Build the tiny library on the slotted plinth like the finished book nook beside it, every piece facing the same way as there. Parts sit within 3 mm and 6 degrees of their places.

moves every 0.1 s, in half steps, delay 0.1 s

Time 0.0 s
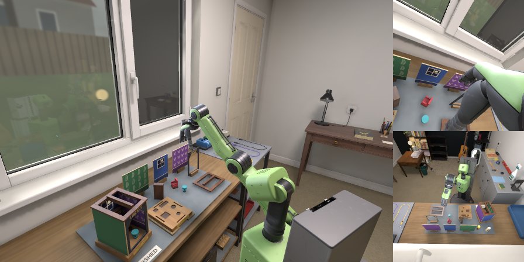C520 R488606492500600500451500587096t515488623i521606624m504606625r487607622e548605443

hold
R500498500
R500492500e500494500
R500486500e500486500
R500478500e500478500
R500472500e500472500
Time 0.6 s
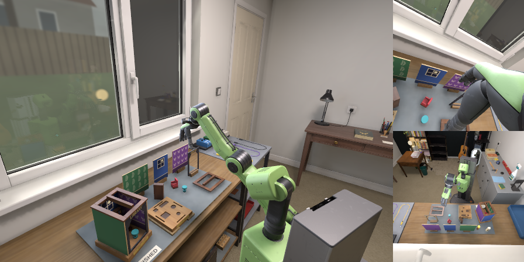C520 R488604492500600500451500587096t515488623i521606624m504606625r487607622e548604443

R500464500e500464500
R500458500e500458500
R500452500e501454498
R499446502e501450498
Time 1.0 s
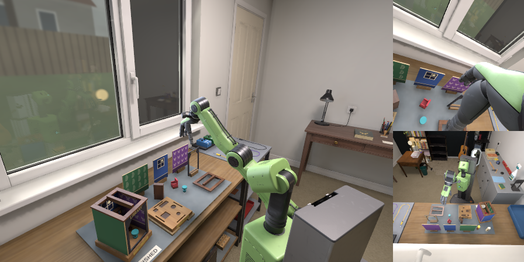C520 R488596492500600500451500587096t515488623i521606624m504606625r487607622e548597443

R497442500e503448497
R497444500e503450497
R497448500e501452498
R499450502e501452498
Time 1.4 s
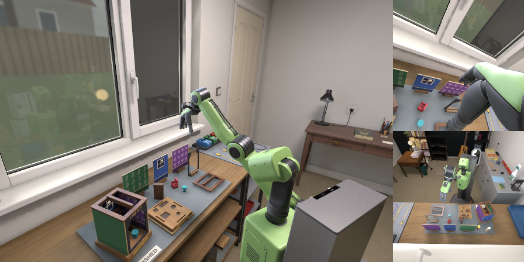C520 R488585492499600501451499587096t515488623i521606624m504606625r487607622e548587443

R499452502e500454500
R499448502e501452498
R497448500e501452498
R497450500e501452498
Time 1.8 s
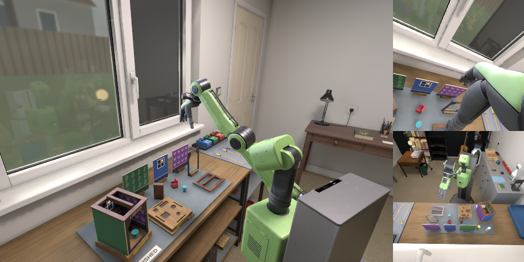C520 R488575492499600501451499587096t515488623i521606624m504606625r487607622e548577443

R497450500e500454500
R499450502e500452500
R499448502e501452498
R499448502e501452498
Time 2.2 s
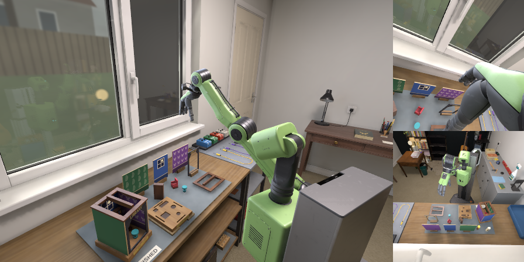C520 R488565492499600501451499587096t515488623i521606624m504606625r487607622e548567443

R499450502e500454500
R499452502e500454500
R497450503e500452500
R497448500e501452498
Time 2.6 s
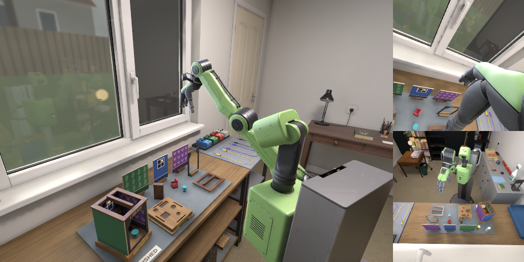C520 R488555492499600501451499587096t515488623i521606624m504606625r487607622e548557443

R497448500e501452498
R497448500e501452498
R499448502e501452498
R499450502e500452500
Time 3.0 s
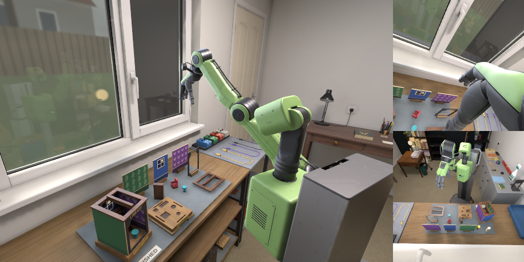C520 R488545492499600501451499587096t515488623i521606624m504606625r487607622e548547443

R499450502e500454500
R497452500e500454500
R497450500e500452500
R497450500e501452498
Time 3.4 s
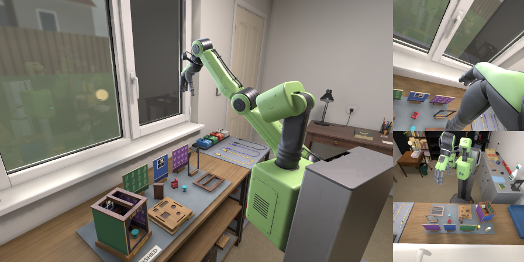C520 R488535492499600501451499587096t515488623i521606624m504606625r487607622e548537443

R499448502e501452498
R499450502e500452500
R499450502e500452500
R499450502e501452498
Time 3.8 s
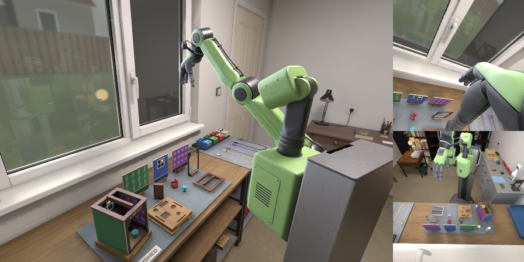C520 R488525492499600501451499587096t515488623i521606624m504606625r487607622e548527443

R499450502e501452498
R497450500e500452500
R497454500e500454500
R497460500e499456502
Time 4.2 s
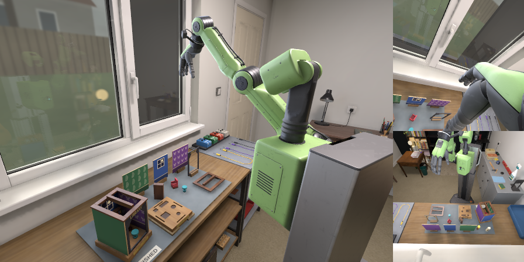C520 R488515492499600501451499587096t515488623i521606624m504606625r487607622e548517443

R499468502e497464503
R500476500e499474502
R500482500e500484500
hold
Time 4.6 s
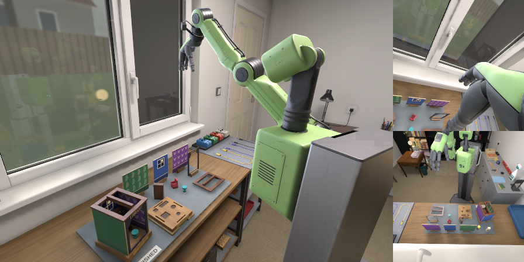C520 R487509492500600500451500587096t515488623i521606624m504606625r487607622e548509443

hold
hold
R500496500
R501486498e500488500
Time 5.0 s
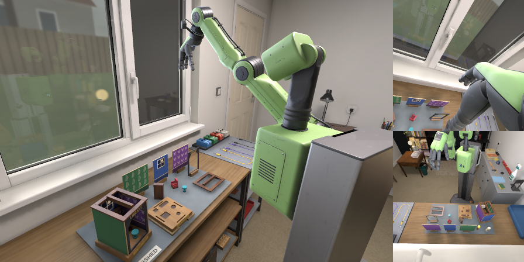C520 R487509492500600500451500587096t515488623i521606624m504606625r487607622e548508443

R501474498e500474500
R500462500e500462500
R500452500e501454498
R500442500e503448497
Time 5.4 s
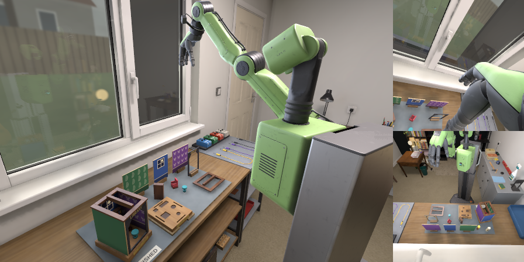C520 R488503492500600500451500587096t515488623i521606624m504606625r487607622e548504443

R500442500e503448497
R499446502e501450498
R499446502e501452498
R499450502e501452498
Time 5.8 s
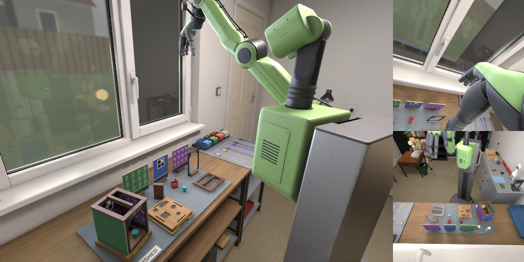C520 R488492492499600501451499587096t515488623i521606624m504606625r487607622e548493443

R497448500e501452498
R497452500e500454500
R497452500e500454500
R499452502e500454500
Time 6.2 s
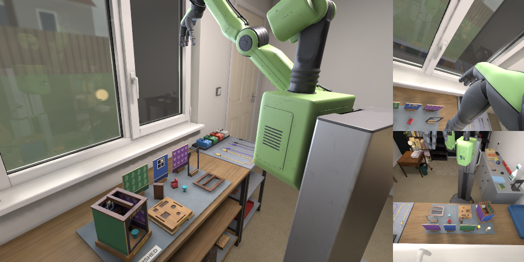C520 R488482492499600501451499587096t515488623i521606624m504606625r487607622e548483443

R499448502e501452498
R499448502e501452498
R499456502e499454502
R499468502e497464503
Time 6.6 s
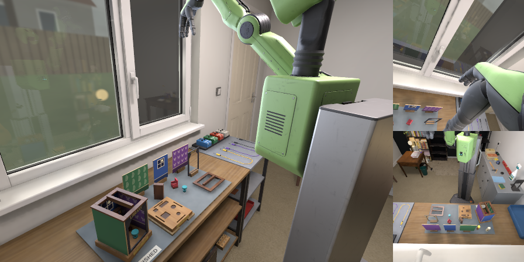C520 R488472492499600501451499587096t515488623i521606624m504606625r487607622e548473443

R497484500e499480502
hold
R500500500
hold
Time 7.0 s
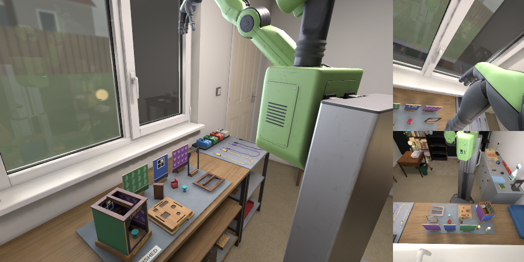C520 R487469492500600500451500587096t515488623i521606624m504606625r487607622e548468443

hold
hold
hold
Ri501500500r500489501
Ri502500500m501500500r500458494
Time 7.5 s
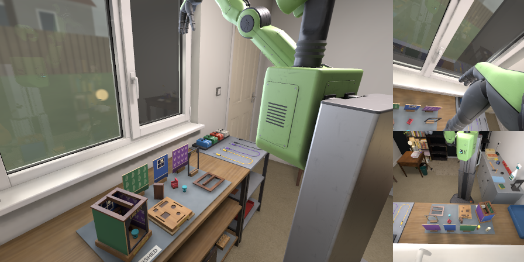C520 R488469492500600500451500587096t515488623i521606624m504606625r487607622e548468443

Rm502500500r502436467
Ri502500500m502500500r503448447
Rr502477457
Rr501496478
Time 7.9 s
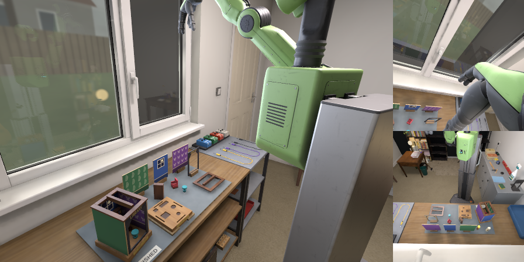C520 R488469492500600500451500587096t515488623i523605624m506606625r489543592e548468443

Rr500499493
Rt500501500i500499500m500499500r500500495
R506500511499500502500t500509501i500488501m500491500r500501496
R519504530497502503500t500511501i500485501m500488500
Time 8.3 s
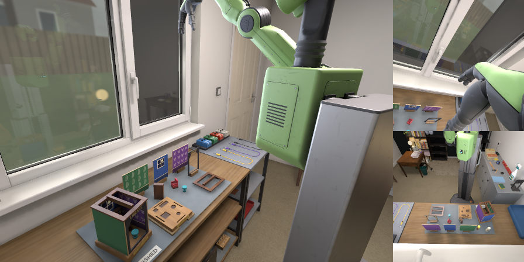C520 R488469492500600500451500587096t515488623i524605624m506606625r490539568e548468443

R535510554495504503500t500515501i500487500m500488500
R548514573493506505500t500513500i500489500m500488500
R557520584493508508500t500513500i500489500m500488500
R561528585493510508500t500507500i500494500m500488500
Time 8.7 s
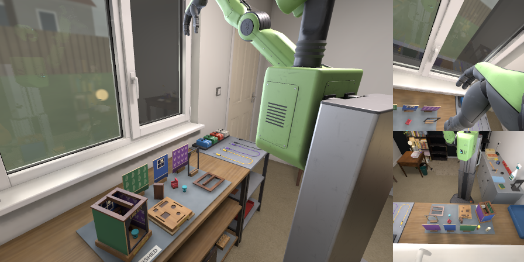C520 R493470501497600497453501588071t515504624i524588625m506592625r490540566e551471450

R563534586493510508500t500506500i500495500m500495500
R564538582495510506500t500501500i500499500m501500500
R565544578496512505500t500509499i500495499m500497499r500500499
R565550575498512506500t500502500i500499500m500497500r500499500
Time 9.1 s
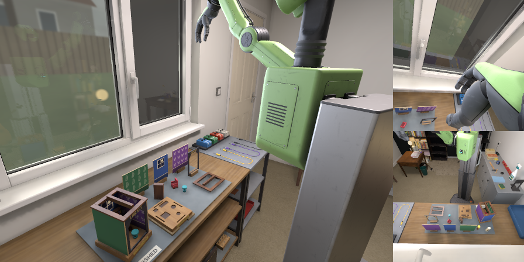C520 R506477519491599493459503591054t515512624i524580625m506582625r490540566e555481464

R565556572498512506500t500508500i500495500m500495500r500500499
R563562568499514504500t500498500i500502500m500500501r500500501
R561570561499514504500m500501500
R560578552502516504500t500496500i500503500
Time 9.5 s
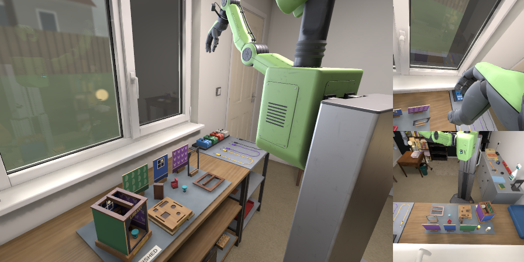C520 R519488533487599492467503594045t515518624i524577625m506579625r490540566e561495475

R557584544503516505500
R554590539505518504500
R549596529505518504500
R545600518505518504500
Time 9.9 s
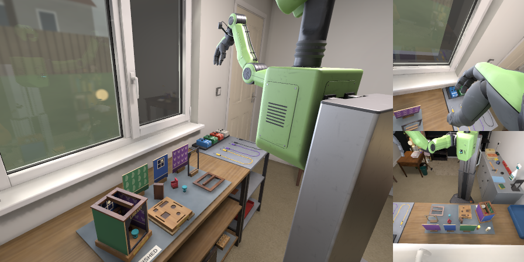C520 R530505543483598496479500598051t515514624i524580625m506580625r490540566e566516483

R543602506505520507500
R540604497505520507500
R540602490503520505500
R543602484502522507500
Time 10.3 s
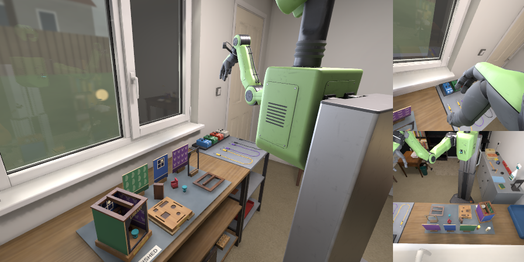C520 R539526545478598503492496600051t515514624i524580625m506580625r490540566e572540484

R550598480502522507500
R555596476502522504500
R561588476500524503500
R566584476499524502500
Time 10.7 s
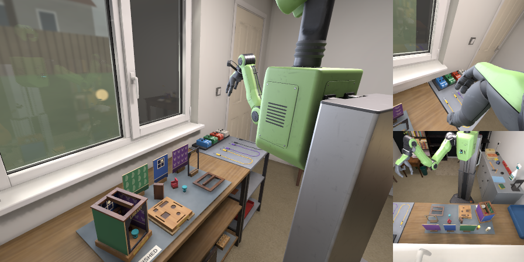C520 R549546542475596508508494599051t515514624i524580625m506580625r490540566e582562478

R571576477498524499500
R574568479498522496500
R570556481498520493500
R561544484498516493500
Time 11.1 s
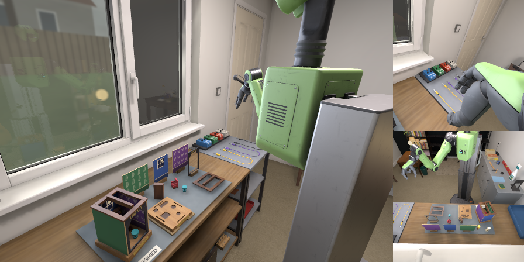C520 R563562537477596512525494597051t515514624i524580625m506580625r490540566e595576472

R542528489498512496500
hold
R504502498
hold
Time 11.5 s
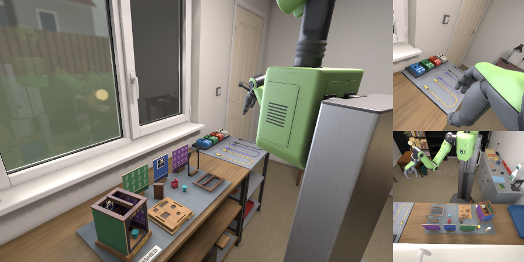C520 R572569535481597513533494594051t515514624i524580625m506580625r490540566e604580469

hold
B500500502
B500500508
B501500517
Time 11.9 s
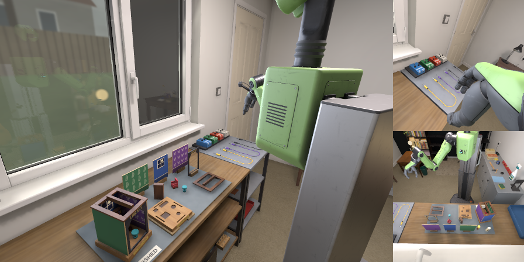C520 R572569535481597513533494594051t515514624i524580625m506580625r490540566e604580469

B501500527
R496500502 B501500536
R496500502 B501500545
B501500552
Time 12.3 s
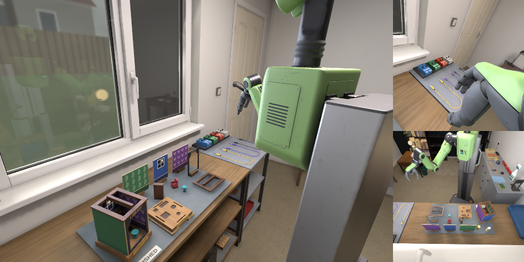C520 R561569535480597512527494596051t515514624i524580625m506580625r490540566e597580471

R499500499 B502500558
R499500498 B502500565
B502500571
R497500500 B502500576
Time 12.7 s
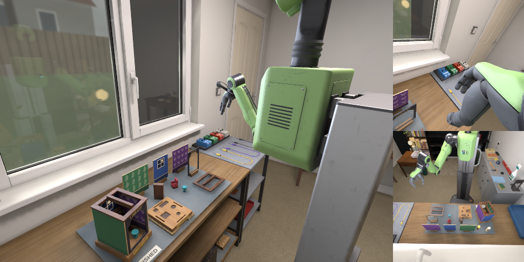C520 R534569531478597508511494599051t515514624i524580625m506580625r490540566e579580474

B502500579
B502500583
R499500498 B502500585
B503500587
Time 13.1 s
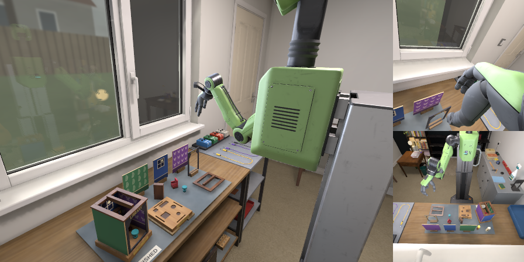C520 R498569518477597503488494599051t515514624i524580625m506580625r490540566e556580473

B503500588
B503500588
B502500587
B502500584
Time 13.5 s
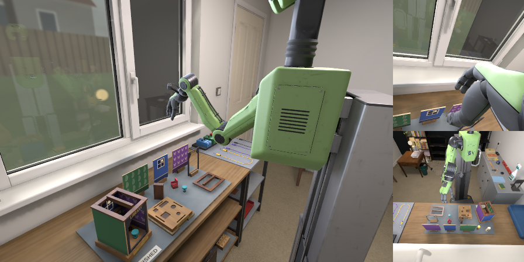C520 R463569496477597497464494593051t515514624i524580625m506580625r490540567e530580466

B502500581
B502500577
B502500571
B502500565
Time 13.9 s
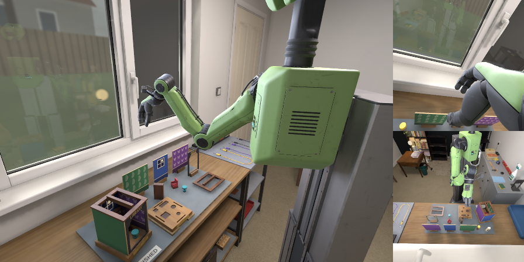C520 R437569467478597492444494582051t515514624i524580625m506580625r490540566e509580454

B502500559
B502500552
R502498500 B502500544
B501500536
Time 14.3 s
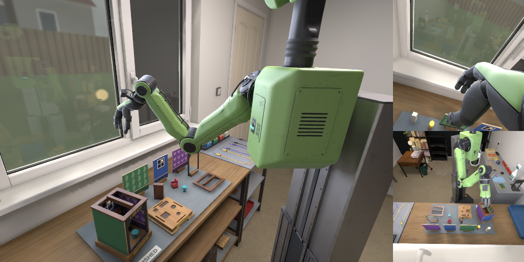C520 R422569442480597488430494571051t515514624i524580625m506580625r490540566e495580442

B501500528
R502500501 B500500519
B500500509
R501500503
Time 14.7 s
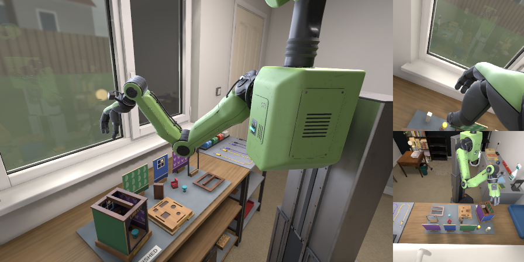C520 R416569430481597487424494565051t515514624i524580625m506580625r490540566e489580435

hold
hold
hold
hold
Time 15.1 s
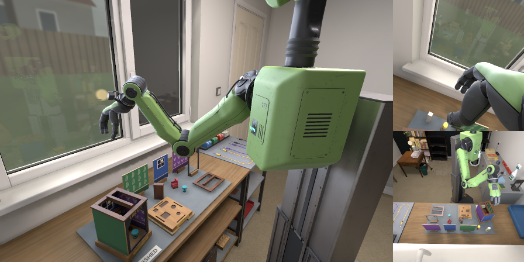C520 R416569429481597487424494565051t515514624i524580625m506580625r490540566e489580435

R500500500500500500500 E497501
E482506
E453515
E418526
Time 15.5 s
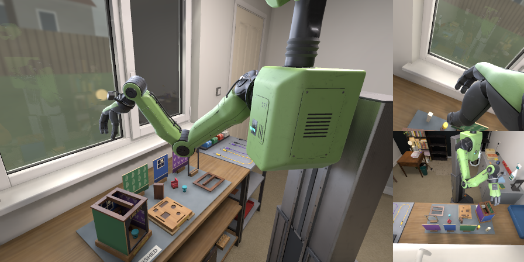C520 R416569429481597487424494565051t515514624i524580625m506580625r490540566e489580435

E386536
E363544
E351548
E353547
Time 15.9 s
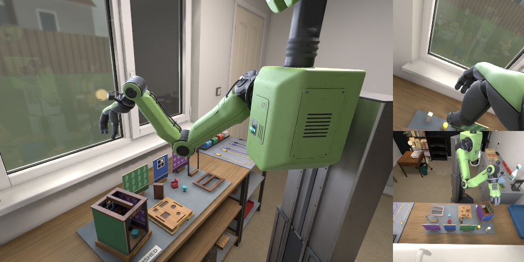C520 R416569429481597487424494565051t515514624i524580625m506580625r490540566e489580435

E369542
E397533
E433521
hold
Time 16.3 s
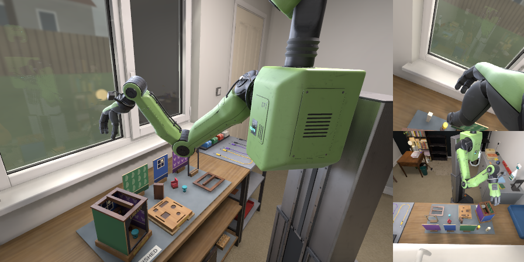C520 R416569429481597487424494565051t515514624i524580625m506580625r490540566e489580435

hold
hold
hold
hold
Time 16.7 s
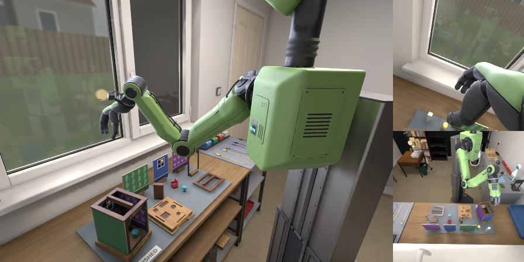C520 R416569429481597487424494565051t515514624i524580625m506580625r490540566e489580435

hold
R514522515500506500500
R529548531501514499500
R544570547502520496500
R548578554502524496500
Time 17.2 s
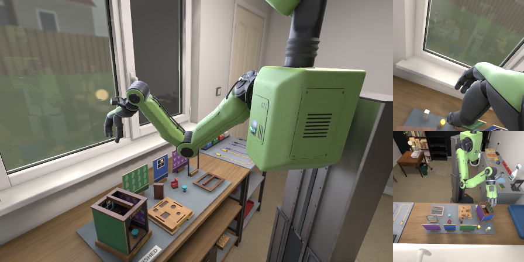C520 R419575433481598489428494570051t515514624i524580625m506580625r490540566e493582438

R552582555503526497500
R552582555503526497500
R554582554503526497500
R555582555502524496500
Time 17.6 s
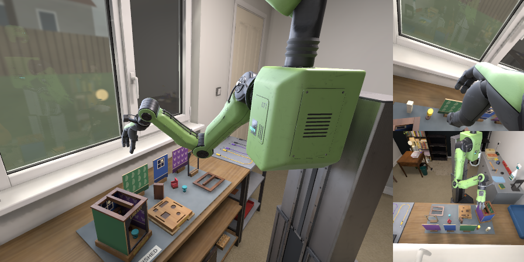C520 R430592445481598494442494581051t515514624i524580625m506580625r490540566e508588449

R555582555502524496500
R555582555502524496500
R556580557502524496500
R558578556503524497500
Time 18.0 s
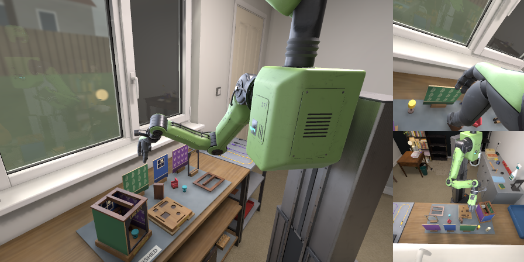C520 R441609456483599498457494590051t515514624i524580625m506580625r490540566e524589458

R558578556501524499500
R561578556501524499500
R563576556503524497500
R563572556503522497500
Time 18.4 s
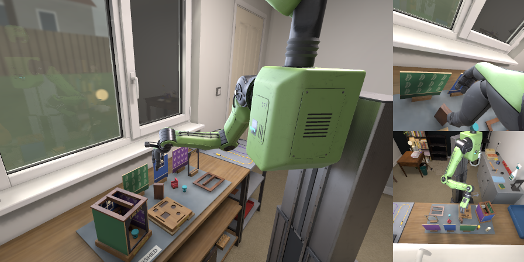C520 R454625468484599502472494596051t515514624i524580625m506580625r490540567e537587466

R563572556501522499500
R565572557501522499500
R568570557501524499500
R569570556501524499500
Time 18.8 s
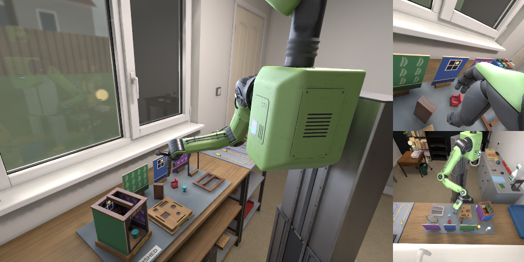C520 R467640480486599505488493599051t515514624i524580625m506580625r490540567e547584470

R568570554500522500500
R563568553499522501500
R558566547499520501500
R548562537497518500500
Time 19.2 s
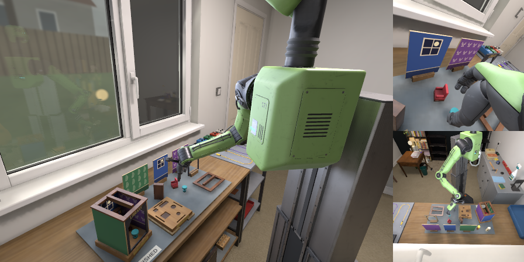C520 R480654491487599507504493600051t515514624i524580625m506580625r490540567e554582472

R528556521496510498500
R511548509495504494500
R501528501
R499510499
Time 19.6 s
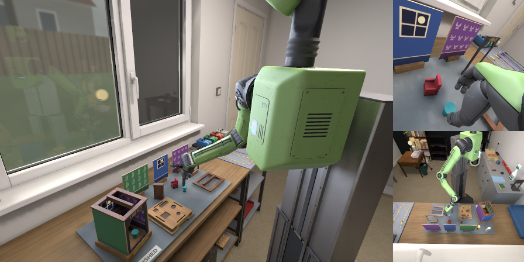C520 R486666495489599505510497599051t515514624i524580625m506580625r490540567e555585469

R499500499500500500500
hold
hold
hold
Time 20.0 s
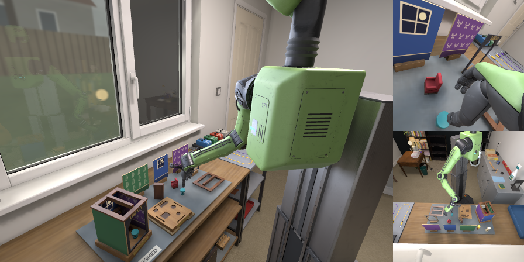C520 R486666495490599504510497599051t515514624i524580625m506580625r490540567e555586468

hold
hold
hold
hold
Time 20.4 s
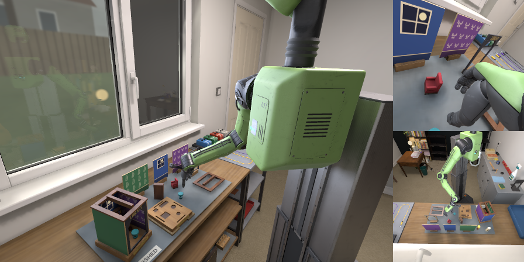C520 R486666495490599504510497599051t515514624i524580625m506580625r490540567e555586468

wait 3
R497498497500494500500
R497496494499486501500
R496494487497476500500
R496492484497470500500
R493492481497464500500
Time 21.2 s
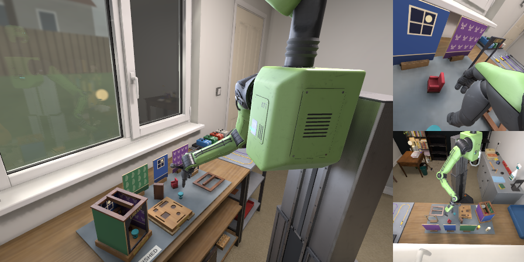C520 R485665494489599503501498600051t515514624i524580625m506580625r490540567e556584469

R492492480497462500500
R492492480496462501500
R494494479497462503500
R495494477499462501500
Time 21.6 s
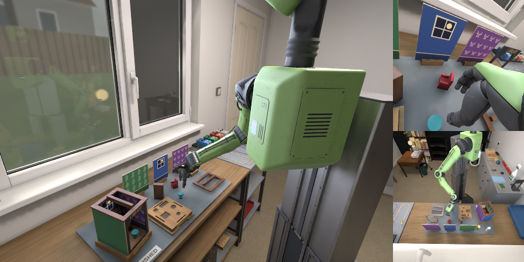C520 R483664490489599498475499597051t515514624i524580625m506580625r490540567e560580472

R494492479499462501500
R492490477499462501500
R494488476499462501500
R495488474500462503500
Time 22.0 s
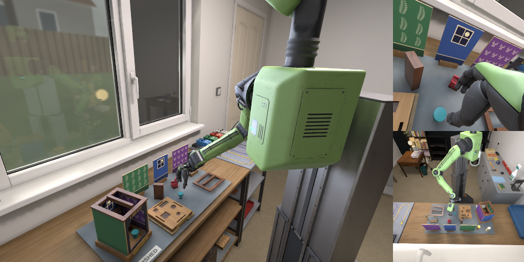C520 R482662485489599494450500587051t515514624i524580625m506580625r490540567e563576476

R496490476500464503500
R496498481500468503500
R498508489500472503500
R500526494
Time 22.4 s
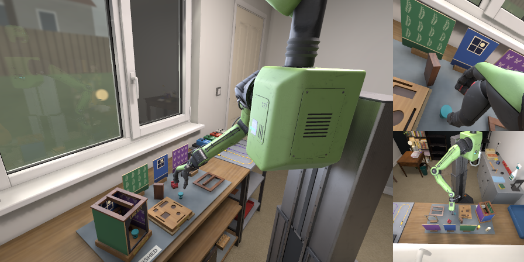C520 R481660480490599491430499571051t515514624i524580625m506580625r490540567e564572479

R501536499500494500500
R499528499
hold
hold
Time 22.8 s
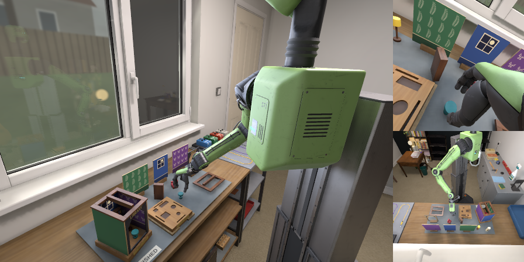C520 R481666480490599490425499566051t515514624i524580625m506580625r490540567e565576475

hold
R503518500
R503538500499500499500
R501542499
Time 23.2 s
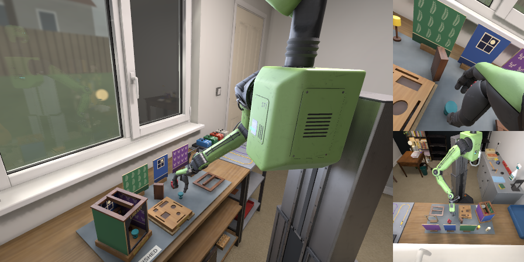C520 R481667480490599490425499566051t515514624i524580625m506580625r490540567e565577474

R500532500
R500518500
hold
hold
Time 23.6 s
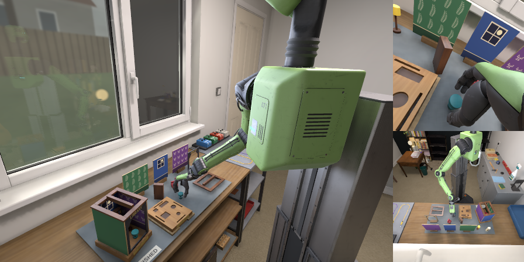C520 R482674480491599489425500566051t515514624i524580625m506580625r490540567e564582469

hold
Rt500506500i500495500m500495500
hold
Ri500495500m500495500
Rt500504500i500495500m500495500
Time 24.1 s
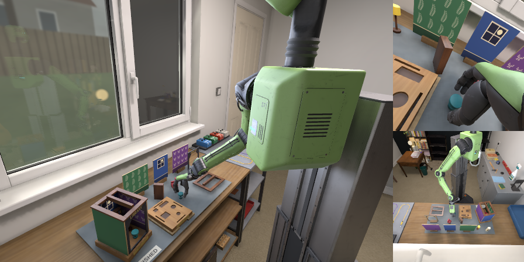C520 R481674480491599489425500566044t515518624i524576625m506577625r490540567e564582469

Rt500503500i500496500m500495500
Rt500503500i500496500m500495500
Rt500504500i500496500m500495500
Rt500504500i500496500m500495500
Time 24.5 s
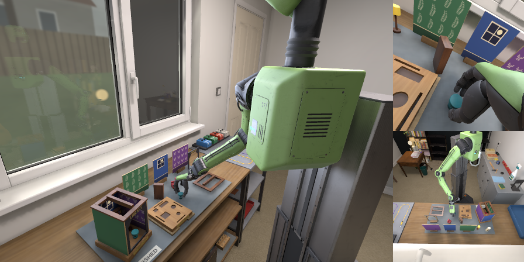C520 R481674480491599489425500566034t515522624i524571625m506571625r490540567e564582469

Rt500504500i500496500m500495500
Rt500504500i500496500m500495500
Rt500504500i500496500m500495500
Rt500499500i500496500m500501500
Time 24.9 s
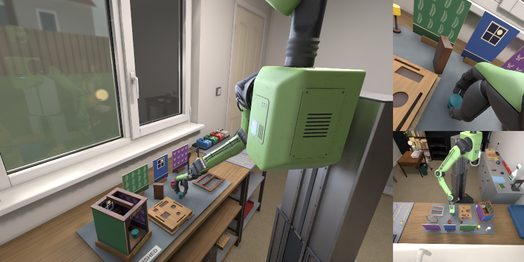C520 R481674480491599489425500566026t515525624i524567625m506566625r490540567e564582469

Rt500503499i500499500m500499499
Rt500508498i499498499m500497498r500500498
Rt501513497i499497499m500494498r500500497
Rt501510498m500495499
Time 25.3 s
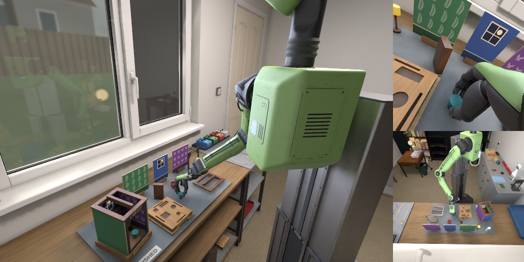C520 R481674480491599489425500566024t515526624i524565625m506565625r490540566e564582469

R499490499r500500497
R499474499t500508498r500500497
R500458492500498500500m500495498
R504448475501492499500t500509498r500500497
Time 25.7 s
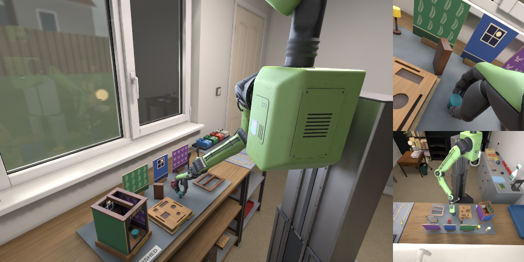C520 R481672479491599489425500566023t516527624i524566625m506565626r490540562e564581471

R501450452501486499500
R501460434499484499500r500501497
R501472428497484500500i499496499r500501497
R502478432499486499500t501510498m500494498
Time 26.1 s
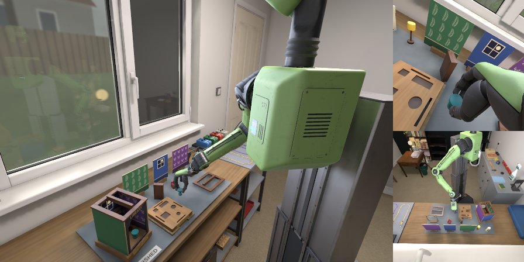C520 R481662471492599489420500560023t515527624i524565625m506565625r490541559e567575475

R501484452500490500500r500501498
R502492476500494500500i500495499
R502498493r500501499
Rt500511498m499494498r500501499
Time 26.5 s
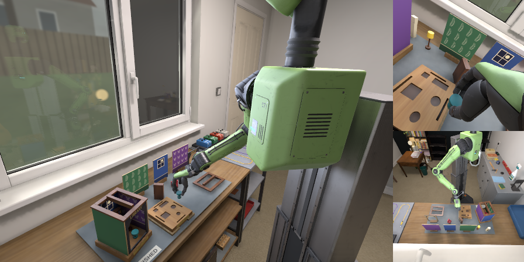C520 R481659461493599488416500554023t516527624i523565625m507565625r490542556e569577473

hold
R500504500t500512497r500501500
R500512500e500512500
R500520500i499495498e500518503
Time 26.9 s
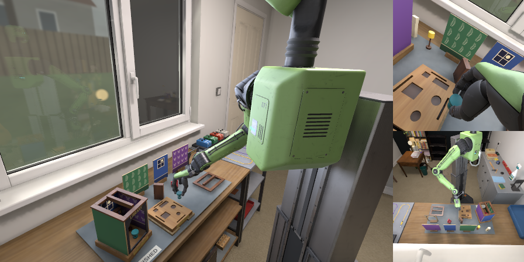C520 R481659461493599488415500553023t515527625i524565625m506564625r490543555e569577473

R500516500e500516503
hold
hold
hold
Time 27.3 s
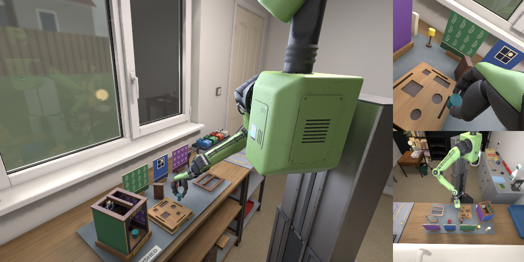C520 R481662461493599488415500553022t515527624i524565625m506564625r490543556e569580473

R500496486500496500500
R499492470500492500500
R500486450501488499500
R499484435501484499500
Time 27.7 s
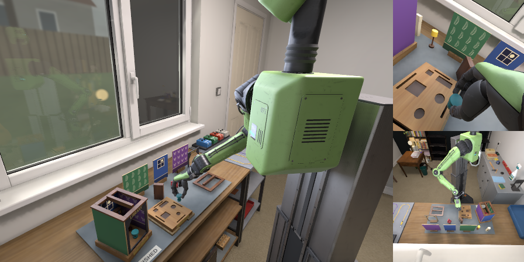C520 R481661458493599488414500551022t515527624i524565625m506564625r490543556e569580472

R502490432500482500500
R503502442500484500500
R503518462500488500500
R501530480
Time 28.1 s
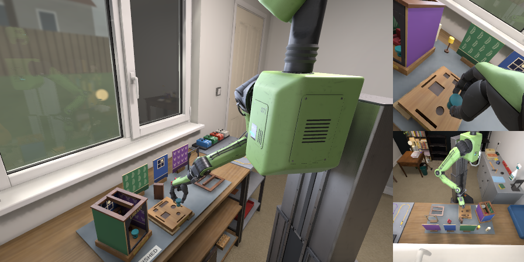C520 R482659446495599488409500541022t515527624i524565625m506564625r490543556e572586465

R502532493
R500524497
R501512499500500500500
hold
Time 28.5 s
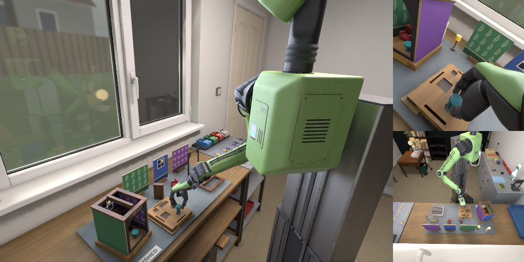C520 R482665443496599488408501539022t515527624i524565625m506564625r490543556e573590460

hold
R500504500
R500514500e500514500
R500524500e501524501
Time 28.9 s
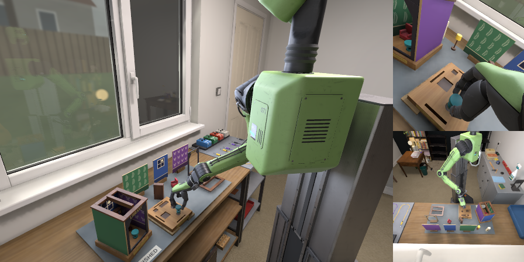C520 R482666443496599488408501538022t515527624i524565625m506564625r490543556e573591459

R500522500e500524503
hold
hold
hold
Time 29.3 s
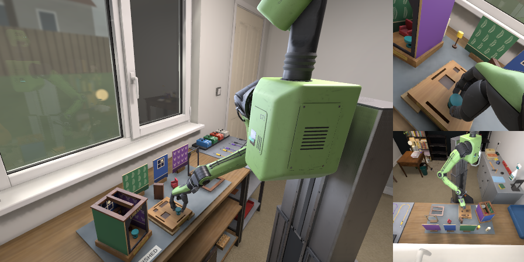C520 R482669443495599488408500538022t515527624i524565625m506564625r490543556e573594460

hold
Rt501510498i499495499
Rt501505499i500498500m500497499
Rt500499500i500501500m500501500
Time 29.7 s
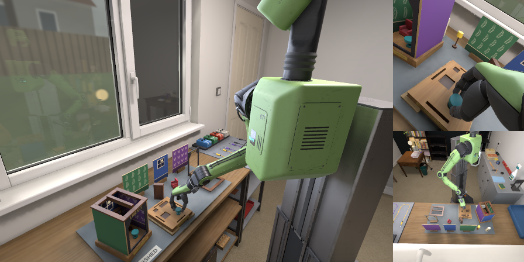C520 R482669443495599488408500538022t515527624i524565625m506564625r490543556e573594460

Rt500498500i500502500m500502500
Rt499497500i500503500m500503500
Rt500496500i500504500m500504500
Rt500493500i500508500m500510500r500498503
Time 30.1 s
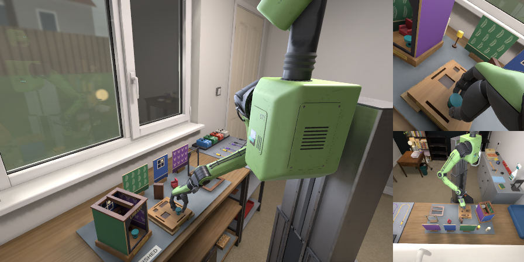C520 R482669443496599488408501538027t515525624i524568625m506566625r490543556e573594460

Rt500494500r500499505
Rr500499505
Rr500499506
Rr500499505
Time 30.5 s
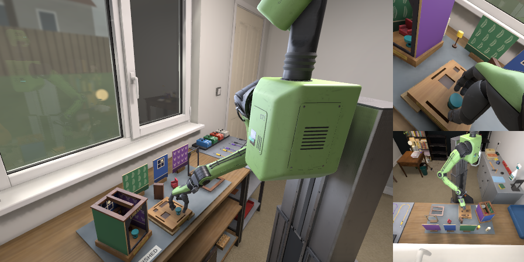C520 R482669443496599488408501538042t515518624i524575625m506575625r490542560e573594460

R501486499r500499504
R501466499
R498460504499510499500r500499501
R495470513494522497500
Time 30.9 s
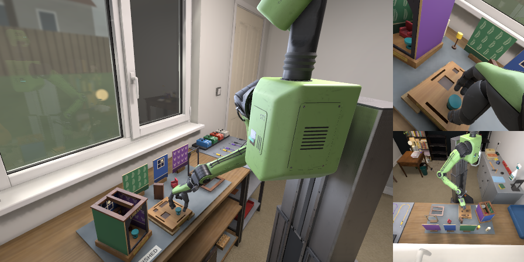C520 R482666443495599488408500539043t515518624i524575625m506576625r490541565e573593462

R492480521493532496500
R492486529494536497500
R489488538496538498500m501500500
R487492545499538499500
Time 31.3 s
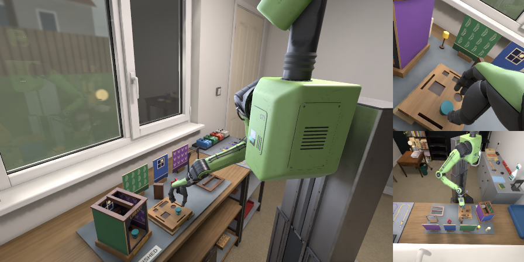C520 R481661447495599485417504556043t515518624i524575625m506576625r490540566e571591465

R486494549499538499500
R487496551500538500500
R489496552501538501500
R490496551501538501500
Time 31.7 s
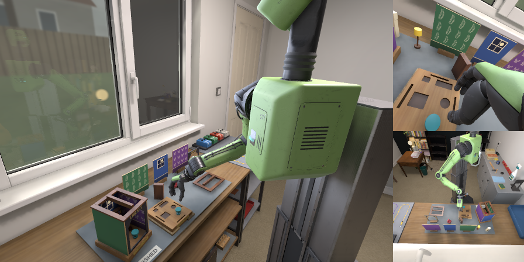C520 R478660457492599485435506576043t515518624i524575625m507576625r490540566e566590468

R490496548500538503500
R492496546501538504500
R493496545501538504500
R493496542501538504500
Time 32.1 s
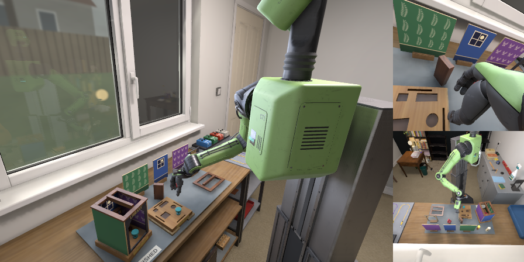C520 R476660467486598489458504591043t515518624i524575625m507576625r490540566e562589470

R495494541501538504500
R496494539503538503500
R496494537504538504500
R498496535503538506500
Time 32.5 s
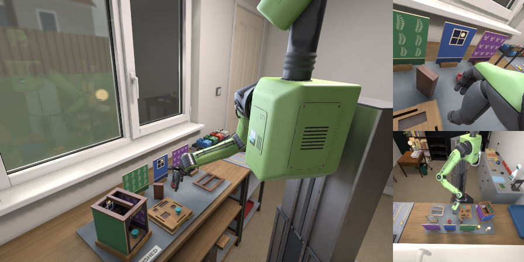C520 R475659475481598495484502599043t515518624i524575625m507576625r490540566e558590470

R499496534503538506500
R499494534504538504500
R498494535505538506500
R498494535505536506500
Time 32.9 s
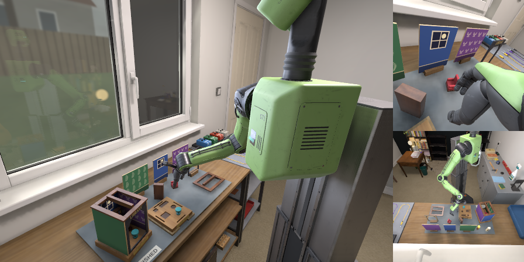C520 R474658483477597502511500599043t515518624i524575625m507576625r490540566e553592469

R499494537505536506500
R499494537505538506500
R497492538507538507500
R497492538508536506500
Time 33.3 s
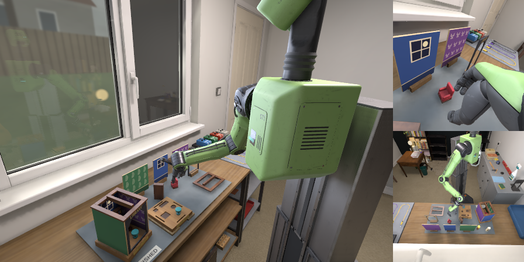C520 R474657490474596513537498593043t515518624i524575625m507576625r490540566e548593468

R497490538508536506500
R499492537508538506500
R499492534508538506500
R500494533508536506500
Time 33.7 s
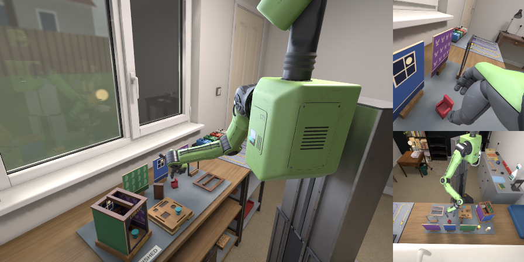C520 R473656498475594524560495580043t515518624i524575625m507576625r490540566e541594466

R499496528507536507500
R499498523507536507500
R500502514505534506500
R501506507503530506500
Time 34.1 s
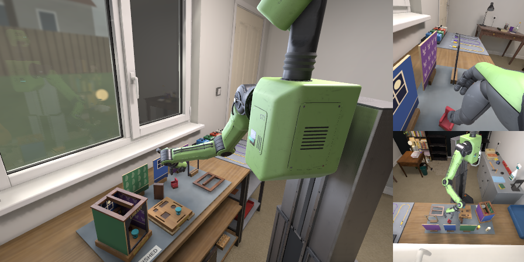C520 R473655505478591535579495561043t515518624i524575625m507576625r490540566e533594465

R501518501500520503500
R500532500496510501500
R500530500494502500500
R500516500
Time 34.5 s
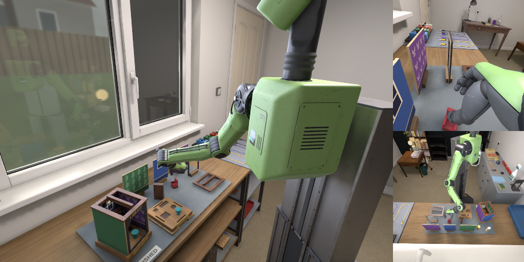C520 R473659506482591538587497549043t515518624i524575625m507576625r490540566e528595462

hold
hold
R500514500497500500500t500502500i500499500m500498500
R501528501494500500500t500505500i500495500m500495500
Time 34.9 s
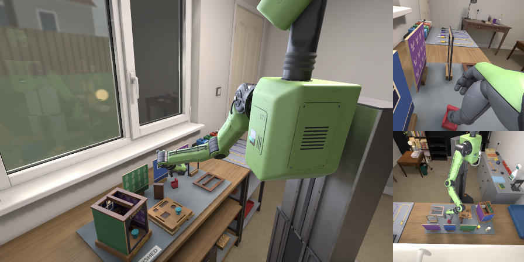C520 R473661506482591537587498549043t515518624i524575625m507576625r490540566e527596461

R500534500494500500500t500505500
R499532501494500500500t500504500i500496500m500496500
R500526500494500500500t500504499i499499500
R500520500t500502500i500499500
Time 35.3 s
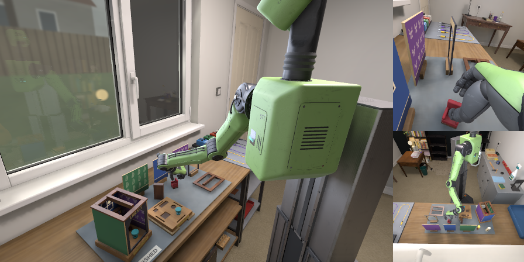C520 R473668506482593533587500549033t515523624i524571625m507571625r490540566e525596459

R500510500497500500500t500503500i500498500m500498500
Rt500498500i500501500m499500500
Rt500499500i500500501
Ri500501500m500501500
Rt500504500i500496500m500496500
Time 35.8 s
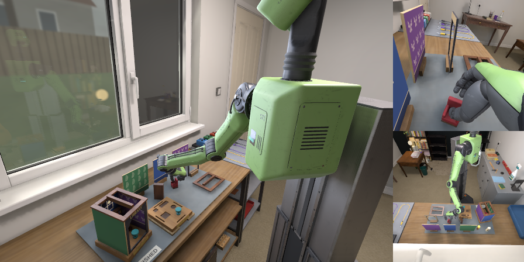C520 R473670506482593531587500549031t515524624i524571626m506570625r490540566e523597458

Ri500494500m500495500
Rt500504500i500495500m500495500
Rt500504500i500494500m500495500
Ri500494500m500495500
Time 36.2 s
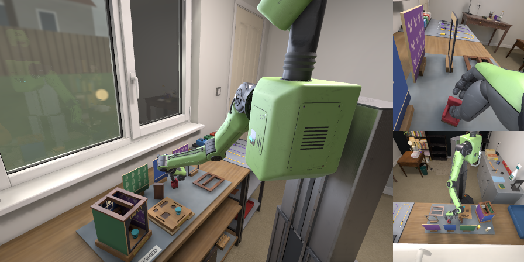C520 R473670506482593531587500549022t515528624i524565626m506565625r490540566e523597458

Rt500503500i500494500m500495500
Rt499503500i500494500m500495500
Rt499504500i500494500m500495500
Rt500504500i500494500m500495500
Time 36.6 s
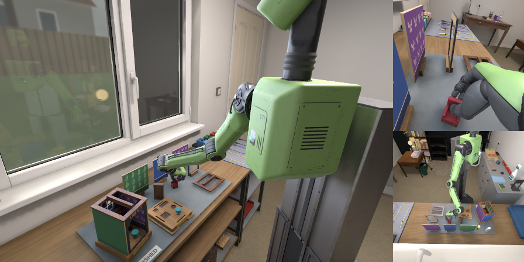C520 R473670506482593532587500549012t515531624i524558626m506559625r490540566e523597458

Rt500504500i500494500m500495500
Rt501500500i500496499m500495500
Rt500503499m500499499
Rt501508498i498496498m500498498r500500499
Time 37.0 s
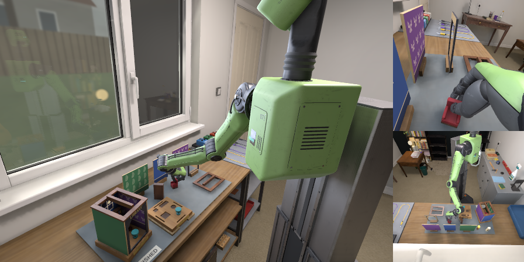C520 R473670506483593532587500549006t515532625i525553626m506554626r490540566e523597458

Rt501514496i498495498m500497497r500500497
R501498499500500500500t501514496i498494498m500495498
R500484497503500500500i498493498m500494498r500500497
R500468497506498500500t502512496m499494497r500500497
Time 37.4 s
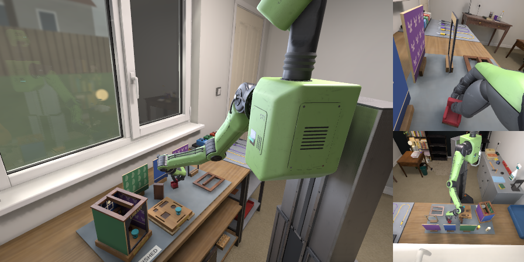C520 R473670506483593532587500549004t515535624i524553626m507555625r490540563e523597458

R500462497506490500500
R499462496506482500500i499493497r500500497
R496464493503472500500
R493464487501466499500m500495498r500501497
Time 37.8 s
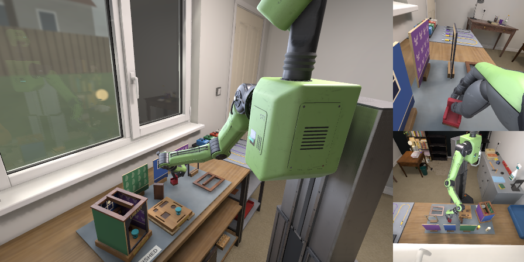C520 R473662505479592534583498556004t515534624i524553626m506554625r490540560e529596461

R489464483501464499500
R486462480501462499500
R484462477501462499500t502513496r500501499
R484462474501464499500
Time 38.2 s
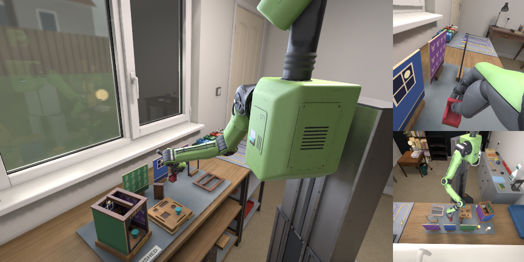C520 R470654501472592528565497576004t515534624i524553626m506555625r490541557e537594466

R484462471501464499500
R484462471501464499500r500501499
R485464470501464499500
R485468470503464500500
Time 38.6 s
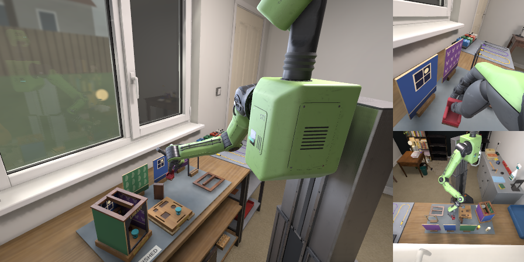C520 R467646496467592521544495590004t515534624i524553626m506555625r490542556e543590471

R490472469501464501500
R491476470503468500500
R494480473501472499500
R495486477501478499500
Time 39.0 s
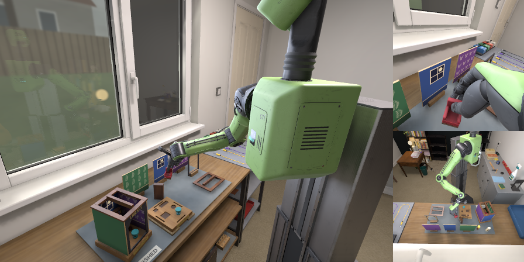C520 R465641489463592514521494598004t515534624i524553626m506555625r490543556e547586475

R499492487500486500500
R500498494
hold
hold
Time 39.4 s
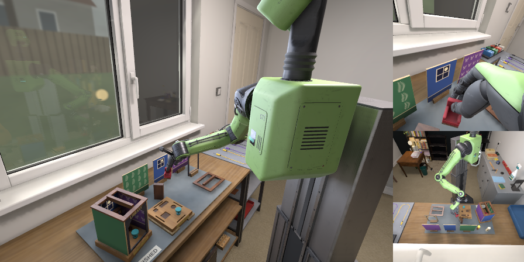C520 R464639487462592511513493599004t515534624i524553626m506555625r490543556e549583477

B499500500
B491500499
B479500498
B470500497
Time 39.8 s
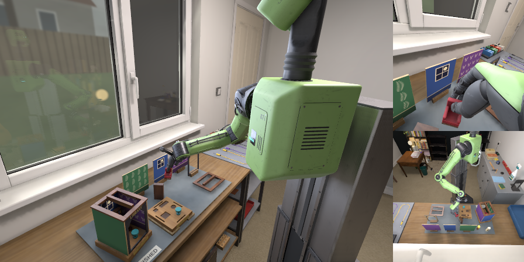C520 R466640487462592511513493599004t515534624i524553626m506555625r490543556e550584477

B472500497
B484500498
hold
hold
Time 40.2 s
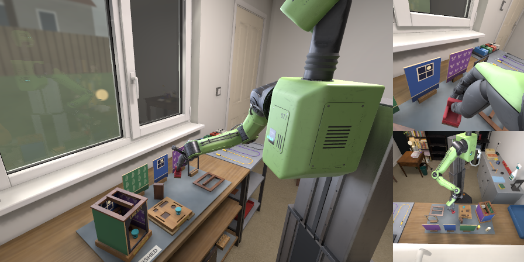C520 R478639490461591511514494599004t515534624i524553626m506555625r490543556e561584479

R490502498
hold
hold
hold
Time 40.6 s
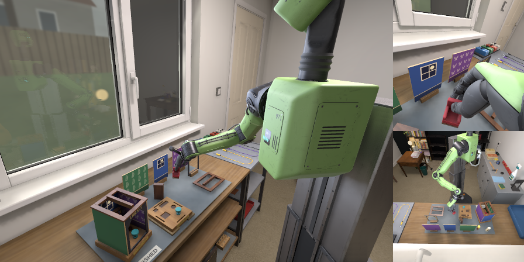C520 R476639489462592511514493599004t515534624i524553626m506555625r490543556e561584479

hold
hold
hold
hold
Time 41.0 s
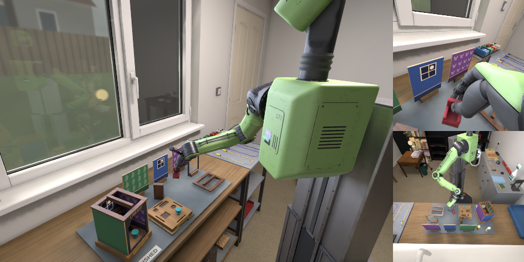C520 R476640489462592511514493599004t515534624i524553626m506555625r490543556e561584479

R499500493499494499500
R492504483499488499500
R487508469494480497500
R483512456494472497500
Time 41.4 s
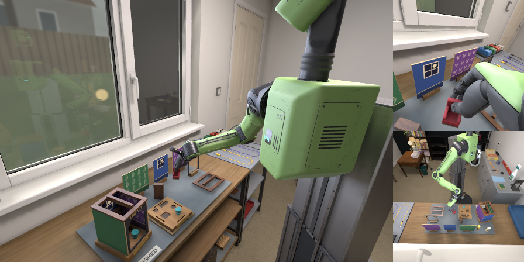C520 R475640487462592508508494600004t515534624i524553626m506555625r490543556e561584478

R481512446493466496500
R480514442494464497500
R479514440494462497500
R480516439496460498500
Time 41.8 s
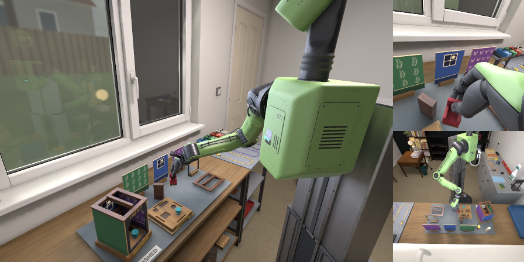C520 R471643476464593496484499599004t515534624i524553626m506555625r490543556e562587476

R482516437496460498500
R483518436497460500500
R483520433497462500500
R485520429499462501500
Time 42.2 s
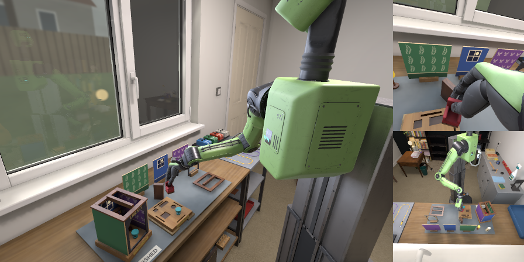C520 R467646463468593484457501590004t515534624i524553626m506555625r490543556e564592471

R485520426499462501500
R485522426501462501500t503513496m500494497
R487528437503466503500
R493534452503472503500
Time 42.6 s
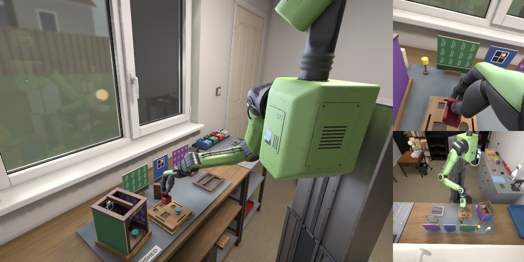C520 R464650448473593476435500576004t515534624i524553626m507555625r490543556e565599462

R495540472500480503500
R498542486500488503500
R499536496499494501500
R501528499
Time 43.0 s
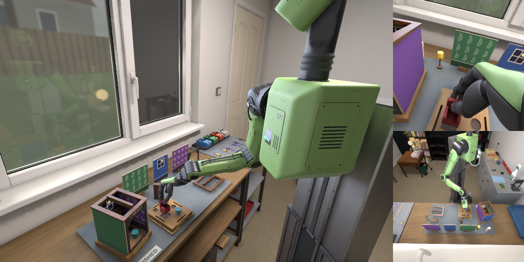C520 R463658442474593474426498567004t515534624i524553626m507554625r490543556e566603455

hold
hold
R500500500500500500500
hold
hold
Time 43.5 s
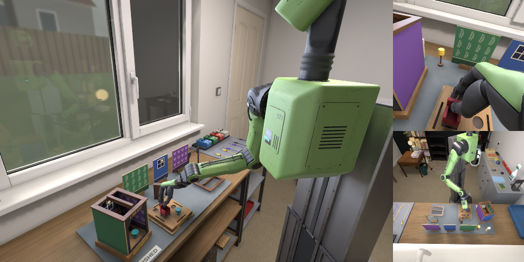C520 R463661442474593473425499567004t515534624i524553626m507554625r490543556e566604454

R500502500
R501506499500498500500
R503508500
R501508501500498500500
hold
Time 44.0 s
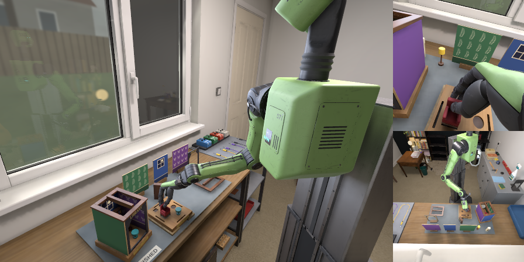C520 R464662442475593473425499566004t515534624i524553626m507554625r490543556e566604453

hold
hold
R501498499
hold
R499498499
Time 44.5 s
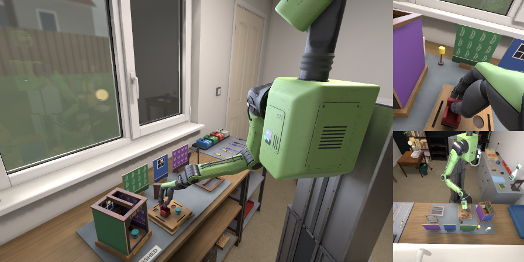C520 R464663443474593473425498566004t515534624i524553626m507554625r490543556e566604453

R499498499
hold
hold
R500502500
R500510500e501510501
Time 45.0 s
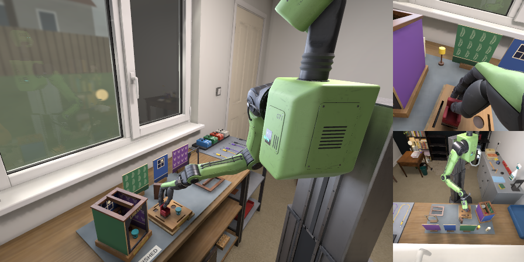C520 R464662442475593473425499566004t515534624i524553626m507554625r490543556e566604453

R500516500e501518501
R500514500e501516501
hold
hold
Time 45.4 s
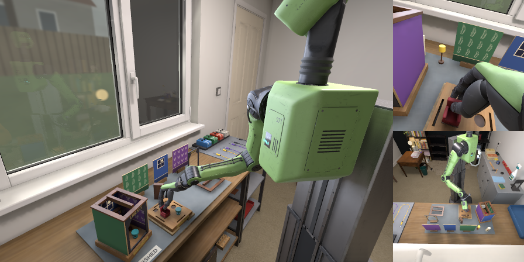C520 R464665442474593473425498566004t515534624i524553626m507554625r490543556e566606453

Ri498495498
Rt501506498i499497499m499497499
Rt500499500i501500500m500501500
Rt500498500i500501500m500502500
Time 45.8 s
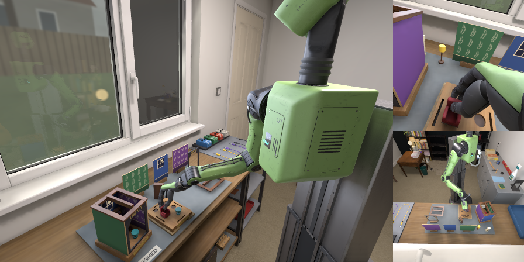C520 R464665442474593473425498566005t515534624i524553626m507554625r490543556e566606453

Rt500497500i500503500m501503500
Rt500497500i500504500m500504500
Rt500493500i500513500m500510500r500499503
Rt500495500i500511500r500499505
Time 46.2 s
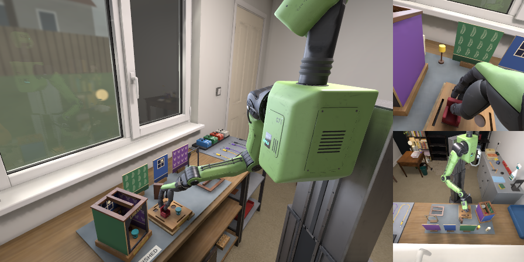C520 R464665442474593473425498566011t515531624i524556626m507558625r490543556e566606453

Rt500498500i499507499r500499505
Rt500501500r500499506
Rr500499505
R501486499501500501500m499500500r500499504
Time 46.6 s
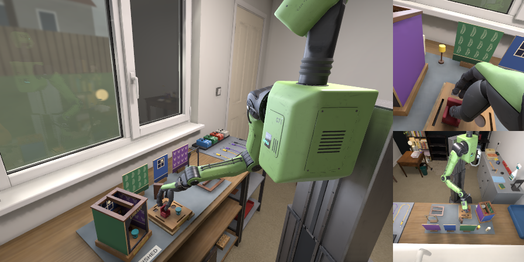C520 R464665442474593473425498566024t515527624i524566625m507566625r490541562e566606453

R501466499
R505452517504498507500
R512450550504496513500
R518454577502490517500
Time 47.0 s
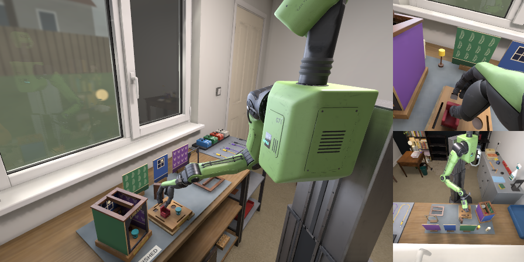C520 R464659443473593474424496565023t515528624i524566625m506566625r490540566e567604457

R521460591498484518500
R519468595494478514500
R515474594493476507500
R509478591492476500500
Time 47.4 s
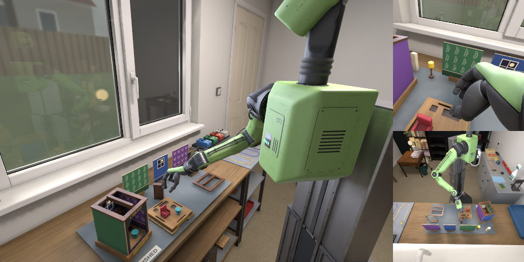C520 R468651461465589470419488557023t515528624i524566625m506566625r490540566e570583480

R506478591492476497500
R503474593493476493500
R503466596493478490500
R502458598493478490500
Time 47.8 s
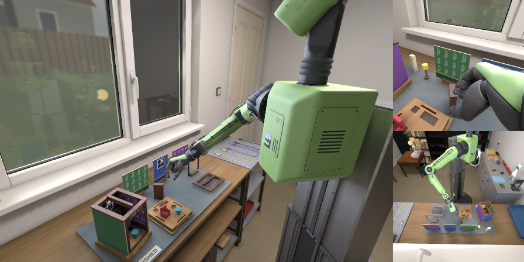C520 R470646479473587460410492543023t515528624i524566625m506566625r490540566e561561493

R502452595495480489500
R504448591496480490500
R507444582497482491500
R512450571500484494500
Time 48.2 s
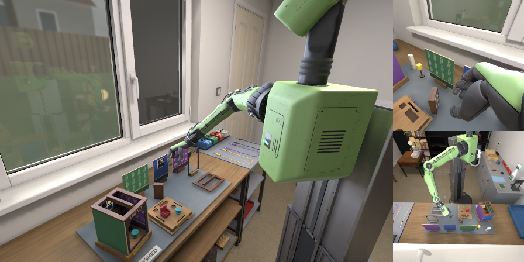C520 R471637499486587453404501529023t515528624i524566625m506566625r490540566e550546497

R517458558500488497500
R517472539501492499500
R509488519
hold
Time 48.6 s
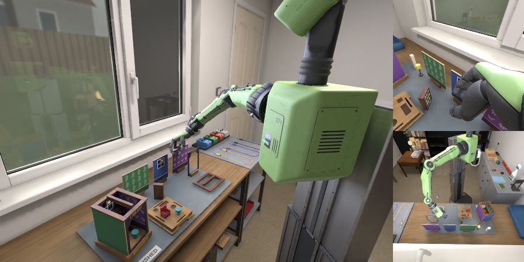C520 R474628511493587452402503521023t515528624i524566625m506566625r490540566e546541497

R500500497500500500500
hold
hold
B501500504
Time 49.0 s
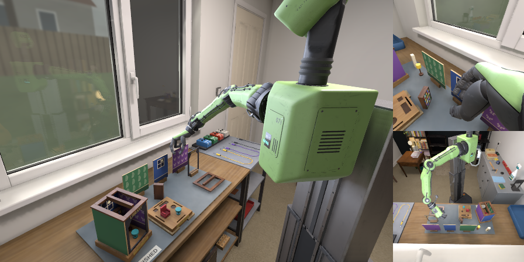C520 R474628512493587452402504520023t515528624i524566625m506566625r490540566e546541497

R500500500 B504500513
B507500527
R494500497 B511500542
B514501555
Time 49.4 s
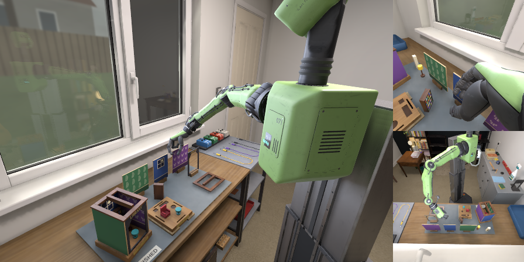C520 R469628508494587452402503517023t515528624i524566625m506566625r490540566e540541495

R495498494 B517501565
B519501572
B521501577
B521502580
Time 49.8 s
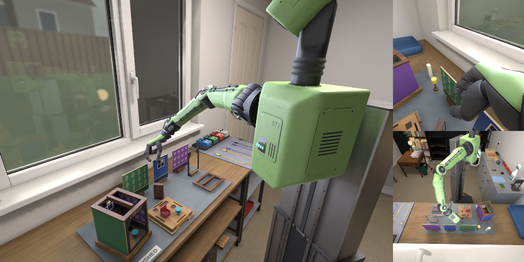C520 R440628484503587451400503499023t515528624i524566625m506566625r490540566e513541485

B521502580
B520502577
B519501570
B517501563
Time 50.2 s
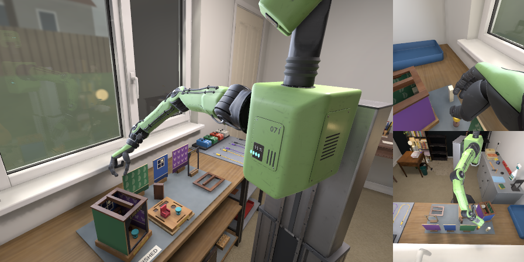C520 R410628447514587454403504477023t515528624i524566625m506566625r490540566e481541465

B515501554
R502500501 B511501543
B508500528
R503500504 B504500514
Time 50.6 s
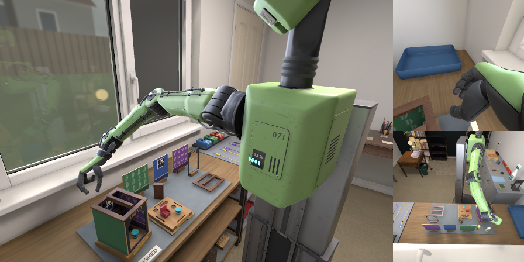C520 R394628418522587457408504462023t515528624i524566625m506566625r490540566e462541446

R503498508
hold
hold
hold
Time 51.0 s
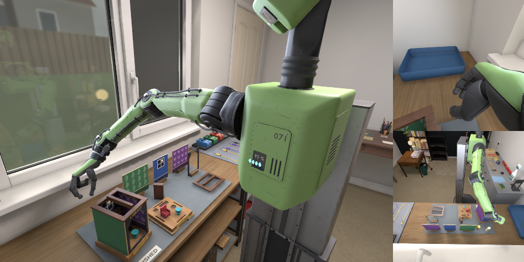C520 R393628414522587457409504460023t515528624i524566625m506566625r490540566e460541443

hold
R509514523507498503500t500494500i500507500m500506500
R520530552513496504500t500487500i500513500m500513500
R529542575517496508500
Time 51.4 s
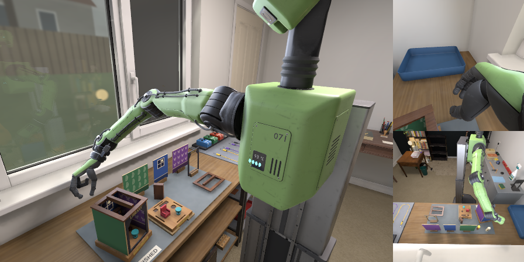C520 R393629415522588458409503459025t515527624i524567625m506567625r490540566e460542443

R532546582520496509500
R535550588523496509500
R537548590526496510500
R539544587524494511500
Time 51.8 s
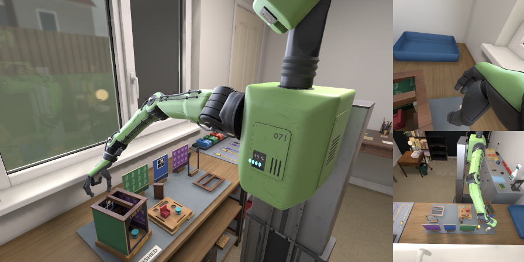C520 R399638432518594471410504457049t515515624i524579625m506579625r490540566e464545447

R540542583523496509500
R529542559523498509500
R516542530524500511500
R507536507520500511500
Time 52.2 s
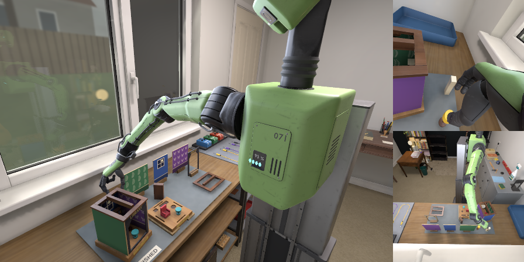C520 R406647449512599488411505455049t515515624i524579625m506579625r490540566e470549450

R504528497517502508500
hold
R500504498504500501500
hold
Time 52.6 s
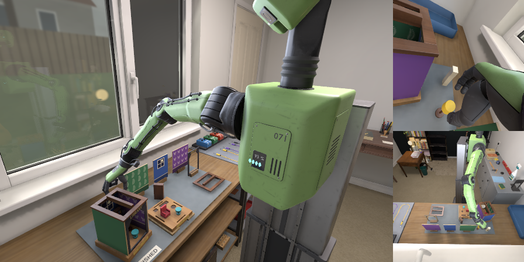C520 R407653450506600499410505457049t515515624i524579625m506579625r490540566e472551451

R500500500
hold
R500506500504502501500
R502514498509502505500
R503518495511502507500
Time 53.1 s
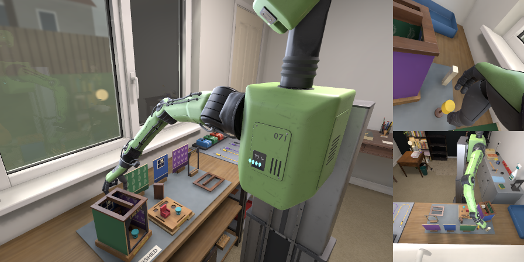C520 R407654450505600501410505457049t515515624i524579625m506579625r490540566e472551451

R501518496511502507500
R502518498511502508500
R502520498511502508500
R502522498512502510500
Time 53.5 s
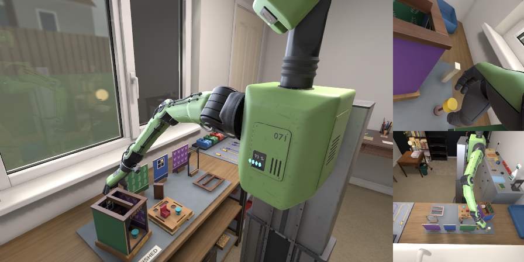C520 R407658450500600509409504459049t515515624i524579625m506579625r490540566e474553452

R504524497510502511500
R504520497507500509500
R502516498
R500508498503500504500
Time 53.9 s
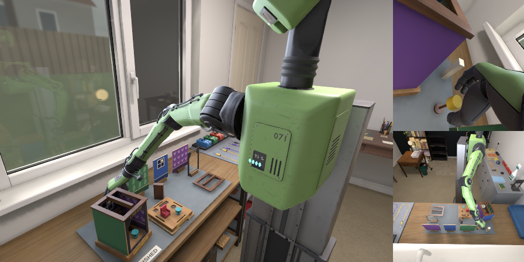C520 R407662450494599515409501460049t515515624i524579625m506579625r490540566e478558452

hold
hold
hold
Rt500506500i500495500m500495500
hold
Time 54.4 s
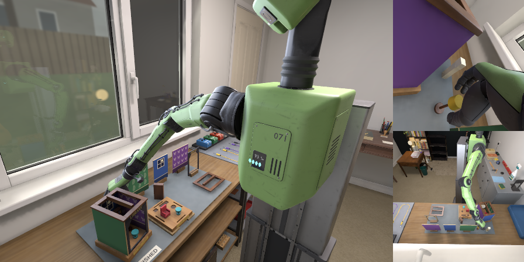C520 R407663450492598516409500460049t515515624i524579625m506579625r490540566e479560452

Rm500495500
Rt500504500i500496500m500495500
Rt500504500i500496500m500495500
Ri500496500m500495500
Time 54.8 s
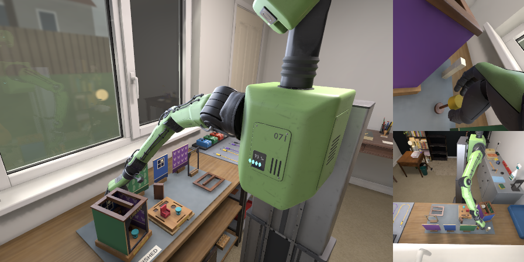C520 R407663450492598516409500460038t515520624i524573625m506573625r490540566e479560452

Rt500504500i500496500m500495500
Rt500504500i500496500m500495500
Rt500504500i500496500m500495500
Rt500504500i500496500m500495500
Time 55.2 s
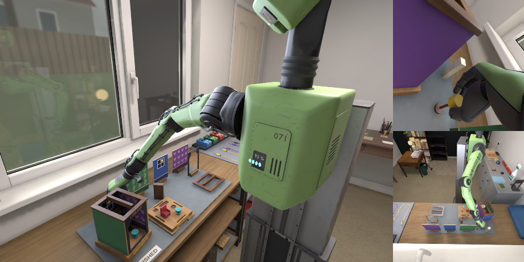C520 R407663450492598516409500460027t515525624i524568625m506567625r490540566e479560452

Rt500504500i500496500m500495500
Rt499500500i500496501m501500500
Ri500496500
Rt500504499i500500499m500497499
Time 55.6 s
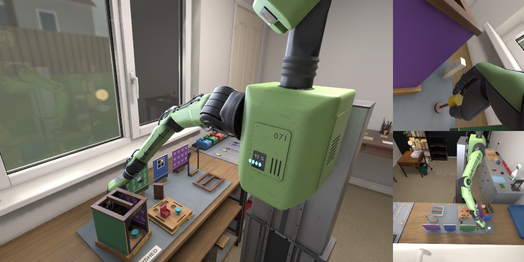C520 R407663450492598516409500460022t515527625i524564625m506563626r490540566e479560452

Rt501510498i499499499m499494498r500500499
Rr500500497
R500492502498500498500t501510498i499497500
R497480505495500495500i500496499m500495498r500500497
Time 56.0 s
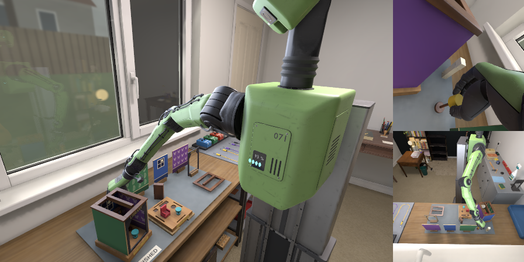C520 R407663450492598516409500460021t515528624i523564625m506563626r490540565e479560452

R482468505495500493500r500500497
R466458501t501510498
R447452494500504502500r500500497
R431448484506506511500r500501497
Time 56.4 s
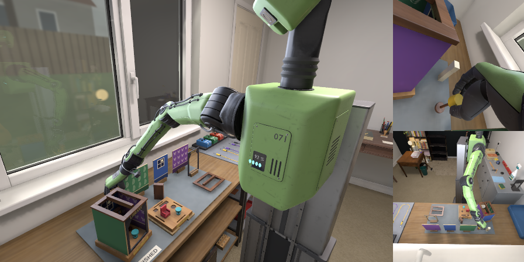C520 R404658450496599513408502460020t515528625i524564625m506563625r490540561e474554451

R425446472510508517500
R426444460513508518500
R432446445513508518500t500509497m500494498r500501498
R442450432513508518500
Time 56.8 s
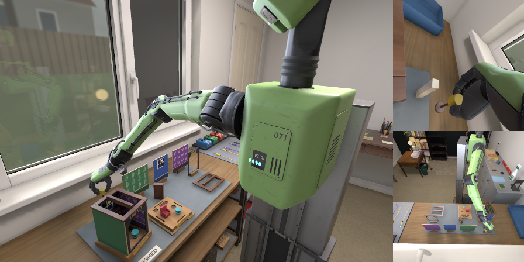C520 R389647445488597519407496464020t516528625i524564625m506563626r490541558e466547448

R460454419510508517500
R477456410508508517500
R497460406506506515500t500510498i499496499r500501499
R512464403502504514500t500511498i499495499
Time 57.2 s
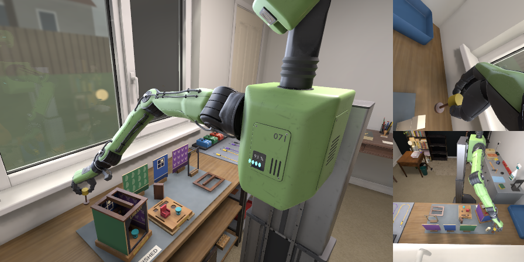C520 R379637430478593528406487469020t516528624i524564625m506563626r490542556e459540443

R527468405502502512500t500512497i499494498m500493497
R538470410499500510500
R542470415497500508500
R546472423497500507500
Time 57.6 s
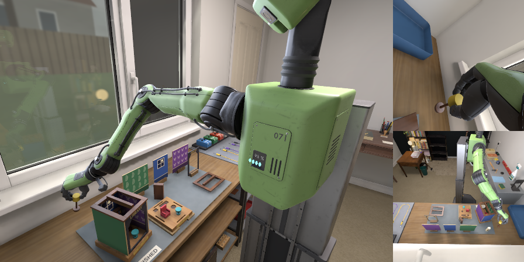C520 R384630411470591530407479471020t515528624i524563625m506563625r490543555e456537440

R545472433497498505500
R540478444496498503500
R529484462496498503500
R514492482
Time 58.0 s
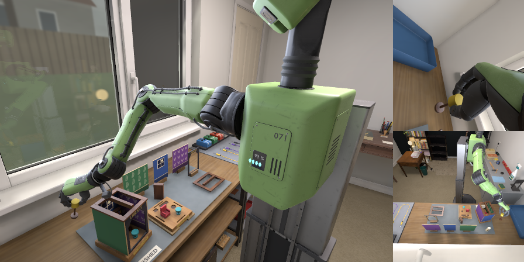C520 R393625397467590527408475471020t515528624i524563625m506563625r490543555e456537440

Re507510505
hold
hold
B499500497
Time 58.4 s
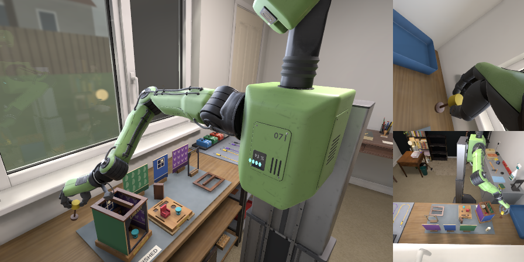C520 R394624394466590527408474470020t515528624i524563625m506563625r490543555e457539441

B497500486
B494500470
R503500504 B490500453
Re498498498 B487501440
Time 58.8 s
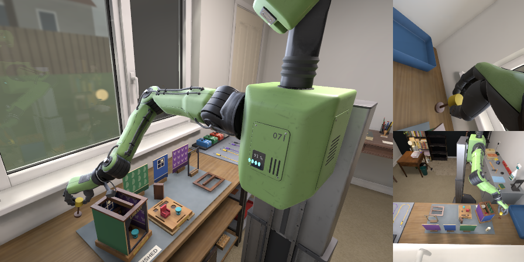C520 R396624401467590528407474474020t515528624i524563625m506563625r490543555e461539446

Re497496497 B485501430
R502498501e495494497 B485501425
R502498499500502500500e494492496 B484501425
R500500500 B485501426
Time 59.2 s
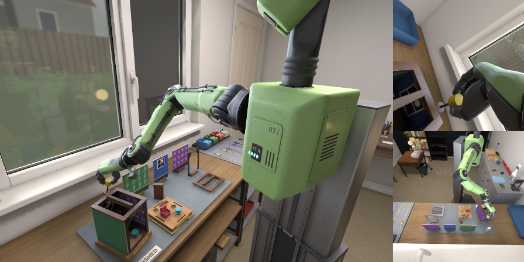C520 R411624435473590533404474492020t515528624i524563625m506563625r490543555e482539466

B485501432
R500498500 B488501441
Re503504501 B490501454
Re507508503 B493500469
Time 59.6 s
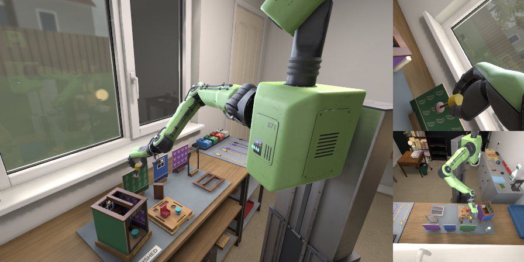C520 R432624467480590538404474511020t515528624i524563625m506563625r490543555e507537483

R497500495e511512502 B496500485
R497500495500498500500e512514504
Re508508501
R499500498
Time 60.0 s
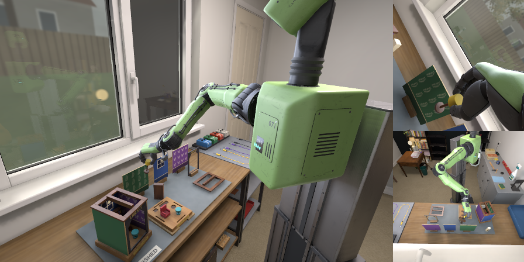C520 R440624475482590539405474517020t515528624i524563625m506563625r490543555e517539487

hold
hold
hold
hold
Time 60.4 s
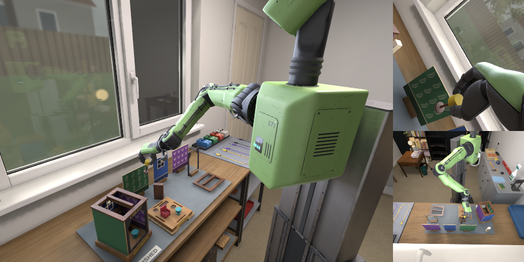C520 R439624474482590539405474516020t515528624i524563625m506563625r490543555e517539487

R508508494498500497500
R518518487494498495500
R534532476490496493500
R548542468487496489500
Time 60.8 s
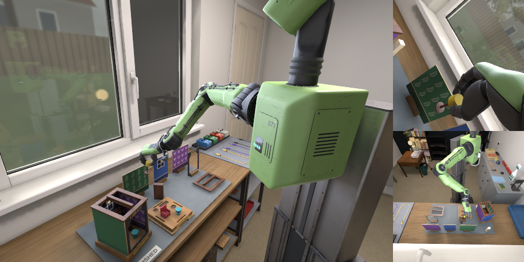C520 R441625473483591537404476516020t515528624i524563625m506563625r490543555e516538487

R562548463486496488500
R570550460485494486500
R573550458486494483500
R576546458487496485500
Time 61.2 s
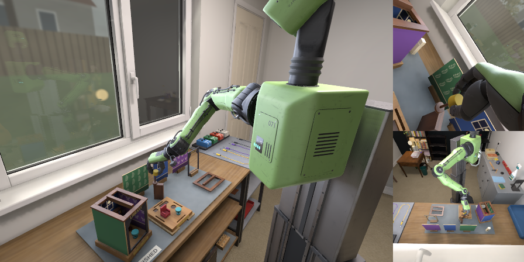C520 R453635466490595528402486515020t515528624i524563625m506563625r490543555e524545488

R577544460490496485500
R573542465491496487500
R557540474492496489500
R540540484493496493500
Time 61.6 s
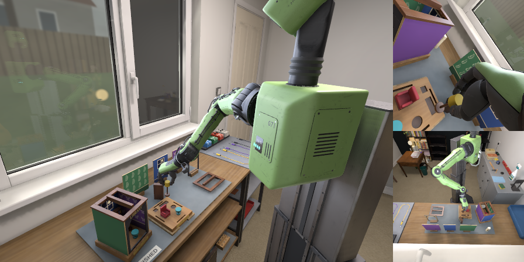C520 R468644457499598520401497512020t515528624i524563625m506563625r490543555e534553488

R520540490
R509536496
R502528496
R500518500
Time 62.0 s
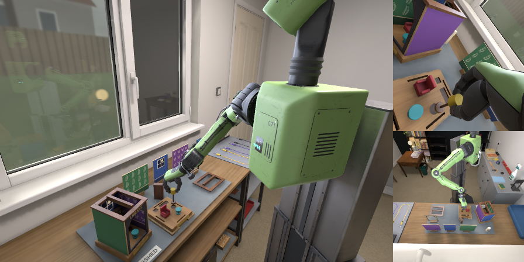C520 R474652455502599517401500511020t515528624i524563625m506563625r490543555e546565485

R499510498
hold
hold
hold
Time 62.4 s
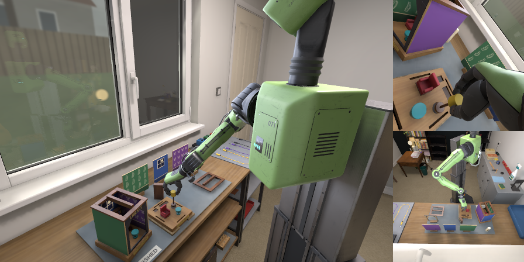C520 R474655454502598517401500510020t515528624i524563625m506563625r490543555e549569483

R500500500500498500500
R500502500500496500500
R500504500500496500500
R500504500500494500500
R499504498500494500500
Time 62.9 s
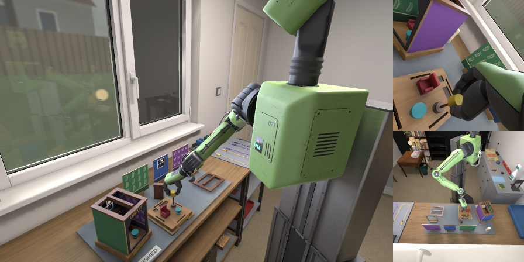C520 R474655454502598517400500508020t515528624i524563625m506563625r490543555e549569483

R499504498
hold
R500500500
hold
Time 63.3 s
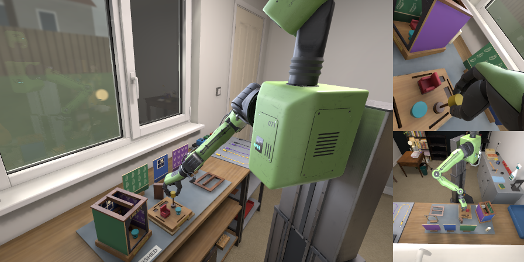C520 R474656454501599517400500506020t515528624i524563625m506563625r490543555e549570483

hold
R500504500
R500510500e498508501
R500516500e497512502
R500512500500498500500
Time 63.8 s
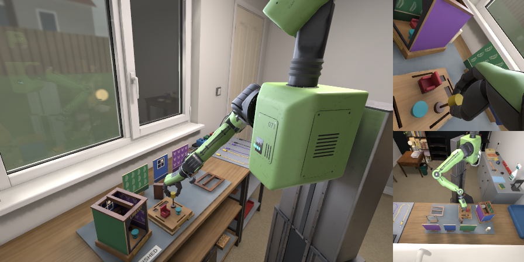C520 R474657454501599517400500506020t515528624i524563625m506563625r490543555e549571482

hold
Ri498494498m500494498
hold
hold
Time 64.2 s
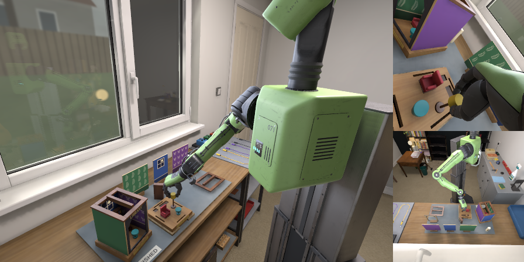C520 R474658454501599517400500505020t515528624i523563625m506563625r490543555e549572483

Rt500508498i500496499m500496499
Rt500502500i500499500m500499500
Rt500499500i500501500m500501500
Rt500498500i500503500m500502500
Rt500497500i500504500m500504500
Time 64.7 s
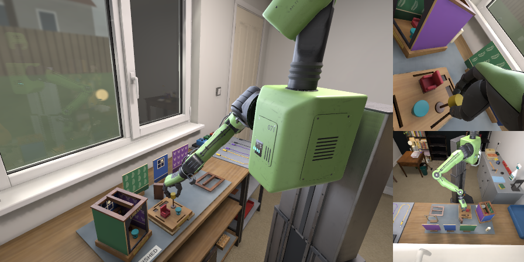C520 R474658454501599517400500505022t515527625i523564625m506563626r490543555e549572483

Rt500495500i500506500m500507500r500500501
Rt500493500i500508501m500510500r500499505
hold
Ri500504500r500499505
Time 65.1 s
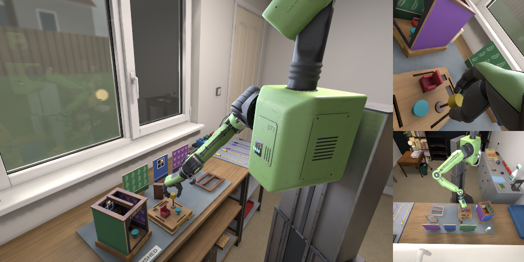C520 R474658455501599517400500505033t515522625i523570625m506570626r490543557e549572483

Rr500499505
Rr500499505
Rr500499504
R500496500
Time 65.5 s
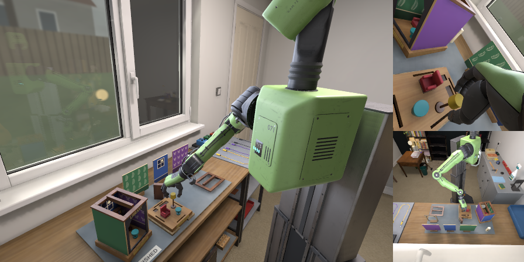C520 R474658455501599517400500505041t515518625i523574625m506575626r490541564e549572483

R500480500
R499466498500504500500
R497458500503510500500
R495458503504518502500
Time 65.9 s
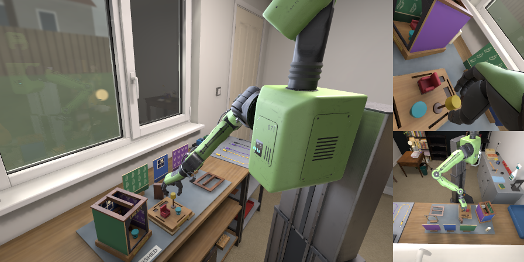C520 R474655454501599517400500506041t515518625i523574625m506575626r490541566e545567485

R490462510506528505500
R484470516507536510500
R479474522507538510500
R475476527508538511500
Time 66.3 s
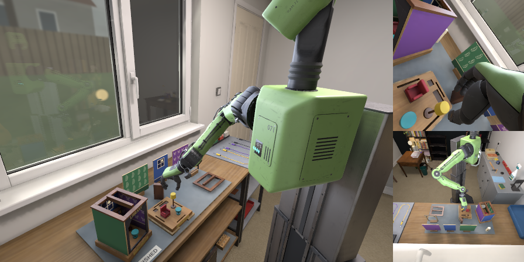C520 R471647456501598520403496524041t515518625i523574625m506575626r490541566e541563487

R470478531507536513500
R467480533505536511500
R465482537505538511500
R462482540505538511500
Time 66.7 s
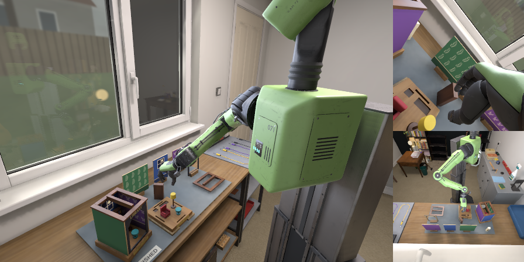C520 R466643463499597524413487548041t515518625i523574625m506575626r490541566e541571483

R461482542505538511500
R461482542504538512500
R461484542503538510500
R461484542503538510500
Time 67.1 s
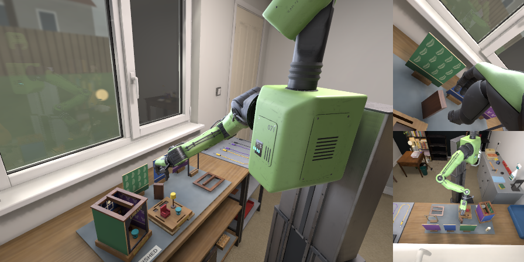C520 R458640471499596527431480569041t515518625i523574625m506575626r490541566e538579478

R461484542501538509500
R461482542500538510500
R461482542500538510500
R464480543499538508500
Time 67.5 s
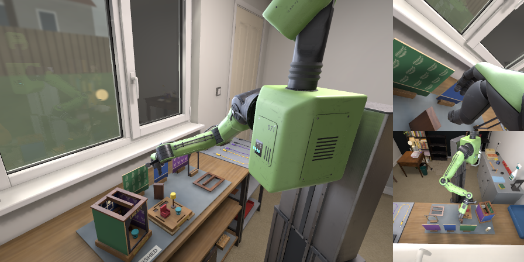C520 R450637479500596527453476585041t515518625i523574625m506575626r490541566e530586473

R467478540499536508500
R473476534499532508500
R479476530499528508500
R485480523499522506500
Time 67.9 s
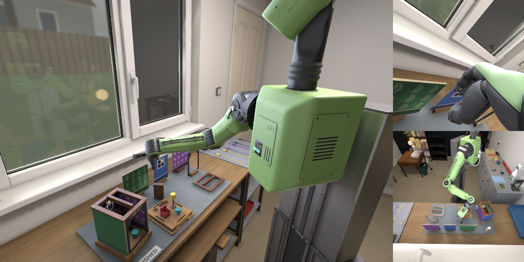C520 R443633487502597526478475594041t515518625i523574625m506575626r490541566e521588469

R492488513500512503500
hold
hold
hold
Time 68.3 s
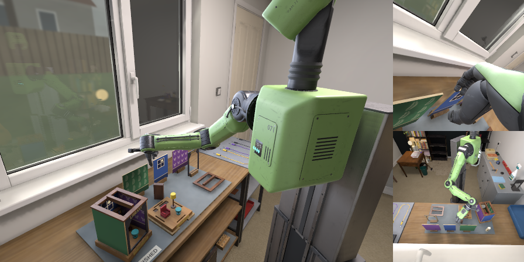C520 R441631490502597525489476596041t515518625i523574625m506575626r490541566e516587467

hold
B502500506
B506500519
B511500538
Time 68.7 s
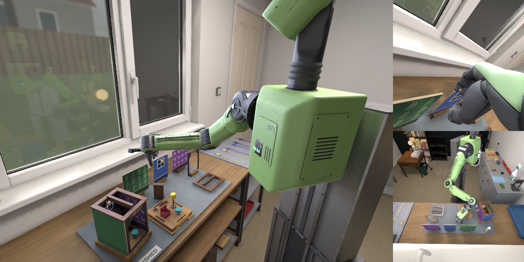C520 R441631490502597525488476596041t515518625i523574625m506575626r490541566e516587467

R495500496 B515501554
B518501566
B520501571
R501498497 B520501570
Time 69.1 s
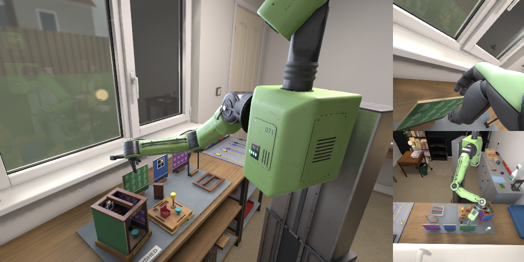C520 R420631469498597525475476594041t515518625i523574625m506575626r490541566e498587457

B519501565
B516501555
R503500501 B511501540
B506500521
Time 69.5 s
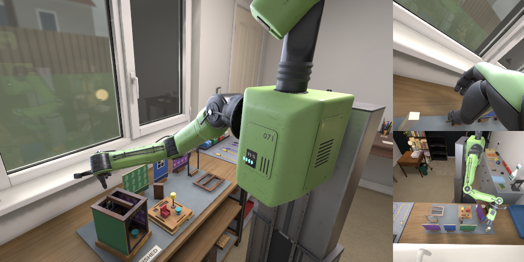C520 R397630436494597524458476588041t515518625i523574625m506575626r490541566e477587439

hold
R503498505
hold
hold
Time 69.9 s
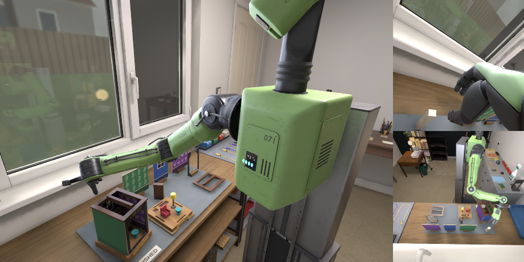C520 R394630429493597524455475586041t515518625i523574625m506575626r490541566e473587435

hold
hold
hold
hold
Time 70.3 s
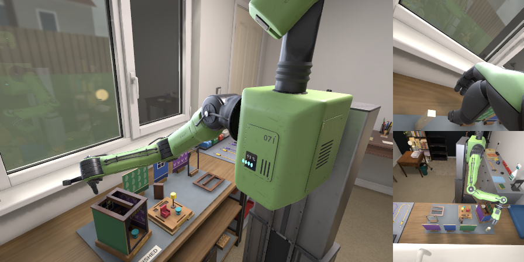C520 R394630430493597524455475586041t515518625i523574625m506575626r490541566e473587435

R500512500e500512500
R500528500e500528500
R500546500e502542499
R500552500e502548499
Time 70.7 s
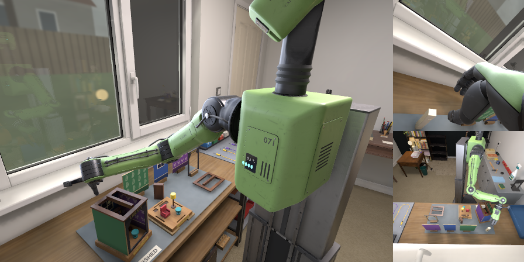C520 R394633430493597524455475586041t515518625i523574625m506575626r490541566e473590435

R499554498e502550499
R499544498e500546500
R499530498e498538501
hold
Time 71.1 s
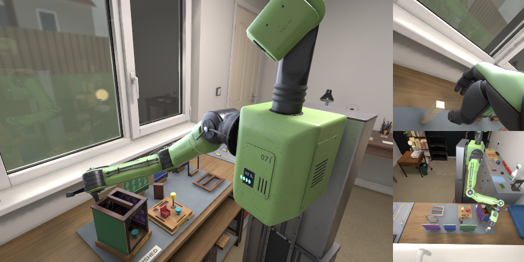C520 R394644430493597524455476586041t515518625i523574625m506575626r490541566e473600435

hold
hold
hold
hold
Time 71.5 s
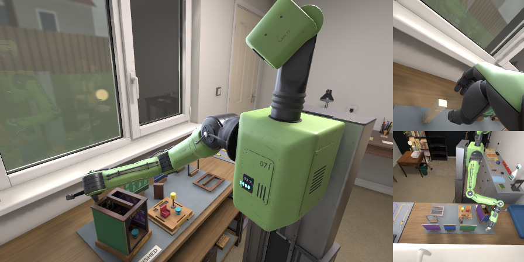C520 R394645430493597524455475586041t515518625i523574625m506575626r490541566e473602435

R499502502499510502500t500498500i500503500m500502500
R497500505495522503500
R491498506491530506500
R487496507492534508500
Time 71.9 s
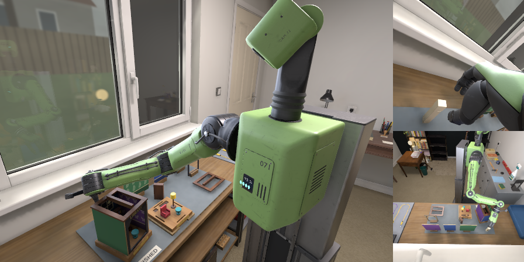C520 R394645430493597523462477589044t515517625i523576625m506576626r490541566e472602433

R488496509492536508500
R490496509492538508500
R494498508492538508500
R495500505492538508500
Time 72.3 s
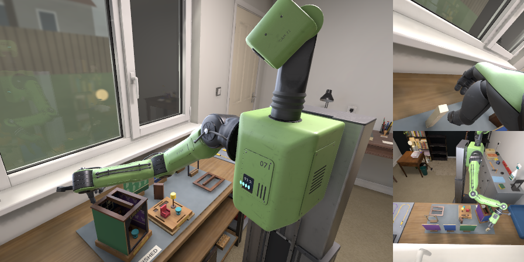C520 R391645432493598518486481597045t515517625i523577625m506577626r490541566e467602427

R495500505493538506500
R495498505493538506500
R493498506494538508500
R489496505494538508500
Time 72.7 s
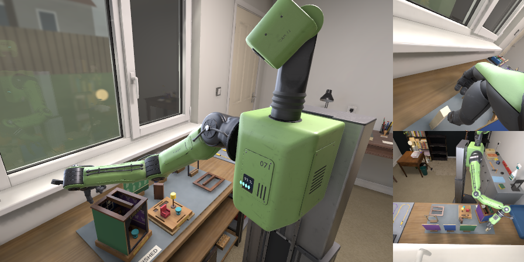C520 R390645433492599514514487598045t515517625i523577625m506577626r490541566e462601421

R487494506492536508500
R487492506494536508500
R493494504494538508500
R498496501496538507500
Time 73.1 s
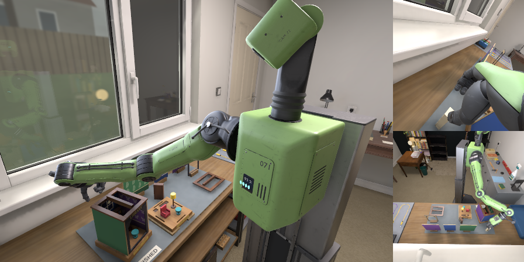C520 R387644434490599512540493591045t515517625i523577625m506577626r490541566e455597415

R509504494499534504500
R518514489501528502500
R516528492502518501500
R507538496
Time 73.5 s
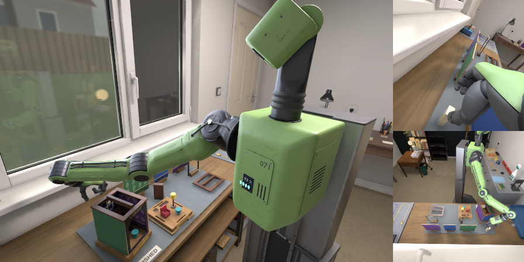C520 R389645433489599512561497579045t515517625i523577625m506577626r490541566e452594411

R502528499501500502500
R500512500
R500500500500500500500
hold
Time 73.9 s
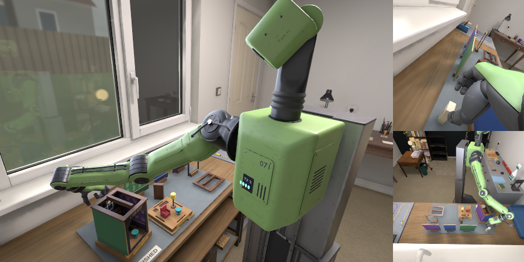C520 R389650433489598513563497577045t515517625i523577625m506577626r490541566e452595409

hold
R500516500498500501500
R498530501
R500538500499500502500
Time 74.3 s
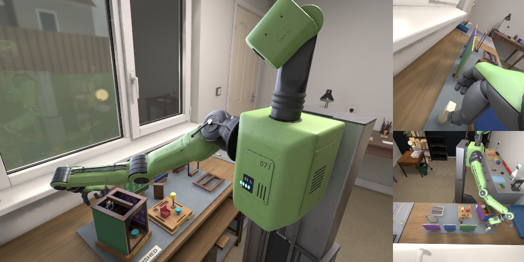C520 R390651433489599513564497577045t515517625i523577625m506577626r490541566e452595409

R501534502499500502500
R501530502499500502500
R500522500
R499512498
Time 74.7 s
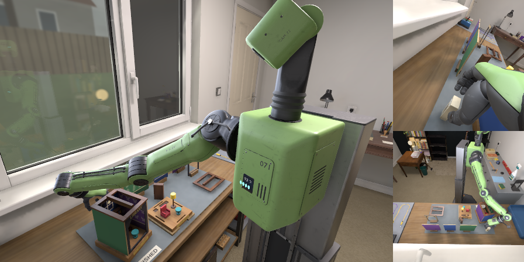C520 R390658433487599511564499577045t515517625i523577625m506577626r490541566e452596407

hold
R500500500500500500500
hold
R500500500t500505500i500496500m500495500
Rt500506500m500494500
Rt500506500i500496500
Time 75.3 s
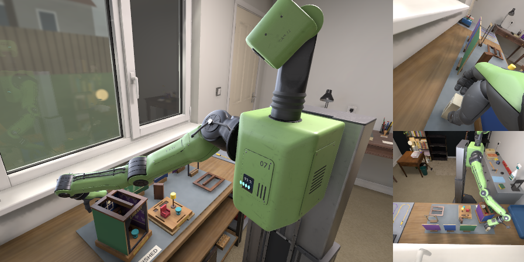C520 R389660433487599511564500577044t515517625i523576625m506576626r490541566e452596406

Rt500505500i500496500m500494500
Rt500505500i500496500m500494500
Rt500504500i500496500m500494500
Rt500505500i500496500m500494500
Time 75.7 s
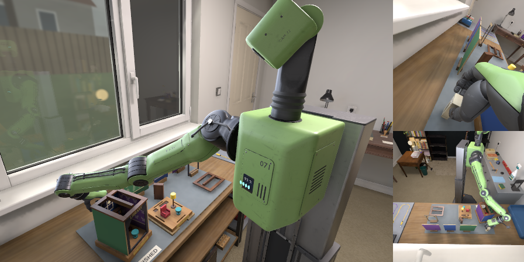C520 R389660433487599511564500577030t515524625i523571625m506568626r490541566e452596406

Rt500505500i500496500m500494500
Rt500505499i500496500m500494499
Rt500500499i500496500m500499499
Ri500496500
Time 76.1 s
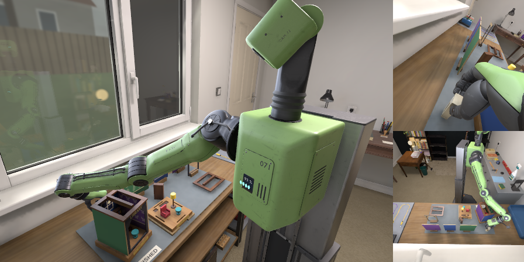C520 R389660433487598511564500577022t515528625i523566625m506563626r490541566e452596406

Ri500496500
Ri500498500
Rt501505499m500497499
Rt501511498i500498499m500495498r500500498
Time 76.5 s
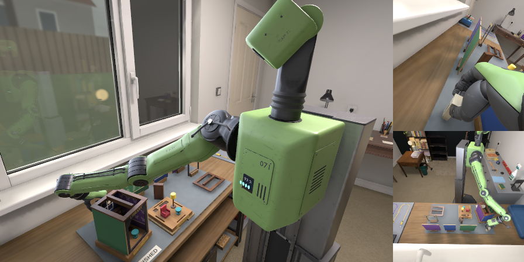C520 R389660433487598511564500577022t515526624i524563626m506563625r490541566e452596406

Rt501514497i499496498m500494498r500500497
R500496500t501512497i499495498
R498482499i499494498m499493498r500500497
R498464499501498498500r500500497
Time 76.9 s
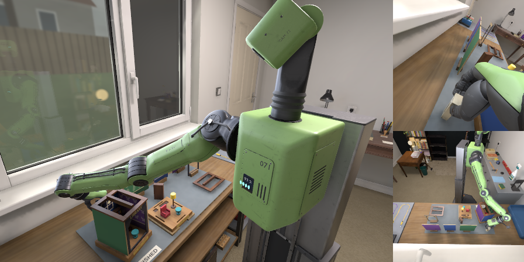C520 R389659433487599511564500577020t515528624i523563625m507563625r490541563e452596406

R498456501503490497500
R500456506507480496500r500500497
R503458512510472497500
R506458515512468499500
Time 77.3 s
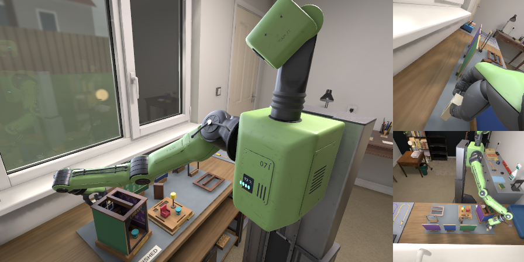C520 R389652433488598513558497581019t515528624i523563625m506562625r490541560e453597410

R508462516515468500500t500512497r500501498
R509464518517468502500
R510466520518468504500
R510466522519468503500r500501499
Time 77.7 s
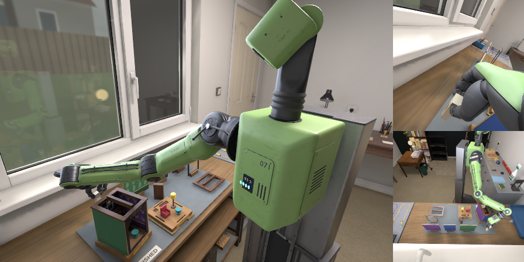C520 R390644437484597519538488592019t515528624i523563625m506562625r490541557e460600420

R510468522519468501500
R510468520519468501500
R507468517519470501500
R506468513519470501500
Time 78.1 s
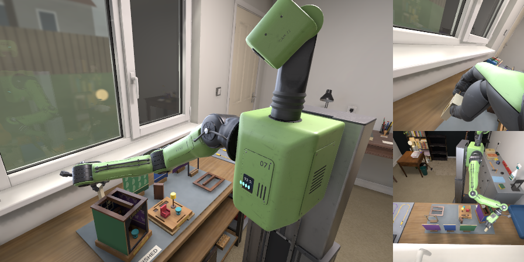C520 R392637442477593528517476596019t515528624i523563625m506562626r490542556e467598432

R503466512519470501500
R503466510521470501500
R502464506521470501500
R502464501521470501500
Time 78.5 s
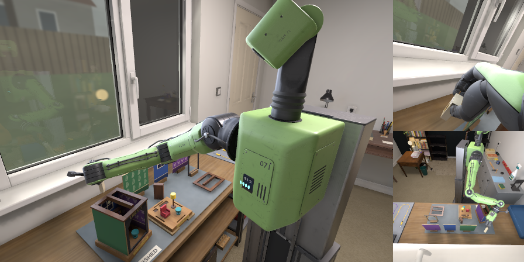C520 R392630444470589535497463593019t515528624i523563625m506562626r490542556e471592442

R499460498521470501500
R498458494522472498500
R496454493522474498500
R496454491523478500500
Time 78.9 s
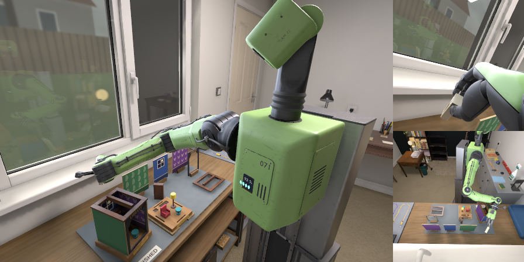C520 R392622444461583540478449583019t515528624i523563625m506562626r490542556e473582450

R496454491519482501500
R496458491517486502500
R497474495511492501500
hold
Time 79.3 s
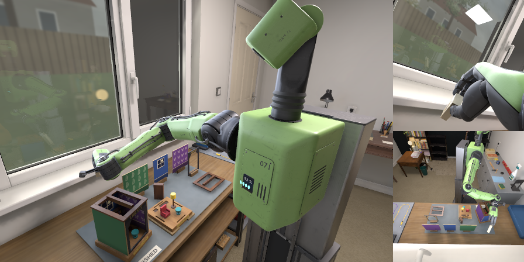C520 R391612443455577546467438571019t515528624i523563625m506562626r490542556e471570454

hold
hold
B497500500
B490500500
R502498499 B479500499
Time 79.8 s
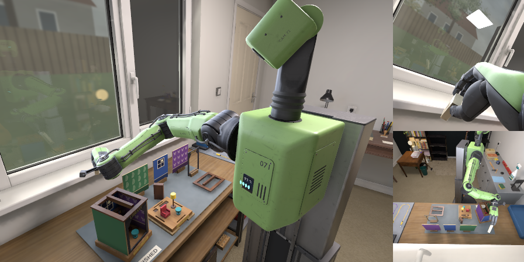C520 R391611443455576547466437570019t515528624i523563625m506562626r490542556e470569454

B467500498
B456500497
B447500497
B440500498
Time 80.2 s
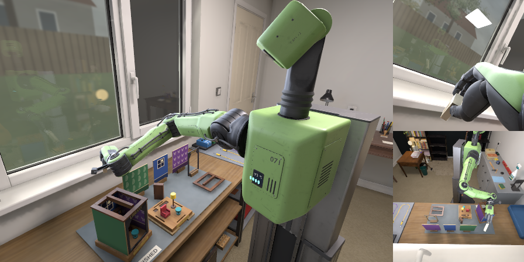C520 R400611450455576547466437570019t515528624i523563625m506562626r490542556e480569461

B435500498
B431500498
B429501498
B430500498
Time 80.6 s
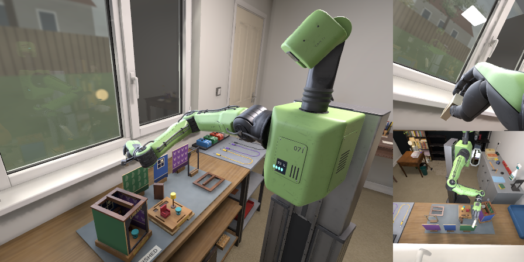C520 R421611466455576547466437570019t515528624i523563625m506562626r490542556e501569477

B433500500
B437500501
B444500499
B451500499
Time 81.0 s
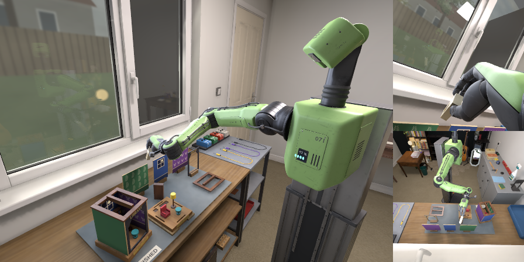C520 R444611483455576547467437570019t515528624i523563625m506562626r490542556e524569494

B461500499
B472500500
B484500500
B494500503
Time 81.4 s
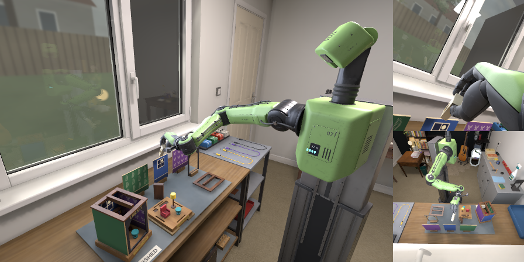C520 R459611494455576547467437570019t515528624i523563625m506562626r490542556e537569504

Rm500493497r500501499 B499500513
B501500530
B501500547
R501498496 B501500560
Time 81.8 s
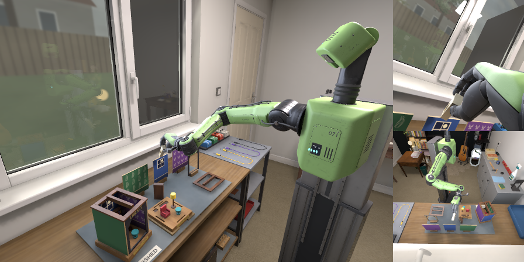C520 R457611489453576546465437569019t515528624i523563625m506562625r490543556e536569502

B500500569
R499498496 B500500574
B500500574
B500500570
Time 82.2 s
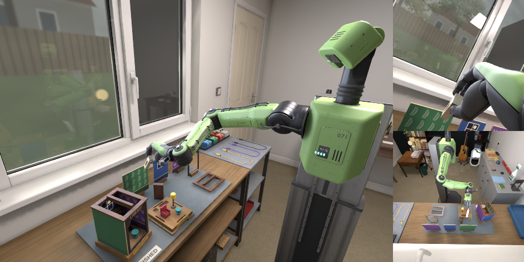C520 R446611456446576536452437561019t515528624i523563625m506562625r490543555e521569484

B500500562
B501500550
B501500535
R500500502 B500500517
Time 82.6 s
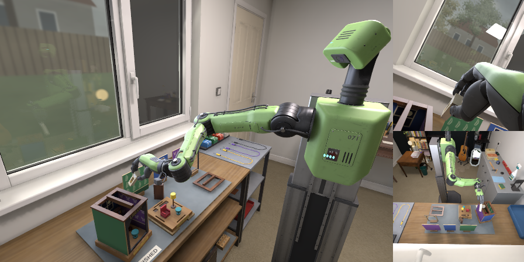C520 R441611422440576526442437552019t515528624i523563625m506562625r490543555e510569463

hold
R501500504
hold
hold
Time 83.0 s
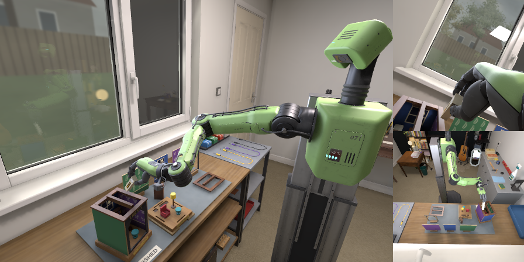C520 R441611417439576524441437550019t515528624i523563625m506562625r490543555e509569460

R500500498
hold
hold
R486494500502498500500
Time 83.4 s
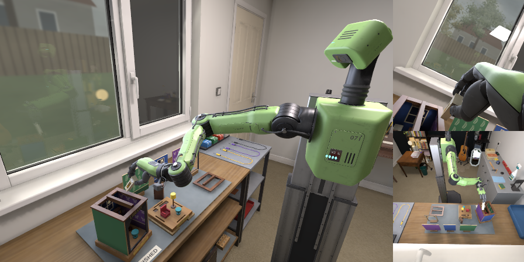C520 R441611417439576524441437550019t515528624i523563625m506562625r490543555e509569460

R470490499502494500500
R444486497504488503500
R425484500506482503500
R414490504508476501500
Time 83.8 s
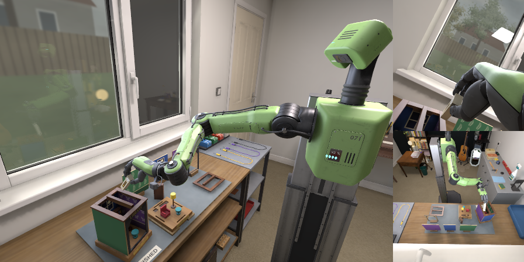C520 R435609417438575523439436547019t515528624i523563625m506562625r490543555e508567459

R414502506507472497500
R421516509505470495500
R431526513503470492500
R442536519504468488500
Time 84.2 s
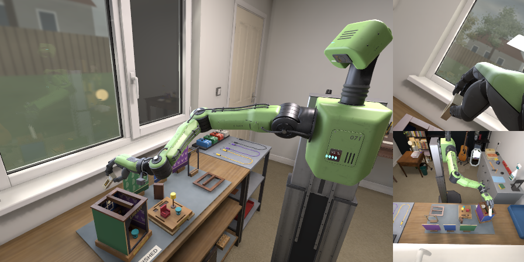C520 R418609418436575515431435532019t515528624i523563625m506562625r490543555e506561458

R450538520502470486500
R460540524501470484500
R467538527501472482500
R473532530501472482500
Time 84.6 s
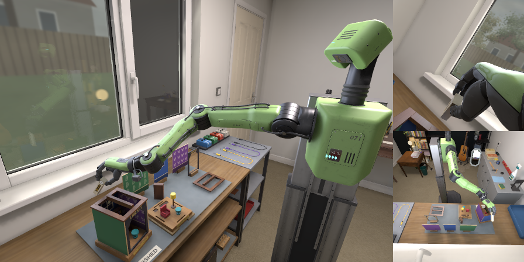C520 R407617422441581503420441515019t515528624i523563625m506562625r490543555e506558458

R480530533501472480500
R488526535501472480500
R494522536501472480500
R502518537499472480500
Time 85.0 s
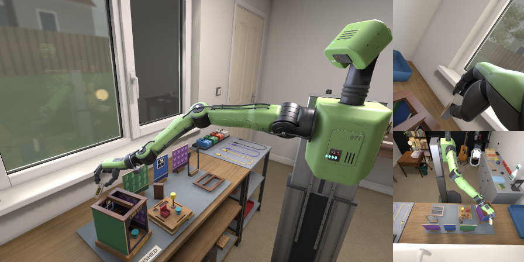C520 R403624428453588493412453498019t515528624i523563625m506562625r490543555e506556458

R510514538502472478500t499511497i499496499m500492496
R518510537502470478500
R525506534501468480500
R533506534501468480500
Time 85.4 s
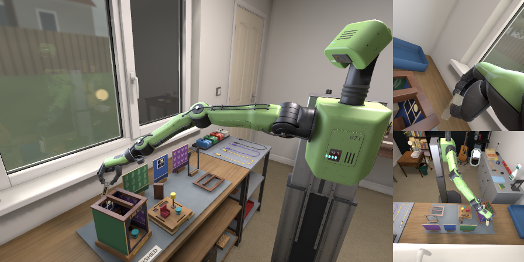C520 R405627436469594486408467479019t515528624i523563625m507562625r490543555e506557458

R542506531501468480500
R550508528501468480500
R557512523501466480500
R562516520501466482500
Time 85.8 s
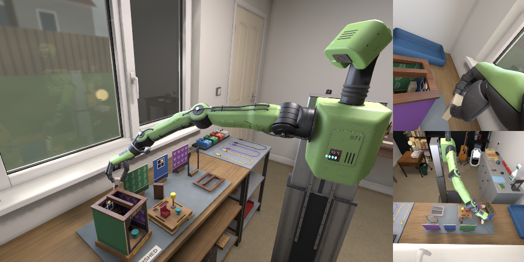C520 R414629442486597481412479458019t514528624i523562625m507562625r490543555e507558459

R566520515501466482500
R571526512501466482500t501512497i500496499m499493497
R575530510501466482500
R580536509501466484500
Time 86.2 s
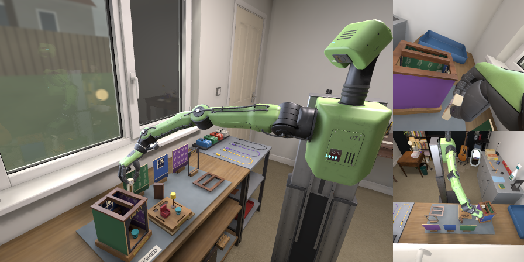C520 R428633446503598481423490438019t514528624i523562625m507562625r490543555e508559461

R580538507501466484500
R574540506502468488500
R564540504501474492500
R550542502503482496500
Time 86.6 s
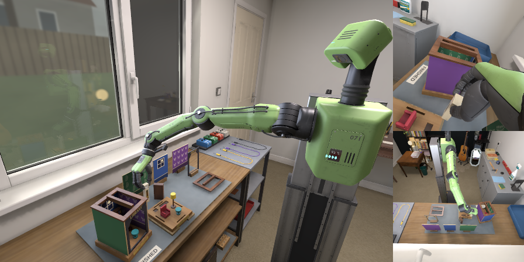C520 R444641448517597484439498421019t515528624i523563625m506562625r490543555e510561464

R533540497504490501500
R519534497503496505500
R509524497503500505500
R502512498
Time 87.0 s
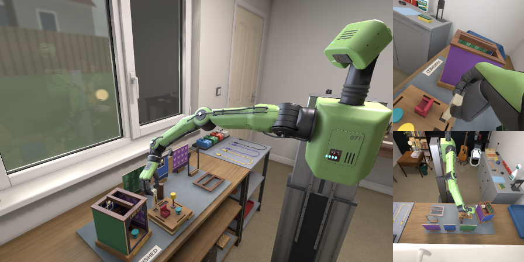C520 R451649448519597488446500416019t515528624i523563625m506562625r490543555e512563466

hold
hold
hold
R502500498
R502502498498500500500
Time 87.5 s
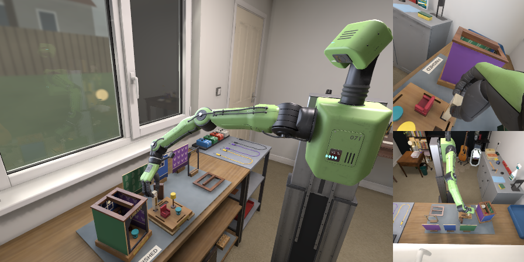C520 R452651448518598489446500416019t515528624i523563625m506562625r490543555e512563467

R504504499
R504504499498502500500
hold
hold
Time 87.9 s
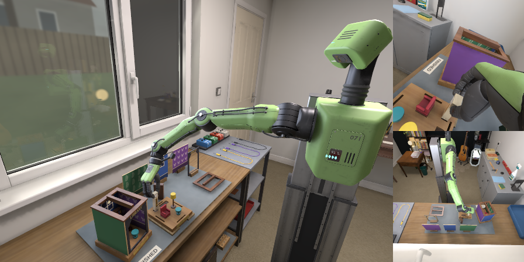C520 R452652447518598487445499416019t515528624i523563625m506562625r490543555e512564467

R500500500
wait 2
R500500500
R498502500502502502500
hold
R500502500
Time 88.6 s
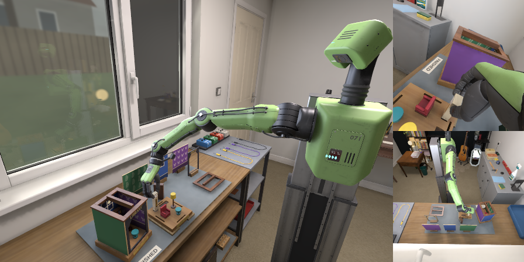C520 R452652448517598488444499417019t515528624i523563625m506562625r490543555e512564467

R500502500500502500500
hold
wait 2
R500502500
R500508500e500510500
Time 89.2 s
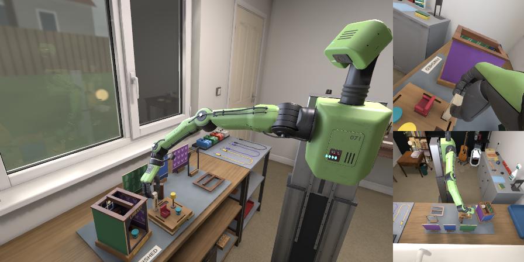C520 R452653448517598488443499418019t515528624i523563625m506562625r490543555e512564467

R500514500e500516500
R500512500
hold
hold
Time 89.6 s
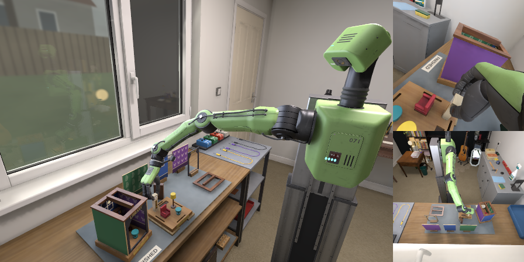C520 R452655448517598488444499417019t515528624i523563625m506562625r490543555e512566467

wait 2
Rt501508498i500497499m500496498
Rt500502500i500499500m500499500
Rt500499500i500501500m500501500
Rt500498500i500503500m500502500
Rt500497500i500504500m500504500
Rt500495500i500506500m500507500r500499501
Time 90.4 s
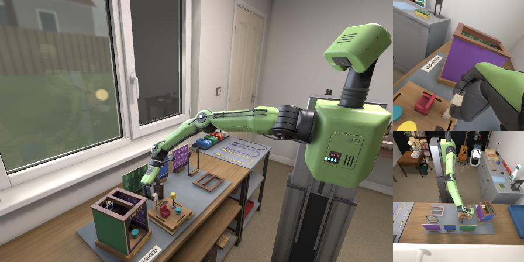C520 R452655448517598488443499418023t515526624i524564625m507563625r490543555e512566467

Rt500492500i500509500m500511500r500498505
Rt500494500i500508500r500497506
Rt500497500r500498507
Rr500499506
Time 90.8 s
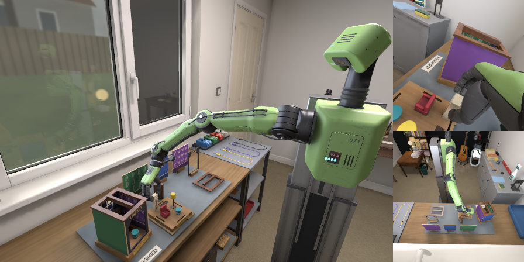C520 R452655448517598488443499418039t515519624i524573625m507574625r490541560e513566467

R500494500498498498500
R498476500495498493500
R497458504493496491500r500500501
R496452510496488497500
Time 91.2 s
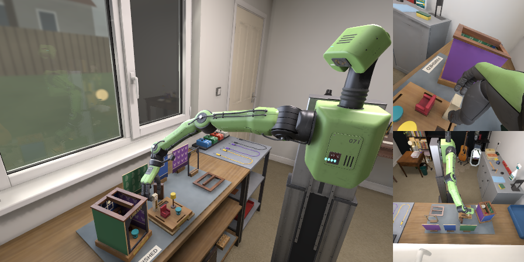C520 R452653448519597486444499417042t515518624i524575625m507575625r490540565e512567467

R497458520499480506500
R498474538503474517500
R499488555506472523500
R502498561506472525500
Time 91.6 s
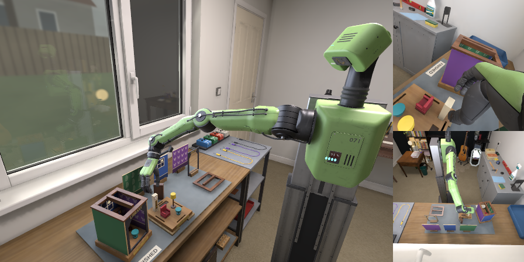C520 R451645452517598488455497411042t515518624i524575625m507575625r490540566e511565466

R504500559506474525500
R505500558508474528500
R507496558510472528500
R508496560510472526500
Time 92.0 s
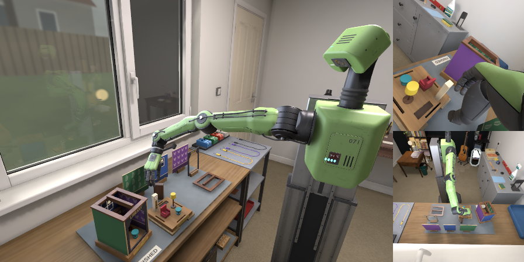C520 R451645464500600494474494404042t515518624i524575625m507575625r490540566e513567468

R509498558508474526500
R505504543506478523500
R504514527505482519500
R502530511504490515500
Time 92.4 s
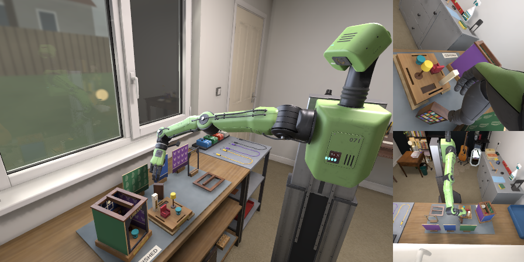C520 R452645476482598498492497400042t515518624i524575625m507575625r490540566e516569471

R503538505504498513500
R502524500
R502508500
hold
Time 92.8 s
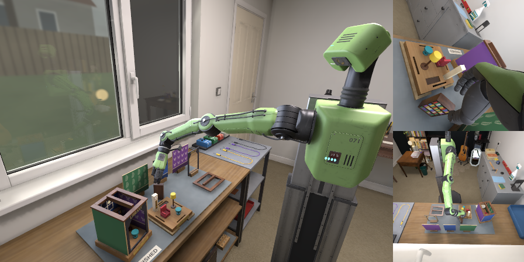C520 R452650478474596500497499400042t515518624i524575625m507575625r490540566e518572472

hold
hold
R502514498499500504500
R503530496501498508500
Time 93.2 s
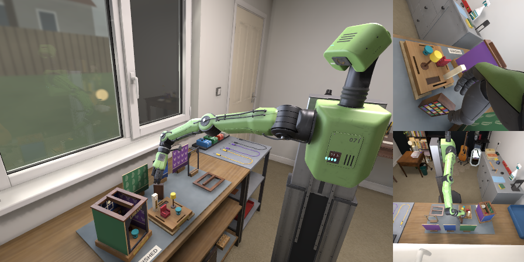C520 R452650477474596500496499400042t515518624i524575625m507575625r490540566e518572472

R503538496500500510500
R502536498502500511500
R502530498503502509500
R502520498503502507500
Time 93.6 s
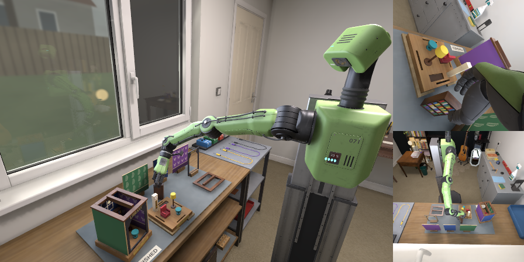C520 R452657477468595500497499400042t515518624i524575625m507575625r490540566e520575473

R502512498
R500504500500500502500
R500500500
hold
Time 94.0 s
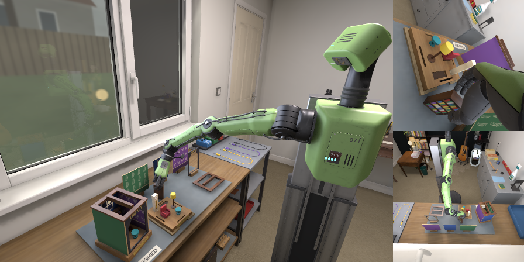C520 R452660477465594502496500400042t515518624i524575625m507575625r490540566e521576474

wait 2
Rt500505500i500496500m500496500
hold
Rt500505500i500496500m500496500
Rt500504500i500496500m500496500
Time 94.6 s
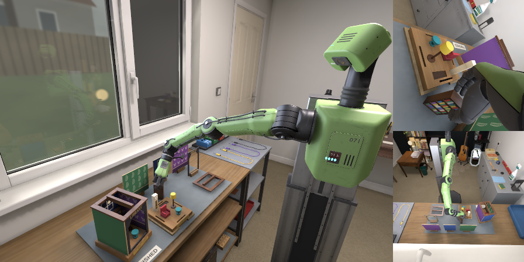C520 R452660477465594501496500400035t515522624i524572625m507572625r490540566e521576474

Rt500504500i500496500m500496500
Rt500504500i500496500m500496500
Rt500504500i500496500m500496500
Rt500504500i500496500m500496500
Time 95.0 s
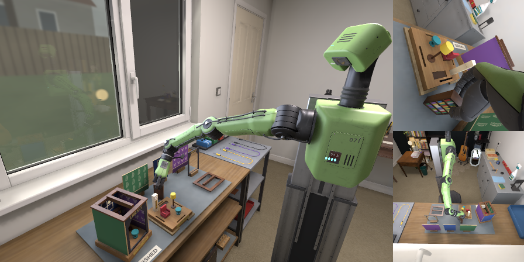C520 R452660477465594501496500400026t515526624i524568625m507568625r490540566e521576474

Rt500504500i500496500m500496500
Rt500504500i500496500m500496500
Rt500504500i500496500m500496500
Rt500501500i500499500m499500500
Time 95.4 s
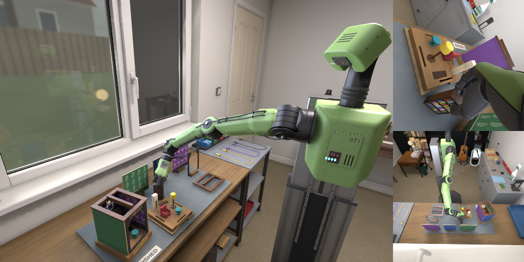C520 R452660477465594501496500400018t515530625i524563625m507563625r490540566e521576474

Rt500505498i500499499m500499499
Rt501510497i499497499m500497499r500500497
Rt501513496i499495498m500495498
Rt501511497r500500497
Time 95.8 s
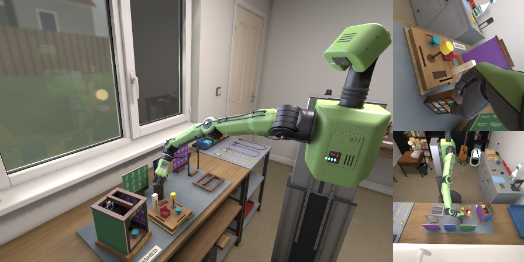C520 R452660477465594501496500400017t515531624i524563625m506563625r490540565e521576474

R498490500500500498500i499494498m499494498r500500497
R494472501499498494500
R477462490499504492500r500500497
R456468471501514492500m500495498r500501497
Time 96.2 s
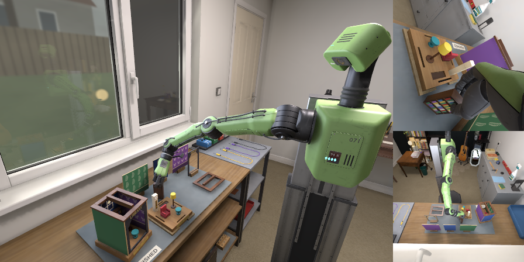C520 R452658477466594501496500400016t515532624i524562625m506562625r490540561e520575473

R439478454505524495500
R432486444508532499500
R434490447508536501500t500511497r500501498
R443494452506538503500
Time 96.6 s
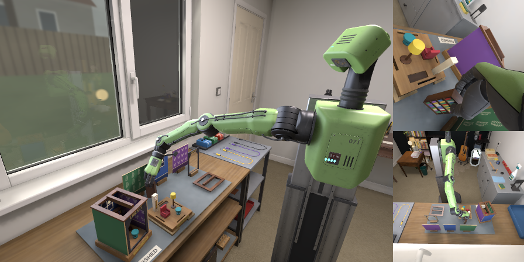C520 R441653469471595509481503402016t515532624i523562625m506562625r490541558e515570469

R452498462503538505500
R457498467503536507500r500501499
R464502470503536507500
R470502475503538509500
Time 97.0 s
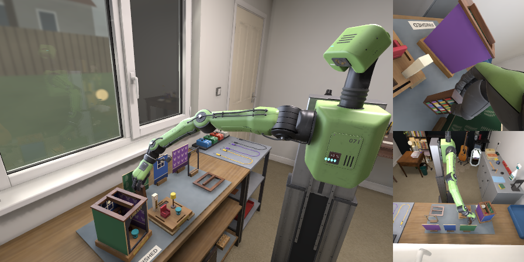C520 R430652461472594519456506410015t515532624i523562625m506562625r490542556e511565466

R473502477502538511500
R479504480500536512500
R483504481500534514500
R488504484500534514500
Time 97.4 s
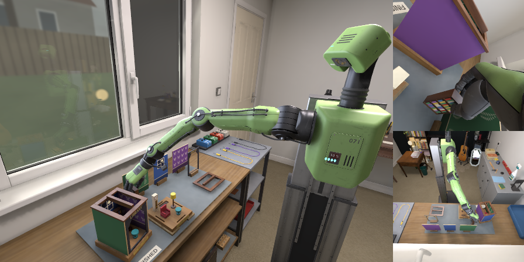C520 R425653457473592528434503425015t515532624i523562625m506562625r490543556e509562463

R494502485499534516500
R498500486497534518500
R503498484497534520500
R509498485497532520500
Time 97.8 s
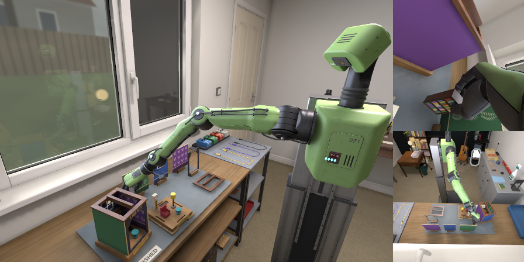C520 R423654454470589534418494443015t515532624i523562625m506562625r490543556e508560462

R515496484498530522500
R521492481498530524500e494492489
R528486478498528524500e492490487
R534482477498526524500e498498498
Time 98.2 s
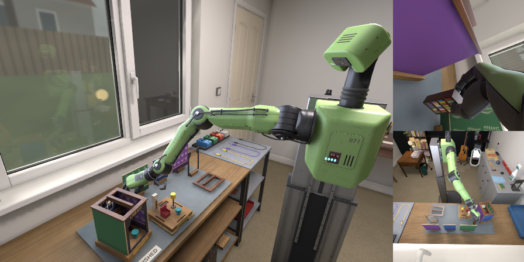C520 R425653450465585539409480463015t515532624i523562625m506562625r490543556e507559460

R541480474498524524500e505508509
R547476471500522524500
R552468464500520522500
R559460461502518523500
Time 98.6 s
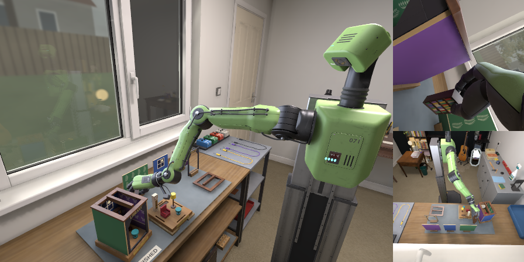C520 R433649445458579544409464479015t515532624i523562625m506562625r490543556e507560461

R564454456503516521500
R569446452503516519500
R569442452504514515500
R568442456504510511500
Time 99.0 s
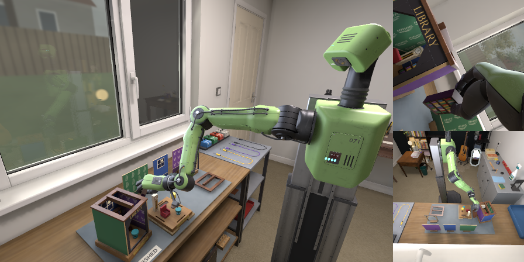C520 R446639436453572550413451489015t515532624i523562625m506562625r490543556e507561461

R559446461505506509500
R550452468505506507500
R534464479
R517482493
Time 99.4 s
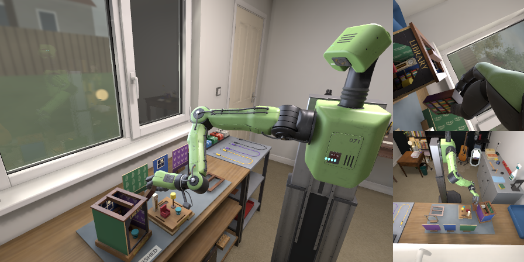C520 R458628428451568555416446492015t515532624i523562625m506562625r490543556e508562461

hold
hold
hold
R500500498
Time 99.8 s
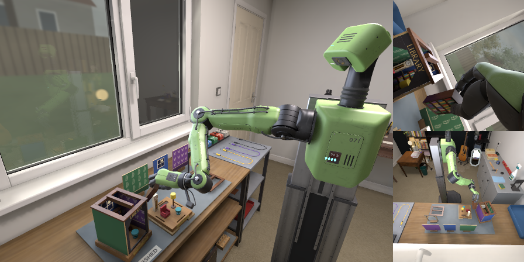C520 R460626427451567556417445493015t515532624i523562625m506562625r490543556e508561461

B500500499
B496500489
Rm500494497 B489500472
R501500504 B481501453
B476501440
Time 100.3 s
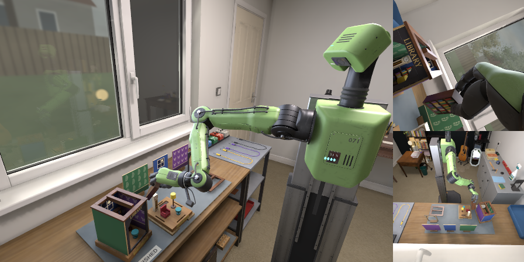C520 R461626433453567557416446495015t515532624i523562625m506562625r490543556e510562466

B475501436
R502498502500500502500 B477501441
R500498496 B481501451
B488500470
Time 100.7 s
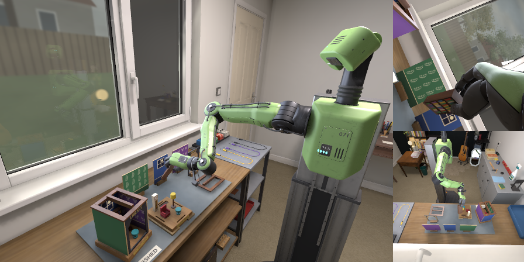C520 R473626471463567564417445510015t515532624i523562625m506562625r490543556e526561493

R500500494
R497500492
hold
hold
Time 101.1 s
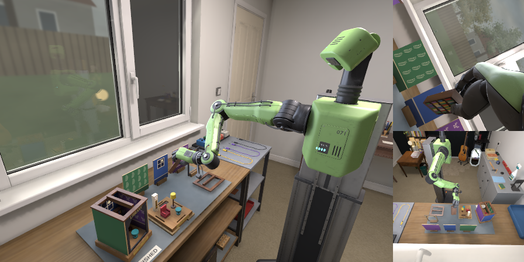C520 R478626481466567566418445514015t515532624i523562625m506562625r490543556e532561501

hold
hold
hold
hold
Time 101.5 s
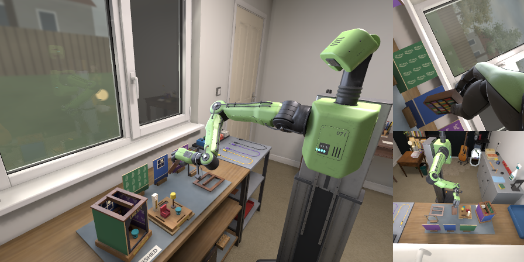C520 R477626481466567566418445514015t515532624i523562625m506562625r490543556e532562501

R498504496498502496500
R497510492493506493500
R491520485485510487500
R483528473480512484500
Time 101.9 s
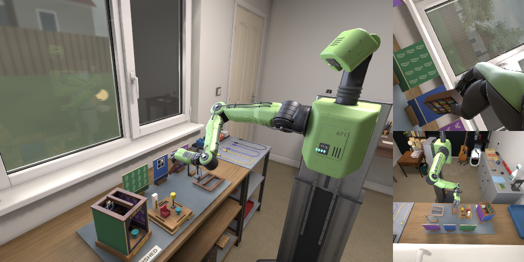C520 R477627480470569566417447517015t515532624i523562625m506562625r490543556e533565502

R476536462478514480500
R474538454478516478500
R467538451478518476500
R461536451478520476500
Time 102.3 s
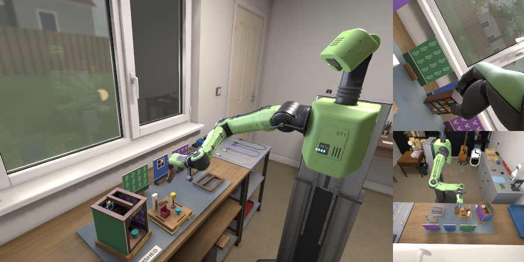C520 R473635473487581556413463533015t515532624i523562625m506562625r490543556e540587499

R455530454478522478500
R454524458480522478500
R456524464482520482500
R465526471483516486500
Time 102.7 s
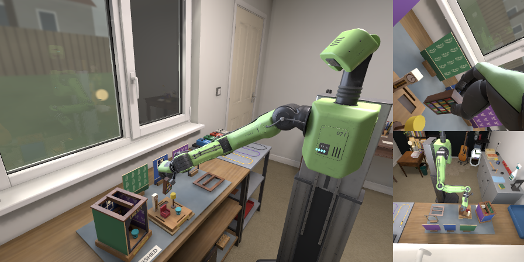C520 R465642463509590544415485550015t515532624i523562625m506562625r490543556e537603480

R478532482487512491500
R489536493492508497500
R498534500
R500524500498500502500
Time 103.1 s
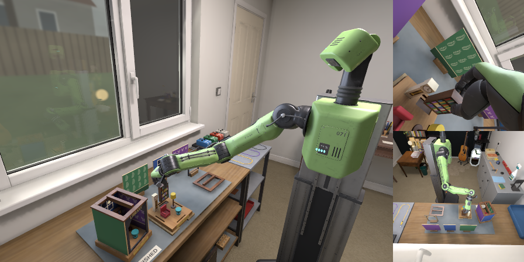C520 R461648458521592533419497559015t515532624i523562625m506562625r490543556e533606469

R502512500
R500504500500500500500
hold
hold
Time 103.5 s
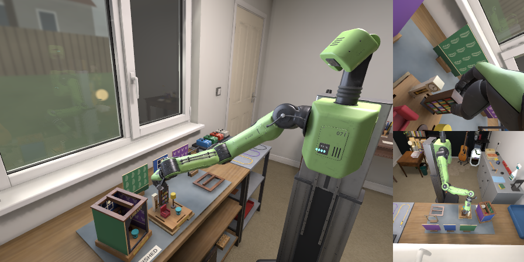C520 R461652458520593532419497559015t515532624i523562625m506562625r490543556e534607469

R502502498
R502504498
R500506498498500500500
R500506498
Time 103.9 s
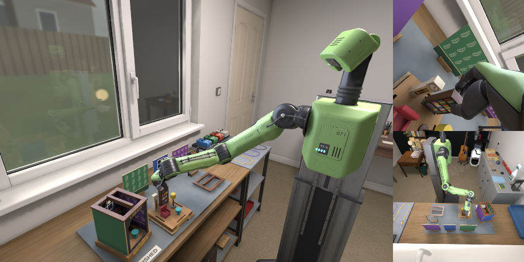C520 R461652458520593532419497559015t515532624i523562625m506562625r490543556e534607469

hold
hold
hold
hold
R500506500e500506500
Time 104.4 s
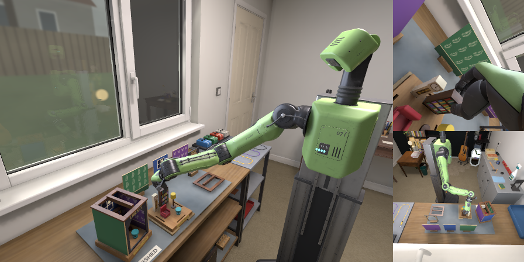C520 R461653458520593531419498559015t515532624i523562625m506562625r490543556e534608468

R500514500e500514500
R500516500e500516500
Re500510500
hold
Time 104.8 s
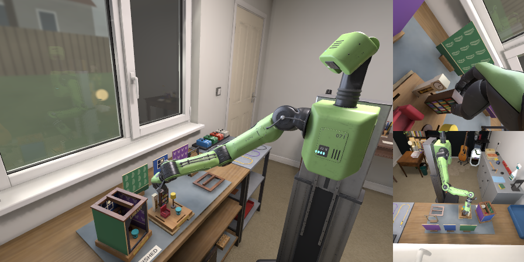C520 R461655458520593531419498559015t514532624i523562625m506562625r490543556e534610468

hold
Rt502510497i500496499
Rt501504499i500498500m500497499
Rt500499500i500501500m500501500
Rt500498500i500502500m500502500
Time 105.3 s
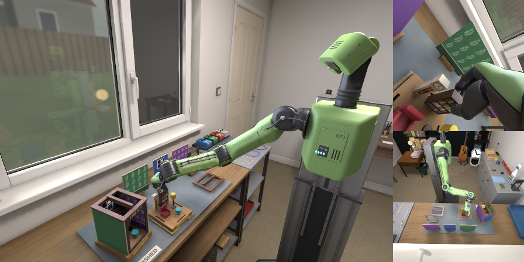C520 R461655458520593531419498559016t515531624i524562625m506562625r490543556e534610468

Rt500497500i500503500m500503500
Rt500496500i500504500m500504500
Rt500494500i500506500m500506500r500499503
Rt500495500i500505500m500505500r500498506
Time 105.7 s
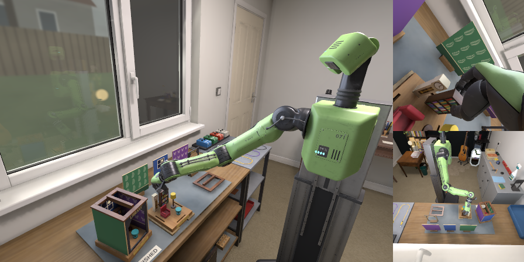C520 R461656458520593531419498559022t514528624i524565625m507565625r490543556e534610468

Ri500504500r500497507
Rr500499506
Rt501499500m500501500r500500504
R502486500502500500500
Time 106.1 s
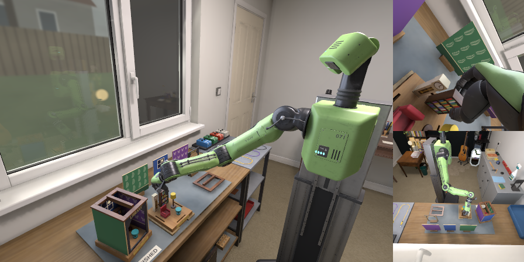C520 R461656458520593531419498559032t514523624i524571625m507570625r490540563e534610468

R500470498
R497454492504496498500r500500501
R492448481502488498500
R482456461498480498500
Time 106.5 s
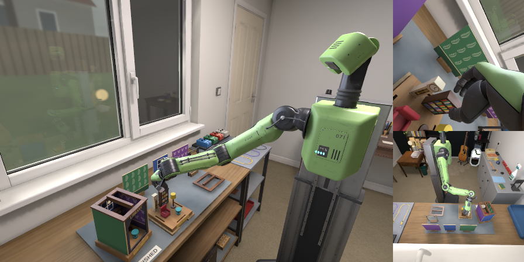C520 R460651457520592533419497558033t515523624i524571625m507571625r490540565e533609468

R472468438492474499500
R469482425488472499500
R469488425486474501500
R474492434488478501500
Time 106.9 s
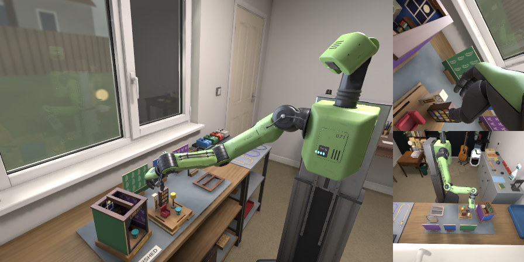C520 R455643447516594532410500544033t515523624i524571625m507571625r490540566e530608463

R477492446490480501500
R486496463494486501500
R494498482
hold
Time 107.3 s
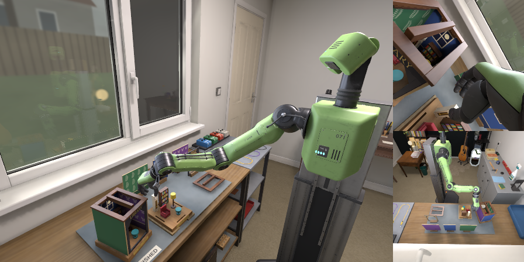C520 R451642435512595527405503531033t515523624i524571625m507571625r490540566e529608457

hold
hold
R500494500
R500480500e500482500
R500460500e500464500
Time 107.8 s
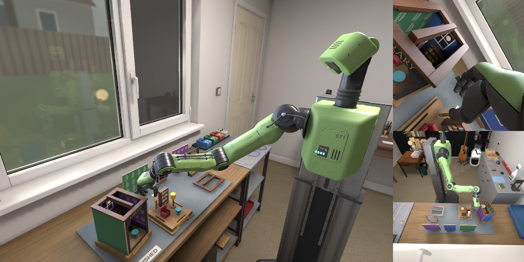C520 R451642435511596527405503531033t515523624i524571625m507571625r490540566e529608456

R500446500e498452500
R502446500e498452500
R500450500e500452500
R500458500e500454500
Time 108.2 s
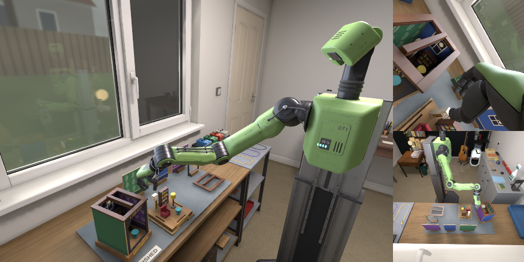C520 R450632435511596527405502531033t515523624i524571625m507571625r490540566e528599456

R500468500e504458500
R502484500
hold
hold
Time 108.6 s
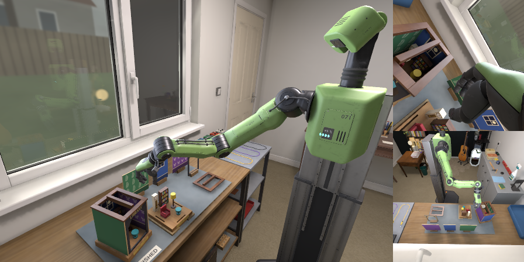C520 R450625435511596527405502531033t515523624i524571625m507571625r490540566e529591456

hold
hold
hold
B498500493
B494500482
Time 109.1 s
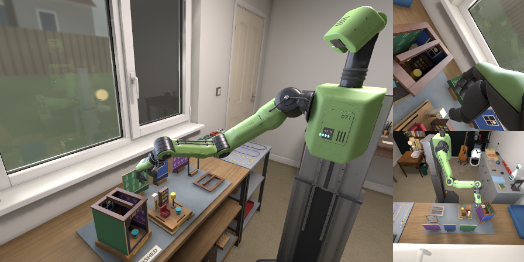C520 R451625435511596527405503531033t515523624i524571625m507571625r490540566e529592456

R500500502 B489500466
B485501452
R503498506 B482501439
B479501430
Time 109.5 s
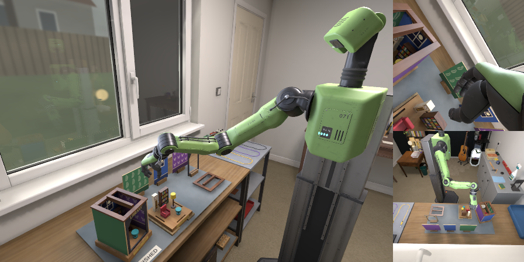C520 R454626451513596526407502538033t515523624i524571625m507571625r490540566e534592467

R500500502 B476502424
B474502418
B474502414
B474503415
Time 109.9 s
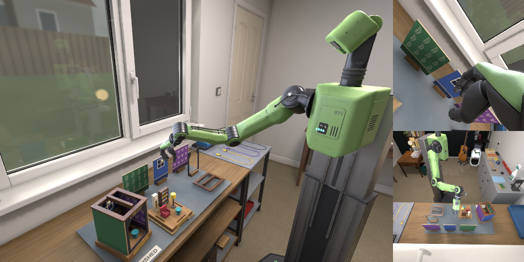C520 R470626493518595523417502556033t515523624i524571625m507571625r490540566e551592492

R502498499500500500500 B475503417
B476502425
R501498497 B479502435
B482502445
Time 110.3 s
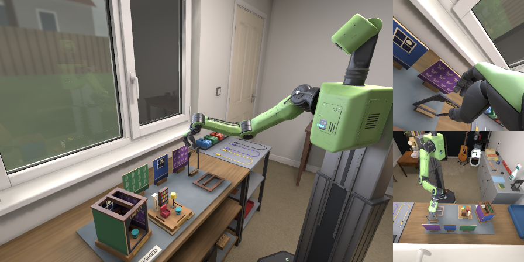C520 R497626536523596518432502573033t515523624i524571625m507571625r490540566e576592517

B486501455
B490501471
R497500497 B495501485
R498500494
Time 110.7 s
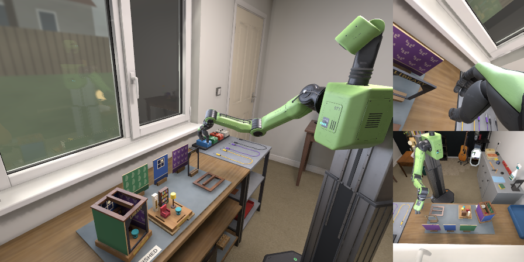C520 R517626557525596515442502581033t515523624i524571625m507571625r490540566e592592528

hold
R499500499
R501498501500500500500
R501498501
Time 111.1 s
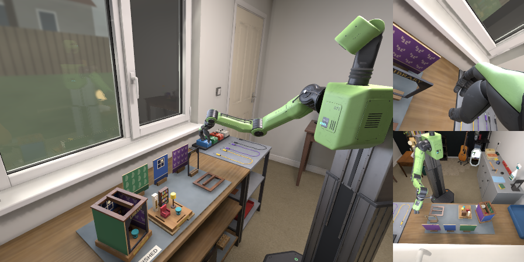C520 R518626557525596515442503582033t515523624i524571625m507571625r490540566e593592528

hold
hold
R474496483497490503500t500503500i500497500m500497500
R451492466494480505500i500499500m500499500
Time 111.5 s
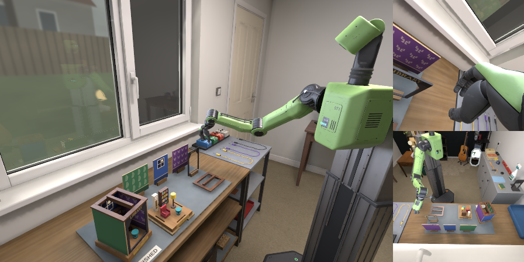C520 R518625558525596515442503582033t515523624i524571625m507571625r490540566e593592528

R429490451493470507500i500498500m500498500
R421492445493466507500t500502500
R425496447495468507500t500506499i500497500m500497500r500500498
R439502456495474507500t499500500i500501500m500500501r500499500
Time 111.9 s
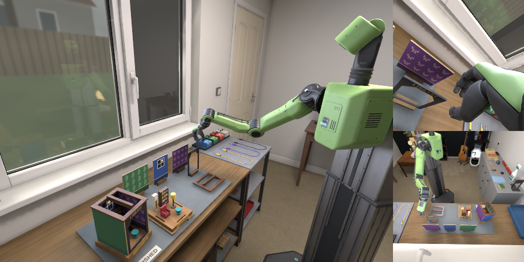C520 R505624549519597514428504569028t515526624i524569625m507569625r490540566e586591522

R463522474497484506500t500504499i500498500m500498500r500500499
R485536489t500497500i500500501m500500501r500500501
R499530499t500498501i500499500
Rm500501500
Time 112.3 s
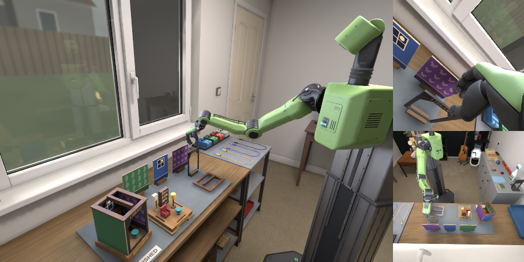C520 R496628543514598514420503560023t515529623i524568625m507567625r490540565e582591516

R500500500
R501500499
R501502499500500500500
R500514497
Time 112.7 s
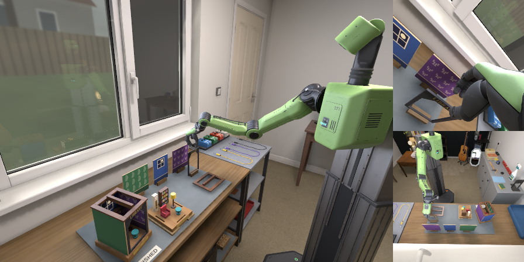C520 R497629543514598514420503560027t515526625i524567625m507568625r490540566e583592516

R500530497499498501500
R500538497
R500538497499500501500
R500530497499500501500
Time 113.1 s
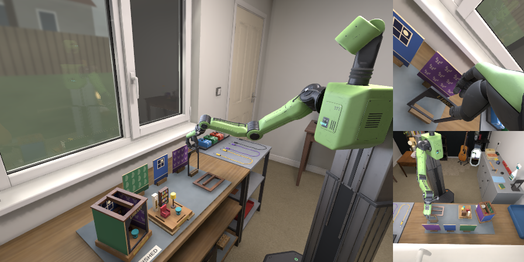C520 R497634543513598514419503559027t515526625i524567625m507568625r490540566e584593516

R501524499499500501500
R500512500
hold
hold
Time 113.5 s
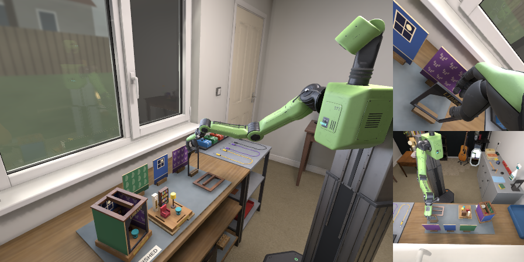C520 R497639542512598512419503559027t515526625i524567625m507568625r490540566e584594515

hold
Rt500506500i500496500m500495500
hold
Rt500506500i500496500m500495500
Rt500505500i500496500m500495500
Rt500505500i500496500m500495500
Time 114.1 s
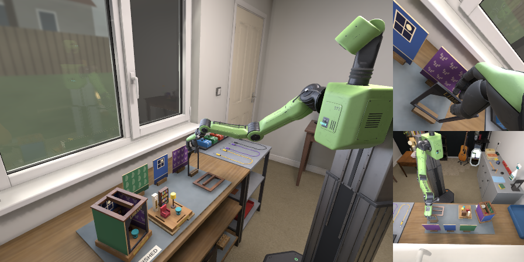C520 R497639542512598512419503559017t515532625i524564625m507564625r490540566e584594515

Rt500505500i500496500m500495500
Rt500505500i500496500m500495500
Rt500505500i500496500m500495500
Rt500506500i500496500m500495500
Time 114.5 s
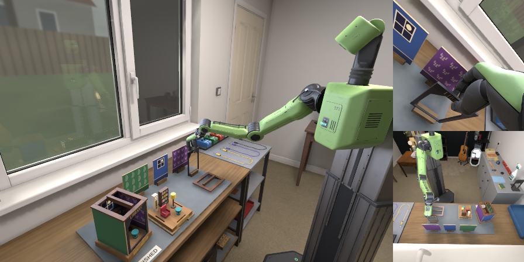C520 R497639542512598512419503559006t515537625i524559625m507558625r490540566e584594515

Rt500501499i500495500m500499499
Ri500495500m500500499
Rt500506498i499499500m499497499
Rt501512497i499498499m499494499r500500498
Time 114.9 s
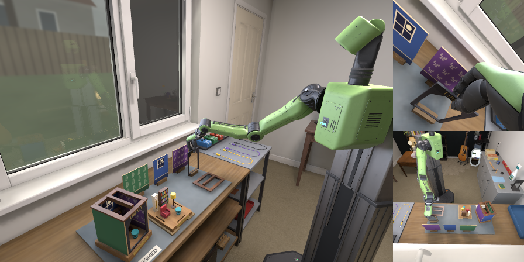C520 R497639542512598512419502559003t515538625i524555626m507556625r490540566e584594515

Rt501514496i499498498m499494498r500500497
R500490500i499496498
R499470499501500499500m500493497r500500497
R499444499501504499500r500500497
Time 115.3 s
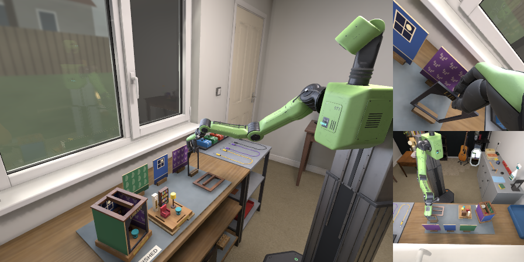C520 R497639542512598513419503559001t515540625i524556625m506555626r490540563e584594515

R504422502501510501500
R518412514501520504500r500500497
R534414529501530504500
R547424541501536501500
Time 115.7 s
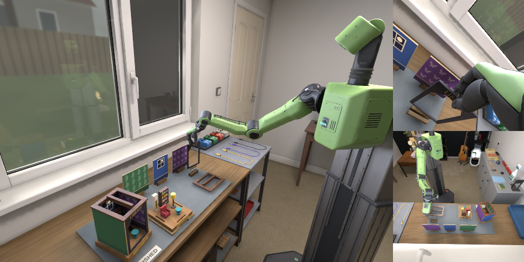C520 R498625543512598513424501565001t515540625i524556625m507555626r490540560e583591518

R552432542500536500500r500501498
R548440538501534499500
R538448530500530500500
R526464520499520499500t500511496r500501499
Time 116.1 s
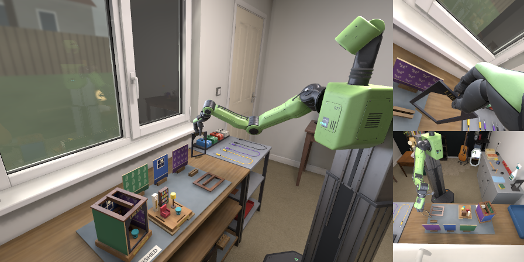C520 R507610551514599510442500581001t515540625i524556625m507555626r490541557e585587525

R514482509
hold
R500500500500500500500m499493496r500501499
hold
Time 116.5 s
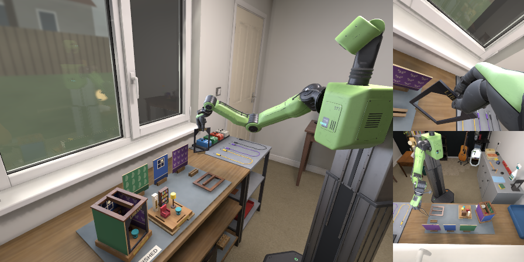C520 R511605554515599508450500586001t515540625i524556625m507555626r490542557e585585527

B500500502
R501500499 B499500509
B497500521
R500500497 B496500534
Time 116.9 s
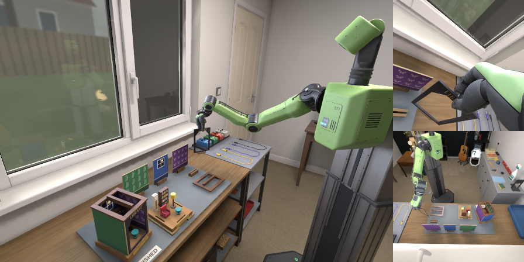C520 R510606553515599508449500586001t515540625i523556625m506554625r490543556e585585527

B495500546
B494500555
R498500497 B493500563
B492499571
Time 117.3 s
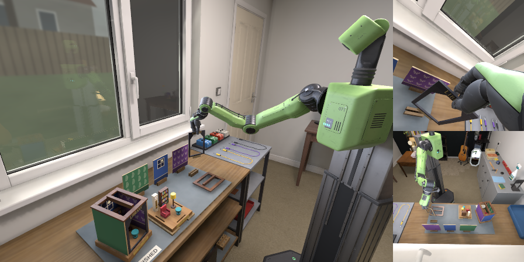C520 R500606536514599510440500580001t515540625i523556625m506554625r490543556e577585518

B491499578
B490499583
R501498497 B490499587
R501500497500498500500 B489499589
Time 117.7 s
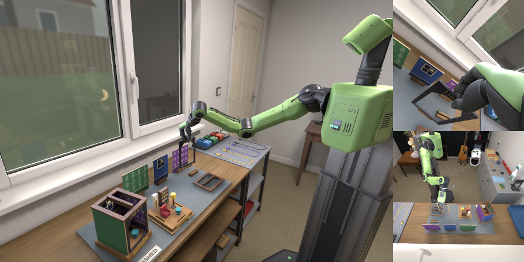C520 R487606501512599512425501566001t515540625i523556625m506554625r490543556e566585500

Rt500510497 B489499589
B489499588
B490499585
B490500580
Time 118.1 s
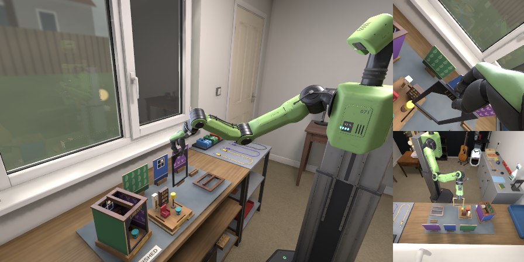C520 R481606459508599515411501545001t515539625i523556625m506554625r490543556e558585477

R500498500 B491500572
B492500565
R500498502 B493500556
B494500546
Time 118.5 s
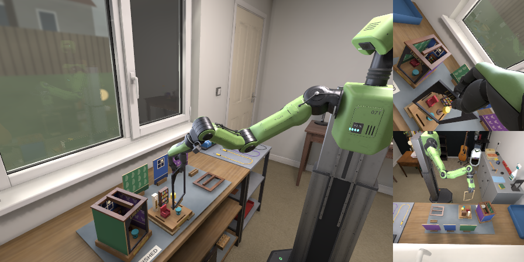C520 R484606423505599516404500526001t515539625i523556625m506554625r490543556e556585456

R500500502 B496500535
B497500523
R500500502500502500500 B498500510
hold
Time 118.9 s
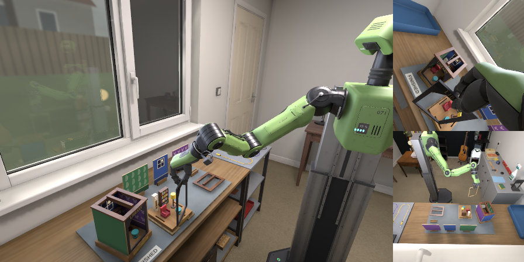C520 R489606405503598517401500516001t515539625i523556625m506554625r490543556e557585445

hold
R500500500
hold
hold
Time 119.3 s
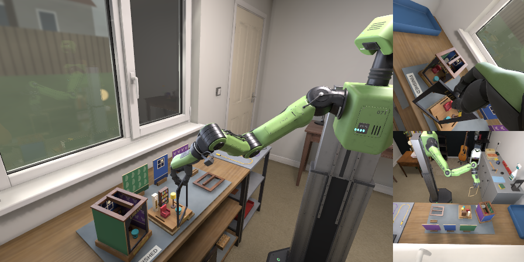C520 R489606405503599517401500516001t515539625i523556625m506554625r490543556e557585445

R499504508500504500500 B500500500
R495512518500510502500
R491522531500518502500
R490530543500524502500
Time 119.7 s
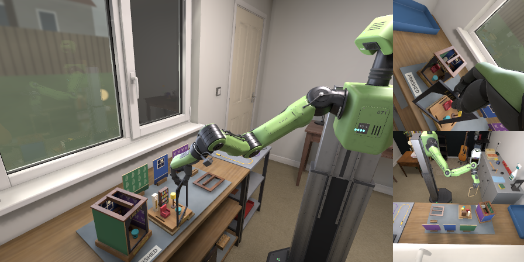C520 R488607406503599517402500519001t515539625i523556625m506554625r490543556e557585446

R488536555500530500500
R489540561502532500500
R490540567504532503500
R494538570508528503500
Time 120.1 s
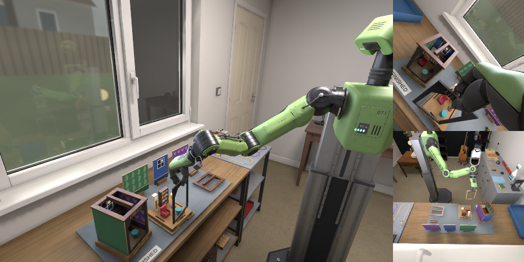C520 R486614416506599516408500538001t515539625i523556625m506554625r490543556e557585451

R499540564510520501500
R502544553508512501500
R503546533
R504544517502502502500
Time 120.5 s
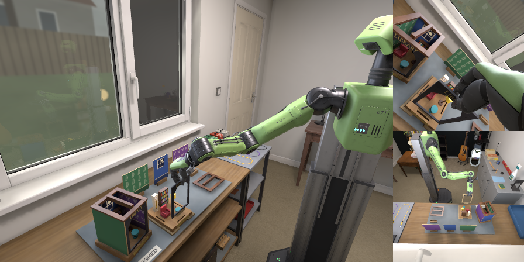C520 R485623429507598520415496552001t515539625i523556625m506554625r490543556e558587457

R503536507
R504524503
R502512500
hold
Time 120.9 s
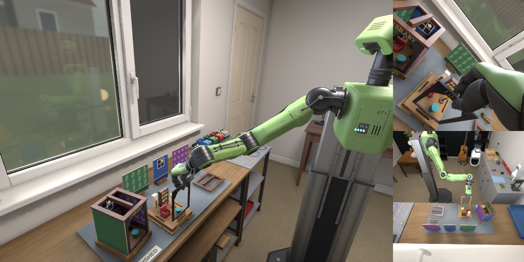C520 R486630432507598521415495553001t515539625i523556625m506554625r490543556e559589459

R500498500500500500500
hold
hold
hold
R500498498
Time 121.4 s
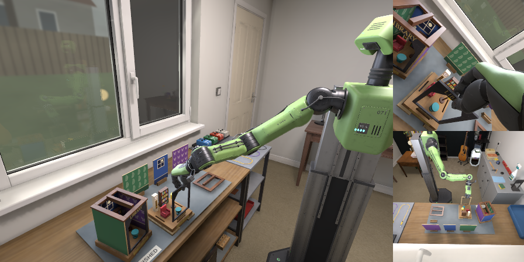C520 R486631432507598521415495552001t515539625i523556625m506554625r490543556e559589459

hold
hold
hold
R500502500
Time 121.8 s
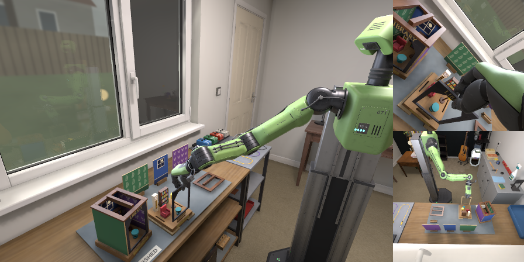C520 R486630432507598520415495552001t515539625i523556625m506554625r490543556e559589459

R502504500500498500500
R502506498
R502504498500498500500
hold
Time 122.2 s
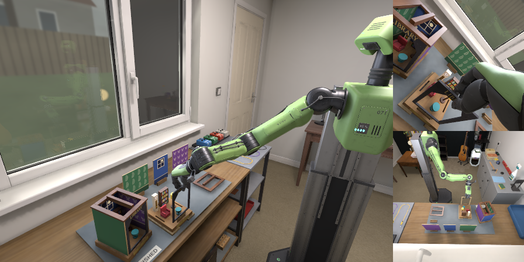C520 R486631432507598521415495552001t515539625i523556625m506554625r490543556e560589459

R500500500
hold
R500500500
hold
R500506500e500506500
R500514500e500514500
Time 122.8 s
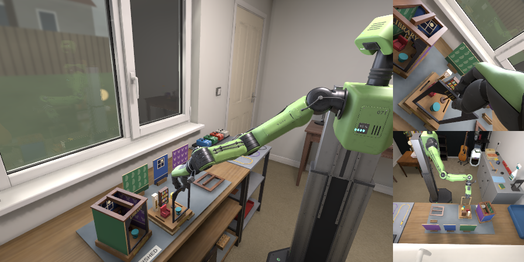C520 R486631432507598521414495551001t515539625i523556625m506554625r490543556e560589459

R500516500e500516500
hold
hold
hold
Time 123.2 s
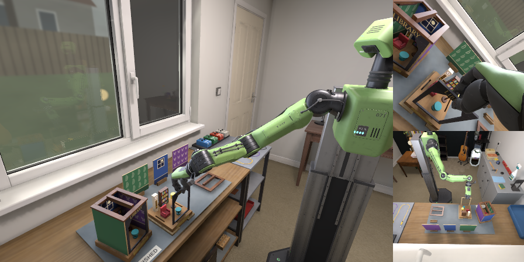C520 R486634432507598521414495551001t515539625i523556625m506554625r490543556e560592459

hold
hold
R500504502t499509497
R499506506t499508498i500497499m500495498r500500501
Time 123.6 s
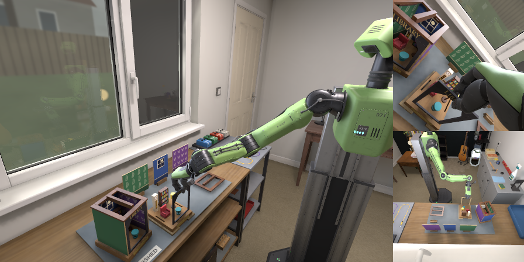C520 R486634432507598521414495551001t515539625i523556625m506554625r490543556e560592459

R499508508500502500500t499507498m500496498
R499508510t500506498i500498499r500499503
R499510510500502500500m499497498
R499510510r500499503
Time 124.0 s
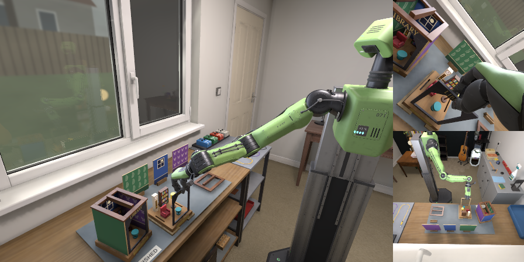C520 R486636433507598521415495552001t515539625i524556625m507555625r490542558e560592459

R499506506500502500500t500505499m500497499r500499503
Ri499498500
R500500500500500500500r500499502
R500500500
Rt500504499i500499499m500498499
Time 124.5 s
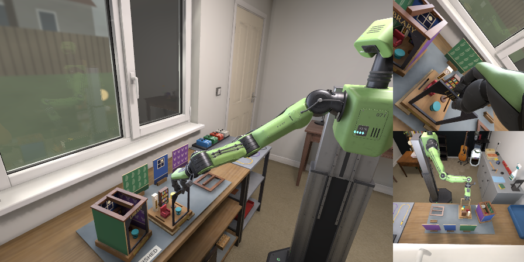C520 R485637434507598521415495553002t515539625i524556626m507555626r490541561e560592460

Rt500501500m500499500
Rt500499500i500501500m500501500r500501499
Rt500498500i500502500m500502500
Rt500497500i500504501m500504500
Rt500496500i500505500m500505500
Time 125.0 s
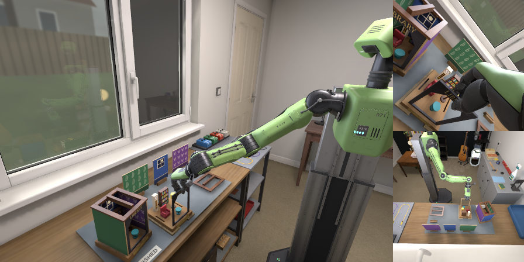C520 R485637434507597521415494553005t515537625i524558625m507557626r490542561e560592460

Rt500488499i500511500m500511499r500499502
Ri500508499r500499504
Rt500492499i500505500r500499504
Rm499502500
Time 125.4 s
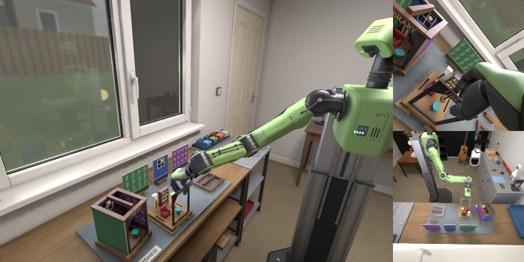C520 R485637434507597521415494553025t515527625i524567625m507567625r490541564e560592460

R500496500r500500502
R500480500502500500500
R500464498504500499500
R498456498507494495500t500501500
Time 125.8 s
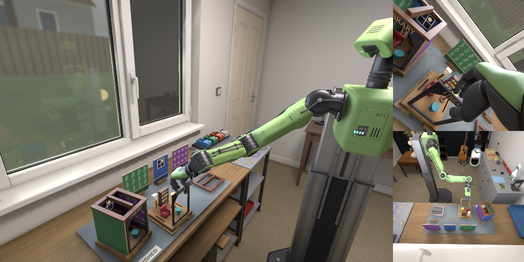C520 R485634434507597522415494553028t515525624i524568626m506568625r490540566e560592460

R493460495507486493500
R483470490507476493500
R476482486507470493500
R468490483507466493500
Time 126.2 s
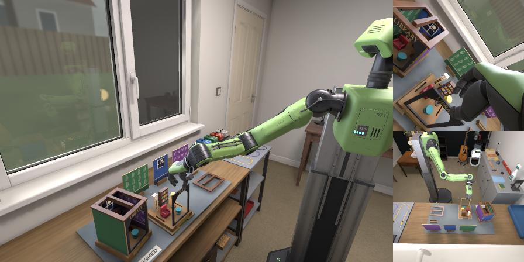C520 R483627433508596527409496542027t515526624i524568626m506568625r490540566e558589459

R464496483507466495500
R462498482505466497500
R462500484506466499500
R464502485506468501500
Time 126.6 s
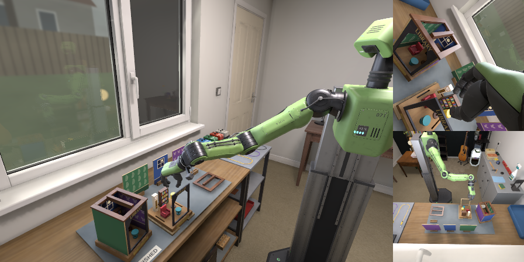C520 R475626430505594533402498519027t515526624i524568626m506568625r490540566e556587456

R468508485506470501500
R472514486504474501500
R480518487502480500500
R489512490502488502500
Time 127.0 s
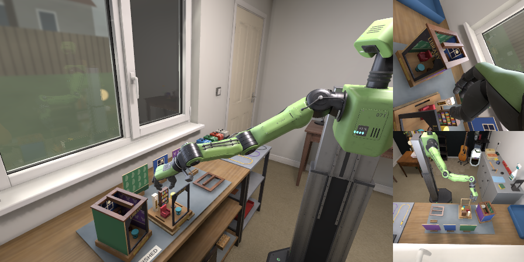C520 R469628428498593537400498499027t515526624i524568626m506568625r490540566e555586453

hold
hold
hold
R500500500
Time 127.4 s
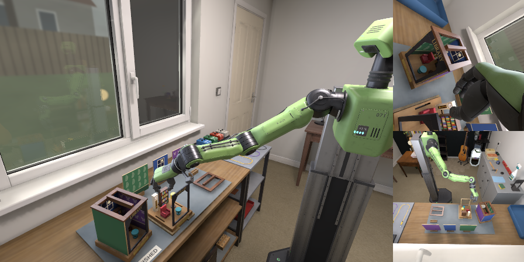C520 R468629427495593537400497495027t515526624i524568626m506568625r490540566e556586452

B505500494
B513500482
B523499467
R496502499 B533499454
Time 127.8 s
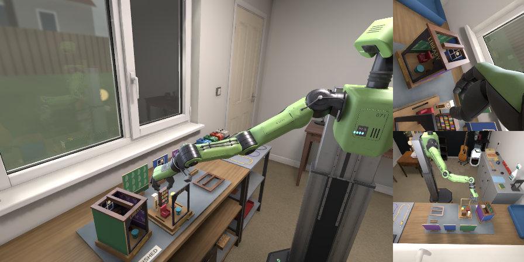C520 R466629430496593537400497498027t515526624i524568626m506568625r490540566e555586453

B541498443
B548497434
R500502500 B553496426
R500502502 B558496423
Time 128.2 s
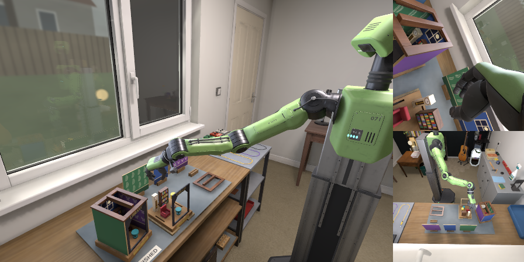C520 R456629451503593537401497515027t515526624i524568626m506568625r490540566e548586458

B560495420
B560495419
B559495420
B556496425
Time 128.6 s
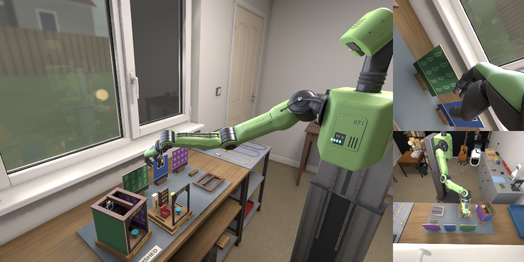C520 R448629481511593536407497537027t515526624i524568626m506568625r490540566e539586466

B551496432
B545497440
B538498450
R502498499 B529498462
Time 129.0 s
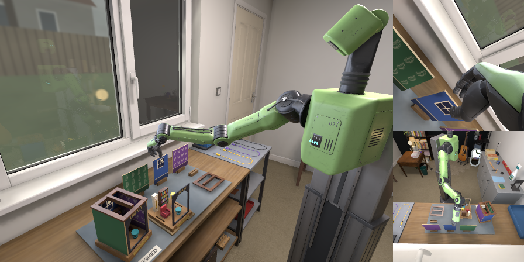C520 R446629506518593533416497554027t515526624i524568626m506568625r490540566e533586475

B520499473
B509499487
R502496496
R502496496500500500500
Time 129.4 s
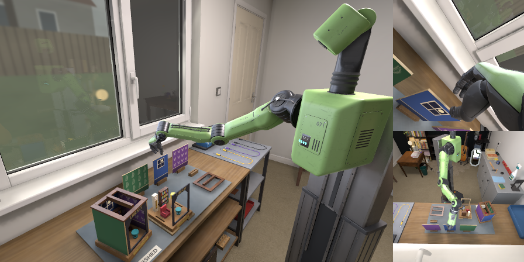C520 R446630515520593532419497559027t515526624i524568626m506568625r490540566e531586479

hold
hold
hold
hold
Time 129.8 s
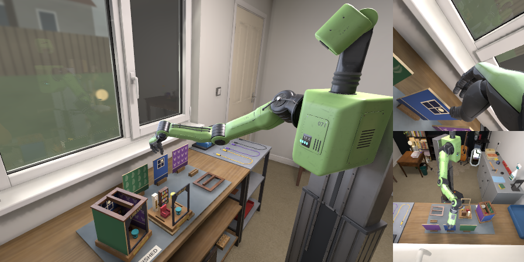C520 R446629515520593531419497559027t515526624i524568626m506568625r490540566e531586479

hold
hold
hold
R502514499500500500500 B500500500
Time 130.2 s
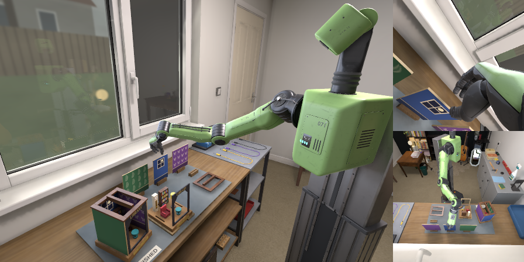C520 R447629515520593531420497559027t515526624i524568626m506568625r490540566e531586479

R504530500498500501500
R504538500
R503536501498500501500
R502530499498500501500
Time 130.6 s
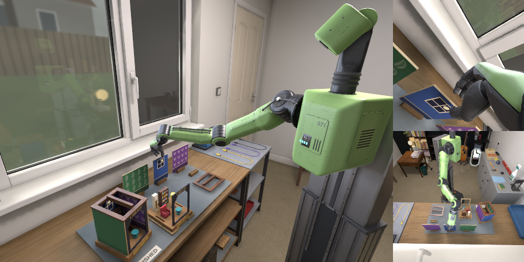C520 R447635515520593530420498559027t515526624i524568626m506568625r490540566e532587479

R502524499498500501500
R500512500
R500504500
hold
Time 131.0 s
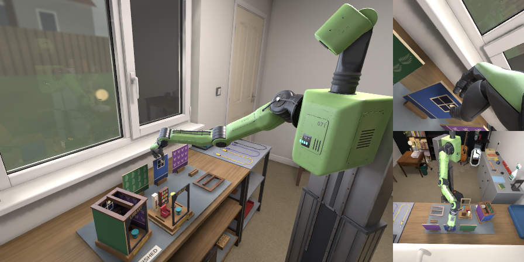C520 R448639515519594529419498559027t515526624i524568626m506568625r490540566e532588478

hold
Rt500505500i500494500m500495500
hold
Rt500505500i500494500m500495500
Rt500504500i500494500m500495500
Rt500504500i500494500m500495500
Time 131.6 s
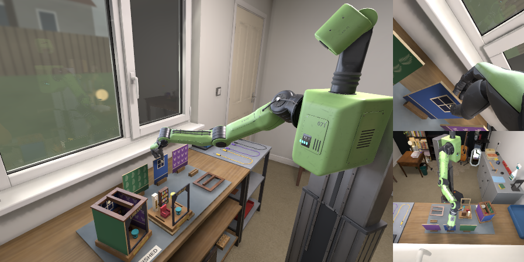C520 R447639515519594529419498559016t515531624i524562626m506563625r490540566e532588478

Rt500504500i500494500m500495500
Rt500504500i500493500m500495500
Rt500504500i500494499m500495500
Rt500504500i500495499m500495500
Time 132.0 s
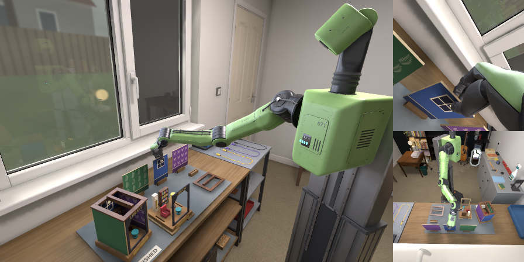C520 R447639515519594529419498559005t515536624i524554626m506557625r490540566e532588478

Rt500500499i500498499m500495500
Rt500504498i499497499m500499499
Rt501509497i498495498m500499498r500500498
Rt501512497i498495498m500499498r500500497
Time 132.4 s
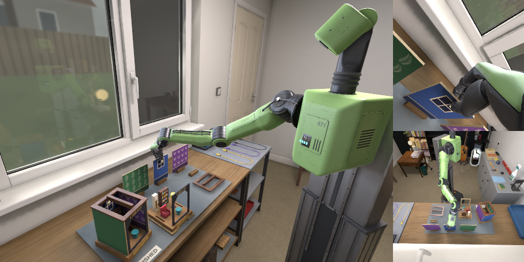C520 R447639515519594529419498559002t515535624i524552626m506553625r490540566e532588478

hold
R499490498t501509498i499494498m500497499r500500497
R498472497502500499500r500500497
R498450492502502499500t501508497
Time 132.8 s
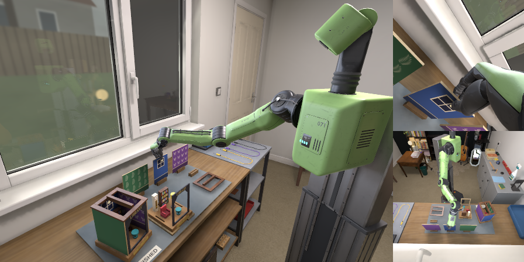C520 R447638515519594530419498559001t515537624i524553626m506554625r490541562e532588478

R500432488501506497500r500500497
R510434473499510498500
R526450450496514498500
R537472438496514498500r500501497
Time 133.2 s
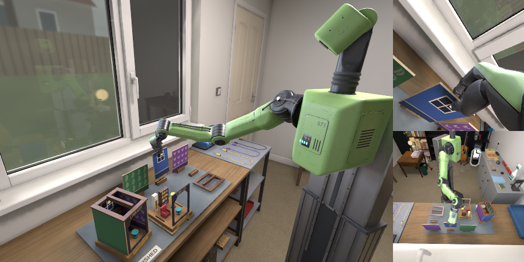C520 R448626511521593529423498563001t515537624i524552626m506554625r490541559e531586479

R541482443497512499500
R532490460498510501500
R518496480r500501499
R504500495499502498500
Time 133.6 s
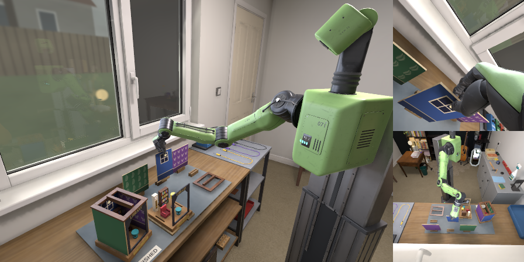C520 R455622501523594526428499569001t515537624i524552626m506554625r490542556e534590480

hold
hold
B500500505
B501500518
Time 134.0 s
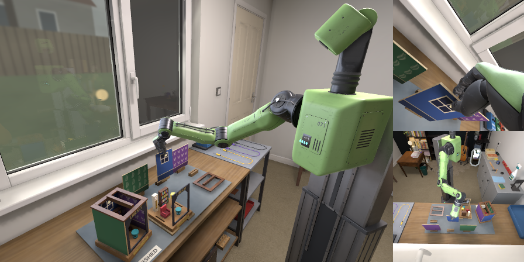C520 R455622500524594525428500569001t515537624i524552626m506554625r490542556e534590479

R501500497 B502500538
R499500494 B502500555
R498500492500498500500 B502500563
B503500562
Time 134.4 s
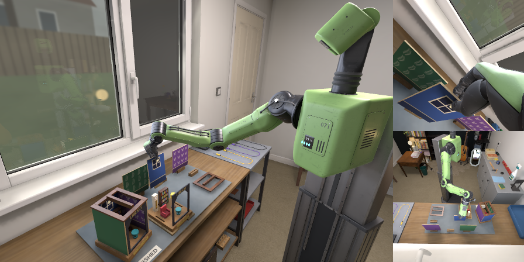C520 R445623481521594528421500561001t515537624i524552626m506554625r490542556e527590471

B503500552
B502500537
B501500516
R501498504
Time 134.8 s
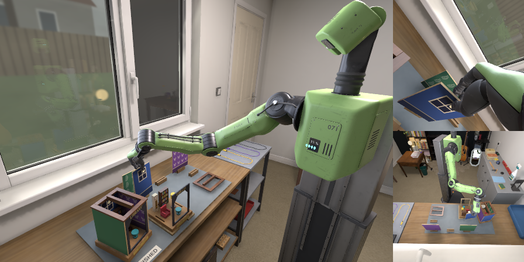C520 R435622456517594531413500549001t515537624i524552626m506554625r490542556e517590456

R502498506500502500500
hold
R499500498500500500500
hold
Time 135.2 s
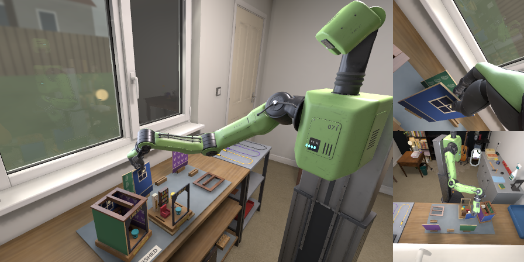C520 R435622457517594531413500550001t515537624i524552626m506554625r490542556e517590456

hold
hold
R510496505501502504500
R521494508504504507500t502509498m499496498r500501500
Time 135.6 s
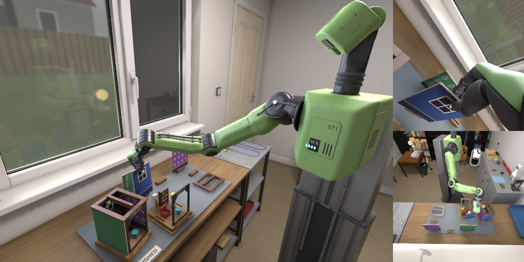C520 R435622457517594531413500550001t515537624i524552626m506554625r490542556e517590456

R544494508507508510500
R562496504507514510500
R570504502504520505500
R563514500502522501500
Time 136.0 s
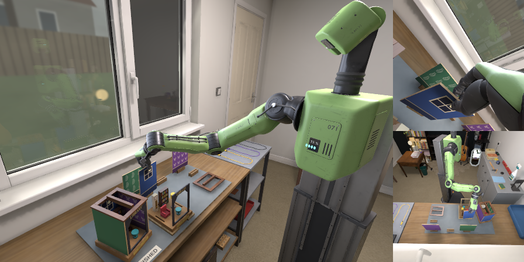C520 R445622458513593534417491556001t515537625i524552626m506554625r490543556e522592463

R546528499499516498500
R525536499498510499500
R511534501
R505524503
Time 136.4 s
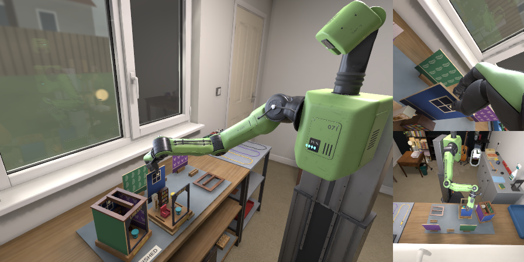C520 R453627458516593531423492564001t515537625i524552626m506554625r490543556e527594466

R502514501
hold
hold
R499498498
hold
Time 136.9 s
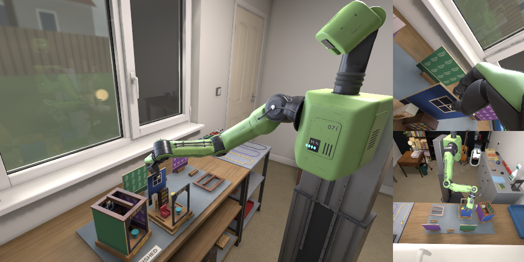C520 R453630459517594531424492564001t515537625i524552626m506554625r490543556e528595466

R499500498499500498500
R501502496
R501504496499500498500
R501504496499500498500
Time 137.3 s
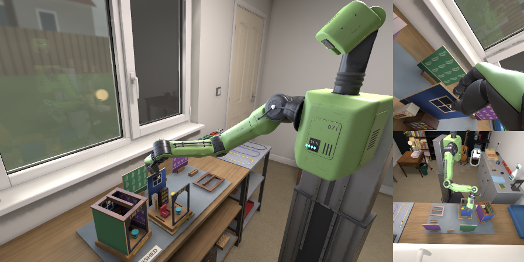C520 R453630458518594531423493564001t515537625i524552626m506554625r490543556e528595465

R499502496499500498500
R499502496499500498500
hold
hold
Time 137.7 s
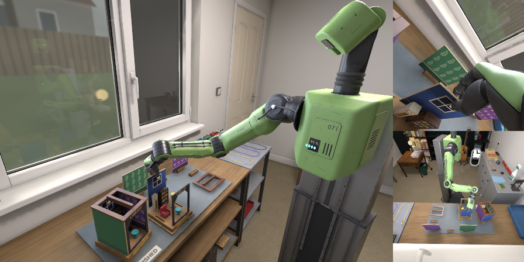C520 R453631457519593530423495564001t515537625i524552626m506554625r490543556e527596464

hold
R502502499
R502508499e500508500
R500512500e500514500
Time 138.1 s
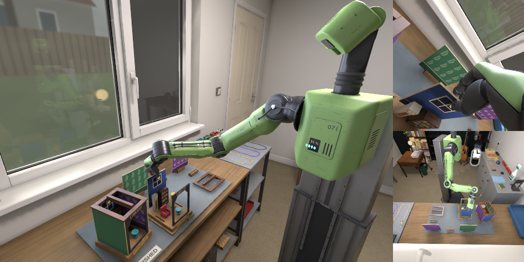C520 R453632457519593530423495564001t515537625i524552626m506554625r490543556e527596464

R500508500
R500504500
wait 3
R500498500
R500492500e500490500
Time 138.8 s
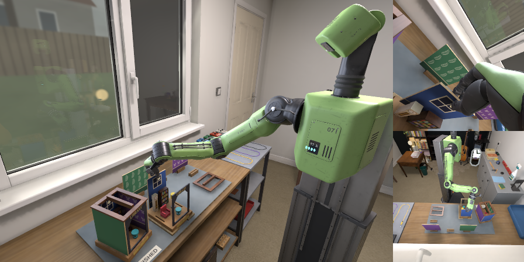C520 R453633457519593530423495564001t515537625i524552626m506554625r490543556e527598464

R500488500e502486499
hold
hold
hold
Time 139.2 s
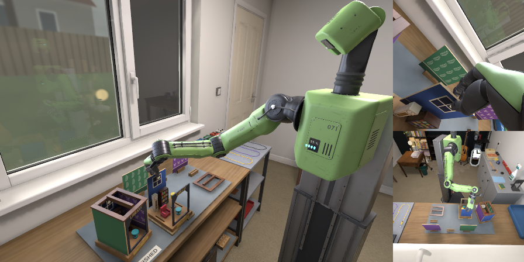C520 R453631457519593530423495564001t515537625i524552626m506554625r490543556e527596464

hold
R498502501
hold
R500504500
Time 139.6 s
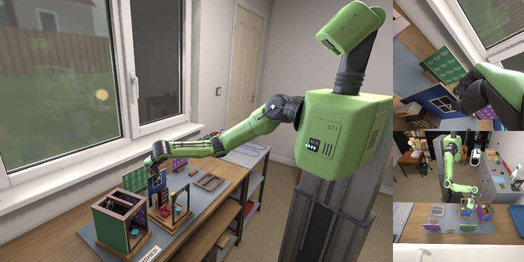C520 R453631458519593530423495564001t515537625i524552626m506554625r490543556e527596464

R498504501499500498500
hold
R500500500
hold
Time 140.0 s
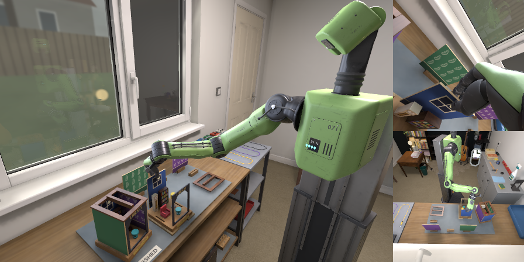C520 R453632458520593530423496564001t515537625i524552626m506554625r490543556e527596464

hold
Rt502510497i498494498m500497499
R500504500
R500508500e500508500
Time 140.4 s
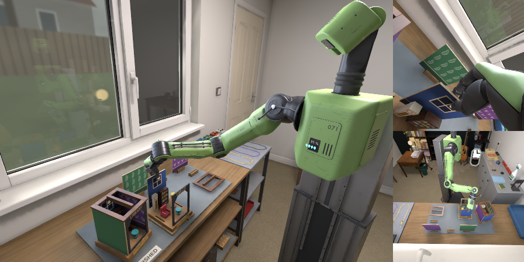C520 R453632458520593530423496564001t515537625i524552626m506554625r490543556e527596464

R500510500e500510500
hold
hold
hold
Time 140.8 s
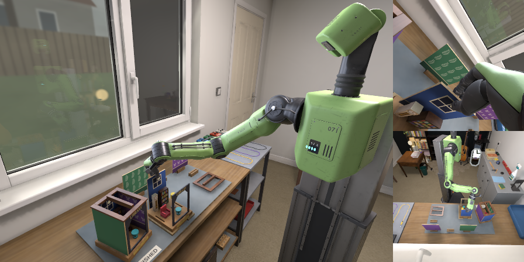C520 R453633458520593530423496564001t515537625i524552626m506554625r490543556e527597464

R502500499
R502494499e502494501
R500490500e502488501
R500490500
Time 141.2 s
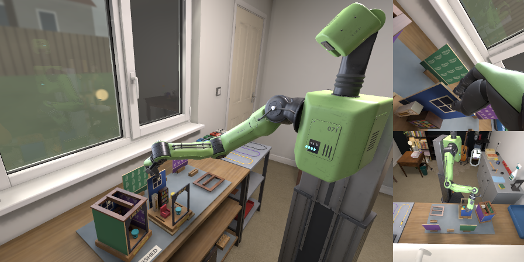C520 R453633458520593530423496564001t515537625i524552626m506554625r490543556e527597464

hold
hold
hold
R500500500
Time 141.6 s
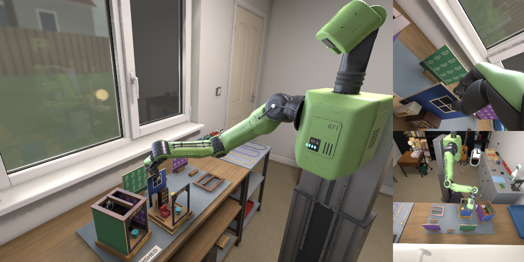C520 R453632458520593530423496564001t515537625i524552626m506554625r490543556e527596464

R501500502501500502500
R501502504501502502500
R501502504501502502500
hold
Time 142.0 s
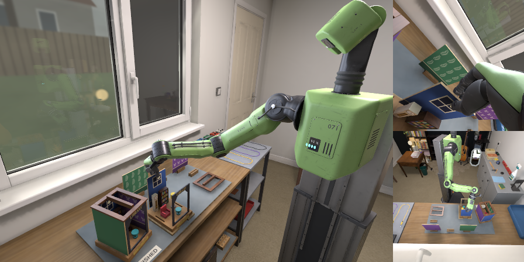C520 R453632458519593530424495564001t515537625i524552626m506554625r490543556e527596464

R500502500
hold
R500500500
hold
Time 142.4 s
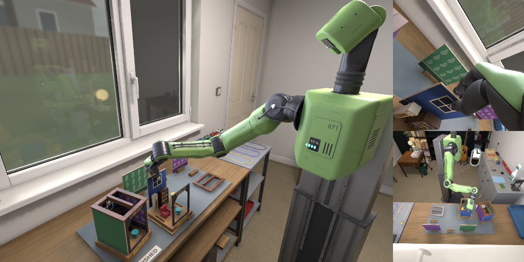C520 R453632458519594530424495565001t515537625i524552626m506554625r490543556e528596464

hold
R500502500
R500506500e500506500
R500510500e500510500
R499508498
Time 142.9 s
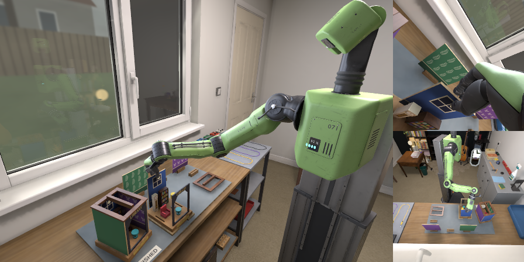C520 R453633459519594530424495565001t515537625i524552626m506554625r490543556e528596464

hold
hold
R502498499501500502500t501510497i498495498
hold
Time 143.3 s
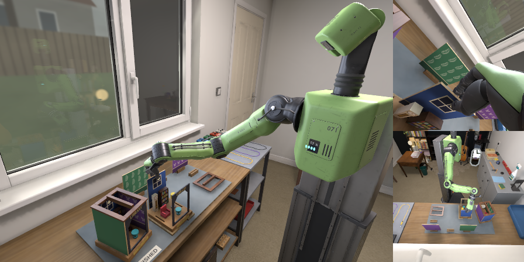C520 R453634459519594530424495565001t515537625i524552626m506554625r490543556e528597464

R500500500t501509497m500498498
R499504498t501507498i499496499m500498499
R501506498498500501500t501505498m501499499r500499501
R503508497t501504499i500497499r500499502
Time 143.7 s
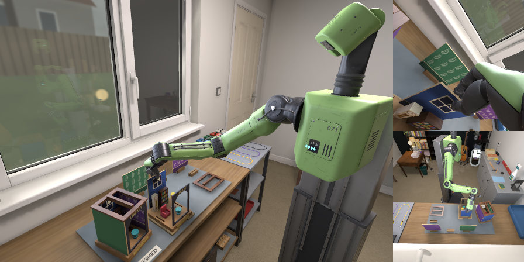C520 R453634459518594530424494565001t515537624i523553626m506555625r490543556e528597464

R505508496499500502500r500499503
R505510496t501504499r500499503
R503508497t500504499m499499500r500499503
R501506498t500503499
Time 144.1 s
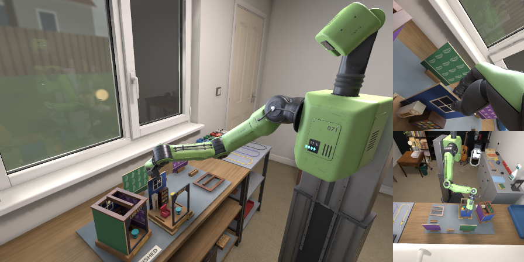C520 R454636458517594529424494565002t515536625i524552626m507555625r490542559e529598465

R499502498500500500500i499498499r500499502
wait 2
Rr500500501
hold
R502500499
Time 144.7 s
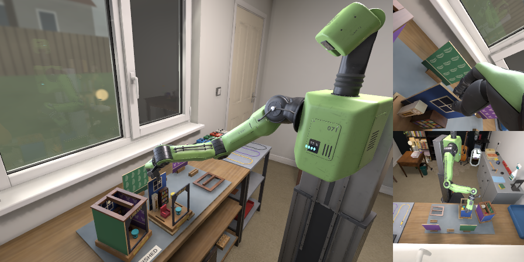C520 R454637458517594528424494565002t515536625i524553626m506555625r490541562e529598465

Rr500500501
hold
R500502500
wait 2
Rt500501500i500499500m500499500
Rt501500500i500501500m500499500
Rt500498500i500502500m500502500
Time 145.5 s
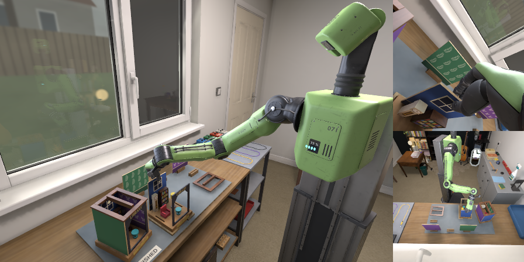C520 R454637458517594528424494565003t515536625i524553626m506555626r490541563e529598465

Rt500497500i500503500m500503500
Rt500496500i500504500m500505500
Rt500493500i500511500m500508500r500500501
Rt500492500i500513500m500510500r500500502
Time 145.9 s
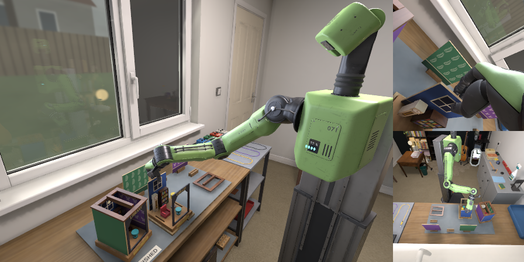C520 R454637458517594528424494565010t515532625i524556626m506558625r490541563e529598465

Ri500510500
Rr500500502
hold
hold
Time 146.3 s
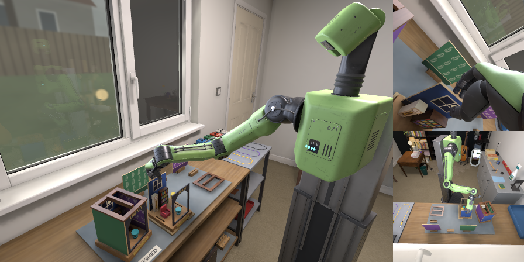C520 R454637458517594528424494565027t514525625i524568626m506567626r490541566e529598465

hold
R500490500
R499472498504500499500
R497456503505498496500
R489446514508496493500
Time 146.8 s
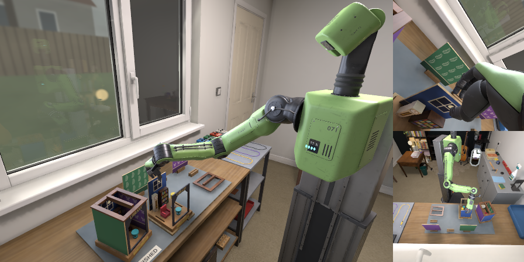C520 R454634458518594530424494564027t514525625i524568626m506567626r490541566e529598465

R479456535512494490500
R466480560513490488500
R462502574512488486500
R462512576513486488500
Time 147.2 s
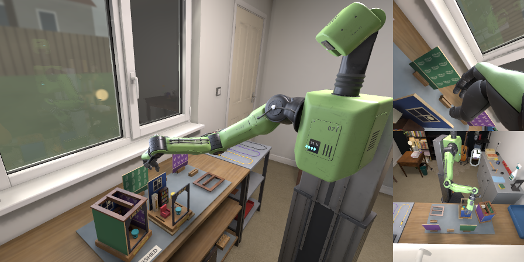C520 R449627467523590538420495560027t514525625i524568626m506567626r490541566e525593466

R468512568510488491500
R476510558508490491500
R485506540506492494500
R493502519
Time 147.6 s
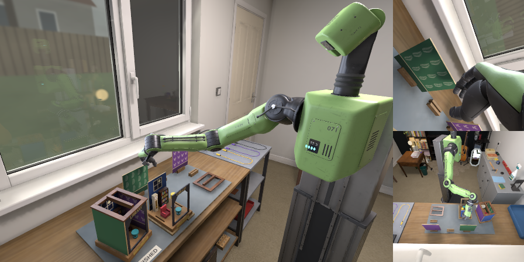C520 R443629480526585546415498553027t514525625i524568626m506567626r490541566e522589467

R497500505
hold
hold
B504500498
B515500495
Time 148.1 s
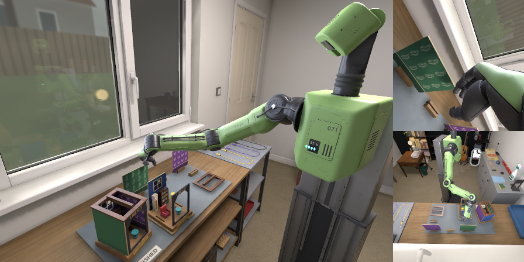C520 R442629482526584547415497552027t514525625i524568626m506567626r490541566e522589468

B532500489
B546499484
B555499481
B557499481
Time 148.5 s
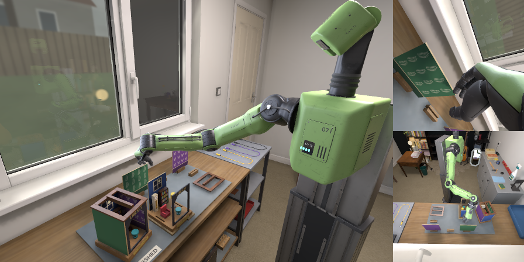C520 R436629481527585546416497554027t514525625i524568626m506567626r490541566e515589464

B553499483
B542499485
B527500491
hold
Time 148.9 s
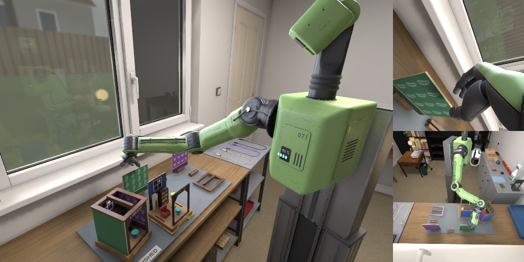C520 R421630478530584545419497559027t514525625i524568626m506567626r490541566e500589458

hold
hold
hold
hold
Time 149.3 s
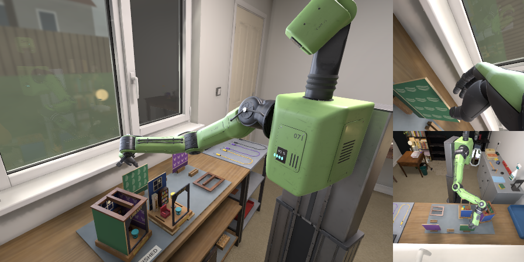C520 R420629477529585545419497559027t514525625i524568626m506567626r490541566e498589457

R498516501500500500500
R504530505498500501500
R507538506
R504536505496500501500
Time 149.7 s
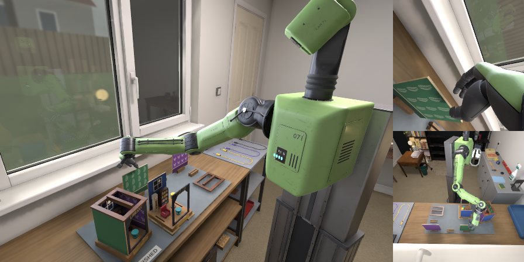C520 R420632478529585544419497559027t514525625i524568626m506567626r490541566e499590456

R500532500496500501500
R499524498
R500512500
hold
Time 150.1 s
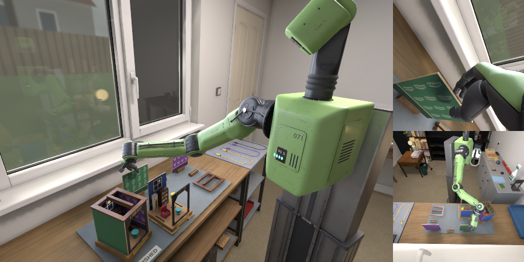C520 R421639478529586542419498559027t514525625i524568626m506567626r490541566e500591456

hold
hold
hold
hold
R499498498
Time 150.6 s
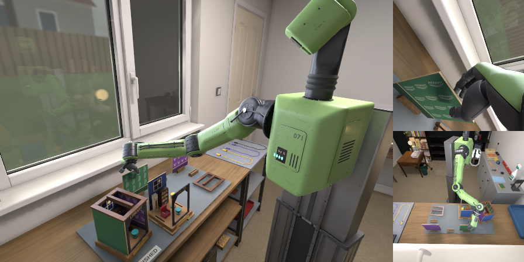C520 R421639479529586542419498559027t514525625i524568626m506567626r490541566e500591455

hold
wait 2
Rt501507500i500494500m500495500
hold
Rt500507500i500493500m500494500
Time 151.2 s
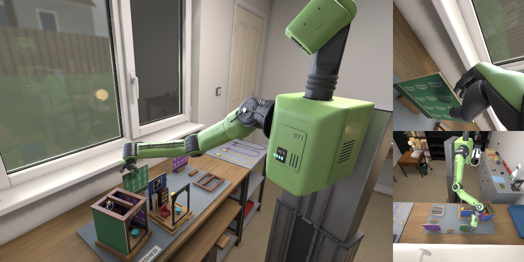C520 R421639478529586542419498559025t515526625i524567626m506567626r490541566e500591455

Rt500506500i500493500m500494500
Rt500505500i500493500m500494500
Rt500505500i500493500m500494500
Rt500506500i500493500m500494500
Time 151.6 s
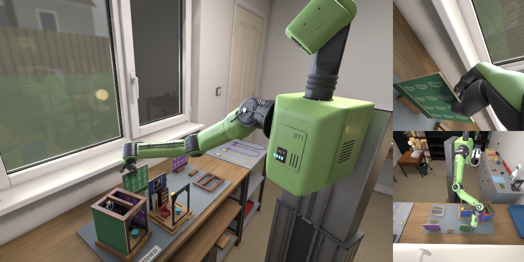C520 R421639478529586542419498559008t515535625i524558626m506559626r490541566e500591455

Rt500506499m500494499
R499488498t500503499i499496499m500499499
R499470496502500499500t501507497i498495497m500498498r500500499
R494450490504498499500t501511496i498494497m500497498r500500497
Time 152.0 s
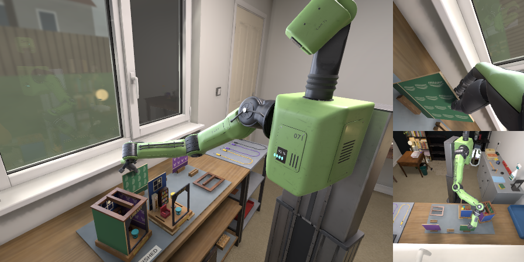C520 R421639478529586542419498559002t515537625i524554627m506554626r490541566e500591455

R489434477503494497500
R484438455500486496500r500500497
R479460431499474498500i499494498m500496498r500500497
R482486421498466501500
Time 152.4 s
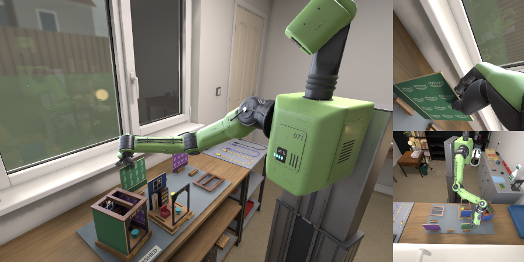C520 R418627474528585545417498555001t515538624i524553626m506555625r490541563e497589455

R488498427501464502500r500500497
R498502447503468501500
R506504465505472502500r500501497
R506504483504482500500
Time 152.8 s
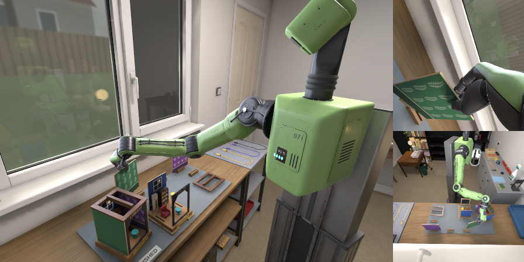C520 R415625460516585551406498534001t515538624i524553626m507554625r490541559e499592454

R503502492
R501502497500498500500r500501498
R499500498
hold
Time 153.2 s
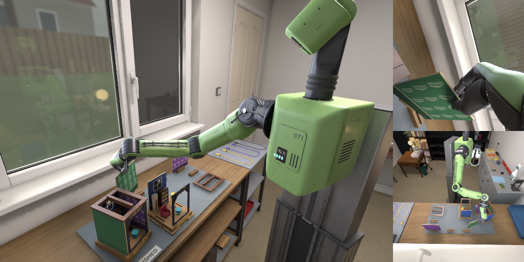C520 R416626458512584554403497526001t515538624i524553626m507554625r490542557e502593455

R500494500
R502486499e500488500
R499472498e500472500
R500460500e500460500
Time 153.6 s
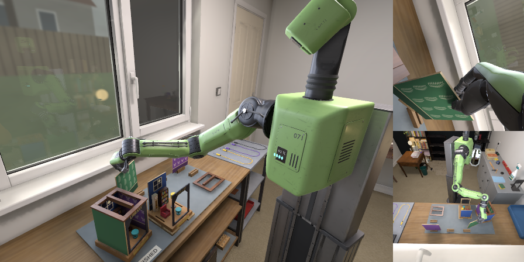C520 R416625458511584554403497526001t515538624i524553626m507554625r490542556e502593455

R502450499e498454501
R502440499e498450501
R500442500e498450501
R500448500t502511497r500501500e500452500
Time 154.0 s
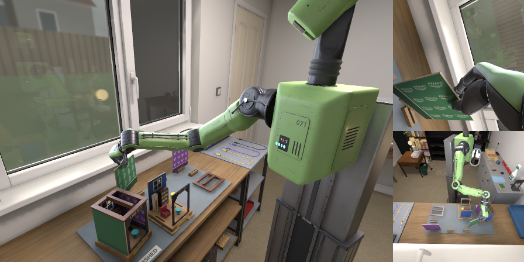C520 R416615458511584554403497526001t515538624i524553626m507554625r490542556e501583455

R503450501e500452500
R502452499e501454502
R503454501e500454500
R500450500e500452500
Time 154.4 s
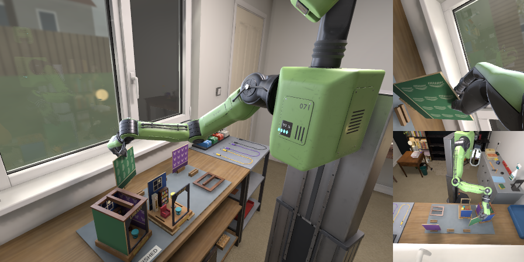C520 R416605458511583554403496526001t515538625i524553626m507555625r490543556e501573455

R500452500e500452500
R500450500e500452500
R502454499e501454502
R502462499e503456501
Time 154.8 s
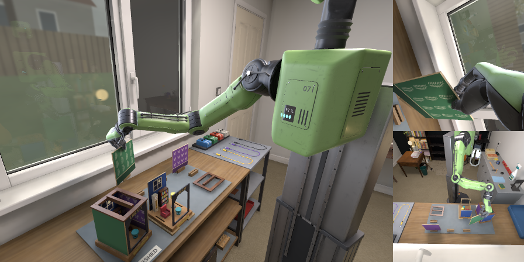C520 R416595458511583554403497526001t515538625i524553626m507555625r490543556e501563455

R502476499e503470501
hold
hold
hold
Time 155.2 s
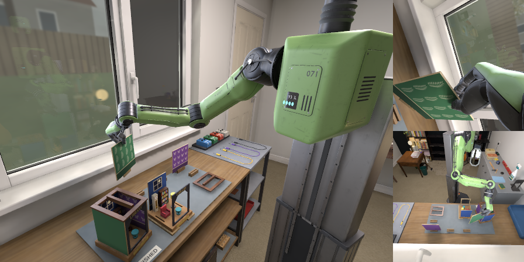C520 R416589458511584554403497526001t515538625i524553626m507555625r490543556e502557455

hold
hold
R506510500503496501500
R513524501503490503500
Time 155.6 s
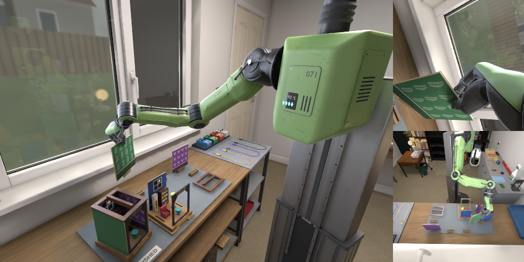C520 R416590458511584554403497526001t515538625i524553626m507555625r490543556e502557455

R525544499504480505500
R536556492504474505500
R546562482501468504500
R551558471499464503500
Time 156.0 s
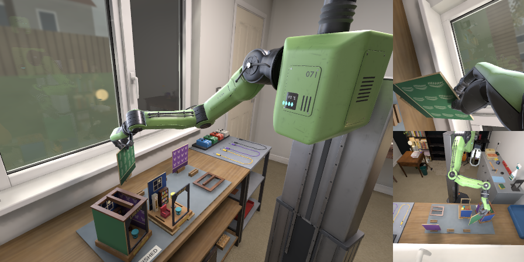C520 R420598457502582557401494513001t515538625i524553626m507555625r490543556e509558461

R551554467498462501500
R547546466497462499500
R539540467497464499500
R535534469497464499500
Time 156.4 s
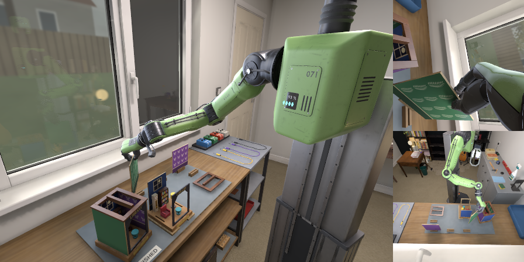C520 R430608452487583555401493488001t515538625i524553626m507555625r490543556e521557470

R531530470499462498500
R529524471499462498500
R530518467499464498500
R533514463497464499500t503511496
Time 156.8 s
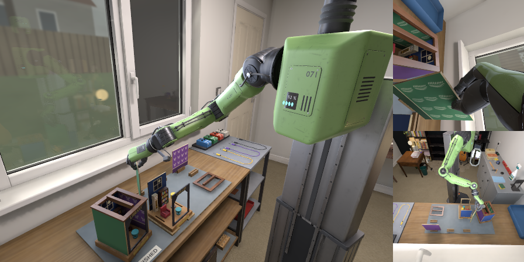C520 R435614446474583549408493462001t515538625i524553626m507555625r490543556e526554475

R540514460497462499500
R548512457499462498500
R558512456500464496500
R565516457500466494500
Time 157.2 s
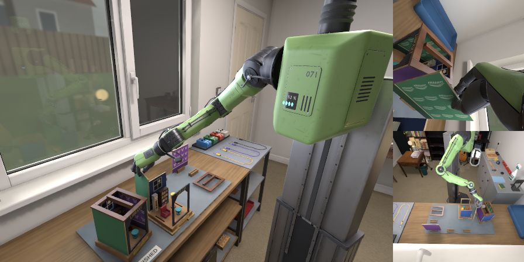C520 R442617437463584540421494439001t516538624i525553626m507555625r490543556e530550479

R567526467500470494500
R561534480502476495500
R545540493503486497500
R529544502504492499500
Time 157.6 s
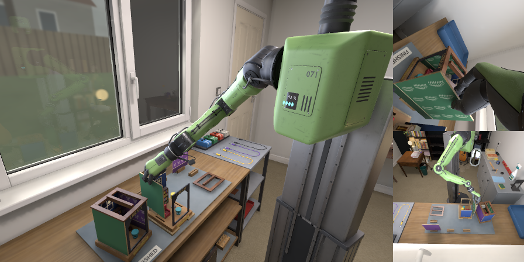C520 R455622430458585532435497424001t516538624i525554626m507555625r490543556e536550481

R514536503
R506524500
R502512499
hold
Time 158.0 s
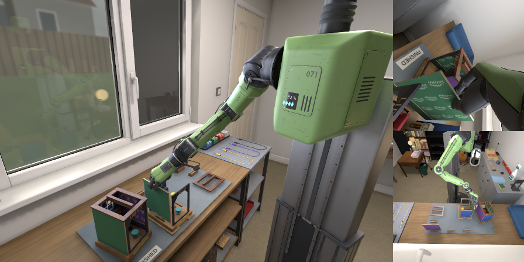C520 R459630430458585532438499421001t516538624i525554626m507555625r490543556e542556478

hold
hold
hold
R503500501
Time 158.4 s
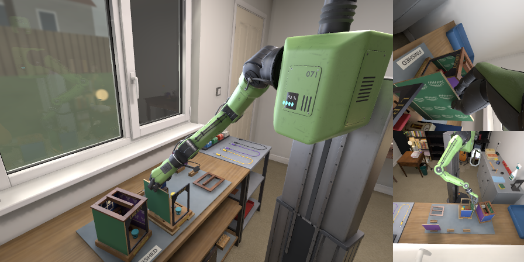C520 R459630430458585532438499421001t516538624i525554626m507555625r490543556e543556477

R503502503500498500500
R504504505
R507506506500498500500
R506504504500498500500
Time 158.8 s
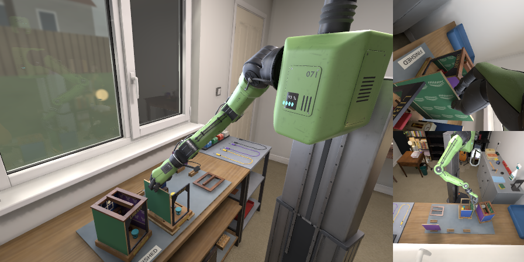C520 R459631431458585532439499421001t516538624i525554626m507555625r490543556e543556478

R503502503500498500500
R503500501
hold
hold
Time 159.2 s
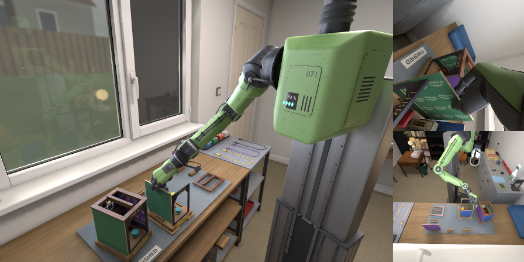C520 R460632432458585531440499420001t516538624i525554626m507555625r490543556e543555478

R500500500
hold
R500504500
R500510500e500512500
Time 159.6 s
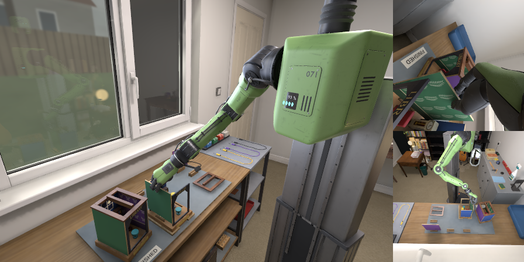C520 R460632432458585531440499420001t516538624i525554626m507555625r490543556e543555478

R500512500e499512503
Re497508503
hold
hold
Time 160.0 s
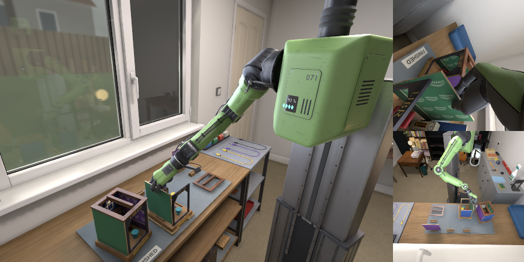C520 R460633431457585531440499420000t516539624i524553626m507555625r490543556e543557478

R503502501
R503496501
R501490502e502488499
R500490500
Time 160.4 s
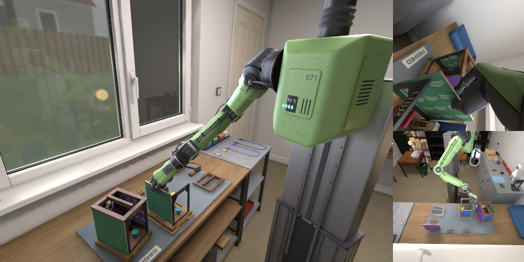C520 R460633431458585531440499420001t516538624i525554626m507555625r490543556e543556479

hold
hold
hold
Rt501510497
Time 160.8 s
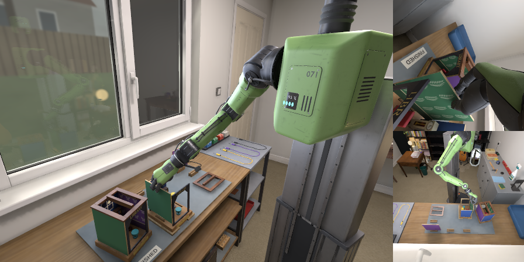C520 R460632431458585531440499420001t516538624i525554626m507555625r490543556e543555478

hold
R500502500
R502510499e500510500
R502514499e498514501
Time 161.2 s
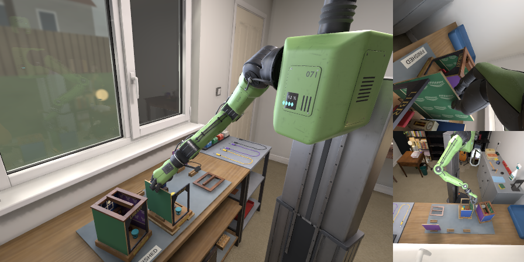C520 R460632432458585531440499420001t516538625i524553626m507555625r490543556e543555478

R500510500e499510503
hold
hold
hold
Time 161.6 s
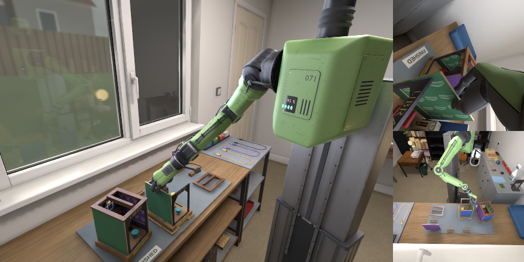C520 R460634432458585531440499420001t516538625i524553626m507555625r490543556e543557478

R503502501
R503506503498500501500t502509497i498495498m499497499
R503508503t501507498r500499501
R501506504497500499500t501506498m499498499r500499502
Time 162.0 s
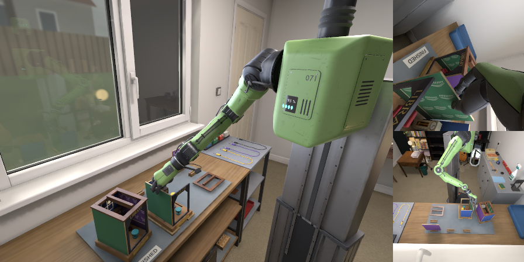C520 R460635432458585530440499420001t516538625i524554626m506555625r490543556e543557478

R503506503t501505499i499496499r500499503
R503506503497498499500r500499503
R503508503t501505499m500499500r500499503
R502506506497500499500t500504499
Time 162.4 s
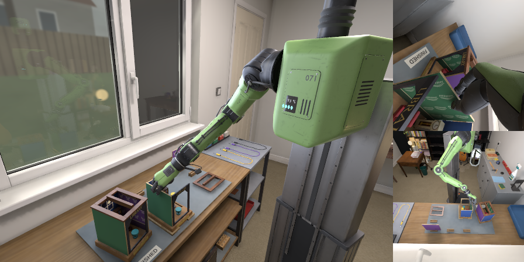C520 R461636432458586529440497420002t516538625i524554626m506555625r490542559e544557478

Rr500499502
Ri500497499
Rr500500502
hold
R502502499t500503499i499498499
Rt500501500i500499500m500499500r500500499
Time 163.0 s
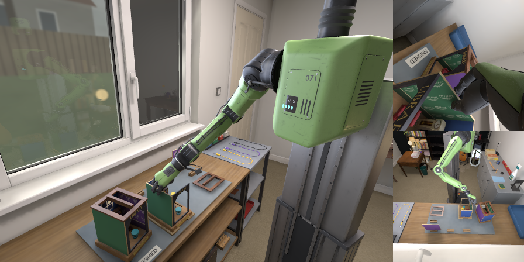C520 R461637433458586528440497420002t515537625i525554626m506555626r490541562e544557478

Rt500499500i500501500m500501500
R500500500t500498500i500502500m500502500
Rt501497500i500504500m500504500
Rt501496500i500505500m500505500
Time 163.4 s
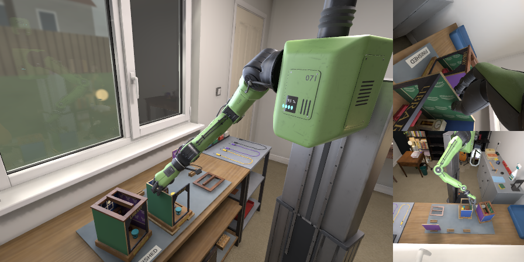C520 R461637433458586528440497420005t515536625i524555626m506556626r490541562e544557478

Rt500489500i499513500m500511500r500499502
Rt500491499i499511499r500499503
Rr500499504
Ri500502499
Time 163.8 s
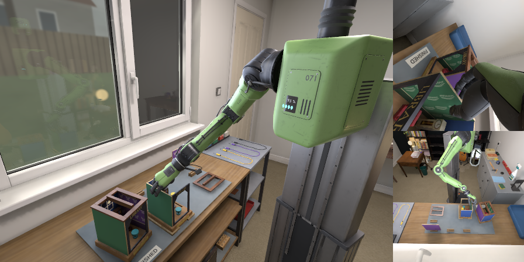C520 R461637433458586528440497420025t515526625i524567626m506567626r490540564e544557478

hold
hold
R500496500
R500480500499500498500
R498462501498500494500
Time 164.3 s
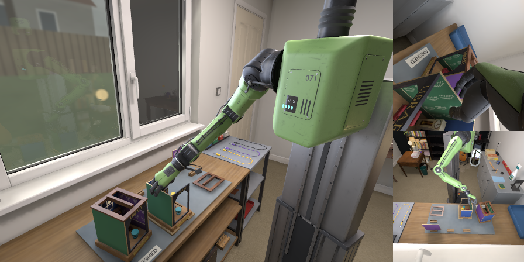C520 R461636433458586528440497420027t515525624i524568625m506568626r490540566e544557478

R490454508493504492500
R481458518489512489500
R469470532485520489500
R462480545482524488500
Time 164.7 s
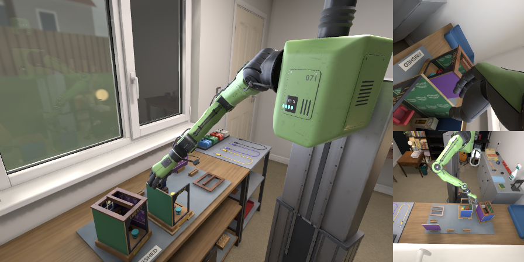C520 R459628435465590525436496423027t515525624i524568625m506568626r490540566e535545485

R458488557482528488500
R456494567482530488500
R459498575480532488500
R463500579481532490500
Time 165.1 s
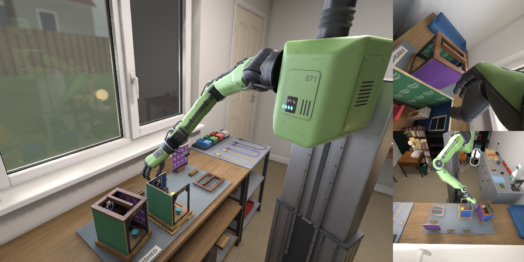C520 R451626448477596519422493438027t515525624i524568625m506568626r490540566e524533487

R468500582479532491500
R474500581479530491500
R481500581479530491500
R486500579479532491500
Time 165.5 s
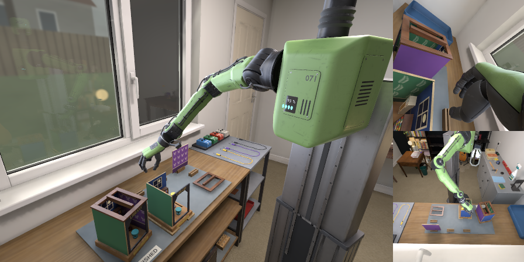C520 R445626464487599508410491458027t515525624i524568625m506568626r490540566e520528487

R492498576480532493500
R498498576480530493500
R502496577480530493500
R506496575478532494500
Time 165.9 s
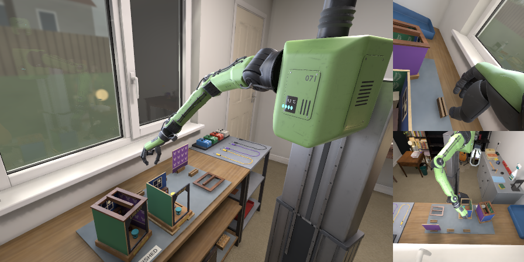C520 R444626479493600495402492480027t515525624i524568625m506568626r490540566e520527487

R507494572479532495500
R510492574479532495500
R510488574481532497500
R512486575481532497500
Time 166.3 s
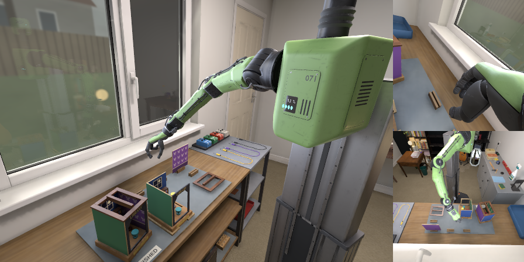C520 R446624494494598481400495504027t515525624i524568625m506568626r490540566e521528487

R514482574480532499500
R516480573480532499500
R517476575480534499500
R518474572480534499500
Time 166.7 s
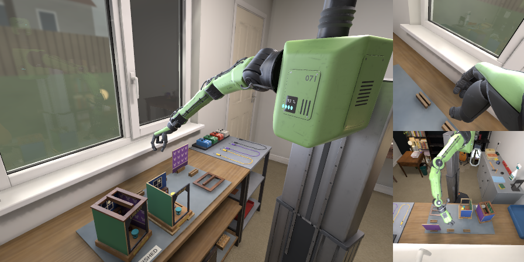C520 R448620509490595469404498527027t515525624i524568625m506568626r490540566e523530487

R520474567483532500500
R520476561485530500500
R520478550487526501500
R517484538489520500500
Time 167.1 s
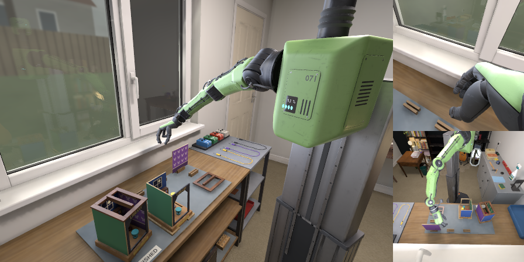C520 R452615522482590461412503548027t515525624i524568625m506568626r490540566e524532487

R511490522494512500500
hold
R500500500
hold
hold
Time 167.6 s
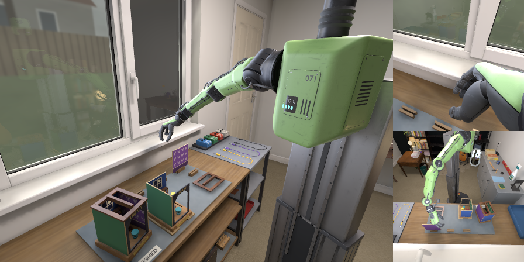C520 R454613526479589459416505554027t515525624i524568625m506568626r490540566e525533487

hold
B500500504
B500500516
B500500534
R496498495 B500500551
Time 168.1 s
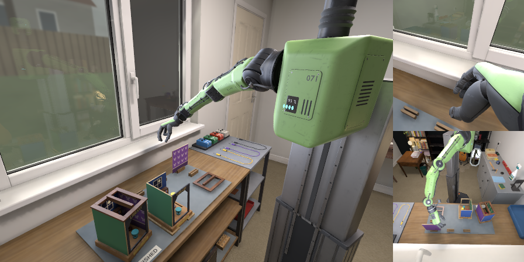C520 R450613523480589458414505551027t515525624i524568625m506568626r490540566e523533486

B500500563
R496500495 B500500570
R499500496 B500500572
B499500569
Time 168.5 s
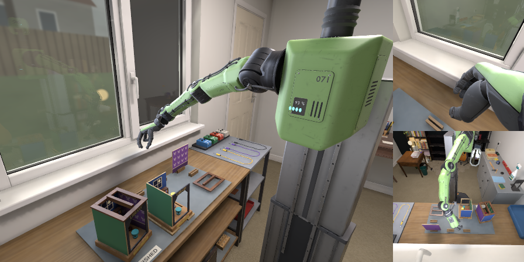C520 R427613495488589455406505535027t515525624i524568625m506568626r490540566e507532474

B499500561
B499500548
R502500504 B500500533
R502500504 B499500515
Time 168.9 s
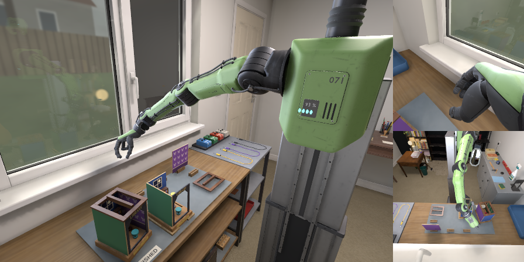C520 R411613467495589454402505519027t515525624i524568625m506568626r490540566e492532458

R504500506 B492500503
B478500498
B462500500
B449500503
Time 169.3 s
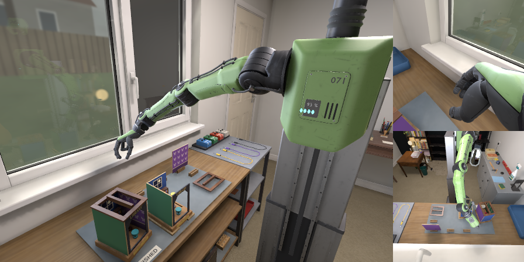C520 R413614470496589455402505519027t515525624i524568625m506568626r490540566e493533459

B443500503
B444500503
B452499503
B464499502
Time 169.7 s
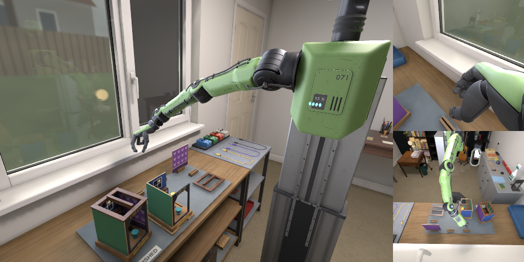C520 R428613489495589454402505519027t515525624i524568625m506568626r490540566e506533476

B481500501
B495500493
B501500480
R496500496 B501500461
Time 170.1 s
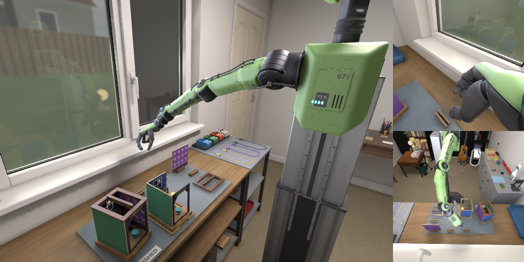C520 R432613494495589454402505519027t515525624i524568625m506568626r490540566e512533483

B500500445
R508500512 B500500434
R507500509 B500500428
B500500427
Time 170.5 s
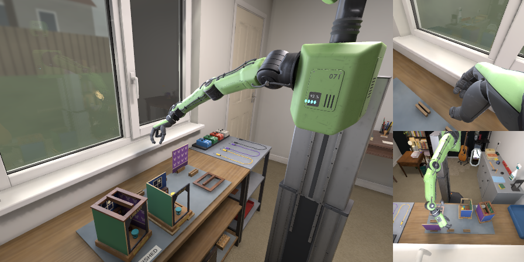C520 R447614521488589455406505534027t515525624i524568625m506568626r490540566e522533495

B500500432
B500500441
B501500455
R499500498 B501500471
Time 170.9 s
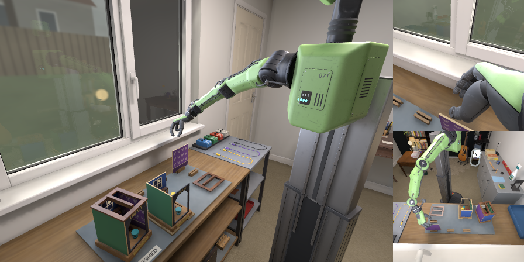C520 R471613549480589458414505551027t515525624i524568625m506568626r490540566e541533511

B500500488
R493498494
R496498495
hold
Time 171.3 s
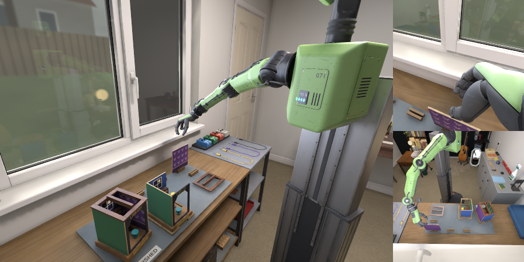C520 R475613553479589459416505554027t515525624i524568625m506568626r490540566e546533514

hold
hold
R500504500
R499518498e500518500
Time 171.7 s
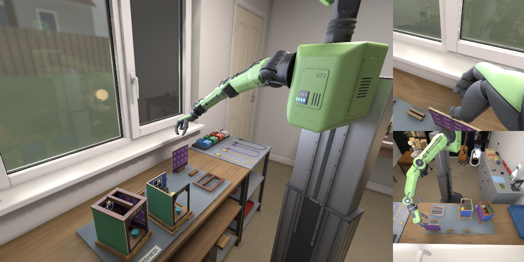C520 R475613553479589459416505553027t515525624i524568625m506568626r490540566e546533514

R499536498e500536500
R500550500e502548499
R499556503e502552499
R498554501e502552499
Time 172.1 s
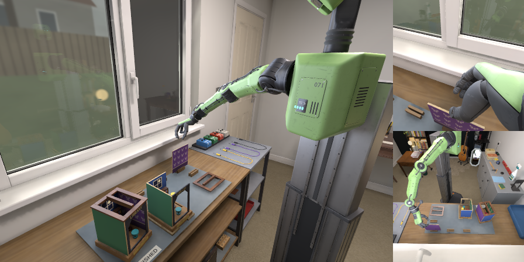C520 R475621553479589459416505554027t515525624i524568625m506568626r490540566e546539514

R498544501e500546500
R500530500e498536501
hold
hold
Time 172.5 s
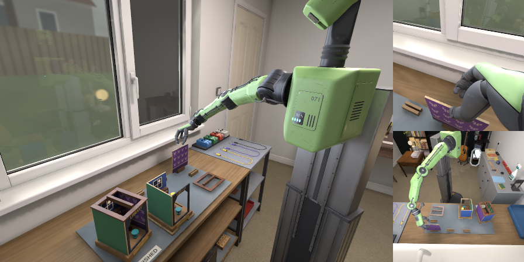C520 R475630553479589459416505553027t515525624i524568625m506568626r490540566e546548514

hold
hold
hold
R499510498504502499500
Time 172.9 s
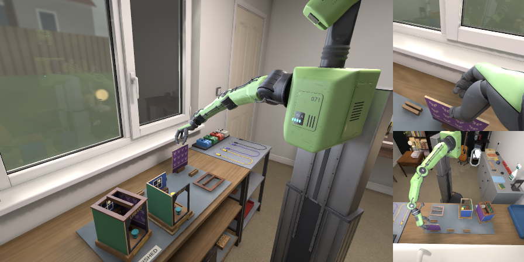C520 R475629553479589459416505553027t515525624i524568625m506568626r490540566e546549514

R499518496509504494500
R500522494510504494500
R500522494511504496500
R500526496510504498500
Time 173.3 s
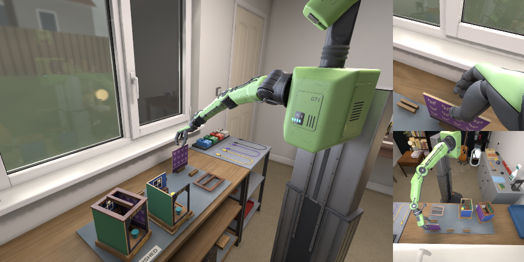C520 R475633553481591464417504556027t515525624i524568625m506568626r490540566e546548515

R501526497511504500500
R501524497511504500500
R501520497510504503500
R501512497
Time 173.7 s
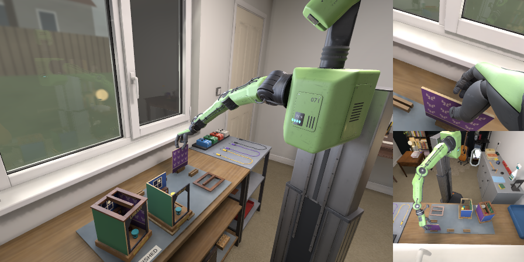C520 R475638552480594472419501558027t515525624i524568625m506568626r490540566e547549515

hold
hold
R500500500
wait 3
R502500499
hold
hold
Rt500505500i500496500m500494499
hold
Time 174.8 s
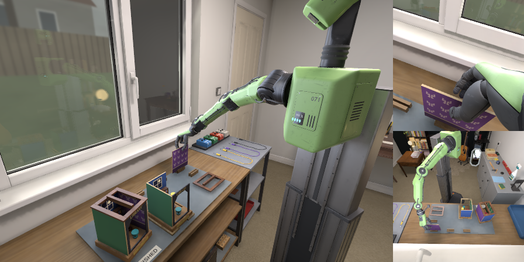C520 R475639552479594473419499559027t515525624i524568625m506568626r490540566e548550514

Ri500496500m500494499
Rt500504500i500496500m500495500
Ri500496500
Rt500503500i500496500m500496500
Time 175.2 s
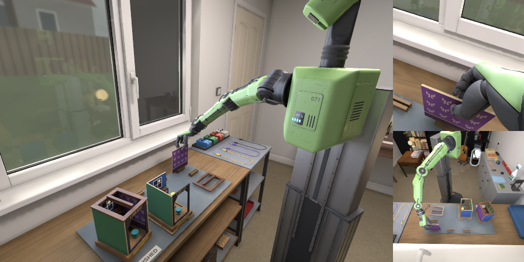C520 R475639552479594473419499559016t515530624i524563625m506561625r490540566e548550514

Rt500503500i500496500m500495500
Rt500504500i500496500
Ri500496500m500496500
Rt499504500i500495500m500495500
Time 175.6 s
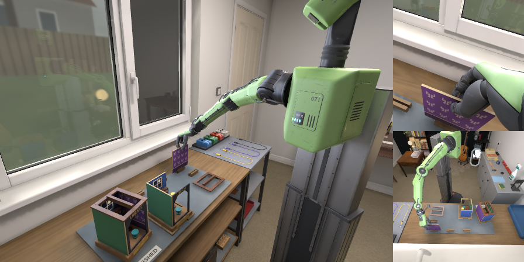C520 R475639552479594473419499559007t516534624i524558625m506555625r490540566e548550514

Rt499504500i500495500
Rt500499500i500495500m500501500
Rt500504499i499499500m500498499
R500500500t501508497i499499498m500496497r500501498
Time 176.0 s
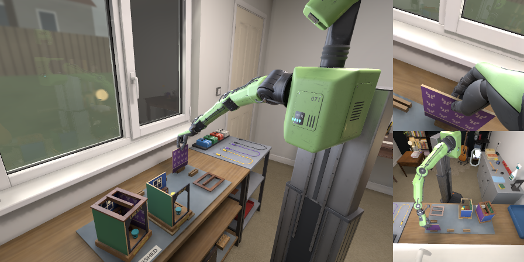C520 R475639552479594473419499559003t515535625i524553626m506553626r490540566e548550514

Rt501511496i499498498r500500497
Rt501511497i499496498m500495498
R500488504497500499500t501509497r500500497
R497472510493500498500r500500497
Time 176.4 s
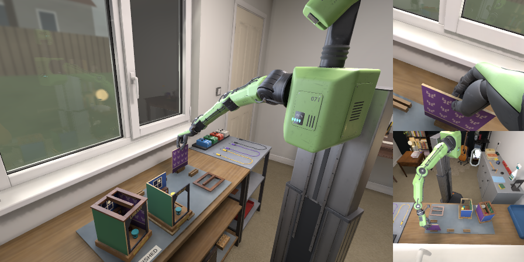C520 R475640552479594473419499559001t515537624i524554625m506553625r490540563e548550514

R491456514490498497500
R487446516489498500500m499494497r500500497
R466448501
R437458476503502501500
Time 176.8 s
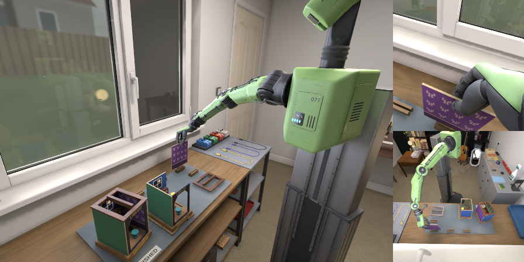C520 R474632555480592467419503558001t515537624i523553625m506553625r490540560e545547515

R417476449511506500500m500496498r500501498
R417490432513510501500
R431504424513512506500
R448510424512514508500r500501499
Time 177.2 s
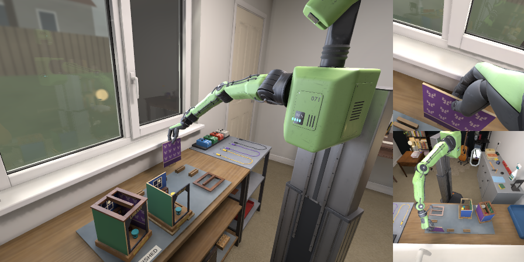C520 R459626547478594473421499561001t516537624i523553625m506552625r490541557e538538514

R465512428511516511500
R479510431510518513500
R488506436508520516500m499495498r499501499
R496502441509524518500
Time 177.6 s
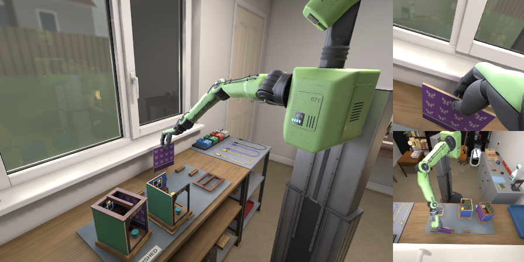C520 R451629532469594483428489569001t516537624i523553625m507552625r490542556e534536513

R503498447508526516500
R506496450507530517500
R505494453504534516500
R506492457503536514500
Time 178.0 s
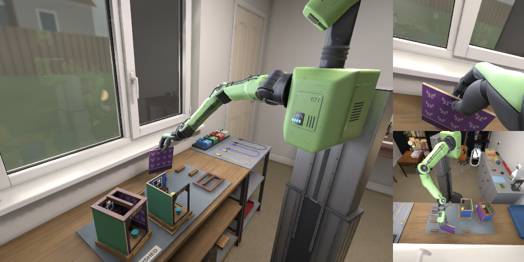C520 R450629521457590495444477580001t516537624i523554625m506552625r489543556e538542513

R505490459500536511500
R506490461498538507500
R506492461495538504500
R507492463494538502500
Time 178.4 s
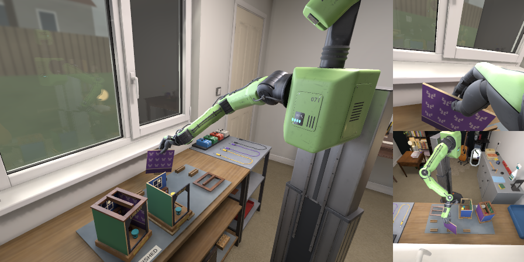C520 R451627513450586508469473591001t516537624i523554625m506552625r489543556e543556510

R505494468492538501500
R502494467491538499500
R501496470488536498500t500509498i500497499
R498496473488536498500
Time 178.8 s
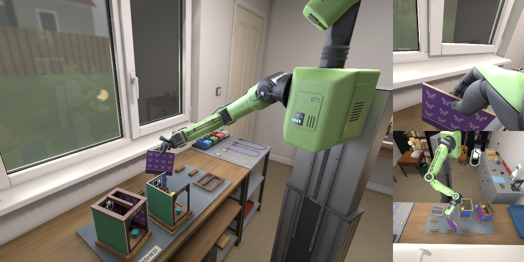C520 R452626506453586517495478597001t516537624i523554625m506552625r489543556e541570501

R497498475488536496500
R496498478488536496500
R496498484488536496500
R494496491490538495500
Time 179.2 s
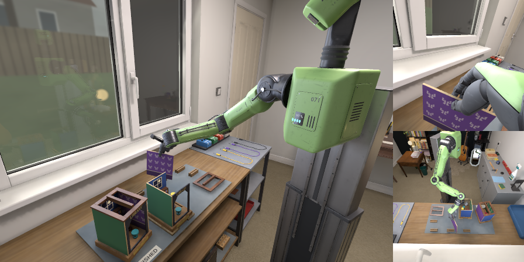C520 R451626501460589521519486597001t515537625i524554625m506552626r489543556e535577491

R496494500492536497500
R497494508493536498500
R500494511495532498500
R502494510497526499500
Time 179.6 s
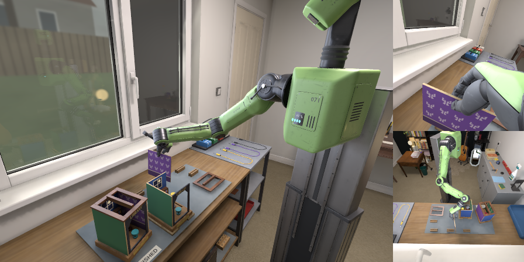C520 R451625501468591525544491590001t515537625i524554625m506552626r489543556e527579482

R502496506497518499500
hold
R501498502
hold
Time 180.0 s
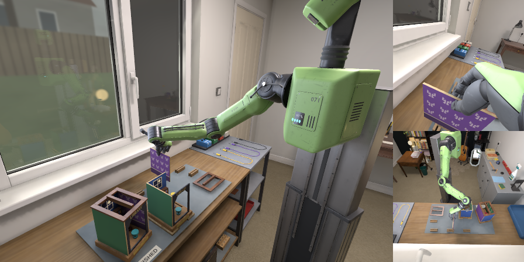C520 R451625502472592527556493583001t515537625i524554625m506552626r489543556e523578479

hold
hold
hold
hold
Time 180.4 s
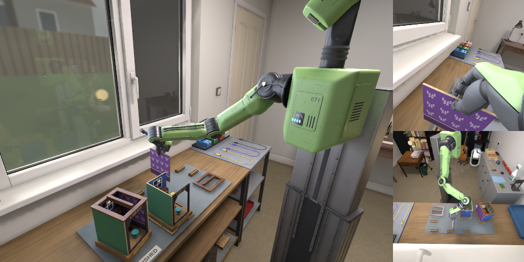C520 R451625502472592527556492583001t515537625i524554625m506552626r489543556e523578479

hold
B497500499
B488500498
R501498502 B474500496
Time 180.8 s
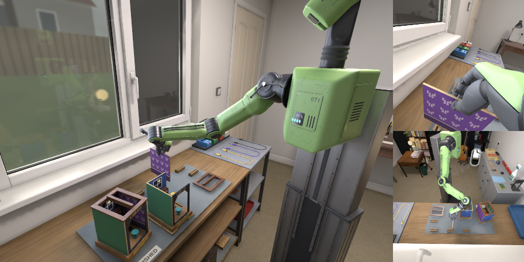C520 R451625502472592527555492583001t515537625i524554625m506552626r489543556e523578479

B460500493
B448500491
R508496503 B440501490
B435501489
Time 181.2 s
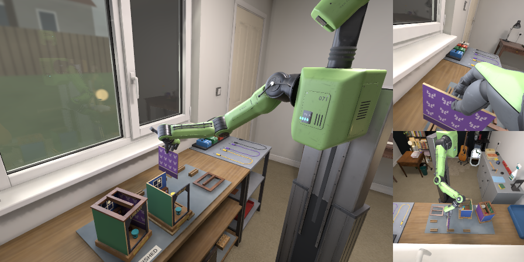C520 R465625512473592528557492582001t515537625i524554625m506552626r489543556e536578488

B434501489
B437500491
B442500492
B451500492
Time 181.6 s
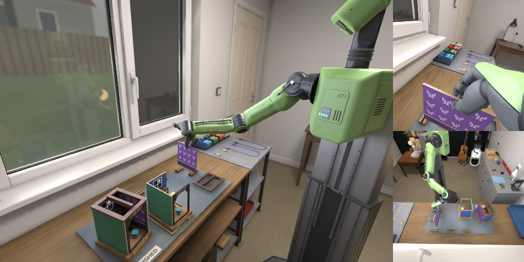C520 R492624530473592528559493580001t515537625i524554625m506552626r489543556e562578503

B461500492
B475500495
B489500499
B498500509
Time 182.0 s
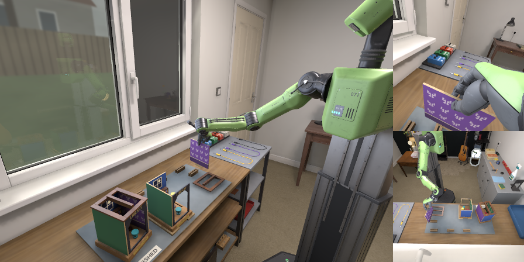C520 R509624541474592529561493579001t515537625i524554625m506552626r489543556e578578512

B501500525
R497500495 B501500543
B500500557
R503496497 B499500567
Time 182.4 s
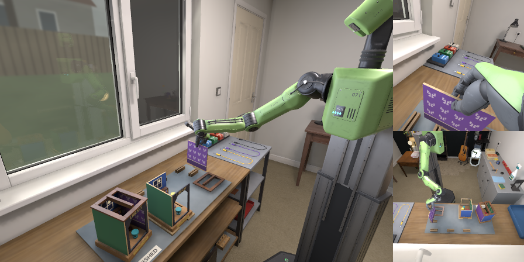C520 R502625531472592527556493583001t515537625i524554625m506552626r489543556e574578507

B499500573
R499498498 B500500573
B500500567
B500500558
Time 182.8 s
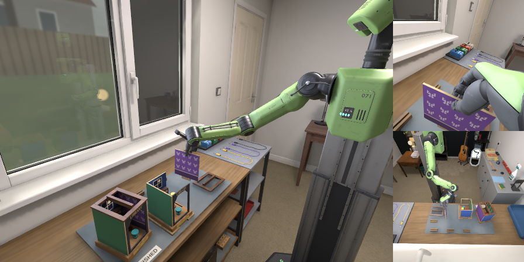C520 R488624498467592521539493592001t515537625i524554625m506552626r489543556e563578489

B500500544
B500500527
R500500504 B500500511
hold
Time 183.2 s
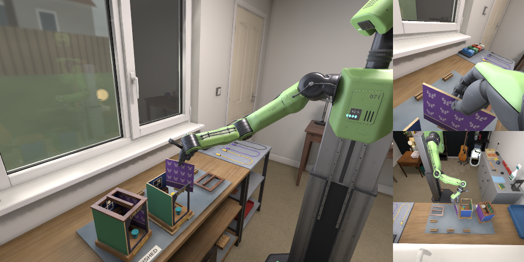C520 R481624474465592517526493596001t515537625i524554625m506552626r489543556e557578475

hold
hold
hold
R502498500500504498500
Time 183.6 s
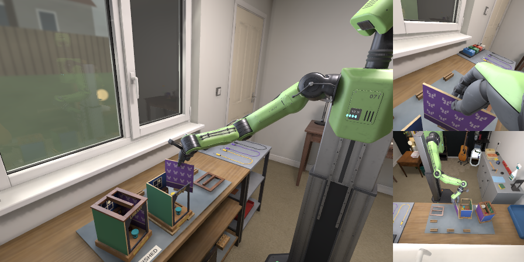C520 R481625474465592517526493596001t515537625i524554625m506552626r489543556e556578475

R502498500498510498500
R506496498498518498500
R508496494496524496500
R507494484494528498500
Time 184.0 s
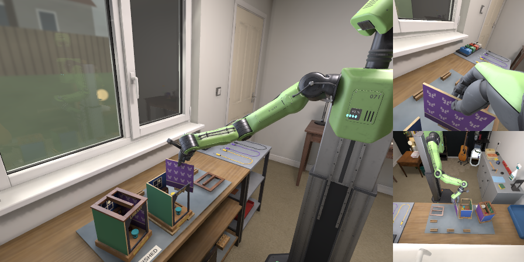C520 R481624474467593518532493595001t515537625i524554625m506552626r489543556e555577473

R505496472492528502500
R504502464490524504500
R502510460490518504500
R504522468492510504500
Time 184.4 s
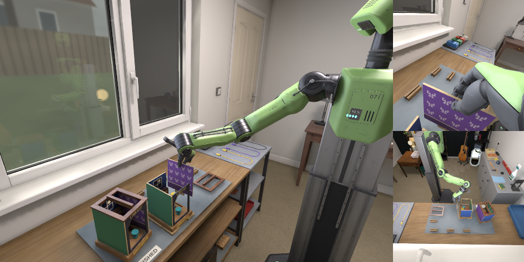C520 R482624469470593519549498587001t515537625i524554625m506552626r489543556e552576465

R505528480496506504500
R504528494498502502500
R502522500498500500500
R500512500t500510496m500495497
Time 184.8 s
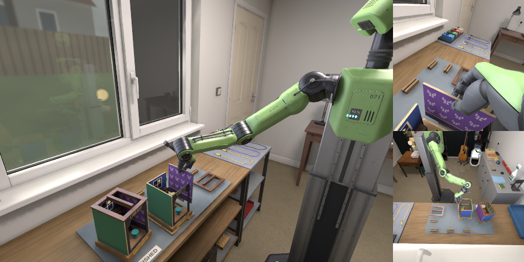C520 R483629465469593517554503584001t515537625i524554625m506552626r489543556e552577461

hold
hold
hold
hold
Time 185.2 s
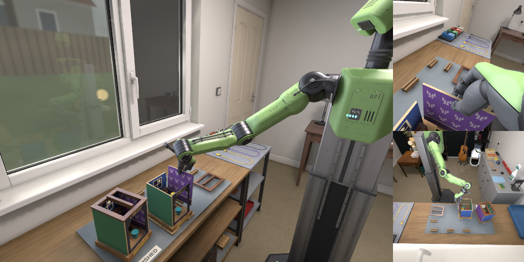C520 R483631465469594516554503584001t515537624i524554625m506552625r489543556e552577460

hold
R500498500
R498496498500500502500
R498494496
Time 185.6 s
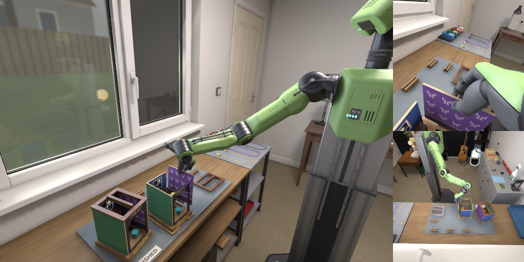C520 R483631465469594516554503584001t515537624i524554625m506552625r489543556e552577460

R498492494498500502500
R498490492
R496490492498500502500
R498492494
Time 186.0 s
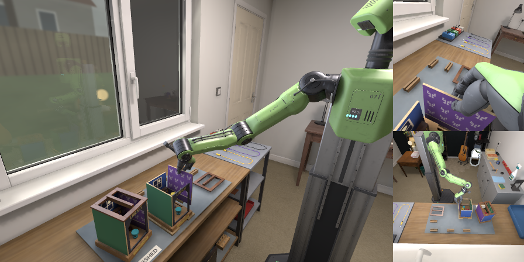C520 R483629464468593516554504584001t515537624i524554625m506552625r489543556e552577460

R498496496
hold
R500498498
hold
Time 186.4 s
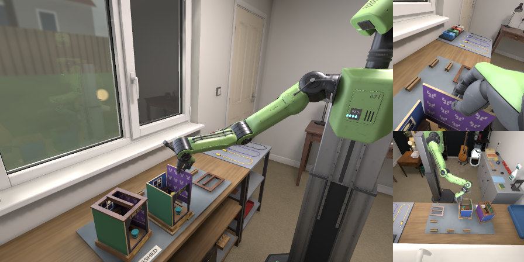C520 R482628463467593515554505584001t515537624i524554625m506552625r489543556e552576460

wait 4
R500500498
hold
hold
hold
R504494510504500498500
R509490524506500496500
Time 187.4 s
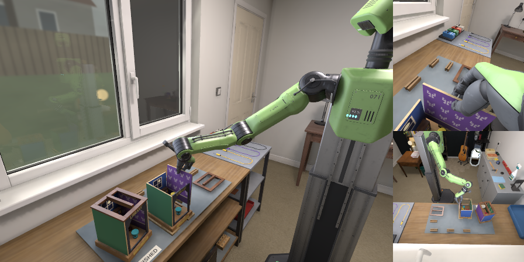C520 R482628462467593515554505584001t515537624i524554625m506552625r489543556e552576460

R514492537510498494500
R516500545512498491500
R518510541510500494500
R517516529508502498500
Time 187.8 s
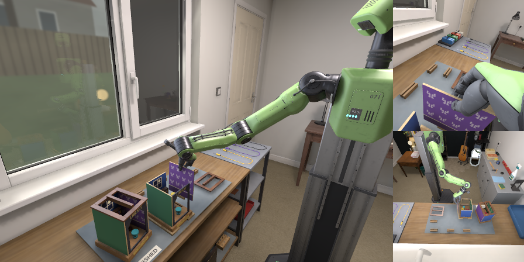C520 R484627469471594520553498585001t515537624i524554625m506552625r489543556e553577464

R513512515
hold
hold
hold
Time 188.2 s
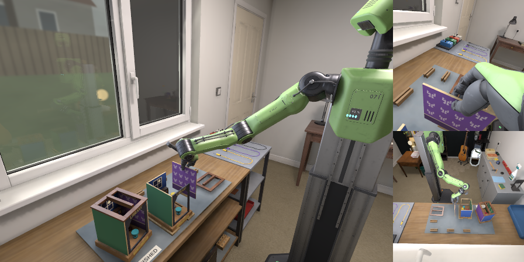C520 R487630473472593524553494584001t515537624i524554625m506552625r489543556e554578466

R500494500
R500482500e500482498
R500470498e500470498
R502468498e500466498
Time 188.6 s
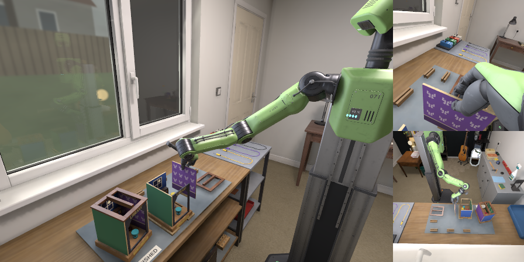C520 R487629473472593524553494584001t515537624i524554625m506552625r489543556e554577466

R504480500e498482500
hold
hold
hold
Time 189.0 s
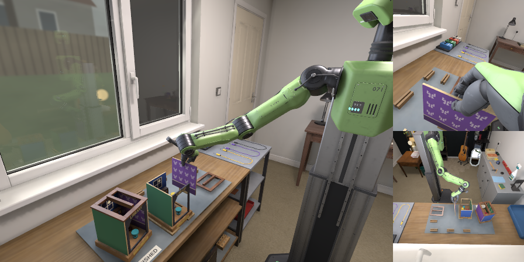C520 R487624473472593524553494584001t515537624i524554625m506552625r489543556e554572466

R500498500500500500500
hold
B505500500
B516500500
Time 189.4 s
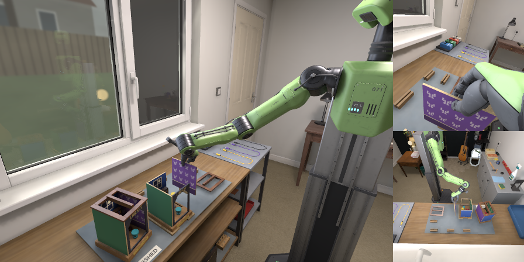C520 R487624473472593524553494584001t515537624i524554625m506552625r489543556e554572466

B527500500
B529500500
R496502492 B518500500
hold
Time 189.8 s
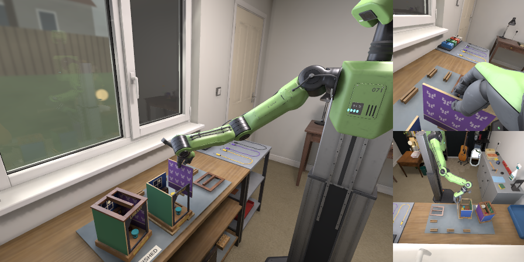C520 R481624467472593524553494584001t515537624i524554625m506552625r489543556e548572460

hold
hold
hold
hold
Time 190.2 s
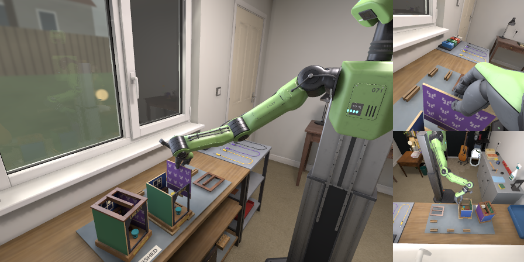C520 R481624467472593524554494584001t515537624i524554625m506552625r489543556e548572459

hold
hold
hold
hold
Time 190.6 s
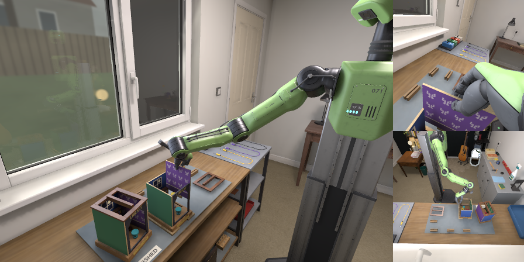C520 R480624466472593524553494584001t515537624i524554625m506552625r489543556e547572458

hold
R498500504
R500498510502500498500
R502496508502502498500
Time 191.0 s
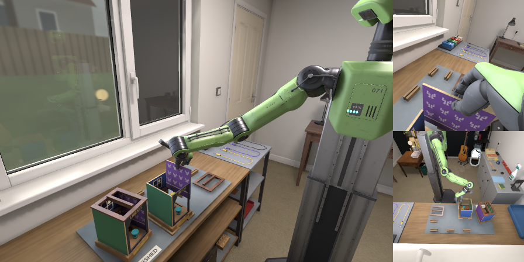C520 R480624466472593524553494584001t515537624i524554625m506552625r489543556e548572459

R504496494
R507502478496502502500
R508512468496502502500
R509524476496502504500
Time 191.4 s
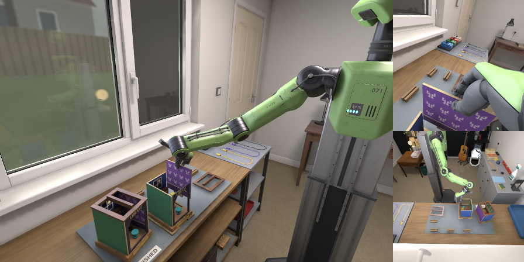C520 R481624466473593524554494584001t515537624i524554625m506552625r489543556e547572458

R510530490
R506528500498500502500
R502520502
hold
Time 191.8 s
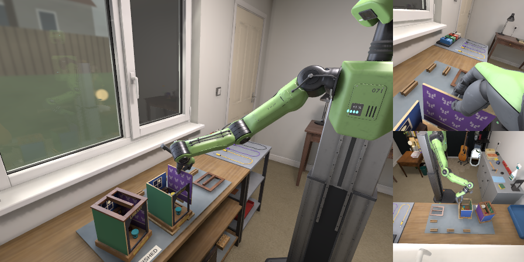C520 R482629462471593523555497583001t515537624i524554625m506552625r489543556e549574456

Rt501509498i499496499
hold
hold
R500500500
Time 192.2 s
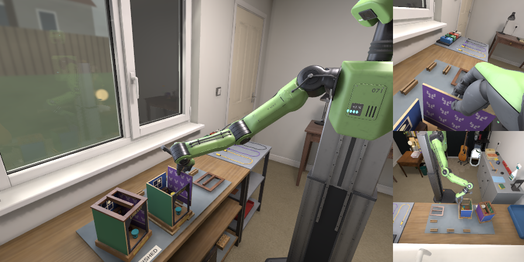C520 R482631463471593522555497583001t516537624i524554626m506552625r489543556e549575456

R498502498
R496502496498500500500
R496502494
R498502496498500502500
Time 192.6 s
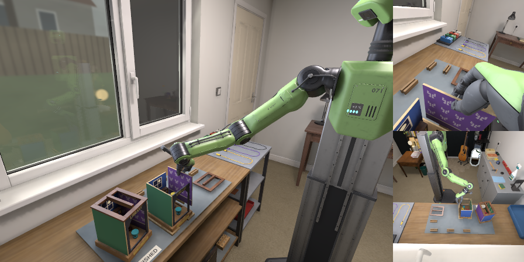C520 R482631462471593522555497583001t516537625i524554626m506552625r489543556e549574456

R498502498
hold
R500500498
hold
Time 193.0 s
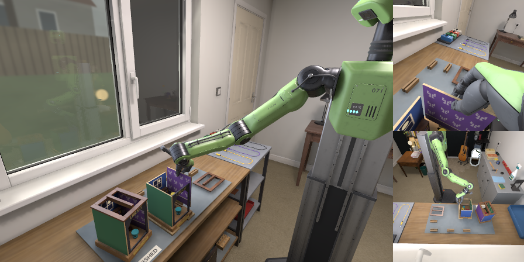C520 R481632462470593521555499583001t516537625i524554626m506552625r489543556e549574455

hold
hold
R500500500500498502500
R500500498
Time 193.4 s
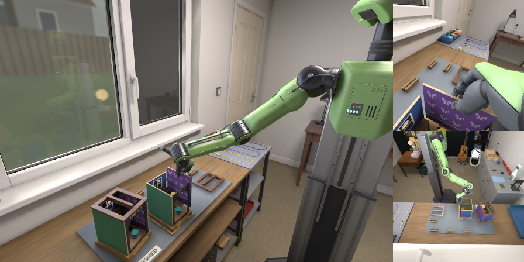C520 R481632462470593521555499583001t516537625i524554626m506552625r489543556e549574455

R502500496500498502500
R500500494500498504500
R500502496500498504500
R500502498500498502500
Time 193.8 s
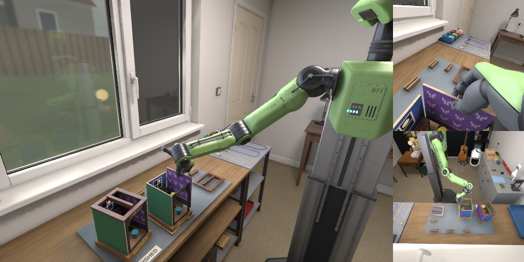C520 R481632461468593520554500584001t516537625i524554626m506552625r489543556e550575456

R502502498500498502500
hold
hold
R500498498
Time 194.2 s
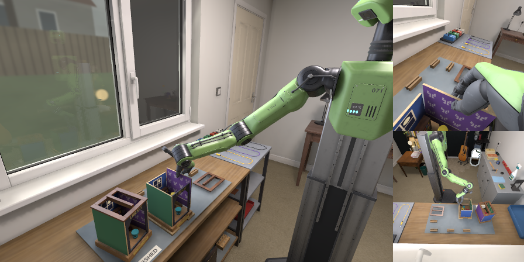C520 R481632461467592520553501585001t516537625i524554626m506552625r489543556e550576456

hold
hold
Rt500510496m500496498
R500500500
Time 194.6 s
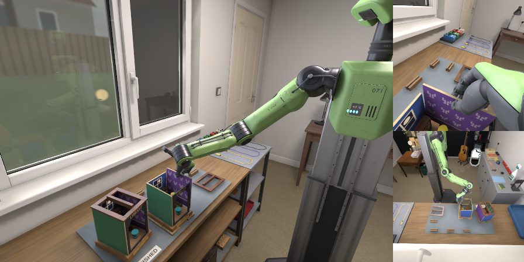C520 R481632460467592520553501585001t516537625i524554626m506552625r489543556e550576456

R500506500e500508500
R500510500e500512500
R500508500
hold
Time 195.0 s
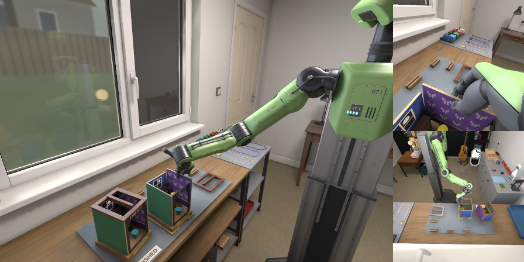C520 R481634461467592520553501585001t516537624i524554626m507553625r489543556e550577456

hold
hold
R500502498498500500500t500507498i499497499m499496499
R498506496t500506498i499498499m499497499r501500501
R496508494498500498500t500505499r501499502
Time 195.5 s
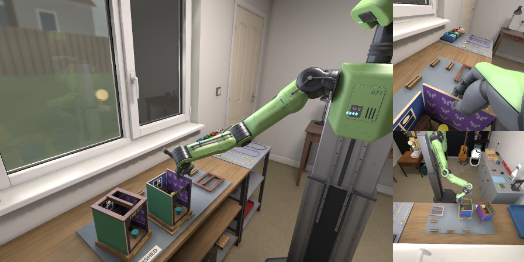C520 R481634460467592519553501585001t516537624i524554626m506553626r489543556e550577456

R496506496498500498500t500505499i500499499m500498499r500499503
R496506496498500498500t500504499r500499503
R498506496498500498500r500499503
R498508494498500498500r500499503
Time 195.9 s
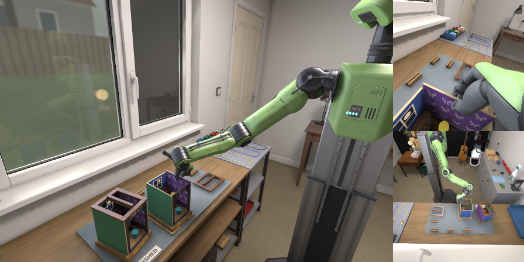C520 R480636460468593518553502585002t516537625i524554625m506553626r490542559e549577454

R498506494t500503499m500498499
R498504496498500500500r500500502
hold
hold
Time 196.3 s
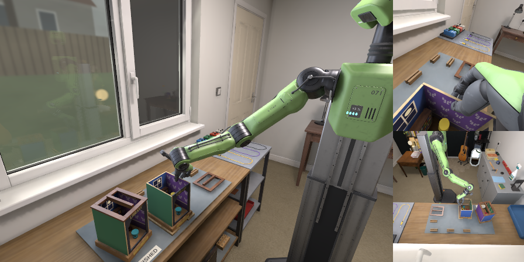C520 R480637459468593517553503585002t516536625i524554625m507553626r490541562e549576453

Rr500500501
Rt500503499i500499500m500499499
Rt500501500i500499500m500499500
Rt500499500i500501500m500501500r500500499
Rt500498500i500502500m500502500
Rt500496500i500504500m500504500
Rt500495500i500505500m500505500
Rt500489500i500512500m500514500r500500502
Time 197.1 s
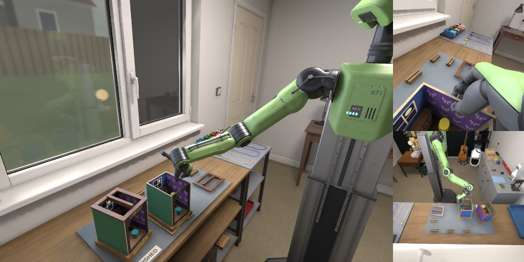C520 R480637459468593516553503585006t516534625i524556625m507555626r490541562e549576453

Rt500490500i500513500m500515500r500499503
Rr500499503
Rr500500502
hold
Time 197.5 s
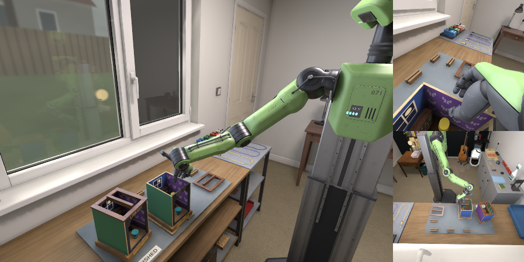C520 R480637459468593516553503585031t515523625i524569625m507570626r490540564e549576453

Rr500500501
R500496500
R502478500502502500500i499501500
R502458502506500502500
R507448512510490502500
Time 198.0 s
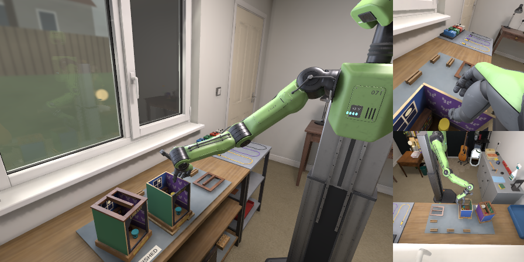C520 R480636459469593517553502585034t515522625i524571625m507572626r490540566e549576453

R513452527514480499500
R522472541516474495500
R526496551518470493500
R533522555518466493500
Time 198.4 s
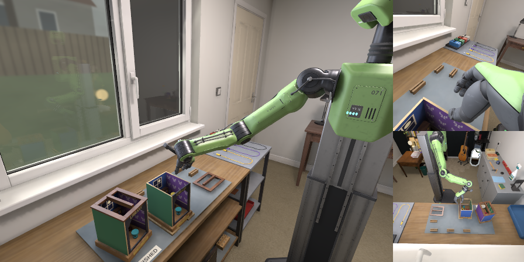C520 R482627464467592521543495590034t515522625i523572625m507572626r490540566e552577463

R535536556516466493500
R537546554514464493500
R535550554510464492500
R537554552508464490500
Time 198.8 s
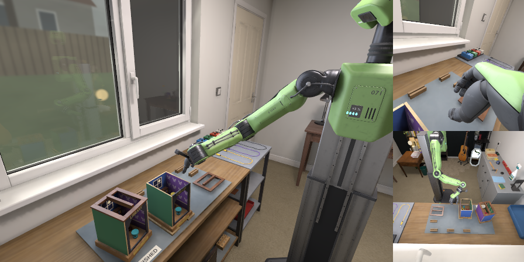C520 R489633475466591523519483597034t515522625i523572625m507572626r490540566e561578478

R538552550508464490500
R538550548506464490500
R538548548504464490500
R538544548501464488500
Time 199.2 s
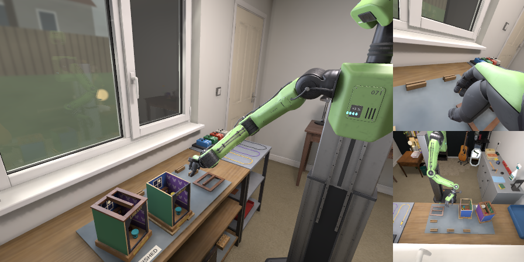C520 R497644485467592519493477597034t515522625i523572625m507572626r490540566e569576491

R538540550501464488500
R541536554501464486500
R543534556501464486500
R545528558499464484500
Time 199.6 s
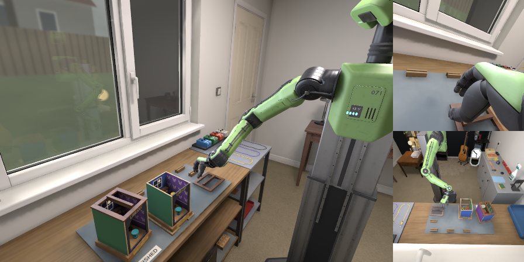C520 R505652496471595512466478591034t515522625i523572625m507572626r490540566e576570503

R547526560499466484500
R547524562497468482500
R545522560497468480500
R541520554497468480500
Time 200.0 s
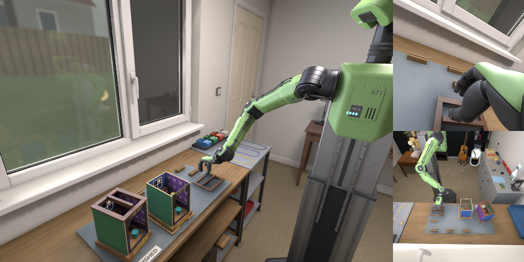C520 R514658508480598505442484580034t515522625i523572625m507572626r490540566e579559512

R536518546495470480500
R526518533495472482500
R515520519495476486500
R506528508498486492500
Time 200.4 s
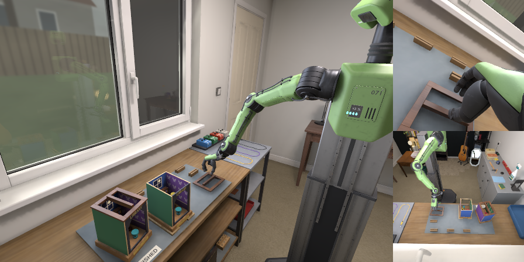C520 R522661517494600499425496566034t515522625i523572625m507572626r490540566e580552516

R502536502
R500526498
R500510498500500500500
hold
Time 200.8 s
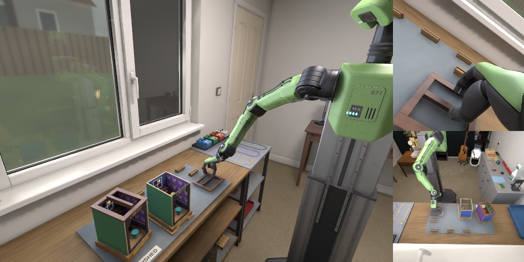C520 R523668518498600498421499561034t515522625i523572625m507572626r490540566e583558515

hold
R500514500
R500526498
R500534498502500498500
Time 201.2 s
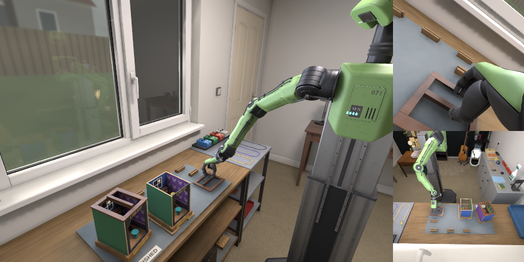C520 R523670518498600498421500561034t515522625i523572625m507572626r490540566e584559514

R500530498
R500524498
R500518500
R500510500500500500500
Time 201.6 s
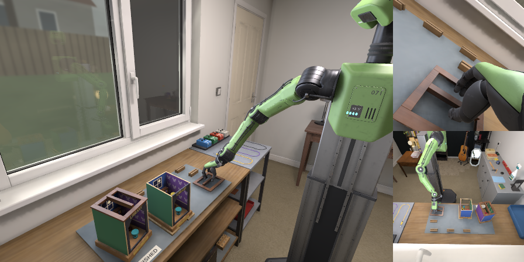C520 R523675518499600499421500561034t515522625i523572625m507572626r490540566e586567510

hold
hold
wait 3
R498498500
hold
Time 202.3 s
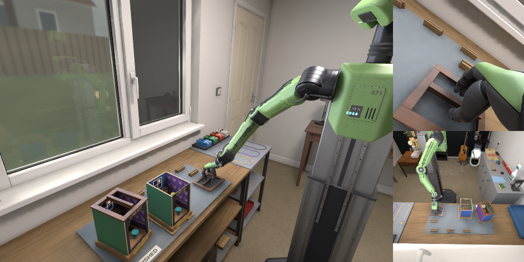C520 R523676518499600499421500561034t515522625i523572625m507572626r490540566e586568509

hold
R500500500
hold
Rt500505500i500496500m500495500
Rt500506500m500494500
Rt500506500i500496500m500494500
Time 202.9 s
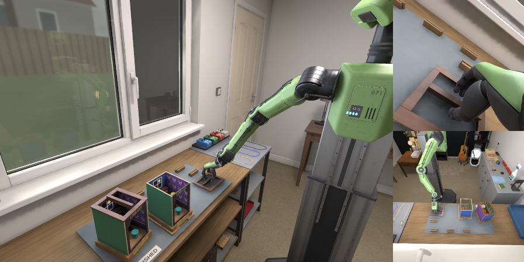C520 R523676518499600499421500561030t515524625i523570625m507569626r490540566e586568509

Rt500505499i500496500m500494499
Rt500505499i500496500m500494499
Rt499504500i500496500m500494500
Ri500496500m500495500
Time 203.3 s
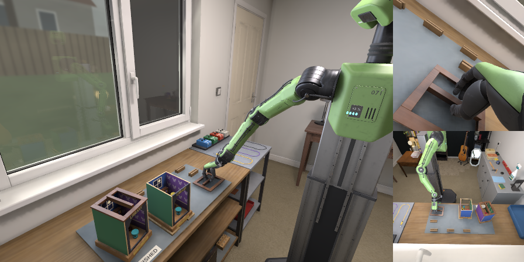C520 R523676518499600499421500561017t516531624i523565625m507562625r490540566e586568509

Rt500503500i500496500m500495500
Rt500504500i500495500m500495500
Rt500505500i500495500m500497500
Rt500499500i500495500m499500500
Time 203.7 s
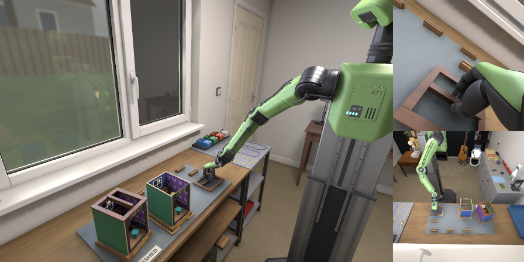C520 R523676518499600499421500561010t515533625i523560625m507557626r490540566e586568509

Rt500499499i500495500
Rt500504499i500499500m499497499
Rt501511498i500499499m500495498r500500499
Rt501515496i499497498m500493497r500500497
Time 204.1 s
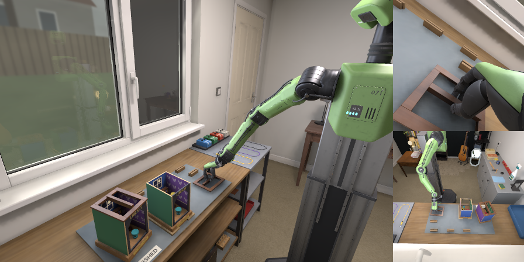C520 R523676518499600499421500561009t515532625i524557626m506557626r490540566e586568509

hold
R500496500i499495498r500500497
R500480500t501511497r500500497
R498462502498498502500
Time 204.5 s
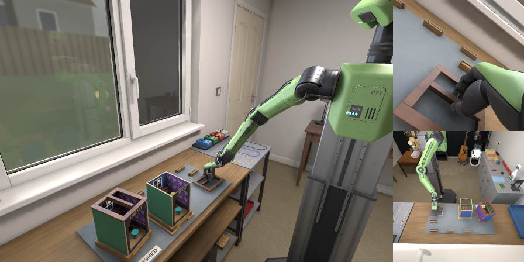C520 R523675518499600499421500561007t515535624i524558625m506557626r490540562e586568509

R484450503498488502500r500500497
R466444502496476500500
R448440496496468500500r500501497
R436438495494464498500
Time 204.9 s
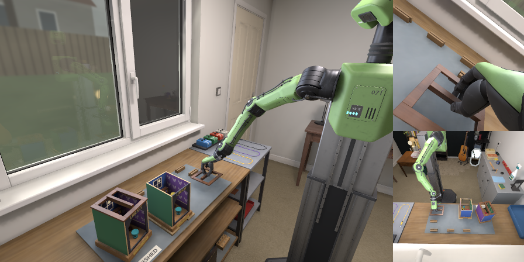C520 R518665519498600497415500552007t515534625i524557625m507556626r490540559e582558514

R424438492494462498500
R420438492494462498500r500501498
R415434490494462500500
R415432488494464500500
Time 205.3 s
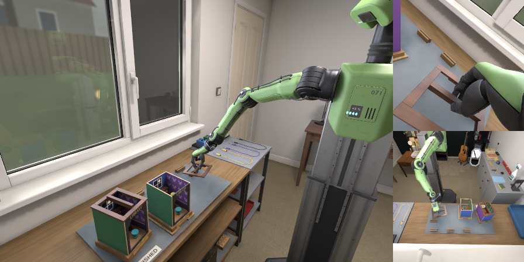C520 R503653517501600492404503527007t515534625i524557625m507556626r490542557e570546514

R415428486494464502500r500501499
R421424486494466502500
R427422485494468502500
R439424485494470502500
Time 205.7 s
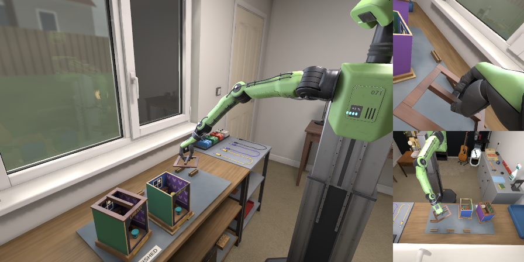C520 R486638514503599488400503502007t515534625i524557625m507556626r490543555e559538510

R451432484494474502500
R463442488496478502500
R480466493
R494486496500496500500
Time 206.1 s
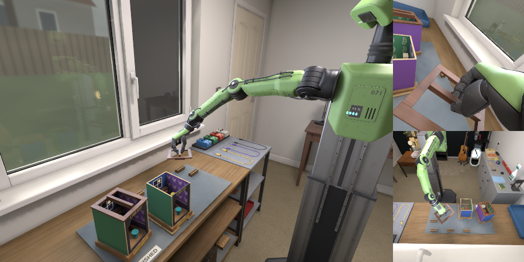C520 R476624511504599486401502485007t515534625i524557625m507556626r490543555e553534506

hold
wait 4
R502500500
hold
hold
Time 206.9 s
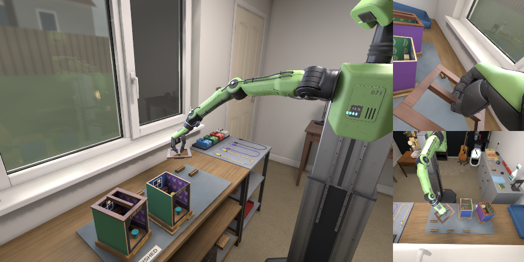C520 R476624511504599486401502484007t515534625i524557625m507556626r490543555e553533505

hold
B501500505
B502500519
R500498496 B505500538
R498498492 B507500554
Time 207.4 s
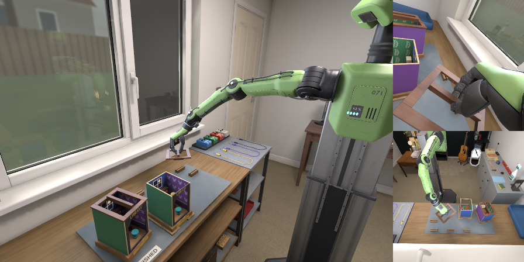C520 R474624505504599486402502481007t515534625i524557625m507556626r490543555e551533503

B508500561
B507500558
B505500546
B503500527
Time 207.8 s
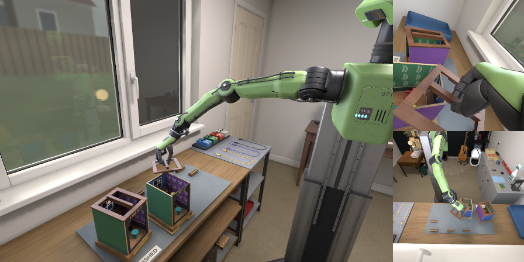C520 R462624471507599487406502465007t515534625i524557625m507556626r490543555e539533483

hold
R503500509
hold
hold
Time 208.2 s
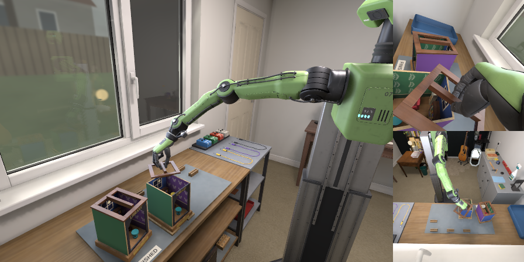C520 R461624466507599487407502463007t515534625i524557625m507556626r490543555e536533477

hold
hold
R501498494502496500500
R502496490504490503500
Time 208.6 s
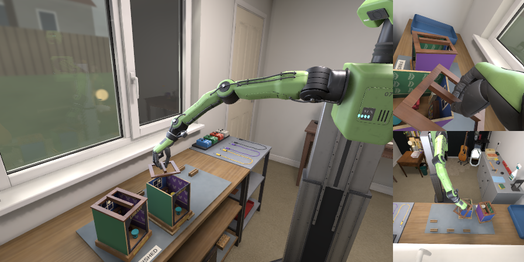C520 R461624466507599487407502463007t515534625i524557625m507556626r490543555e536533477

R502494480506480503500
R505492470506472503500
R509490463506466503500
R513488460504464503500
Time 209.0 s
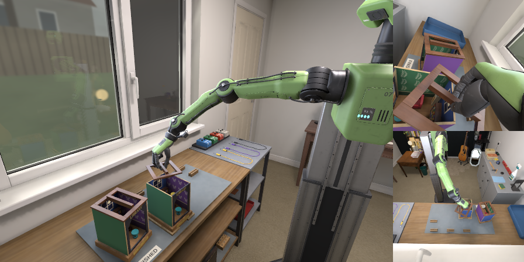C520 R461623462507599492414502449007t515534625i524557625m507556626r490543555e535532476

R516488458502464500500
R520486459500464498500
R524484458498464498500
R526484458496464497500
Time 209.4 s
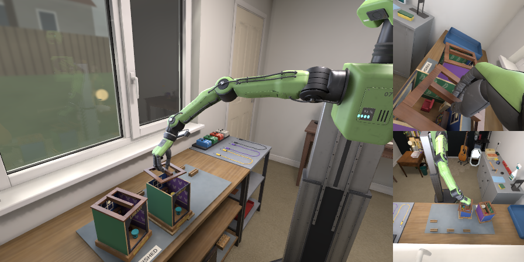C520 R464621453508600495430502429007t515534625i524557625m507556626r490543555e534530474

R524496466498472500500
R521510475501480504500
R515524484505488509500t500511497i499496499m499492497
R512530492506496511500
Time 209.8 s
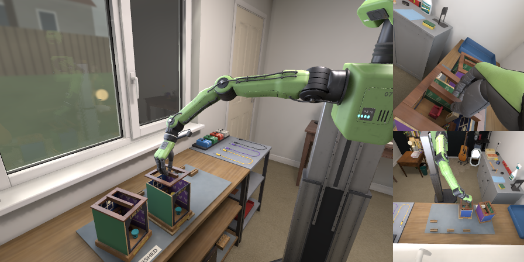C520 R469621447508600497445502417007t515534625i524557625m506556626r490543555e533529472

R507526497504500511500
R504518499503500509500
R502508500
hold
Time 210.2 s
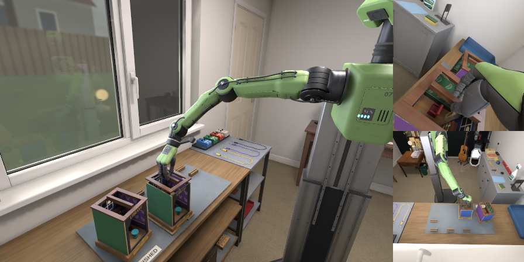C520 R470626446501600500446500416007t515534625i523558625m506556626r490543555e534530474

hold
R500498498502500500500
hold
hold
R502500500500498502500
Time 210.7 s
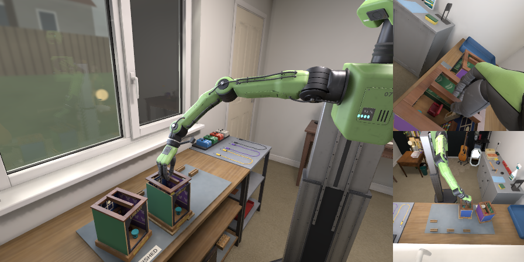C520 R470626446501600500446501416007t515534625i523558625m506556626r490543555e534530474

R502500498
R502500498500496502500
hold
hold
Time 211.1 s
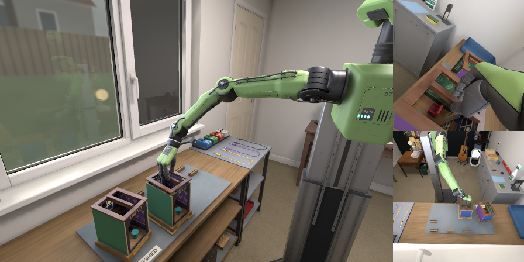C520 R470626446500600500447500415007t515534625i523558625m506556626r490543555e534531474

hold
R502508500e500508500
R502520500e500520500
R500526500e500528500
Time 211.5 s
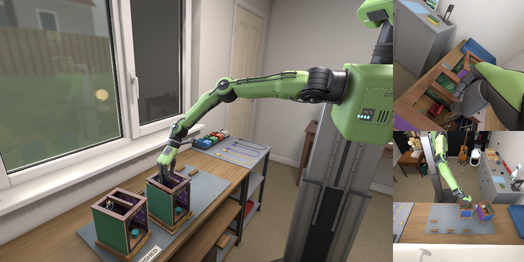C520 R470628446500600500448500415007t515534625i523558625m506556626r490543555e534531474

R498518500e500520500
hold
Rt499511496m500493496
hold
hold
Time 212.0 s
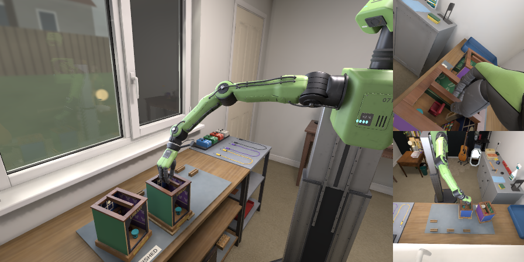C520 R470630446500600500448500415007t515534625i523557625m506556626r490543555e534535474

Rt499511497
Rt499505499i500498500m500497499
Rt500499500i500501500m500500501
Rt500499500i500502500m500502500
Rt500497500i500503500m500503500
Rt500497500i500504500m500504499
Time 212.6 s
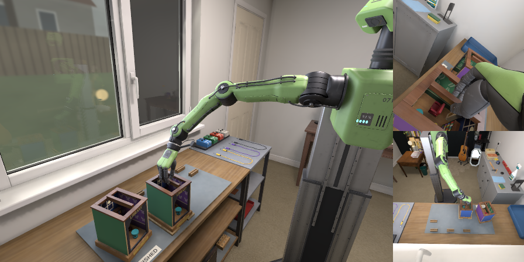C520 R470631446500600500448500415011t515532625i523559626m507557626r490543555e534535474

Rt500492500i500508500m500510500r500499503
Rt500495500r500499505
Rm500506500r500499506
Rr500499506
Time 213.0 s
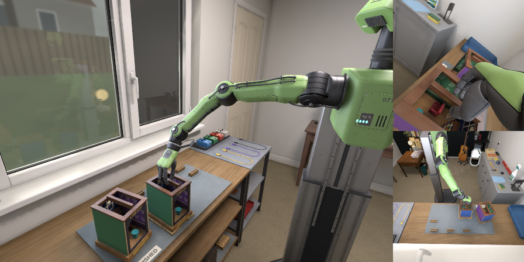C520 R470631446500600500448500415026t515526625i523566626m507566626r490542559e534535474

Rt500501500r500499505
Rr500499504
hold
R500492500498500498500
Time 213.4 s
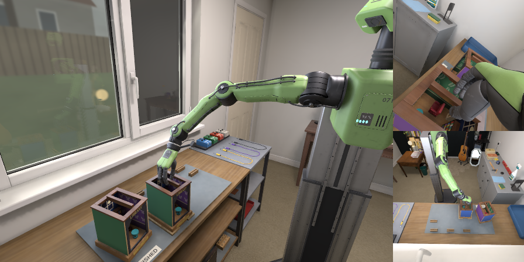C520 R470631446500600500448500415026t515526625i523567626m507567625r490540565e534535474

R498478500495498491500r500500501
R498460500493496484500
R500444500491492480500
R506436501490488476500
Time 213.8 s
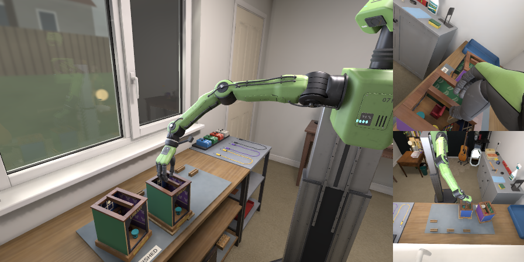C520 R470625446508600496449501414025t515527625i523567626m507567625r490540566e533534473

R516430499488486474500
R531438497487484471500
R543452498489484472500
R549468497488486474500
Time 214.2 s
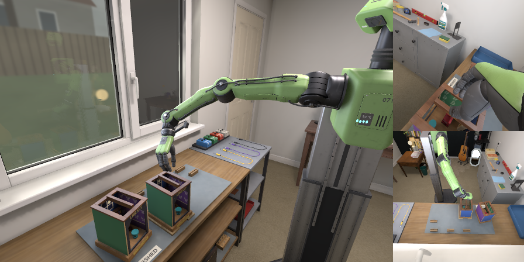C520 R474612445527596490459502409025t515527625i523567626m507567625r490540566e531530470

R548480494490488476500
R543490496491490480500
R535496496495492485500
R525498498495494491500
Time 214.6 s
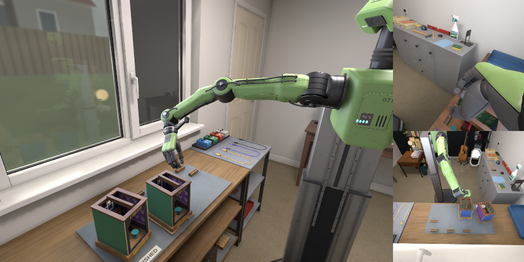C520 R484608445542590487467502406025t515527625i523567626m507567625r490540566e531530469

hold
hold
hold
R511492498499498494500t500496500i500504500m500504500
R523486496496494487500t500488500i500512500m500512500
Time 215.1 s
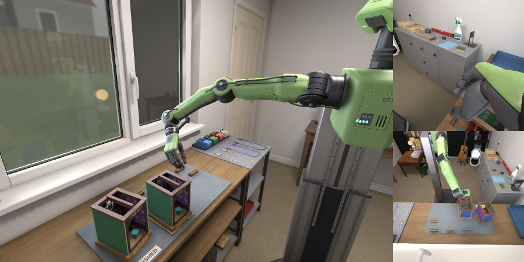C520 R486608445545588486469501405025t515527625i523567626m507567625r490540566e531531470

R533478496493490482500t500480500i500520500m500520500
R541474495490486478500t500477500i500523500m500523500
R548470494490486476500t500483499
R550470493488486474500
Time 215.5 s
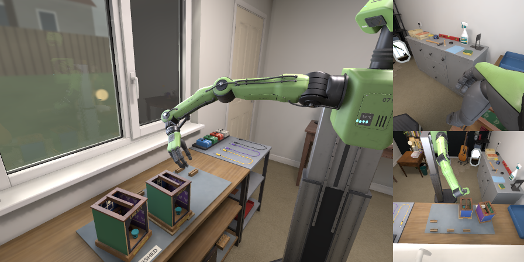C520 R493604444555582486475500403063t515508625i523586626m507586626r490540566e531530470

R546472494490486476500
R540476495491488480500t500499500
R531482495493490482500
R523486496494492487500
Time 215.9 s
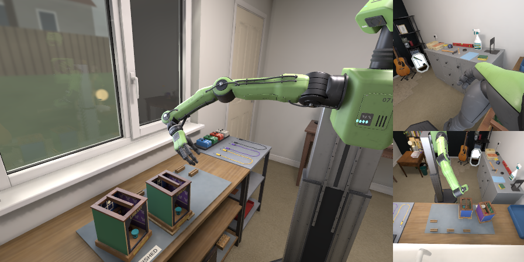C520 R502598443569571486484497401080t515499624i523594626m507594626r490540566e531530469

R513492498
hold
R502498500
hold
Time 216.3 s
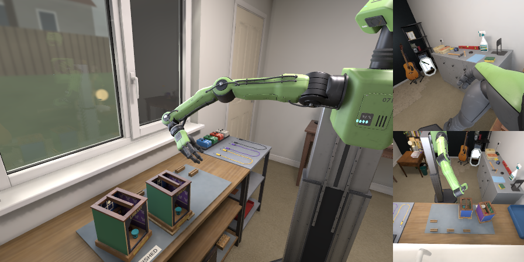C520 R505596442574566487487495401080t515499624i523594626m507594626r490540566e531530469

hold
hold
hold
hold
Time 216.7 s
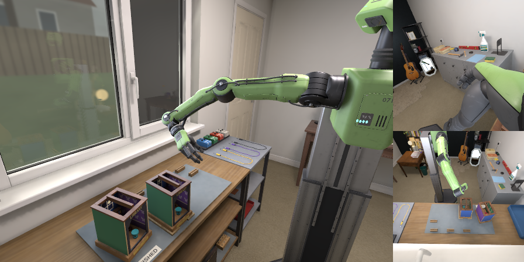C520 R505596442574566487487495401080t515499624i523594626m507594626r490540566e531530469

hold
hold
hold
hold
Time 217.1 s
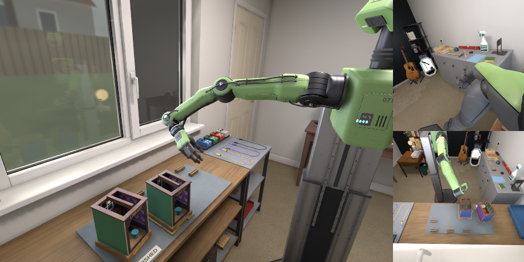C520 R505596442574566487487495401080t515499624i523594626m507594626r490540566e531530469

done
